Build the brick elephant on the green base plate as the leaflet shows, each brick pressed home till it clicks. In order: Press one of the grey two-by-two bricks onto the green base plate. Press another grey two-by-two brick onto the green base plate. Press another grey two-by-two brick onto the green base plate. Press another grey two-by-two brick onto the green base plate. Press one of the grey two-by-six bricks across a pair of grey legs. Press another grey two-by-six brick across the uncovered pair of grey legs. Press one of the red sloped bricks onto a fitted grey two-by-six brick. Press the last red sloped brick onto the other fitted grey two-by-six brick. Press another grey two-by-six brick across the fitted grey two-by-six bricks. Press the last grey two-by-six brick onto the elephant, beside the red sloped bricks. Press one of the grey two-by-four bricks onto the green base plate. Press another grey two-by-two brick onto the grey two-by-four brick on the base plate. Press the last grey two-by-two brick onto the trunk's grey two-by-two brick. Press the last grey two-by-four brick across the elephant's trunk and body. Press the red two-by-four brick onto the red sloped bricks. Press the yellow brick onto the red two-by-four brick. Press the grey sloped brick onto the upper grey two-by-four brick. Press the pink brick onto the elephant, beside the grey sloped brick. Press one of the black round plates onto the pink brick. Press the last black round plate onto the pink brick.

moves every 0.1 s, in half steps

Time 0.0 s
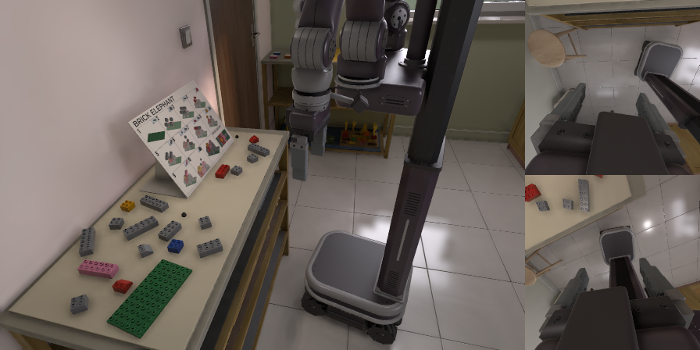C534 R529590534501600500544499590094e568477546 L518591392499600500545501589094e540482434

R501500501 L501498501500500500460
L501498501500500500460
L501498501500500500464
hold
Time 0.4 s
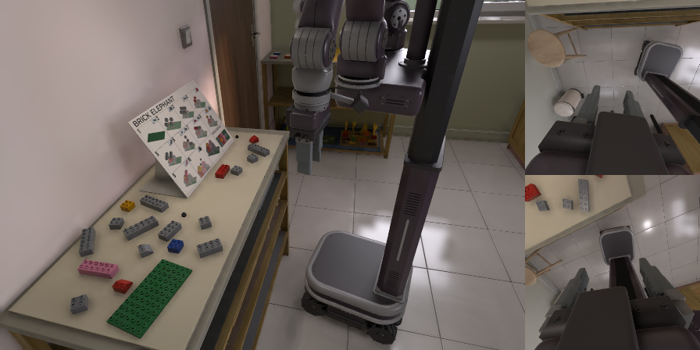C534 R529590534501600500544499590094e568477546 L518591392500600500545500589044e540482434

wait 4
L502498504
L502496504
hold
hold
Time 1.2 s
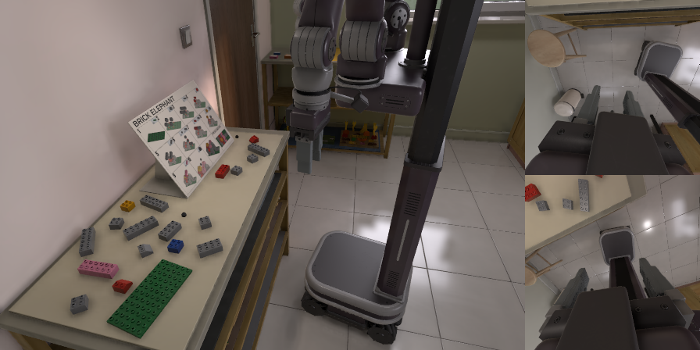C534 R529590534501600500544499590094e568477546 L518590392499600500545500589044e540481434

hold
B501498495
B503494483
B507489467
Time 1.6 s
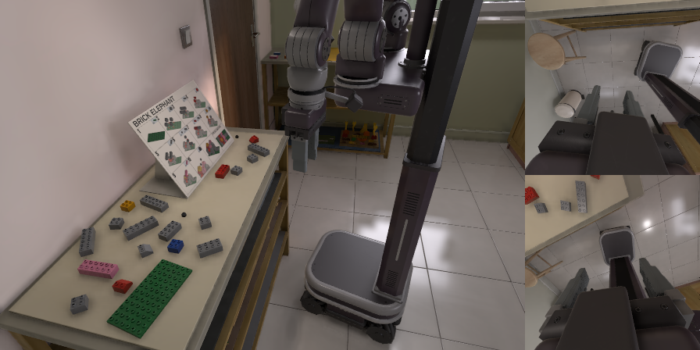C534 R530590537501600501547499588094e568477548 L515591396499600500547500588044e539481436

B510484452
R499500510 B512479440
B513476431
B514475428
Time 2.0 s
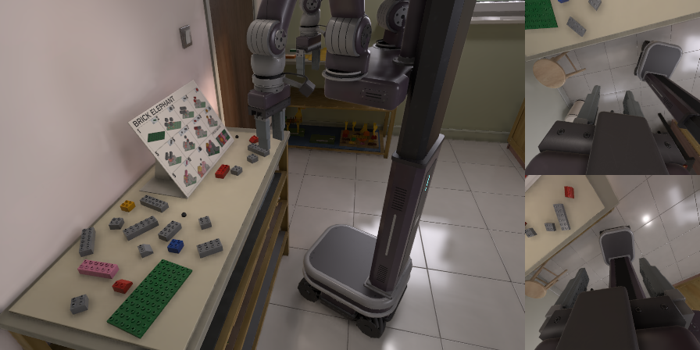C534 R536590559501600500562499578094e575477561 L496590423500600500562500578044e528481456

B514476429
B513478435
B511482445
B508486459
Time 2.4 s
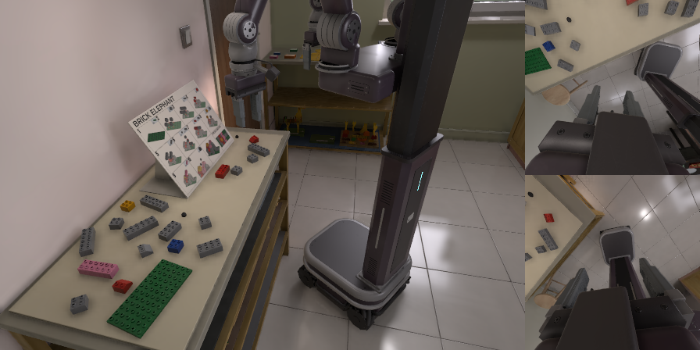C534 R546591579501600500575499566094e585477574 L482590452500600500575501566044e519482480

B505492475
B503497488
B506499487
B512498473
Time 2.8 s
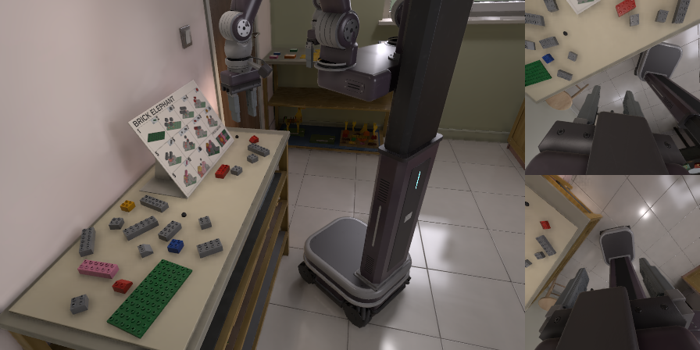C534 R548590583501600500578499562094e588477578 L478590459499600500578500562044e516482487

B520496455
B527493442
B532492433
B533492429
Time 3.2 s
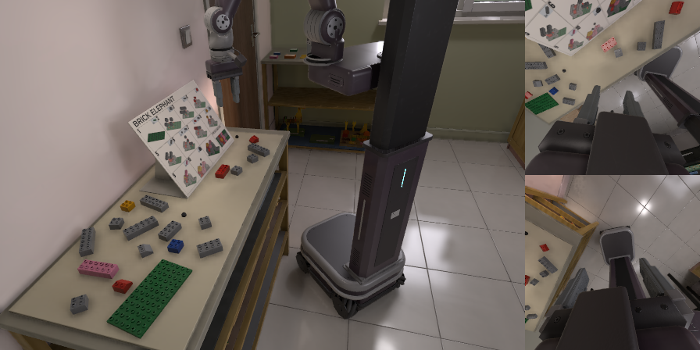C534 R553591602501600500588499548094e591477588 L463590492499600500588500548044e506481510

B532492430
B529492436
B525494446
B518496460
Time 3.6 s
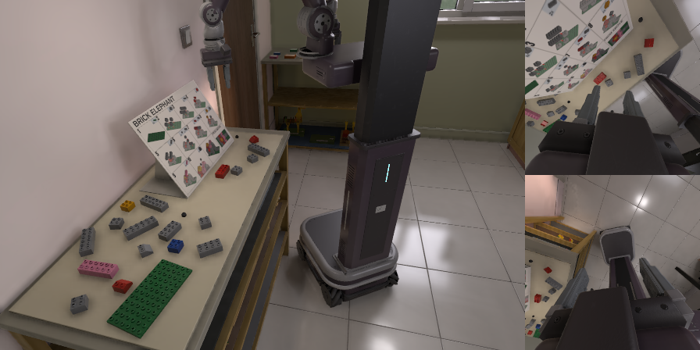C534 R561591620501600499595499532094e597477600 L453590527500600500595500532044e499481538

B511498477
hold
hold
hold
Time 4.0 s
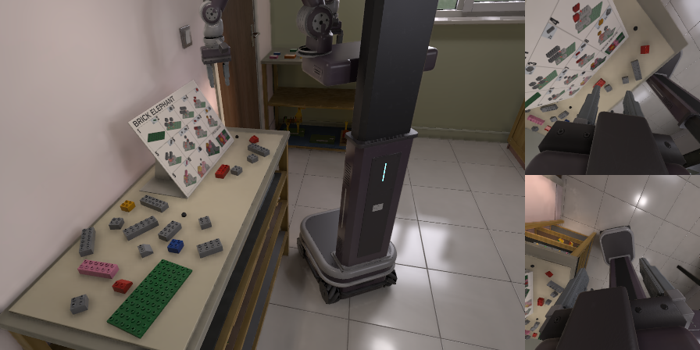C534 R563590621501600500595499530094e598477602 L452590531500600500595500530044e498482545

hold
hold
hold
hold
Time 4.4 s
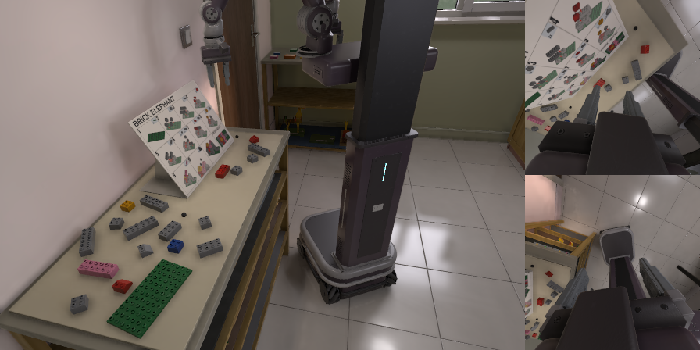C534 R563590622501600499595499530094e598477602 L452590532499600500595500530044e498481545

hold
hold
L509504519500490500500
L516512542499480501500
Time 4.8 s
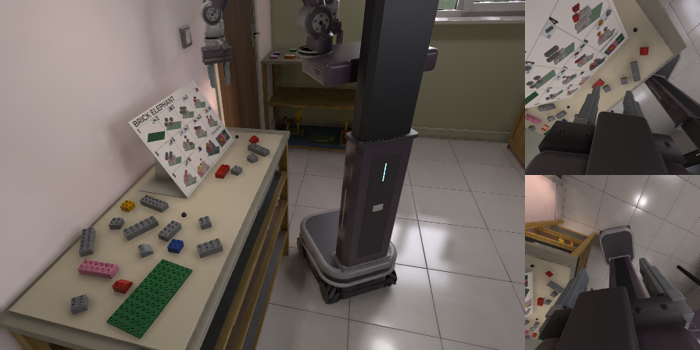C534 R563590621501600500595499530094e598477602 L453591534499600500594500534044e498481545

L520520561499472501500
L519524571499466501500
L516528574499462501500
L512532573500462503500
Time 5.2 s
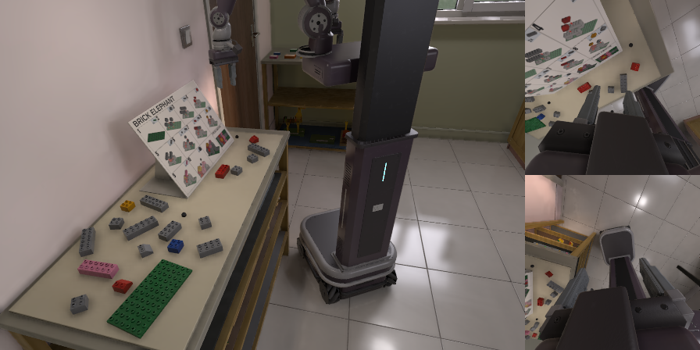C534 R563590622501600500595499530094e598477602 L456597549499600498583502556044e497482552

L506534571501462501500
L502534569501460501500
L496534567499460501500
L491536565499462501500
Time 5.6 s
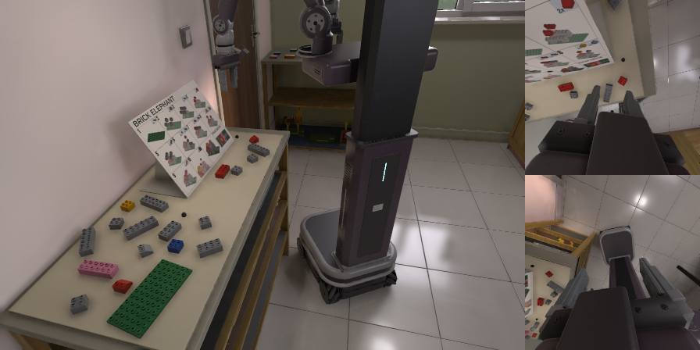C534 R563590622501600500595499530094e598477602 L456604563498600497564503577044e493486560

L486538563499462501500
L481540559500462503500
L474542555500462503500
L470542554500460503500
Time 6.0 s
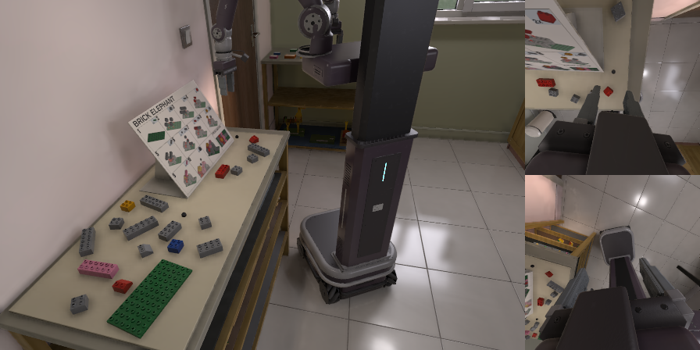C534 R563590622501600500595499530094e598477602 L451613575499600496541505591044e486494569

L463544553499460501500
L458546551499462501500
L454546547500462503500
L449548543500460503500
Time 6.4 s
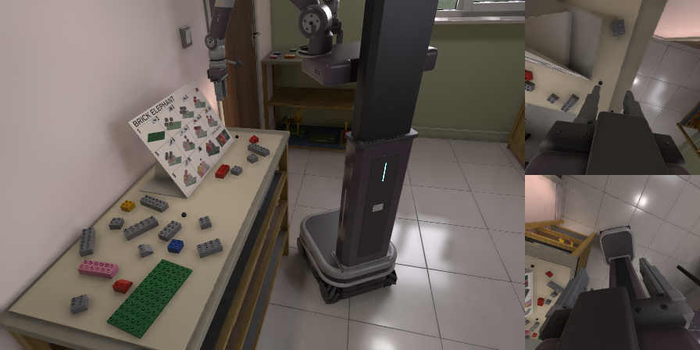C534 R563590622501600499595499530094e598477602 L443623585500600494514506599044e479505576

L444550541500460500500
L439550539500462500500
L436550537499464501500
L438548532500466503500
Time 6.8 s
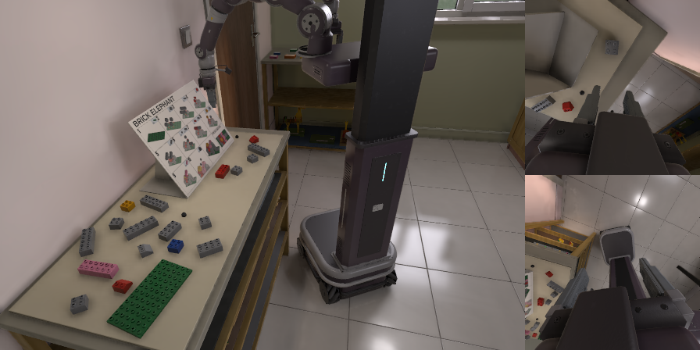C534 R563590622501600499595499530094e598477602 L430634594502600493487507599044e471520582

L449538523500472503500
L461528516500480503500
L478514507500490503500
hold
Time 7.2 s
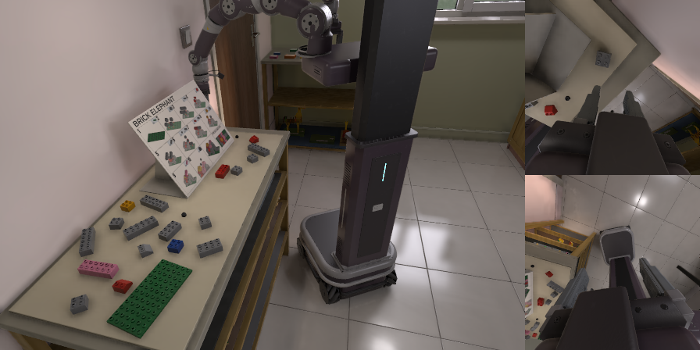C534 R563590622501600499595499530094e598477602 L423639597502600493475507596044e468532584

hold
hold
hold
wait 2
L500496497
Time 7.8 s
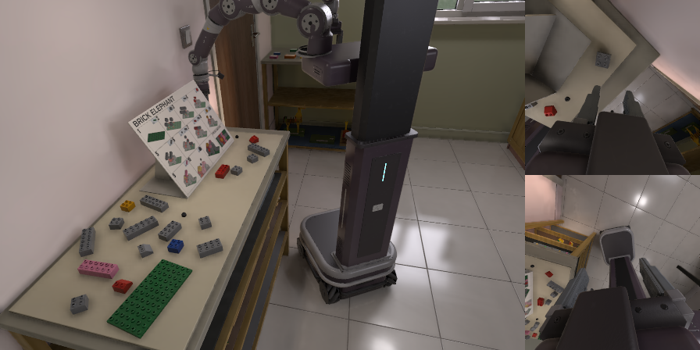C534 R563590622501600499595499530094e598477602 L423639597502600493475507597044e468532584

hold
hold
hold
L497512492
L491528481500502500500
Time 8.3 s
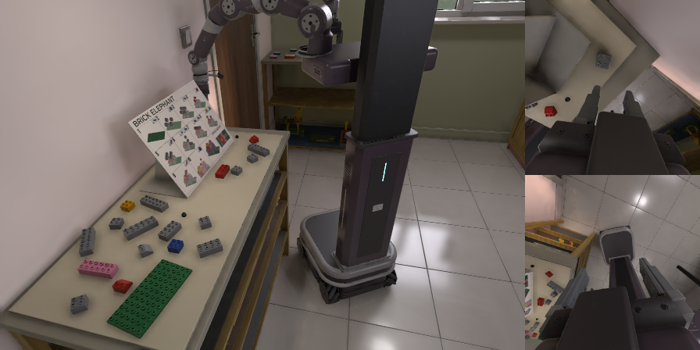C534 R563590622501600499595499530094e598477602 L422640596502600493475507597044e467533583

L483544468500504500500
L479550464500504500500
L481550464500504500500
L483544468500504500500
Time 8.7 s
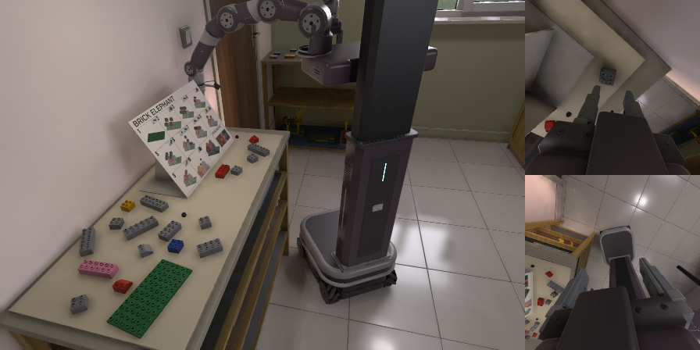C534 R563590622501600499595499530094e598477602 L418650590503600493477507597044e465544579

L488534475500504503500
L491522483
L498510490
L501502496500500500500
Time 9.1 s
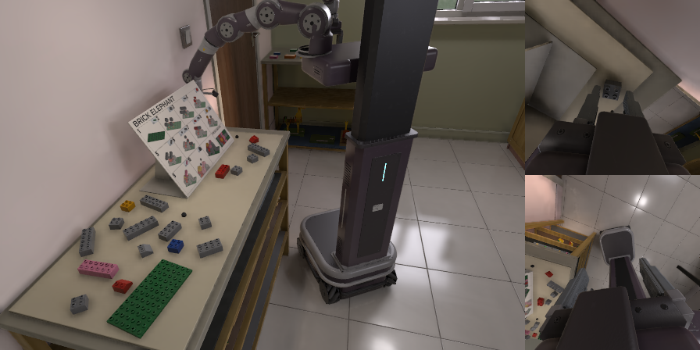C534 R563590622501600499595499530094e598477602 L416655586502600493479507598044e464550577

hold
hold
L501504499
L503512497
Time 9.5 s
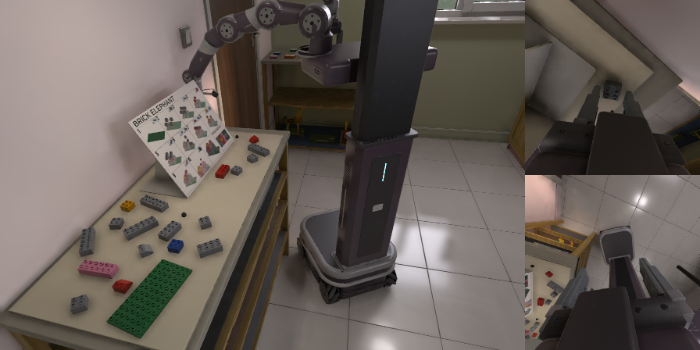C534 R563590622501600499595499530094e598477602 L415656586502600493479507598044e464551577

L504514498
L503510500
L501506499
L503504497
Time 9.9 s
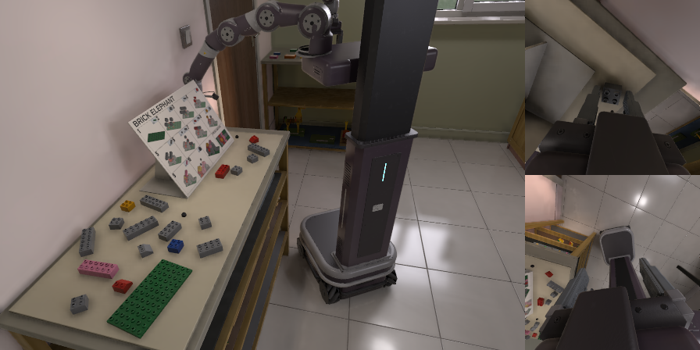C534 R563590622501600499595499530094e598477602 L416659586502600493479507598044e464554577

L504502498
hold
L503498500
L501496499500500500460
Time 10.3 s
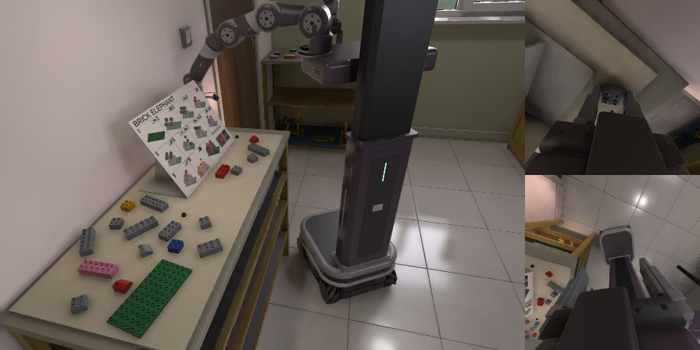C534 R563590622501600499595499530094e598477602 L416660586502600493479507598044e464555577

L501496499500500500460
L501498499500500500464
hold
hold
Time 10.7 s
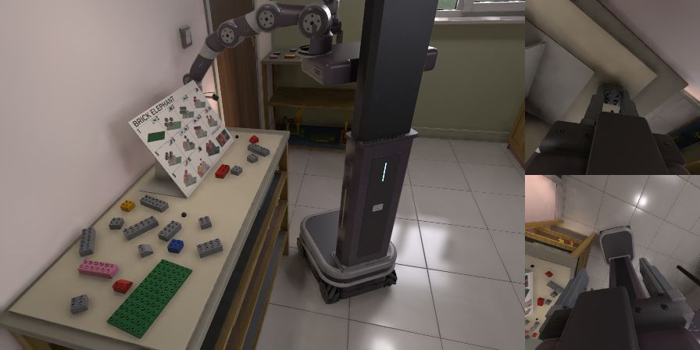C534 R563590622501600499595499530094e598477602 L416660586502600493479507598031e464555577

hold
hold
hold
L504498498
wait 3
L503482500
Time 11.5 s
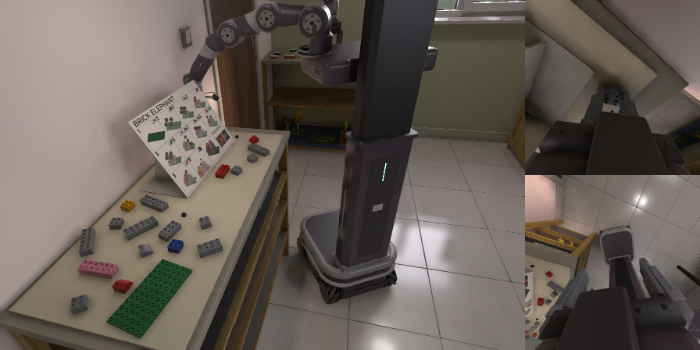C534 R563590622501600499595499530094e598477602 L416660586502600493479507598031e464555577

L503468500
L500468506
L500478511
L497480519
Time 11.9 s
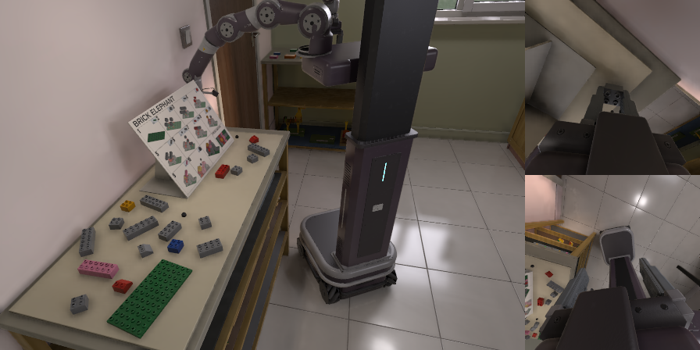C534 R563590622501600499595499530094e598477602 L416655587502600493479507598031e464550577

L499480521
L526482519501502501500
L559486516501506501500
L590486512500510500500
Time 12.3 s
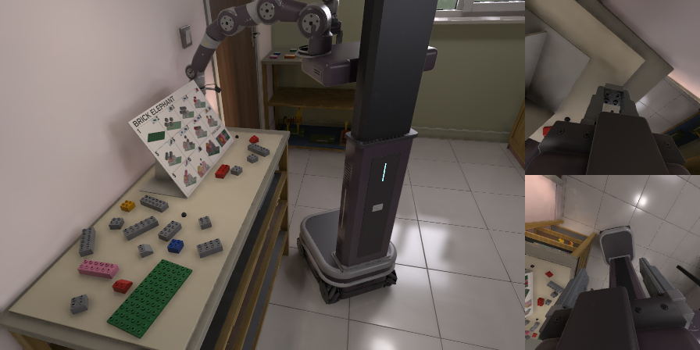C534 R562590622501600499595499530094e598477602 L420652591501600494481507598031e465543580

L609486511499510499500
L619486509500512497500
L621488505501514499500
L620488496501514499500
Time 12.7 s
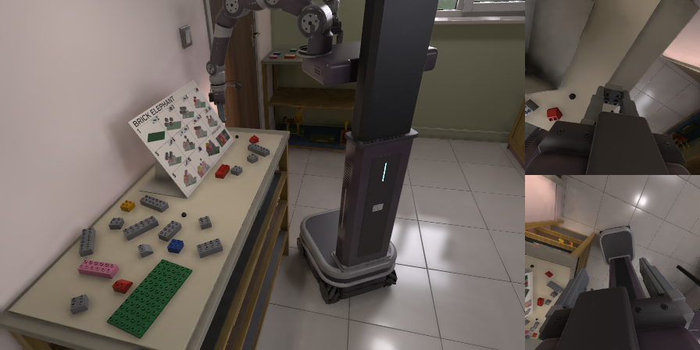C534 R563590622501600499595499530094e598477602 L443649593500600493489507599031e472530585

L620488488500516497500
L616488474500518497500
L611490458499520499500
L598494435500522500500
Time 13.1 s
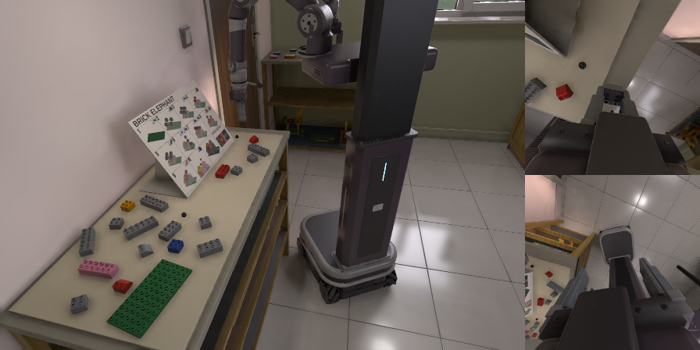C534 R563591622501600499595499530094e598477602 L466647588500600493502507600031e481522585

L580496416501524499500
L554500397500522497500
L525502387499522499500
L498506384497520500500
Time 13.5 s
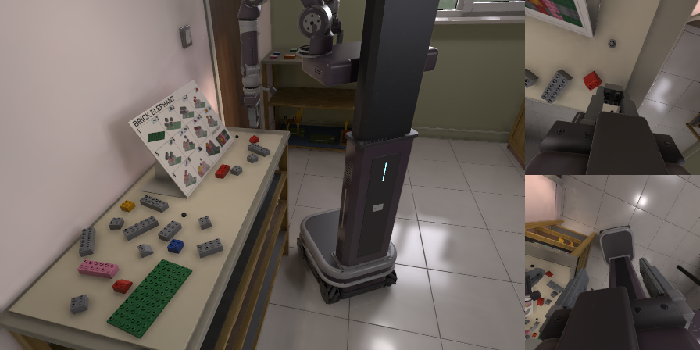C534 R563590622501600499595499530094e598477602 L477647572500600494516506598031e489521569

L481506385499518501500
L468506387497516500500
L458506389497514500500
L450506389496512502500
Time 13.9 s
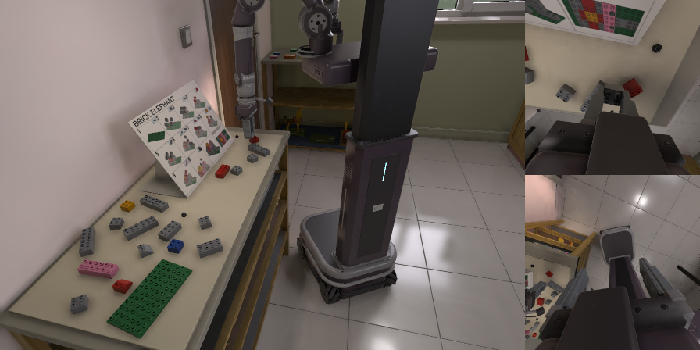C534 R563590622501600499595499530094e598477602 L472649546499600495530505595031e485523550

L447506392497512503500
L448506403499510501500
L454506417497508500500
L471504449
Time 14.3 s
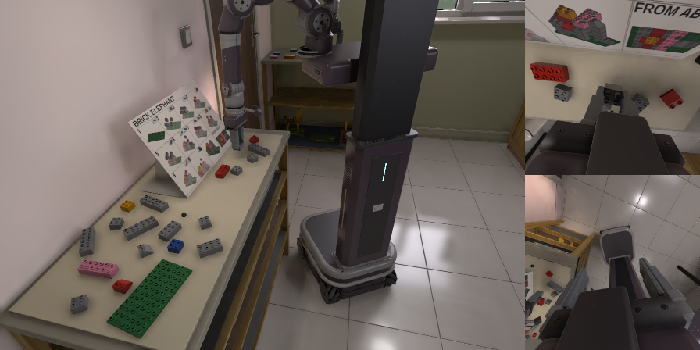C534 R563590622501600499595499530094e598477602 L462651526498600495537506593031e476525534

L486500479
L497498494499500501500
hold
hold
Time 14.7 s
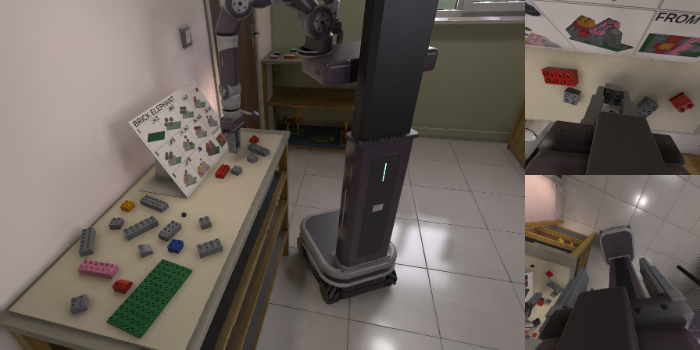C534 R563590622501600499595499530094e598477602 L461651523498600494537507592031e475525532

L500498500
hold
B499501500
B494503500
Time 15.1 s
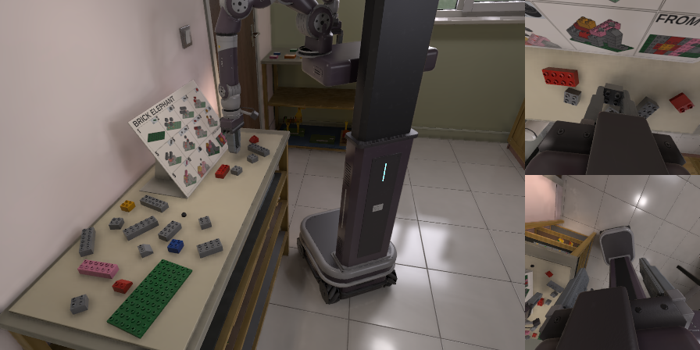C534 R563590622501600499595499530094e598477602 L460651523498600494537507592031e475525532

B488507500
B481511499
B474515499
B468519499
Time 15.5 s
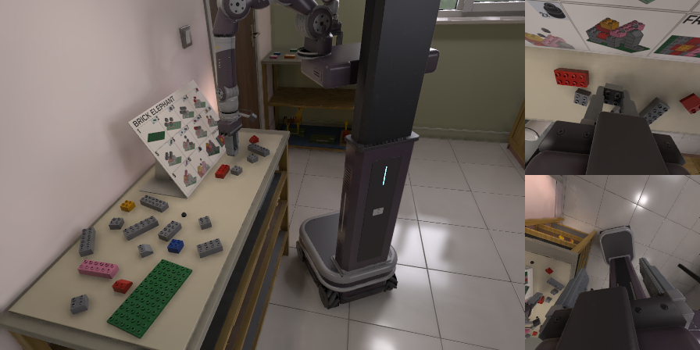C534 R561591614501600499595499530094e596477594 L458651516498600493538507592031e473525524

B462522500
B457525500
B452528499
B448531499
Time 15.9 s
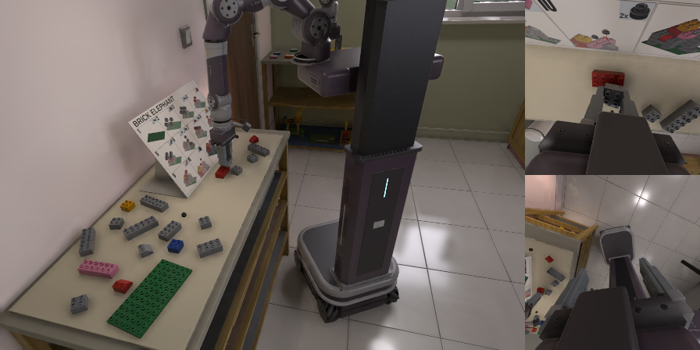C534 R557591597501600499595499530094e591477574 L455651499498600494538507592031e468525505

B444533499
B441535499
B438536499
B436537499
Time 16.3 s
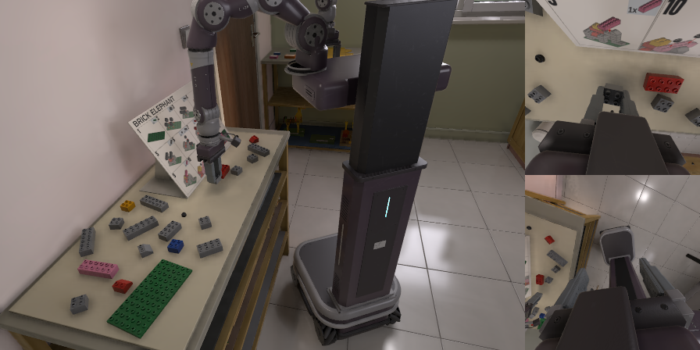C534 R551590571501600499596499529094e585477547 L448651473498600494538507592031e461525478

B435538499
B434539499
B435538499
B436537499
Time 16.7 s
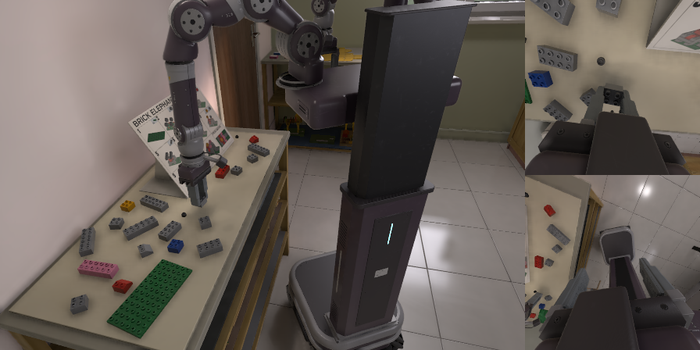C534 R543590536501600500596499529094e578477516 L440651439498600494538507592031e454525447

B438536499
B440535499
B443534499
B446532499
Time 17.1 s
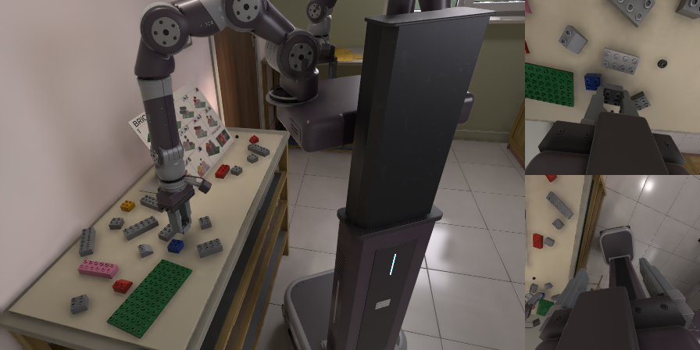C534 R536590508501600500596499529094e571477488 L433651411498600494539507592031e447525420

B451529499
B456526499
B462522499
B467519499
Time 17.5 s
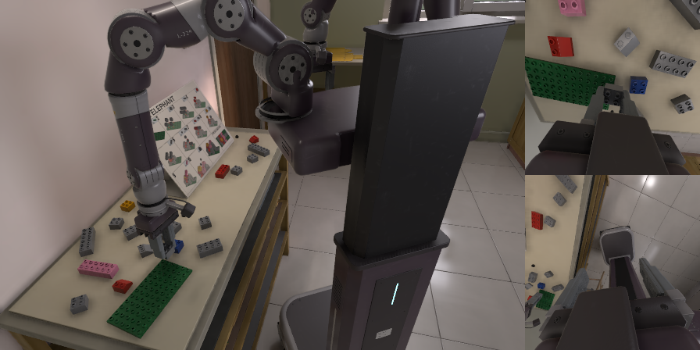C534 R531590487501600500596499528094e566477467 L427651390498600494539506592031e442525399

B473516500
B479512500
B486508500
B493504500
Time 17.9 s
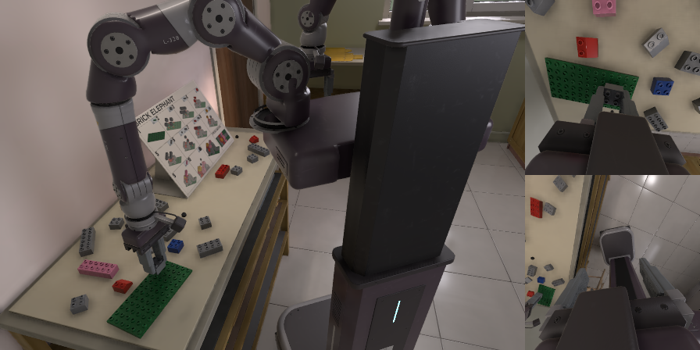C534 R529590476501600500596499528094e564477457 L425651380498600494539506592031e439525389

hold
hold
hold
hold
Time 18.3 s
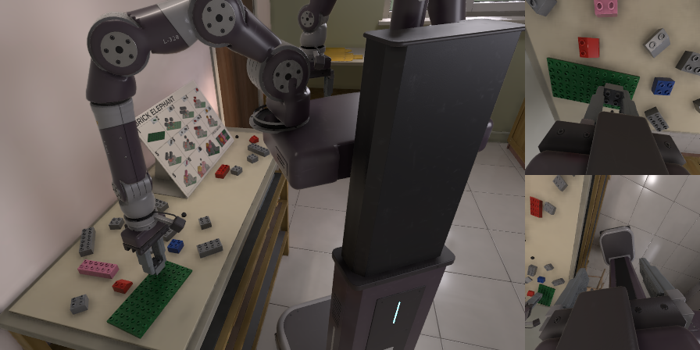C534 R529590477501600499596499528094e563477456 L425651380498600494539507592031e439525388

hold
hold
hold
hold
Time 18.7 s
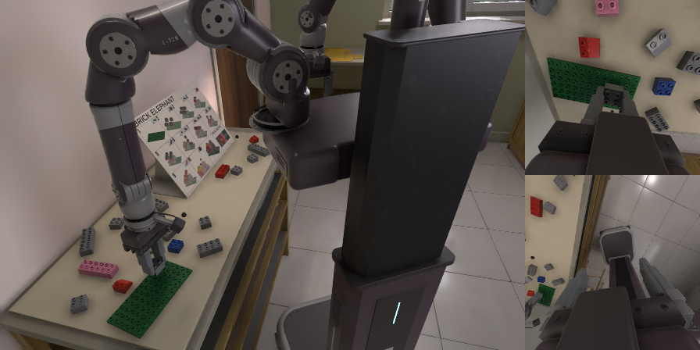C534 R528590476501600500596499528094e563477456 L425651379498600494539507592031e439525388

L501498514
L498498526
L496496528500502500500
L497496524
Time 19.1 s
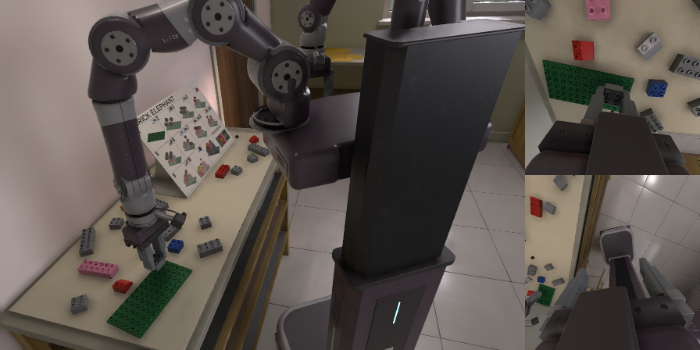C534 R529590476501600500596499528094e563477456 L424651383498600494539507592031e439525391

L501498514
hold
L503498500
hold
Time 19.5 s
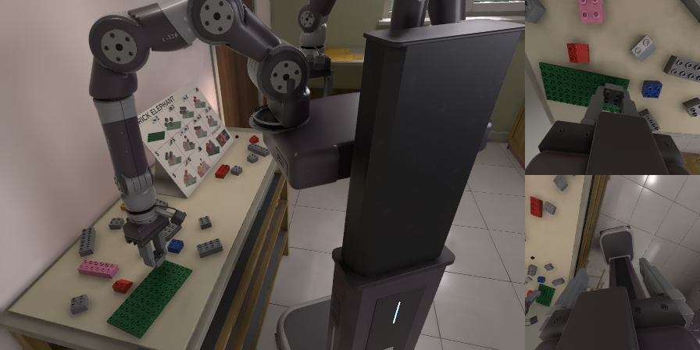C534 R528590476501600499596499528094e563477456 L424651385498600494540507592031e438525393

hold
L500500500
L500504500
L501514501
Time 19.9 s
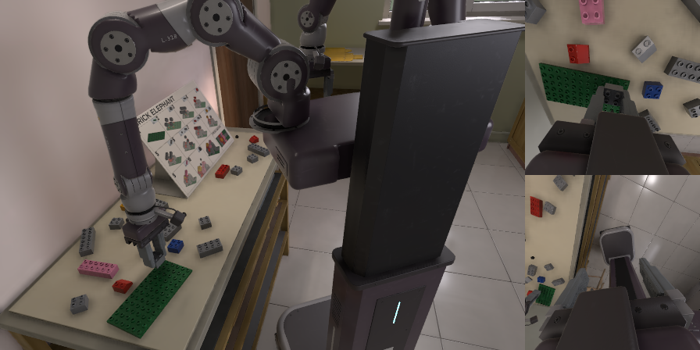C534 R528590476501600499596499528094e563477456 L423652385498600494540507592031e438525393

L503524500499502501500
L503522500
L503516500
L501510501
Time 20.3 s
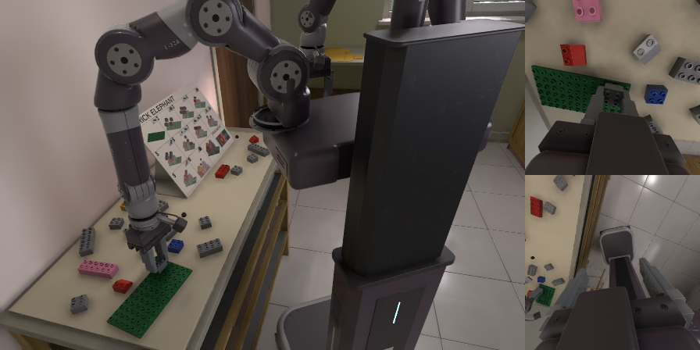C534 R529590476501600499596499528094e563477456 L424656385497600493540507591031e439530393

L501508501
L500504500
L499502499
L501500499
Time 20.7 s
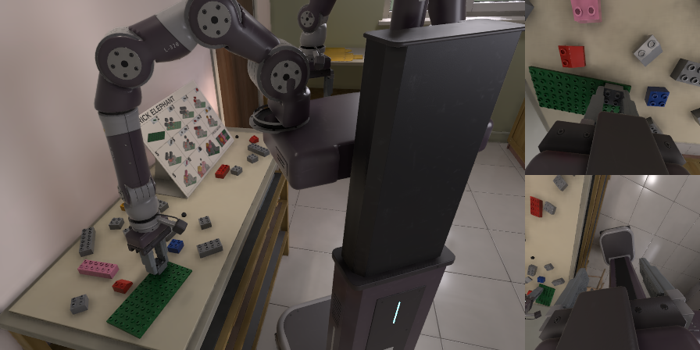C534 R529590476501600499596499528094e563477456 L423657385497600493540507591031e438532393

L504500498
L507500498
L507500501
L506500503
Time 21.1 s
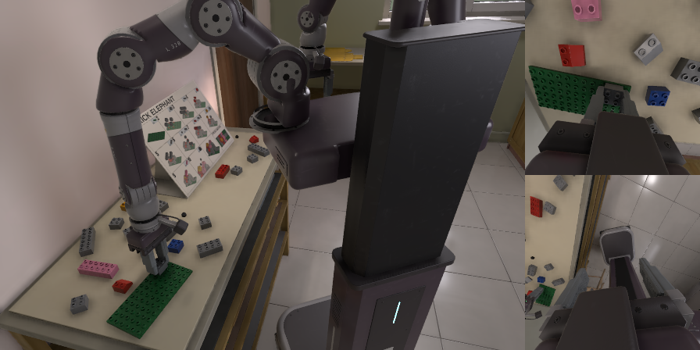C534 R528590476501600499596499528094e563477456 L424657385497600493540508591031e439532393

L503500506
L502500504
L499500504
L499506501
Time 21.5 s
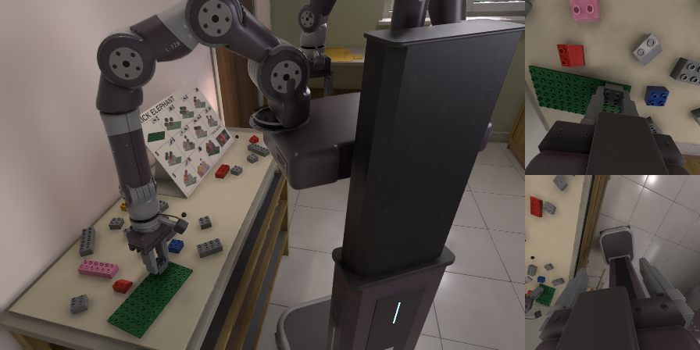C534 R529590476501600500596499528094e563477456 L424657385497600493540508591031e439532393

L501512499
L501516499503500500500
L501516499
L501518499
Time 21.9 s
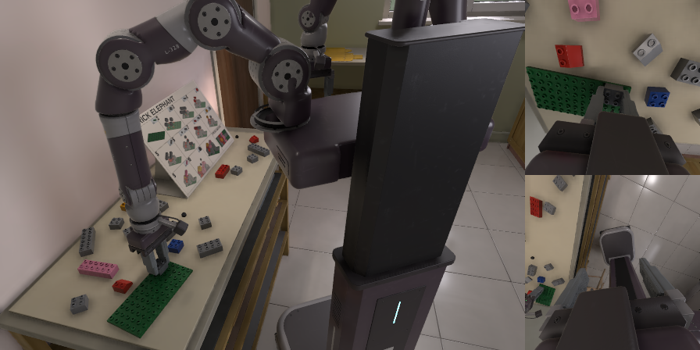C534 R529590476501600499596499528094e563477456 L424658385497600494540507591031e438533393

hold
hold
L501508501
L501500501
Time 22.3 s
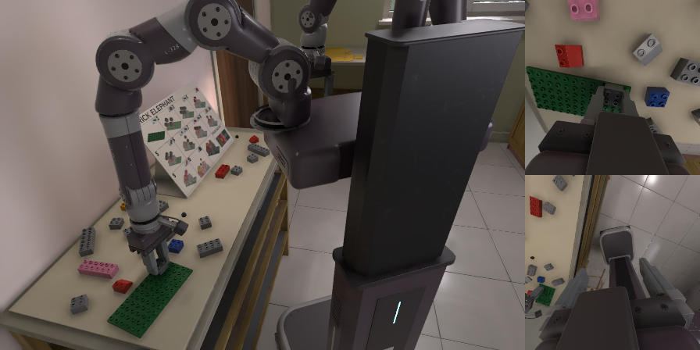C534 R529591476501600499596499528094e563477456 L424658385497600494540507591031e438533393

L506500497
L511500491
L515500487
L515500487
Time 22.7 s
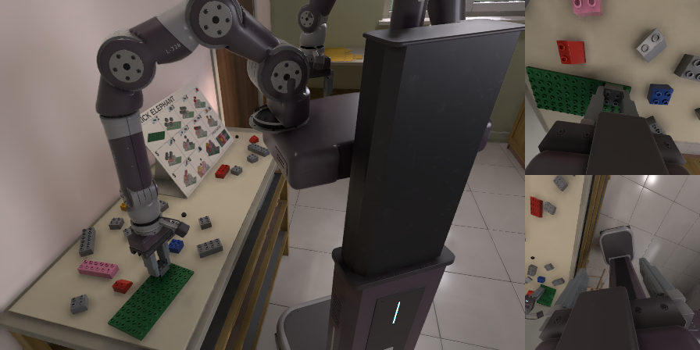C534 R528590476501600499596499528094e563477456 L425658384497600494540506591031e439532391

hold
hold
hold
L501498501
L500498503499498499511
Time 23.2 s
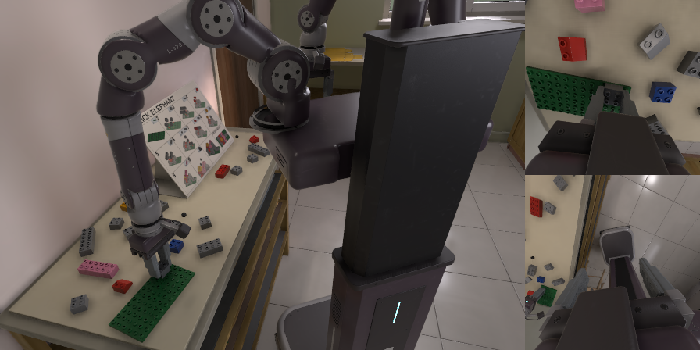C534 R528590476501600499596499528094e563477456 L426658383497600494540506591031e440532391

hold
L501498501500500500500
hold
L503494500
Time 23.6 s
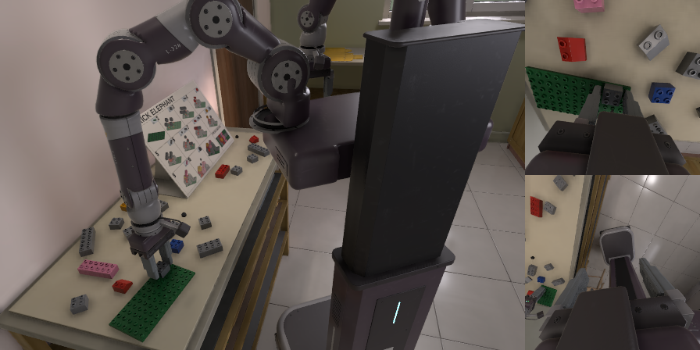C534 R528590476501600499596499528094e563477456 L425658383498600494540506591042e439532391

L500470500
L495446506500498500500
L470454530500492500500
L443476556501484499503
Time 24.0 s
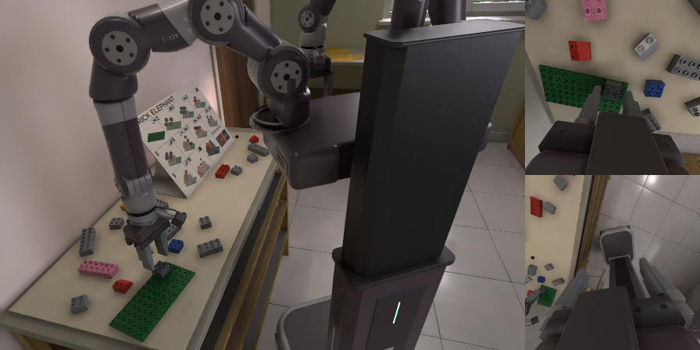C534 R529590476501600500596499528094e563477456 L423650385498600494538507592042e437525393

L431494569501480499500
L431502569503478500500
L431504569504478501500
L425500575504478501500
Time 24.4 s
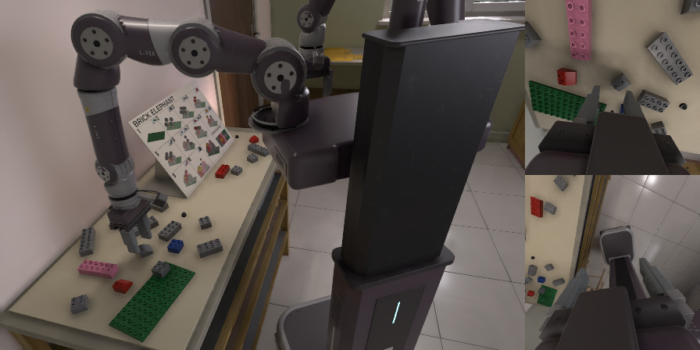C534 R528590476501600499596499528094e563477456 L408651399500600495523505597045e427525404

L418500580504478501500
L414500584504476501500
L413502583504474501500
L416506580504476501500
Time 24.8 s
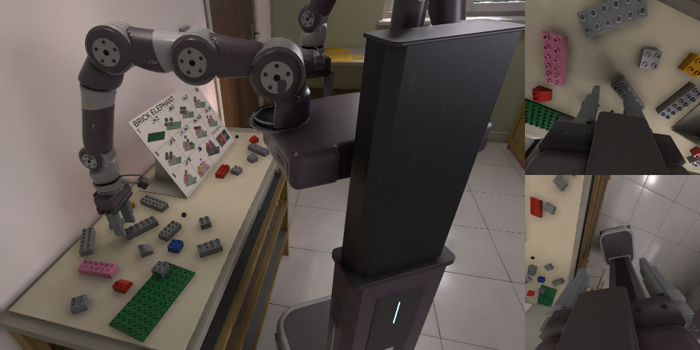C534 R529590476501600499596499528094e564477456 L391651417501600497506503600045e425533416

L425508570504480501500
L441506552503484503500
L460504534503488503500
L481500515
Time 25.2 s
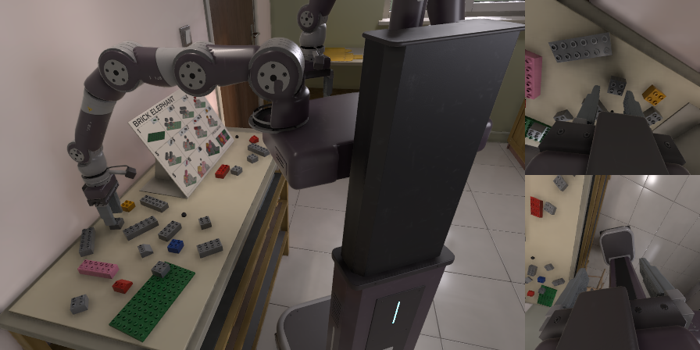C534 R528590477501600499596499528094e564477456 L379653428501600499495501600045e424543423

hold
hold
hold
hold
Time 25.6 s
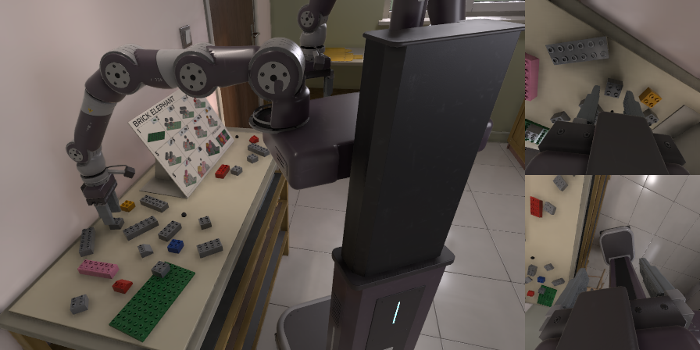C534 R528590476501600499596499528094e563477456 L378653429500600500494500600045e424544423

L506498503500506500500
L509502505500514500500
L507510504
L504520501
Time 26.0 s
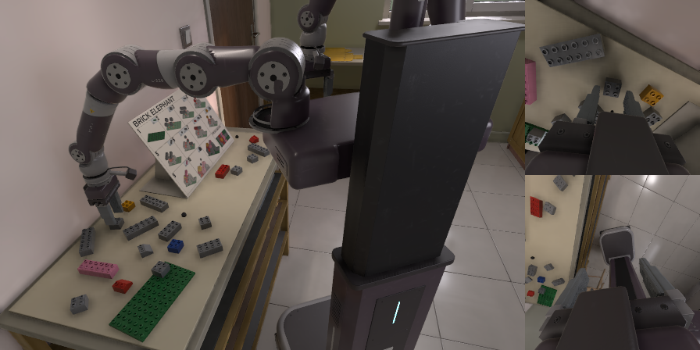C534 R528590477501600499596499528094e563477456 L379655430501600500500500600045e424545423

L503524500
L501524499
L501516499
L503508500
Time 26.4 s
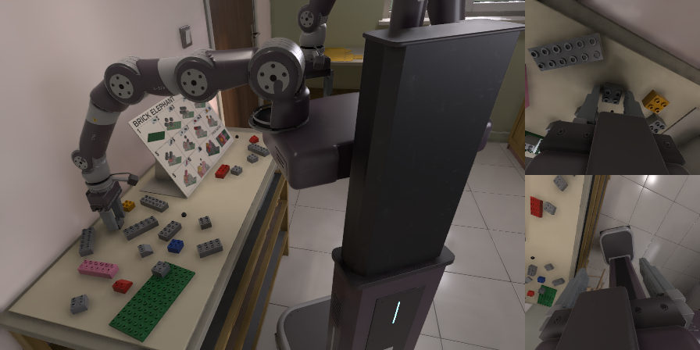C534 R528590476501600499596499528094e563477456 L378659430501600500500500600045e425550423

hold
hold
L503498497500500500460
L503498497500500500460
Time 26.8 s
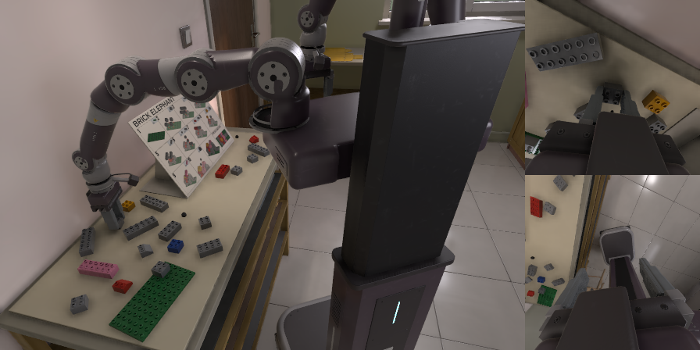C534 R528590477501600499596499528094e563477456 L378660430501600500500500600031e425550423

L501498499500500500466
hold
hold
hold
L505470494500502503500
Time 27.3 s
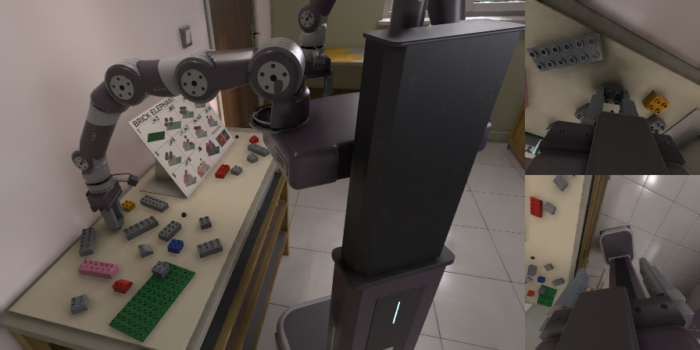C534 R528590476501600499596499528094e563477456 L378660430501600500500500600031e425551423

L514446485
L531442458500508500500
L552456428500514497500
L563474408501518499500
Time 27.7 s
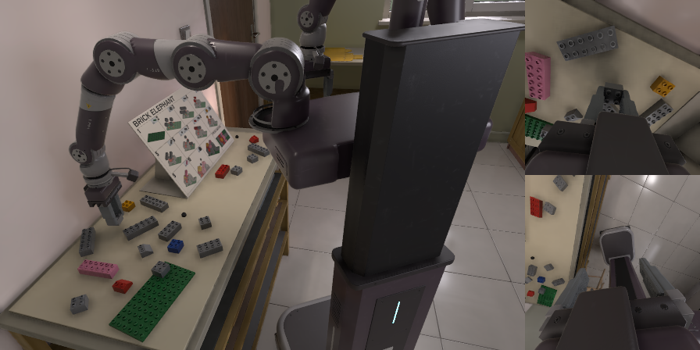C534 R528591477501600499596499528094e563477456 L384650422499600500506500600031e424536418

L568490402501518499500
L568498402499518499500
L568498402499520499500
L570498404499520499500
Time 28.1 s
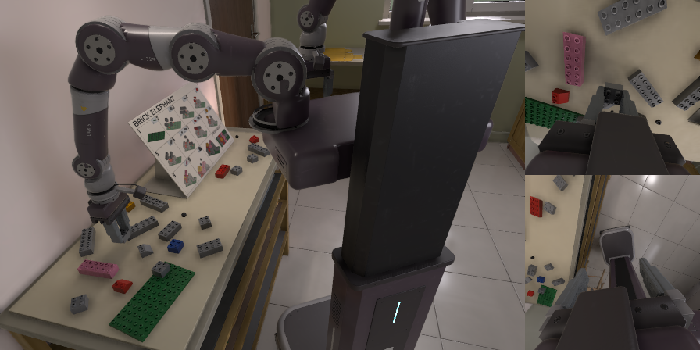C534 R528590476501600499596499528094e563477456 L397649402500600500519500598031e426528405

L570498404500518500500
L568498402500518500500
L568498402499520499500
L565504405499518499500
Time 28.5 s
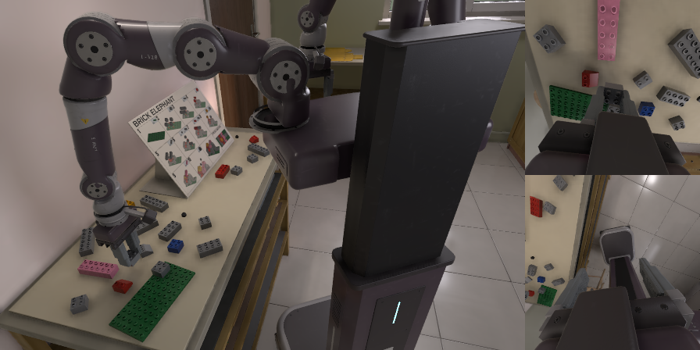C534 R529590476501600499596499528094e563477456 L410649382500600501532500595031e430525388

L559514415499516499500
L543526439500512500500
L527534465500508500500
L514526485
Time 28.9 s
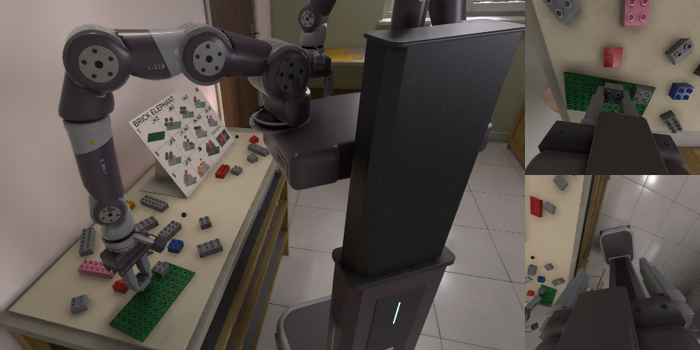C534 R529590476501600500596499528094e563477456 L419654369500600501540499592031e434529376

hold
hold
hold
hold
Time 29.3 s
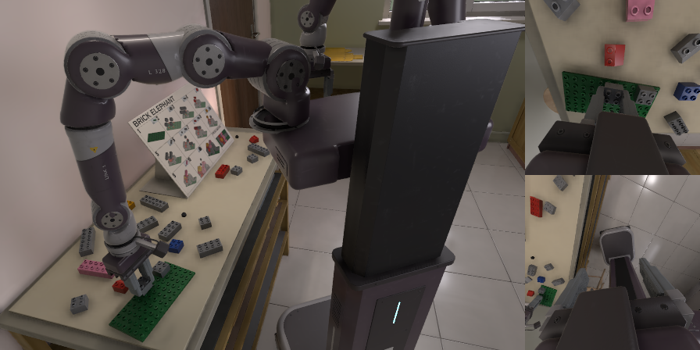C534 R529590476501600499596499528094e563477456 L420655368500600500541500591031e434530376

L500498500
hold
L500500500
L501504501
L501510501
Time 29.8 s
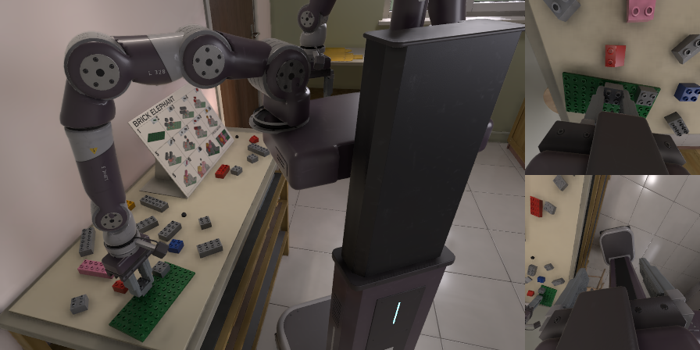C534 R528590476501600500596499528094e563477456 L420656368500600500541499591031e434530376

L501510501499500501500
L500506500
L501502499
L503502497
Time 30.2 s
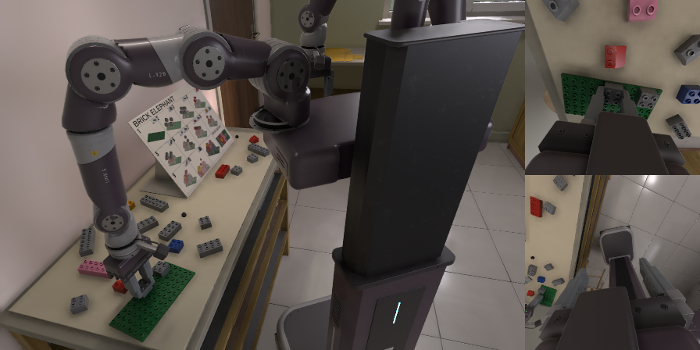C534 R529590476501600499596499528094e563477456 L419657368500600500541500591031e434532376

L504502498
L507502501
L506502503
L506502505
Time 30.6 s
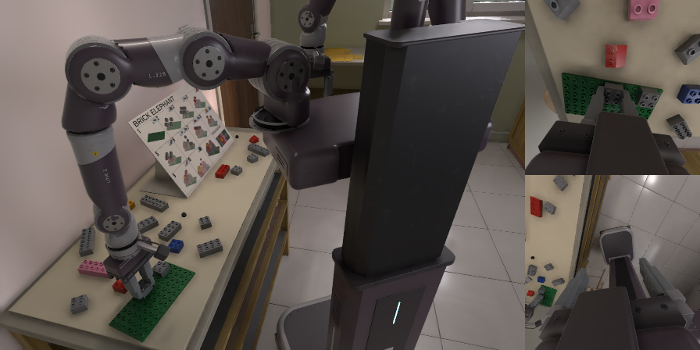C534 R528590476501600500596499528094e563477456 L420657368499600500540500591031e434532375

L502502507
L500502506
L499504501
L501510499
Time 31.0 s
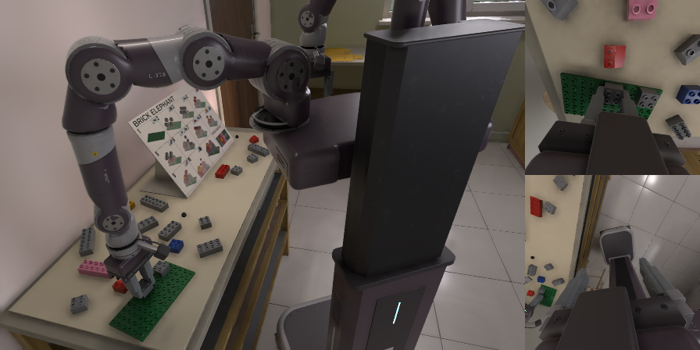C534 R529590476501600500596499528094e563477456 L420658368500600500540500591031e434532376

L501516499501500499500
L501518499
L501518499
hold
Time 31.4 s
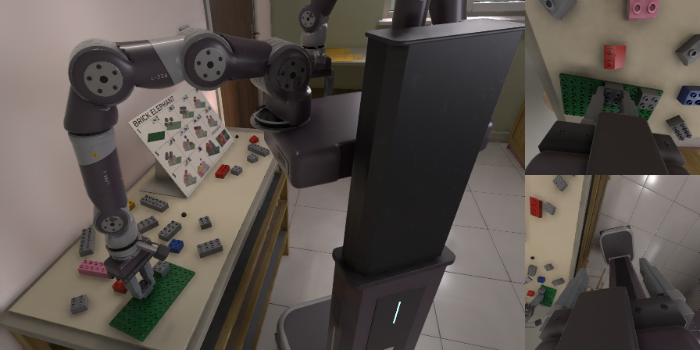C534 R529591477501600499596499528094e563477456 L420658368501600500540500591031e434533376

hold
hold
L500510500
L500502503500500500511
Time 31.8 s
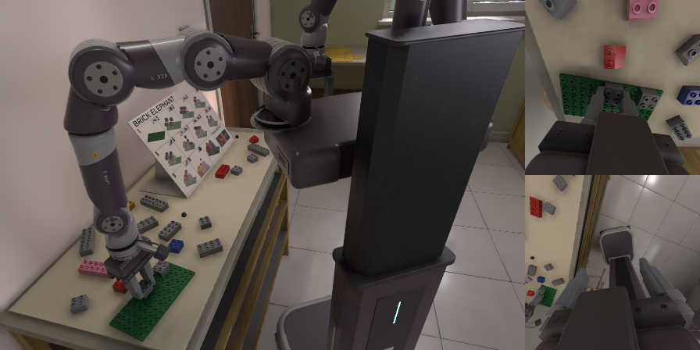C534 R529591477501600499596499528094e563477456 L420658368501600500540500591031e434533376

L500500503
L500498503
hold
L503490503
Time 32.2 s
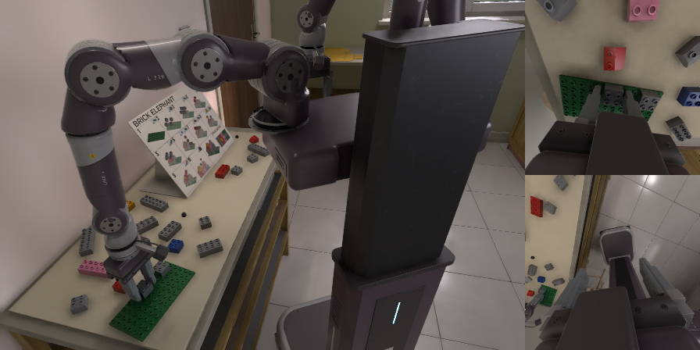C534 R528590476501600500596499528094e563477456 L419658369501600500540500592042e433533376

L503470503
L505448510500504500500
L520456543500516500500
L537478581500528500503
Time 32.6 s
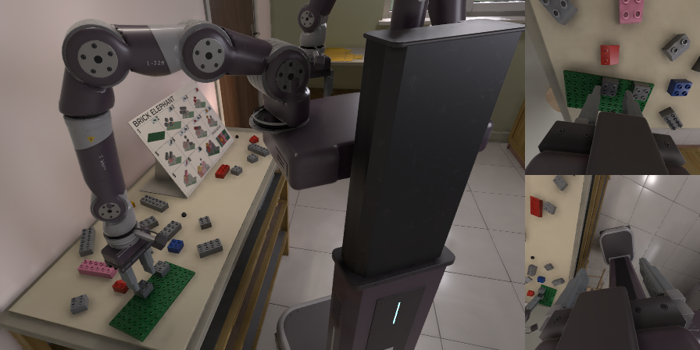C534 R529590476501600500596499528094e563477456 L421651372500600500544500590042e434525379

Re500500497 L548494604501536501500e476486562
L550498608500538500500e475496572
Re499500499 L551500607500538500500e474502582
L551502604500538500500
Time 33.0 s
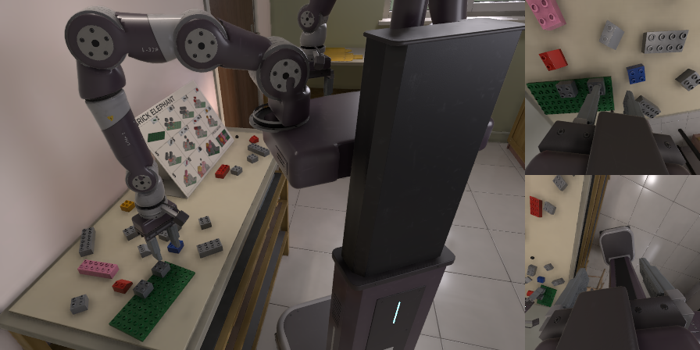C534 R529590476501600500596499528094e563477456 L430650394500600499566500575045e429523394

L550502605503540500500
L550502605503538500500
L548504601501536501500
L546508594500534500500
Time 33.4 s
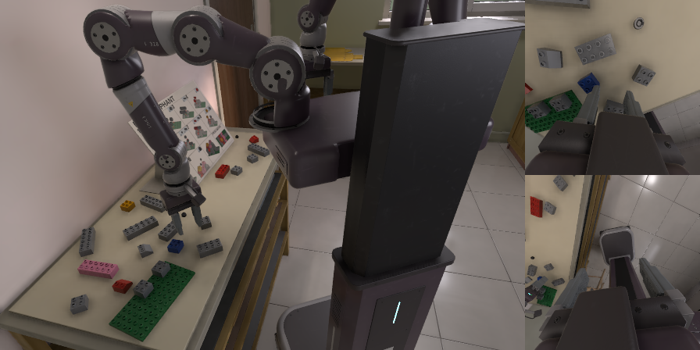C534 R528590476501600500596499528094e564477456 L440651415500600499584501555045e428525416

L536510576501528499500
L528508555503520500500
L514504529503512500500
hold
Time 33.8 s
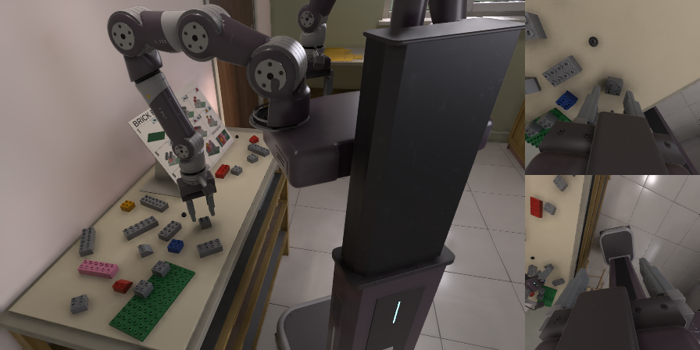C534 R528590477501600499596499528094e563477456 L446653427500600499591500541045e430528432

hold
hold
L504510498500502500500
L506522500500504500500
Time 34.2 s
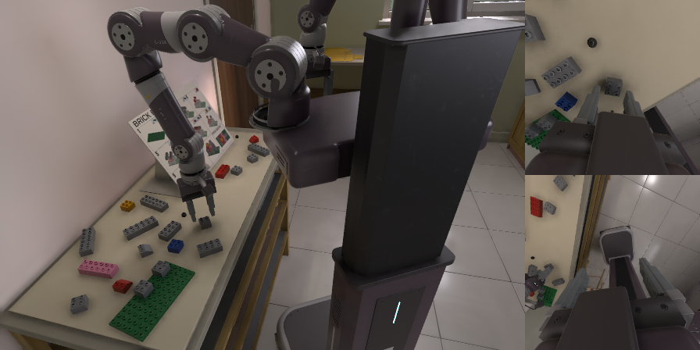C534 R528590476501600499596499528094e563477456 L446654427500600500592500540045e430528432

L506530500
L503528500
L501520499
L501510499
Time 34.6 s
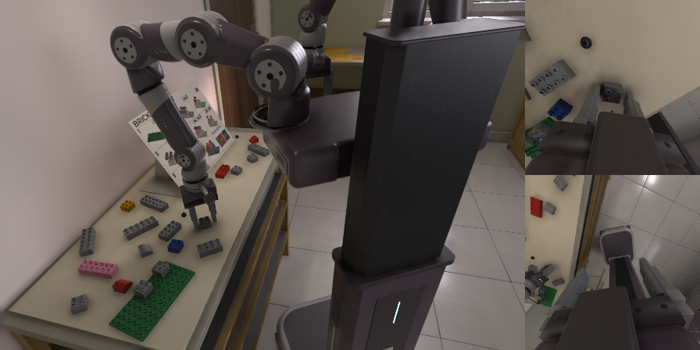C534 R528590476501600499596499528094e563477456 L446660427501600500592500539045e429535432

hold
hold
L501498501501502501460
L501498501501502501460
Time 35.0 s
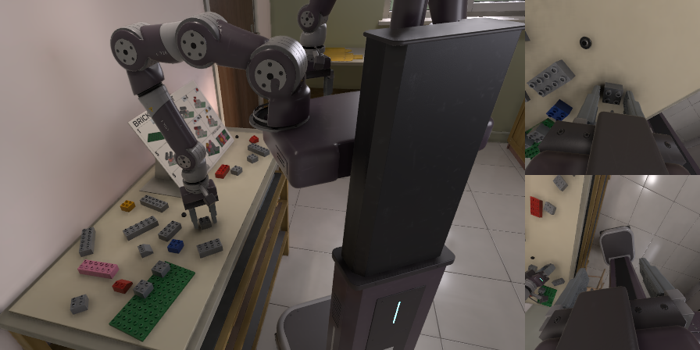C534 R528590476501600499596499528094e563477456 L446660427500600500592500539041e429535432

L501498499500500500460
hold
hold
hold
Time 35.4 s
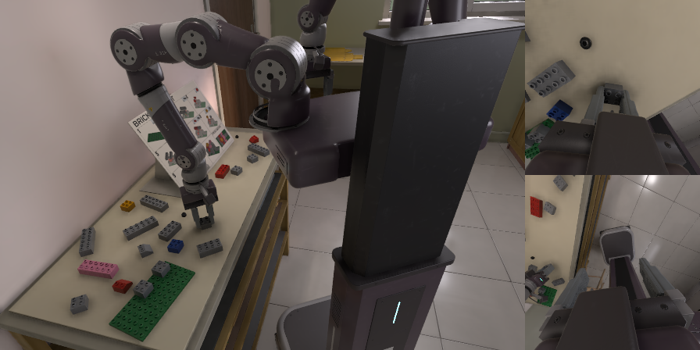C534 R528590476501600499596499528094e563477456 L446660427500600500592500539031e429535432

L501484484500494500500
L500468467500486500500
L496464445500476500500
L494470427500468500500
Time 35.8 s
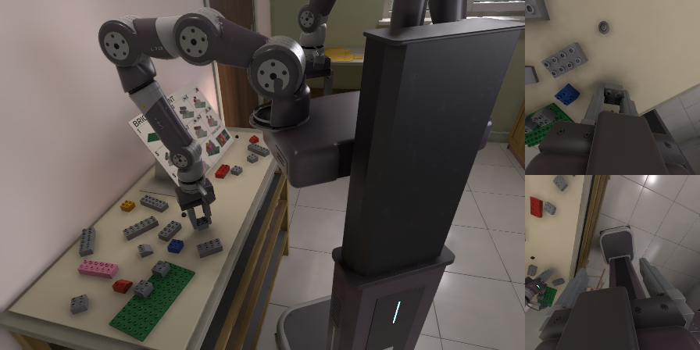C534 R528591477501600499596499528094e563477456 L445655421500600500588500547031e428530424

L494476418500464500500
L494480415499464501500
L494486415497464500500
L492494417497462500500
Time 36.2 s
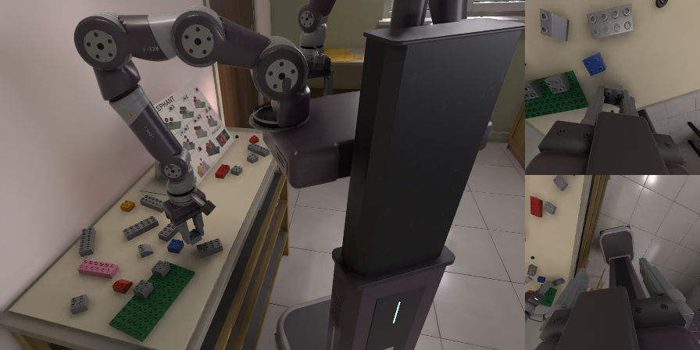C534 R528590476501600499596499528094e563477456 L443651404500600501574500568031e428526402

L492502417497462500500
L494506418499464499500
L492510420499466499500
L494512424500466500500
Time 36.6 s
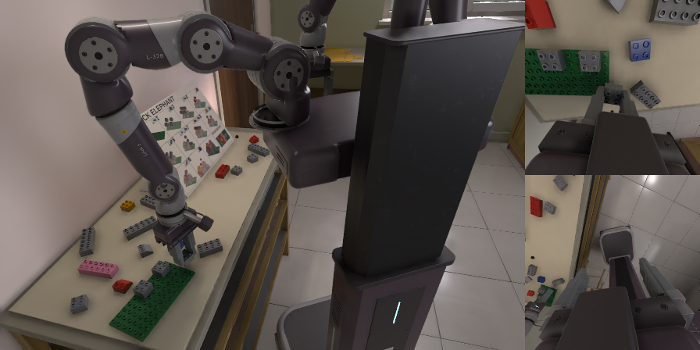C534 R529590476501600499596499528094e564477456 L441653385500600501551499586031e433526383

L495516438499472501500
L497516453497480500500
L499510477497490500500
hold
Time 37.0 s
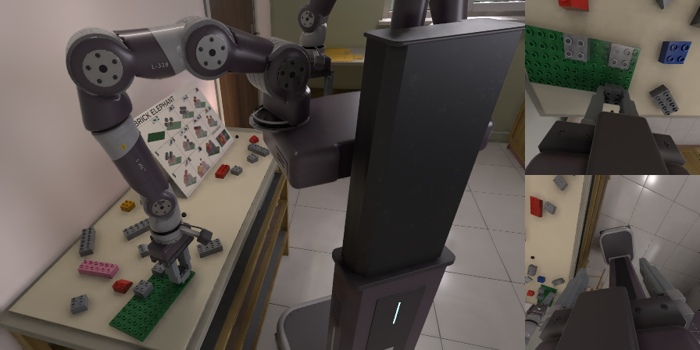C534 R529590476501600500596499528094e564477456 L441656376500600500540500591031e436529374

hold
hold
hold
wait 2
L500498503
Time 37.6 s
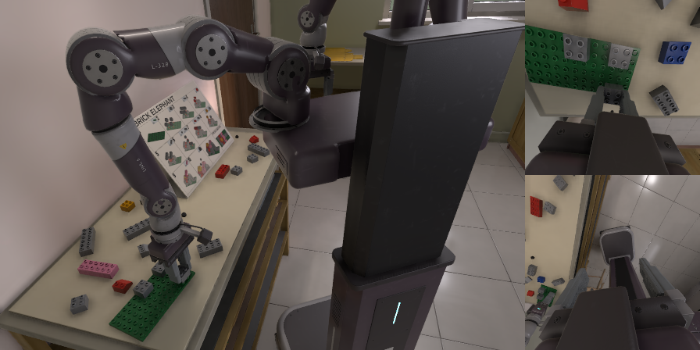C534 R529590476501600500596499528094e563477456 L441656377500600500540500591031e436529374

hold
hold
hold
L503500500
L503502500
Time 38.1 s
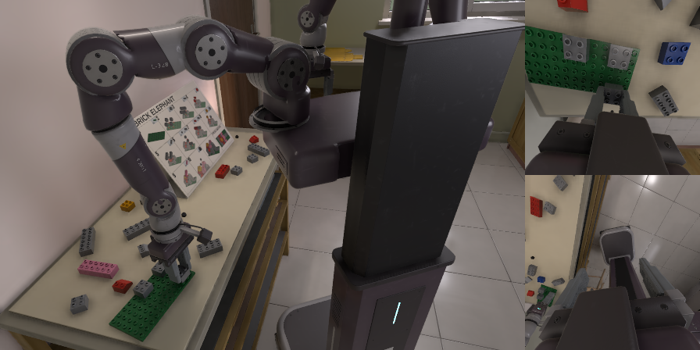C534 R529590476501600500596499528094e563477456 L440656377500600500540500591031e436529375

L501506499
L500510500
L500508500
L500504500500500500500
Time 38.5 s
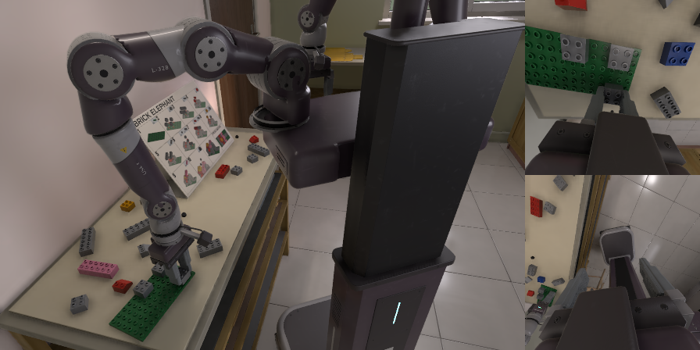C534 R529590476501600500596499528094e563477456 L440657377500600500540500591031e436530374

L501502499
L503502497
L504502498
L506500503
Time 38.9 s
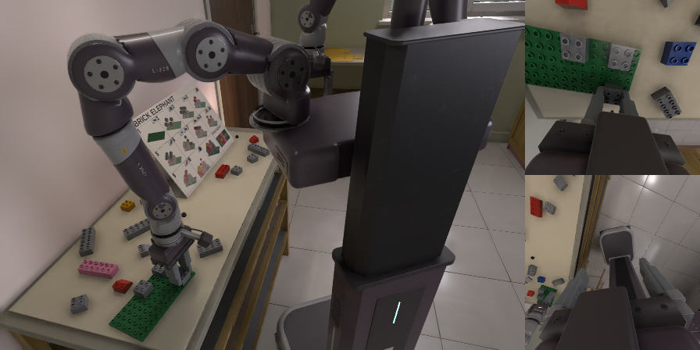C534 R528590476501600499596499528094e563477456 L441658376500600500540500591031e436531374

L504500504
L503500506
L500500506
L499502504
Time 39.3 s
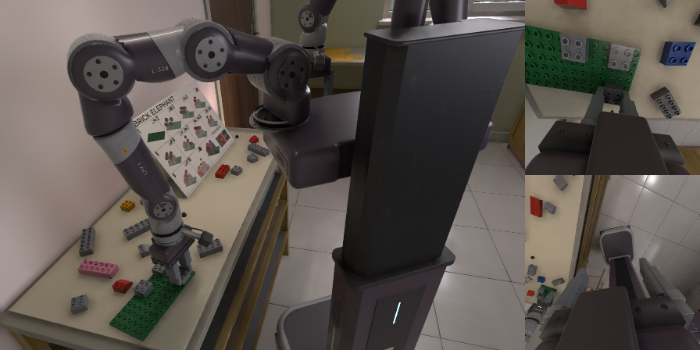C534 R529590476501600500596499528094e563477456 L441658377500600500540500592031e436531375

L499506501
L500514500501500499500
L501518499
L500518500
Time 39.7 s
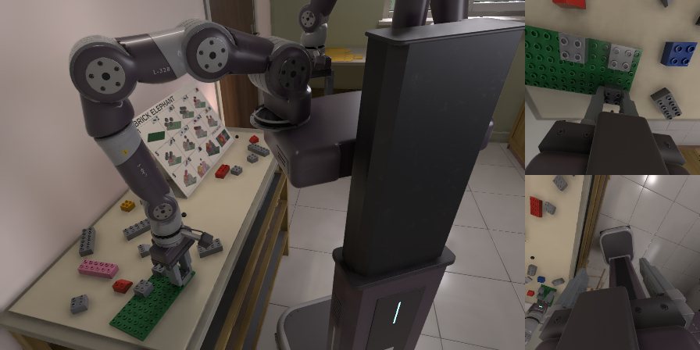C534 R529590476501600499596499528094e563477456 L441658377500600500540500592031e436532374

hold
L500518500
hold
hold
L500510503
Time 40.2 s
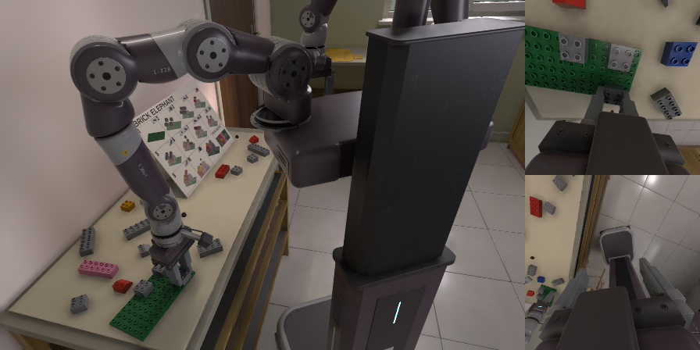C534 R529591476501600499596499528094e563477456 L441658377500600500540500592031e435532374

L499502504501500499511
L499500504
hold
hold
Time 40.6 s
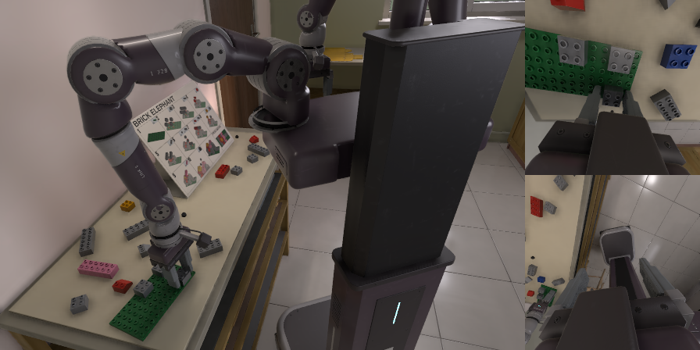C534 R528590476501600500596499528094e563477456 L440659377501600501540499592042e435532375

L504492501
L504470501
L503448508
L509454546499502501500
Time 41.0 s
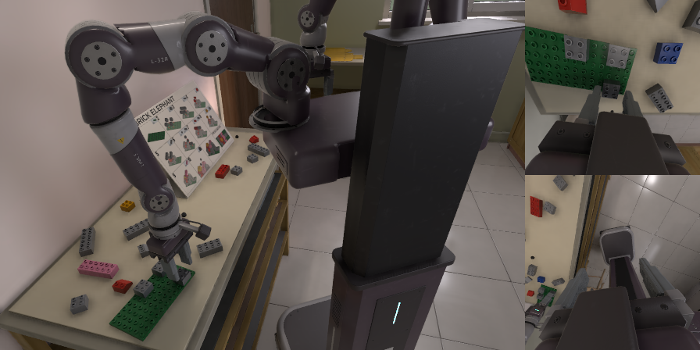C534 R529590476501600500596499528094e564477456 L440652379500600501540499592042e436526376

L518476587500504500503
L522492609500506500500
L523498614
L525500615500504500500
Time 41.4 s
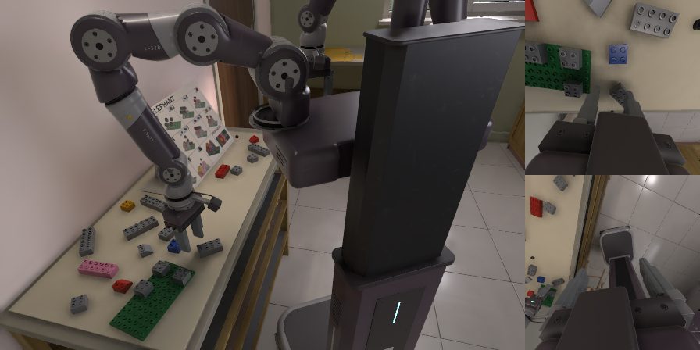C534 R528590476501600500596499528094e564477456 L445651401501600500543500590045e430525395

L523500614500506500500
L523500614
L525500612503504500500
L525498612503506500500
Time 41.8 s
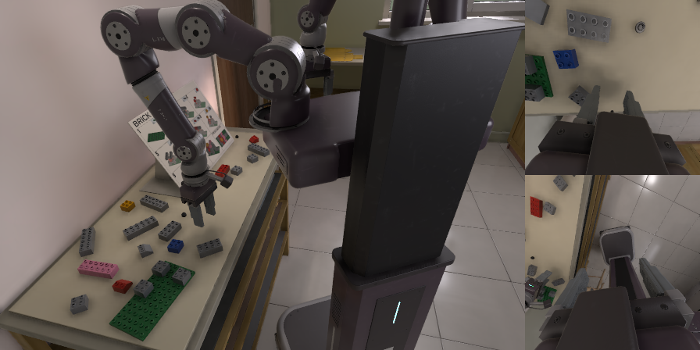C534 R528590476501600500596499528094e564477456 L449651424501600499546500589045e430526425

L523498614
L523500614501504501500
L522500612501506501500
L522500612
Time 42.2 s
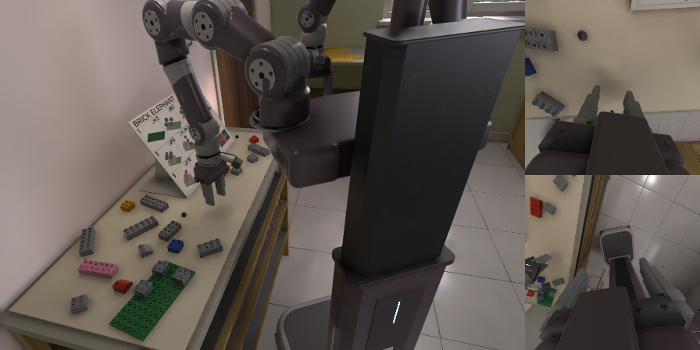C534 R528590477501600499596499528094e563477456 L454651447500600499549501587045e441525453

L522500612503504500500
L522500612503506500500
L522500615
L522502615501506499500
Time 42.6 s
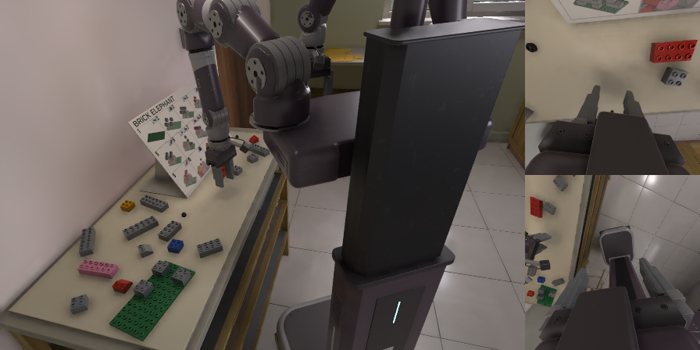C534 R528590477501600499596499528094e563477456 L457651468500600500552500586045e456524470

L522504612
L520506608501504501500
L520506600501504501500
L517504579501504501500
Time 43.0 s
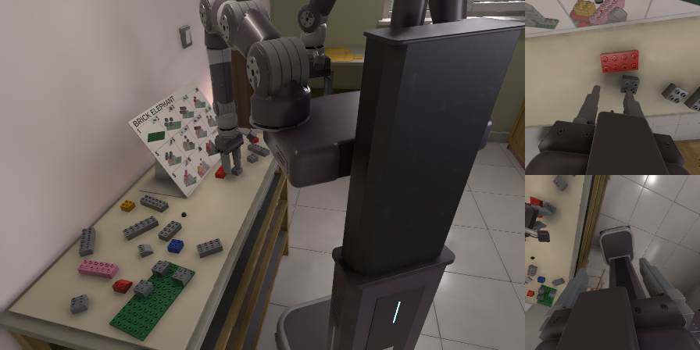C534 R528590477501600499596499528094e563477456 L462653493500600499555501584045e468526480

L514502559
L507500531503502500500
L503500511
hold
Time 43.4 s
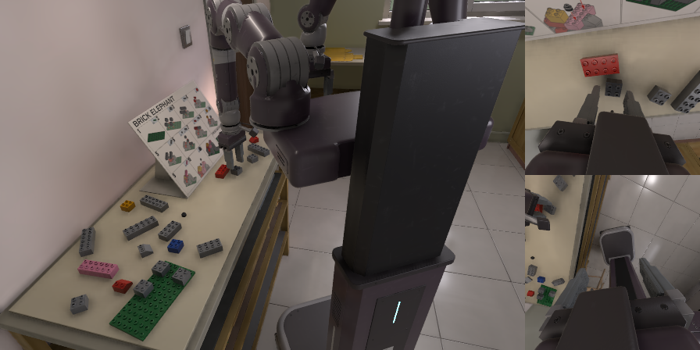C534 R529590477501600499596499528094e563477456 L463653499500600500556500583045e471528482

L501498499500500500500
L501498499
hold
hold
L506498500500496500500
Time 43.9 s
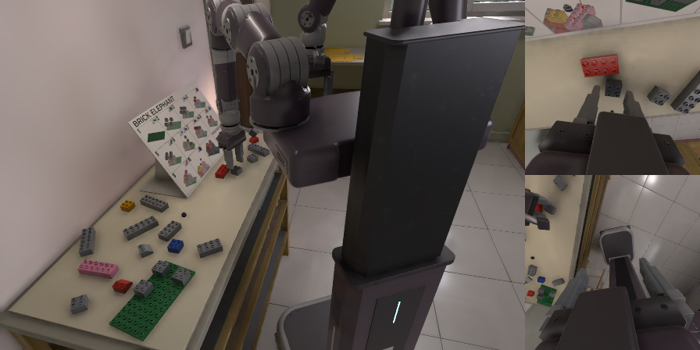C534 R529590477501600499596499528094e563477456 L463653499500600500556500583045e471528482

L509502502500490500500
L506510503
L503520500
L501526499
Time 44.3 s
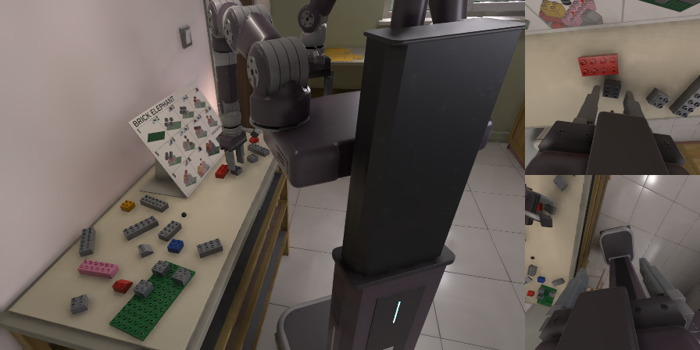C534 R529590477501600499596499528094e563477456 L464655499500600500552500586045e472531483

L501526499
L501516499
L501508499
hold
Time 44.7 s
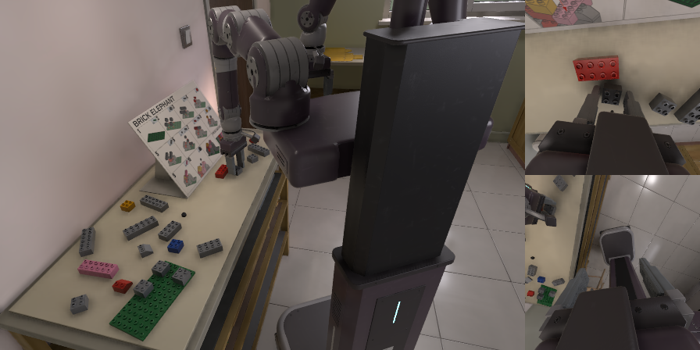C534 R528590477501600499596499528094e563477456 L464660499500600500552500586045e471535483

hold
L504498498500500500460
L504498498500500500460
L501498499500500500460
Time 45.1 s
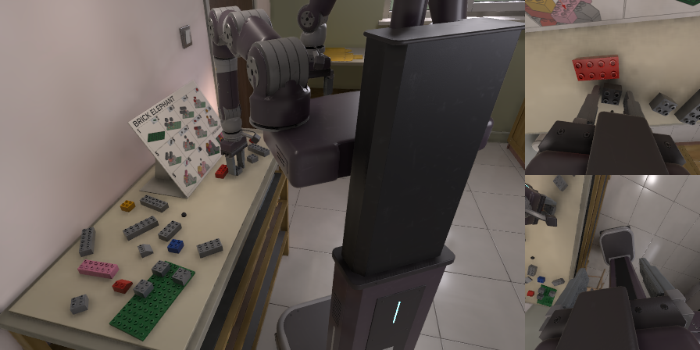C534 R528590477501600499596499528094e563477456 L464660499500600500552500586045e472535483

hold
L501498499
hold
L501498499501500501469
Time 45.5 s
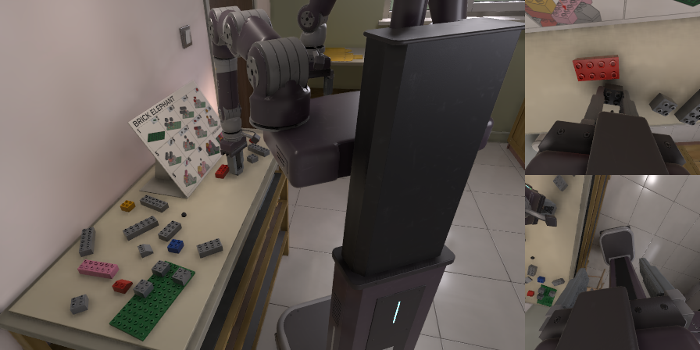C534 R528590477501600499596499528094e563477456 L464660499500600500552500586031e471535483

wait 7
L503498497
hold
hold
hold
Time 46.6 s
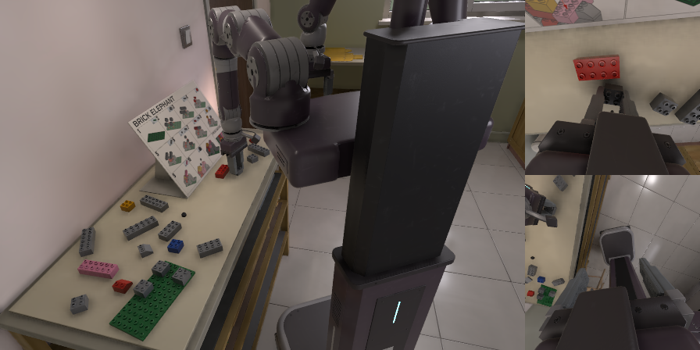C534 R528590477501600499596499528094e563477456 L464660499500600500552500586031e471535483

L496486478
L491474451500498500500
L485476421
L482486399499498499500
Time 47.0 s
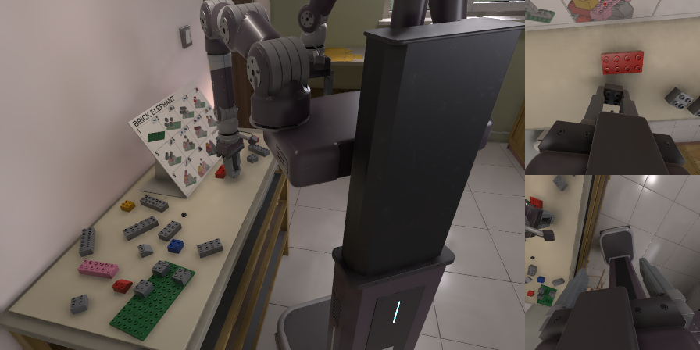C534 R529590477501600499596499528094e563477456 L462656490500600501551500586031e467530480

L480490389499498499500
L478490388500496500500
L478490388
L477490386499496501500
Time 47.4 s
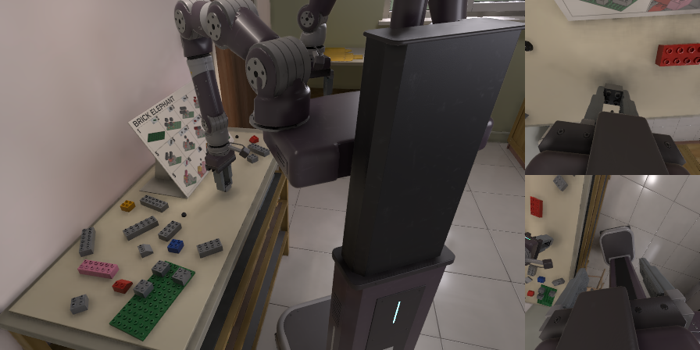C534 R528590477501600499596499528094e563477456 L456654464500600501549499587031e455528469

L478490388
L478492388499498501500
L480492386500498500500
Re501500499 L477490386500496500500e429502386
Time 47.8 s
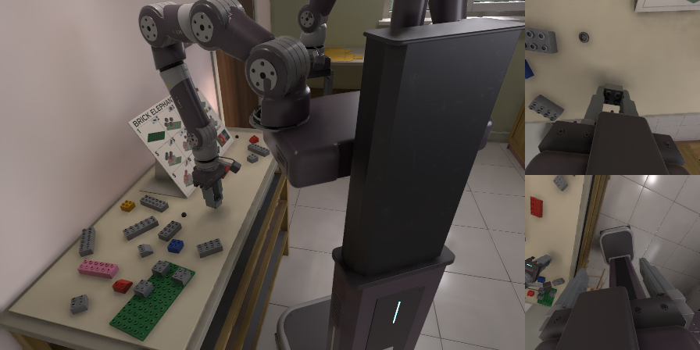C534 R528591477501600499596499528094e563477456 L451653441501600501548498588031e440527450

L475490388
L478492388497496500500
L477492386
L477492386499498501500
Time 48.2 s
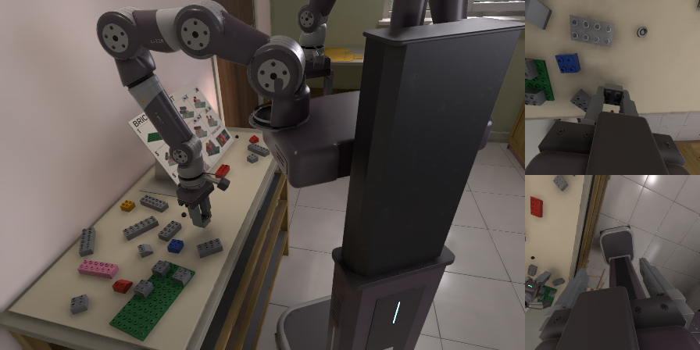C534 R528590476501600499596499528094e564477456 L446651417501600501546499589031e429527422

L477492386499498501500
L475492388497496500500
L475492388
L475492388499496501500
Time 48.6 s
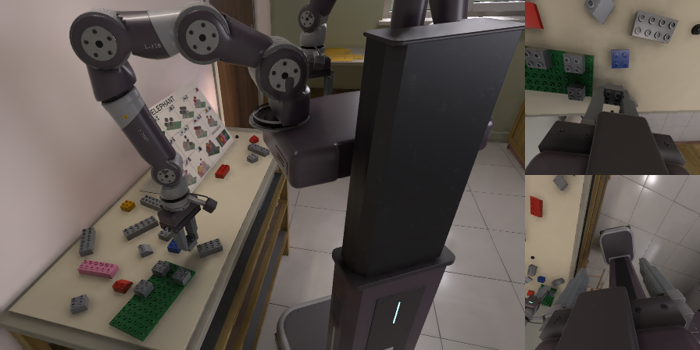C534 R528590476501600499596499528094e564477456 L441650394501600501544499590031e431524394

L474494386
L474498386497498500500
L476506391497498500500
L476514402
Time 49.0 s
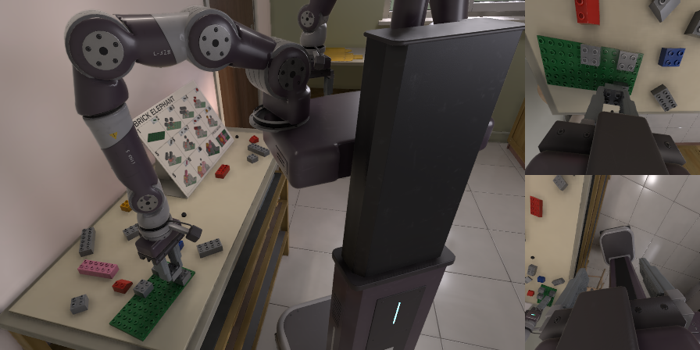C534 R529590476501600499596499528094e564477456 L436650371500600501542499591031e438523374

L483524427497498500500
L487530452
L493522478
hold
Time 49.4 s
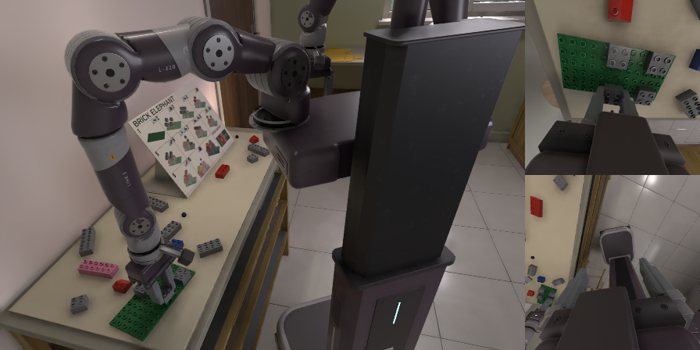C534 R528590476501600500596499528094e564477456 L434655363500600500541500591031e440528367

hold
L501498501500500500500
hold
L500498500
L500500500
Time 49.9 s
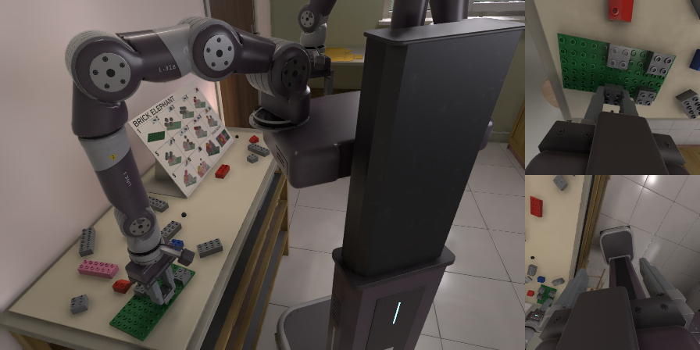C534 R529590476501600500596499528094e564477456 L434655363500600500541500591031e440528367

L500502500500498500500
L501506499
L503510500
L500508500
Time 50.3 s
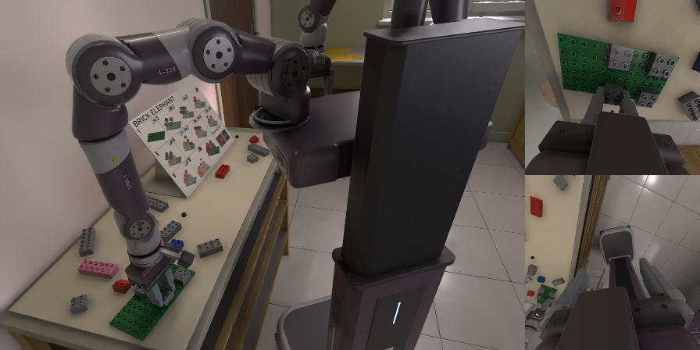C534 R529590476501600500596499528094e564477456 L434657362500600500540500591031e440530367

L500504500
hold
L504500498
L506500500
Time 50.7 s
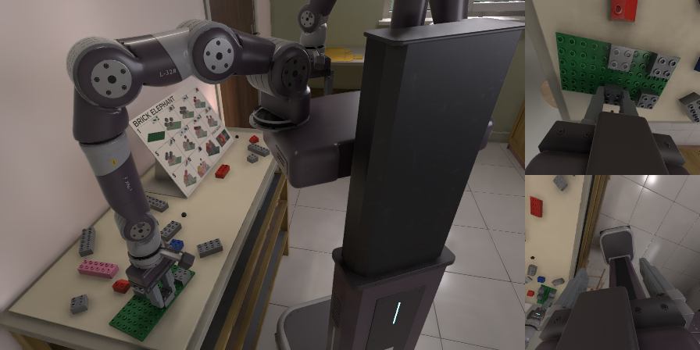C534 R529590476501600499596499528094e564477456 L434657362500600500541500591031e440531367

L506500503
L505500507
L502500507
L500500506
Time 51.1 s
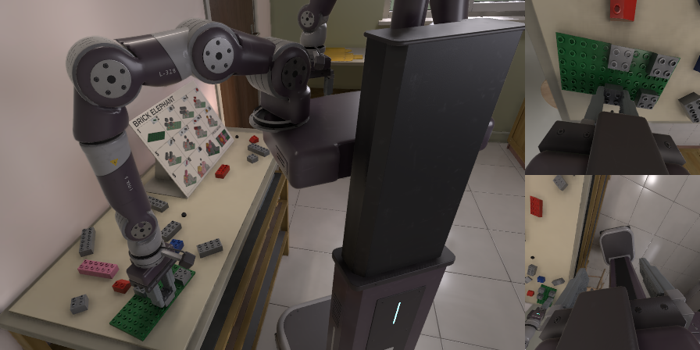C534 R529590476501600500596499528094e564477456 L434657362500600500540500591031e440531367

L497502503
L500508500
L501514499
L501516499500500500500
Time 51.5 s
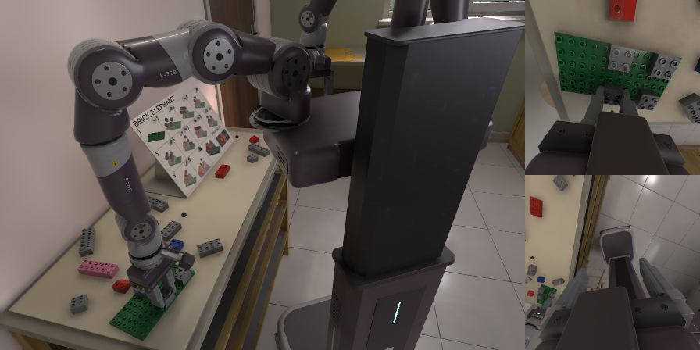C534 R529590476501600499596499528094e564477456 L434658363500600500540500591031e440531367

L501518499
hold
hold
hold
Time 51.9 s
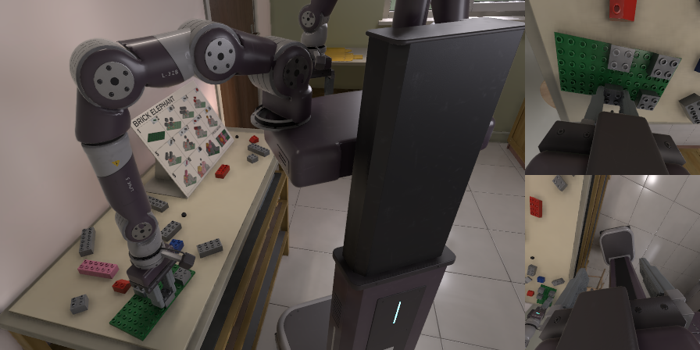C534 R529591477501600499596499528094e563477456 L434658363500600500540500591031e440532367

L501510501
L500500503500500500511
hold
L500498503
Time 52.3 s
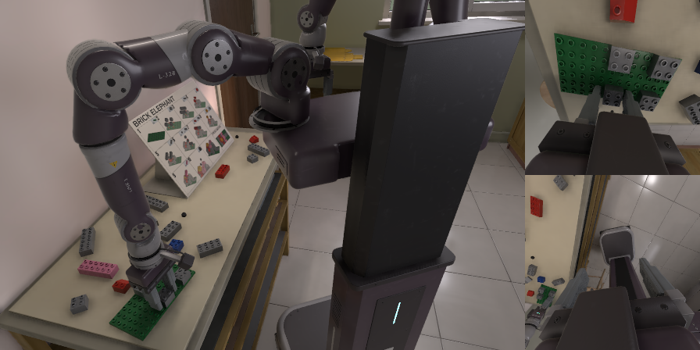C534 R528590476501600500596499528094e564477456 L433659363501600500540499592042e440532367

hold
L503490503
L500470500
L490448499500504500500
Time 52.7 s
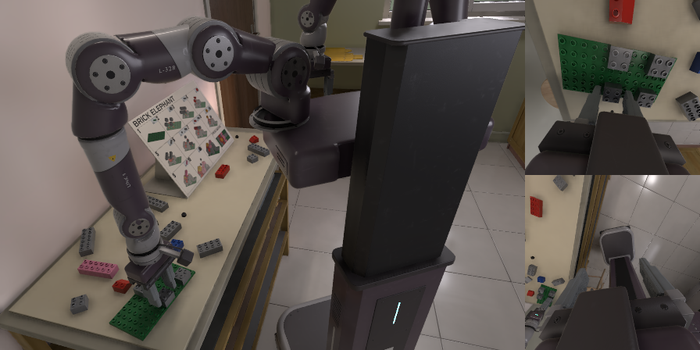C534 R529590476501600500596499528094e564477456 L433655363500600500541500591042e440529368

L452456496501512501500
L411478497503520506503
L387496505505526507500
L382500514505528507500
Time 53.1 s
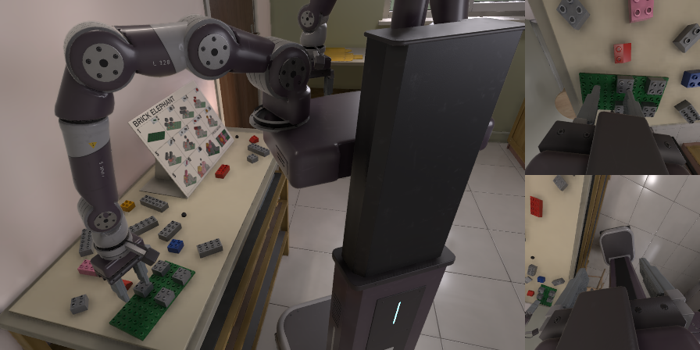C534 R529590476501600500596499528094e564477456 L415650363498600503554499584045e437526372

L384500523505530507500
L387498535506532508500
L393498548506532508500
L399498559506532508500
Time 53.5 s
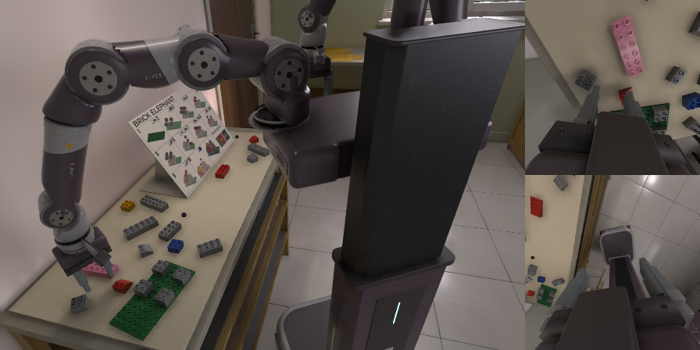C534 R529590476501600500596499528094e564477456 L392650371495600507571499570045e431534380

L408500573506534508500
L417500584506534508500
L429502595507532507500
L438504600507530507500
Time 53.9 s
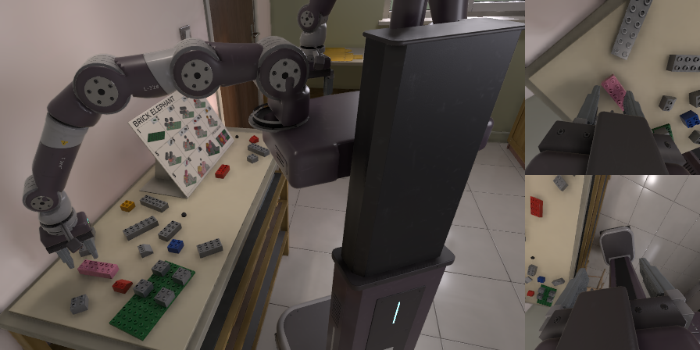C534 R528590476501600500596499528094e564477456 L377651386493599512584499554045e426542391

L449506603509528505500
L460506599507524504500
L474506582506518505500
L486506560504514504500
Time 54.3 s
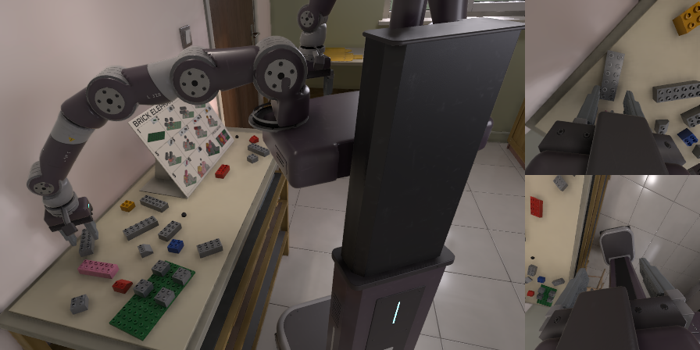C534 R528590476501600499596499528094e564477456 L367652408493598518593500537045e424550402

L493502531
hold
hold
L504498498
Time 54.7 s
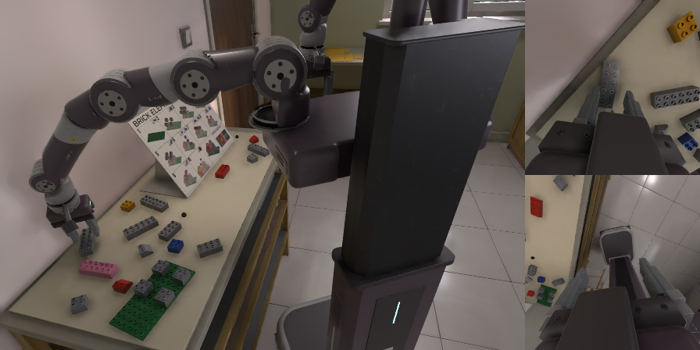C534 R528590476501600499596499528094e564477456 L367653410493598519594500535045e424552404

hold
hold
L490498502
L482500505
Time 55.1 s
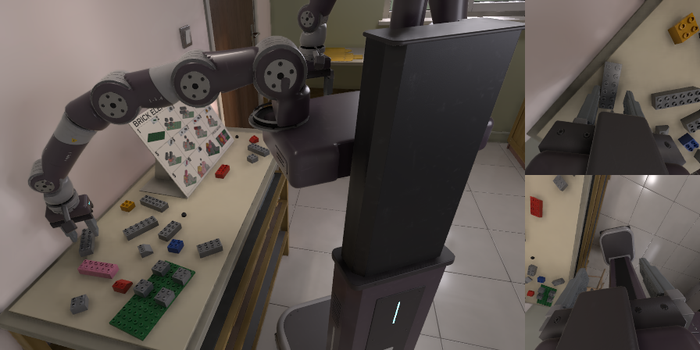C534 R529590476501600499596499528094e564477456 L365653411493598519594500535045e424553404

L487510505
L497520503
L503526500
L503524500
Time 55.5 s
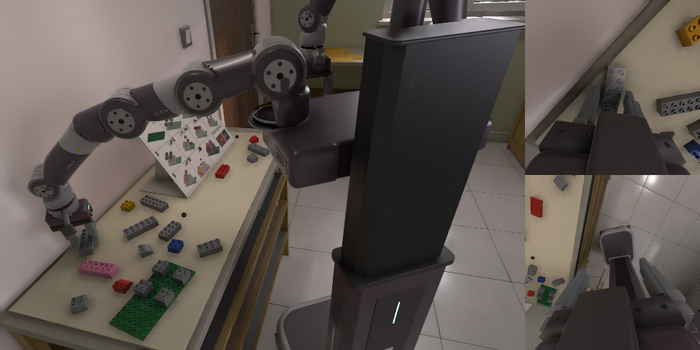C534 R528590476501600499596499528094e564477456 L364657411493598519594500535045e426561405

L503516500
L503508500
hold
hold
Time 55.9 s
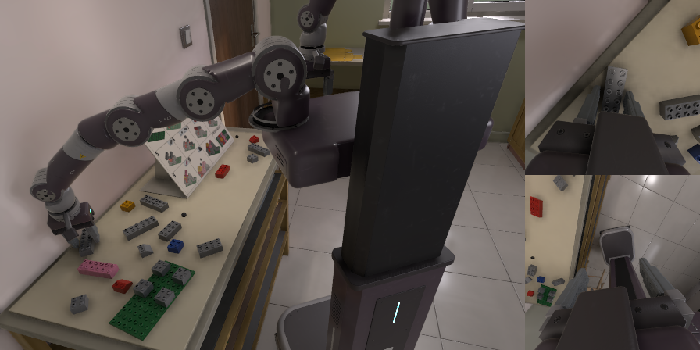C534 R528590476501600499596499528094e564477456 L364659411493598519594500535045e427566405

hold
L503498500500500500460
L503498500500500500460
L503498500500500500463
hold
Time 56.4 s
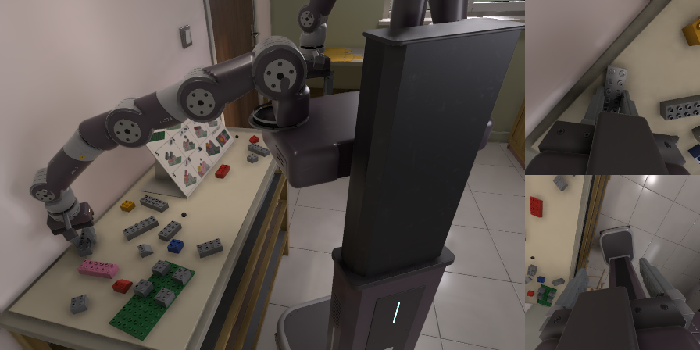C534 R528590476501600499596499528094e564477456 L364659411493598519594500535031e427567405

hold
hold
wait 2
L507496501
hold
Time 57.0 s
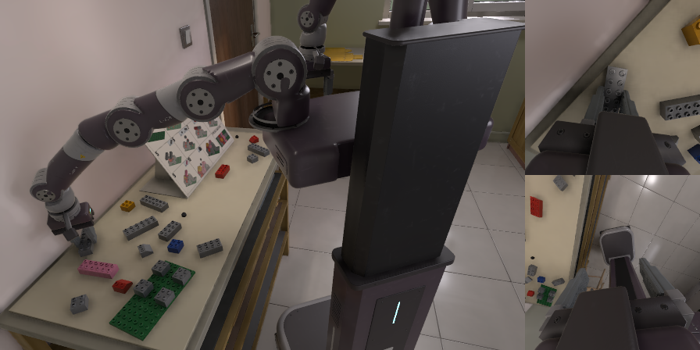C534 R528590476501600499596499528094e564477456 L364659411493598519594499535031e427566405

hold
hold
L504480498
L506468500
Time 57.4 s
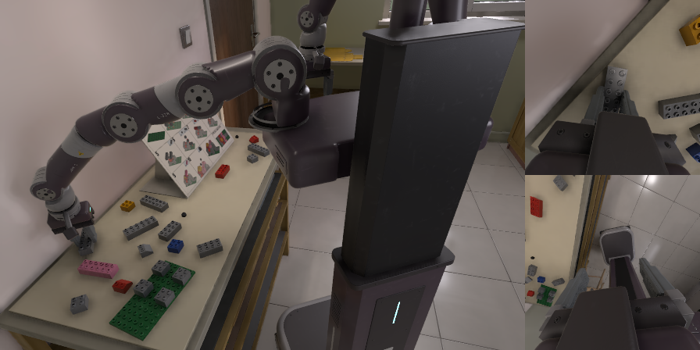C534 R528590476501600499596499528094e564477456 L364657411493598519593500535031e426564405

L507466498
L513478498
L515480498
L522478496500502500500
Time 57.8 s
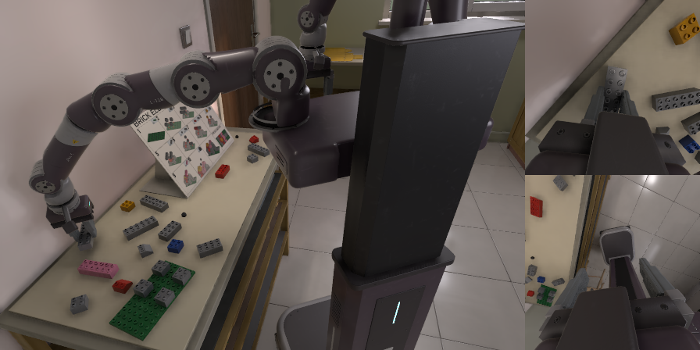C534 R528590476501600499596499528094e564477456 L366654411493598519594500535031e425554405

L536476484500508500500
L553478472501518499500
L571478462501526499500
L584478453501532499500
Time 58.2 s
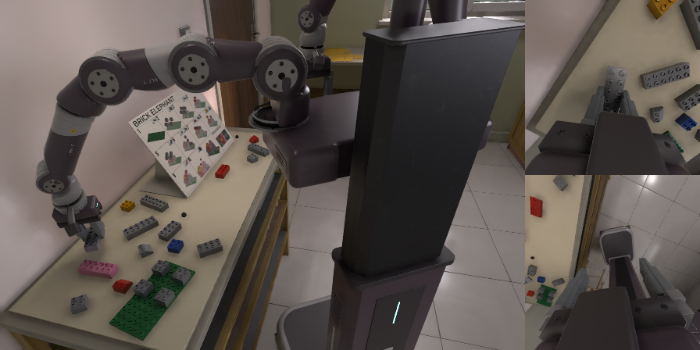C534 R528590476501600499596499528094e564477456 L375650406495598520597500525031e425541400

L591480448500536500500
L594484445500538500500
L594490445500538497500
L594494445500538497500
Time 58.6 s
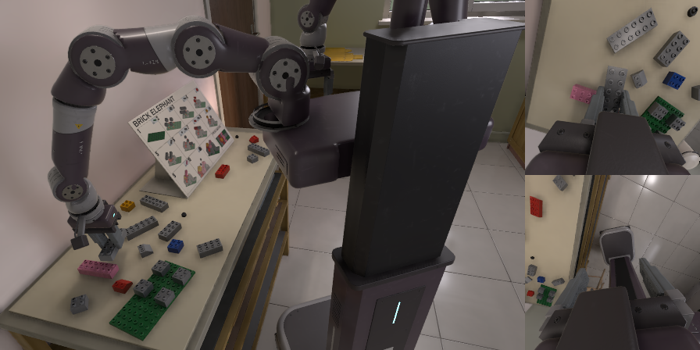C534 R529590476501600499596499528094e564477456 L396646393500598521600500496031e429530392

L594500445500538497500
Re500500497 L594504445500536500500e518484448
L591508448500536500500
L586510451500534500500
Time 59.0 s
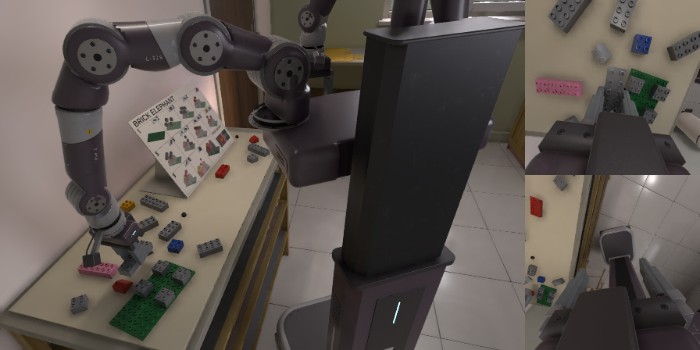C534 R529590476501600499596499528094e564477456 L415648382506598520596501471031e433526381

L569512460499528499500
L548512471499520499500
L528510485
hold
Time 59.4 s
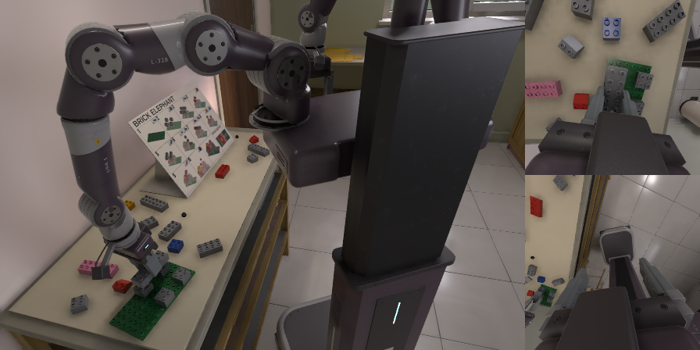C534 R529590476501600500596499528094e564477456 L423650376508598519592500460031e436527375

hold
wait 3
L500498500
L499498501
hold
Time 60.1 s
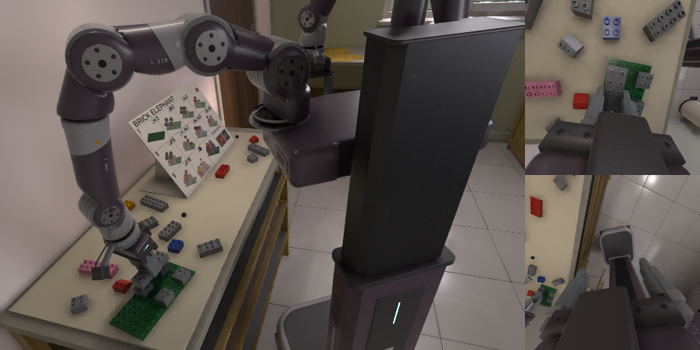C534 R529590476501600500596499528094e564477456 L423650376509598519592500460031e436527375

hold
hold
L499500499
L496500499500502500500
L496500499
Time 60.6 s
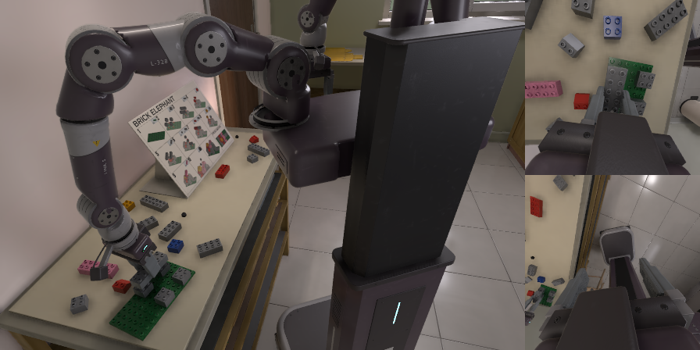C534 R529590476501600500596499528094e564477456 L422650376509598519591500459031e436528375

L497500500
L501506501
L501510501
L501508501
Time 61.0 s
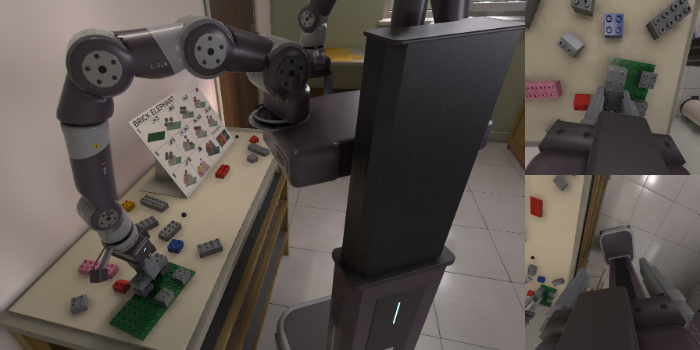C534 R529590476501600500596499528094e564477456 L422652376509598519591500459031e435529375

L500504500
L501502499
L504502498
L506502500501500501500
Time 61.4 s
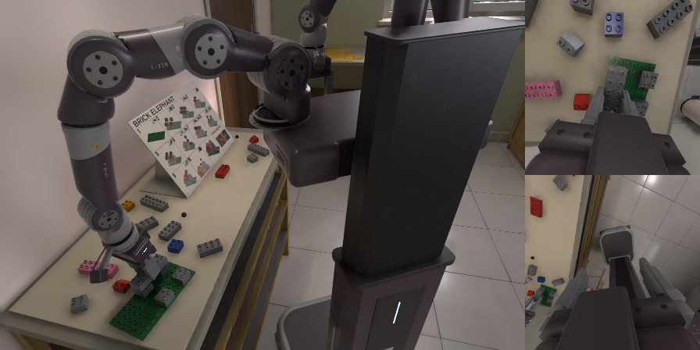C534 R529590476501600499596499528094e564477456 L422652376508598518591500459031e435529375

L506502503
L504502504
L505502507
L502502507
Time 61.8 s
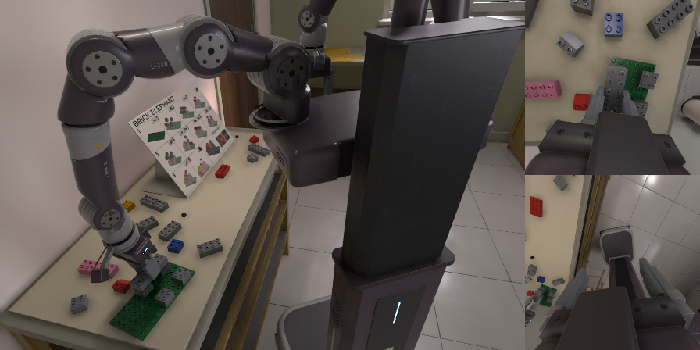C534 R529590476501600500596499528094e564477456 L422652376508598518591500459031e435529375

L499502504
L501508501
L501514499
L503522500
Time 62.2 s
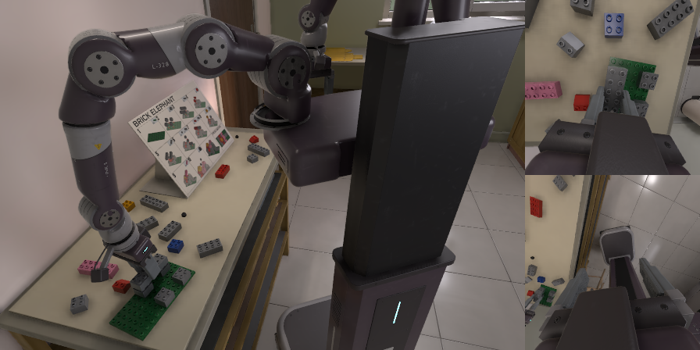C534 R529590477501600499596499528094e564477456 L422652376508598518591500459031e435530376

L503528500501500499500
L503530500501500499500
L503534500
hold
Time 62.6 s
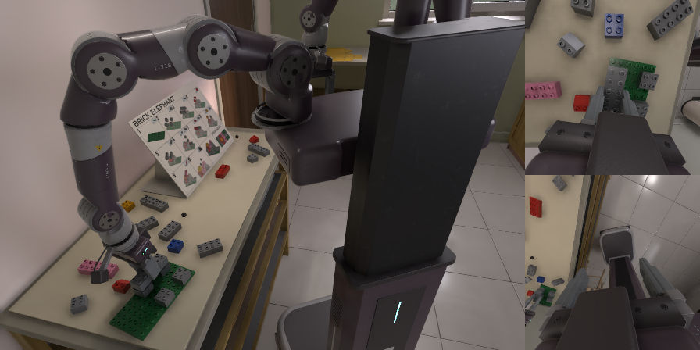C534 R530591477501600499596500528094e563477456 L422652377508598519591500459031e435531375

hold
hold
L503516500
L503502500
L503500500
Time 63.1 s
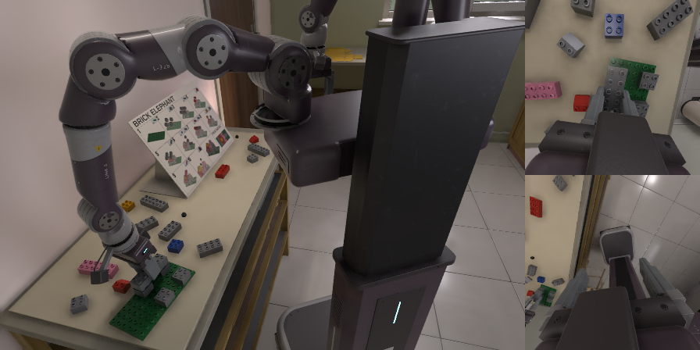C534 R529591476501600499596499528094e564477456 L422653376509598520591500460031e435530375

L503500500499500501500
L503500497
hold
hold
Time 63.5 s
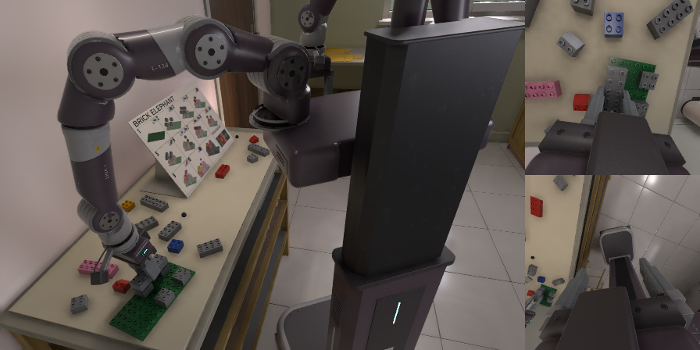C534 R529590476501600500596499528094e564477456 L422653376508598520591500460031e436530375

L504500498
L504500501
L504500504
L503500506
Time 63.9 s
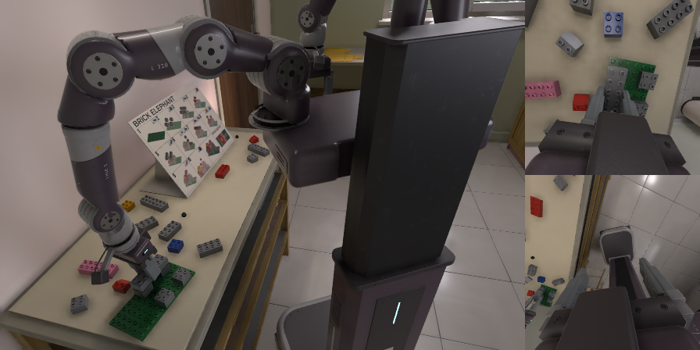C534 R528590476501600500596499528094e564477456 L422653376508598519591500460031e436530375

L502500504
L499500504
L497500503
L497500500
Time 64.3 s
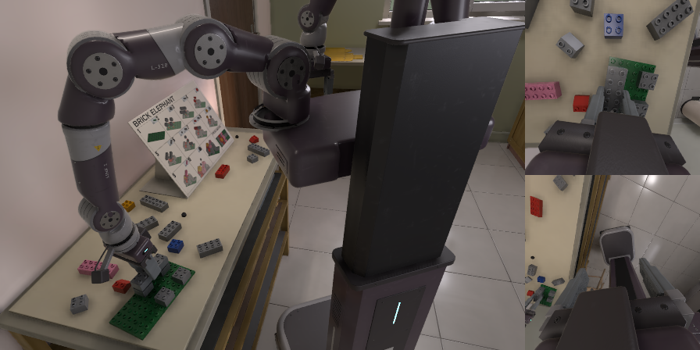C534 R529590476501600500596499528094e564477456 L422653377509598519591500460031e435530375

L497500497
L498500496
L501500496
L504500498
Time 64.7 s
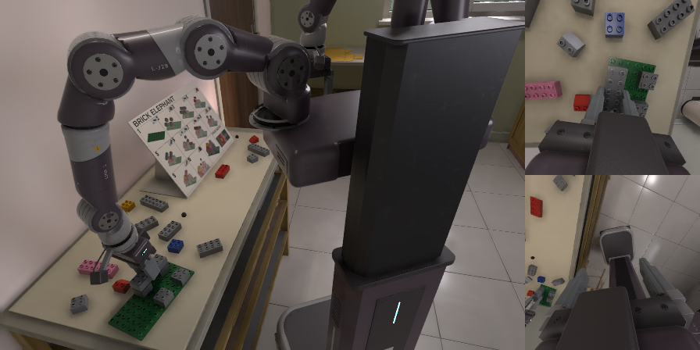C534 R529590476501600499596499528094e564477456 L421653376508598519591500460031e435530375

L504500501
L504506501500500500500
L504514501
L504520501
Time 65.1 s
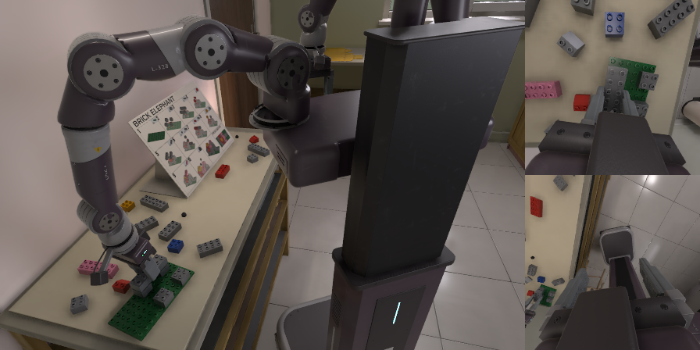C534 R529590476501600499596499528094e564477456 L421653376508598520591501460031e436531375

L504526501500500497500
L504526501
L504528501
L504530501
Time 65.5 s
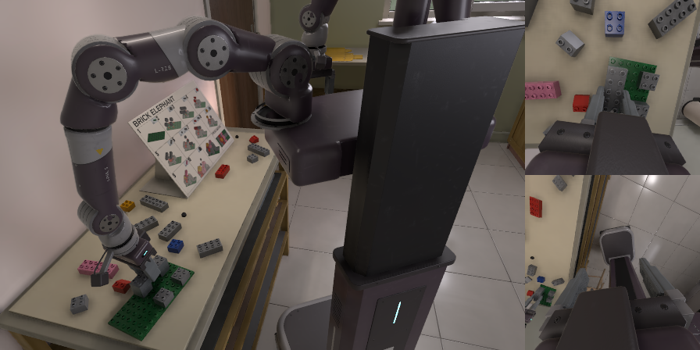C534 R529591477501600499596500528094e563477456 L422654376508598520591501460031e435532375

hold
hold
L503514503
L500502503499500499511
L500498503
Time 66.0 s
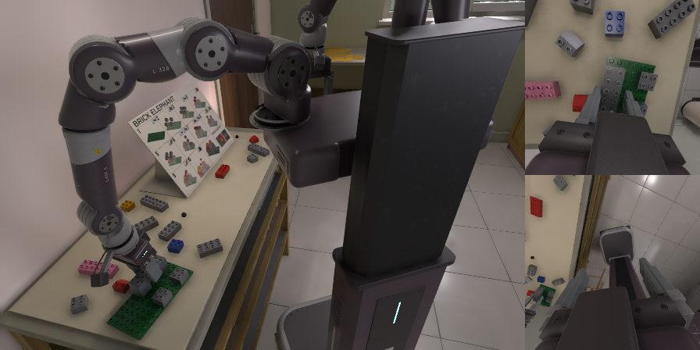C534 R528590476501600500596499528094e564477456 L421654376509598520592500460042e435531375

hold
hold
L504492501
L503472500
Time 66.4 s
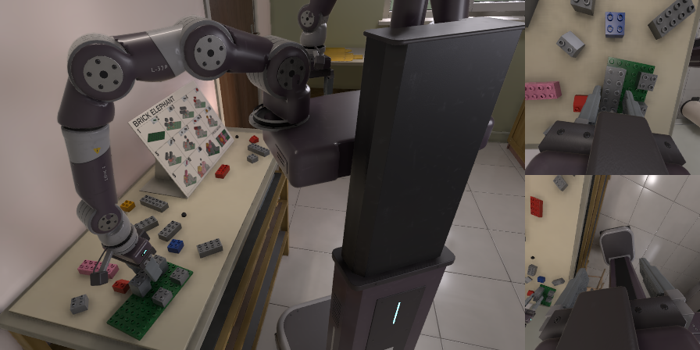C534 R529590476501600499596499528094e564477456 L421653376509598520591500460042e435531375

L499454504500502500500
L489458530497508500500
L476474559493516502503
L465492579490522505500
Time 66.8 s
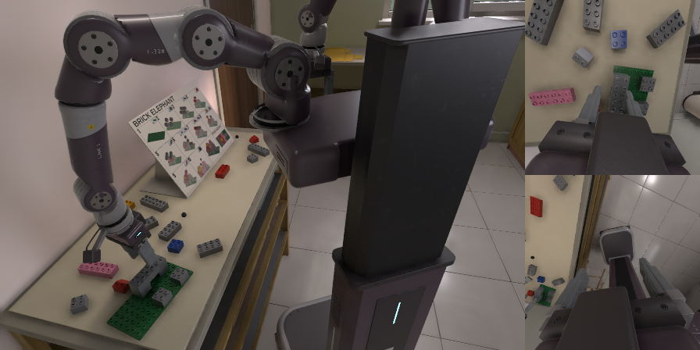C534 R529590476501600500596499528094e564477456 L418646384509598516588499453045e434523381

L461504589490524507500
L459512592490524507500
L459514592490522507500
L459514590492524509500
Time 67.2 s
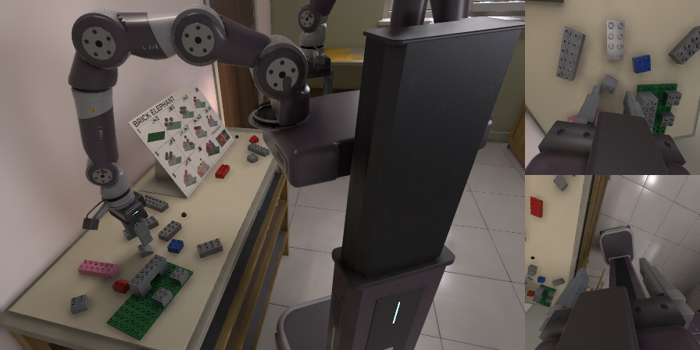C534 R528590476501600500596499528094e564477456 L409648403506600507579499439045e429525400

L459514590492524509500
L461516584493522507500
L464516578493520507500
L471514561496516507500
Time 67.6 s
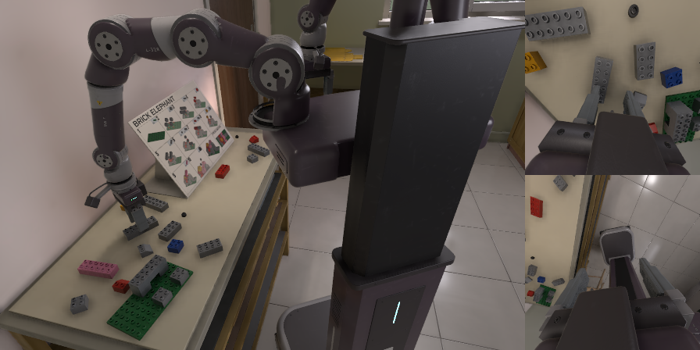C534 R528590476501600499596499528094e564477456 L401652420502600501568499427045e427529416

L479510543497512506500
L490504523
hold
L501498499
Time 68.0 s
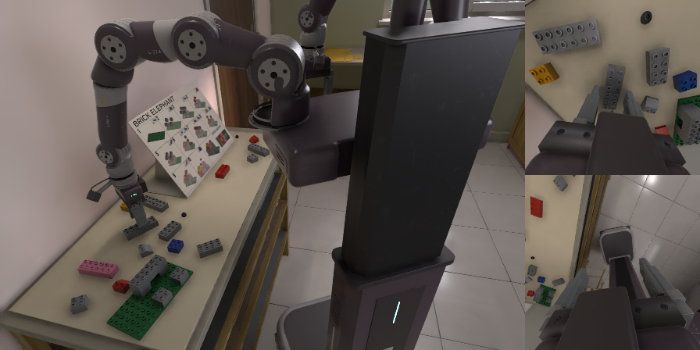C534 R528590476501600499596499528094e564477456 L399653425501600500566499425045e427531422

hold
hold
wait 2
L503498497
hold
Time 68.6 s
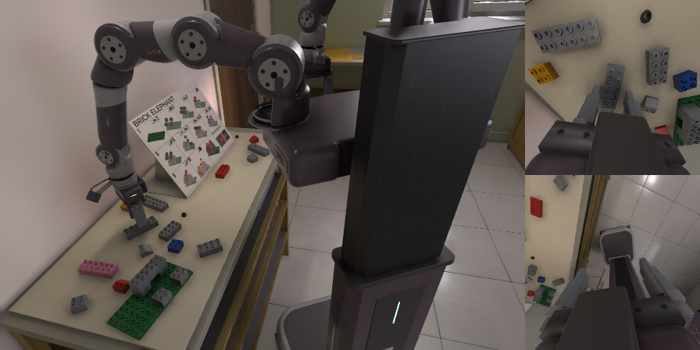C534 R528590476501600499596499528094e564477456 L399653424500600500566500425045e427531421

hold
hold
L499510499
L497522497
L497528497
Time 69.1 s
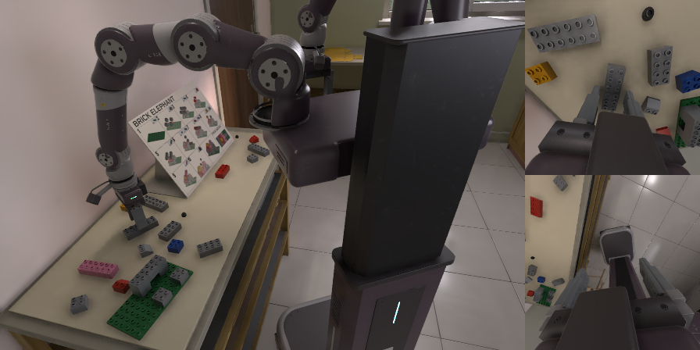C534 R529590476501600499596499528094e564477456 L398655424501600500566500425045e426534421

L500526497
L501518499
L503508500
hold
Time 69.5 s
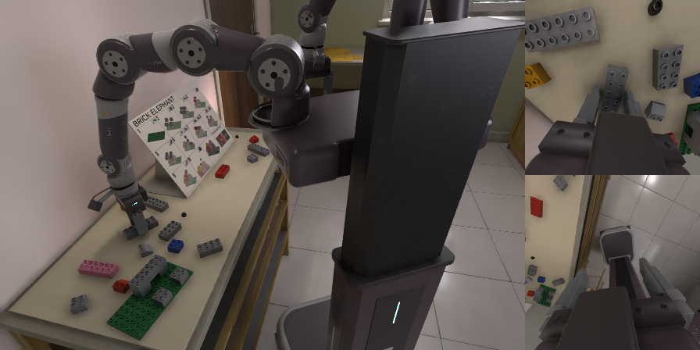C534 R528590476501600499596499528094e564477456 L398660424501600500566500425045e426538421

L503498500
hold
L501498499500500500460
L501498499500500500460
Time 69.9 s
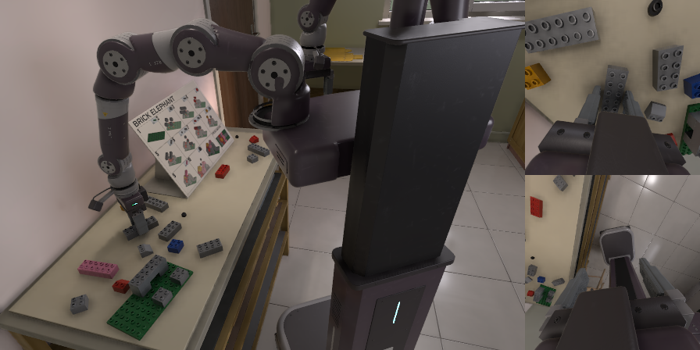C534 R528590476501600499596499528094e564477456 L398660424501600500566500425031e426538421

L501498499500500500469
hold
L503498500
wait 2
L514478485501496501500
L525456466501492501500
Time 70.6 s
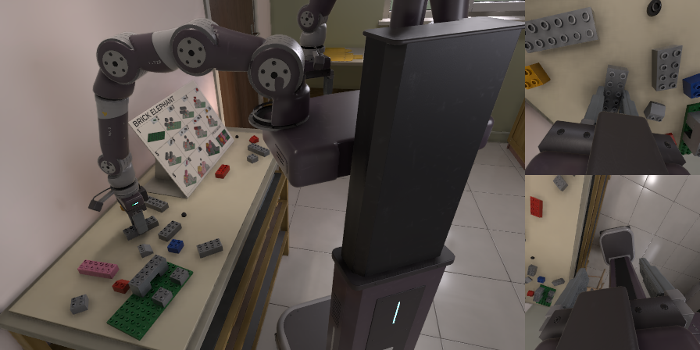C534 R528591477501600499596499528094e564477456 L399659423500600500567500425031e426536420

L541448443500488500500
L556452421499484499500
L566460411499480499500
L567468407499478499500
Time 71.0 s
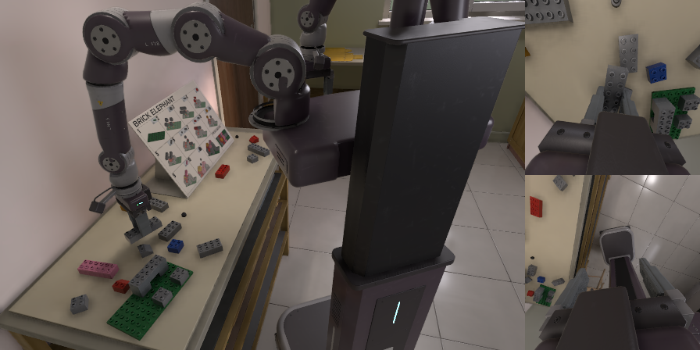C534 R529590476501600499596499528094e564477456 L409649408499600500574501433031e428524409

L568474405499478499500
L568476405500478497500
L570484404501478499500
L570494404500478500500
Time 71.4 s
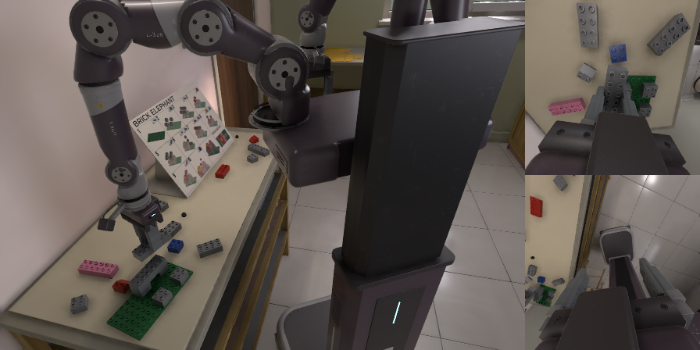C534 R528590476501600499596499528094e564477456 L422645389500600500584500446031e433518392

L565504408500478500500
Re497500497 L560512417500480500500e548514422
Re497500500 L544524437500486500500e544528446
Re496500502 L528530458500490500500e533534467
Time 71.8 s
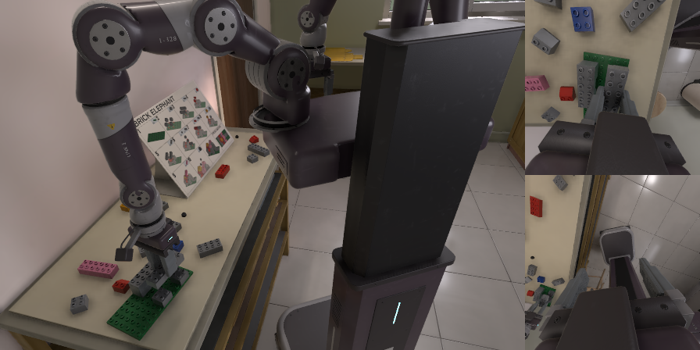C534 R529590476501600500596499528094e564477456 L435648372500600500590500457031e441521376

L512520478
hold
hold
L501498501
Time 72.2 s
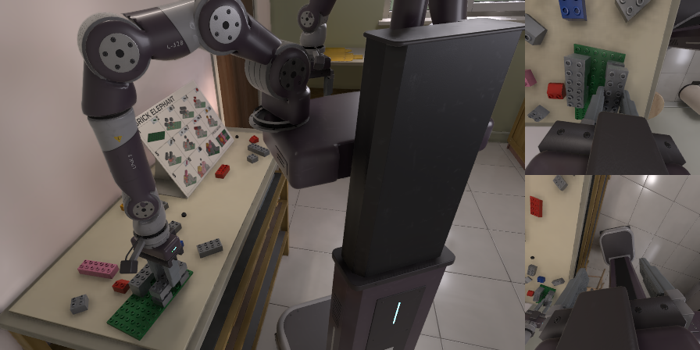C534 R529590476501600499596499528094e563477456 L436650369500600500591500459031e443524374

hold
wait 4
L502500504
hold
hold
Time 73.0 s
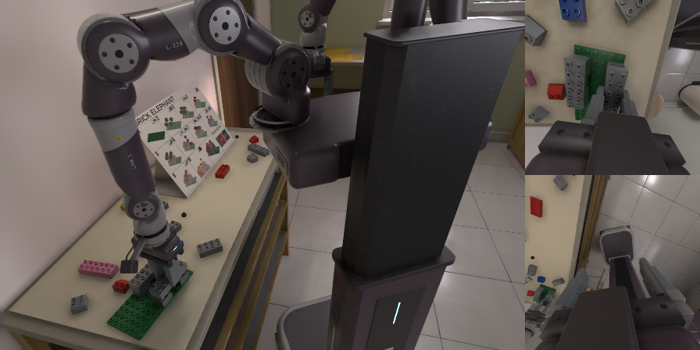C534 R529590476501600500596499528094e563477456 L436651369500600500591500459031e443524374

hold
Re499500501 L499498501e506502505
L499500501e506502508
Re500502500 L499500501500502500500e505504507
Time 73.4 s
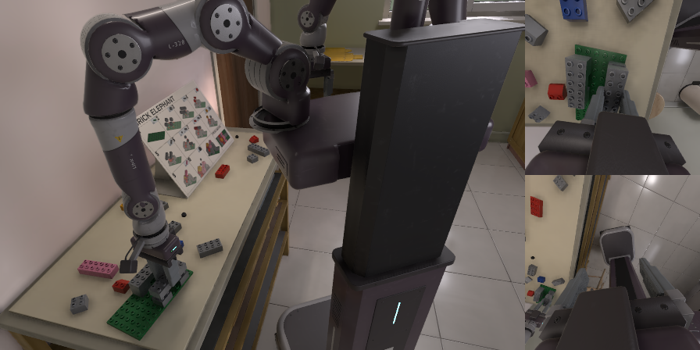C534 R528590476501600500596499528094e564477456 L435651370500600500591500459031e444524375

hold
L497504500
L500510500
L500508500
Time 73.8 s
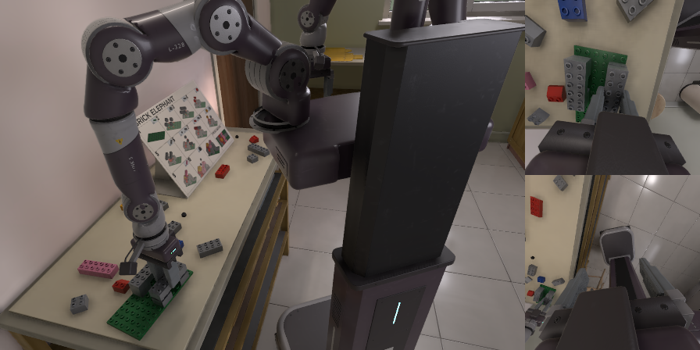C534 R528590476501600500596499528094e564477456 L435652370500600500591500459031e443526375

L499502499
L501502499
L504502498
Re499500501 L506502500e509504505
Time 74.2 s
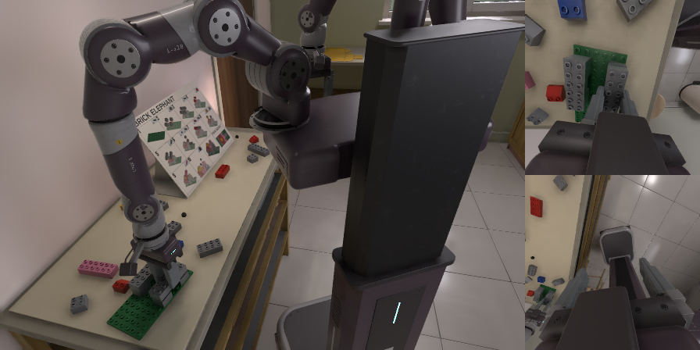C534 R529590476501600499596499528094e564477456 L435652369500600500591500459031e443526374

L506502503
L503502506
L500502506
L499500504
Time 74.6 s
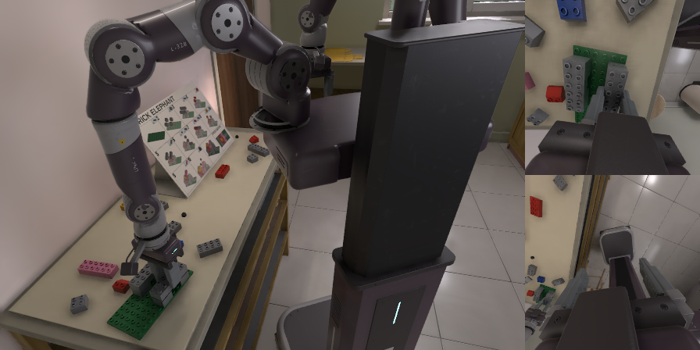C534 R529590476501600500596499528094e563477456 L435653370500600500591500459031e444526375

L497502503
L500508500
L501514499500500500500
L501520499
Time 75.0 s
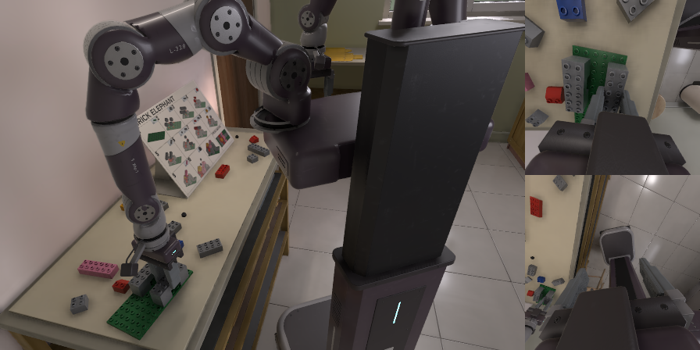C534 R529590476501600499596499528094e563477456 L435653370500600500591500459031e443527375

L501522499
L501524499
L501526499501500499500
hold
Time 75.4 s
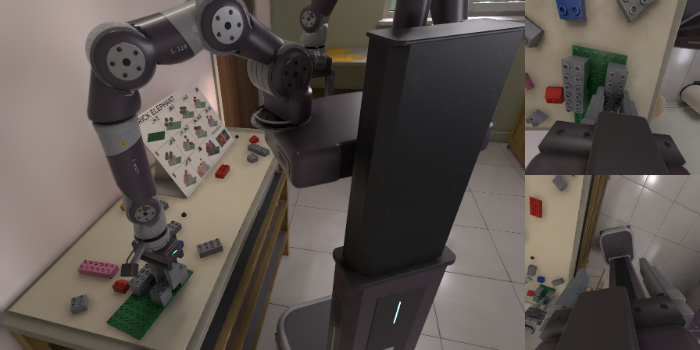C534 R529591477501600499596500528094e563477456 L435654370500600500591500459031e443528375

hold
L501514501
L502502504
L506500505
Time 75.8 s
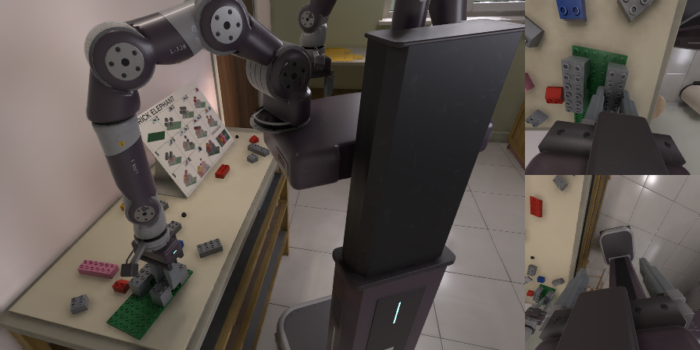C534 R528590476501600500596499528094e563477456 L435654370500600500591500459031e443527375

L512498505
L516498504
Re497500503 L519498503e508502500
hold
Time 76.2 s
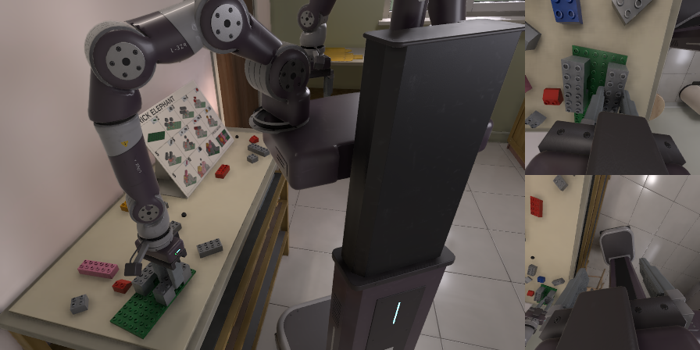C534 R529590476501600499596499528094e563477456 L437654370500600500591500458031e444527375

hold
hold
L501500501
R504500504
R519496520500504500500 L501498501
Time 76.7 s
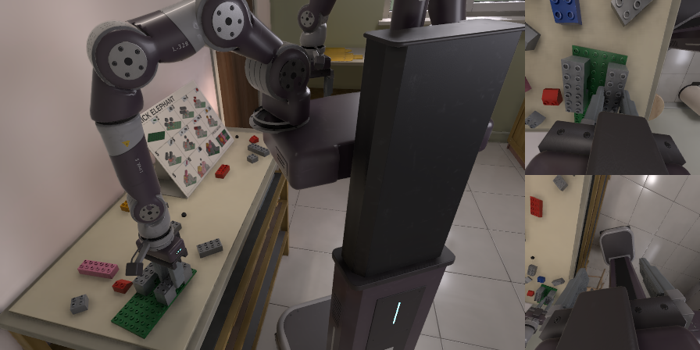C534 R529590476501600499596499528094e563477456 L437654370501600500591500459031e445527375

R539494541500510500500e509498505 L501498501500500500511e505502507
R558492561500514500500
R574490570500516500500 L503494503
R587490571500518500500 L502470504
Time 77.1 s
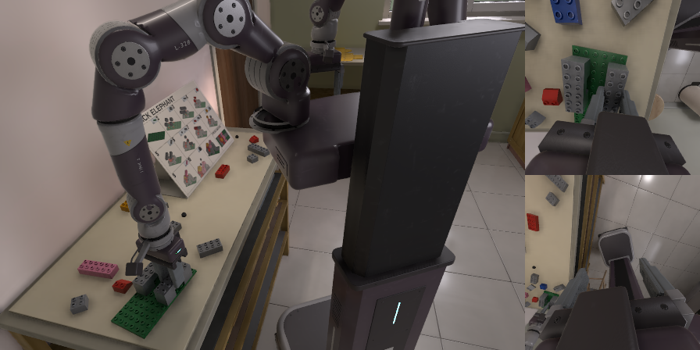C534 R539589487500600499598500520094e569475461 L437653371501600500591500459031e446527376

R592492568501520499500e527496512 L503448511500502500500e495450506
R600496559501522499500e523498510 L512456549500506500500e480454528
R604498549501522499500e526496510 L521480590501510499500e467478557
R606502541501522499500e549498509 L526498611500512500500e465498579
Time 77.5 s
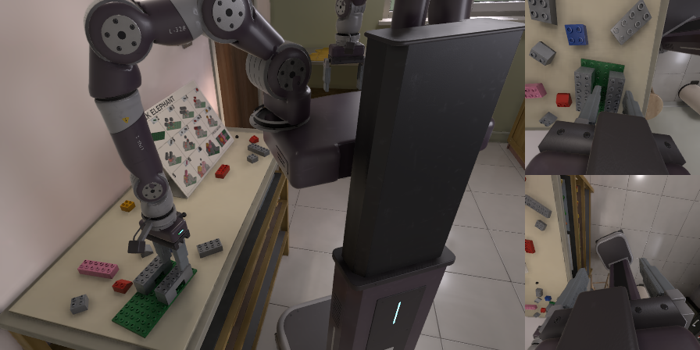C534 R558588499500600499600500505094e579474465 L439646380501600500589499455042e443519382

R610504531501522499500e548500506 L528502615500512500500
R614506518501522499500e548498504 L529504616500512500500
R615508505503522497500e545496504 L528502615500512500503
R616512492501522496500 L529504613503512500500
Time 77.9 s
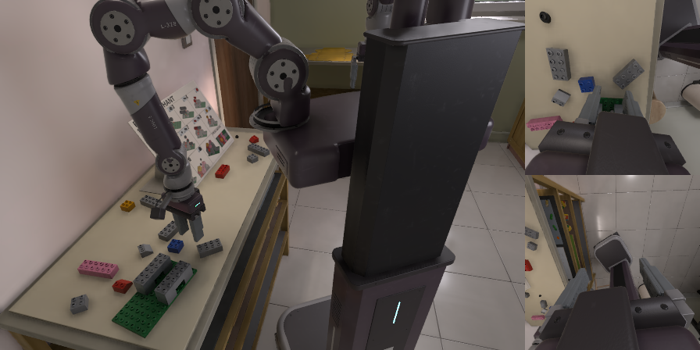C534 R580589503499600499599501489094e589474466 L444646404501600499585499448045e437520404

R614514482500522497500 L528504615503512500500
R611516474500520497500 L528504615503512500500
R608518466500518497500 L528504615501512501500
R596518463500516497500 L528504615501512501500
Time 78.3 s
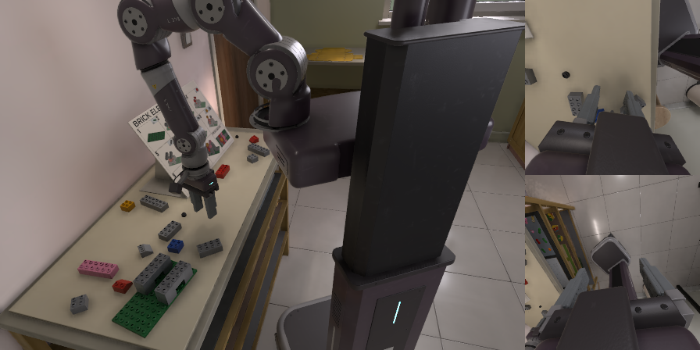C534 R602592498499600500597501475094e598474466 L449647427500600499581499441045e440521431

R581516465500514497500 L526504614503512500500
R549508477 L525504612503512500500
R519502488 L525504615501512499500
L526504614501512499500
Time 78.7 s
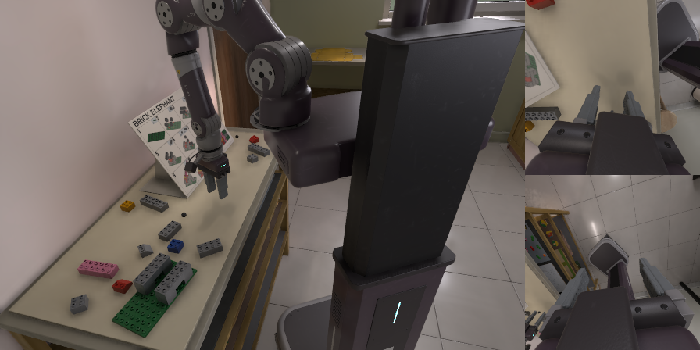C534 R613594494500600500595500469094e603474465 L455648451500600499575499434045e451521455

L523504614503512500500
L523504614503512500500
L523504611500512500500
L523504602500512500500
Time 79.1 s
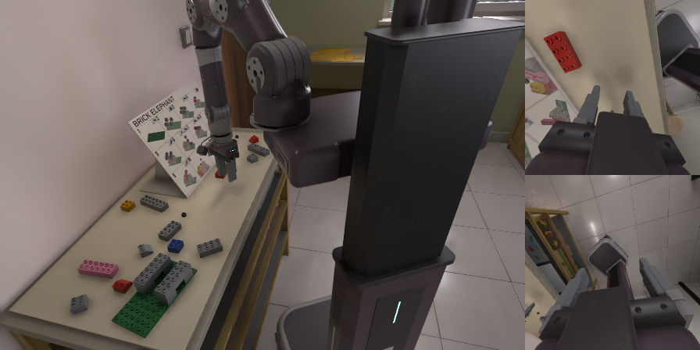C534 R613595494500600500595500469094e603474465 L460649475501600499569499428045e464522469

L520504594501512501500
L522506594503510500500
L523508605503510500500
L525508612503512500500
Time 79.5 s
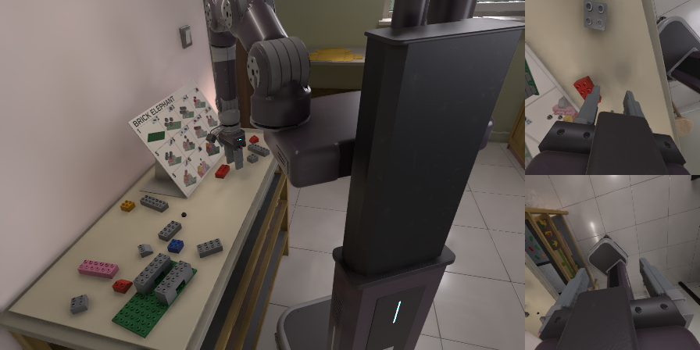C534 R613594494500600500595499469094e603474465 L464651496500600499564499423045e473526478

L525508615500512500500
L523508608500512500500
L520510597503510500500
L514506570503508500500
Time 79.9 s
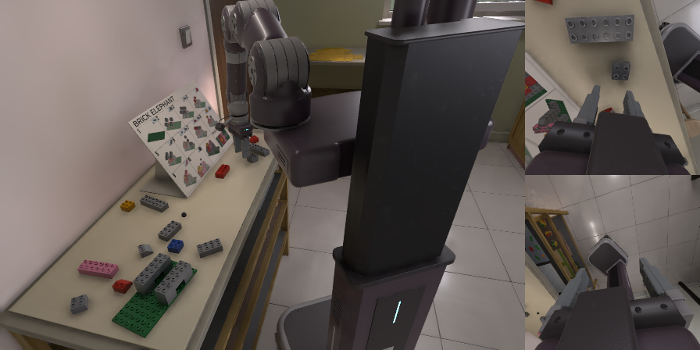C534 R613595494500600500595500469094e603474465 L469653518500600499557499418045e480535485

L507502534
hold
hold
hold
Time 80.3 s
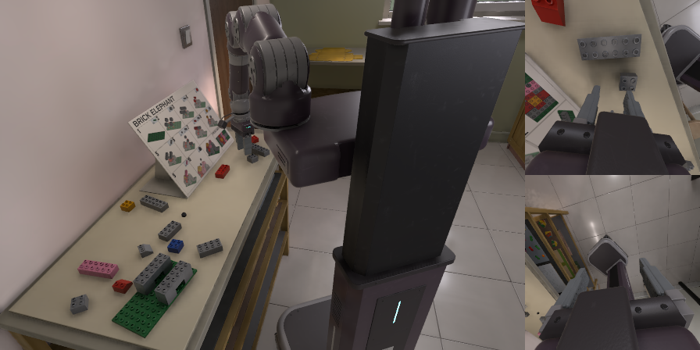C534 R613595494500600500595500469094e603474465 L470653523500600499555500417045e482538486

hold
hold
L498500496
hold
hold
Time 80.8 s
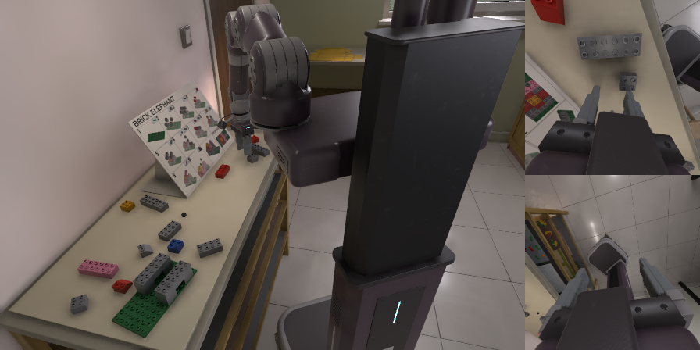C534 R613595494500600500595500469094e603474465 L470653522500600500555500417045e481538486

hold
B503498500
B513493500
B527485500
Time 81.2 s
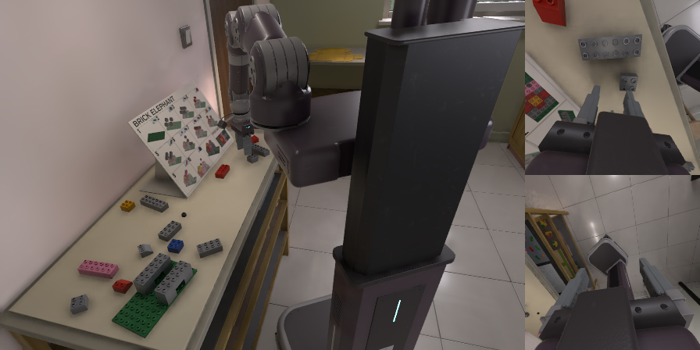C534 R613594495500600500595500469094e604474467 L470653524500600500555500417045e482538488

B540478501
L502504510 B548474501
B551472501
R501500501 B549474500
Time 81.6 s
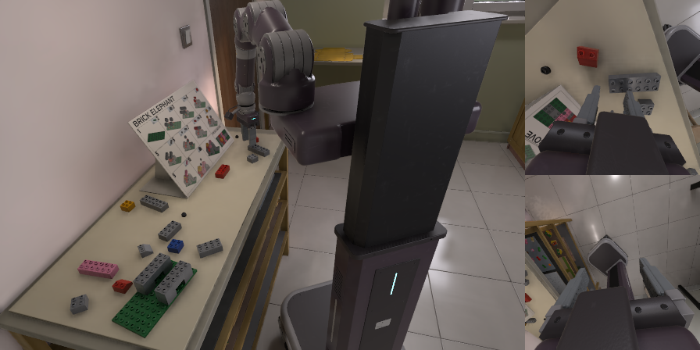C534 R618595517500600499595500470094e608474488 L475653545500600499555500417045e486538508

B541478500
B529485500
B514492500
hold
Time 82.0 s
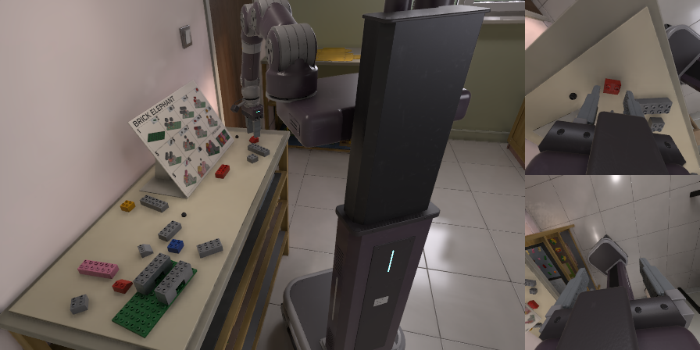C534 R621595532500600499595500470094e611474501 L478654560500600499555499417045e489537522

hold
hold
hold
hold
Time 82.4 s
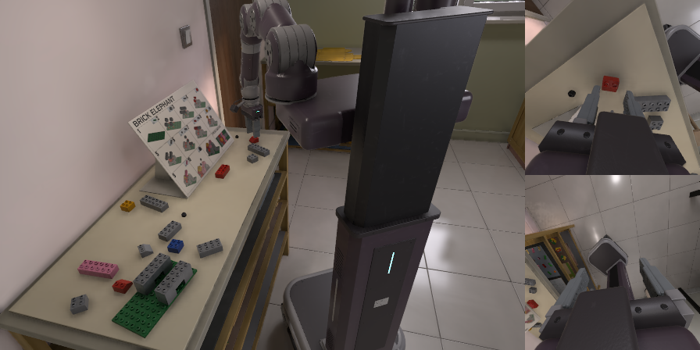C534 R620594529500600500595500470094e611474502 L477653558500600500555500417045e489538522

hold
hold
hold
hold
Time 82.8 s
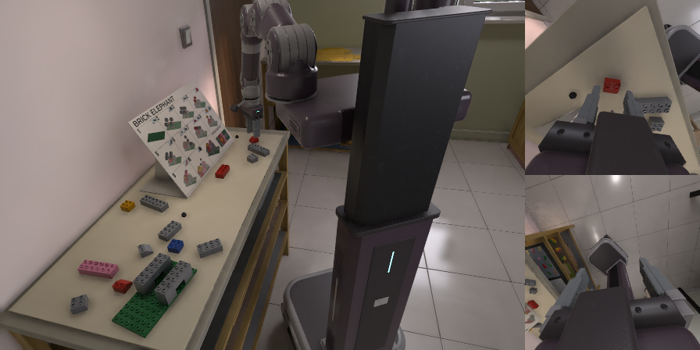C534 R621595531500600500595500470094e611474502 L478653559500600500555500417045e489538522

hold
L497510500500502500500
L496522499
L497528497
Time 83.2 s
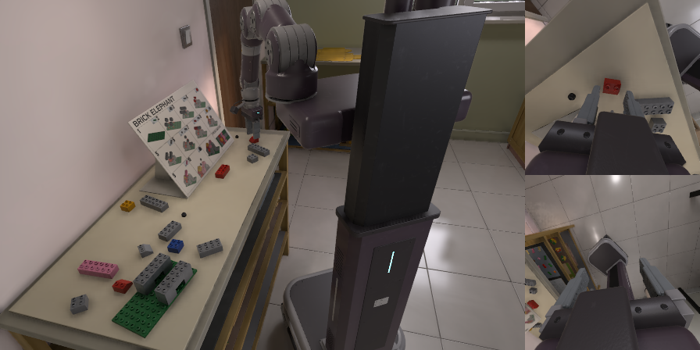C534 R621595531500600500595500470094e611474502 L477656559500600499555499416045e489540522

L499524499
L499516499
L500508500
hold
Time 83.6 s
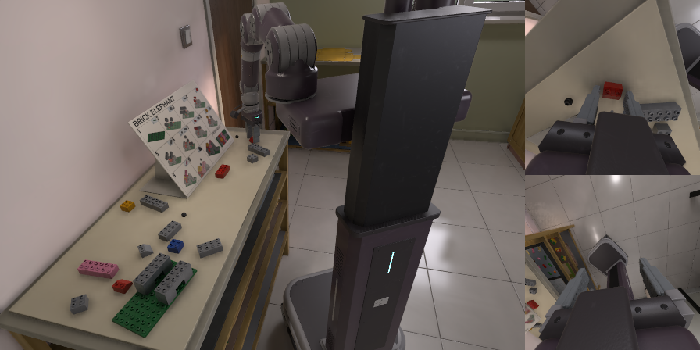C534 R621595530500600500595500470094e611474502 L477660559500600499555500416045e489544523

hold
L500498497500500500460
L500498497500500500460
L500498497500500500469
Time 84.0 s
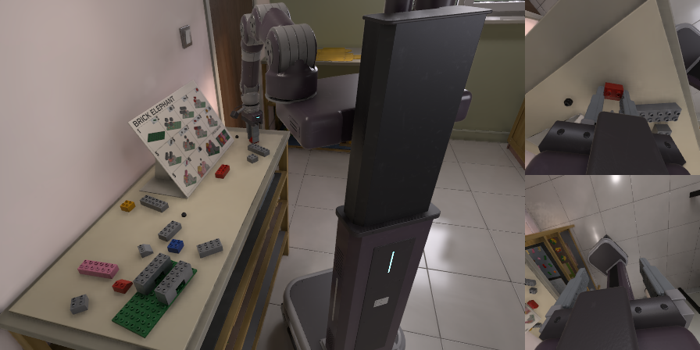C534 R621595531500600500595500470094e611474502 L477660559500600499555499416031e489544523

hold
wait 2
L497472486501496499500
L494450468501490499500
L487450434500480500500
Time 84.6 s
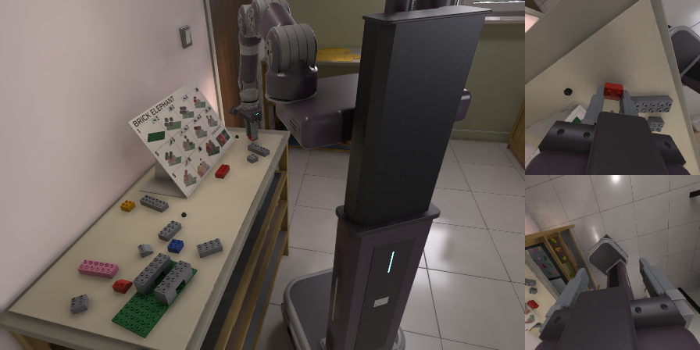C534 R621595531500600499595500470094e611474502 L476653555500600501559500419031e488538522

L482468405499470501500
L477482386500464500500
L477490381499462499500
L478494379499462499500
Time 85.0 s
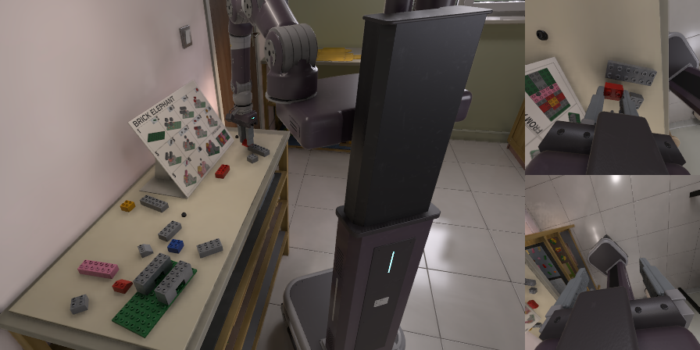C534 R621595530500600500595500470094e611474502 L471650532500600501577500436031e481527515

L478494379497462500500
L477494381499462501500
Re499500499 L478494382500462500500e439486457
L479494381499462499500e433490452
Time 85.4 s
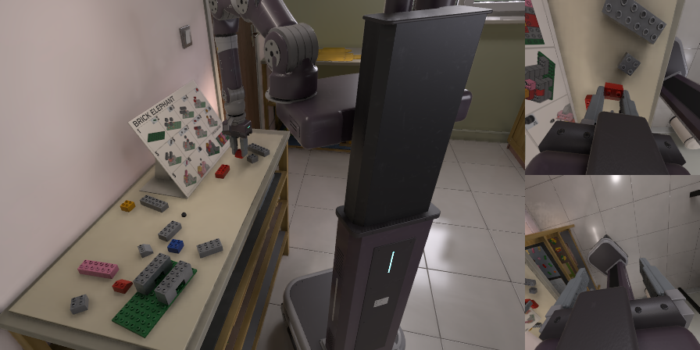C534 R621595530500600500595500470094e611474502 L466649508500600501591500459031e470522506

L478494382499462499500
L477496381499462501500
L478496382499462501500
L478494382499462501500
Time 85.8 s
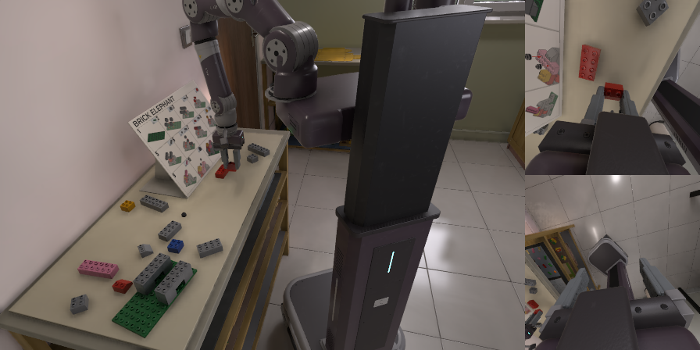C534 R620595531500600499595500470094e611474502 L462648487501600501598500482031e456522491

L477494381499460501500
L475494382499460501500
L478494382497462500500
L477494384497462500500
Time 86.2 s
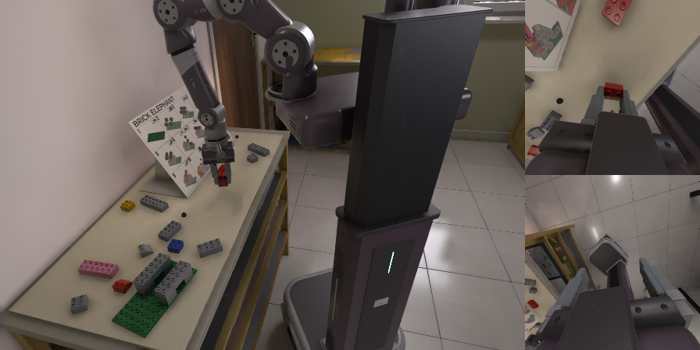C534 R620594530500600500595500470094e611474502 L456647459500600501599499513031e445521465

L477496384497462500500
L475496382499462501500
L475494382499462501500
L475494382497462500500
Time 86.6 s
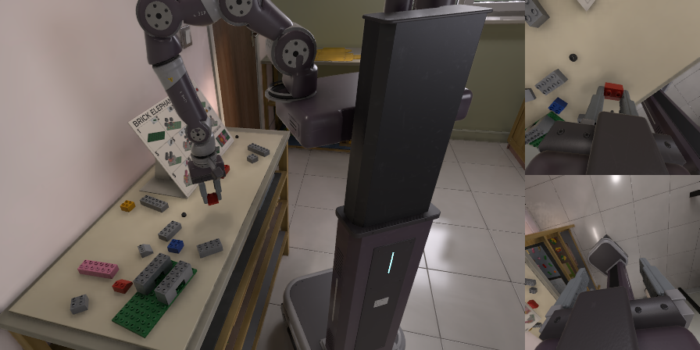C534 R620594530500600500595500470094e611474502 L451646435500600501592499539031e444520436

L477496384497462500500
L475496382497462500500
L475494382497460500500
L475494382499460499500
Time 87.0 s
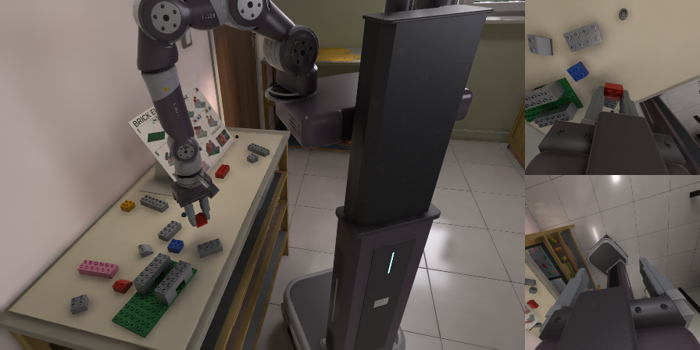C534 R620594530500600500595500470094e611474502 L446645411500600500578500563031e450518415

L474494384499462499500
L472494382499462501500
L474496381499462501500
L477498381497462500500
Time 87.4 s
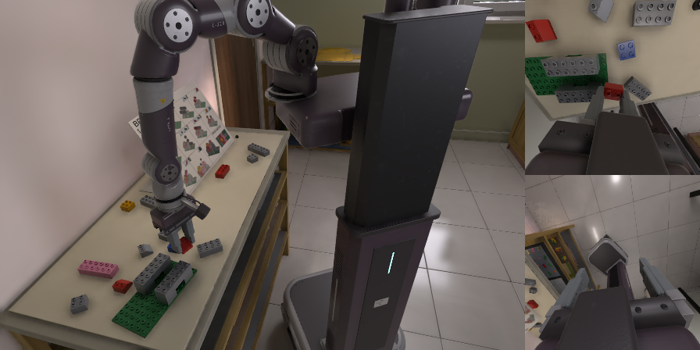C534 R620594530500600500595500470094e611474502 L441645387500600501559499581031e456520402

L478498388497464500500
L482502407497470500500
L486506433499478499500
L494504465500488500500
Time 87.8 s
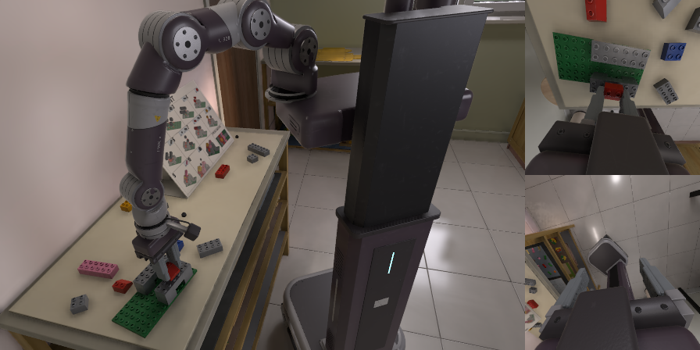C534 R620594530500600500595500470094e611474502 L437646370501600501542499591031e459526394

L498500487499496501500
L500498500
hold
hold
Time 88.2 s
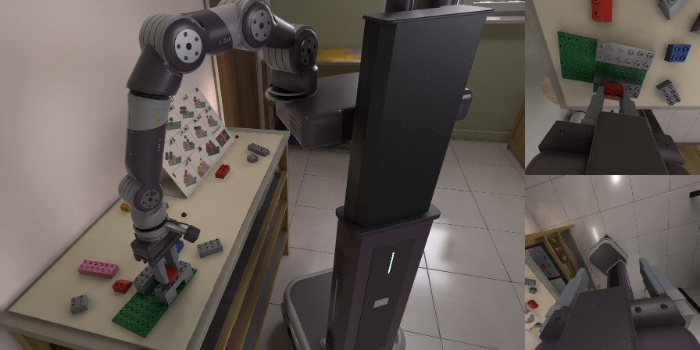C534 R620594530500600500595500470094e611474502 L437646369500600500541500591031e460527393

hold
L503498503
L502496504
L502496504
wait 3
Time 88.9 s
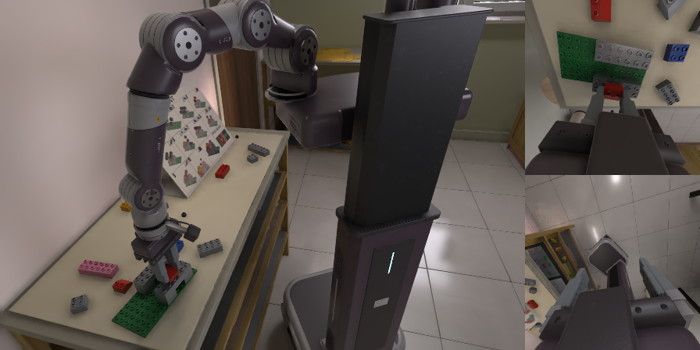C534 R620594530500600500595500470094e611474502 L437646369500600500541500591031e460526393

Re495508487 L503490506
L506480511
L508478512
L506480508
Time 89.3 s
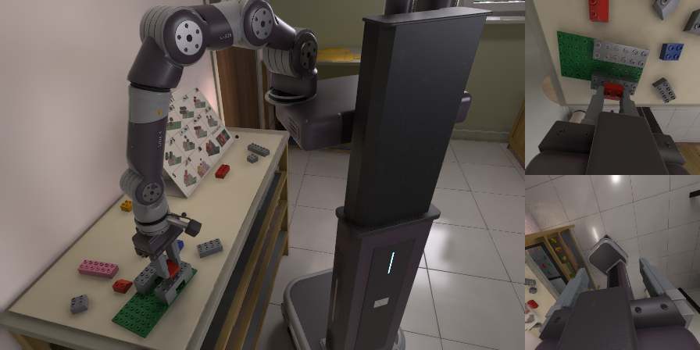C534 R620594530500600500595500470094e611475500 L438643371500600500541500591031e460523394

L505490507
L502494504499500499500
hold
hold
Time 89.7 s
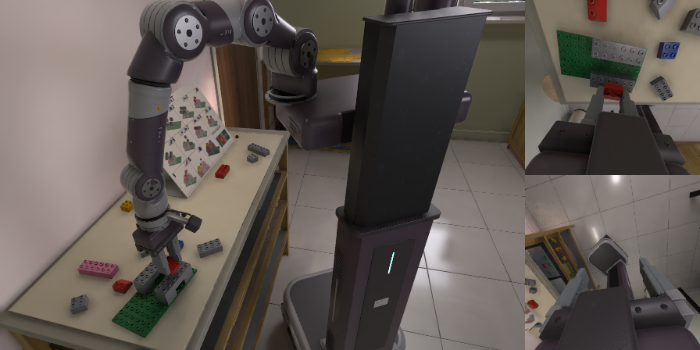C534 R620594530500600500595500470094e611475500 L438642371500600500541500591031e460522395

L500500500
L500502500
L501512501
L501522501
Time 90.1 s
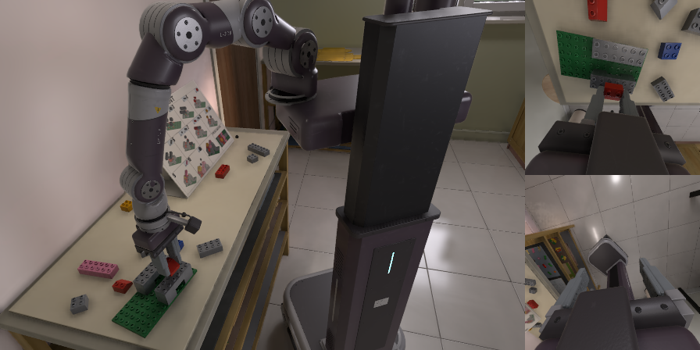C534 R620594530500600500595500470094e611475500 L438642371500600500541500591031e460523395

L501524501
L501520501
L501512501
L501508501
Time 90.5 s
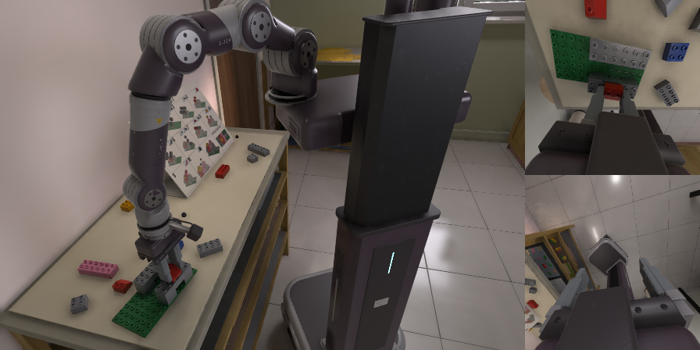C534 R620594530500600500595500470094e611475500 L438647371501600500541500591031e459527394

hold
L500502500
L501502499
L503502500
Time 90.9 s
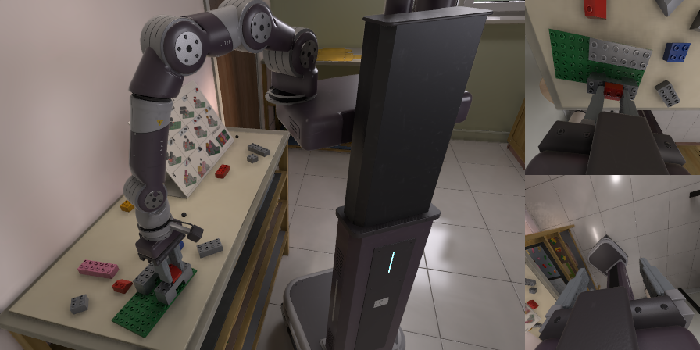C534 R621594530500600500595500470094e611475500 L438648371500600500541500591031e459528394

L504502501500500500500
L504502504
hold
L502502507
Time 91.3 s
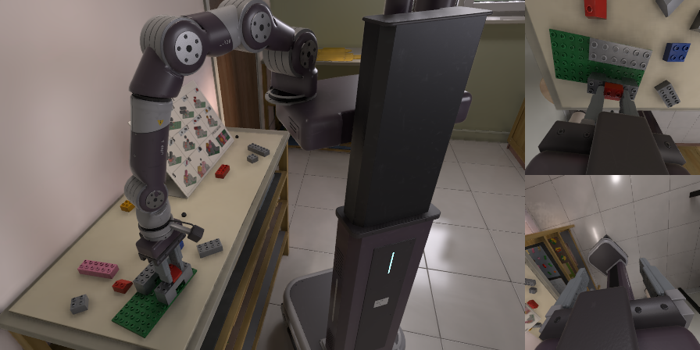C534 R620594530500600500595500470094e611475501 L438648371500600500541500591031e460528394

L500502506
L499502504
L500508503
L501514501
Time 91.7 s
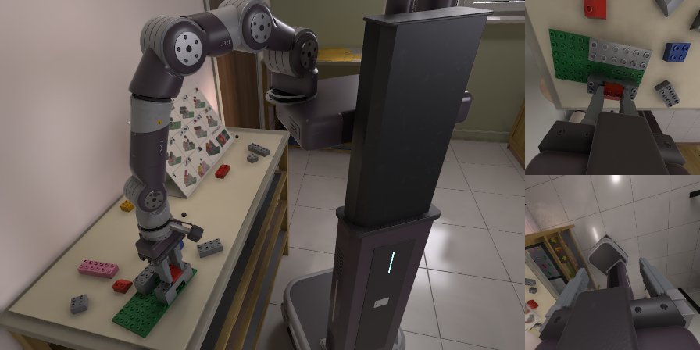C534 R621594530500600500595500470094e611475500 L438648371501600500541500591031e459528394

L501516501
L501520501501500499500
hold
hold
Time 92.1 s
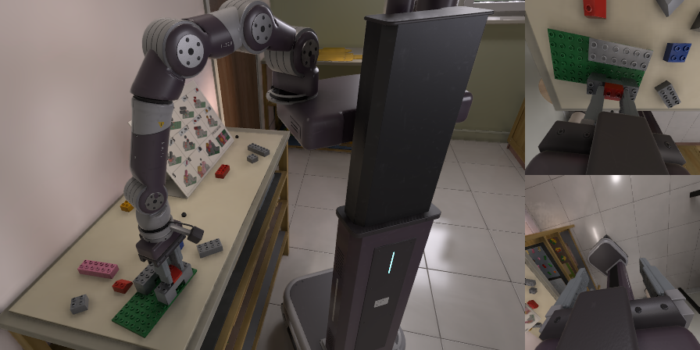C534 R621595530500600500595500470094e611475501 L438649371500600500541500591031e459529393

hold
L500510503
L499502504501500499511
L499500504
L500500503500500500500
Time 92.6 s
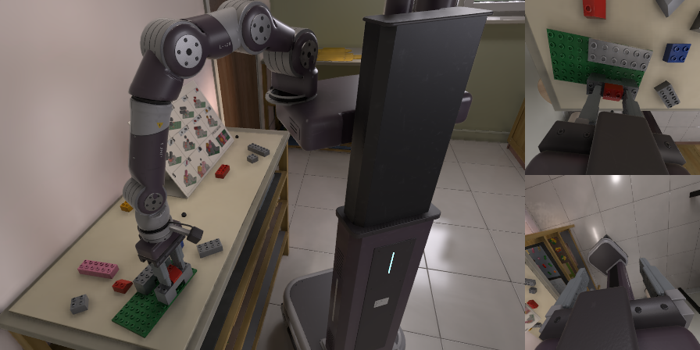C534 R620594530500600500595500470094e611475500 L438649371501600501541499591042e459529394

hold
L503492503
L502470504
L499450507500504500500
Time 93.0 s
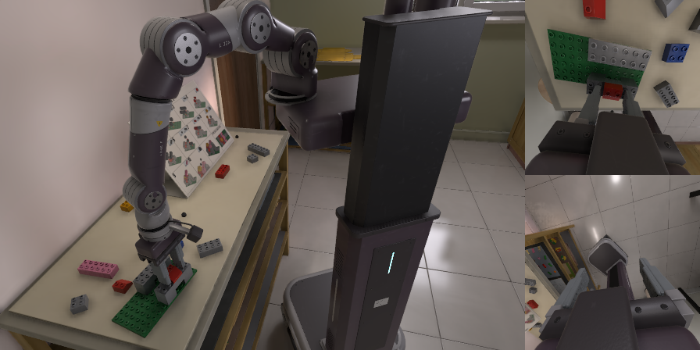C534 R620594530500600500595500470094e611475500 L438647372501600501541499591042e459527394

L487456523500516500500
L478480545500530500503
L473496554500536500500
L470502551500538500500
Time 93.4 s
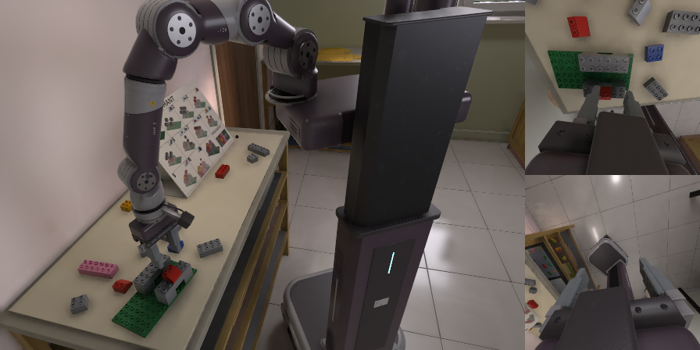C534 R620594530500600500595500470094e611475500 L434641379501600500556499583045e457522399

L471504544500538500500
L470506538501538501500
L472506531501538501500
L471506525500538500500
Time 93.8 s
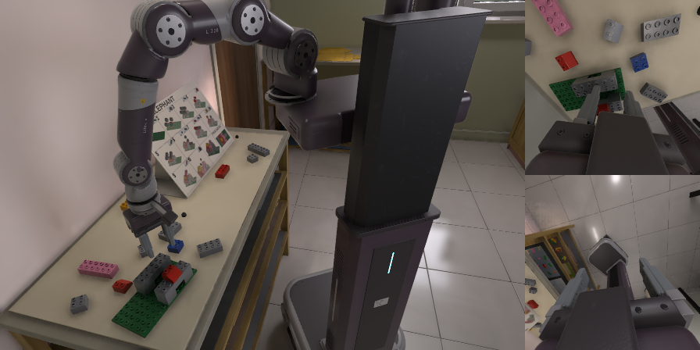C534 R620594530500600500595500470094e611475500 L428643387501600500577499564045e452523405

L471504517500538500500
L469504513501538501500
L469504504501536501500
L470506500500538500500
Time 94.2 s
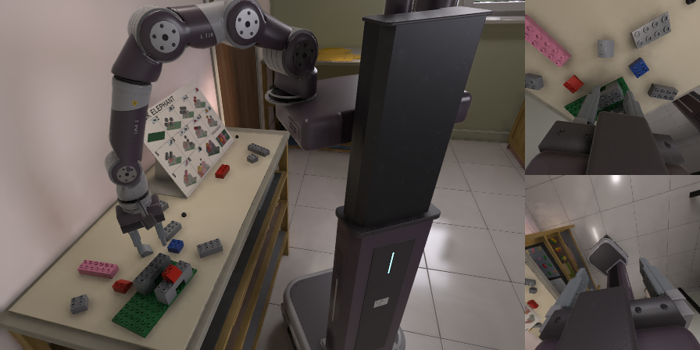C534 R620594530500600500595500470094e611475500 L422644389501600500590499544045e449526407

L470504491499538501500
L470504486500538503500
L469504480501536501500
L469504474500538500500
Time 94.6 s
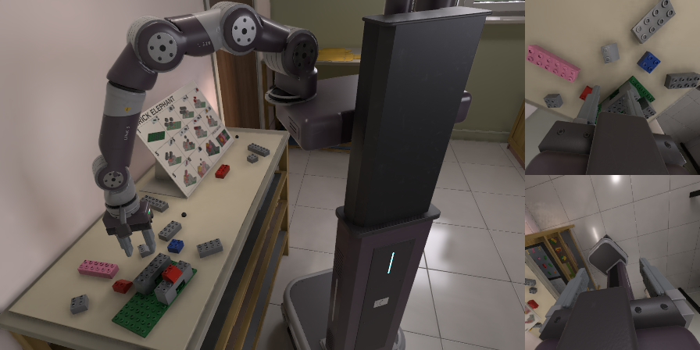C534 R620594530500600500595500470094e611475500 L414646386501600500599499514045e447530407

L470504467499538501500
L470506462500538503500
L471514457501536501500
L471522457500532500500
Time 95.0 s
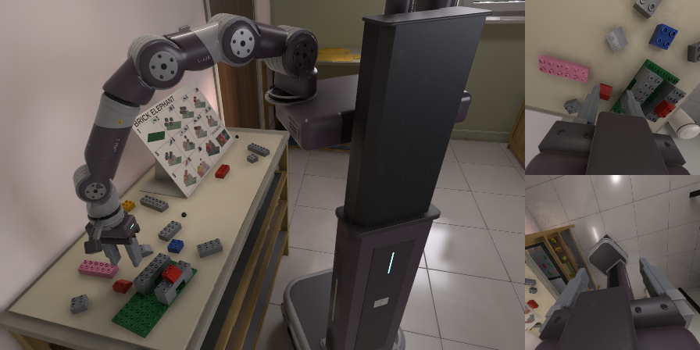C534 R620594530500600500595500470094e611475500 L408648379501600501599499487045e446538405

L477528463499526501500
L483528471499518501500
L492518485499510501500
hold
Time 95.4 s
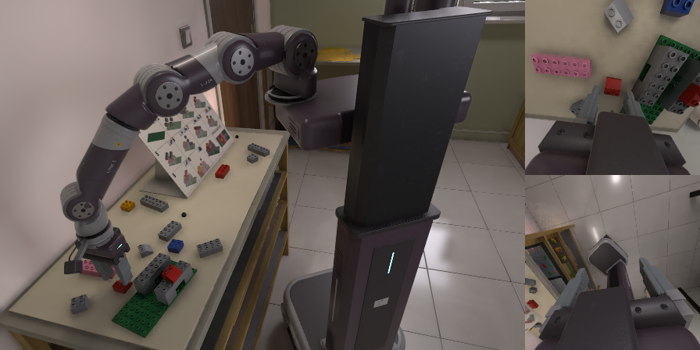C534 R620594530500600500595500470094e611475501 L404653373501600500596499473045e447550403

hold
hold
L501510501499502501500
L503522503
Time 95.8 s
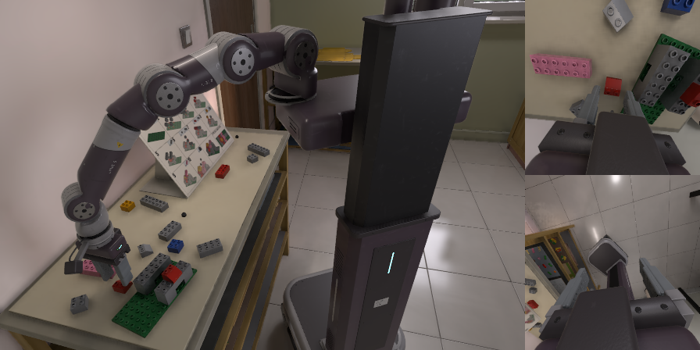C534 R620594530500600500595500470094e611475501 L404654372500600500596500472045e447551403

L503528503500502500500
L502524504
L501516501
L501508501
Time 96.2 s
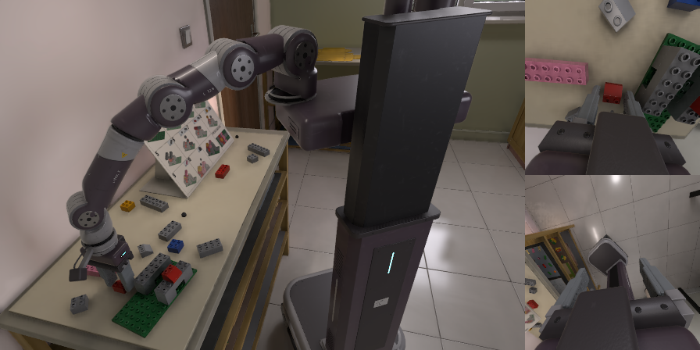C534 R620594530500600500595500470094e611475500 L404659373500600500596500471045e447556403

hold
hold
L501498501500500500460
L501498501500500500460
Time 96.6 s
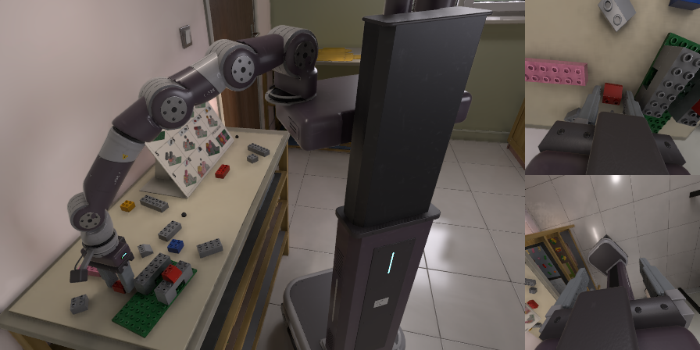C534 R620594530500600500595500470094e611475501 L404660373500600500596500471043e447557403

L501498501500500500469
hold
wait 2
L504472501499494501500
L507444504499484501500
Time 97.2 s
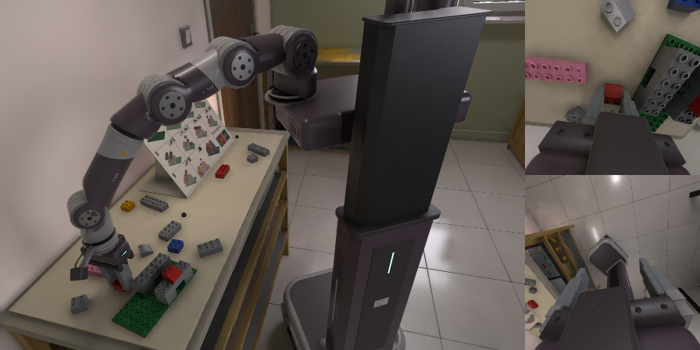C534 R620594530500600500595499470094e611475501 L404656373499600499597500474031e447554403

L513428504500474500500
L519434506501466499500
L521454506501460499500
L520474508501460499500
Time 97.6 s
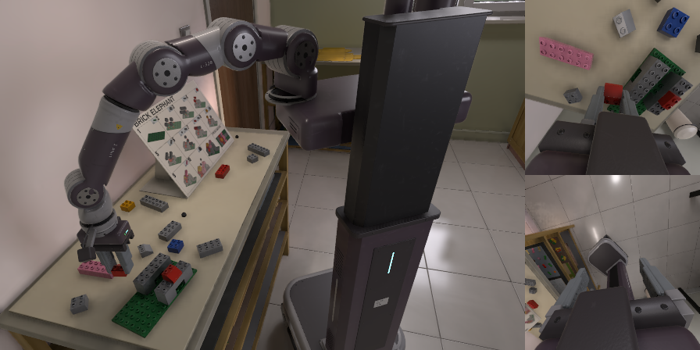C534 R620594530500600500595500470094e611475501 L408645374500600500600500499031e448539402

L519488506500460500500
L519494506499460499500
L521498506499460499500
L521498506500460500500
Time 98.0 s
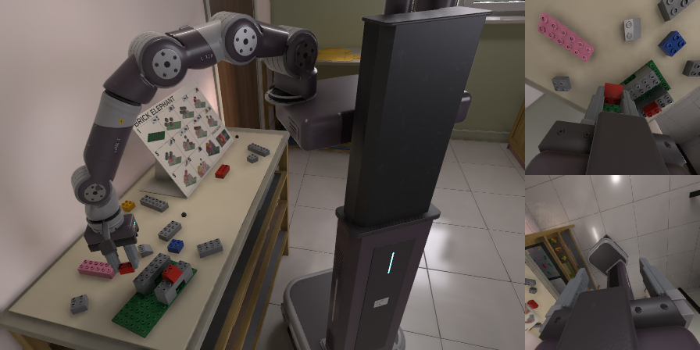C534 R620594530500600500595499470094e611475500 L412645375500600499596500527031e449535402

L521498506500460500500
L519498506500460500500
L519498506500460500500
L519498506500460500500
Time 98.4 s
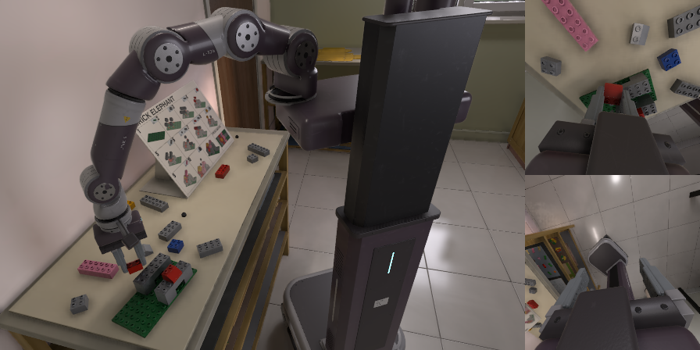C534 R620594530500600500595500470094e611475500 L416645376500600500584500554031e450533402

L519498506500460500500
L520498505500460500500
L521496506500460500500
L520498508500462500500
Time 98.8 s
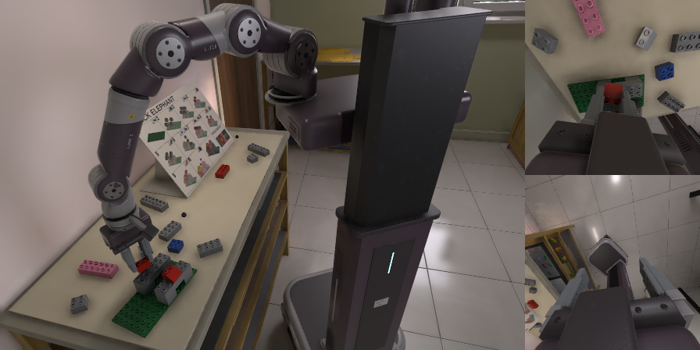C534 R620594530500600500595500470094e611475500 L419645377500600500565500576031e451531401

L519498506499462499500
L519498506499462499500
L517502505500468500500
L513504504500476500500
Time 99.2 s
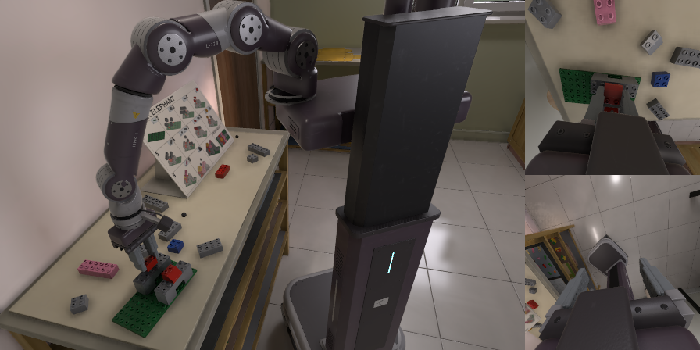C534 R620594530500600500595500470094e611475500 L423645377500600500545500589031e452529401

L506502503500488500500
L503500503
hold
L501498501500500500500
hold
L503498503
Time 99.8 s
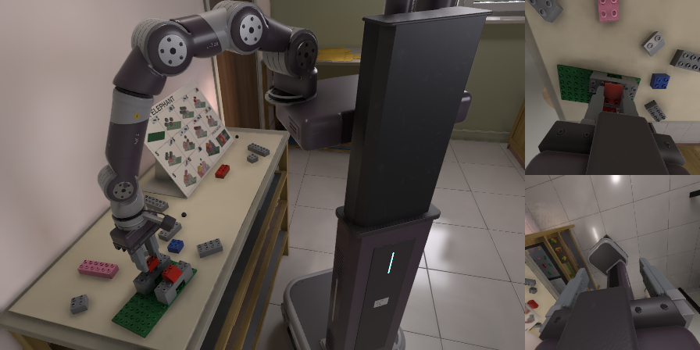C534 R620594530500600500595500470094e611475500 L423646378501600500542500591031e452530401

L504502504
L504506504
L503510503
L500508500
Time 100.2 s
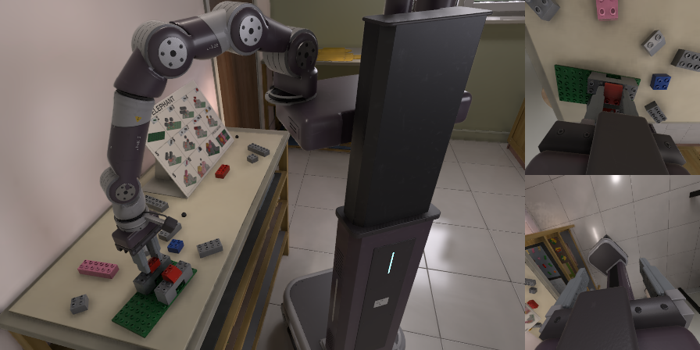C534 R620594530500600500595500470094e611475500 L424648378501600500542500591031e452531401

hold
L501500499
L504500498
L506500500
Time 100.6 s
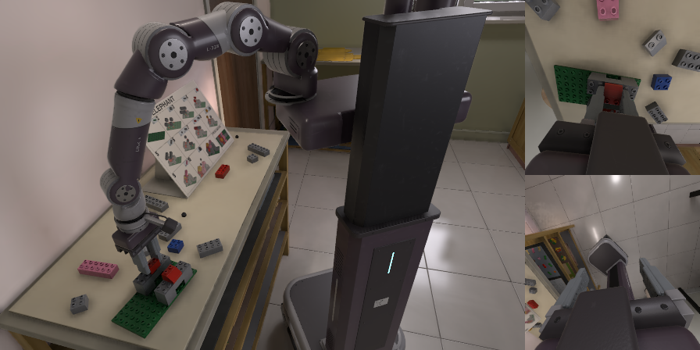C534 R620594530500600500595500470094e611475500 L424648378500600500542500591031e452531401

L506500503
L505500507500500500500
L502500507
L500500506
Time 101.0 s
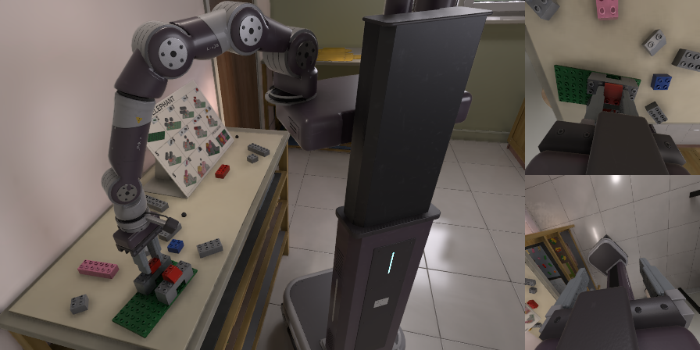C534 R620594530500600500595500470094e611475500 L424648378500600500542500591031e452531401

L497502503
L499506501
L501512501
L501518501
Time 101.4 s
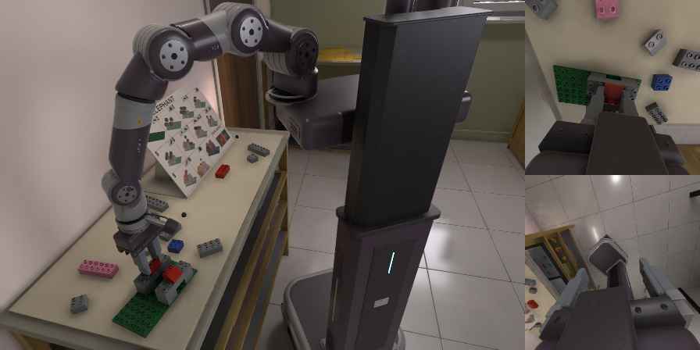C534 R621594530500600500595500470094e611475500 L424649378500600500542500591031e452532401

L501518501501500499500
hold
hold
hold
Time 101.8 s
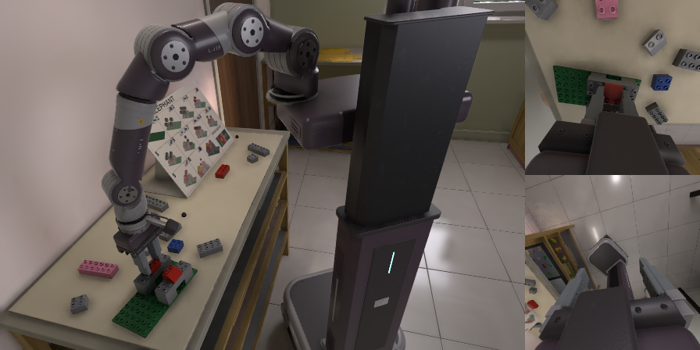C534 R621595530500600500595500470094e611475501 L424649378500600500542500591031e452532400

L500508503
L500502503500500497511
L500500503
L499490501500500500500
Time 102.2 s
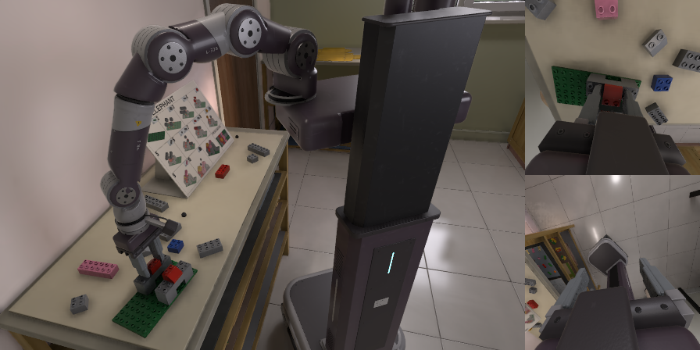C534 R620594530501600500595499470094e611475500 L424649378501600501542499591042e452532401

L500466503
L506446511
L519456544500502500500
L532482581500504500503
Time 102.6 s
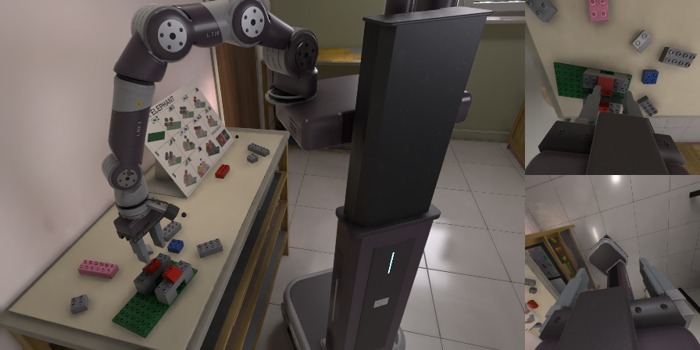C534 R621594530500600500595500470094e611475500 L426641384501600500543499590043e453524403

L538498603500506500500
L541502609500506500500
L541504609501506499500
L541506609501506499500
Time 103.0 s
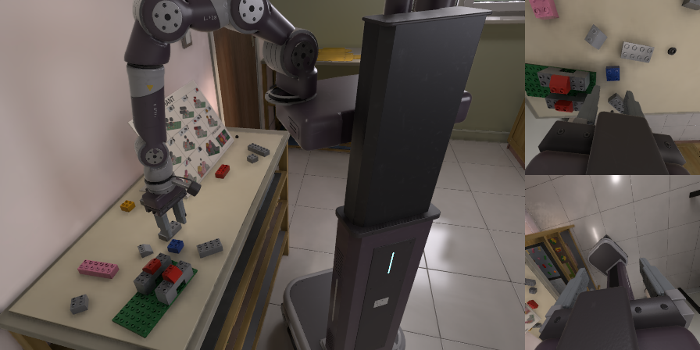C534 R620594530501600500595499470094e611475500 L434642406501600500546500589045e451518413

L541506609500506500500
L541506609500506500500
Re499500499 L543506607500506500500e476498570
L544506609500506500500
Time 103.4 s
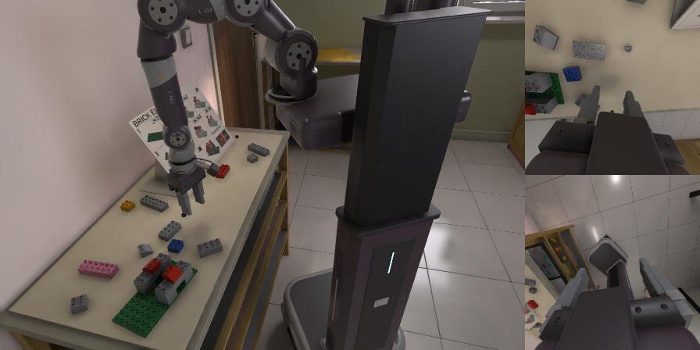C534 R620594530500600500595499470094e611475500 L442644428500600500550500587045e447516427

L544508606500506500500
L540506607503506500500
L540506607503506500500
L541506606501506499500
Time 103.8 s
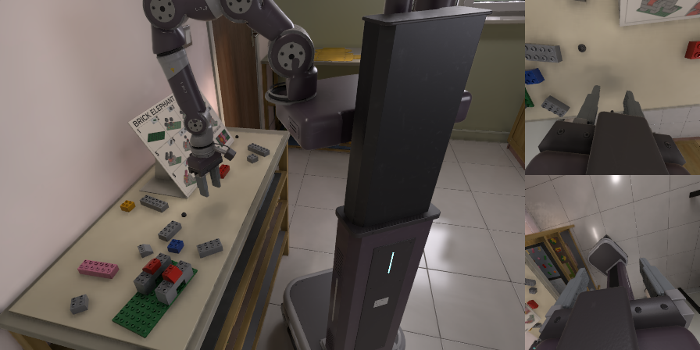C534 R620594530501600500595499470094e611475500 L449645447500600499553500585045e445518448

L543506607501506499500
L540506607501506501500
L541508606501506501500
L541508606503506500500
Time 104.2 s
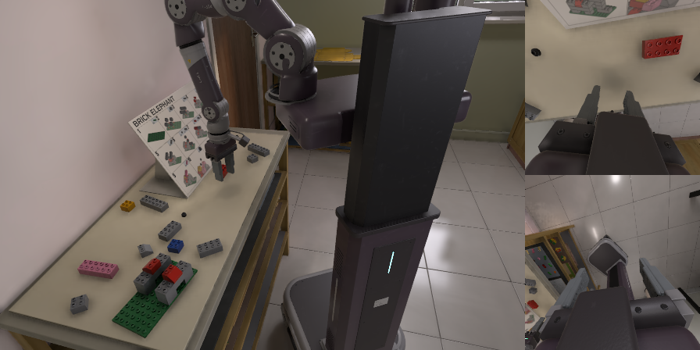C534 R620594530501600500595499470094e611475500 L458646469500600499557501582045e450520474

L541506606503506500500
L538506606503506500500
L538508606501506499500
L538508606501506499500
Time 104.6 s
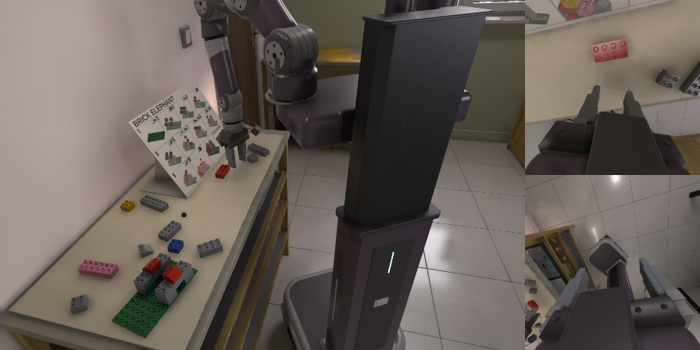C534 R620595530501600500595499470094e611475500 L467648494500600499561501579045e463521495

L538508606503506500500
L538510606503506500500
L537512607501506501500
L536512606500506500500
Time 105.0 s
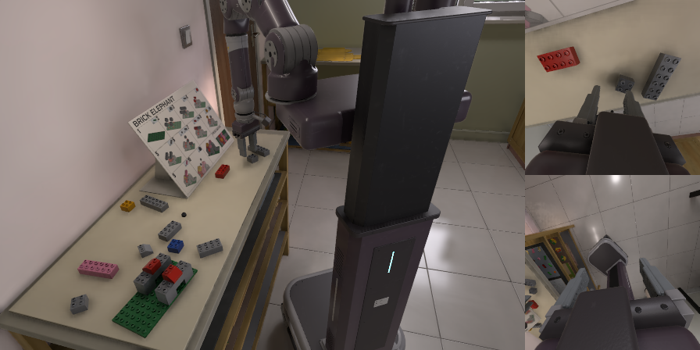C534 R620595531500600500595499470094e611475500 L476650517500600499564500577045e477523509

L535510600500506500500
L534510593501506501500
L529508578503506500500
L521506554
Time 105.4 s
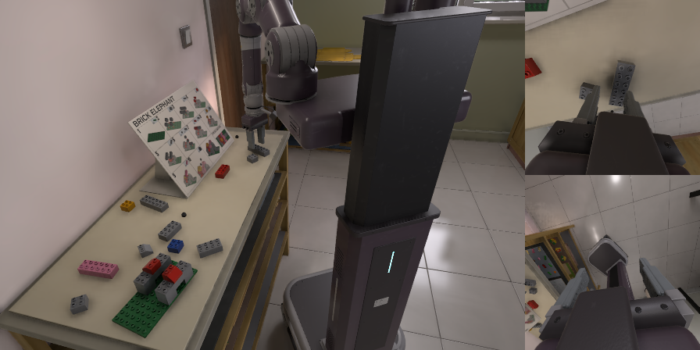C534 R621595531500600500595500470094e611475500 L482652534500600499567501574045e488527517

L510502531
hold
hold
hold
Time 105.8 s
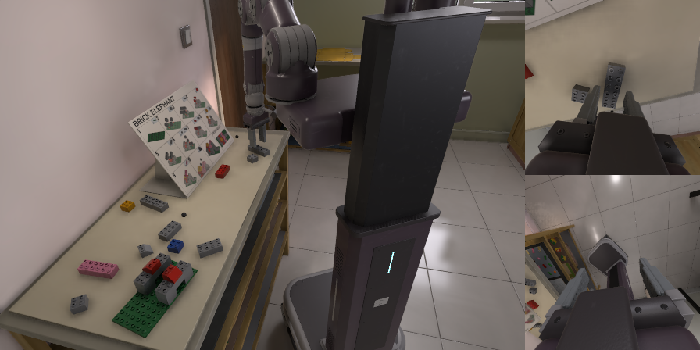C534 R621595530500600500595500470094e611475500 L483653537500600500567500574045e489528518

hold
hold
L500500497
L498500496
hold
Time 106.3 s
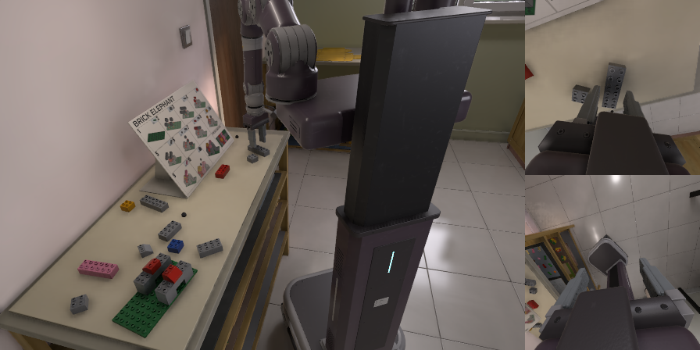C534 R621595531500600500595500470094e611475500 L483653536500600500567500574045e489528518

hold
hold
L504510498
L506522497
L504528496
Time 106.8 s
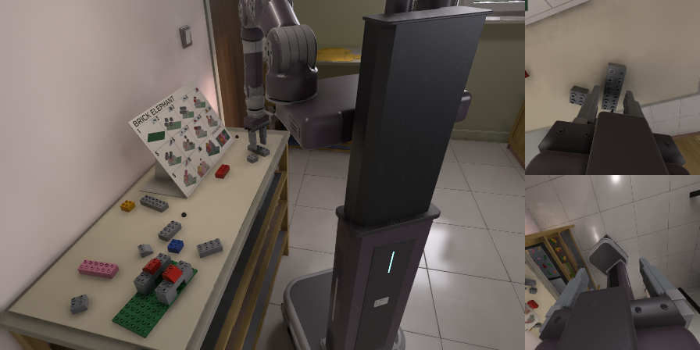C534 R621595530500600500595500470094e611475500 L483656536500600500567500574045e489531519

L501528499
L501520499
L500510500
L500502497
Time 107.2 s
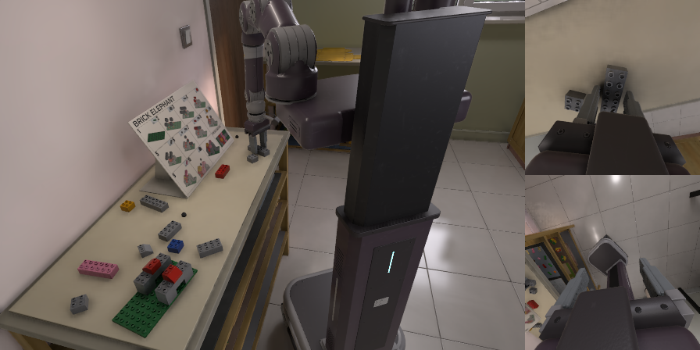C534 R621595531500600500595500470094e611475500 L484660536500600500567500574045e489535519

hold
hold
L499498499500500500460
L499498499500500500460
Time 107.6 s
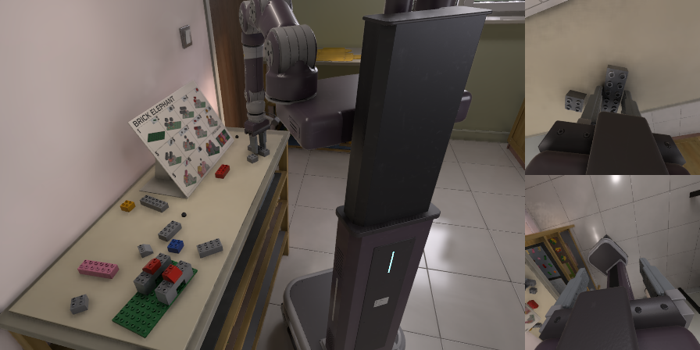C534 R621595530500600500595500470094e611475500 L483660536500600500567500574031e489535519

L501500499500500500463
L501500499
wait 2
L497474486
L490452469
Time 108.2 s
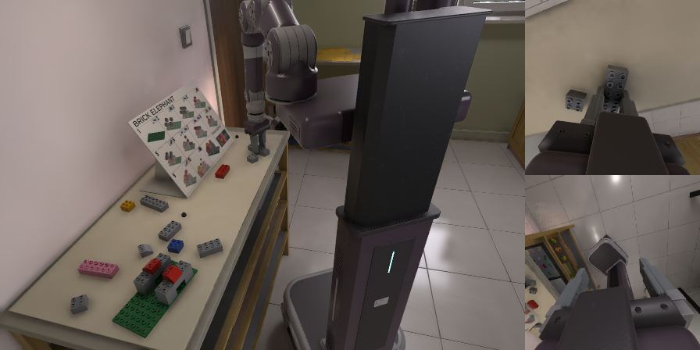C534 R621595531500600500595500470094e611475500 L483658536500600500567500574031e489533519

L482450440500498500500
L474464411500494500500
L470478394500494500500
L468486390500494500500
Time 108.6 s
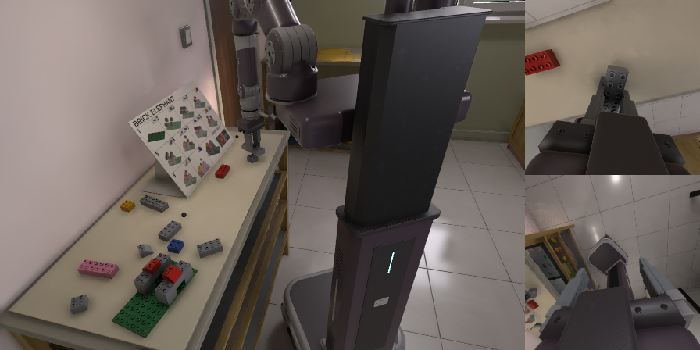C534 R621595530500600500595500470094e611475500 L478650520500600501565500576031e482524512

L468490387499494499500
L467490388499492499500
L467490388500492500500
L468490390499494501500
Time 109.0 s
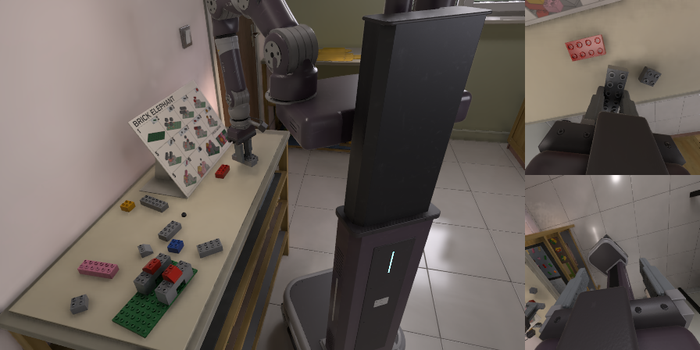C534 R620595531500600499595500470094e611475500 L471649497501600501561499579031e468522500

L468490390499494501500
L468490390499494501500
L467490388499494501500
L466492390497492500500
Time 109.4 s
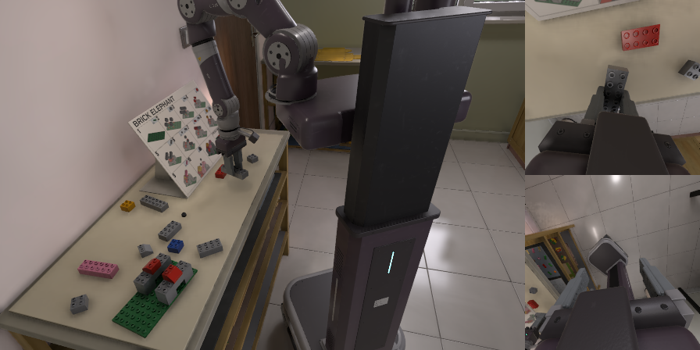C534 R620595530500600500595500470094e611475500 L464647474500600501558499581031e453521479

Re499500499 L466492390497492500500e449494375
L467490391499494501500e465492370
L467490391499494501500e480490368
L466490390497494500500e496488374
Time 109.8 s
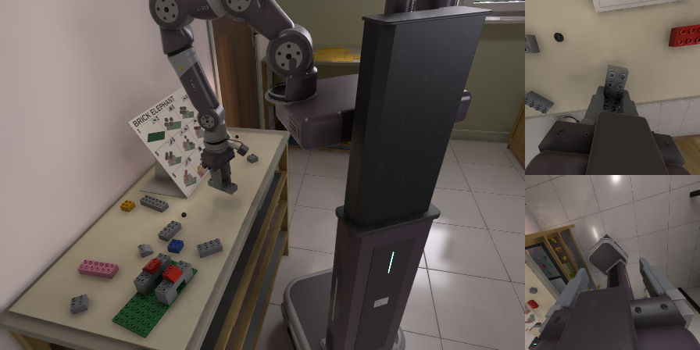C534 R620594530500600500595500470094e611475500 L457645452500600501554499584031e446519452

L466490390497494500500e506488381
L466492390499494501500e517488390
L466492390499492501500e521490400
L466492390497492500500e523492413
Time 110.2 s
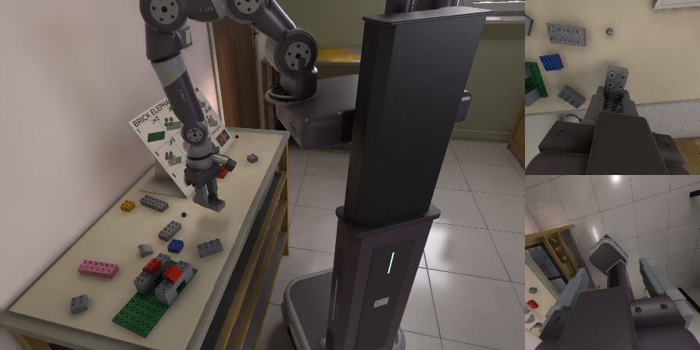C534 R620594530500600500595500470094e611475500 L450643429500600501550499587031e448516428

L464490391497494500500e524494421
L463490393497494500500e524498432
Re502498504 L464490391500494500500e529504439
L464490388500494500500
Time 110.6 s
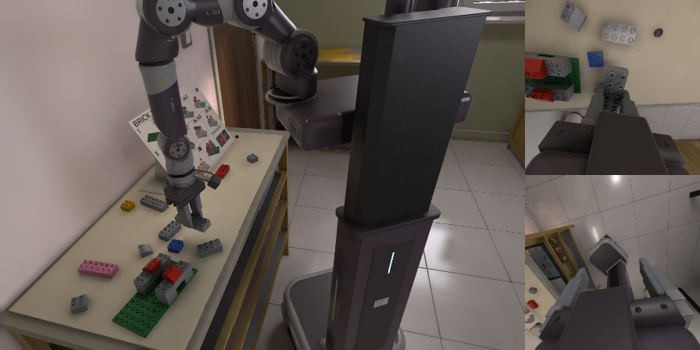C534 R620594530500600500595500470094e611475500 L443642406500600501546499589031e454516413

L466490390499494501500
L470494397497494500500
L474500416497494500500
L482506440
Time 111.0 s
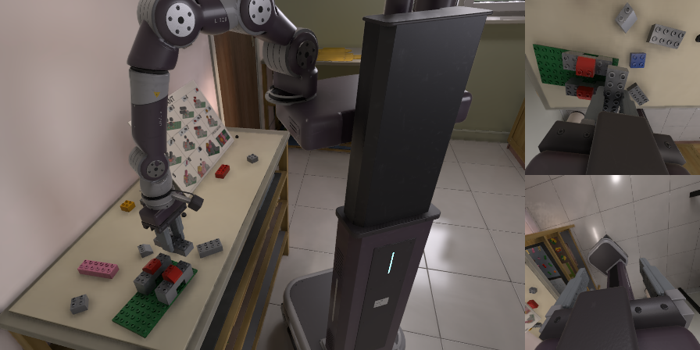C534 R620594530500600500595500470094e611475501 L436641385500600501542499591031e457519403

L490504469
hold
L500498500
hold
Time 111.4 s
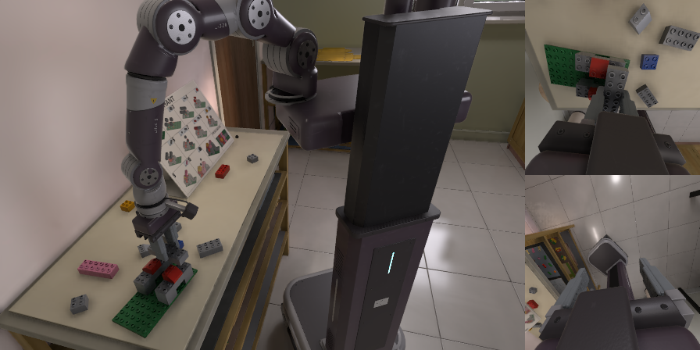C534 R620594530500600500595500470094e611475501 L435641381500600500542500591031e457521401

hold
L502500504500498500500
L500502506
L500514506
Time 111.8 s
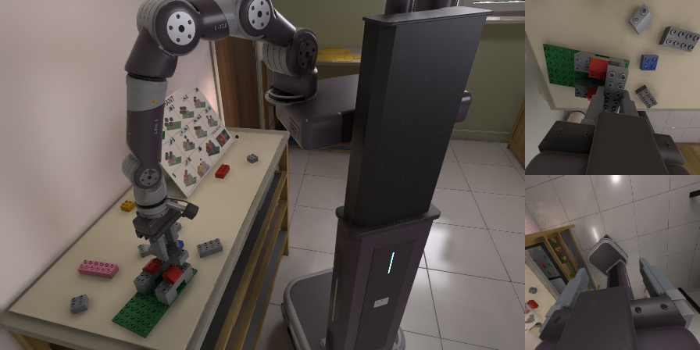C534 R620594530500600500595500470094e611475501 L435642382500600500541500591031e457521401

L502522504
L501524501
L499518499500500500500
L500512500
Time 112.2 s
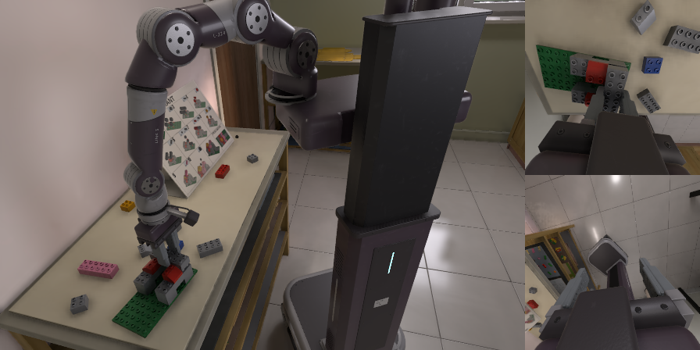C534 R620594530500600500595500470094e611475501 L434647382500600500541500591031e456526400

L501506501
L503502500
L506502500
hold
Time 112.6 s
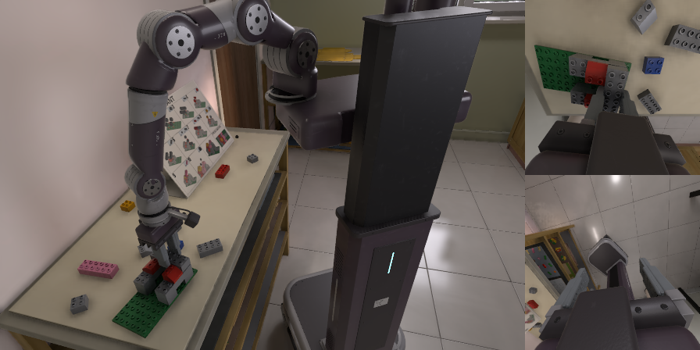C534 R620594530500600500595500470094e611475501 L435648382500600500541500591031e456527400

L501502501
L497502503
hold
hold
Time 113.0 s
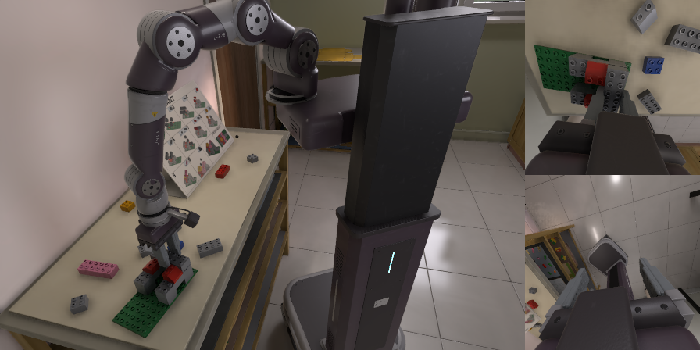C534 R621594530500600500595500470094e611475501 L435648382501600500541500591031e456527400

hold
L500508503
L501514501
L501520501501500499500
L501522501
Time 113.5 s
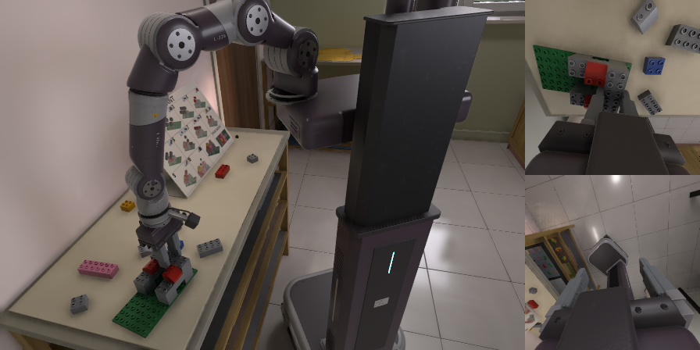C534 R621595530500600500595500470094e611475501 L435649382500600500541500591031e456528400

L501526501
L500528503
hold
hold
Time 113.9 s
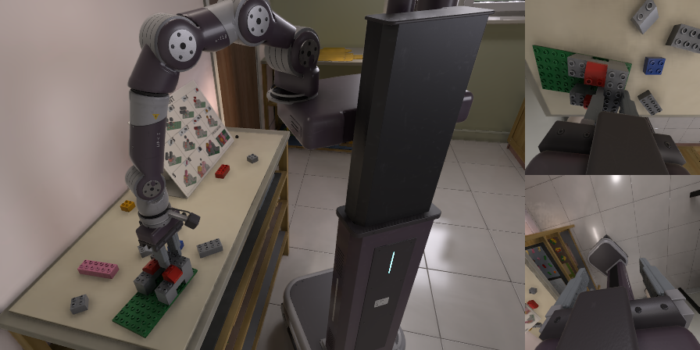C534 R621595531500600500595500470094e611475501 L435649382500600500541500591031e455528400

L500514503
L499502504501500499511
L499500504
hold
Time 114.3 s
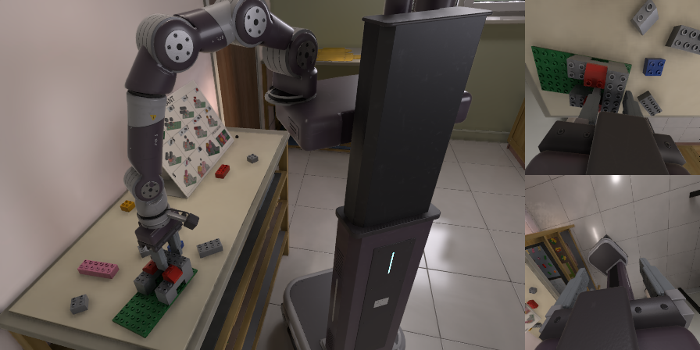C534 R620594530501600500595499470094e611475500 L434649382501600501541499591042e455528400

hold
L503490503
L503468503
L499448510
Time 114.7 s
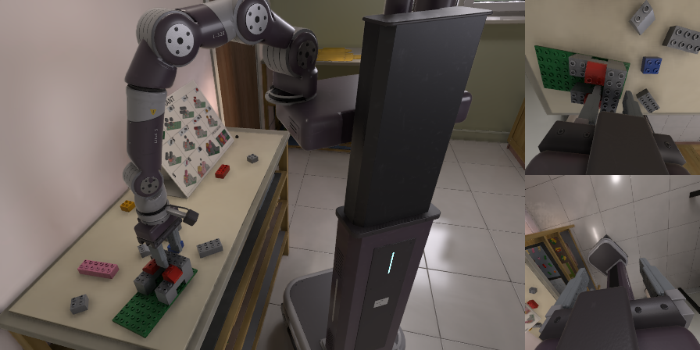C534 R620594530500600500595500470094e611475500 L434645382501600501541499591042e456526401

L481458542501502501500
L461482578504502501503
L451500601504504501500
L448508604504504501500
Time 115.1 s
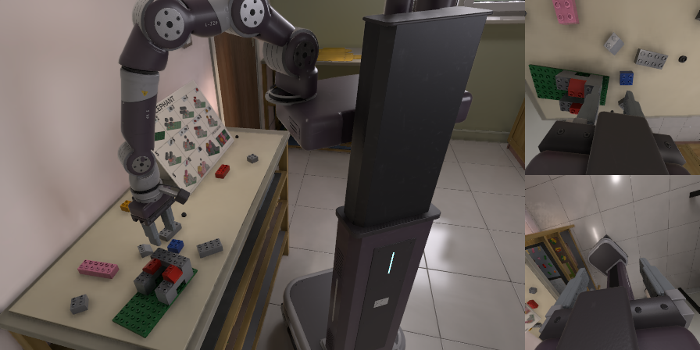C534 R620594530500600500595500470094e611475500 L426642398500600502543498590045e451521410

L448514604506504503500
L451518604506504503500
L449520603504504504500
L449522603504504504500
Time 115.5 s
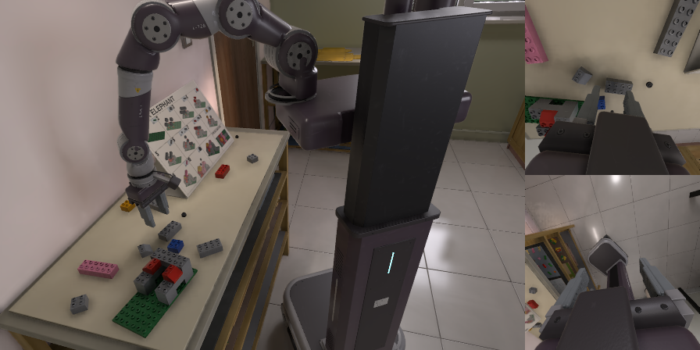C534 R620594530500600500595500470094e611475501 L416646419499600505546496589045e444524423

L449522603506502505500
L449520603507502504500
L450520598506504503500
L454522591504504504500
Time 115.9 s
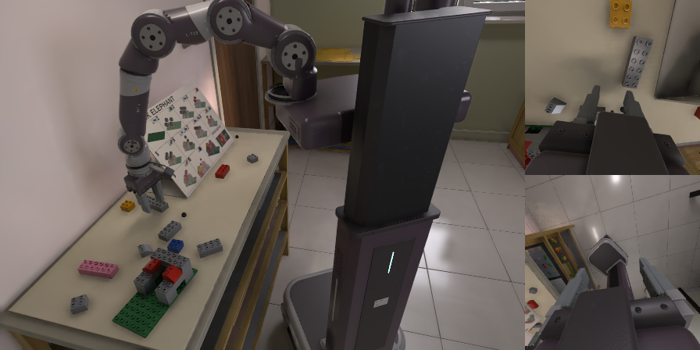C534 R620594530500600500595499470094e611475500 L406650437498600508547494588045e438530437

L462520574504502504500
L473514554
L487506529
L496500510501502501500
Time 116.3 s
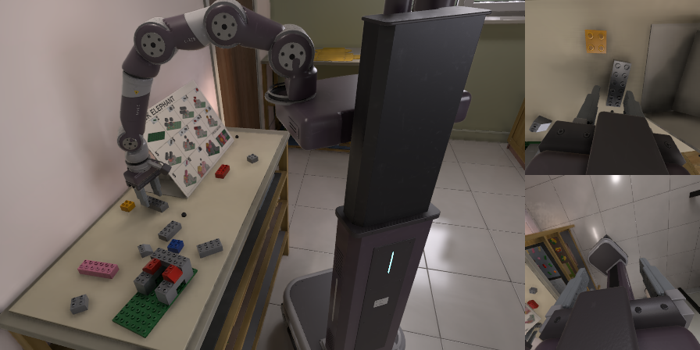C534 R620594530500600500595499470094e611475501 L400653449497599510548493587045e436535445

hold
hold
hold
hold
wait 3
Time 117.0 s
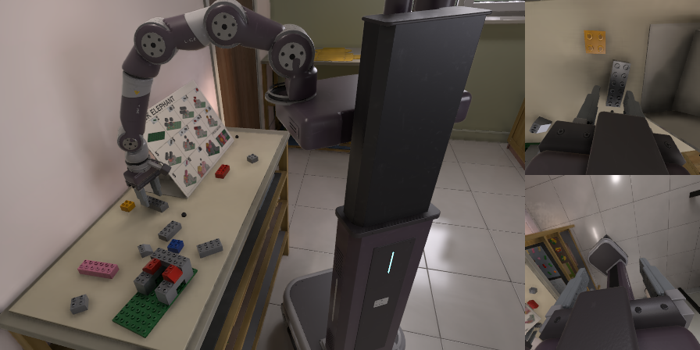C534 R620594530500600500595499470094e611475501 L400653449497599510549493587045e436535445

L502498513
L501502523
L501512520
L500520508500500503500
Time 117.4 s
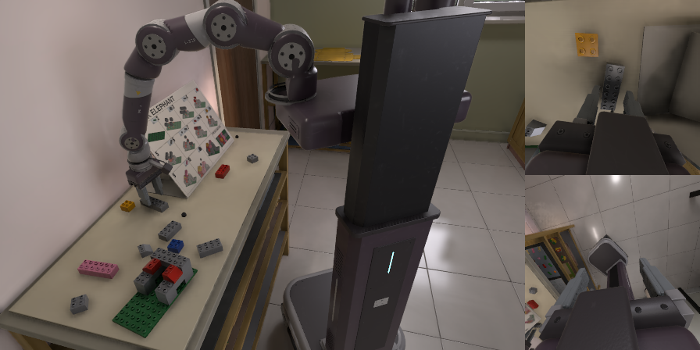C534 R620594530500600500595499470094e611475501 L400655453497599510549493587045e436536447

L501524501
L501524499
L501516499
L501508499500500500500
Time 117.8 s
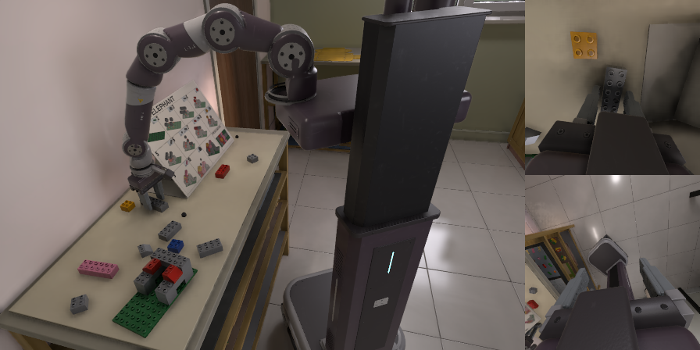C534 R620594530500600500595499470094e611475501 L400660453496599510549493587045e436541447

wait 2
L501498501500500500460
L503498500500500500460
L503498500500500500460
hold
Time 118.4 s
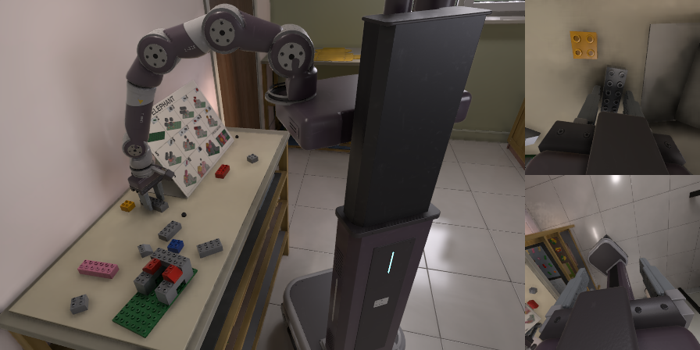C534 R620594530500600500595499470094e611475501 L400660453496599510549493587032e435541447

L501498501500500500460
L501498501500500500490
L503498500500500500490
L503498500500500500490
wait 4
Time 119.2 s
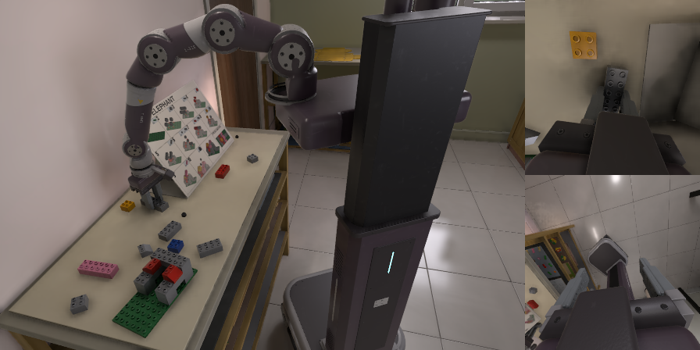C534 R620594530500600500595499470094e611475501 L400660453496599510549493587031e435541447

L501482499
L501470499
L501470496
L504478493
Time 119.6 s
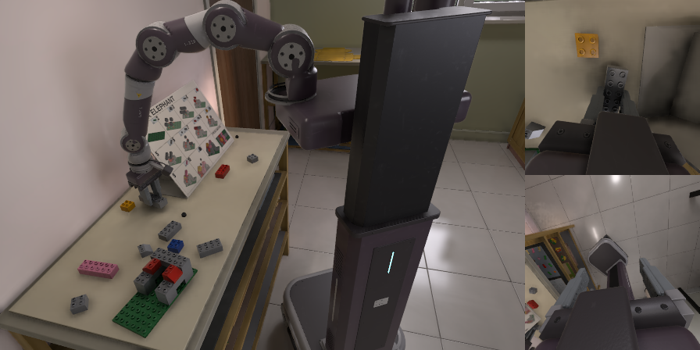C534 R620594530500600500595499470094e611475501 L400655452496599510549493587031e436537447

L504480487
L505480480
L508478464
L518478448500498500500
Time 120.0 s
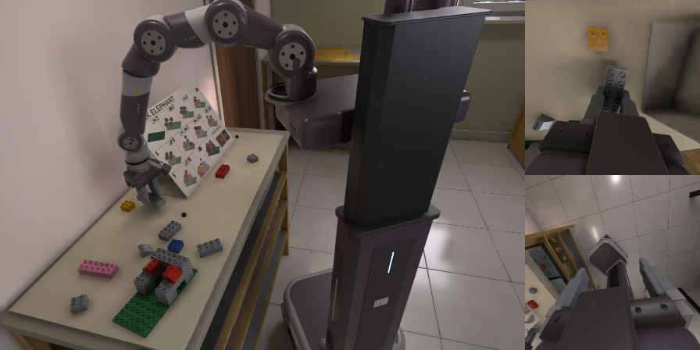C534 R620594530500600500595499470094e611475501 L401652448496599510549493587031e437534444

L525474428
L533472414500498500500
L536472405500496500500
L537474401
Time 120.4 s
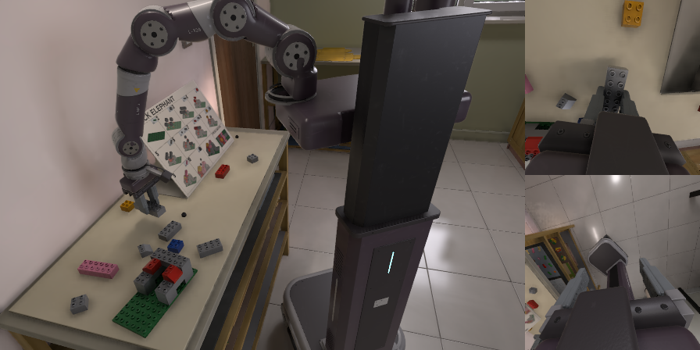C534 R620594530500600500595499470094e611475501 L406647431495599511547493588031e440528432

L537476401499496499500
L537476401
L535476399499498499500
L537478401499498499500
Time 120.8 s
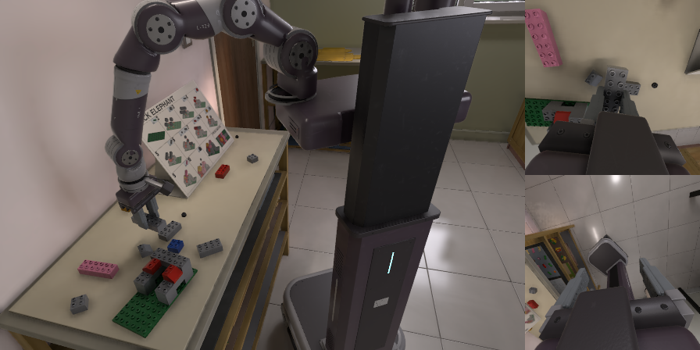C534 R620594530500600500595500470094e611475501 L414642408495599511545493589031e446524418

L535484399500496500500
L535490399
L534494398499496499500
L535498399
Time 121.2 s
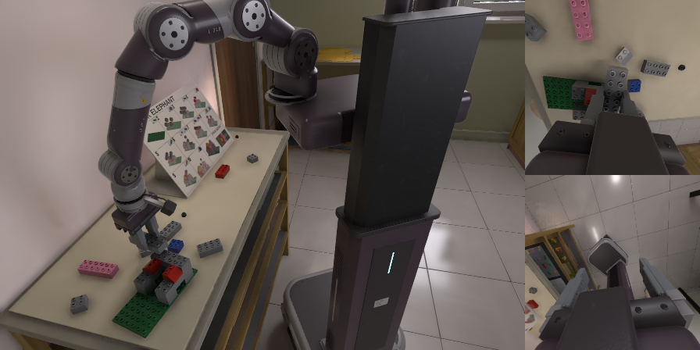C534 R620594530500600500595500470094e611475501 L421640387495599511543492590031e453524405

L535500402
L533500408499498501500
L527504427499496501500
L520508448
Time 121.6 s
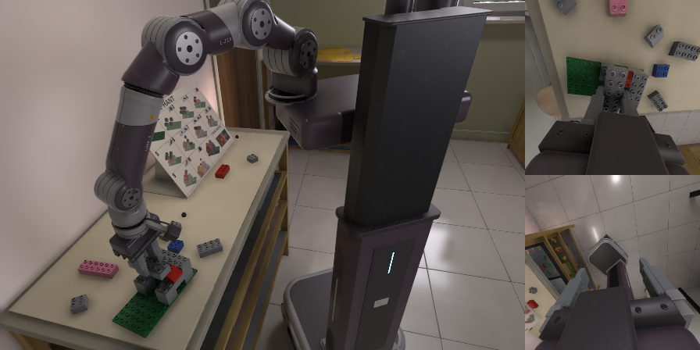C534 R620594530500600500595500470094e611475501 L428641369495599511541492591031e460528395

L510506474
hold
L501498501499500499500
L500498503
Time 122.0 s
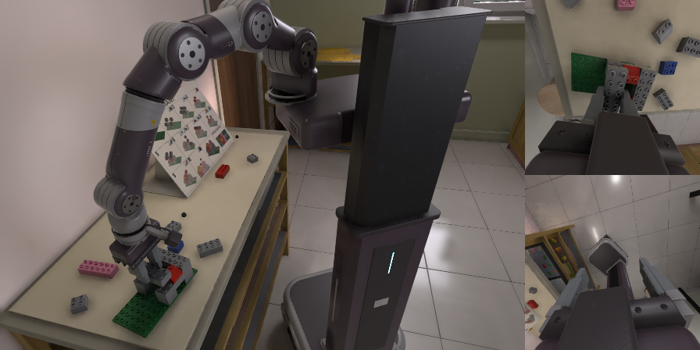C534 R620594530500600500595500470094e611475501 L428641367495599510541493591031e461530393

hold
hold
L501500501
L501502501
L501512501
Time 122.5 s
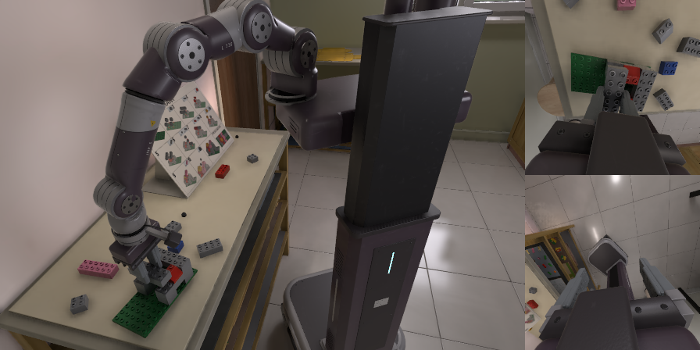C534 R620594530500600500595500470094e611475501 L428642367495599510541493591031e460530393

L500522503
L502524504
L502518504
L503512503
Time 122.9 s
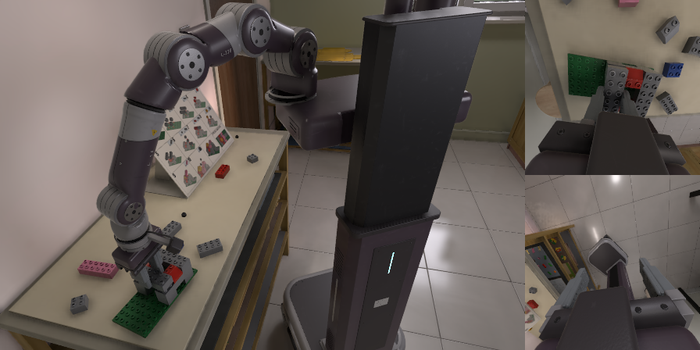C534 R620594530500600500595500470094e611475501 L428647367495599510541493591031e460534393

L503506503
L504504501
L507502501
L504502501
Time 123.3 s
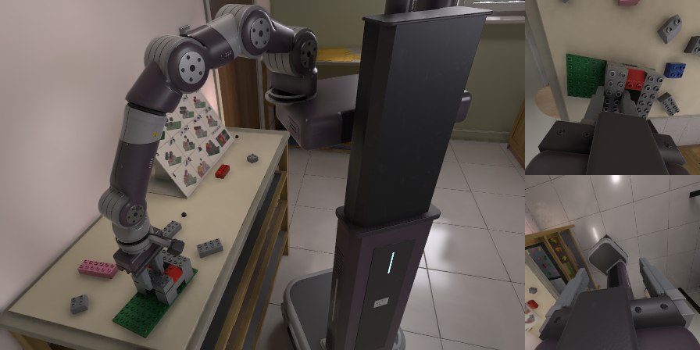C534 R620594530500600500595500470094e611475501 L428648367495599510541493591031e460535392

L502502504
L499502504
L497500506
hold
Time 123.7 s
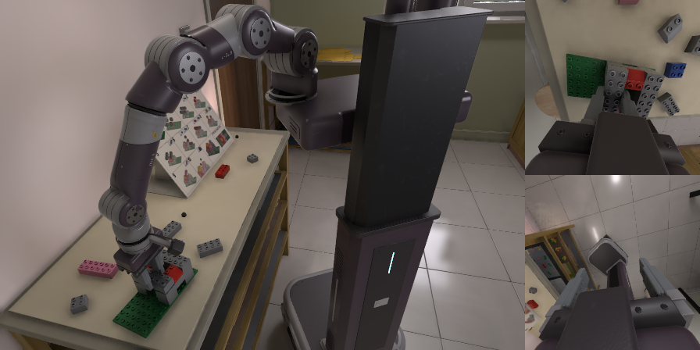C534 R621594530500600500595500470094e611475501 L428648367495599510541493591031e460535393

L500502503
L501508501
L503514503
L503520503
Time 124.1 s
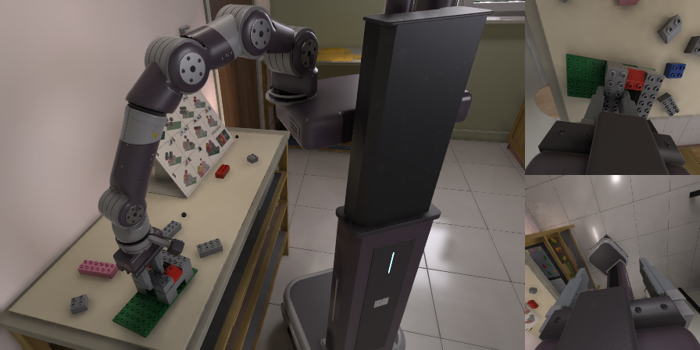C534 R621595530500600500595500470094e611475501 L428648367495599510541493591031e460536392

L503526503
L503530503501500499500
L503528503
hold
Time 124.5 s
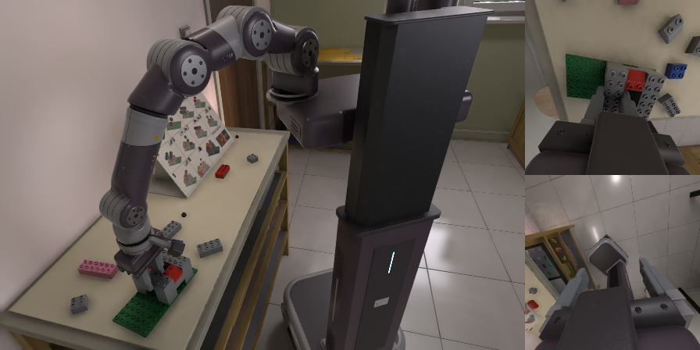C534 R621595531500600500595500470094e611475501 L428649367495599510541493591031e459537392

hold
hold
L502514504
L500502506501500499511
L500500506
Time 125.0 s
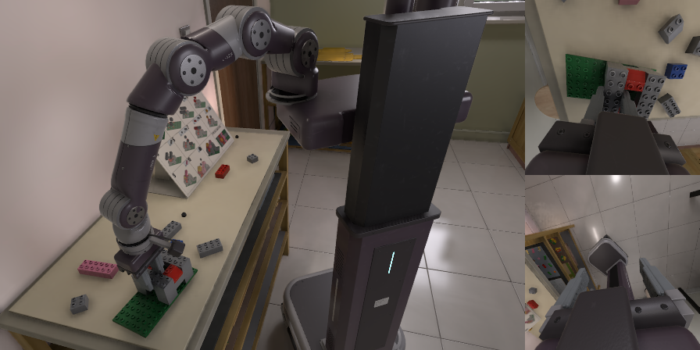C534 R621595530500600500595500470094e611475501 L428649368495599510541493591041e459537392

L499498501
hold
L503490503
L503468503
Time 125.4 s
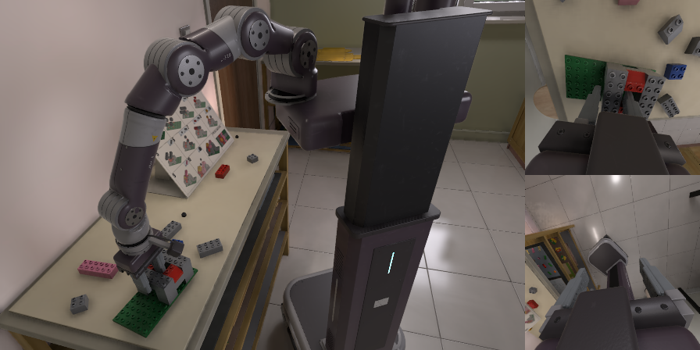C534 R620594530500600500595500470094e611475500 L428649368496599511541492591042e459536393

L504448504500498500500
L515454519496488499500
L530474538493474496500
L539490549490466493500
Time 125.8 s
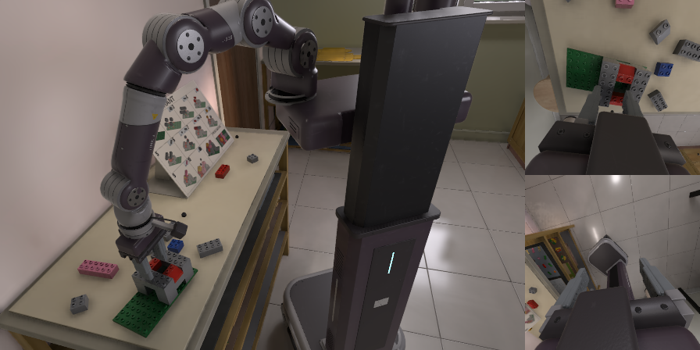C534 R620594530500600500595500470094e611475500 L431641371496600507533494594042e461526395

Re499500499 L540498551490464493500e494464521
L542502552493464493500
L542504552494462495500
L542504555496462496500
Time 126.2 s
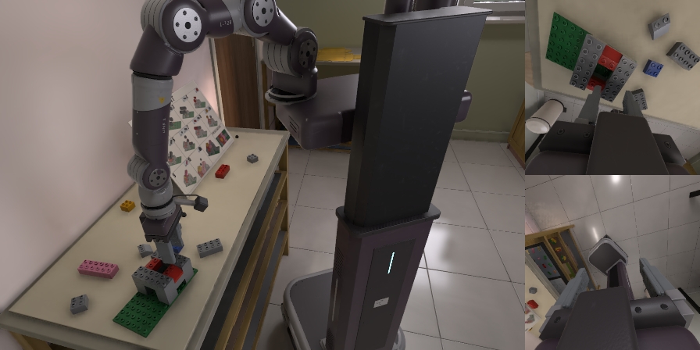C534 R620594530500600500595499470094e611475500 L439641381499600501507499600042e460520400

L542504555499462499500
L542512555501462499500
L542522555501462499500
L542536555500464500500
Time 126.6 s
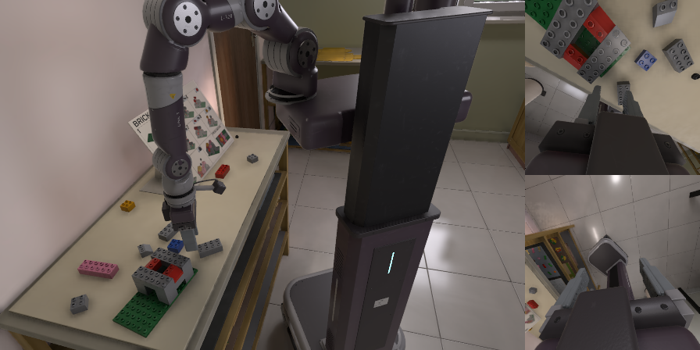C534 R620594530500600500595500470094e611475500 L448644393500600500479500598042e460519403

L538544551500466500500
L530540541500472500500
L522530529500480500500
L511514515500490500500
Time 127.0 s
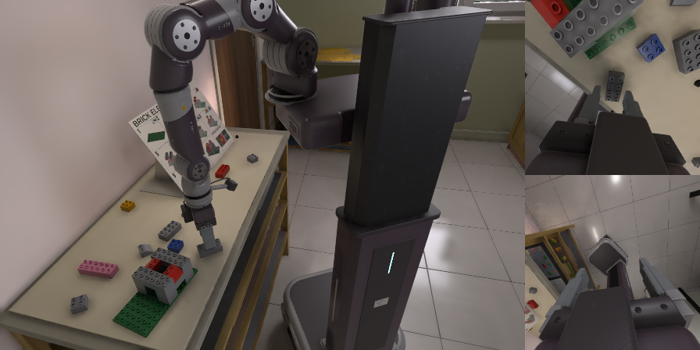C534 R620594530500600500595500470094e611475500 L454652401500600500460500591042e458525405

hold
L501498501
hold
L501500501
L500510503
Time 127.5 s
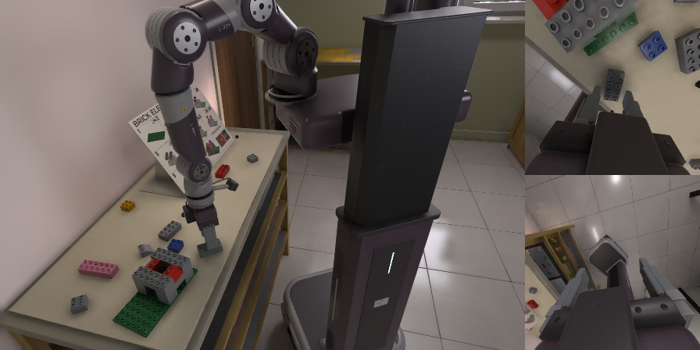C534 R620594530500600500595500470094e611475500 L455653402500600500458500591042e458526405

L499522504
L497530503
L499530501
L501520501
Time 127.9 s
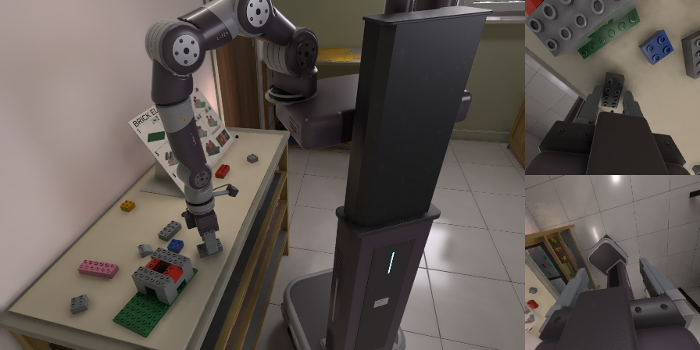C534 R620594530500600500595500470094e611475500 L454659402500600500458500591042e457531405

L501510501
hold
hold
L500498500500500500460
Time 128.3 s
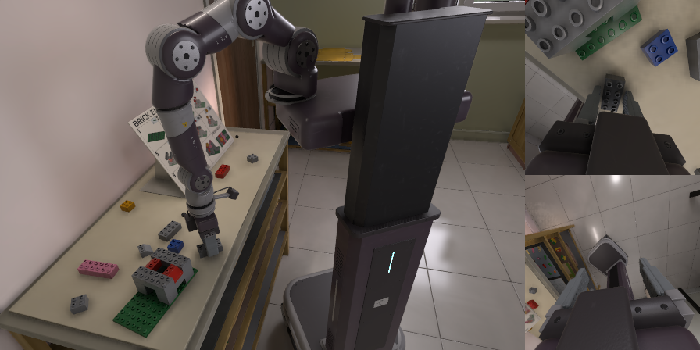C534 R620594530500600500595500470094e611475500 L454660402500600500459500591042e457533404

L500498500500500500460
L501500501500500500469
hold
hold
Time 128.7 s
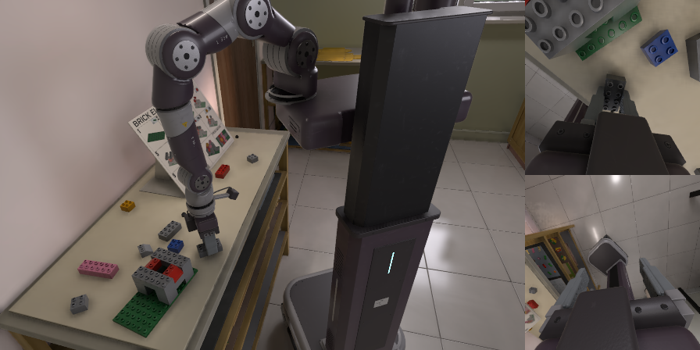C534 R620594530500600500595500470094e611475500 L454660402500600500459500591031e457533404

hold
L501472501
L500442497
Re499500499 L486420479500492500500e511424500
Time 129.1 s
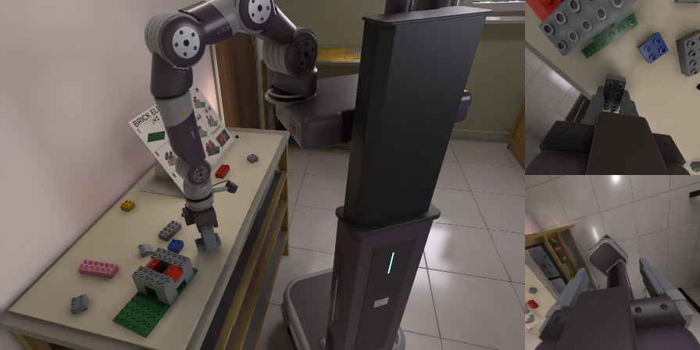C534 R620594530500600500595499470094e611475500 L454653401500600500458500591031e458527405

L476412461500482500500
L462414444500476500500
L456428433500472500500
L450456421500466500500
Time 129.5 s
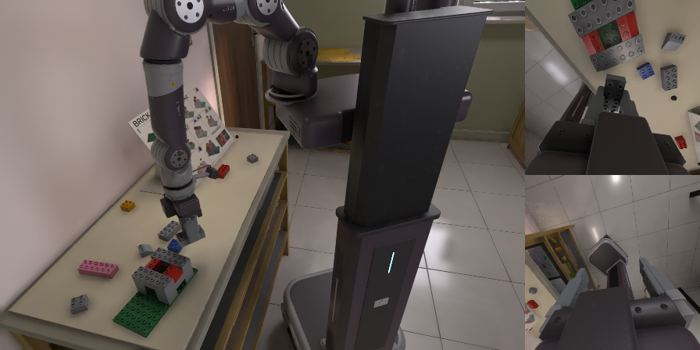C534 R620594530500600500595500470094e611475500 L447638391500600500445500584031e461513404

L444482413500462500500
L441498408499462499500
L439500406499462499500
L440500409497462500500
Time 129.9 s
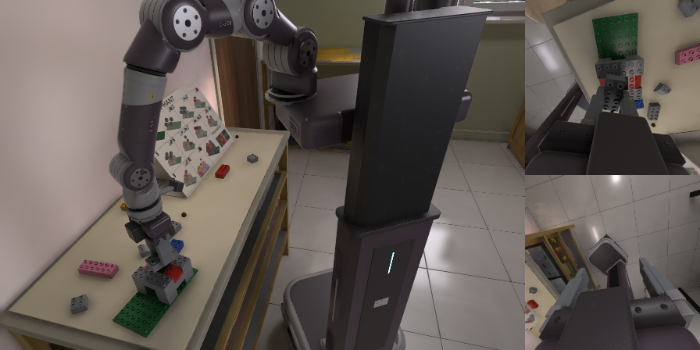C534 R620594530500600500595500470094e611475500 L433636370501600501422500563031e460519398

L441500411499462501500
L447514419499464501500
L455532431497470503500
L470562456496480502500
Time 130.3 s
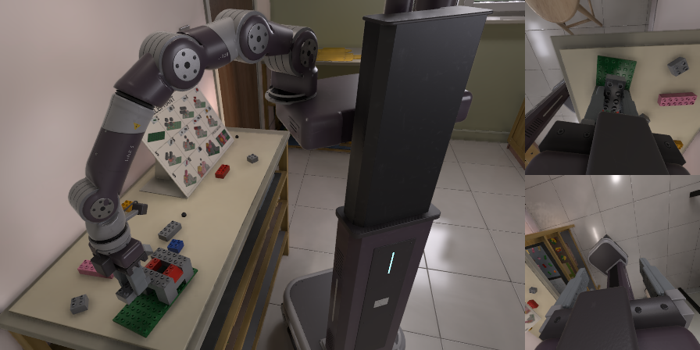C534 R620594530500600500595500470094e611475500 L423641355500600501410500543031e458534392

L485582478
L497580494499498501500
L500558500
L500530503
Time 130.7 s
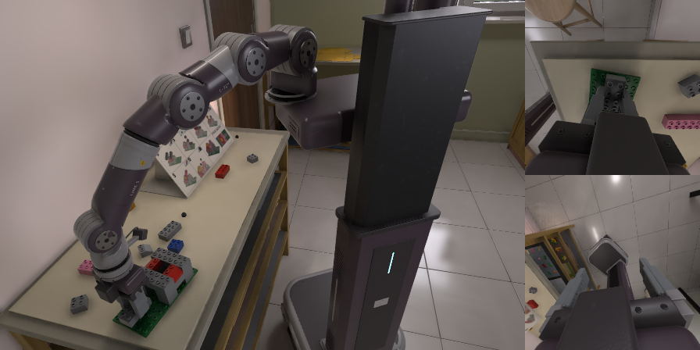C534 R620594530500600500595500470094e611475500 L422655353500600501409500541031e458551391

L502510504499500501500
hold
hold
hold
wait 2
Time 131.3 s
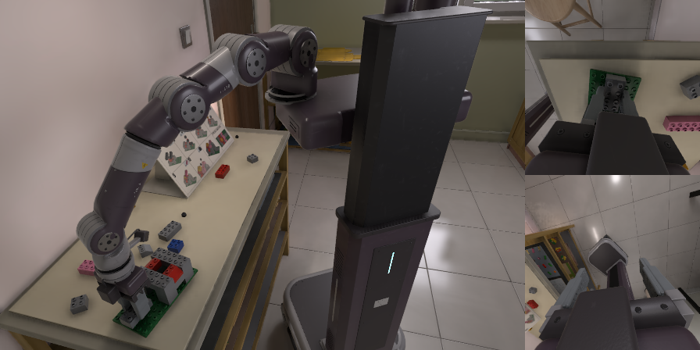C534 R620594530500600500595500470094e611475500 L422656353500600500409500541031e458553391

L500498503
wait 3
L502498504
L502500507
L502504507
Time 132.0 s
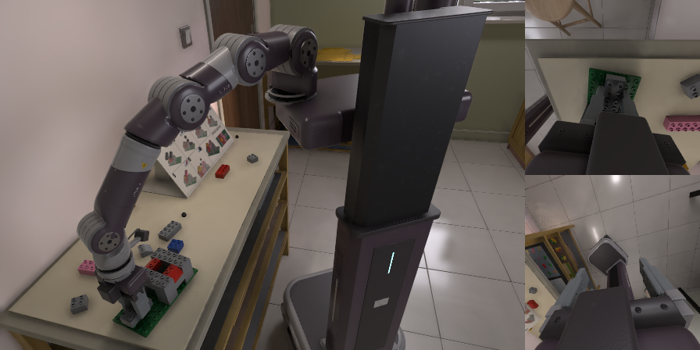C534 R620594530500600500595500470094e611475500 L422656354500600500409500541031e457553391

L500506503
L500504500
L500502500
hold
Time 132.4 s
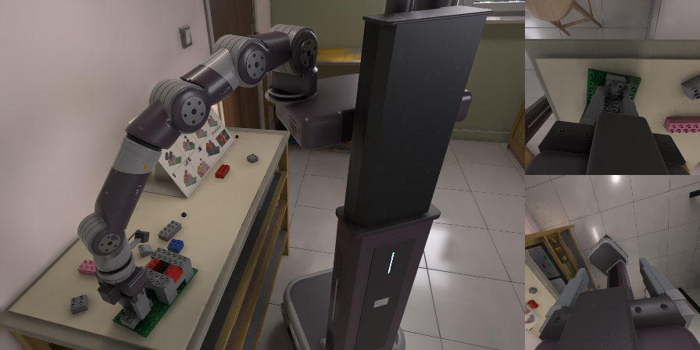C534 R620594530500600500595500470094e611475500 L421657354500600500409500541031e457554391

L504502501
hold
L504500504500498500500
L503500506e497492497
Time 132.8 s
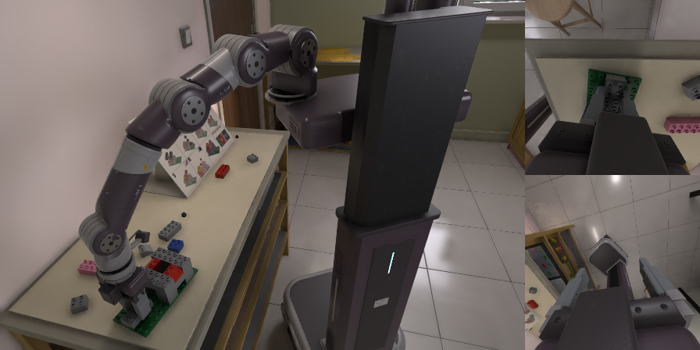C534 R620594530500600500595500470094e611475500 L422657354500600500408500540031e458554391

Re500500503 L502500507500500500500
L499500507
L497502503
L499506501
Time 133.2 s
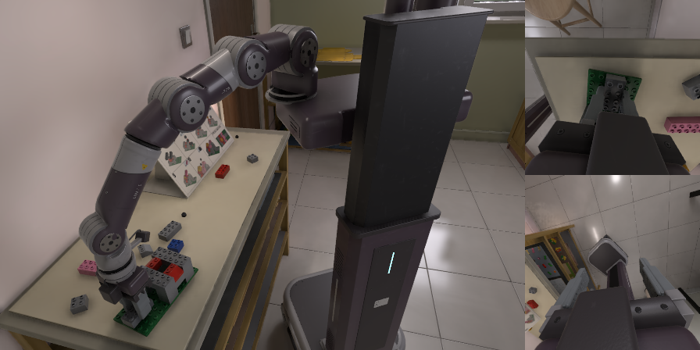C534 R621594530500600500595500470094e611475501 L422657354500600500409500540031e457553391

L500514500
L501520501
L501524501501500499500
L501526501
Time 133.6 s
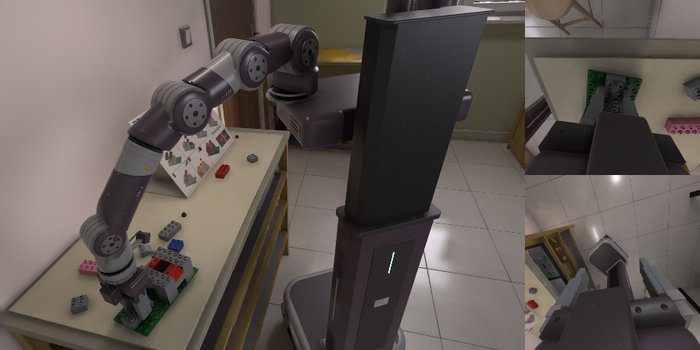C534 R621595530500600500595500470094e611475501 L422658354500600501409500541031e457555391

L501526501
L501528501
hold
hold
L500514503
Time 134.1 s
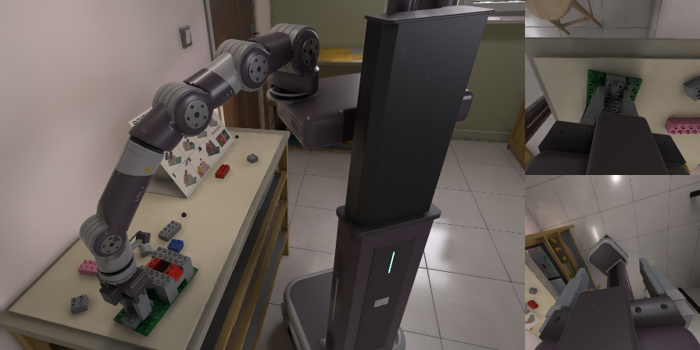C534 R621595531500600499595500470094e611475501 L422658354500600501409500541031e457556391

L499502504501500499511
L500500506
L500496503
hold
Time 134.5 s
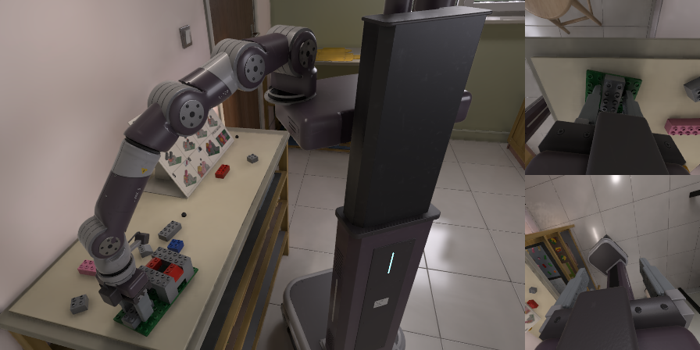C534 R620594530501600500595499470094e611475500 L421659354501600501409500541042e457555391

L503488503
L500468503
L496448504499502501500
L481440523499514501500
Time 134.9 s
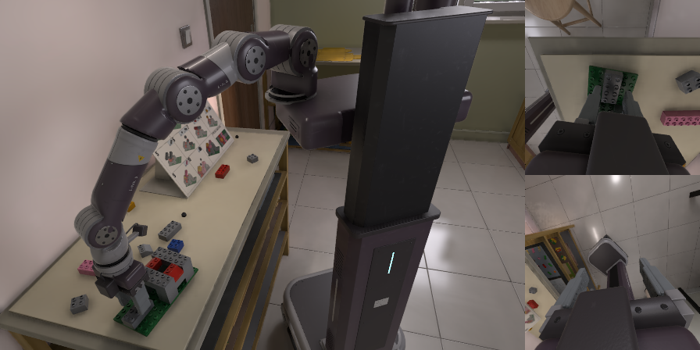C534 R620594530500600500595500470094e611475500 L421653355500600501409500541042e457549391

L467446548500528500503
L454452561501536499500
L450460566500538500500
L450474566500538500500
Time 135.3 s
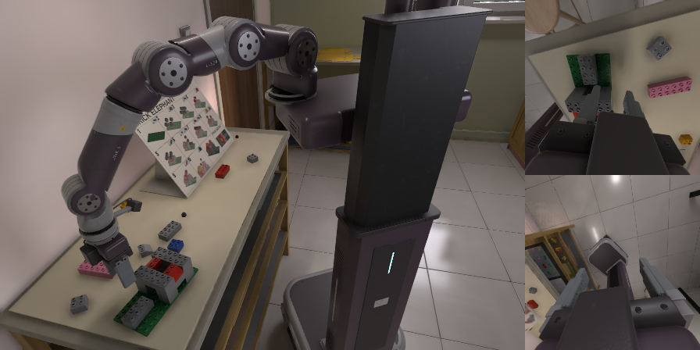C534 R620594530500600500595499470094e611475500 L411643367500600500423500563045e451538398

L452492564500538500500
L450510563500538500500
L450526563500538500500
L452534564501538501500
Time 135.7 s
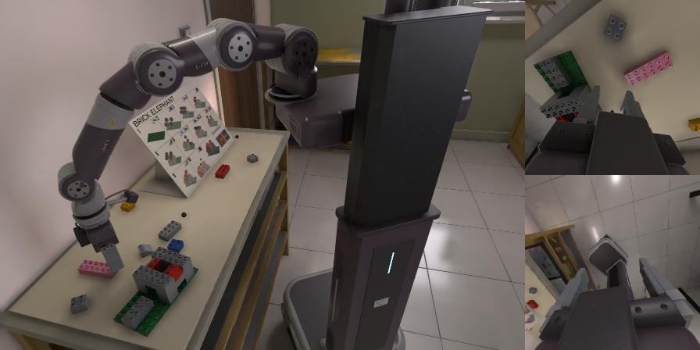C534 R620594530500600500595500470094e611475500 L402645379501600500440501580045e445540406

L453536563501536501500
L459532557500534503500
L465526547499528501500
L480516528500516500500
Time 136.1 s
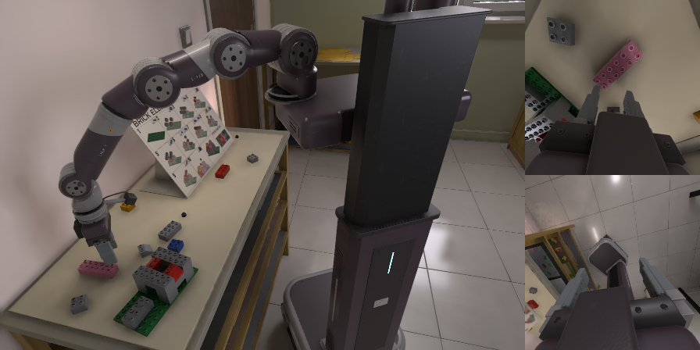C534 R620594530500600500595500470094e611475500 L392653391501600500462501593045e440549414

hold
hold
hold
hold
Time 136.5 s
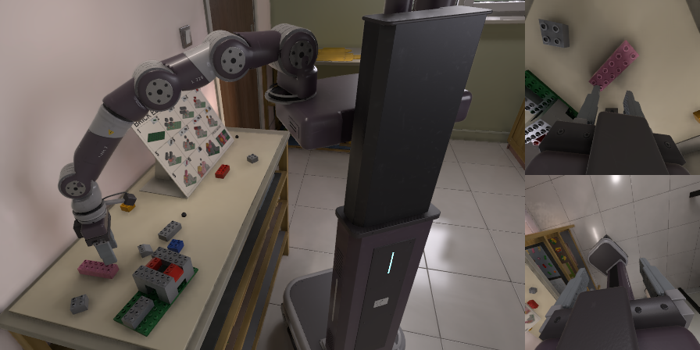C534 R620594530500600500595500470094e611475501 L392653392501600500463500593045e440551415

hold
hold
hold
L503498500
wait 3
B497502500
B487508500
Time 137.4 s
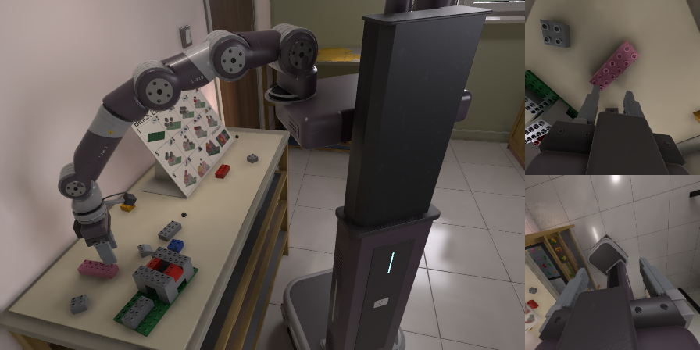C534 R620595530500600499595500470094e611475500 L392653391500600500463500593045e440551414

B473516500
B460523499
B453527499
B453528500
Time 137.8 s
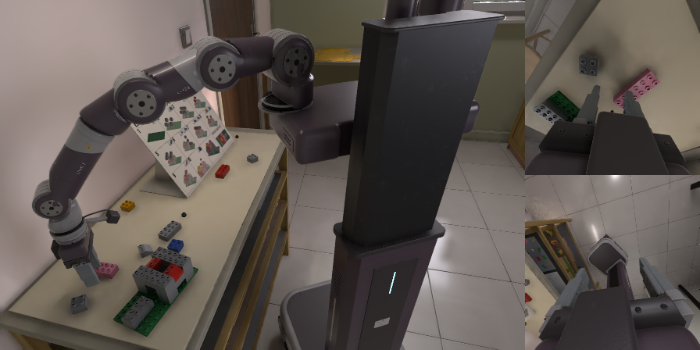C534 R616594510500600500595500469094e607475483 L387653372500600500463500593045e436551398

B459525500
B469519500
B483510500
hold
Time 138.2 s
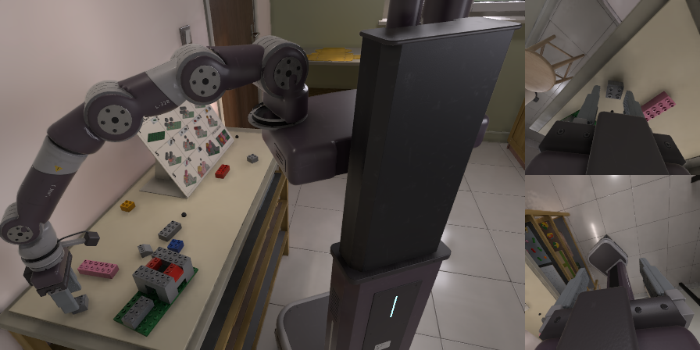C534 R612594497501600500595500470094e603475469 L384653359501600501463500593045e432550383

hold
hold
hold
hold
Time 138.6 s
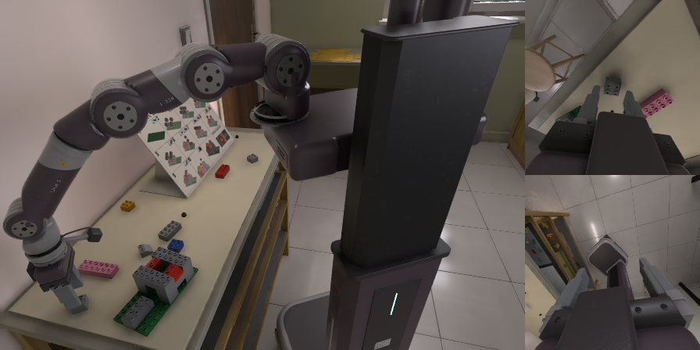C534 R612595499500600500595500470094e603475469 L384653361500600500463500593045e432551383

hold
hold
hold
hold
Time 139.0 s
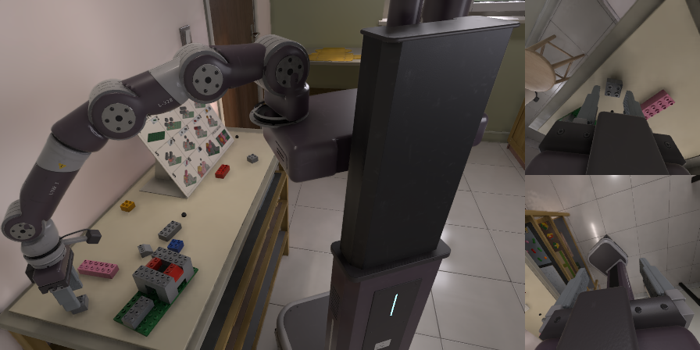C534 R612594498500600500595500470094e603475469 L384653360500600500463500593045e432551383

hold
L503510503
L504522504
L503528506
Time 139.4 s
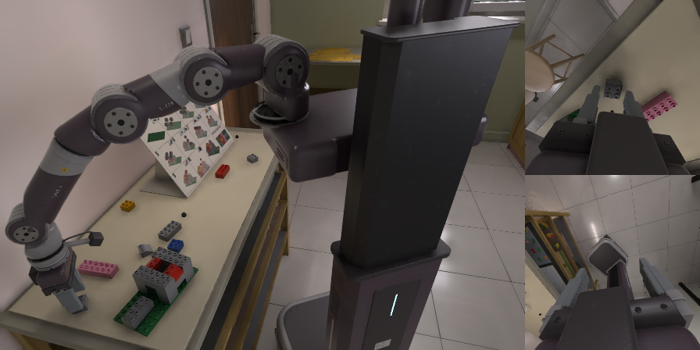C534 R612594498500600500595500470094e603475469 L384656361501600500463500593045e432553383

L502526504
L501518501
L503508500
hold
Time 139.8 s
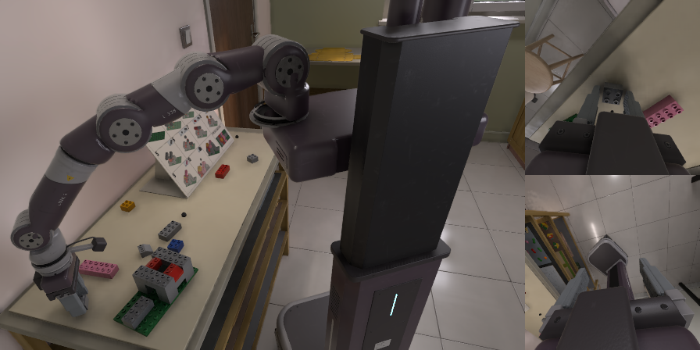C534 R612594498500600500595500470094e603475469 L385660361501600500463500593045e433558384

L500498500
hold
L501498501500498500460
L501498501500498500460
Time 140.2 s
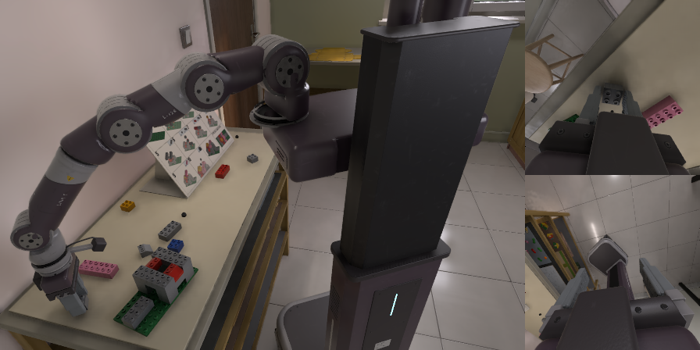C534 R612594498500600500595500470094e603475469 L384660361501600500462500593031e433558384

L501498501500500500460
hold
hold
hold
L514484499500494500500
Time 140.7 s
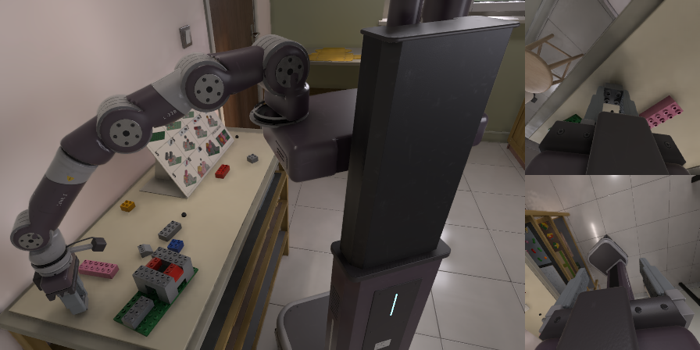C534 R612594498500600500595500470094e603475469 L384660361501600500462500593031e433558384

L528472499500486500500
L547468499499476501500
L561476499500468500500
L566480499501464499500
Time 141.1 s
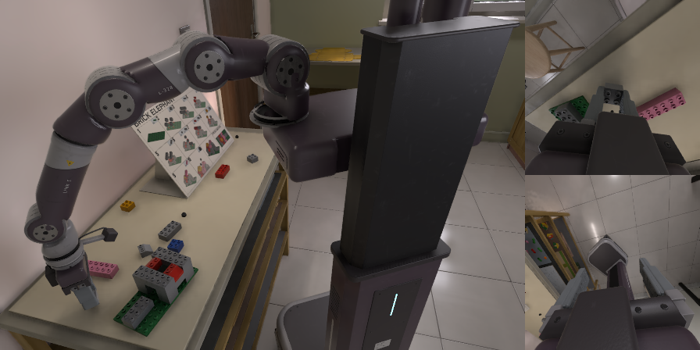C534 R612594498500600500595499470094e603475469 L394654360500600500446500584031e434545381

L565482497501464499500
L565482497500464500500
L566482499500464500500
L566482499500464497500
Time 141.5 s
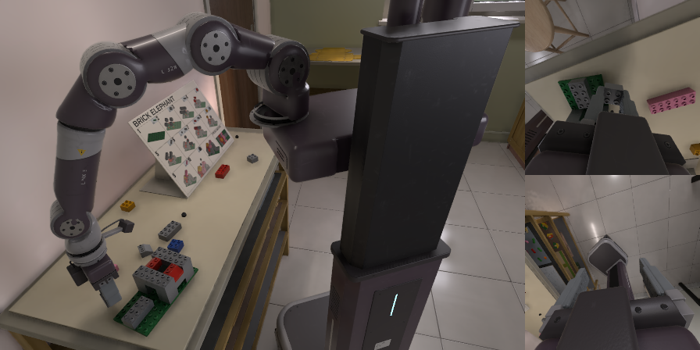C534 R612594498501600500595499470094e603475469 L408651359499600500426499567031e438534378

L566484499500464497500
L565488497500466500500
L561494496500468500500
L548502498500474500500
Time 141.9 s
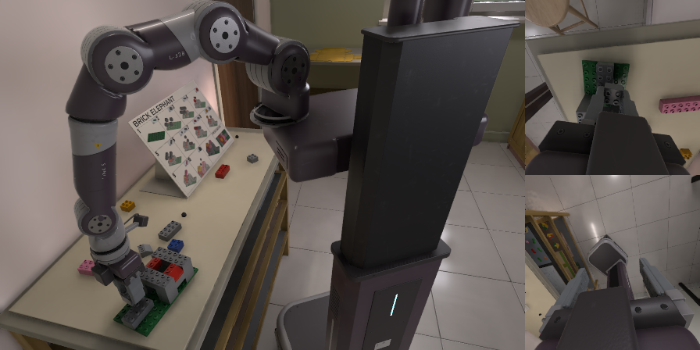C534 R612594498500600500595499470094e603475469 L420649358500600500412500548031e442528375

L537506498501480499500
L521504501500488500500
L507500501499496499500
hold
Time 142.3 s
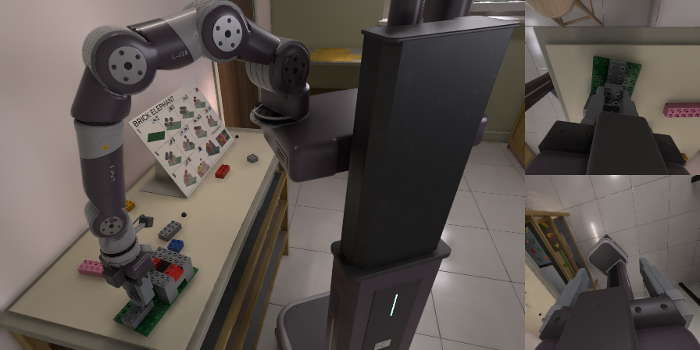C534 R612594498500600500595500470094e603475469 L424650358500600500409500541031e444528373

hold
L500500500
L499500499501500501500
L499500499
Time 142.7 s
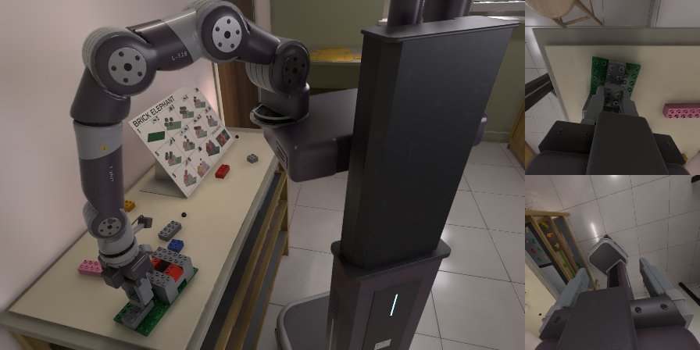C534 R612594498500600500595500470094e603475469 L423651358500600501409500541031e444528373

L499500499
L500506500
L501510501
L500508500
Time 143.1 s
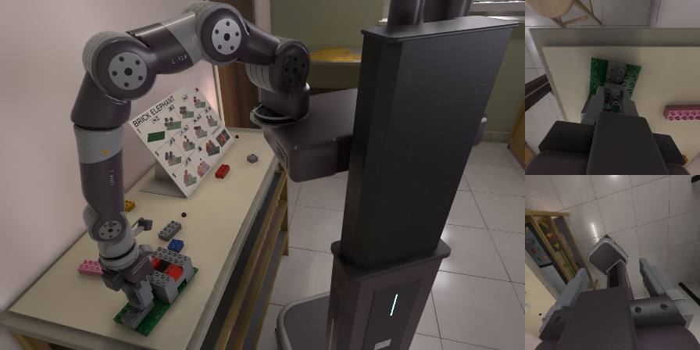C534 R612594498500600500595500470094e603475469 L423652358500600501409500541031e444530373

L499504499499500501500
L501500499
L503502497
L503502500
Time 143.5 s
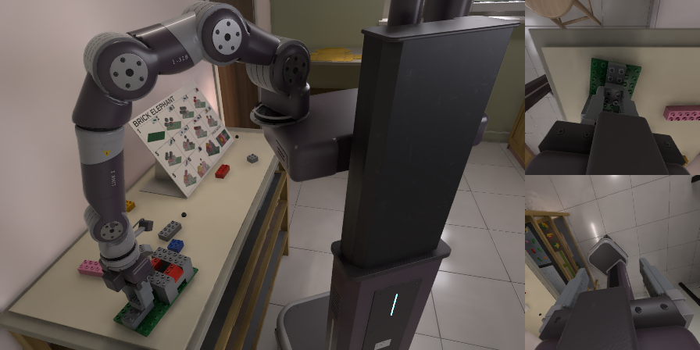C534 R613594499500600500595500470094e603475469 L423653357500600500409499541031e444530372

L504500501
L503500506
L502500507
L499500504
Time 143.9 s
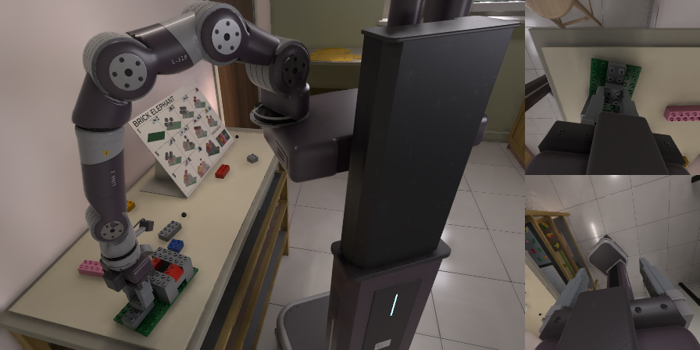C534 R612594498500600500595500470094e603475469 L423653358499600500409500541031e444530373

L497500503
L499506501
L500512500
L500516500501500499500
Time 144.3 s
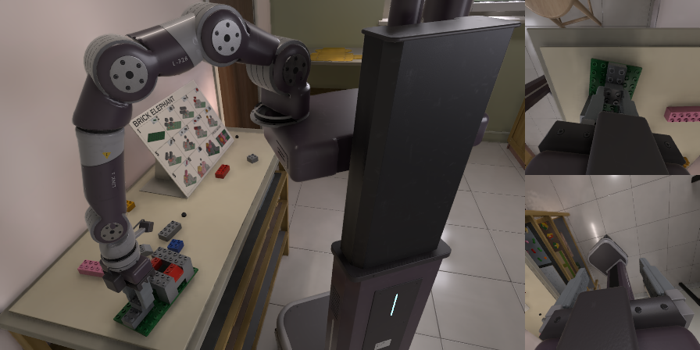C534 R613594499500600500595500470094e603475469 L423653358500600500409500541031e443531373

L501518501
L501518501
hold
hold
L500510500
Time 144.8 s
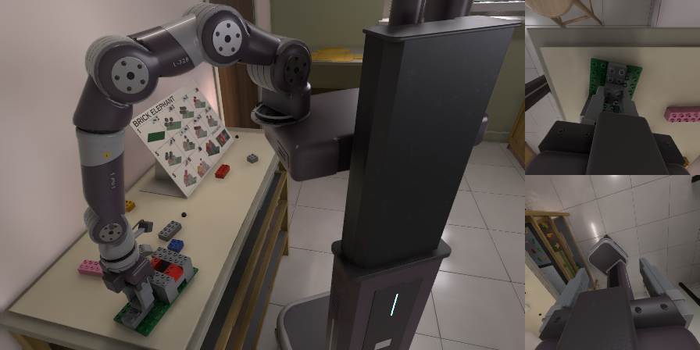C534 R613595499500600500595500470094e603475469 L423654358500600501409500541031e443532372

L499502501500500500511
L499500501
hold
hold
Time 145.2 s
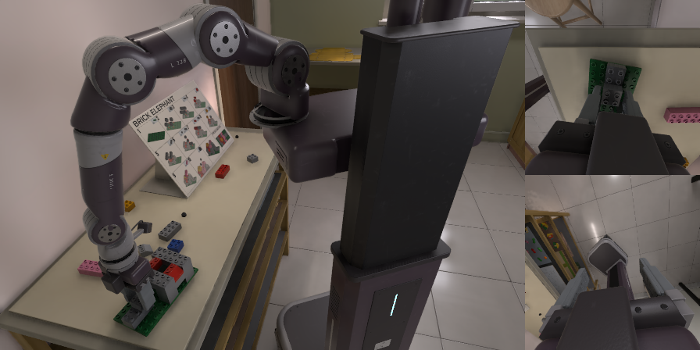C534 R612594498500600500595499470094e603475469 L423654357501600501409500541042e443532372

L501492501
L501468501
L503442506
L513432531500504500500
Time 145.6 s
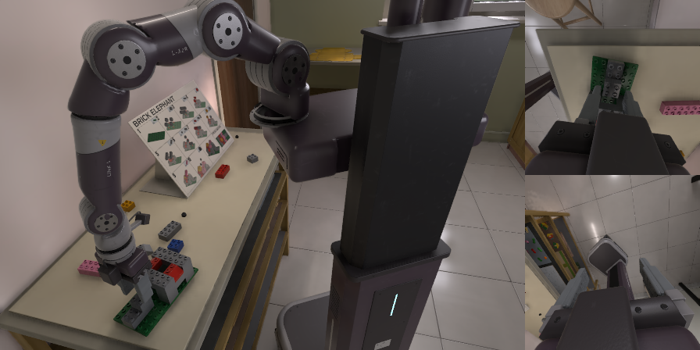C534 R612594498500600500595499470094e603475469 L423646358500600501409500541042e444526373

L522440556
Re501500501 L518464546500504500500e508462532
Re503500503 L508486521e515492522
hold
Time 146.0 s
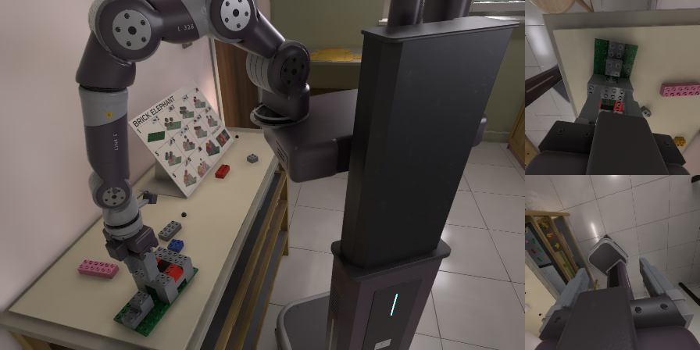C534 R613594499500600500595500470094e603475469 L426640365500600500410500544042e447518379

hold
hold
L501500501
hold
hold
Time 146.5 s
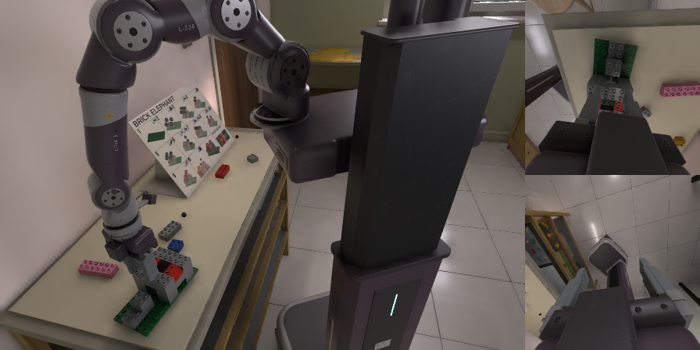C534 R612594498500600500595500470094e603475469 L425640365500600501410500544042e447518379

L508498518500500500503
L521498557500504500500
L532498595500508500500
L539498612500508500500
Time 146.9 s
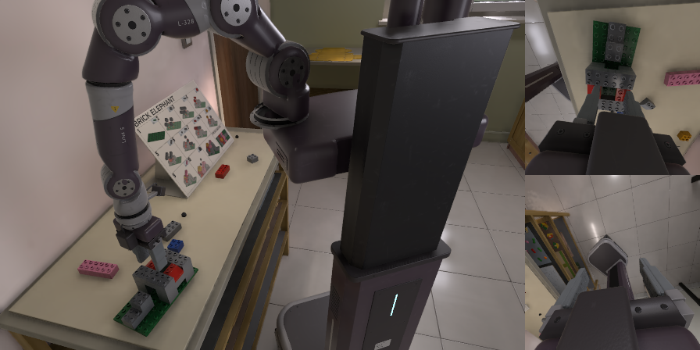C534 R612594498500600500595500470094e603475469 L429640376500600501411500546045e446516385

L542498614500508500500
L540500613500508500500
L539504612500508500500
L539506609500508500500
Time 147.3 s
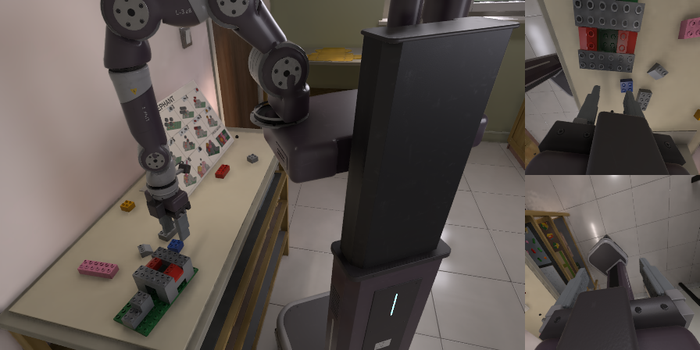C534 R612594499501600500595499470094e603475469 L437641399500600500414500551045e444514401

L539506609501508499500
L537506610503508500500
L537508610503508500500
L536508609501508501500
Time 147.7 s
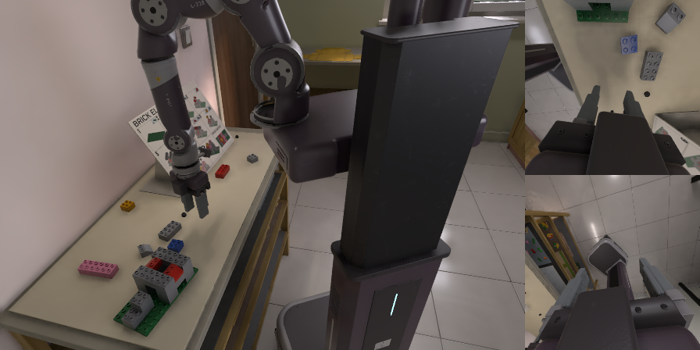C534 R612594499501600500595499470094e603475469 L445643422500600500417501556045e451516422

L537508607501510501500
L537510607501510499500
L537510607501508499500
L537510607501508501500
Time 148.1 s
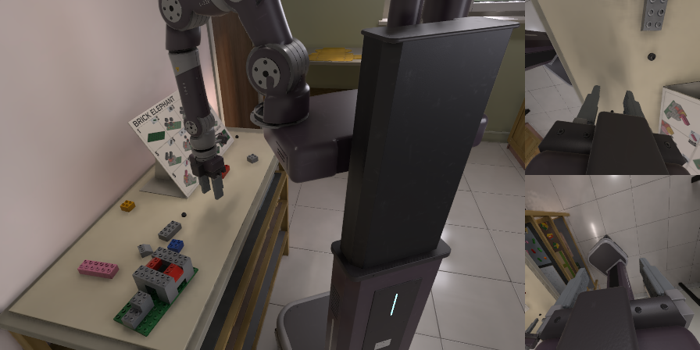C534 R612594499501600500595499470094e603475469 L453645445501600499421501561045e457518443

L537510607501508501500
L537510607501508501500
L537508607503508500500
L536508609501508501500e543512580
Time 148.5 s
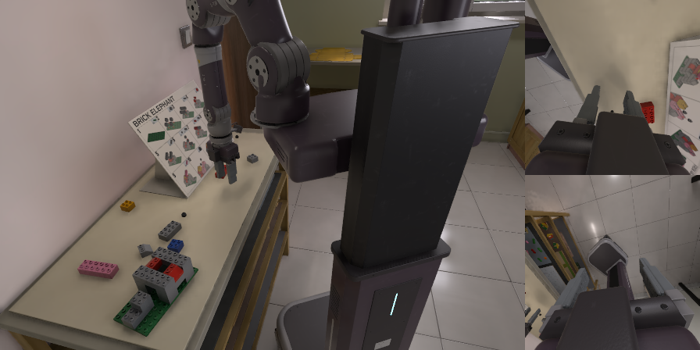C534 R613595499500600500595499470094e603475469 L461647468500600500424500565045e466520461

Re501500499 L536508609500510500500e536512585
L535510613500510500500e540516578
L535510613501508501500e547520562
L536506615503508500500
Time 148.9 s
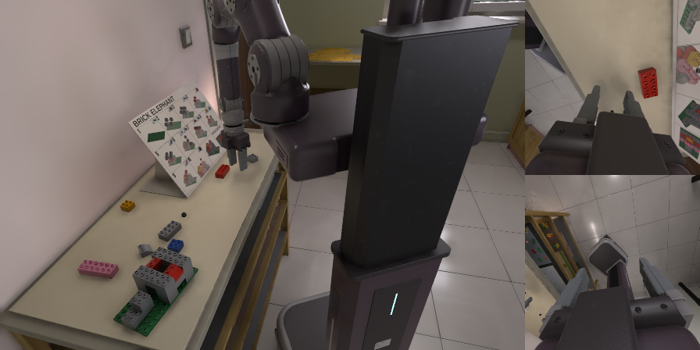C534 R612595499500600500595499470094e603475469 L468649491500600499428500570045e475523477

L539508612503508500500
L537508610503508500500
L534510599501508499500
L525514577501506499500
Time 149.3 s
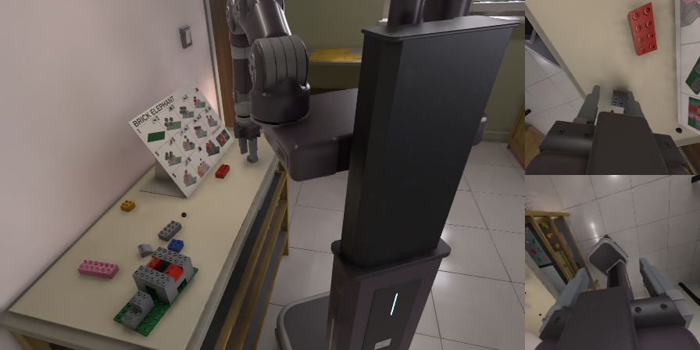C534 R613595499500600500595500470094e603475469 L476651513500600499432500574045e484530486

L516514550
L507506525
hold
L499498499
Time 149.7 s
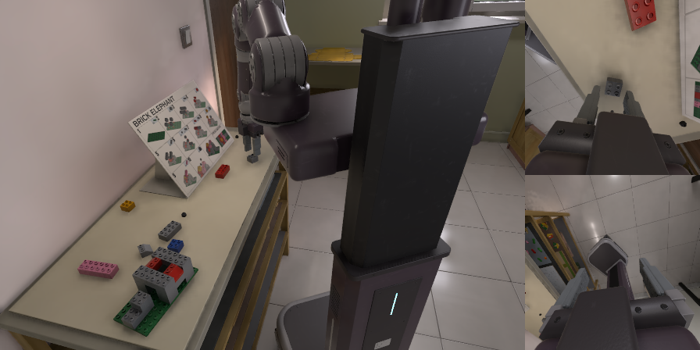C534 R613595499500600500595500470094e603475469 L478653520500600500433500575045e486534488

hold
hold
hold
L499500499
L497500497
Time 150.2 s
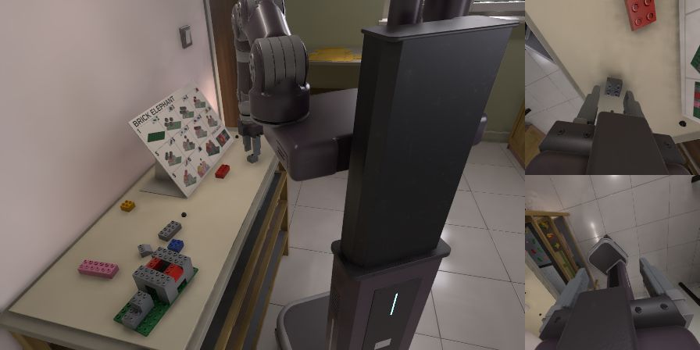C534 R613595499500600500595500470094e603475469 L478653520500600500433500575045e486534488

hold
hold
hold
L501510501500502500500
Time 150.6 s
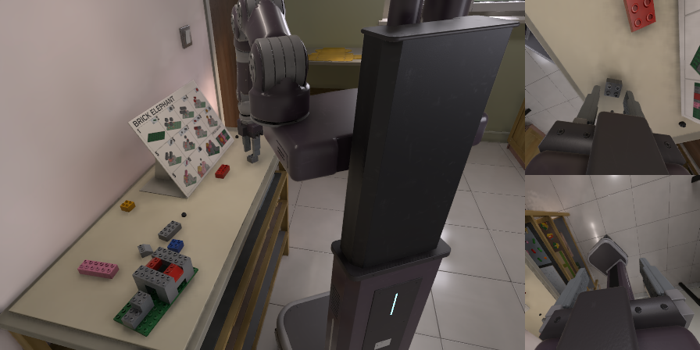C534 R613595499500600500595500470094e603475469 L478653519500600500433500575045e486534488

L502520504
L501528501500502500500
L500526500
L500518497
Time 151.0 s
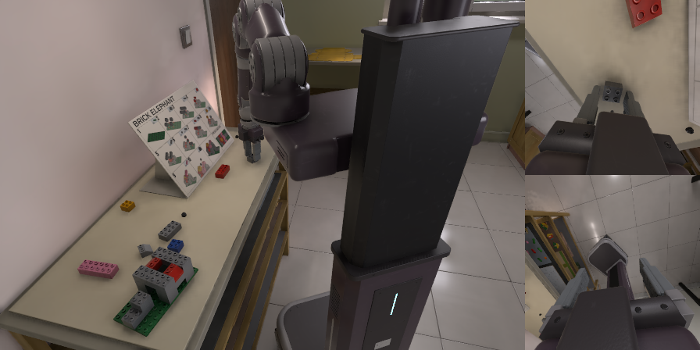C534 R613595499500600500595500470094e603475469 L478659520500600500434500576045e486539489

L499508499
hold
L500500497
L501498499500500500460
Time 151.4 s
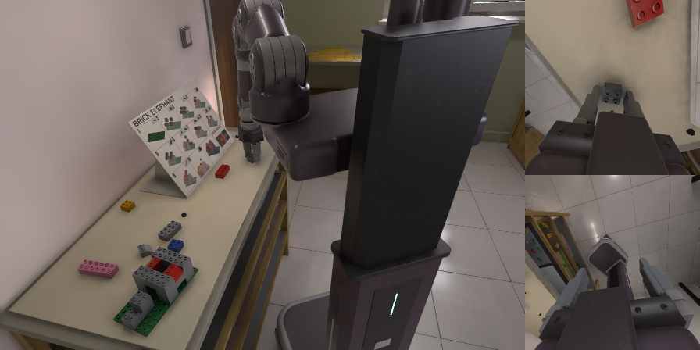C534 R613595499500600500595500470094e603475469 L478660520500600500434500576040e486540489

L501500499500500500460
L499500499500500500469
hold
L500500497
hold
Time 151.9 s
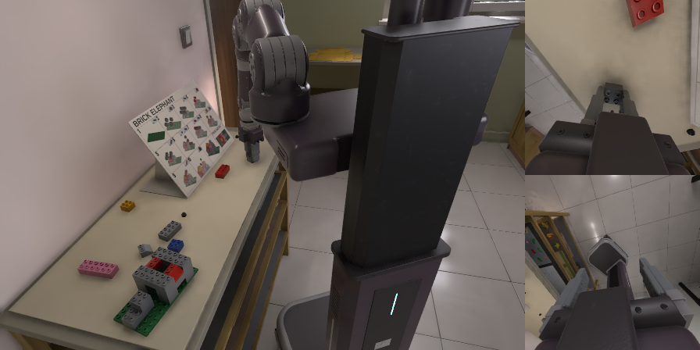C534 R613595499500600500595500470094e603475469 L478660520500600500434500575031e486541489

hold
L493486478
L485472454500498500500
L476470426500494500500
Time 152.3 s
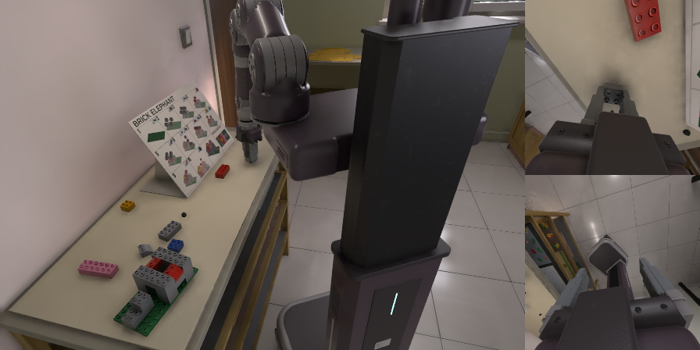C534 R613595499500600499595500470094e603475469 L476656514500600500434500575031e484536487

L470478402500492500500
L466484390500492500500
L464484391500492500500
L464484391497492500500
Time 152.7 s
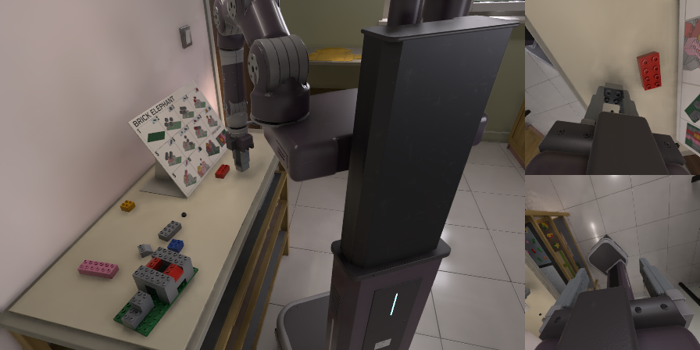C534 R613595499500600500595500470094e603475469 L469653493500600501429499571031e476528480

L466484390497492500500
Re499500499 L466484390499492499500e437478459
Re497500497 L464484391500492500500e430482455
L464486394500492500500
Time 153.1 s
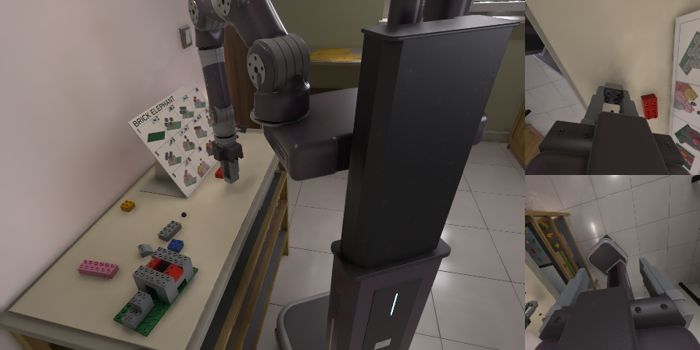C534 R613595499500600500595500470094e603475469 L461650470500600501425500566031e463523471

L464486391499492501500
L464484391499492501500
L466484390497492500500
L466484392499492499500
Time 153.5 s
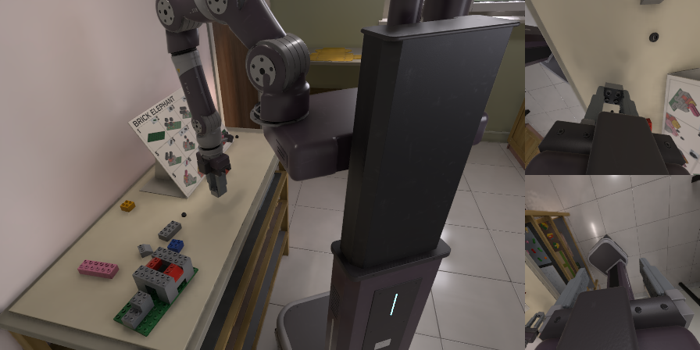C534 R612595499500600500595500470094e603475469 L454647448501600501422500562031e450520453

L464484394499492501500
L463486393499490501500
L464486391499492501500
L464484391497492500500
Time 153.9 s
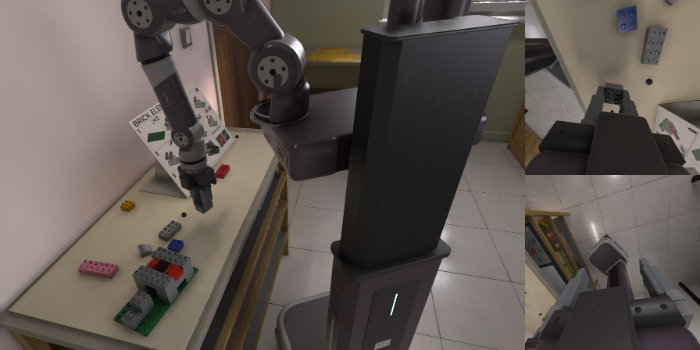C534 R612594499500600500595500470094e603475469 L446644425500600501418499557031e441517428

L463484393497492500500
L462484394497492500500
L463486393499492501500
L460486393499492501500
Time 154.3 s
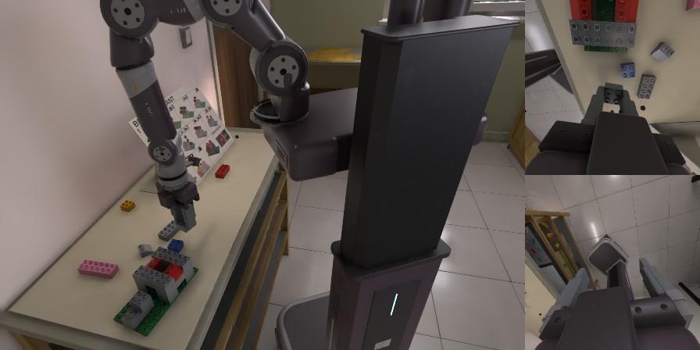C534 R612594499500600500595500470094e603475469 L439641403500600501415499552031e441514406

Re499500499 L460488393497492500500e503492414
L461492391499492499500
L460496390500492500500
L457498390499492501500
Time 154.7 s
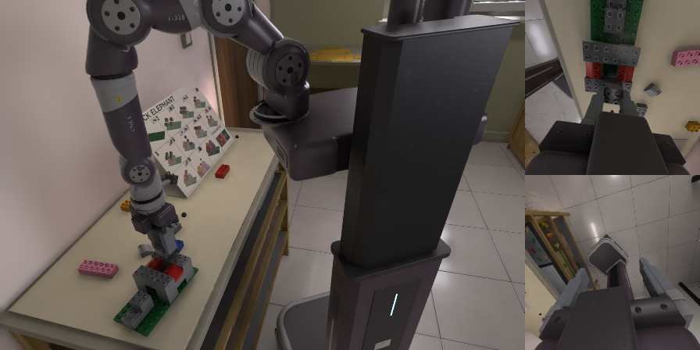C534 R612594498500600500595500470094e603475469 L431640381500600501412500547031e442514388

L460498390499492501500
L464502394497492500500
L468508402499492501500
L477522433
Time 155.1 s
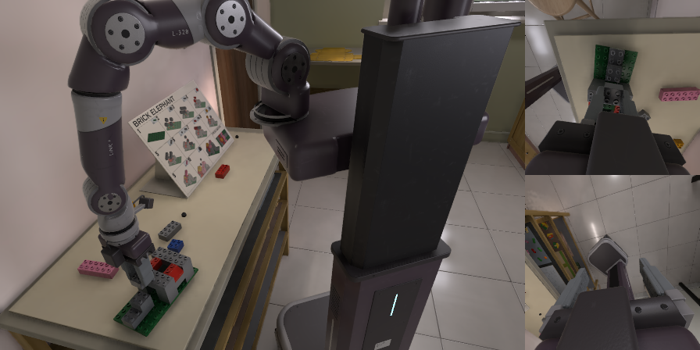C534 R612594498500600500595500470094e603475469 L424641360500600501409500542031e445518376

L486534465
L494526489497500500500
hold
hold
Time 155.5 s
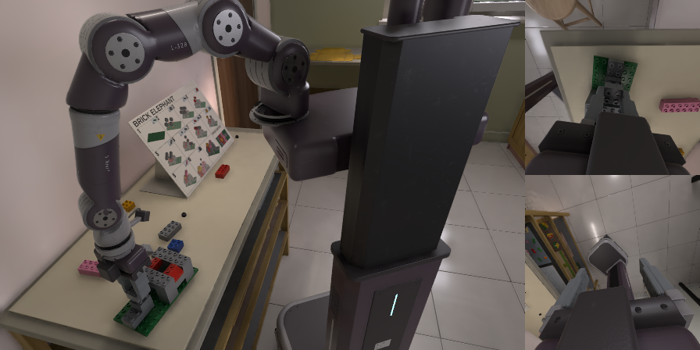C534 R612594498500600500595500470094e603475469 L423646358500600500409500542031e444524373

L501498501
hold
hold
hold
L501498501
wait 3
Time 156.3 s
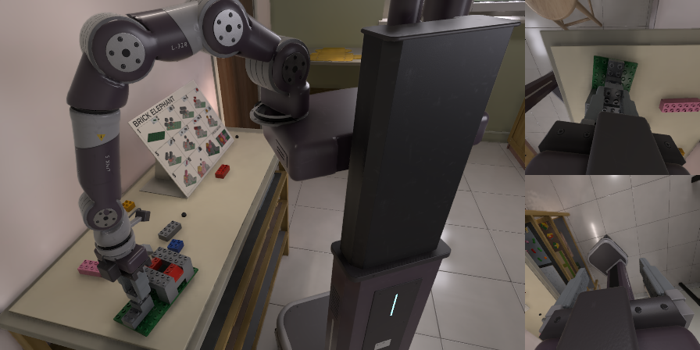C534 R612594498500600500595500470094e603475469 L423646358500600500409500542031e444524373

L503502500500498500500
L503506500
L501510501
L500508500
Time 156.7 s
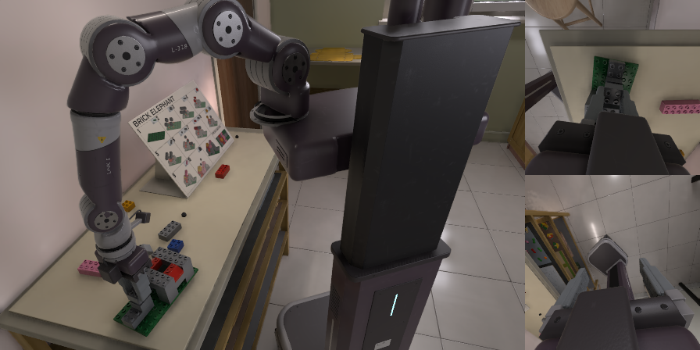C534 R612594498500600500595500470094e603475469 L423647358500600500409500541031e444525373

L499504499
L501500499
hold
L504500501
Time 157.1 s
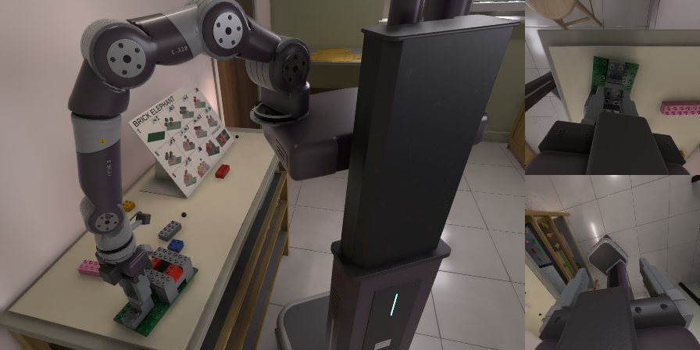C534 R612594499500600500595500470094e603475469 L423648357500600500409500541031e444526373

L506500503
L504500504
L503500506
L500500506
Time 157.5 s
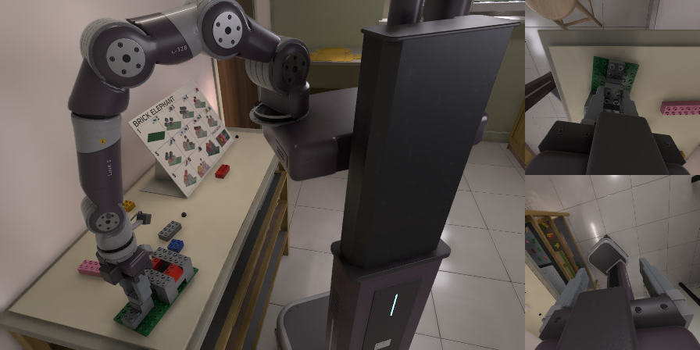C534 R612594498500600500595500470094e603475469 L423648357500600500409500541031e444525373

L499502504
L499508501
L501514501
L501516501
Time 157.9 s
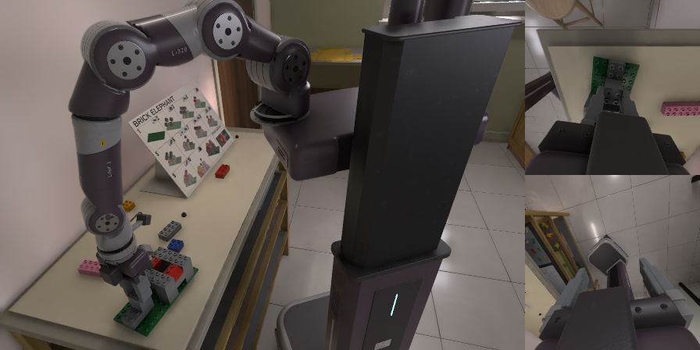C534 R613594498500600500595500470094e603475469 L423649358500600500409500541031e444526373

L501518501503500500500
hold
hold
hold
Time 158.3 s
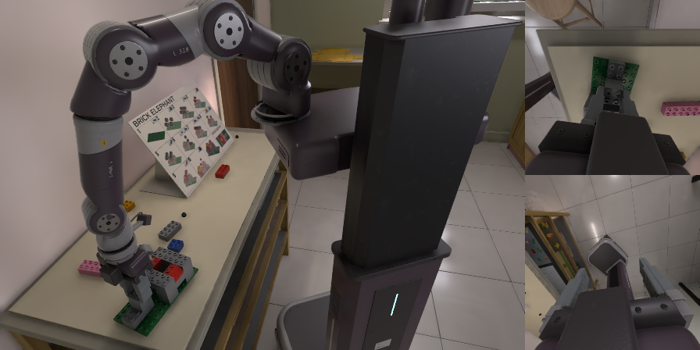C534 R613595499500600500595500470094e603475469 L423649358500600500409500541031e444527373

L500510500
L499502501501500499511
L499500501
L499492501
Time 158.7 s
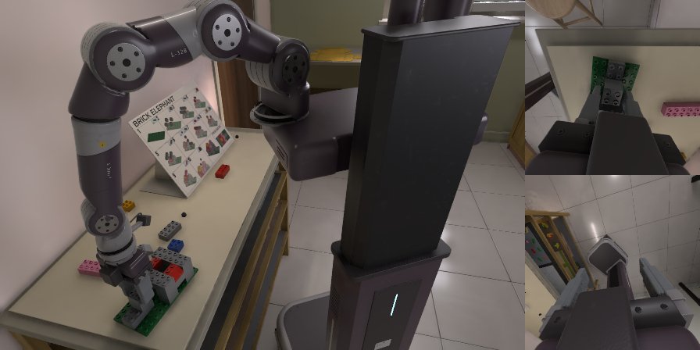C534 R612595498500600500595500470094e603475469 L423649358501600500409500541042e444527373

L501466501
L502446513
L501454550
L501480591500502500503
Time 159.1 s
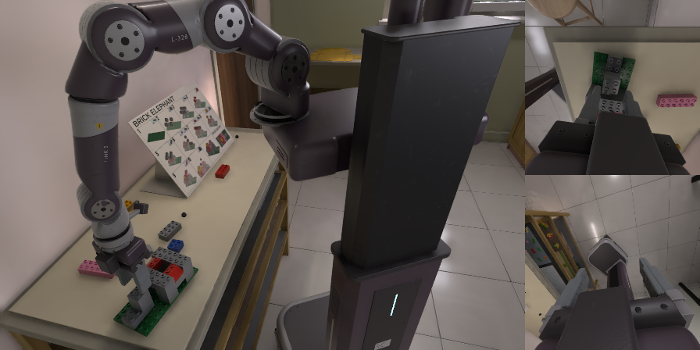C534 R613594498500600500595500470094e603475469 L423641361500600500409500541042e444519376

L499498613
L499502619500502500500
L501504617
L502506616501502501500
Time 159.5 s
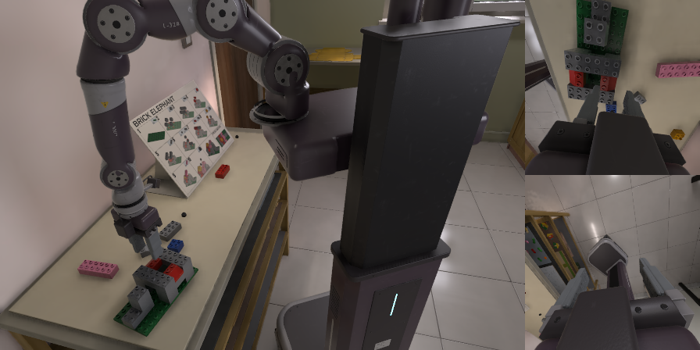C534 R612594499501600500595499470094e603475469 L423642385500600500409501542045e439517392

L501514615
L501526612500502500500
L499538605500502500500
L500542595500502500500
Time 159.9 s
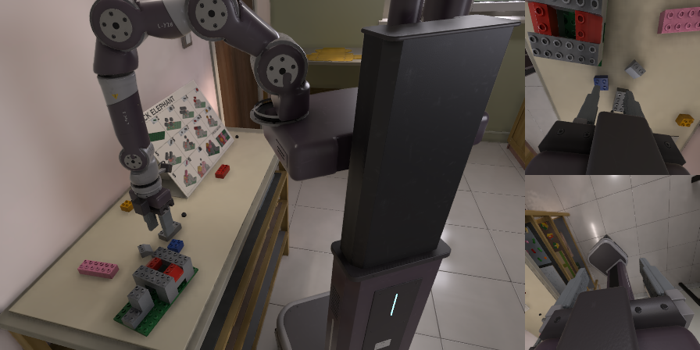C534 R612594499500600500595500470094e603475469 L423647408500600500410500543045e434520409

L500538576
L499526554
L498514528
hold
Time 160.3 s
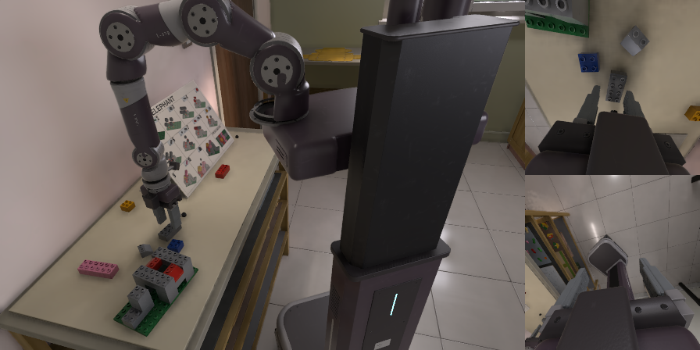C534 R612594499500600500595499470094e603475469 L423653420500600500410500544045e431526420

hold
hold
L500498500
hold
L499498501500502500500
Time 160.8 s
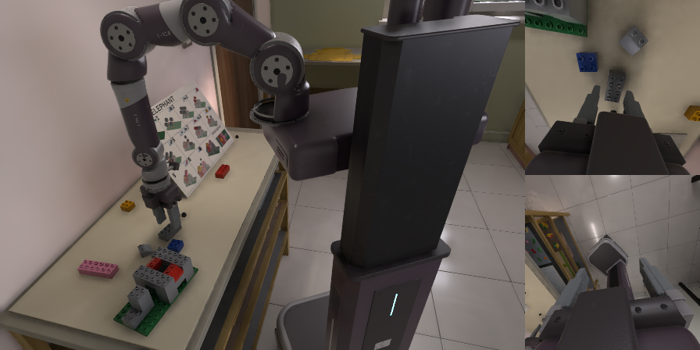C534 R612594499500600500595499470094e603475469 L422653420500600500410500544045e432526420

L494502503
L494508503500502500500
L497518500
L500524500
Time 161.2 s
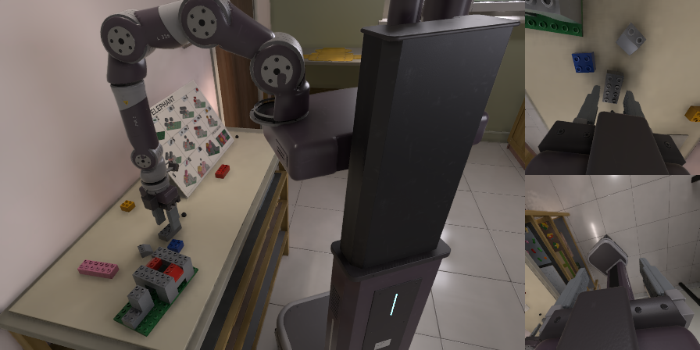C534 R612594499500600500595500470094e603475469 L421655420500600500411500545045e431528420

L500526500
L501520501
L503512500
L501504499
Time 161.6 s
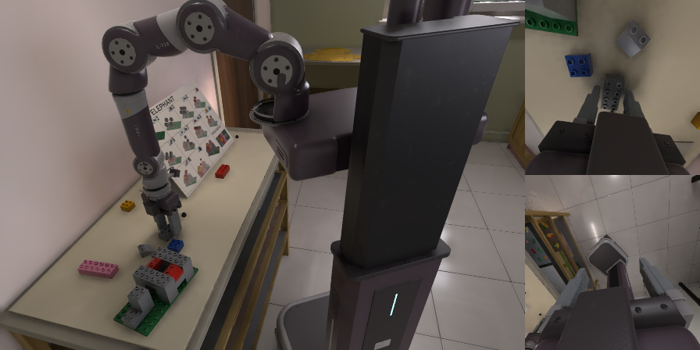C534 R612594499500600500595499470094e603475469 L421660421500600500411500545045e430533420

L501500499
hold
L501498501500500500460
L501498501500500500460
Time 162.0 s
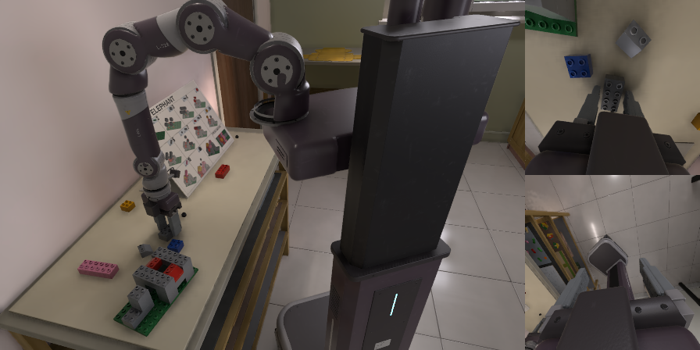C534 R612594499500600500595499470094e603475469 L421660420500600500411500545031e430533420

L503500500500500500469
L501500499
hold
hold
L502476489
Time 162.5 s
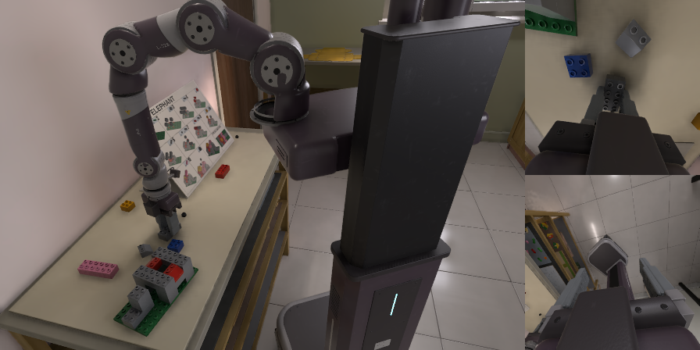C534 R612595499500600500595499470094e603475469 L421660420500600500411500545031e430533420

L503452476
L503436449
L507434428500498500500
L508434415e530442429
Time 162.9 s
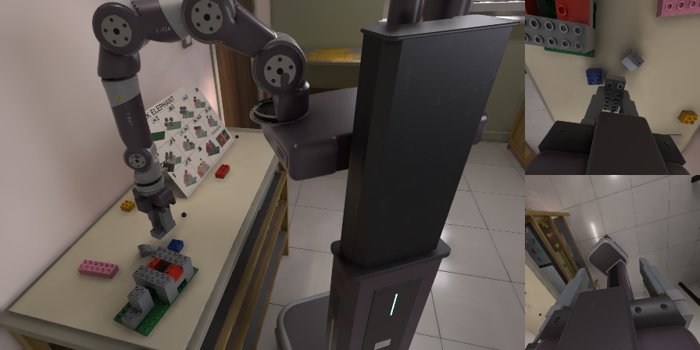C534 R612594499500600500595499470094e603475469 L422647409500600500410500544031e433522412

Re499502499 L509440410500498500500e538448429
L509460402
L508478396499498499500
L508494391499496499500
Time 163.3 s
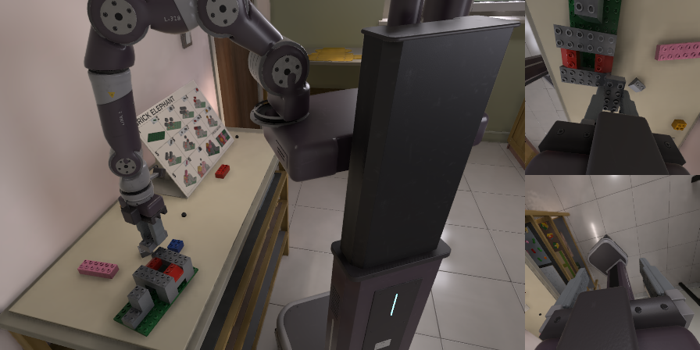C534 R612594499500600500595500470094e603475469 L423640389500600500410500543031e439515396

L505498391
L507500392500498500500
L507500398
L506502416
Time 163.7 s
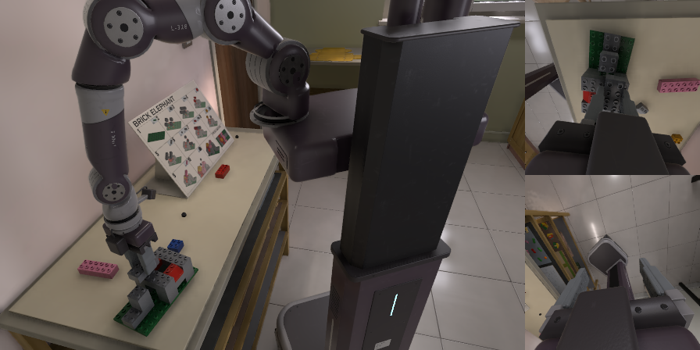C534 R612594498500600500595500470094e603475469 L424640367500600501409499542031e444517381

L504506439497498500500
L503504467
hold
hold
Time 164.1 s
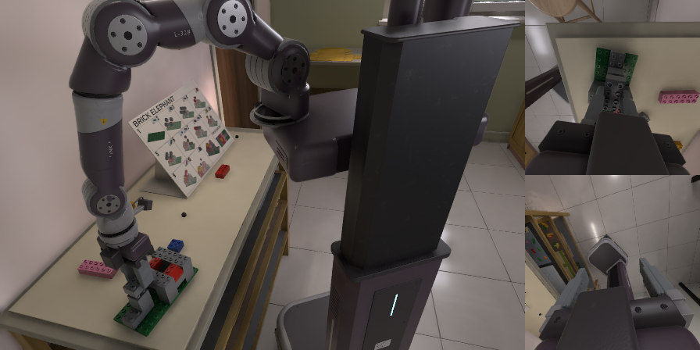C534 R612594498500600500595500470094e603475469 L425641361500600500409500541031e446519376

hold
hold
L501500501
hold
L501500501
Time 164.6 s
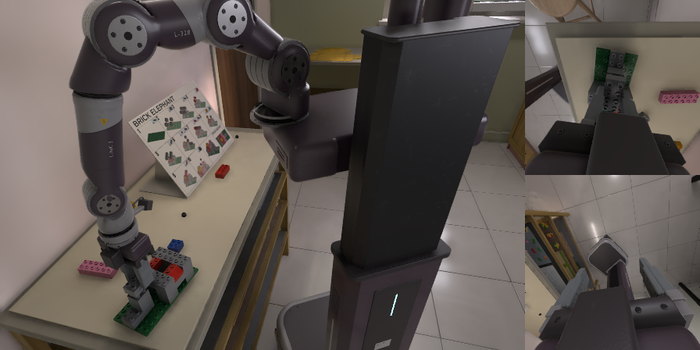C534 R612594498500600500595500470094e603475469 L425641361500600500409500541031e446519376

L501504501
L501508501
L501510501
L500506500
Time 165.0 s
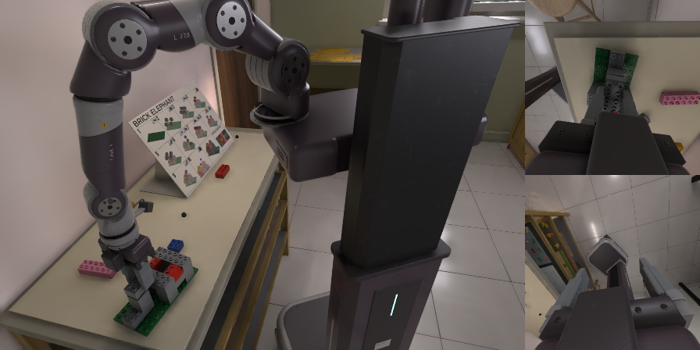C534 R612594498500600500595500470094e603475469 L425643361500600500409500541031e445520376

hold
L501500499
L503500500
L504500501
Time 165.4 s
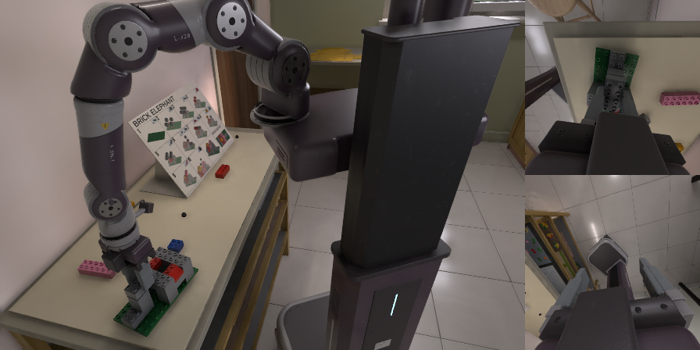C534 R612594499500600500595500470094e603475469 L425643361500600500409500541031e445520376

L504500504
L503500506
L500500506
L499500504
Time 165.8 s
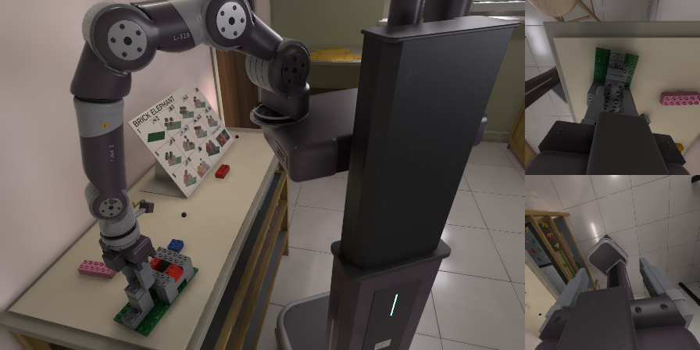C534 R612594498500600500595500470094e603475469 L425643361500600500409500541031e445520376

L499504504
L501512501
L501520501
L501524501501500499500
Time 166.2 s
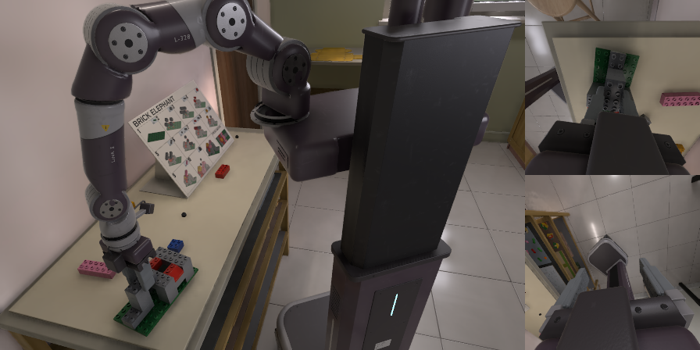C534 R613595499500600500595500470094e603475469 L425644361500600500409500541031e445521376

L501524501
hold
L501524501501500499500
hold
hold
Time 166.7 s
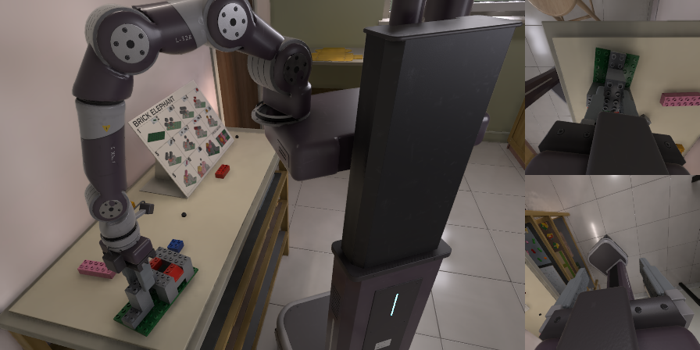C534 R613595499500600500595500470094e603475469 L425644361500600500409500541031e445522376

L500512503
L499502501501500499511
L499500501
L499492501
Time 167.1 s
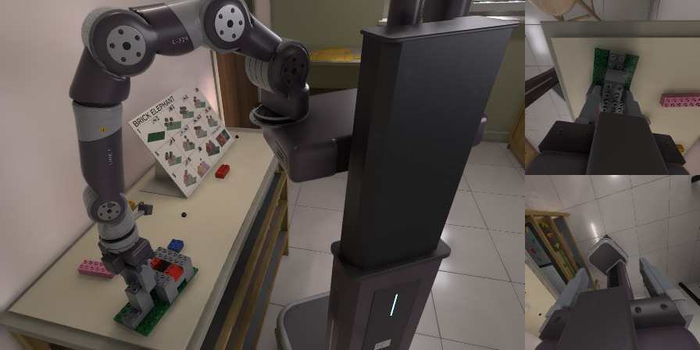C534 R612594498500600500595499470094e603475468 L424644361501600501409500541042e445522376

L502466504
L505444513
L511458551500498500500
L518488584
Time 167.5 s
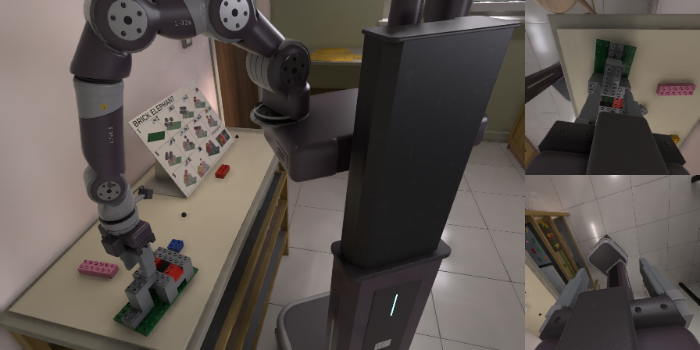C534 R613594498500600500595500470094e603475469 L426637368501600501409500541042e446514379

Re501500501 L516502569500498500500e498494541
Re503500503 Le514504523
Re502500504 L502500504e522510515
hold
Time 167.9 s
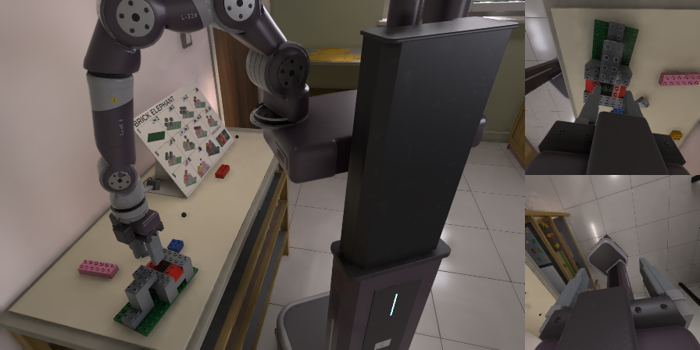C534 R612594499500600500595499470094e603475469 L427637374500600500408500540042e448514385

hold
hold
hold
L505502527500500500503
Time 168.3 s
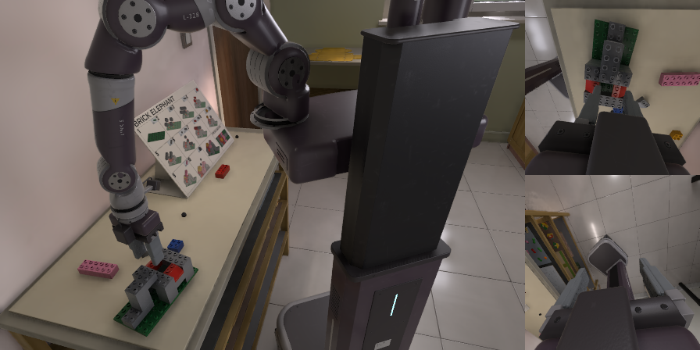C534 R612594498500600500595500470094e603475469 L427637374500600500408500540042e448515386

L514506570500498500500
L523508605500496500500
L525510618
L525510618500498500500
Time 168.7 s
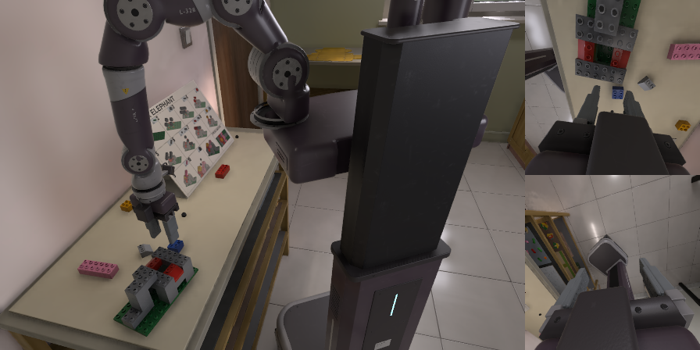C534 R612594499500600500595499470094e603475469 L431639395501600500408500538045e445514397

L523510616500496500500
L525510615
L523510614500496500500
L522510615
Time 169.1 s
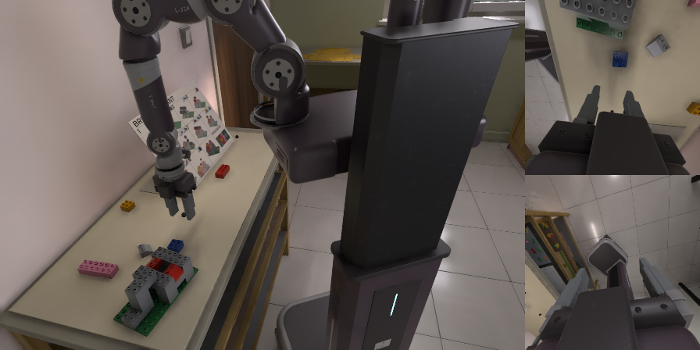C534 R612594499501600500595499470094e603475469 L436642419501600500407501536045e442515416

L521508617501498501500
L519508615501498501500
L518508617501496501500
L518508617
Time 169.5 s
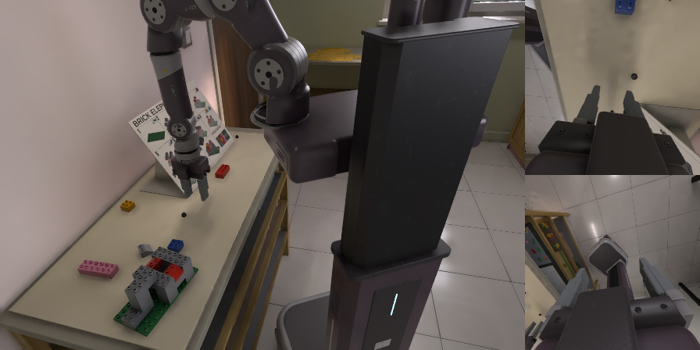C534 R613594499500600500595499470094e603475469 L441644443500600499406500534045e447517438

L516508618503496500500
L519510618
L519510618503498500500
L519510618501498499500
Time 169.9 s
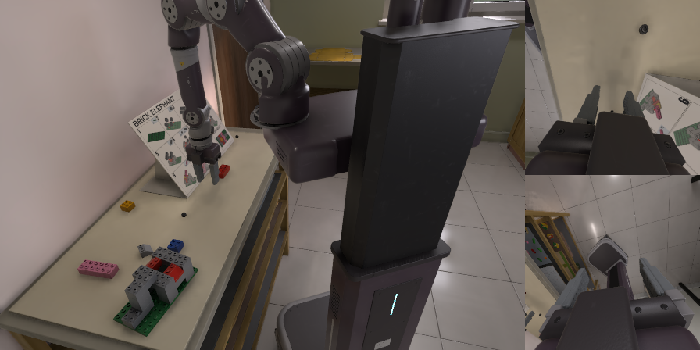C534 R612594499500600500595499470094e603475469 L445647466500600499405500532045e451520459

L518510620501496499500e528514591
L518512617501496501500
L515508617
L516510601501498501500
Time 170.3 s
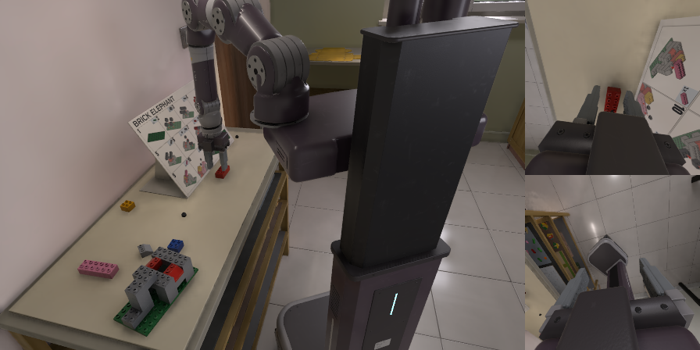C534 R612595499500600500595499470094e603475469 L449650490500600499405500530045e458524476

L515514576501498501500
L509514546
L502506521
L500500506
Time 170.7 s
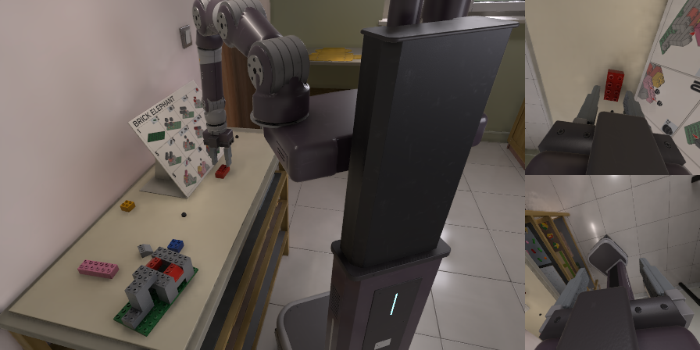C534 R613595499500600500595500470094e603475469 L451652499500600499404500529045e463528481

hold
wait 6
L500498497
hold
L500498497
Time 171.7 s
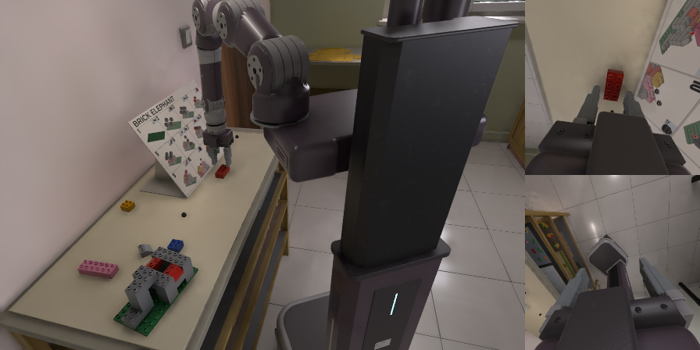C534 R613595499500600500595500470094e603475469 L451652499500600500404500529045e463528481

hold
hold
L499510499500498500500
L497520500
L499524499
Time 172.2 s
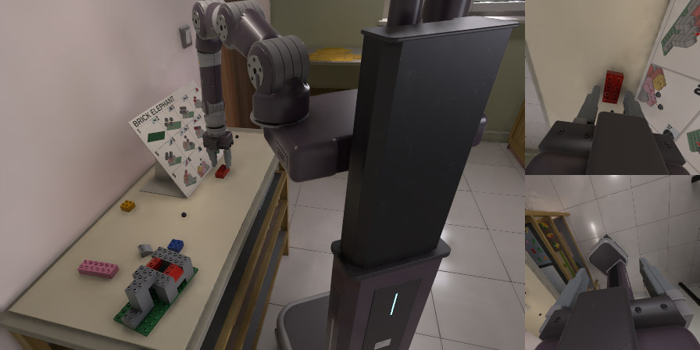C534 R613595499500600500595500470094e603475469 L451655499500600500404500528045e462530481

L500520500
L501518499
L501516499
L500512497
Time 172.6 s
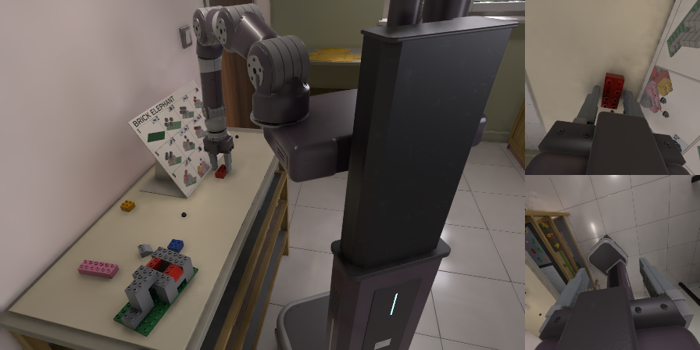C534 R613595499500600500595500470094e603475469 L451659499500600500404500528045e462534482

L500508497
hold
hold
L501498499501500499460
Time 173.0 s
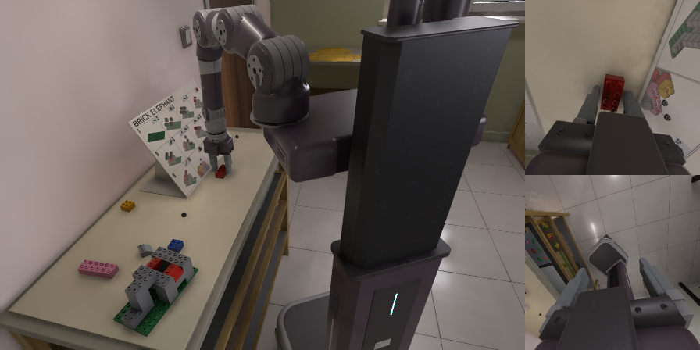C534 R612595499500600500595500470094e603475469 L450660499500600500404500528043e462535482

L501498499501500499460
L501500499500500500469
hold
hold
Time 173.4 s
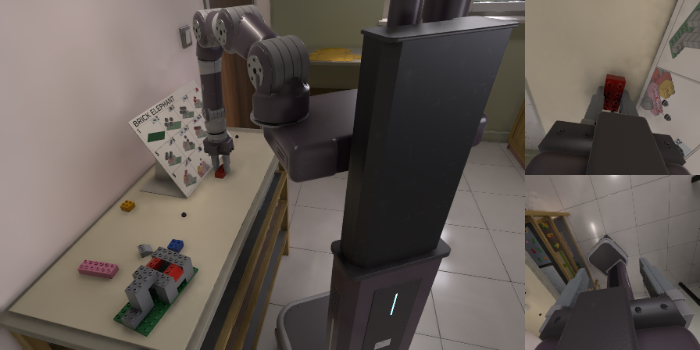C534 R613595499500600500595500470094e603475469 L451660499500600500404500528031e461535482

hold
L498484479
L494468456500502500500
L490464428
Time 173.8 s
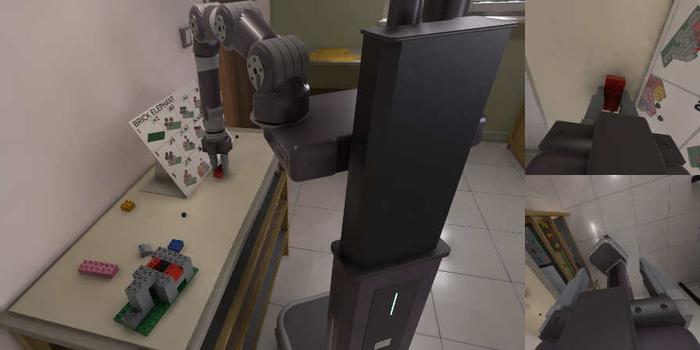C534 R613595499500600499595499470094e603475469 L449656493500600500404500529031e460532480

L487470404500502500500
Re501500501 L485474392500504500500e463470436
Re502500504 L484476390e475474418
Re502500504 L484476390499504499500e486478403
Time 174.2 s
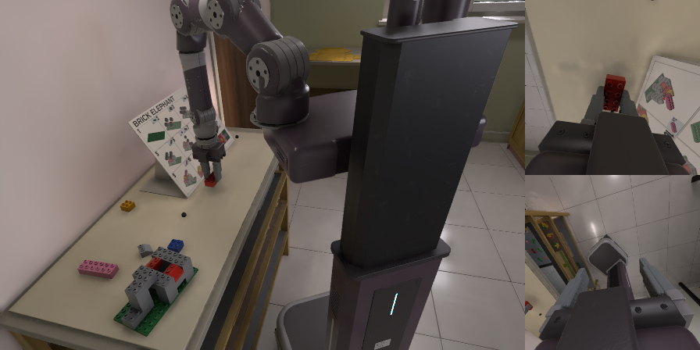C534 R612595499500600500595500470094e603475470 L446651471499600501405499531031e453525468

L485474392
L485474392499504499500
L483476392
L481476393499504499500
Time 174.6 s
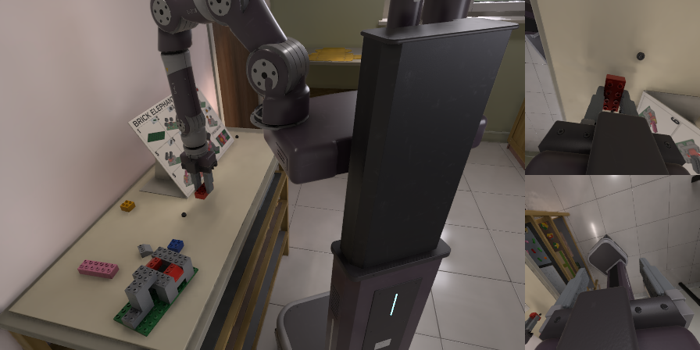C534 R612595499500600500595500470094e603475470 L443646449500600501406500534031e449520448

L481476393
L480476392500504500500
L481478390
L480480389497504500500
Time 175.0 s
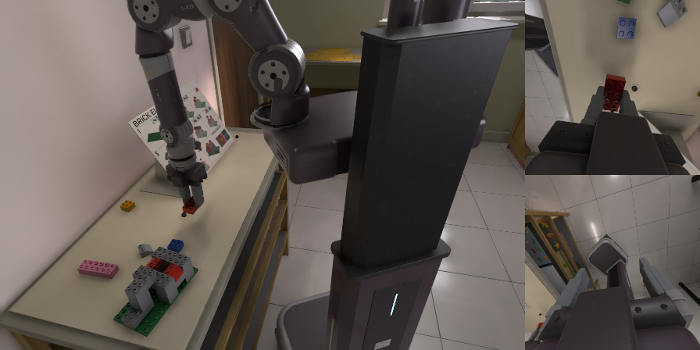C534 R612594499500600500595500470094e603475470 L440642426500600502407500536031e445515427

L480480389497504500500
L478480391
L480482389497502500500
L480484389497504500500
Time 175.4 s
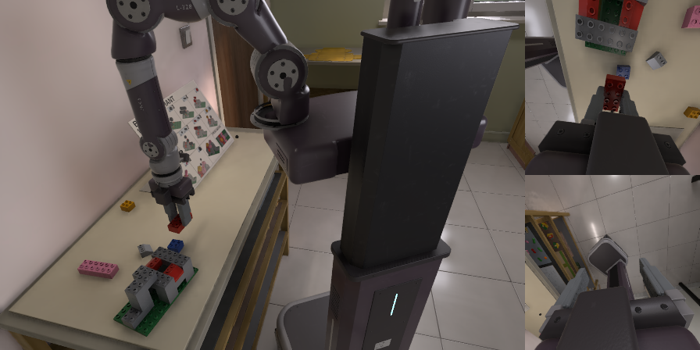C534 R612594499500600500595500470094e603475470 L436639403500600501408500538031e444512407

L480482389
L478482391499504499500
L480486395
L484496414
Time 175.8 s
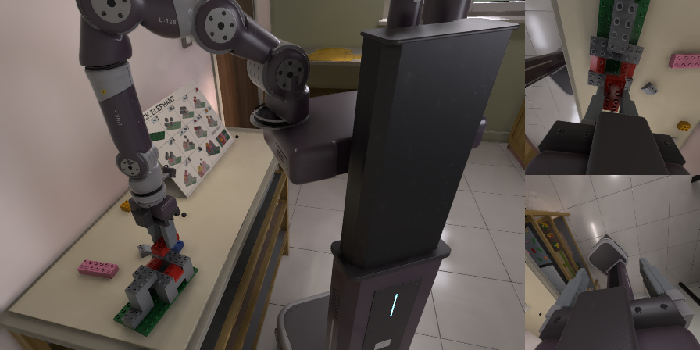C534 R612594498500600500595500470094e603475470 L433636384500600501408500540031e440509387

L486500438499502501500
L490500466500502500500
L494498486
hold
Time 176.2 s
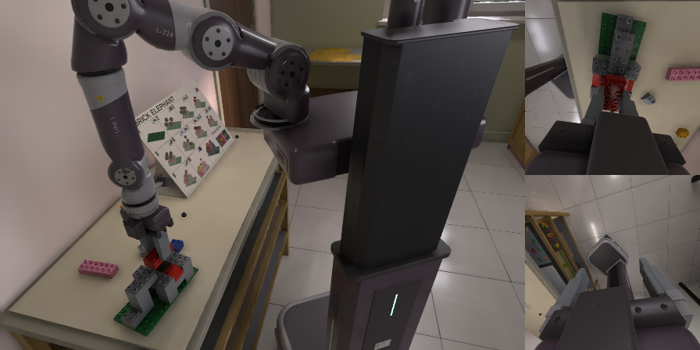C534 R612594498500600500595500470094e603475470 L431637376500600499409501541031e441510382

hold
hold
hold
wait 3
L501498501
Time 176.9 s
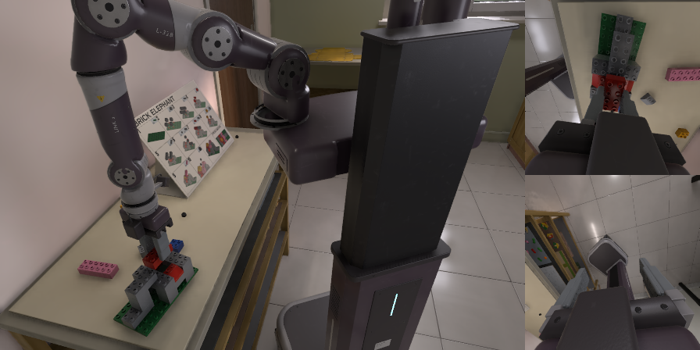C534 R612594498500600500595500470094e603475470 L431637376500600499409501541031e441510382

hold
L503498503
hold
L501498501
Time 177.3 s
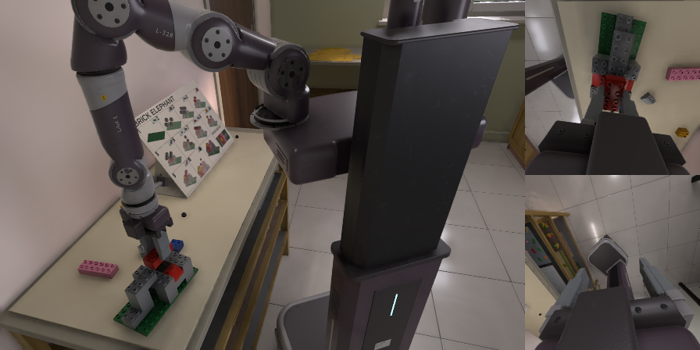C534 R612594498500600500595500470094e603475470 L431636376500600500409501541031e441510382

hold
hold
hold
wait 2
L501502501
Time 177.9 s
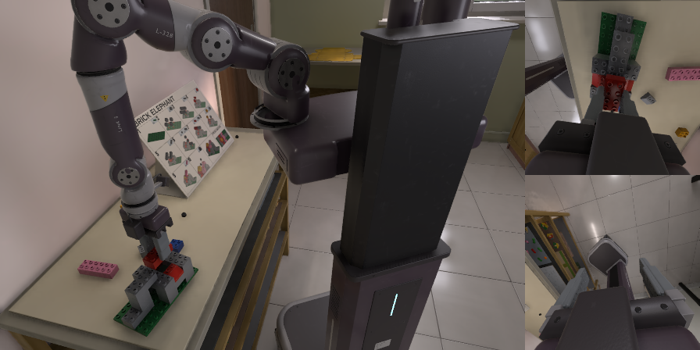C534 R612594498500600500595500470094e603475470 L431636376501600500409501541031e441510382

L500514503
L500524500
L500524500
L501518499
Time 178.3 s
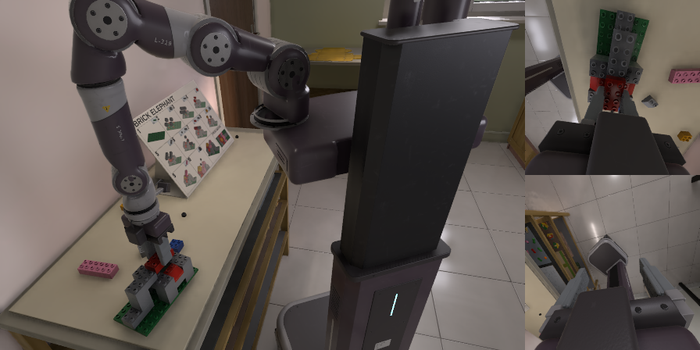C534 R612594498500600500595500470094e603475470 L431641376501600500409500541031e439514381

L500512500
L501508499
L503504500
L506502500
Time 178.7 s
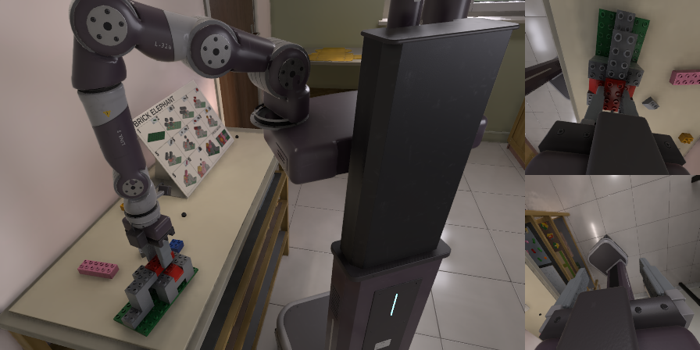C534 R613594499500600500595500470094e603475470 L431643376500600500409500541031e439516380

hold
L500502500
L497500503500500500500
L494500503
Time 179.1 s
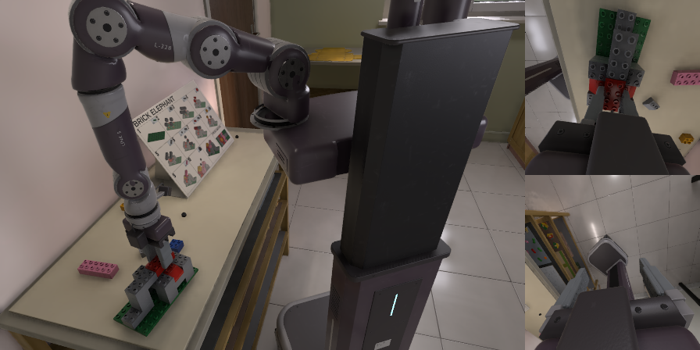C534 R613594498500600500595500470094e603475470 L431643376500600500409500541031e439516380

L497500503
L500500500
L503506500
L503512500
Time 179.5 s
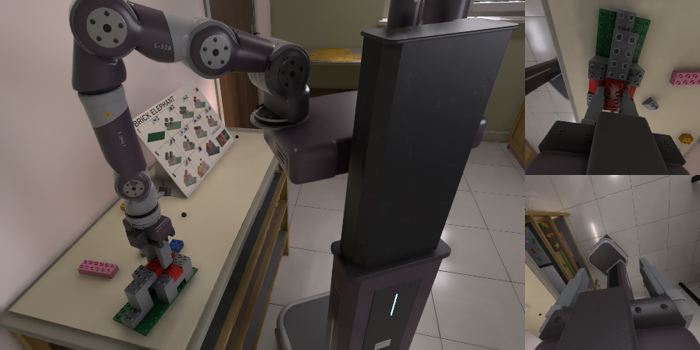C534 R612594499500600500595500470094e603475470 L431644376500600500409500541031e438517380

L503516500501500499500
L503518500
hold
hold
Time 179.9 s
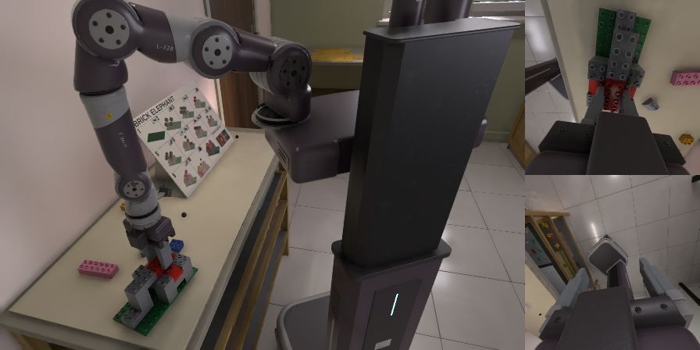C534 R613595499500600500595500470094e603475470 L431644376500600500409500541031e438518380

hold
L500508500
L499500501501500499511
hold
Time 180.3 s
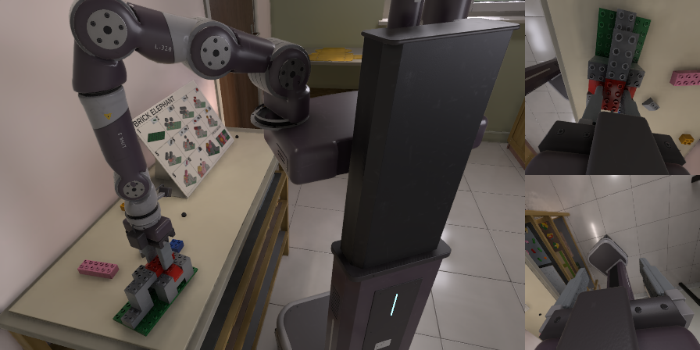C534 R613595498500600500595500470094e603475470 L431644376500600500409500541042e438517380

hold
L501498501
L501492501
L500468503500502500500
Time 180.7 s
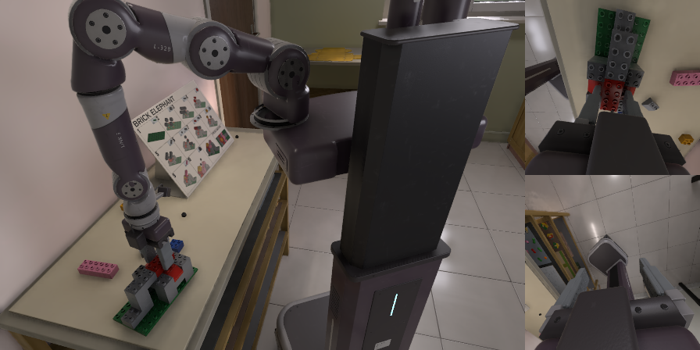C534 R612594498500600500595500470094e603475470 L431643376500600500409500541042e438517380

L498446509500504500500
L483458530500518500500
L466486555501532499503
L455504570500540500500
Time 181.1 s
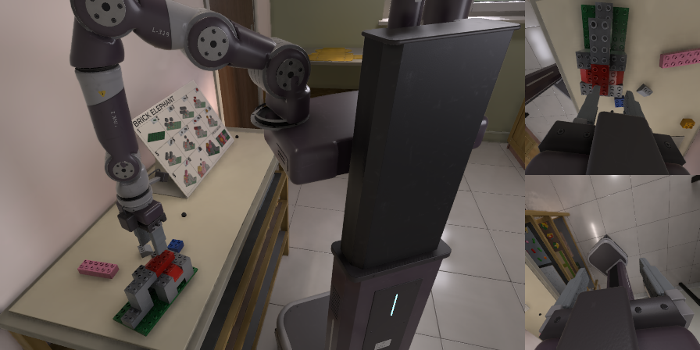C534 R613594498500600500595500470094e603475470 L426637384501600500416501555045e438511387

L453508571500540500500
L453510569500540500500
L453514569501540501500
L455516570501540501500
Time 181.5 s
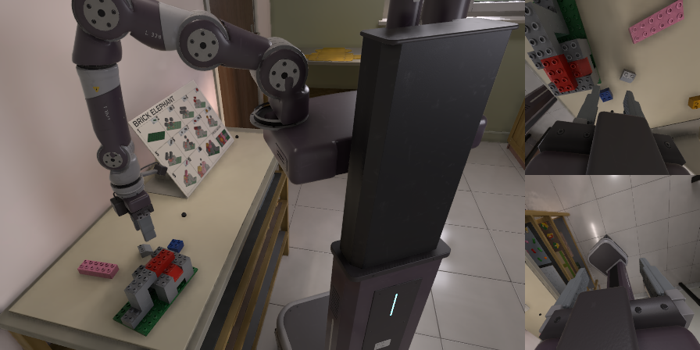C534 R612594499500600500595499470094e603475470 L416639398501600500435501576045e432514400

L455514570501540501500
L455514570500540500500
L455516570501540501500
L455516570501540501500
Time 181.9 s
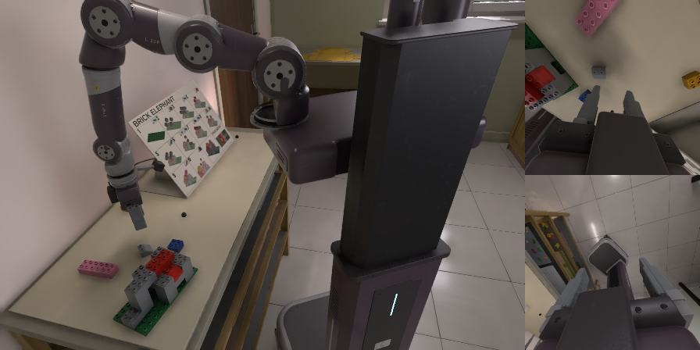C534 R612594499500600500595499470094e603475470 L406643413501600500460501592045e428519412

L453514569501540501500
L455514567501540501500
L453514569501540501500
L453514569501540501500
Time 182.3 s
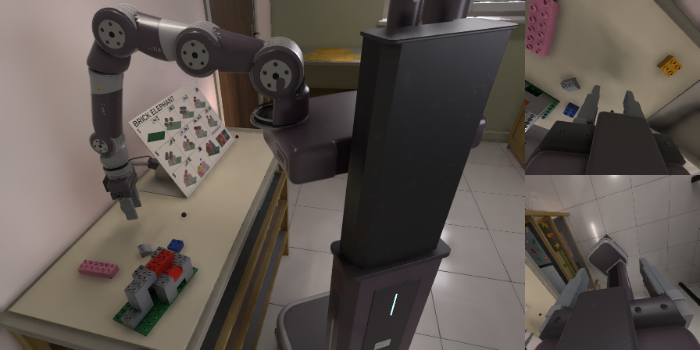C534 R612594499500600500595499470094e603475470 L396646427501600500488501599045e426525423

L453516569501540501500
L453516569501540501500
L455516567501540501500
L457518564501538501500
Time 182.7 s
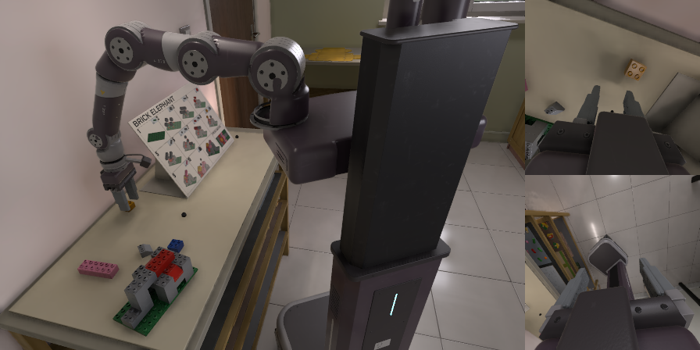C534 R612594499500600500595499470094e603475470 L386650441501600500517500599045e426534432

L459518560501536501500
L467514548501530501500
L476510535500520503500
L488506516500510503500
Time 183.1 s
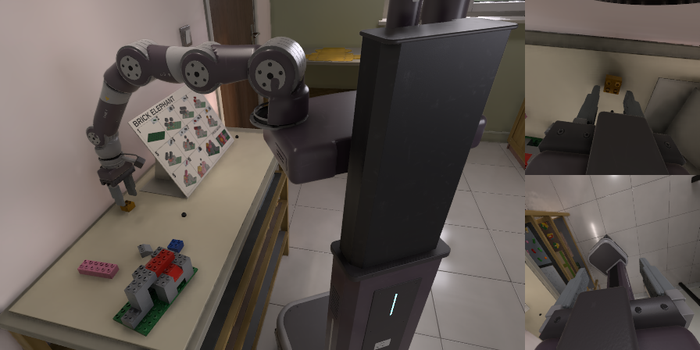C534 R612594499500600500595499470094e603475470 L380653451500600499535500594045e426545438

L496500504
hold
hold
L503496500500500500500
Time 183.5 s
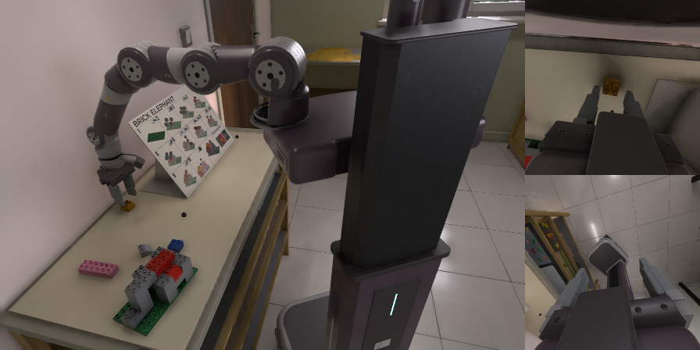C534 R612594499500600500595499470094e603475470 L380653451500600500535500594045e427546438

hold
L501504499
L500516494
L498524493
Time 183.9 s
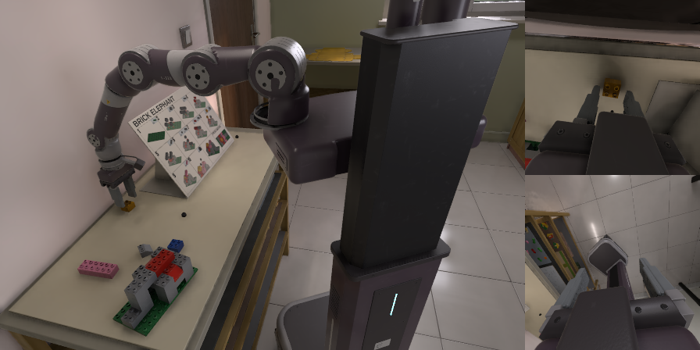C534 R612594499500600500595499470094e603475470 L379655451500600500535500594045e427548438

L501526496
L501520499
L501514499
hold
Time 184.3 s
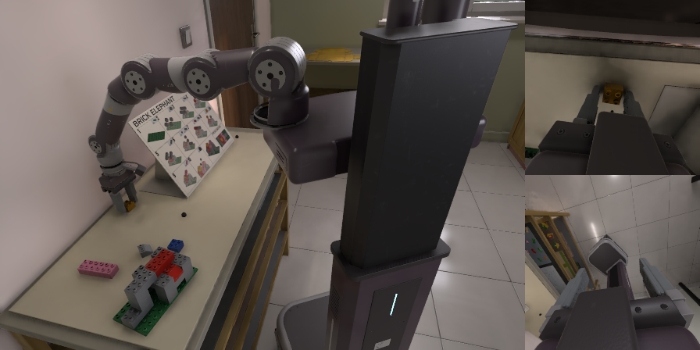C534 R612594499500600500595499470094e603475470 L379660450500600500535500594045e427553438

hold
hold
L503498500500500500460
L503498500500500500460
L503498500500500500460
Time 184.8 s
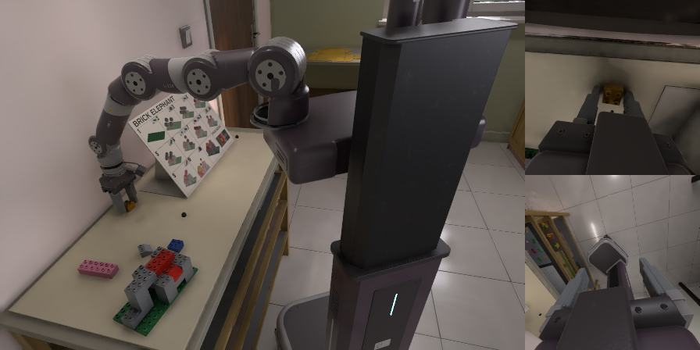C534 R612594499500600500595499470094e603475470 L379660450500600500535500594045e427553438

hold
hold
L501498499500500500469
hold
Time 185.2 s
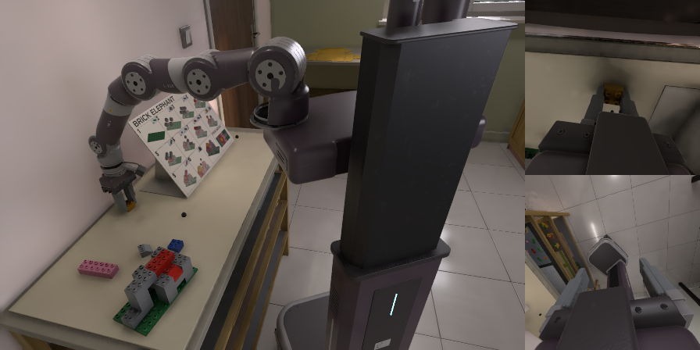C534 R612594499500600500595499470094e603475470 L379660451500600499535500594031e427553438

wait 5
L504498498
hold
hold
hold
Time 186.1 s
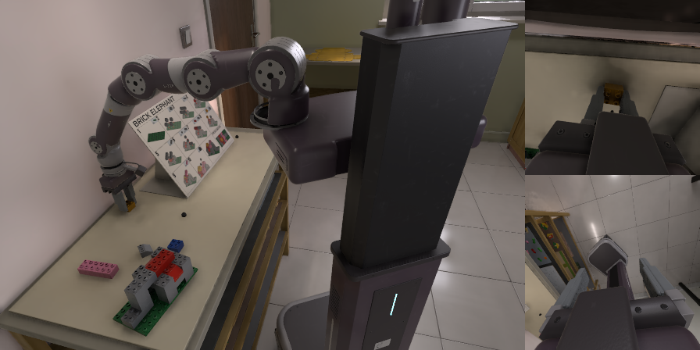C534 R612594499500600500595499470094e603475470 L379660450500600499535500594031e427553438

L515480481
L528464461501502501500
L544458437
L559460421501502499500
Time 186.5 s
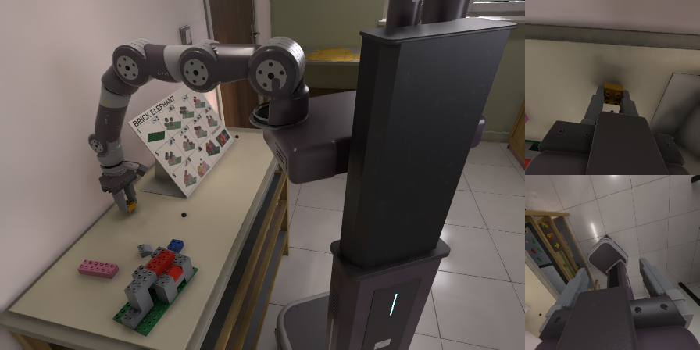C534 R612594499501600500595499470094e603475470 L383656445499600500536500593031e426542434

L566462411500502497500
L567462409
L565464408499502499500
L565464408
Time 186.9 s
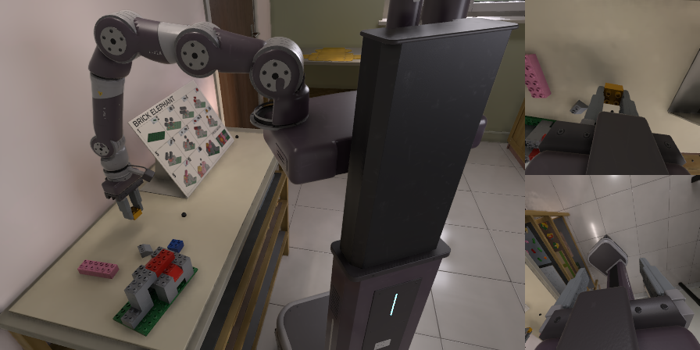C534 R612594499500600500595499470094e603475470 L397648425499600500537500593031e426527423

L567466409499504499500
L567468409
L567470409
L565470408501502499500
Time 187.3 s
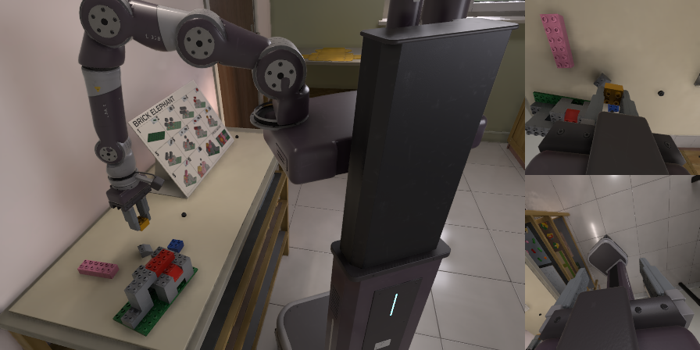C534 R612594499500600500595499470094e603475470 L408642409500600500539500592031e430517408

L565470408
L564472410499502499500
L563478411499502499500
L562484415499502499500
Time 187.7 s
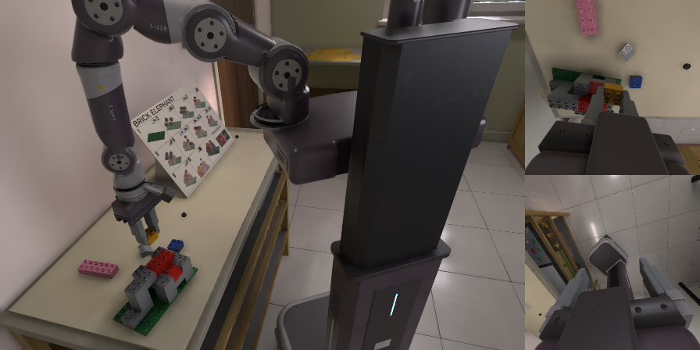C534 R612594498500600500595499470094e603475470 L423636387500600500541500591031e436510392

L551494430500502500500
L537504447
L519504471
L507502490
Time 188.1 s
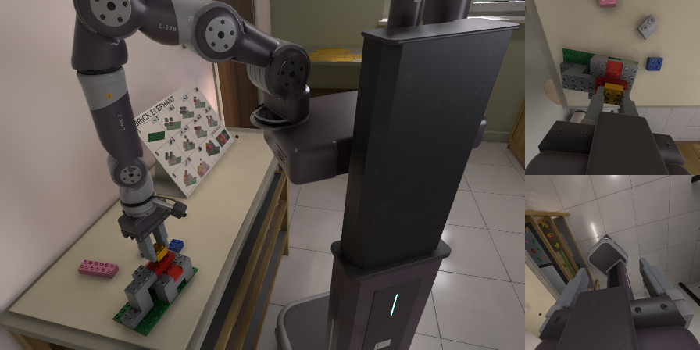C534 R613594498500600500595500470094e603475470 L431636376500600500542500591031e441510382

hold
hold
L501498501
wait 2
L501500499
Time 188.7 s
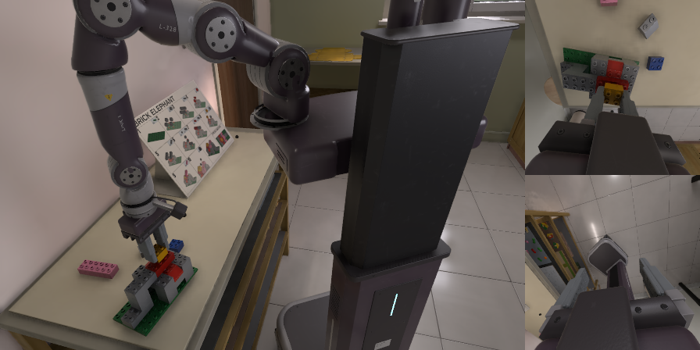C534 R612594498500600500595500470094e603475470 L431636376500600500542500591031e441510382

L503504497
L503510500
L501512501
L500506500
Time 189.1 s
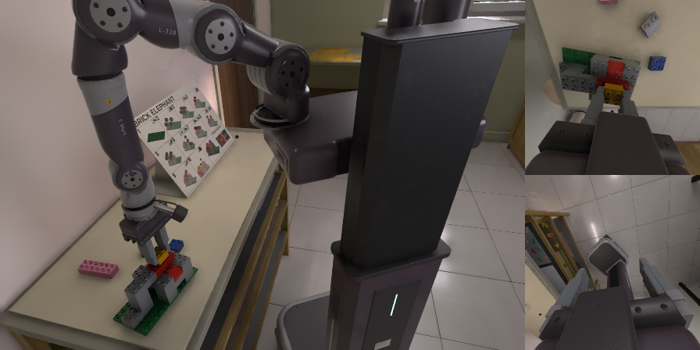C534 R612594498500600500595500470094e603475470 L431638375500600500542500591031e441512381

hold
L501500499
L504500498
L504500501
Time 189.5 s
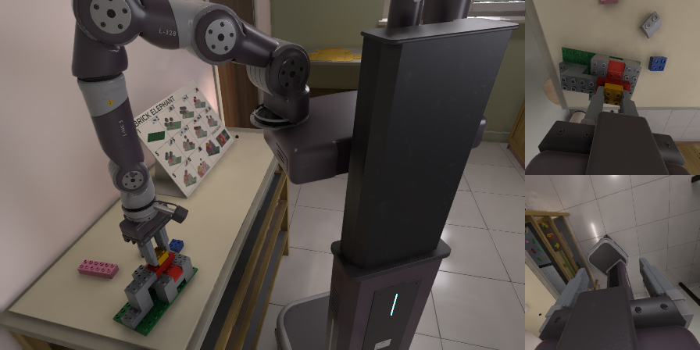C534 R612594499500600500595500470094e603475470 L431638375500600500542500591031e441512381

L504500504499502499500
L503500506
L500500506
L499500504
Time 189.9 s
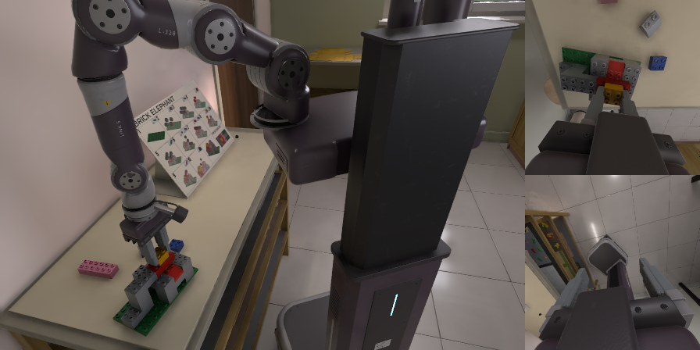C534 R612594498500600500595500470094e603475470 L431638375500600500542500591031e441512381

L499504501
L500510500
L500516500
L500518500
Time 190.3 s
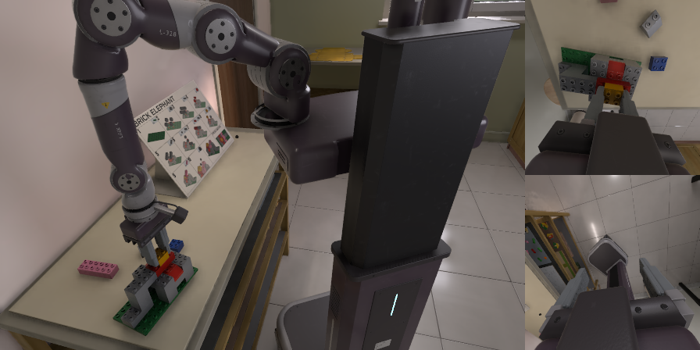C534 R613594499500600500595500470094e603475470 L431639376501600500542500591031e440513381

L500518500
hold
hold
L500518500501500499500
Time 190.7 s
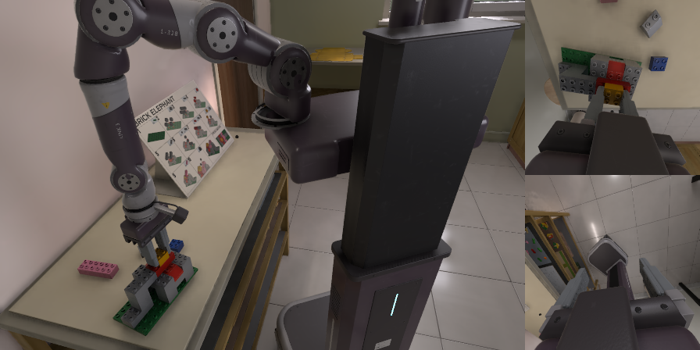C534 R613595499500600500595500470094e603475470 L431639376500600499542500591031e440513381

hold
hold
L499508501
L500500503501500499511
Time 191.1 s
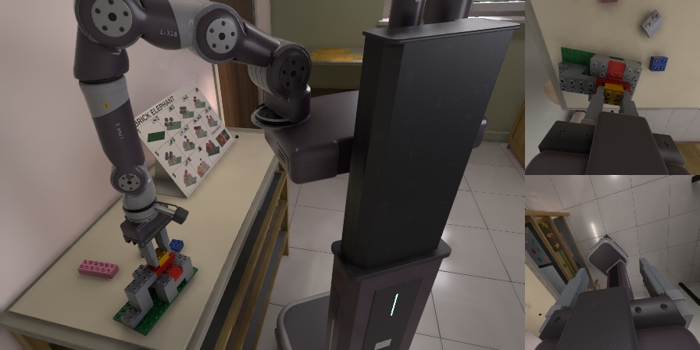C534 R613595499500600500595500470094e603475470 L431640376501600500542500591031e440513381

L499498504
hold
hold
L504494501
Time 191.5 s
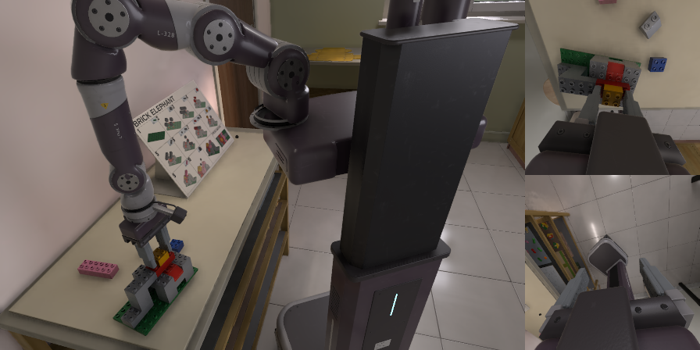C534 R612594498500600500595499470094e603475470 L431640376501600500542499591042e440513382

L503470500
L499450501500496500500
L489456515500484500500
L483478528500472500503
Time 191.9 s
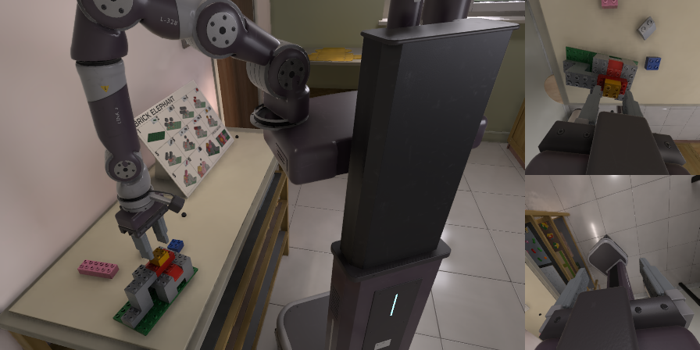C534 R612594498500600500595500470094e603475470 L430632377501600500538499593042e442507384

L476494535500464500500
L473502535500462500500
L473506535500462500500
L473508535499462501500
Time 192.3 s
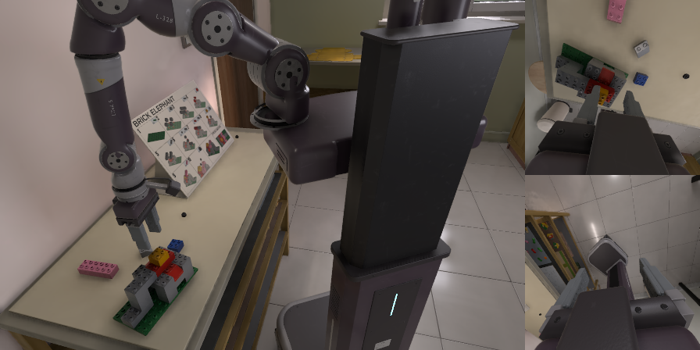C534 R612594499500600500595500470094e603475470 L425632384501600500512500599045e439507390

L473518535499462501500
L475528536500462500500
L475536536500462500500
L475538536499462501500
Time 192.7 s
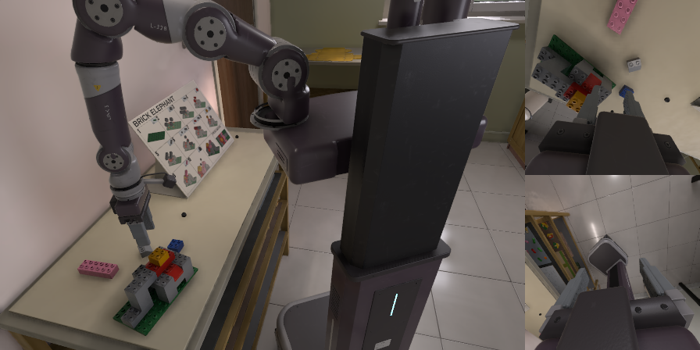C534 R612594499500600500595500470094e603475470 L419638392501600500485500599045e434513396

L476542535500462503500
L476544535501460501500
L476544532500462500500
L477542531499466501500
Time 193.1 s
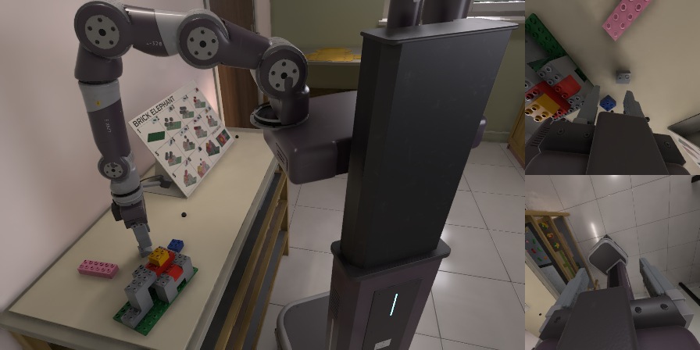C534 R612594499500600500595500470094e603475470 L413647399501600500458500591045e429522402

L483534525499474501500
L488524519501480501500
L495512509501490501500
hold
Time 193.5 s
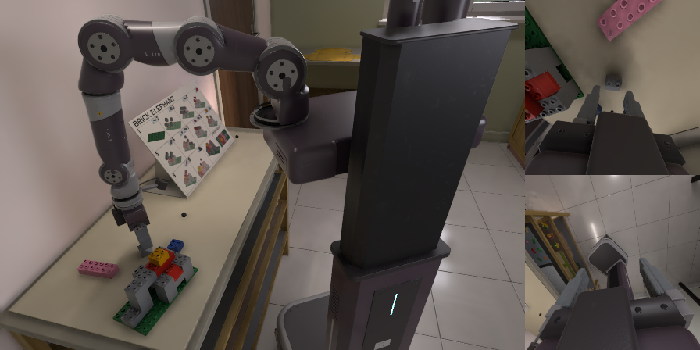C534 R612594499500600500595499470094e603475470 L410653403501600500445500584045e427528405

hold
hold
L499510499
L497522497
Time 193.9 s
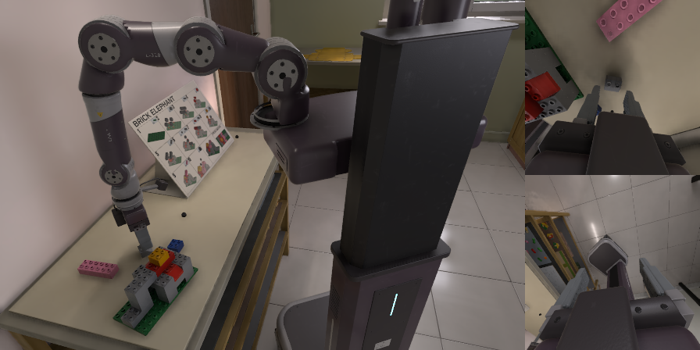C534 R612594499500600500595500470094e603475470 L410654403500600500445500584045e427529405

L497528497
L499526499
L500518500499498501500
L503508500
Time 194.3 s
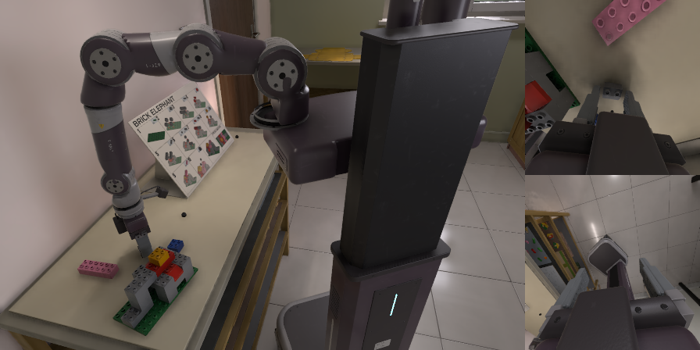C534 R612594499500600500595499470094e603475470 L409659402500600500445500583045e426534405

L503502500
hold
hold
L501498501500500500460
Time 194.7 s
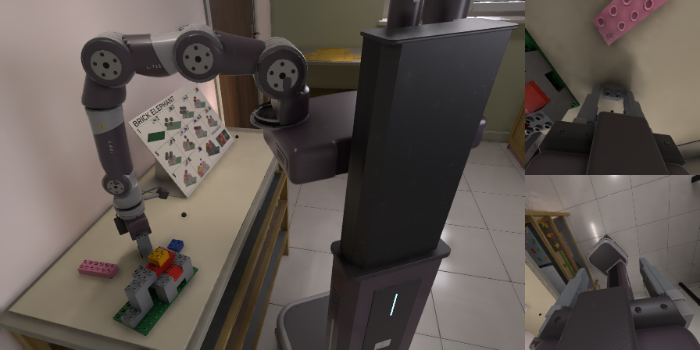C534 R612594499500600500595499470094e603475470 L409660402500600500444500583045e426535405

L501498501500500500460
L500498500500500500460
L501498499500500500490
L503498500500500500490
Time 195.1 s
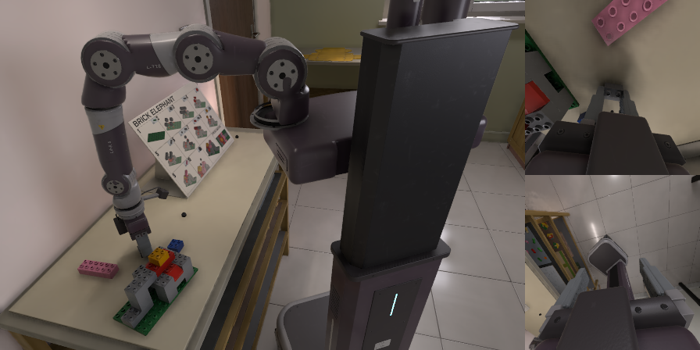C534 R612594499500600500595499470094e603475470 L409660402500600500444500583031e426535405

L503498500500500500490
hold
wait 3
L504482496500510500500
L505468491500518500500
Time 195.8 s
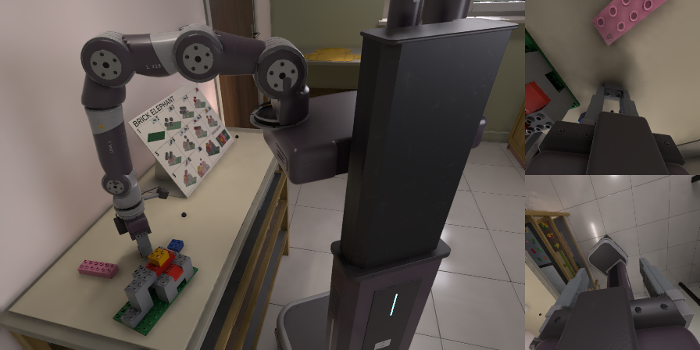C534 R612594499500600500595499470094e603475470 L409659402500600500446500584031e426534405

L506464484500528500500
L509472478500536500500
L510476477500540500500
L508476477500540500500
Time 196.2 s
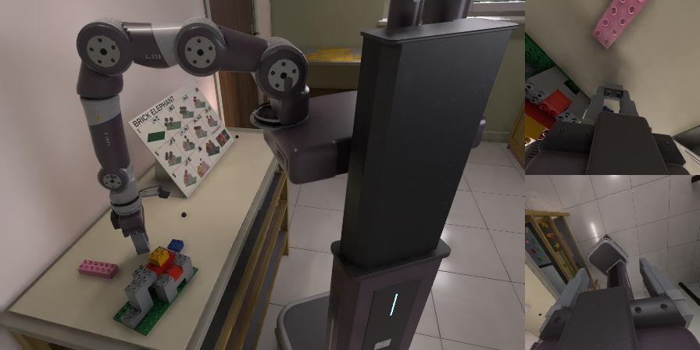C534 R612594499500600500595499470094e603475470 L411653398500600500468500595031e428528402

L508474477500540500500
L508474477500538500500
L510476477500538500500
L510476477500540500500
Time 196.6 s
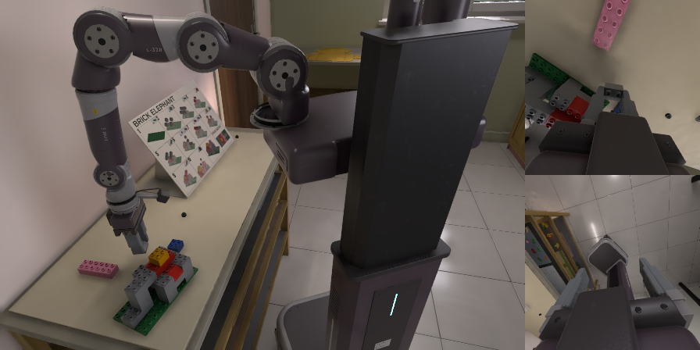C534 R612594499500600500595499470094e603475470 L412648393500600500496500600031e430523398

L509476476500540500500
L508474477500540500500
L508474477500540500500
L508474477500540500500
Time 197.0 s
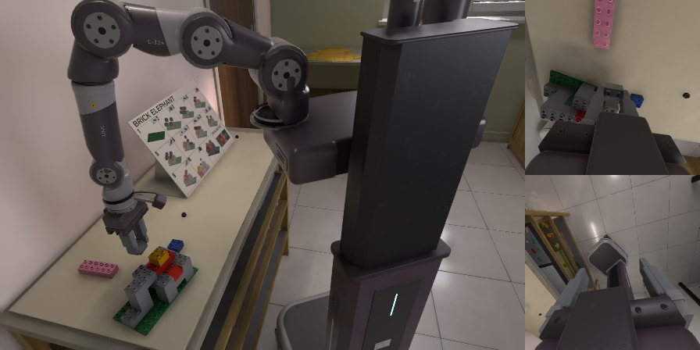C534 R612594499500600500595499470094e603475470 L413643388499600500525500597031e432519394

L509476478500540500500
L510478477500538500500
L509478478500538500500
L508478477500540500500
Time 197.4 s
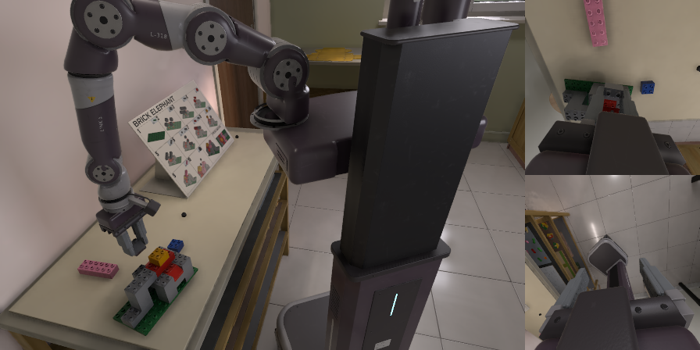C534 R612594499500600500595499470094e603475470 L415639383499600500551500586031e435515391

L508476477499540499500
L510478477499540499500
L509478478500540500500
L509480478500540500500
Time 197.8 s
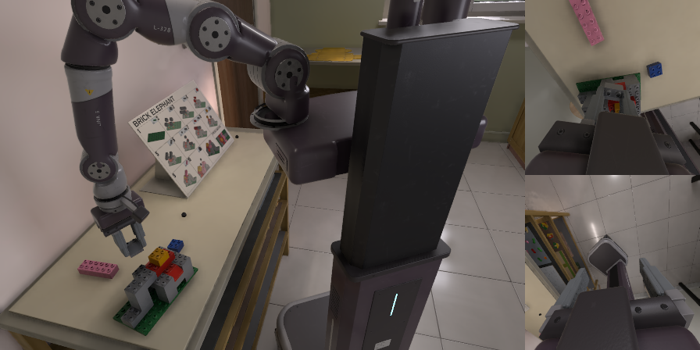C534 R612594498500600500595499470094e603475470 L416634378500600500574500568031e438511388

L509486476500540500500
L508492477500540500500
L508496477500538500500
L508498477500538500500
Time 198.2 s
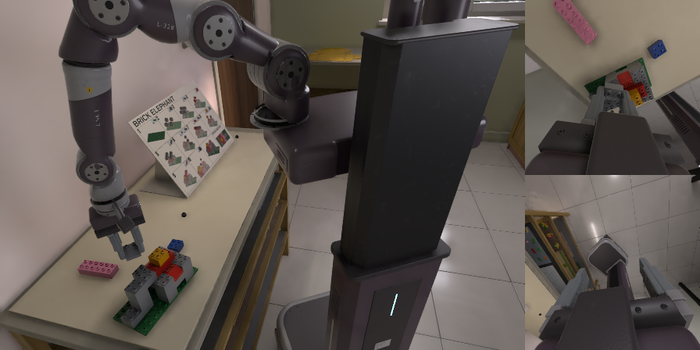C534 R612594498500600500595500470094e603475470 L418632373500600500590500544031e440510385

L509498478500540500500
L509498478500540500500
L509500478500540500500
L509502476500540500500
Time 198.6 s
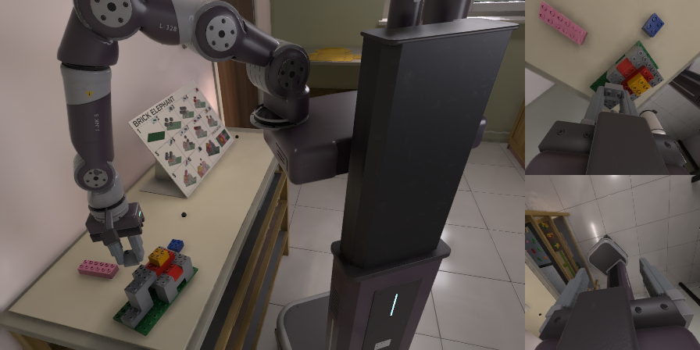C534 R612594498500600500595500470094e603475470 L419632369500600500598500520031e442510381

L508502477500538500500
L509504478499538501500
L509504478499540501500
L509506478500540500500
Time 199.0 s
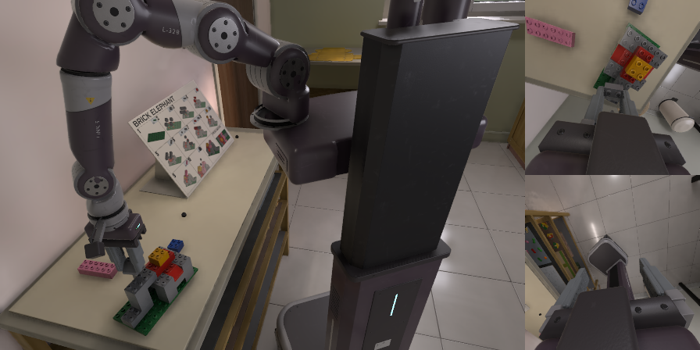C534 R612594498500600500595500470094e603475470 L421634364500600500599500488031e443512378

L509506478500538500500
L508506480500538500500
L506506481500532500500
L505508486500524500500
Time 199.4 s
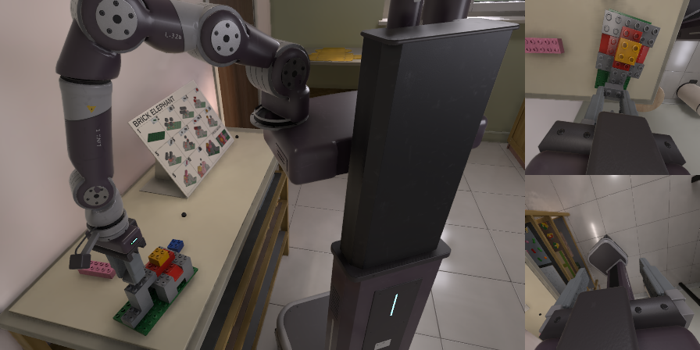C534 R612594498500600500595500470094e603475470 L422635359500600500593500463031e444514375

hold
L503502500
hold
hold
hold
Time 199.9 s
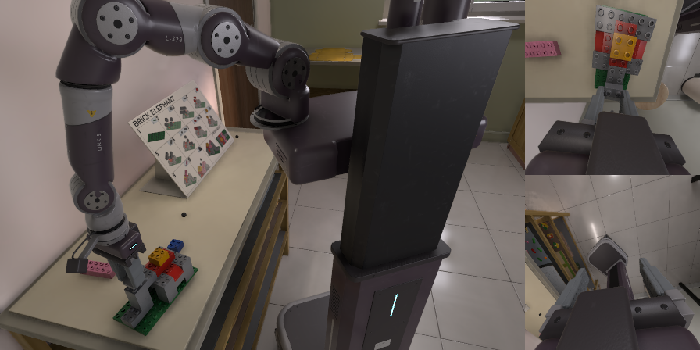C534 R612594498500600500595500470094e603475470 L422636358500600500591500458031e444515374

hold
L500498503500502500500
L502498504
hold
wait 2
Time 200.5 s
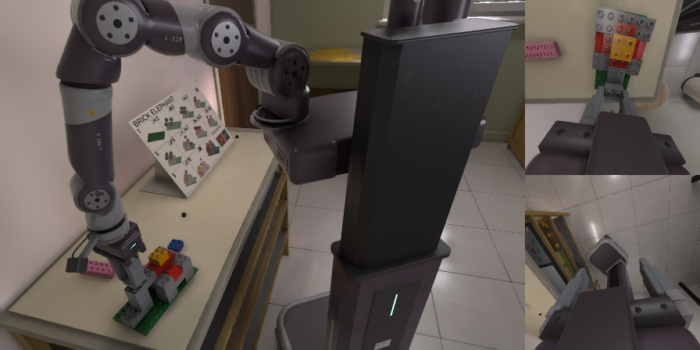C534 R612594498500600500595500470094e603475470 L422636359500600500590500457031e444515374

L500500497
L500500494499498501500
L500500494
hold
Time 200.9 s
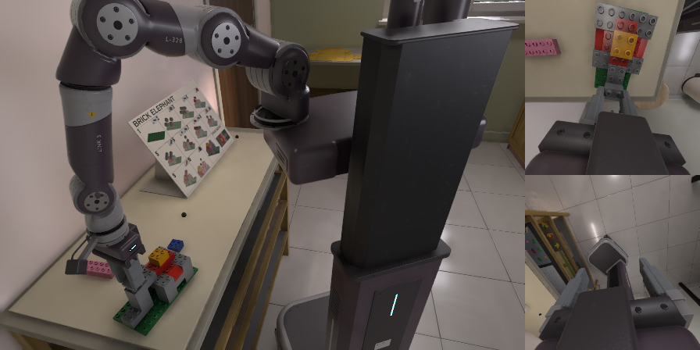C534 R612594498500600500595500470094e603475470 L422637357500600500591500458031e444515374

L501504499
L500508500
L500508500
L500504500
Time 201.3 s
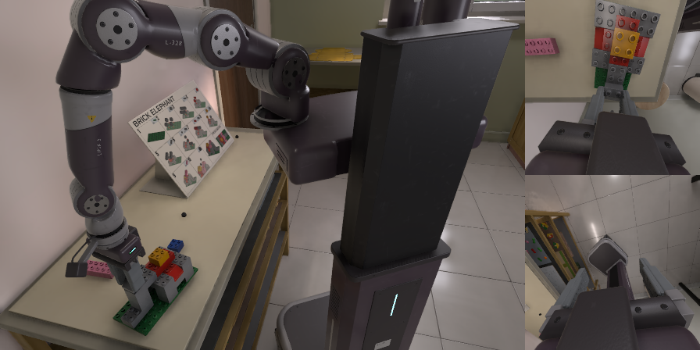C534 R612594498500600500595500470094e603475470 L422638357500600500591500458031e444516373

hold
L503502500
L504502501
L506502503
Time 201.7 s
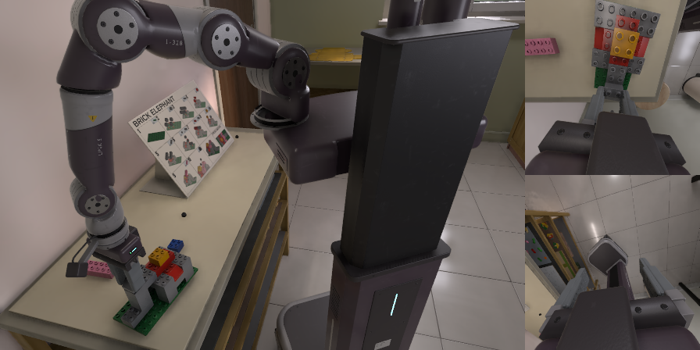C534 R612594499500600500595500470094e603475470 L422638357499600499591500458031e444516373

L504502504
L503502506
L500500506
L499500504
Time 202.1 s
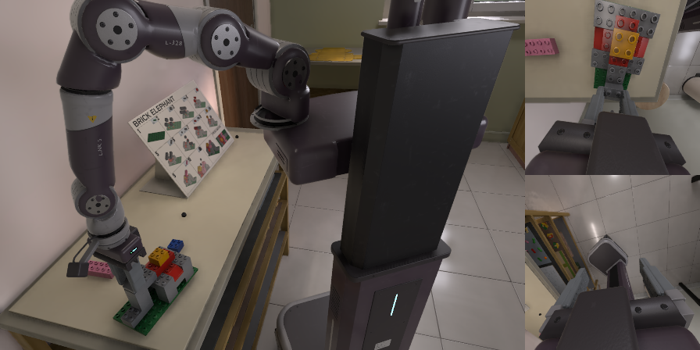C534 R612594498500600500595500470094e603475470 L422638357500600499591500458031e444516373

L500506503
L501512501
L501516501501500499500
L501516501
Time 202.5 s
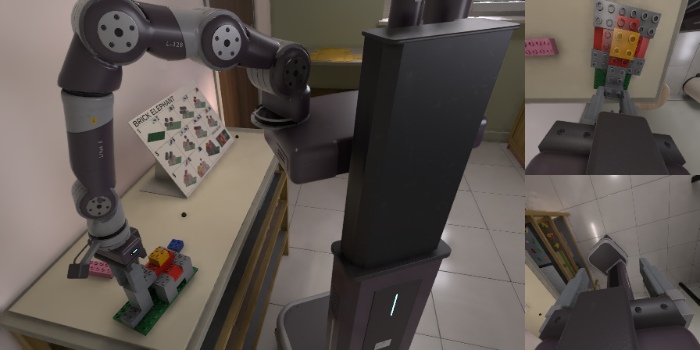C534 R613595499500600500595500470094e603475470 L422639357499600500591500458031e443517373

L501518501
hold
hold
L500508503
L500502506501500499511
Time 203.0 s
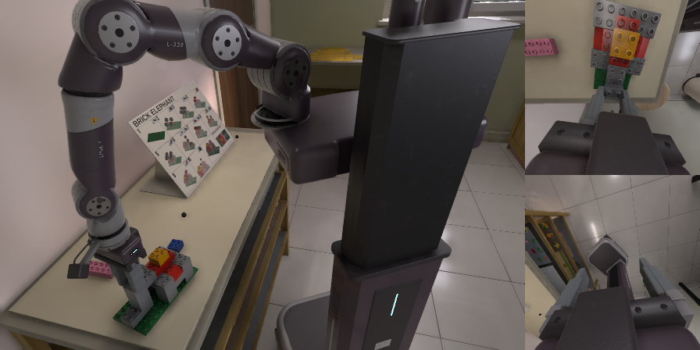C534 R613595499500600500595500470094e603475470 L422639357500600500591500458031e443517373

L500500506
hold
hold
L501490501
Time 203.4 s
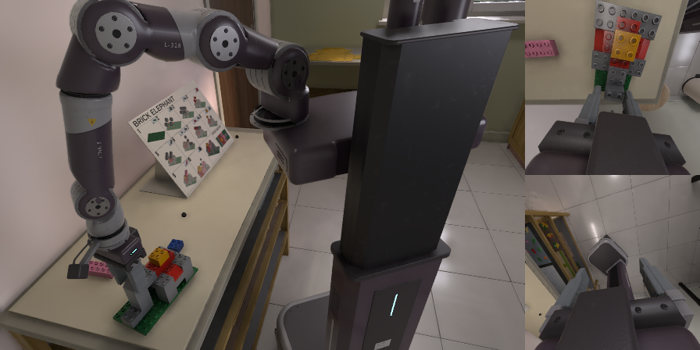C534 R612594498500600500595499470094e603475470 L422640358500600500591500458042e443517373

L501466501
L497446503500496500500
L486456512500482500500
L474480520500468500503
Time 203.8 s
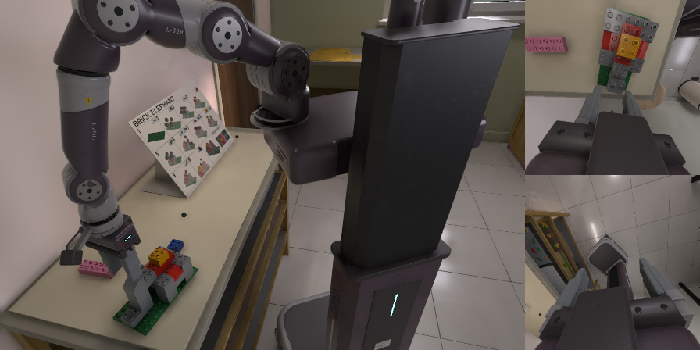C534 R612594498500600500595500470094e603475470 L421632358500600500593500463042e445511376

L469498525500462500500
L466504526500460500500
L466504526500460500500
L466504526500460500500
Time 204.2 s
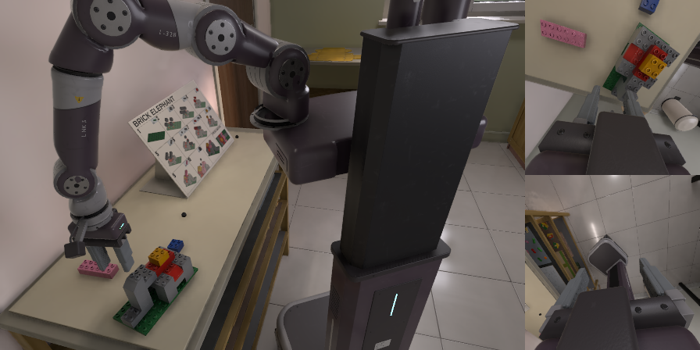C534 R612594498500600500595500470094e603475470 L413632364500600500600500493045e441513380

L466506523500460500500
L467510524500460500500
L467514524500460500500
L466518526499460501500
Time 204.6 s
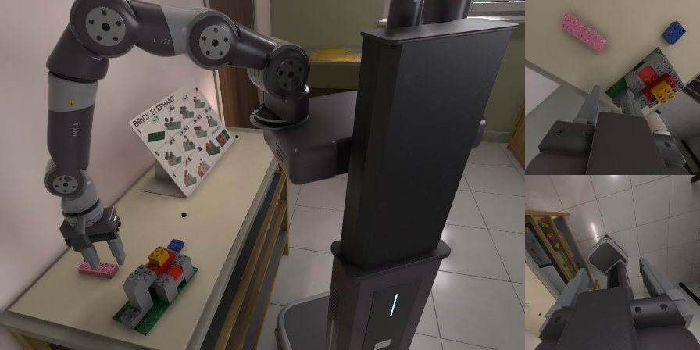C534 R612594498500600500595500470094e603475470 L405635369500600500597499522045e437517384

L464520524499460501500
L467520524500460500500
L467520524500460500500
L467520524499460501500
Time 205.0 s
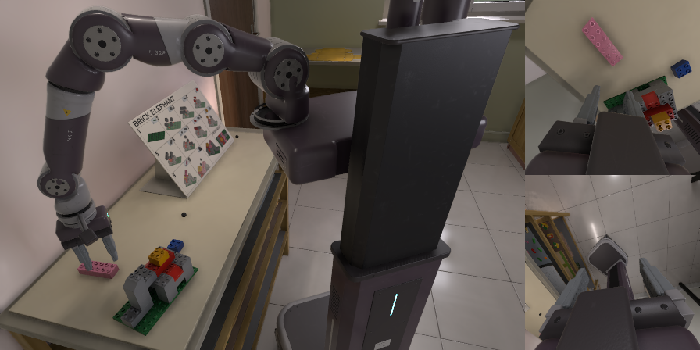C534 R612594498500600500595500470094e603475470 L398640374501600500587499549045e433523388

L467520524499460501500
L467520524499460501500
L466518523499460501500
L466518523500460503500
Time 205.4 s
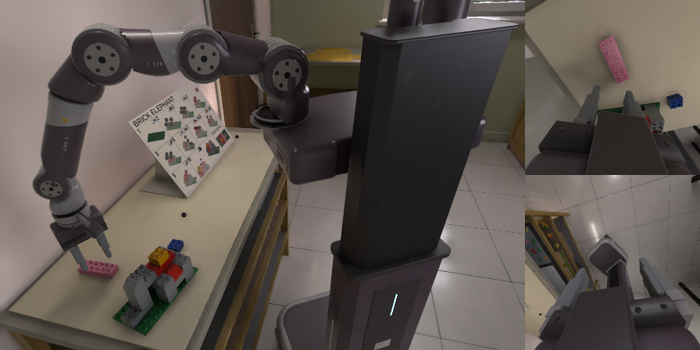C534 R612594499500600500595500470094e603475470 L390644379500600499569500572045e430529392

L467520524501460501500
L467520524500460500500
L466520526500460500500
L466520523499462501500
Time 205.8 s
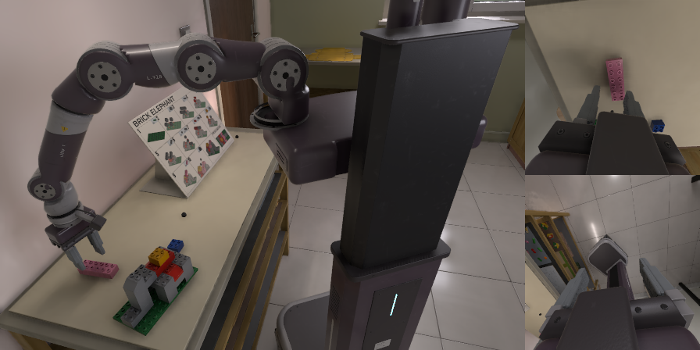C534 R612594499500600500595500470094e603475470 L383649384501600500545500589045e427537396

L468520523499462501500
L470516521499464501500
L477514517500470503500
L484510512501480501500
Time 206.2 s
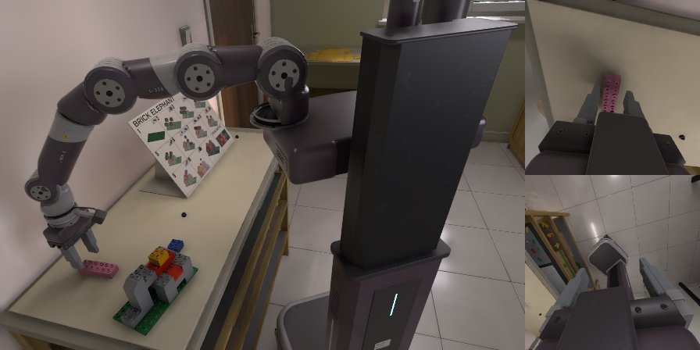C534 R612594499500600500595500470094e603475470 L377652388500600500523500597045e426545399

L492504506500490500500
hold
hold
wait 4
L501498499
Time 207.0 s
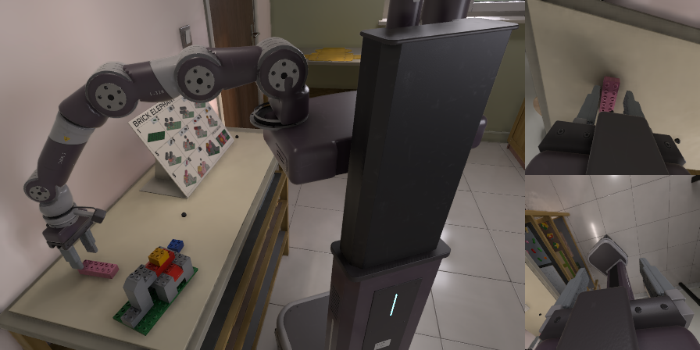C534 R612594499500600500595499470094e603475470 L376653389501600500521500598045e425548400

hold
hold
hold
L501510499
L500522497501498501500
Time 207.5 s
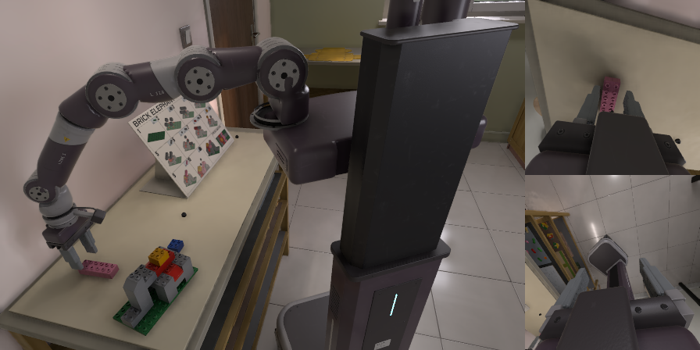C534 R612594499500600500595500470094e603475470 L376654388501600500521500598045e426549399

L500528497
L501526499
L503518500
L501508501
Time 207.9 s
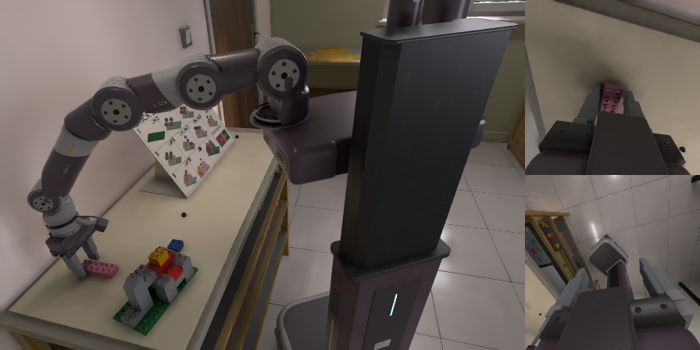C534 R612594499500600500595499470094e603475470 L376659388500600500520500598045e426555399

hold
hold
L503498500499500501460
L503498500500500500460
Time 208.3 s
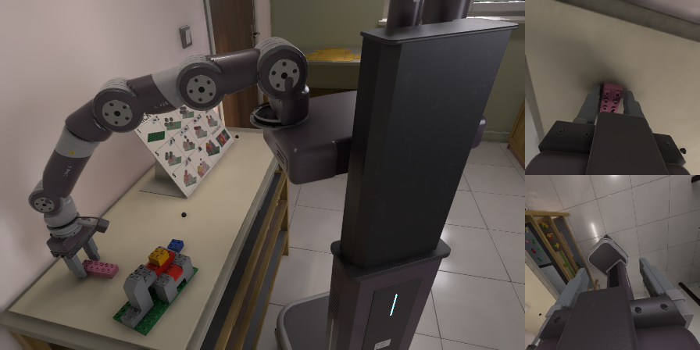C534 R612594499500600500595499470094e603475470 L376660388500600500520500598045e426555399

L500498500500500500460
L500500500500500500490
L501498501500500500490
L503498500500500500490
hold
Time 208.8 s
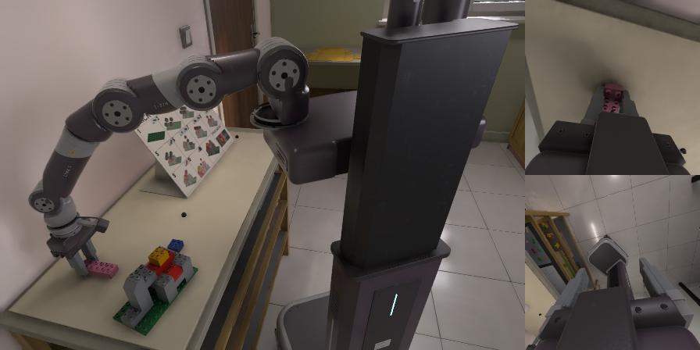C534 R612594499500600500595499470094e603475470 L376660388500600500520500598031e426555399

hold
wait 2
L515476495500502500500
L531450487500504500500
L550430478500508500500
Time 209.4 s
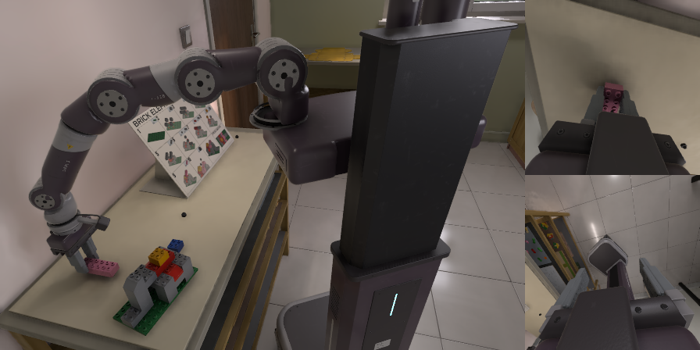C534 R612594499501600500595499470094e603475470 L378655387499600500521500598031e426548398

L570424472500510500500
L581422465501510499500
L582422464500512497500
L582424464500512497500
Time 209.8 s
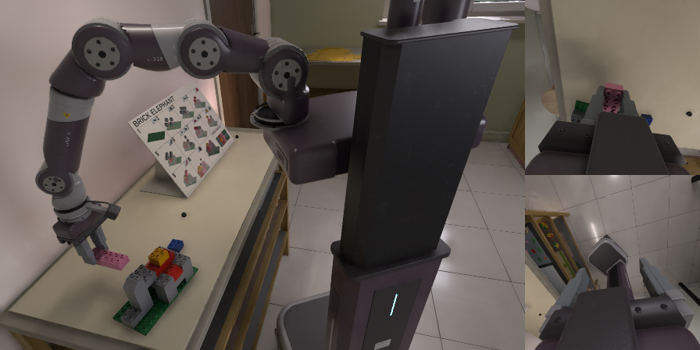C534 R612594499500600500595499470094e603475470 L393640380499600500528500596031e431525392

L585428464500512497500
L590450461500512497500
L595478459500512497500
L579500467501512499500
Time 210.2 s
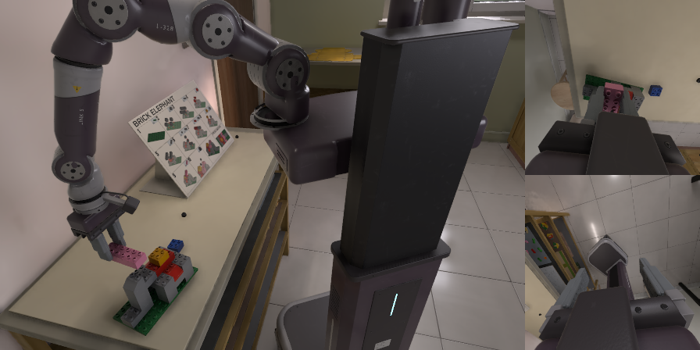C534 R612594499500600500595499470094e603475470 L411630372499600500536500593031e440511386

L558508475
L531506487499504499500
L513502495
hold
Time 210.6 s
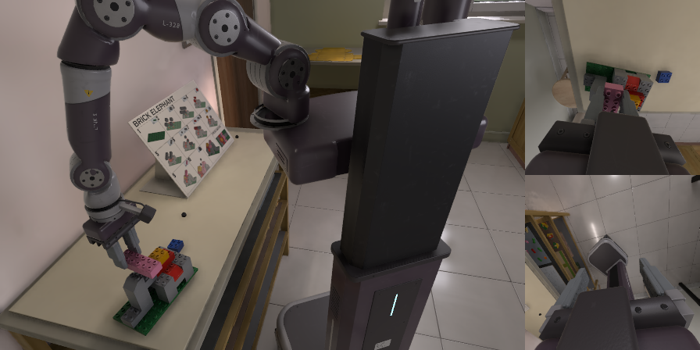C534 R612594498500600500595500470094e603475470 L418632368500600500540500592031e442510382

hold
L504498504
L506502505
L506514505501502501500
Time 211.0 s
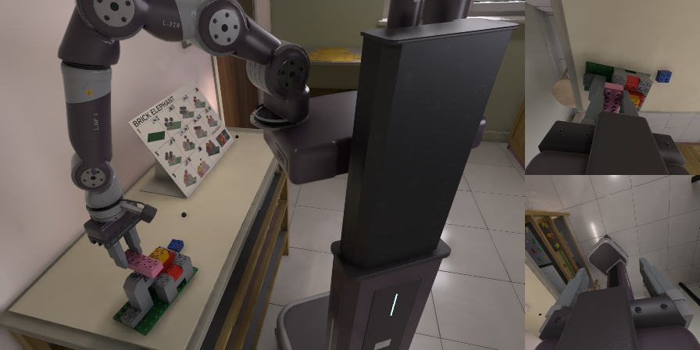C534 R612594498500600500595500470094e603475470 L419632368500600500540500592031e442510382

L503524503
L500524500500500500500
L499518499
L500512500
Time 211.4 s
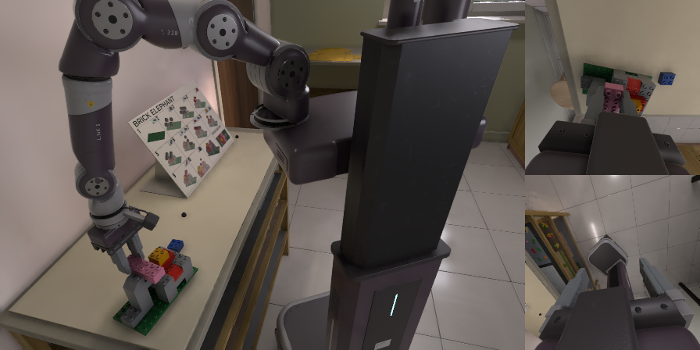C534 R612594498500600500595500470094e603475470 L419637368500600500541500591031e441514381

L503508500
L503504500
hold
hold
L503500500
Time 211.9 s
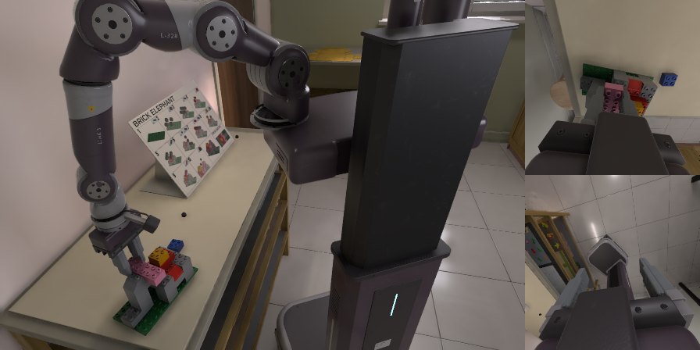C534 R612594498500600500595500470094e603475470 L419638368500600500541500591031e440516381

L504500498
L506500500
L503500500
L501500501
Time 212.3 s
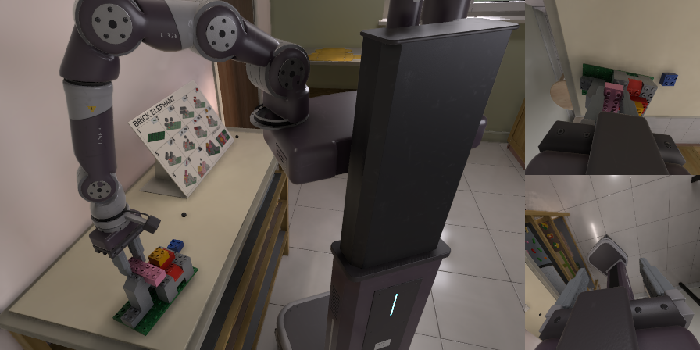C534 R612594499500600500595499470094e603475470 L419638368500600500541500591031e441515381

hold
L500500503
L497500503
hold
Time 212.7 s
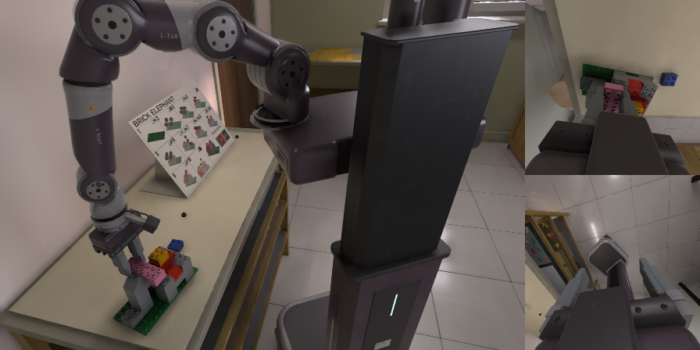C534 R612594498500600500595500470094e603475470 L419638368500600500541500591031e440516381

hold
hold
L501500501
hold
L501500501
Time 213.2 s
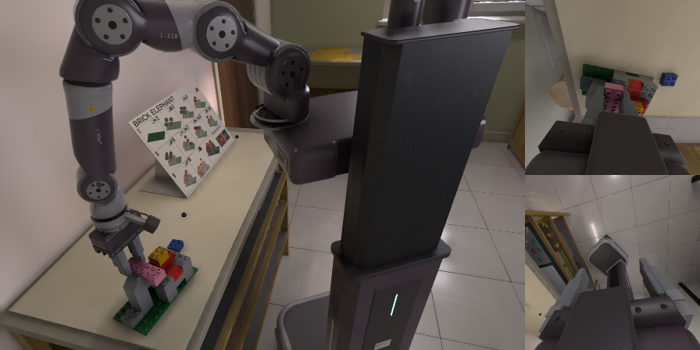C534 R612594498500600500595500470094e603475470 L419638368500600500541500591031e440516381

L501500501
hold
hold
L500500503
L499498504500500500511
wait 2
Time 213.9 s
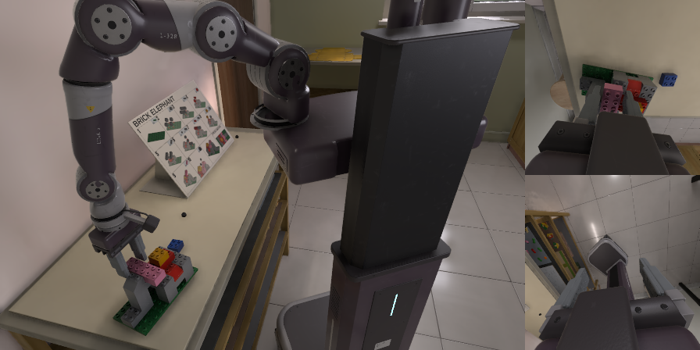C534 R612594498500600500595500470094e603475470 L419638369500600500541500591042e440516381

hold
L503494500
L503476500
L507458498
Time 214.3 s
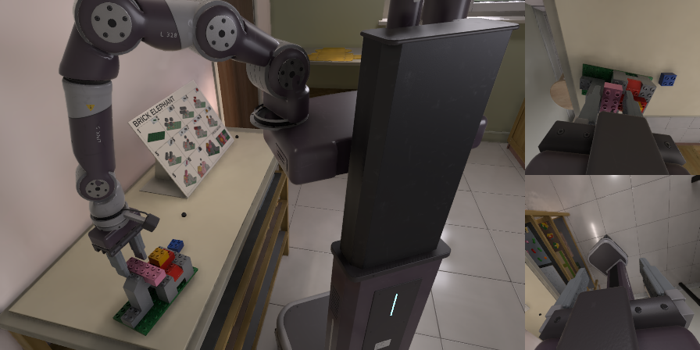C534 R612594498500600500595499470094e603475470 L419637369500600500541500591042e441514381

L531466487
L553484478
L543496483
L518498492
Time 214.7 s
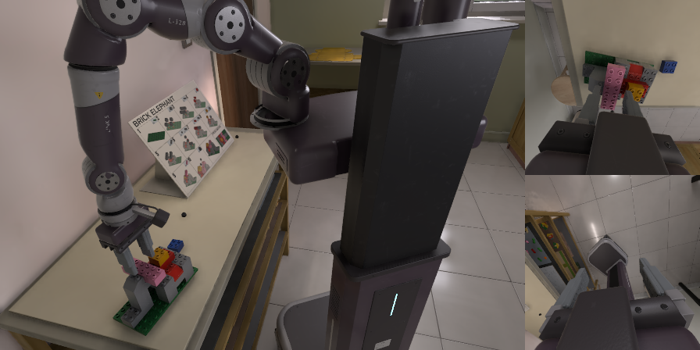C534 R613594498500600500595500470094e603475470 L426632365500600500541500591042e446509378

L503498500
L500498503500500500467
hold
hold
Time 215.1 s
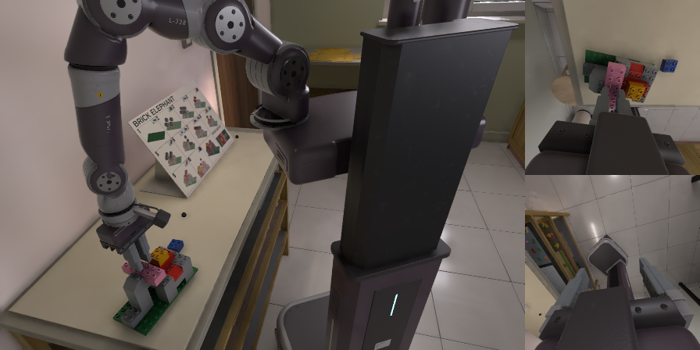C534 R612594498500600500595499470094e603475470 L426632365500600500541500591007e446509378

hold
L503500500
L501506501
L501514501
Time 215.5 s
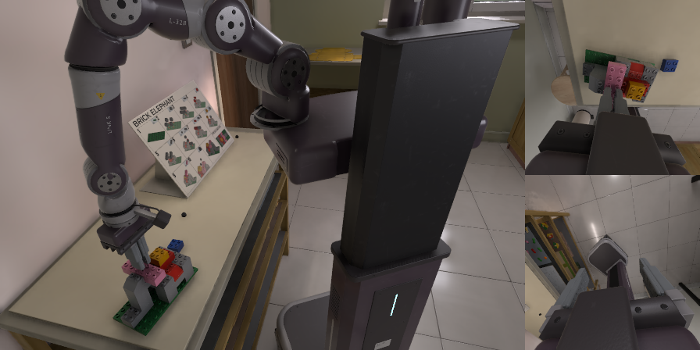C534 R612594498500600500595500470094e603475470 L426633365500600500541500591008e446510378

L500516500
L500514500
L501510501
L501510501500500500500
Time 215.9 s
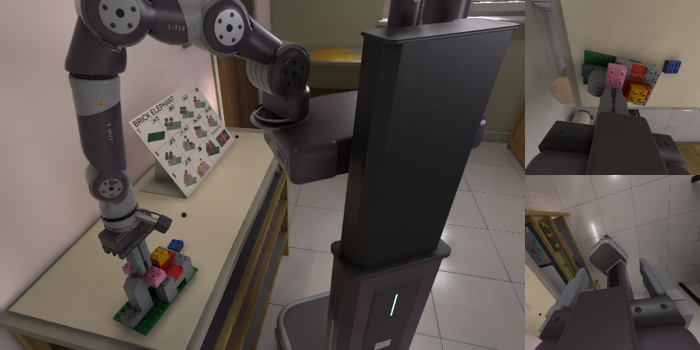C534 R612594498500600500595500470094e603475470 L426635365500600500541500591008e445512377

L501510501
hold
hold
L501500501
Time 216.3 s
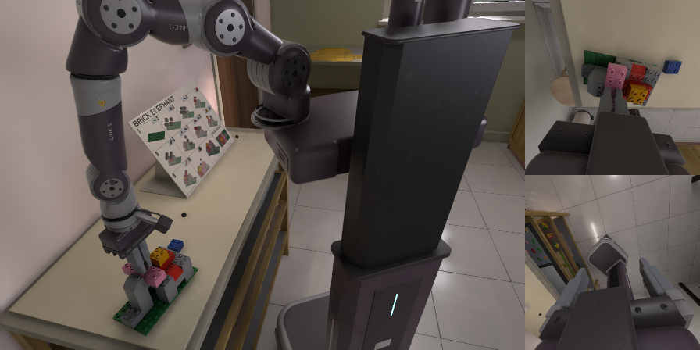C534 R613595499500600500595500470094e603475470 L426635365500600500541500591008e445512377

L503490506
L503482527500498500500
L502480554500496500500
L503486582500494500500
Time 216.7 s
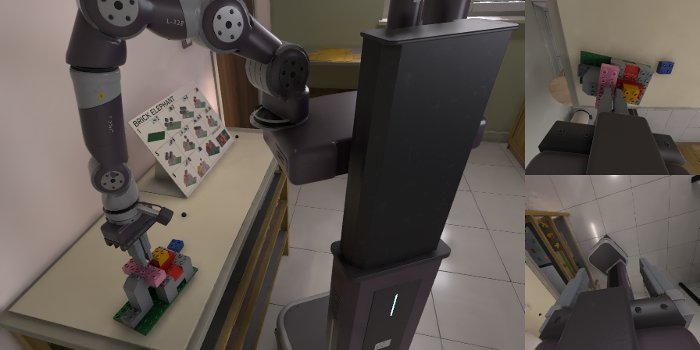C534 R612594498500600500595499470094e603475470 L426633370500600500539500592008e444509381

L504494602500492500516
L505506607500490500500
L505516607500490500500
L504526605500492500500
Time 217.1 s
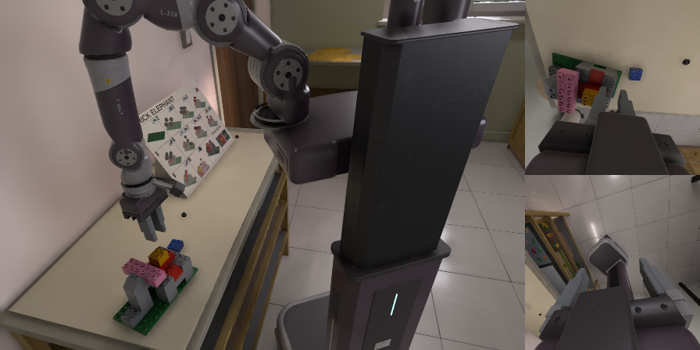C534 R612594499500600500595499470094e603475470 L427634391500600500533500594024e439508396

L504536605500492500500
Re499500499 L504540602500492500500e463538585
L502540602500490500500e470540592
L500540600500490500500e480540593
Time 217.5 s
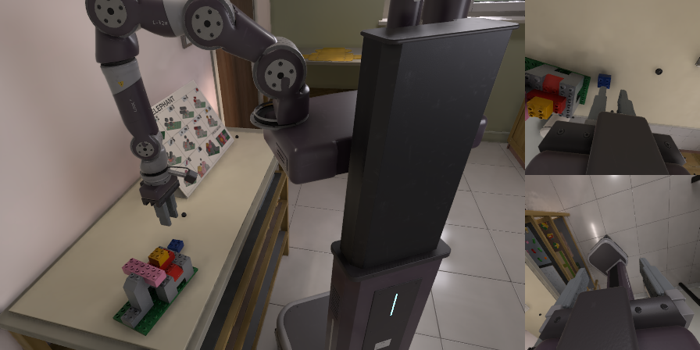C534 R612594499500600500595499470094e603475470 L428642413500600499528501596024e432515413

L503542600501492501500e487542594
L504540596501492501500
L504538588501494501500
L502532569501494501500
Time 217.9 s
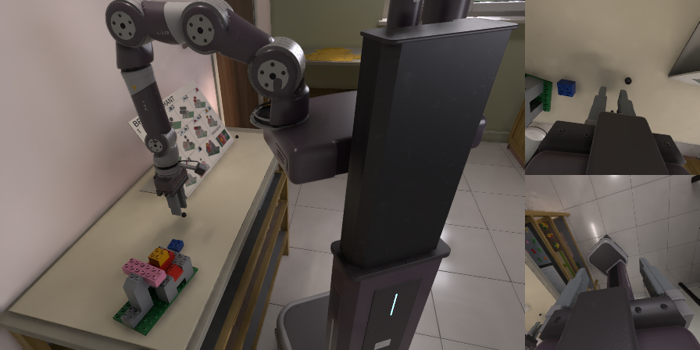C534 R612594499500600500595499470094e603475469 L428651433500600499522501598024e431524433

L501522550
L501512525
hold
hold
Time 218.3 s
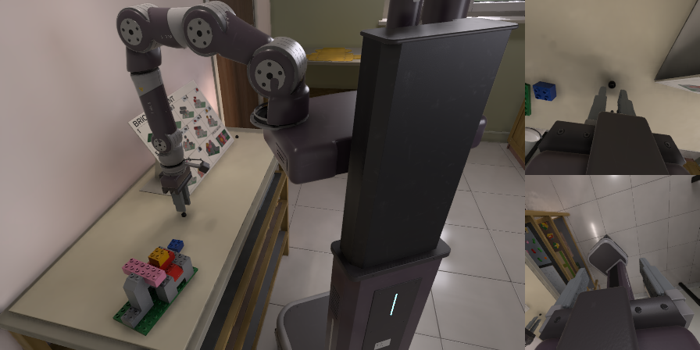C534 R612594499500600500595499470094e603475469 L428654440500600500520500598024e432527439

hold
hold
L500510500500498500500
L497522500
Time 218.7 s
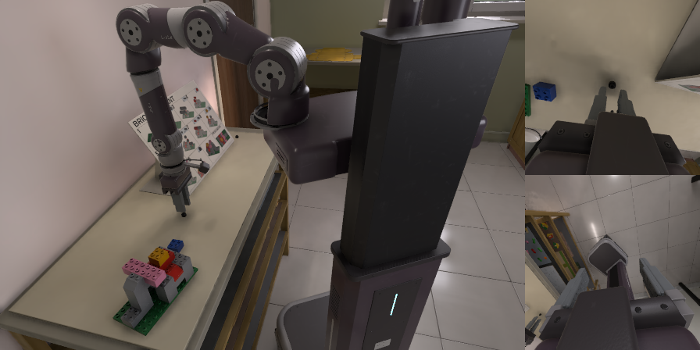C534 R612594499500600500595500470094e603475469 L428655440500600500520500598024e431528439

L497528500
L499528499
L501520499
L501510499
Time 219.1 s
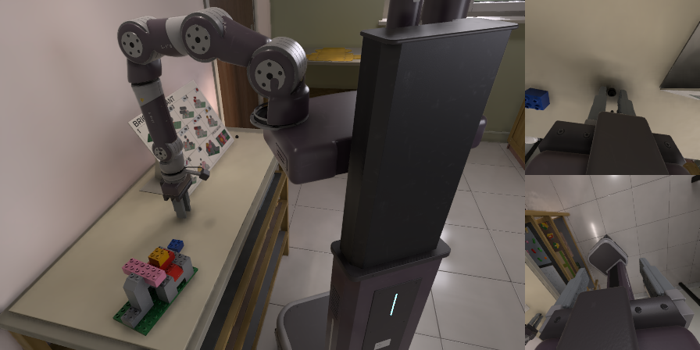C534 R612594499500600500595499470094e603475469 L427661440500600500520500598024e430534439

L500502500500500500500
hold
hold
L503498500500500500488
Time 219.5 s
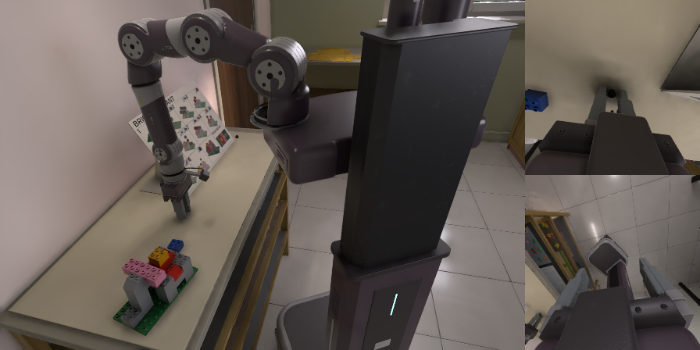C534 R612594499500600500595499470094e603475469 L427661440500600500520500598024e430534439

hold
hold
L501498499
L501498499500500500496
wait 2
L499480480500496500500
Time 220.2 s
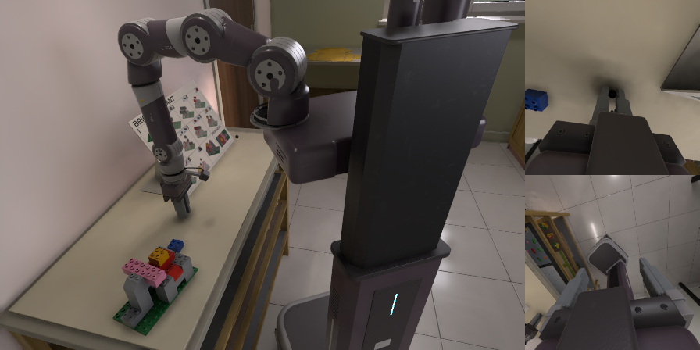C534 R612594499500600500595499470094e603475469 L427661440500600500520500598015e430534439

L497462459500492500500
L494452432500486500500
L493452413500482500500
L491452400500480500500
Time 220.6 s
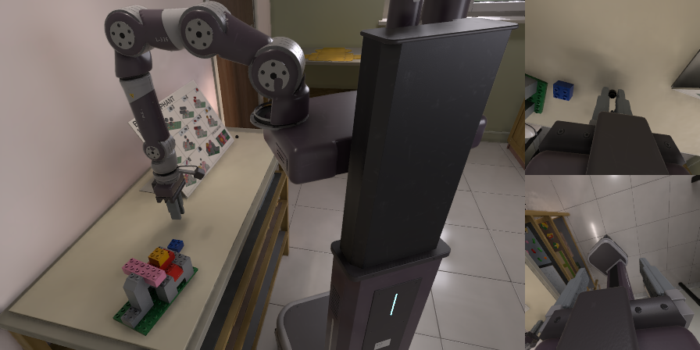C534 R612595499500600500595499470094e603475469 L426653427500600500511500599015e429526427

L491452397500478500500
L490452399500476500500
L490452399499478499500
L490452399500478500500
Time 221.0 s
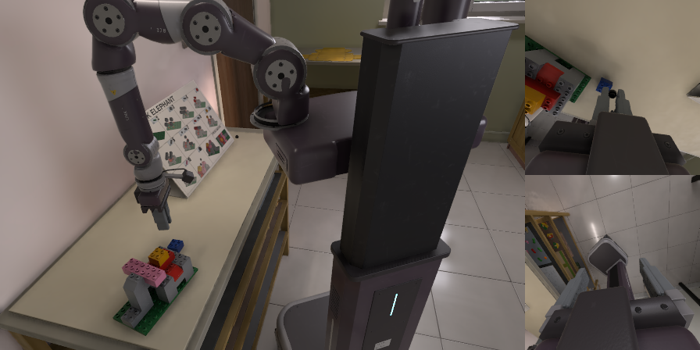C534 R612594499500600500595500470094e603475469 L424643406500600500495500600015e432516407

Re501500501 L487452399500478500500e541464423
L486452397500478500500
L490456396500478500500
L491468394499478499500
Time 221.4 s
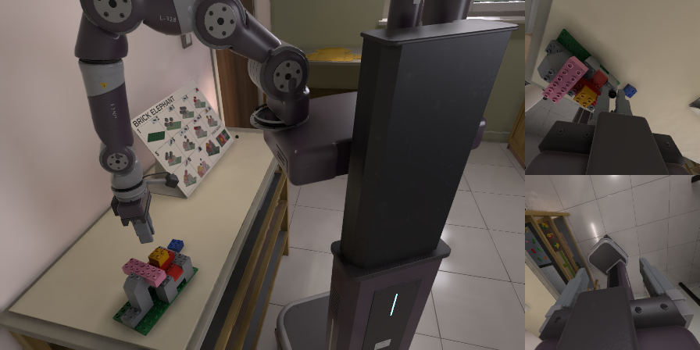C534 R612594499500600500595500470094e603475470 L422634385500600501480499598015e440509392

L490484399499478499500
L492498417497482500500
L493506439497486500500
L497504468
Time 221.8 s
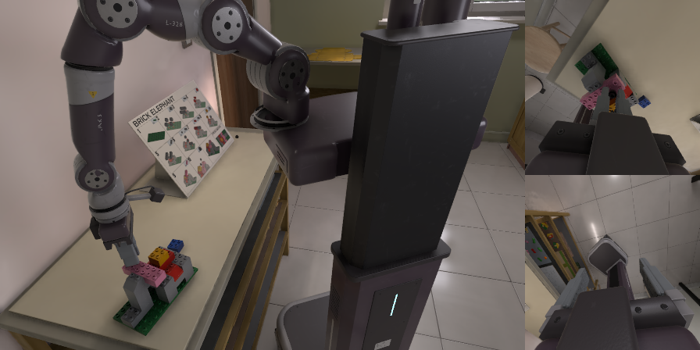C534 R612594498500600500595500470094e603475470 L420633367500600500467500594015e443511381

L500500489
hold
hold
hold
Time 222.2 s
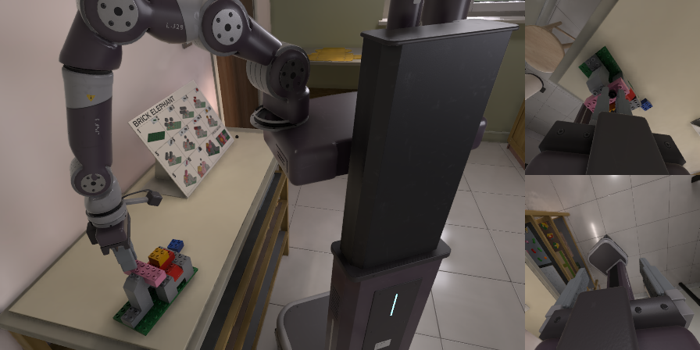C534 R612594498500600500595500470094e603475470 L420633366500600500466500594015e444512380

hold
L500500503
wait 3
L502500504
L502502504
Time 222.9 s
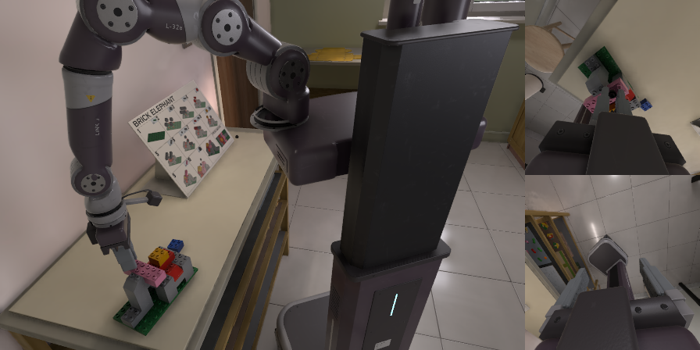C534 R612594498500600500595500470094e603475470 L419633366500600500466500594015e443512381

L502506504
L501508501
L500506500
hold
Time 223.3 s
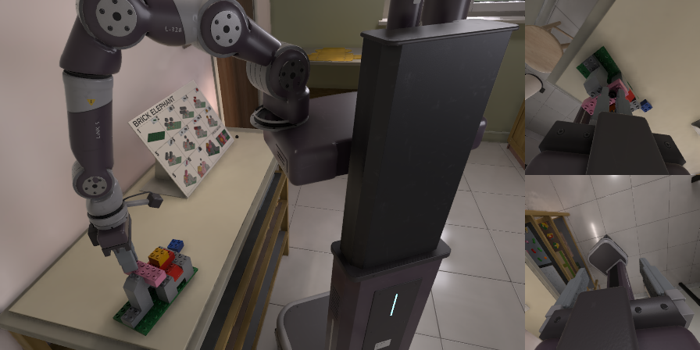C534 R612594498500600500595500470094e603475470 L419635366500600500466500594015e443513380

L501500499
L504500498
L506500500
L507500504
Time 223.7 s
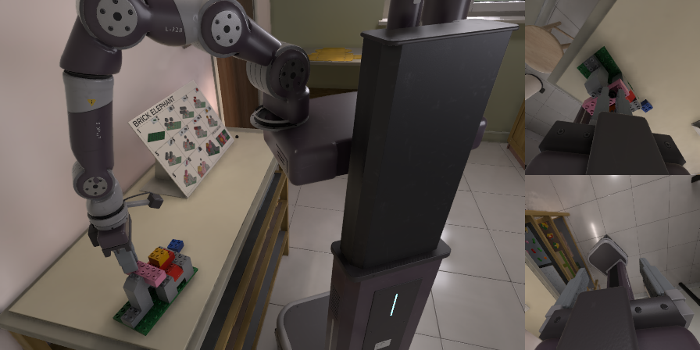C534 R612594498500600500595500470094e603475470 L420635366500600500466500594015e443513380

L505500507
L502500507
L499500504
L497500503
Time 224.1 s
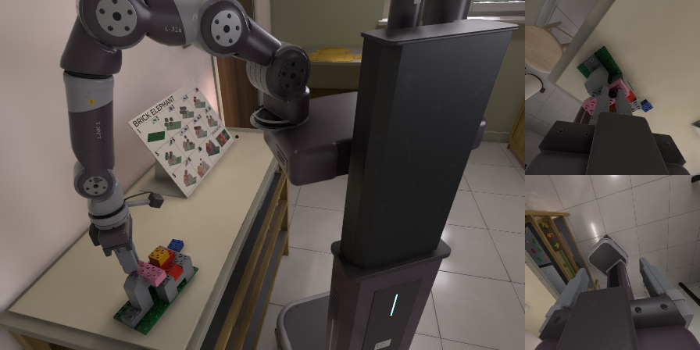C534 R612594498500600500595500470094e603475470 L420635366500600500466500594015e443513381

L499502501501500501500
L501502499
L501504499
L500504500
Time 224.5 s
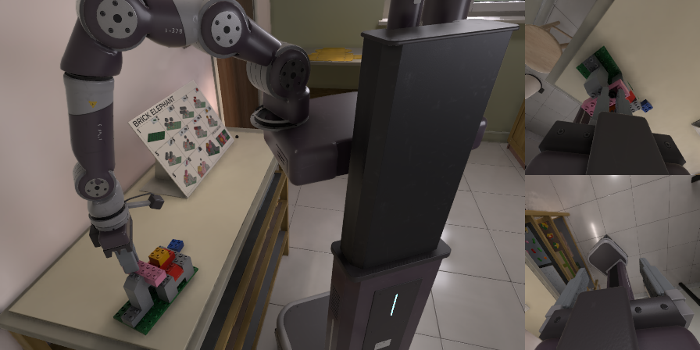C534 R613594498500600500595500470094e603475470 L420635366500600500466500594015e443514380

hold
hold
L499500501
L497500503500500500510
L497500503500500500507
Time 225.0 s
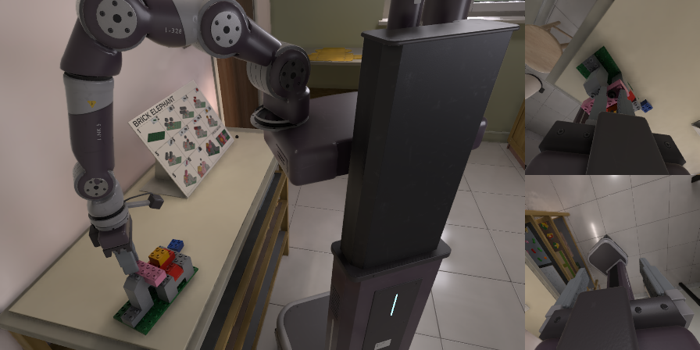C534 R613594498500600500595500470094e603475470 L419635367500600500466500594025e442514380

hold
L500500503
L500496503
L500482503
L501468501
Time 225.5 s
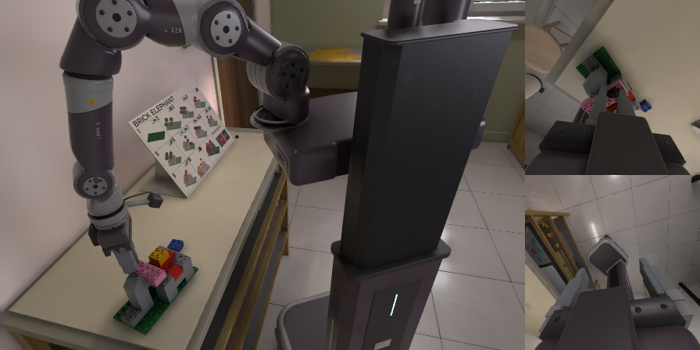C534 R612594498500600500595500470094e603475470 L419634367500600500466500594022e443513381

L503472500
L506484500
hold
hold
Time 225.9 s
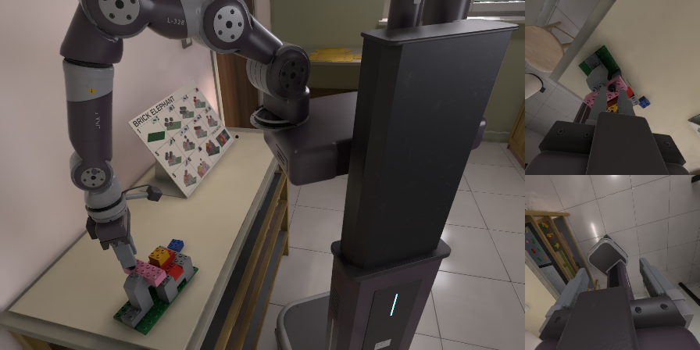C534 R612594498500600500595500470094e603475470 L420630367500600500466500594022e444510381

hold
L501500501500500500478
hold
hold
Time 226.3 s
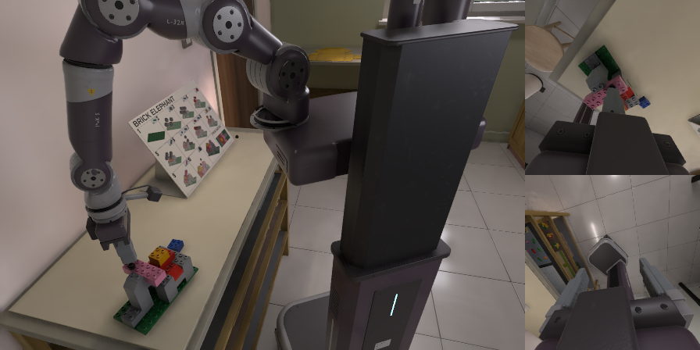C534 R612594498500600500595500470094e603475470 L420631367500600500466500594000e444510381

hold
L501502501
L501508501
L501514501
L500512500
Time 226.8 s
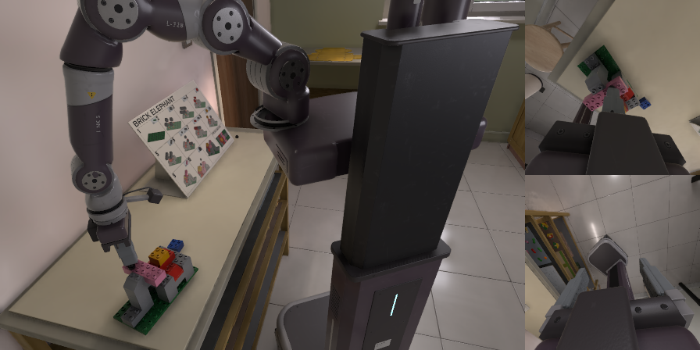C534 R612594498500600500595500470094e603475470 L420633367500600500466500594000e444511381

L500508500
L501506501
hold
hold
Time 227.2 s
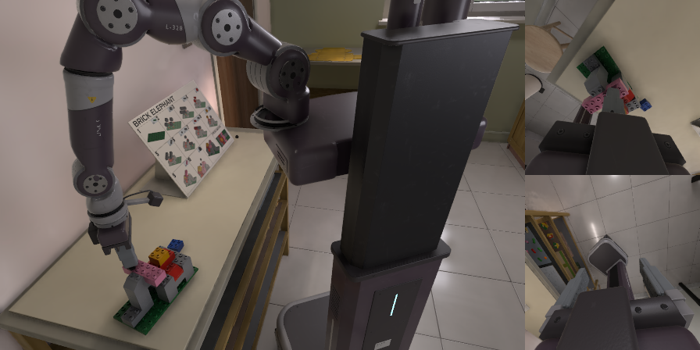C534 R612594498500600500595500470094e603475470 L419634367500600500466500594000e443512381

hold
L504496501
L504490501500500500524
L501484501
L500484500
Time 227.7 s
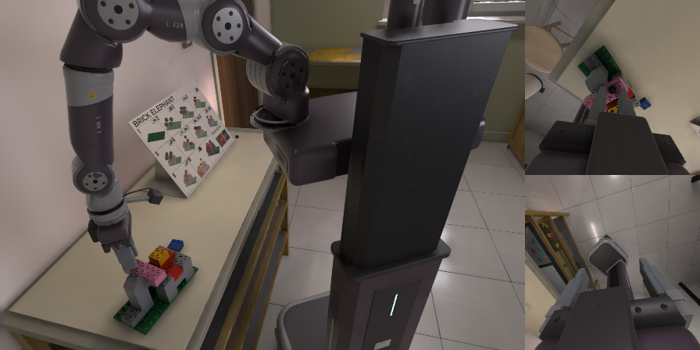C534 R612594498500600500595499470094e603475470 L420632367500600500466500594024e444511381

L500488500
hold
L501498501
hold
B501500500
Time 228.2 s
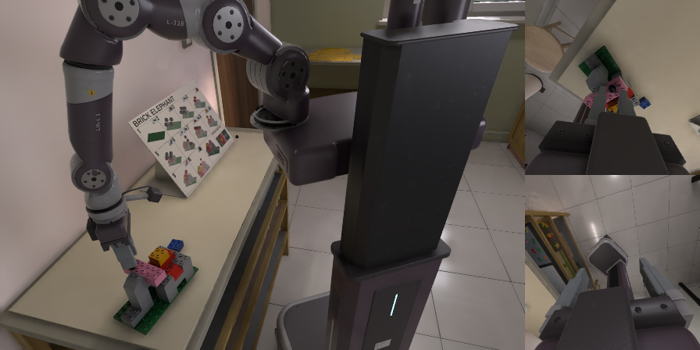C534 R612594498500600500595500470094e603475470 L420631367500600500466500594024e444510381

B507496500
B518489500
B532482500
B543476500
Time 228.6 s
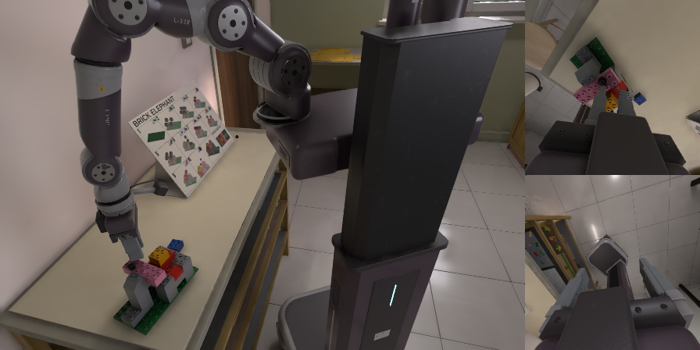C534 R615594507500600500595500470094e605475478 L422632375500600501466499594024e446510389

B551472500
B553470500
B551471500
B545474500
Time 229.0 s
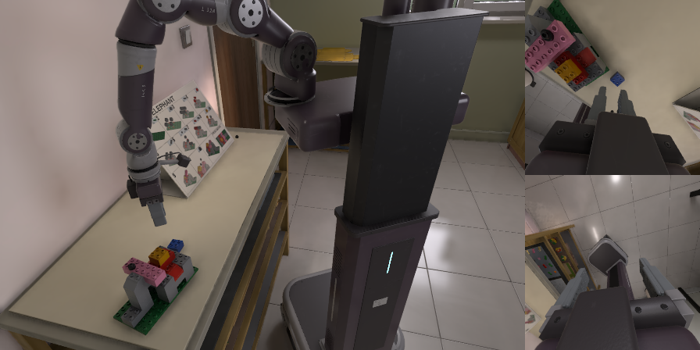C534 R620595533500600499595499470094e610475501 L428631401500600500466500594024e451510412

B536480500
B524487500
B511494499
hold
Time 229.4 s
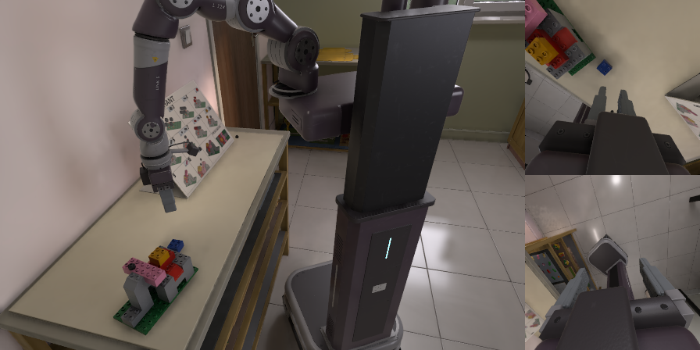C534 R623595543500600499595500469094e613475513 L430631411500600500466500594024e454510425

hold
hold
hold
hold
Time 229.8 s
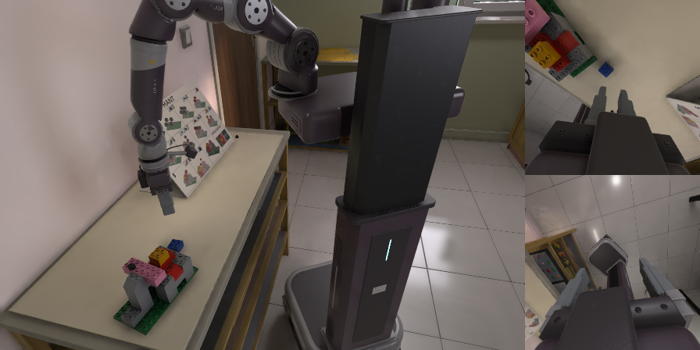C534 R622594541500600500595500469094e613475513 L430631410500600500466500594024e454510425

L511498532
L522500559500498500500
L532500584500496500500
L537502599500494500500
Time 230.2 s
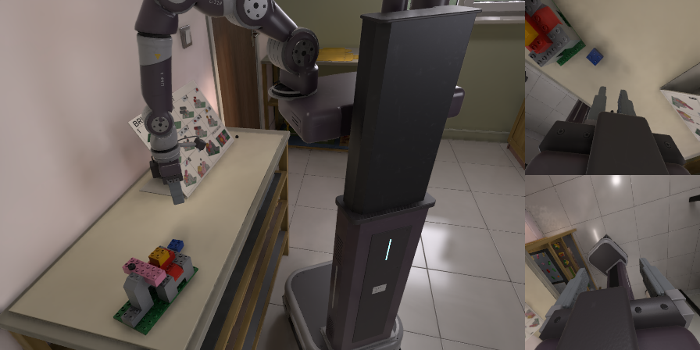C534 R623594542500600500595499469094e613475513 L434632423500600500464500593024e453508430

L537502610500494500500
L537504613
L535504613500496500500
Re499500499 L534506610500494500500e478500586
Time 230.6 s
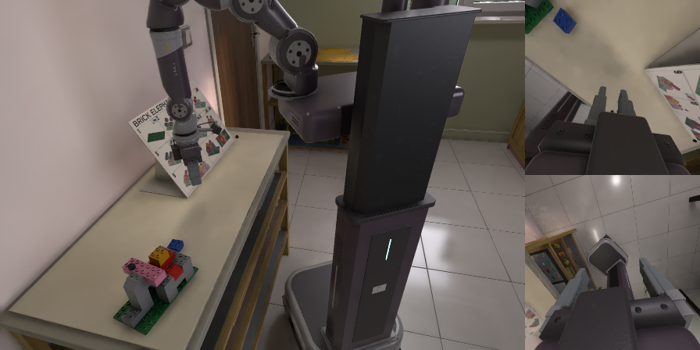C534 R623594542500600500595499469094e613475513 L441633446500600500461500592024e450506445

L532506610500494500500e483504596
L529508611501494499500e492506604
L527508612e502510608
L527508612501496501500e509510611
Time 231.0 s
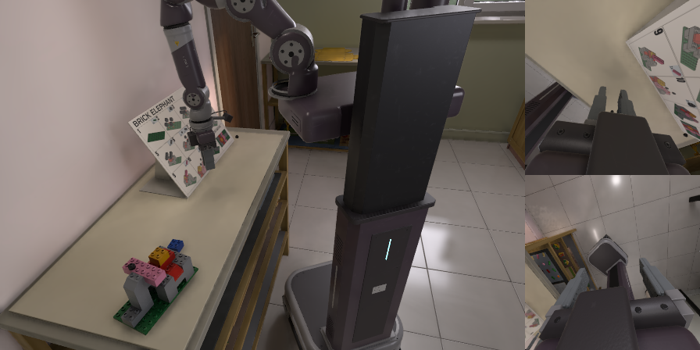C534 R623594542501600500595499469094e613475513 L447635469500600499458501591024e448507467

L525510612501494501500e516510610
L525510612e524512609
L522510612501496499500e531512605
L519508612503494500500
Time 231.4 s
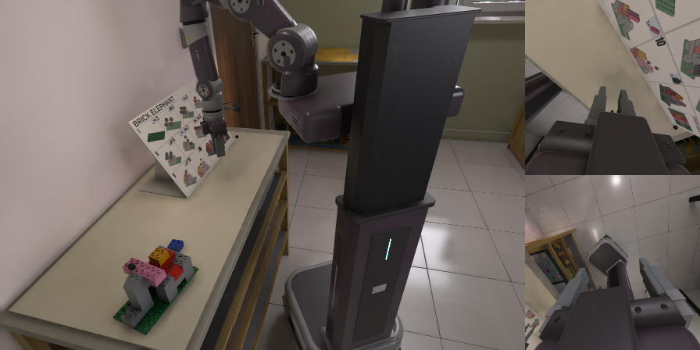C534 R623594542501600500595499469094e613475512 L452637493500600499455501589024e453510490

L518510614501494501500
L515510614501496501500
L513510615500496500500
Re501500501 L509508614500494500500e548520563
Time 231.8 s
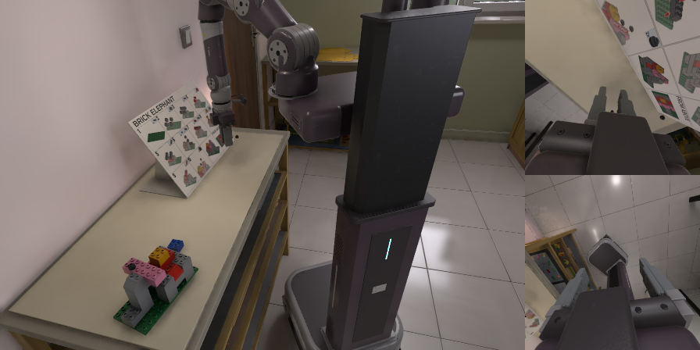C534 R623595542500600500595499469094e613475513 L456639516500600500451501587024e462513507

L506508617
L508508619501496501500
L509508617503494500500
L506508617503494500500
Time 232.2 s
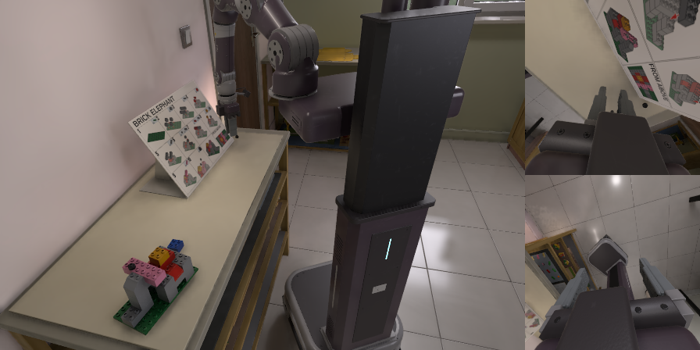C534 R623595542500600500595500469094e613475513 L458641541500600499448501585024e471518519

L504508617503494500500
L502512616
L502526605501496501500
L501540591501496501500
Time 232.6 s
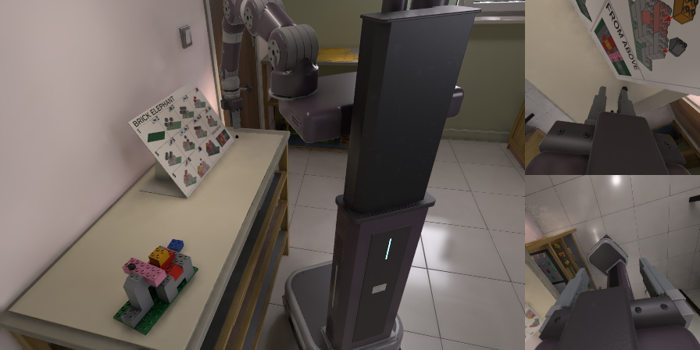C534 R623595542500600500595500469094e613475513 L459646563500600499445501584024e477529528

L500544568
L498536547503498500500
L498520523
L499506507
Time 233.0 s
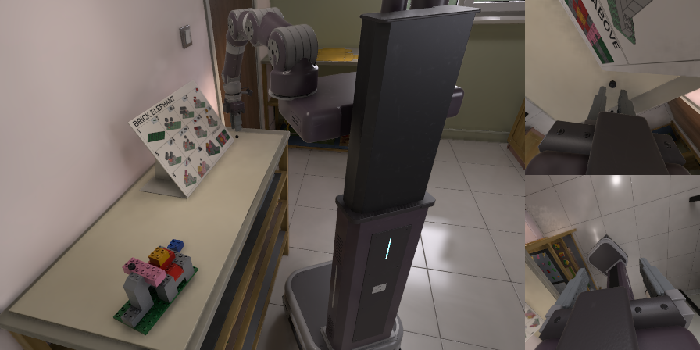C534 R623595542500600500595500469094e613475512 L459652571500600499444500583024e479542531

hold
hold
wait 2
L499498499
L497498497
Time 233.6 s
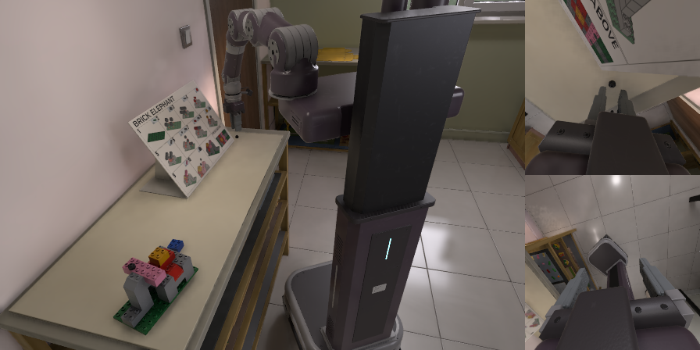C534 R623595542500600500595500469094e613475513 L458652572500600500444500583024e479542531

hold
L500498497
hold
hold
Re503494514 L501510499
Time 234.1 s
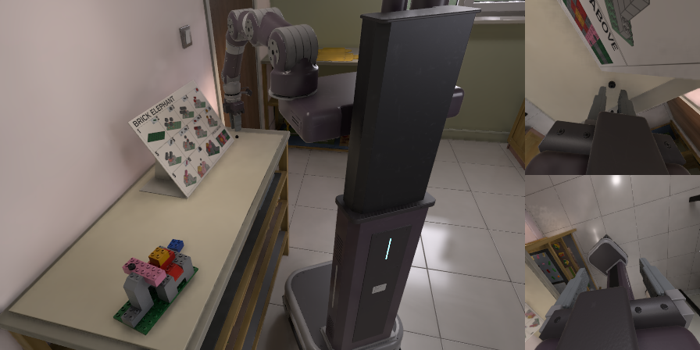C534 R623595542500600500595500469094e613475513 L458652572500600500444500583024e479542531

L503522497
L501526496
L500524497
L499520499501500499500
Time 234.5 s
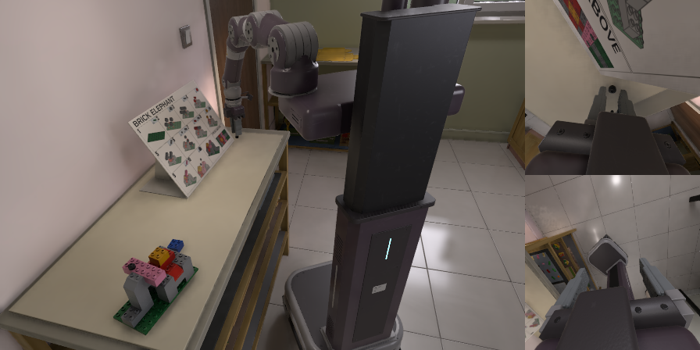C534 R623595542500600500595500469094e614474514 L458658571500600500444500583024e478546531

L501520499
L501516499
L500508500
hold
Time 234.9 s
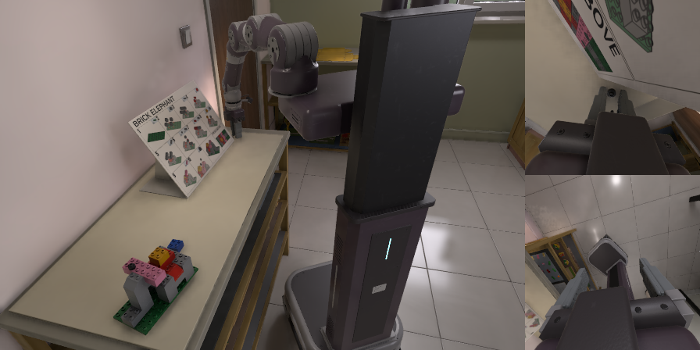C534 R623595542500600500595500469094e614474514 L458661571501600500444500583024e478550531

hold
L500498497500500500488
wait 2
L501498499
L501498499500500500496
hold
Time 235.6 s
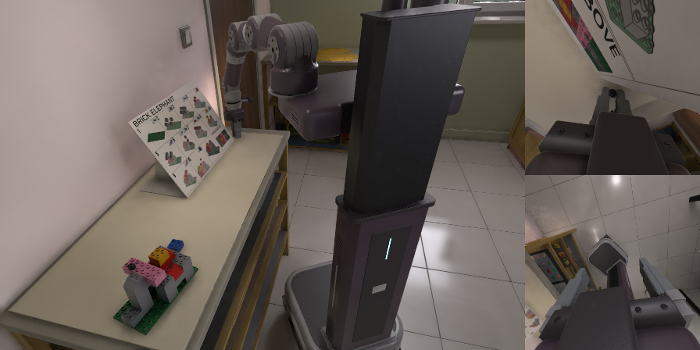C534 R623595542500600500595500469094e614474514 L458661571501600500444500583015e478550531

hold
hold
hold
L503498497
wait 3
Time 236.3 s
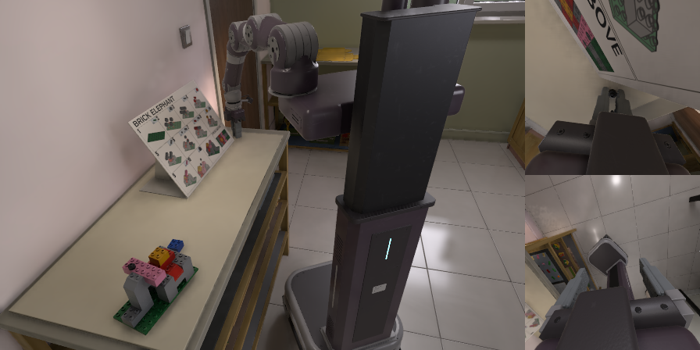C534 R623595542500600500595500469094e614474514 L458661571501600500444500583015e478550531

L500470497
L500440492
L500418473
L503416443500498500500
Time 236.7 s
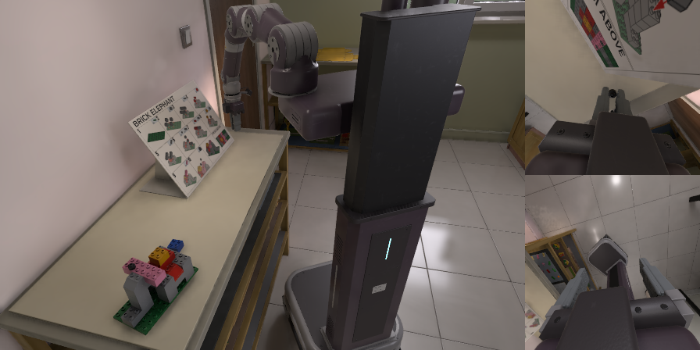C534 R623595542500600500595499469094e614474514 L458649568500600501444499583015e478539530

L502436415500496500500
L501464395499496499500
L499482385497496497500
L498488384497496500500
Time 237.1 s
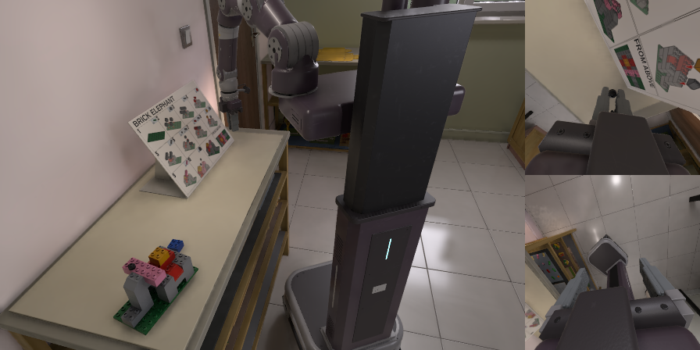C534 R623595542500600500595500469094e614474514 L458642547501600501442500581015e474522523

L498492381497496500500
L499492383499496499500
L498490381499496499500
L496490383499496501500
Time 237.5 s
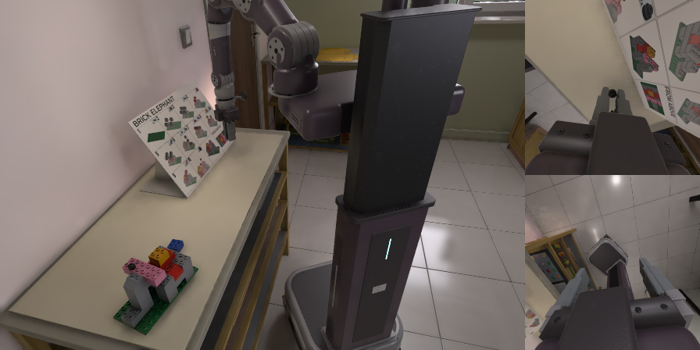C534 R623595542500600500595500469094e614474514 L457640523500600500439500579015e468515514

L495492381499496501500
L495492384499496499500
L494490386500496497500
L494490386500496500500
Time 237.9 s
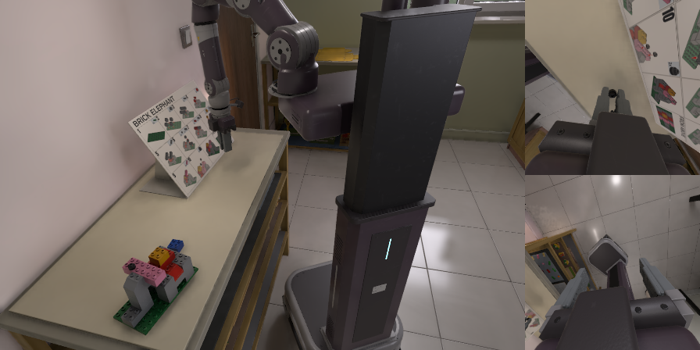C534 R623595542500600500595500469094e614474514 L456639499501600501437500578015e459512500

L491490386500496500500
Re499500499 L489490384499496501500e456492403
L489490384499496501500
L488492386497496500500
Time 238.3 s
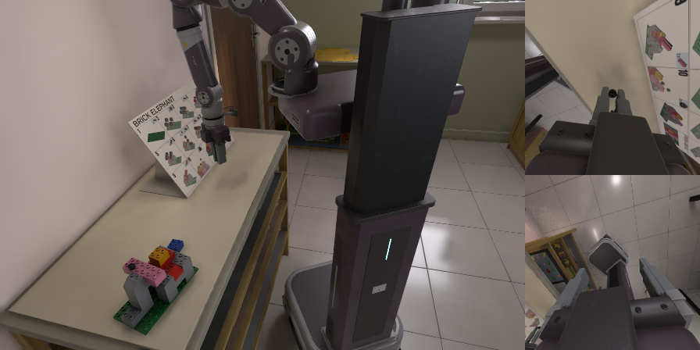C534 R623594542500600500595500469094e614474514 L453637476500600501435499576015e450510479

L488492386497496500500
L488492386497494500500
L485492386
L484492387499496501500
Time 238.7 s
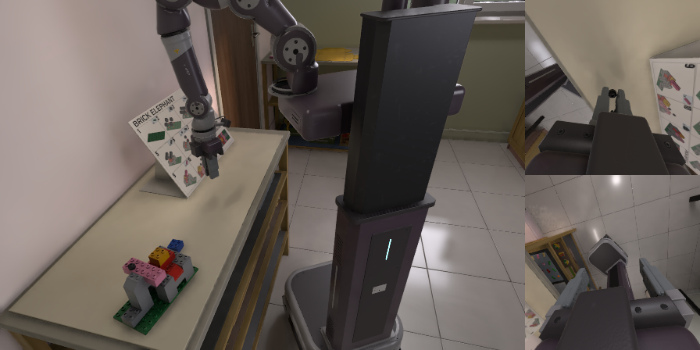C534 R623594542500600500595500469094e614474514 L450636452501600501432500574015e448509455

L484492387499496501500
L482492386497496500500
L481490388499496499500
L480490389500496500500
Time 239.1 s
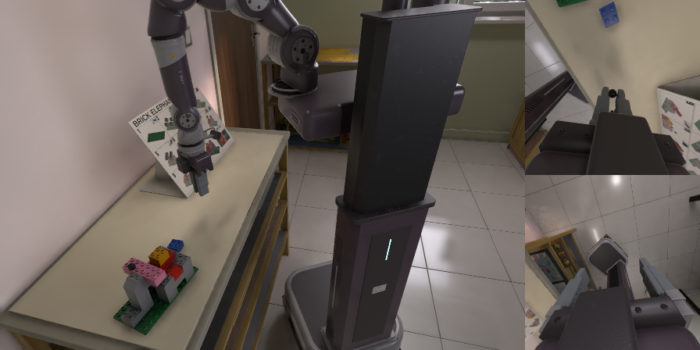C534 R623594542500600500595500469094e614474514 L446634429501600500430500572015e453508434

L480492389500496500500
L480494386499496501500
L478492385497496500500
L477492386497496500500
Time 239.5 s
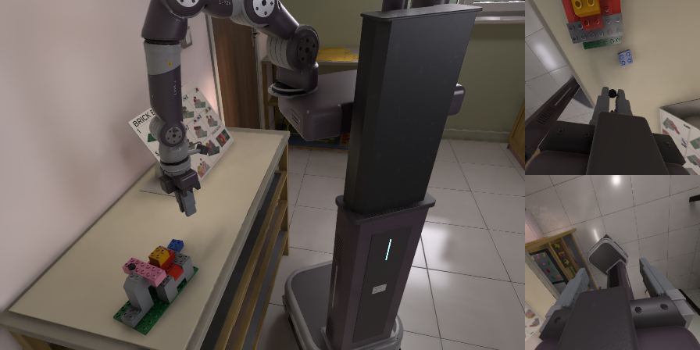C534 R623594542500600500595500469094e614474514 L442633409500600501428500570015e458509420

L475490385497496500500
L475490385499494501500
L474492386
L474496386499496499500
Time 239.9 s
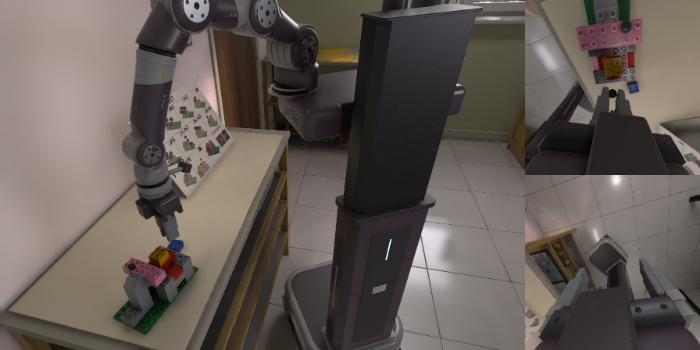C534 R623594542500600500595500469094e614474514 L436632383500600501426499567015e462514410

L474496389499496499500
L473498396497496500500
L478502415
L486506438497498500500
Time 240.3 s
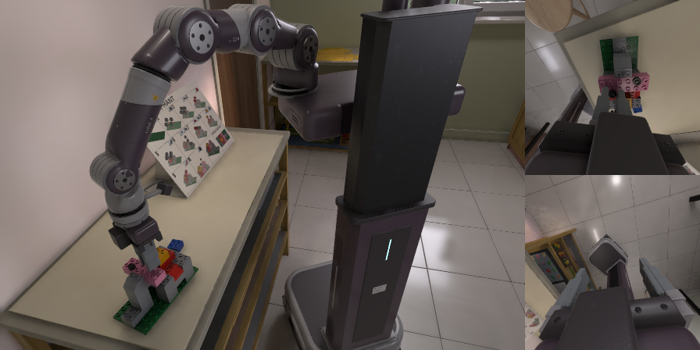C534 R623594541500600500595500469094e614474514 L432632365501600501425500566015e463525402

L492504468499498501500
L498500490
hold
L501496501
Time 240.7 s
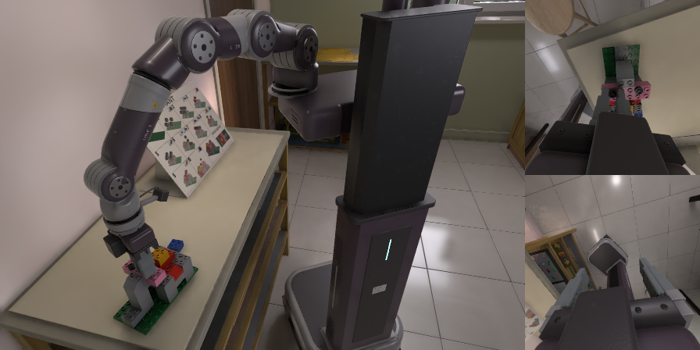C534 R623594542500600500595500469094e614474514 L431633360500600501424500565015e464529400

hold
L502498504
L502500507499500501500
L500500508
L500500506
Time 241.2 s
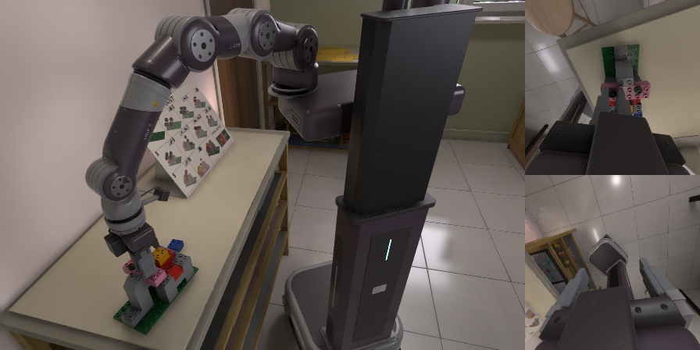C534 R623594542500600500595500469094e614474514 L431633361500600500424500565015e464528401

L502504504
L503510503
L501508501
L500502500
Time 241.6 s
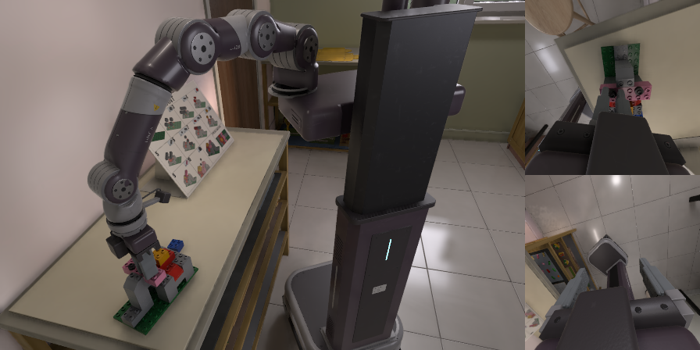C534 R623594542500600500595500469094e614474514 L431634361500600500424500565015e464530400

hold
L503500500
L504500501
L504500504
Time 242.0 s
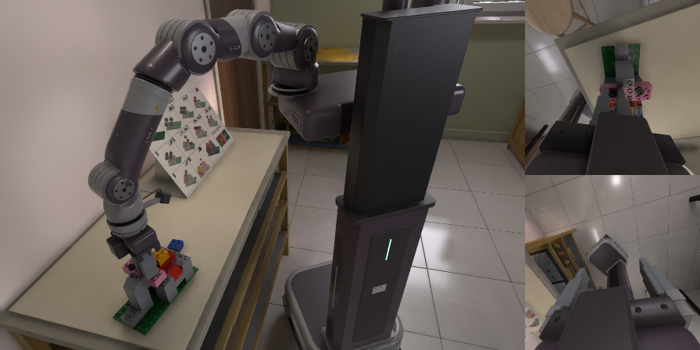C534 R623594542500600500595500469094e614474514 L431635361500600500424500565015e464530400

L503498506
L500498506
L497498506
L497498503
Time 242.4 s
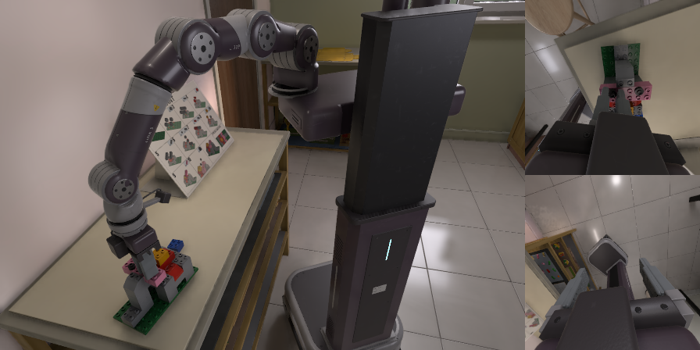C534 R623594542500600500595500469094e614474514 L431635361500600500424500565015e463530400

L499500501
L500502500
L501504501
L501504501
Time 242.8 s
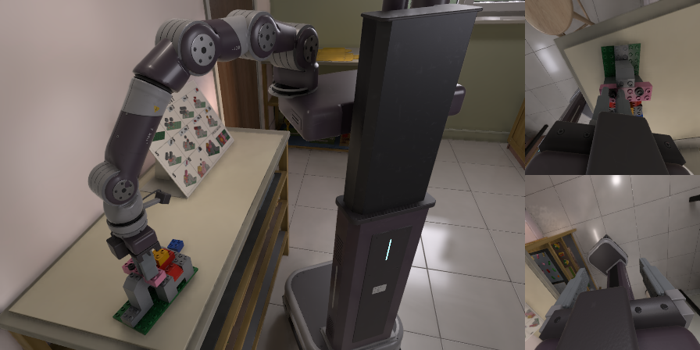C534 R623594542500600500595500469094e614474514 L431635361500600500424500565015e463530400

hold
hold
L499500501
L499498501499500499510
L497498503499500499507
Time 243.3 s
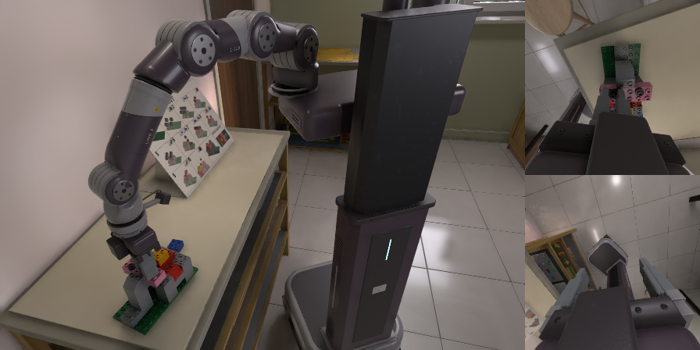C534 R623594542500600500595500469094e614474514 L431635361500600500424500565017e463530400

hold
hold
L501496501
L501480501
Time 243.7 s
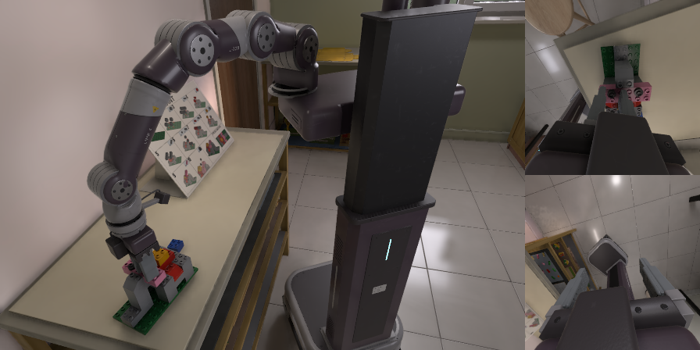C534 R623594542500600500595500469094e614474514 L430635361500600500424501565025e463530401

L501466501
L501470501
hold
L501494501
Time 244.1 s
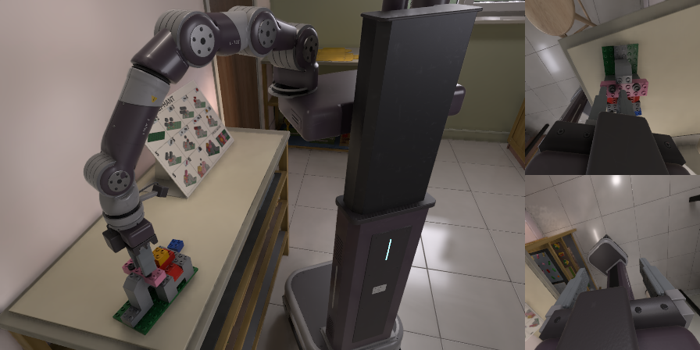C534 R623594542500600500595500469094e614474514 L430631361500600499424501565022e464527401

hold
L501498501500500500478
hold
hold
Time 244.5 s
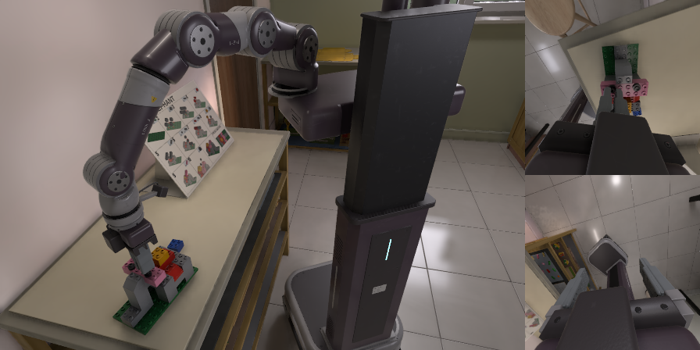C534 R623594542500600500595500469094e614474514 L430631361500600500424500565008e464527401

hold
L501502501
L501508501
L501512501
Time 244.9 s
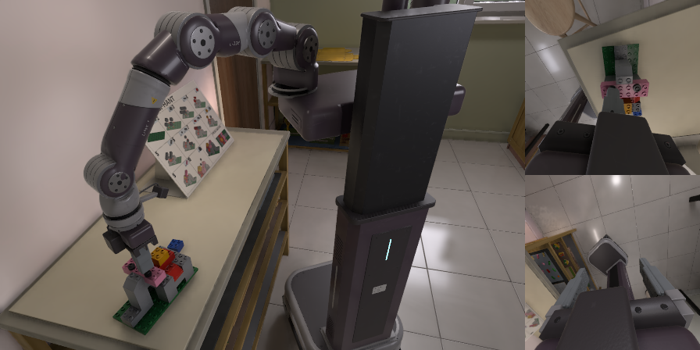C534 R623594542500600500595500469094e614474514 L430631361500600500424500565000e464528401

L503512503
L502510504
L502506504
hold
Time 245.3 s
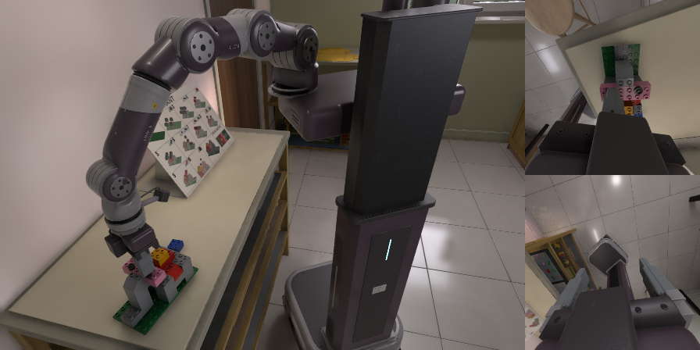C534 R623594542500600500595500469094e614474514 L431634361500600500424501565000e463529401

L500502503
hold
hold
L500496503
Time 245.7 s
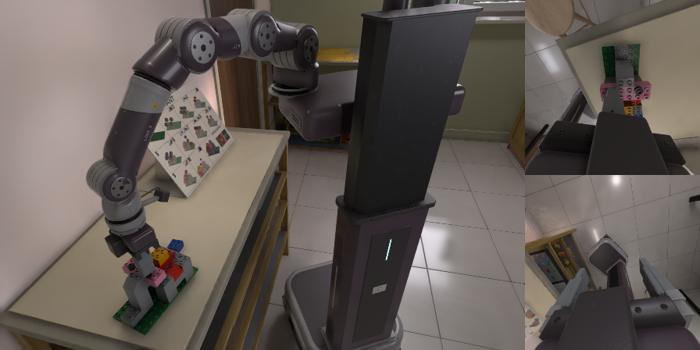C534 R623594542500600500595500469094e614474514 L431634361500600499424501565000e463529401

L502486504
L512470516
L527458533
L543448551
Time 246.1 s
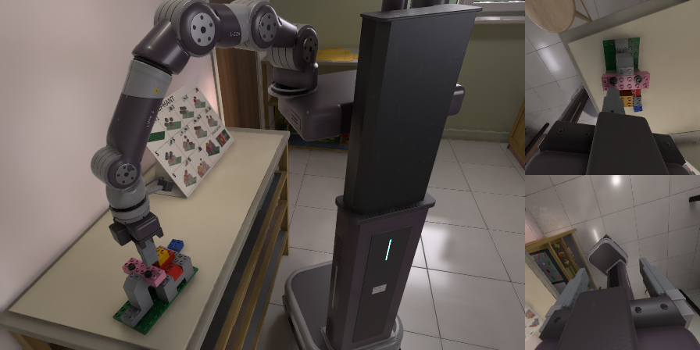C534 R622594541501600500595499469094e614474514 L434628365500600499424501565000e465522402

L555444564500500500540
L558448570500500500540
L555456567501500499540
L545470555501500499540
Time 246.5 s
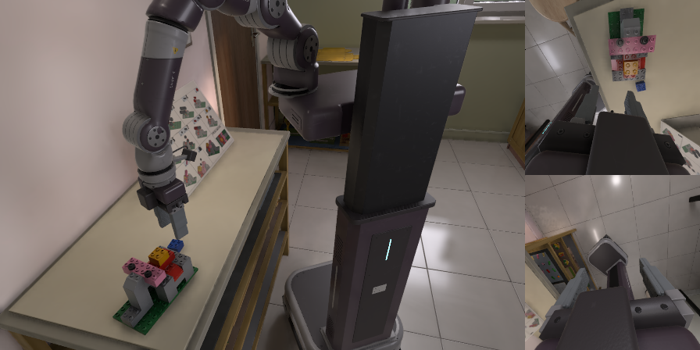C534 R623594542500600500595500469094e614474514 L445618378500600499424501565063e470505409

L536480541501500499540
L521490525501500499516
hold
hold
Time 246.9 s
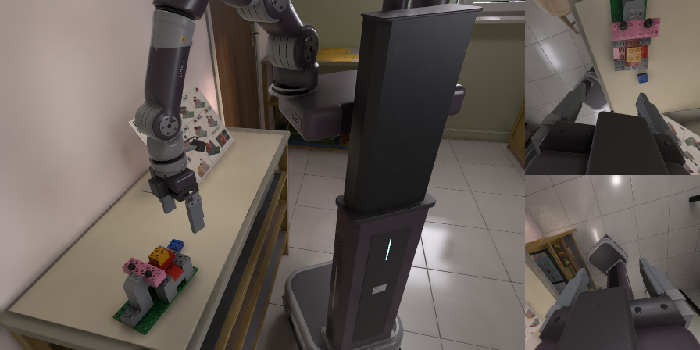C534 R623594542500600500595500469094e614474514 L448617382500600499424501565093e472500411

hold
hold
hold
L502498504
hold
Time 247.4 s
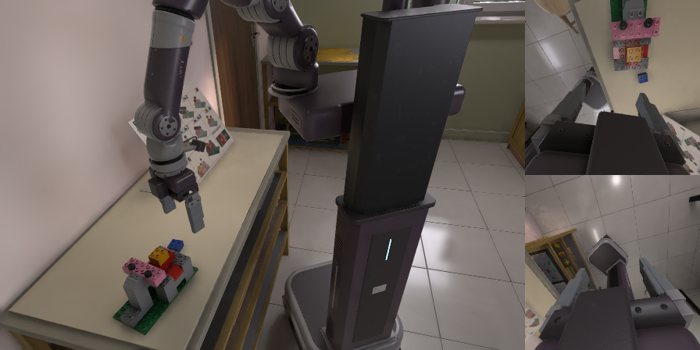C534 R623594542500600500595500469094e614474514 L448617382501600499424501565093e472500411

hold
hold
hold
hold
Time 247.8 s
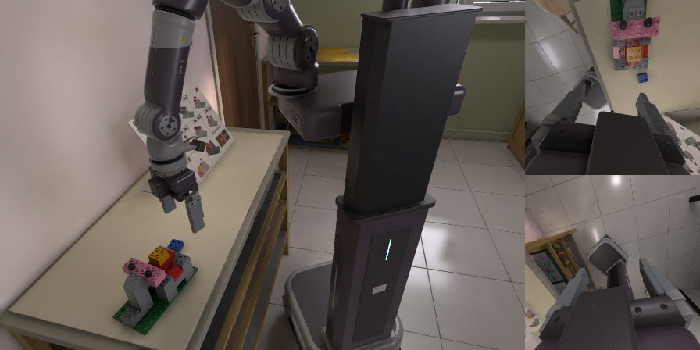C534 R623594542500600500595500469094e614474514 L448617382501600499424501565093e472500411

hold
hold
hold
hold
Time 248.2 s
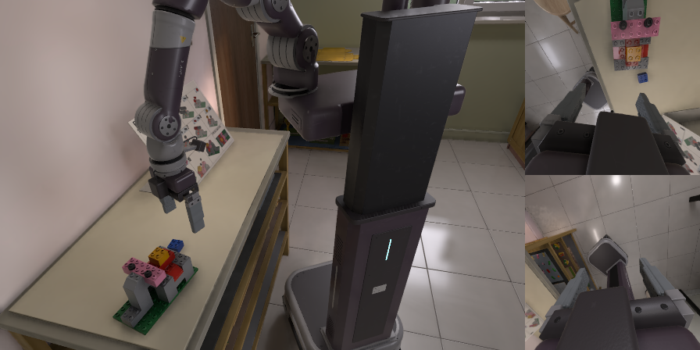C534 R623594542500600500595500469094e614474514 L448617382501600499424501565093e472500411

done
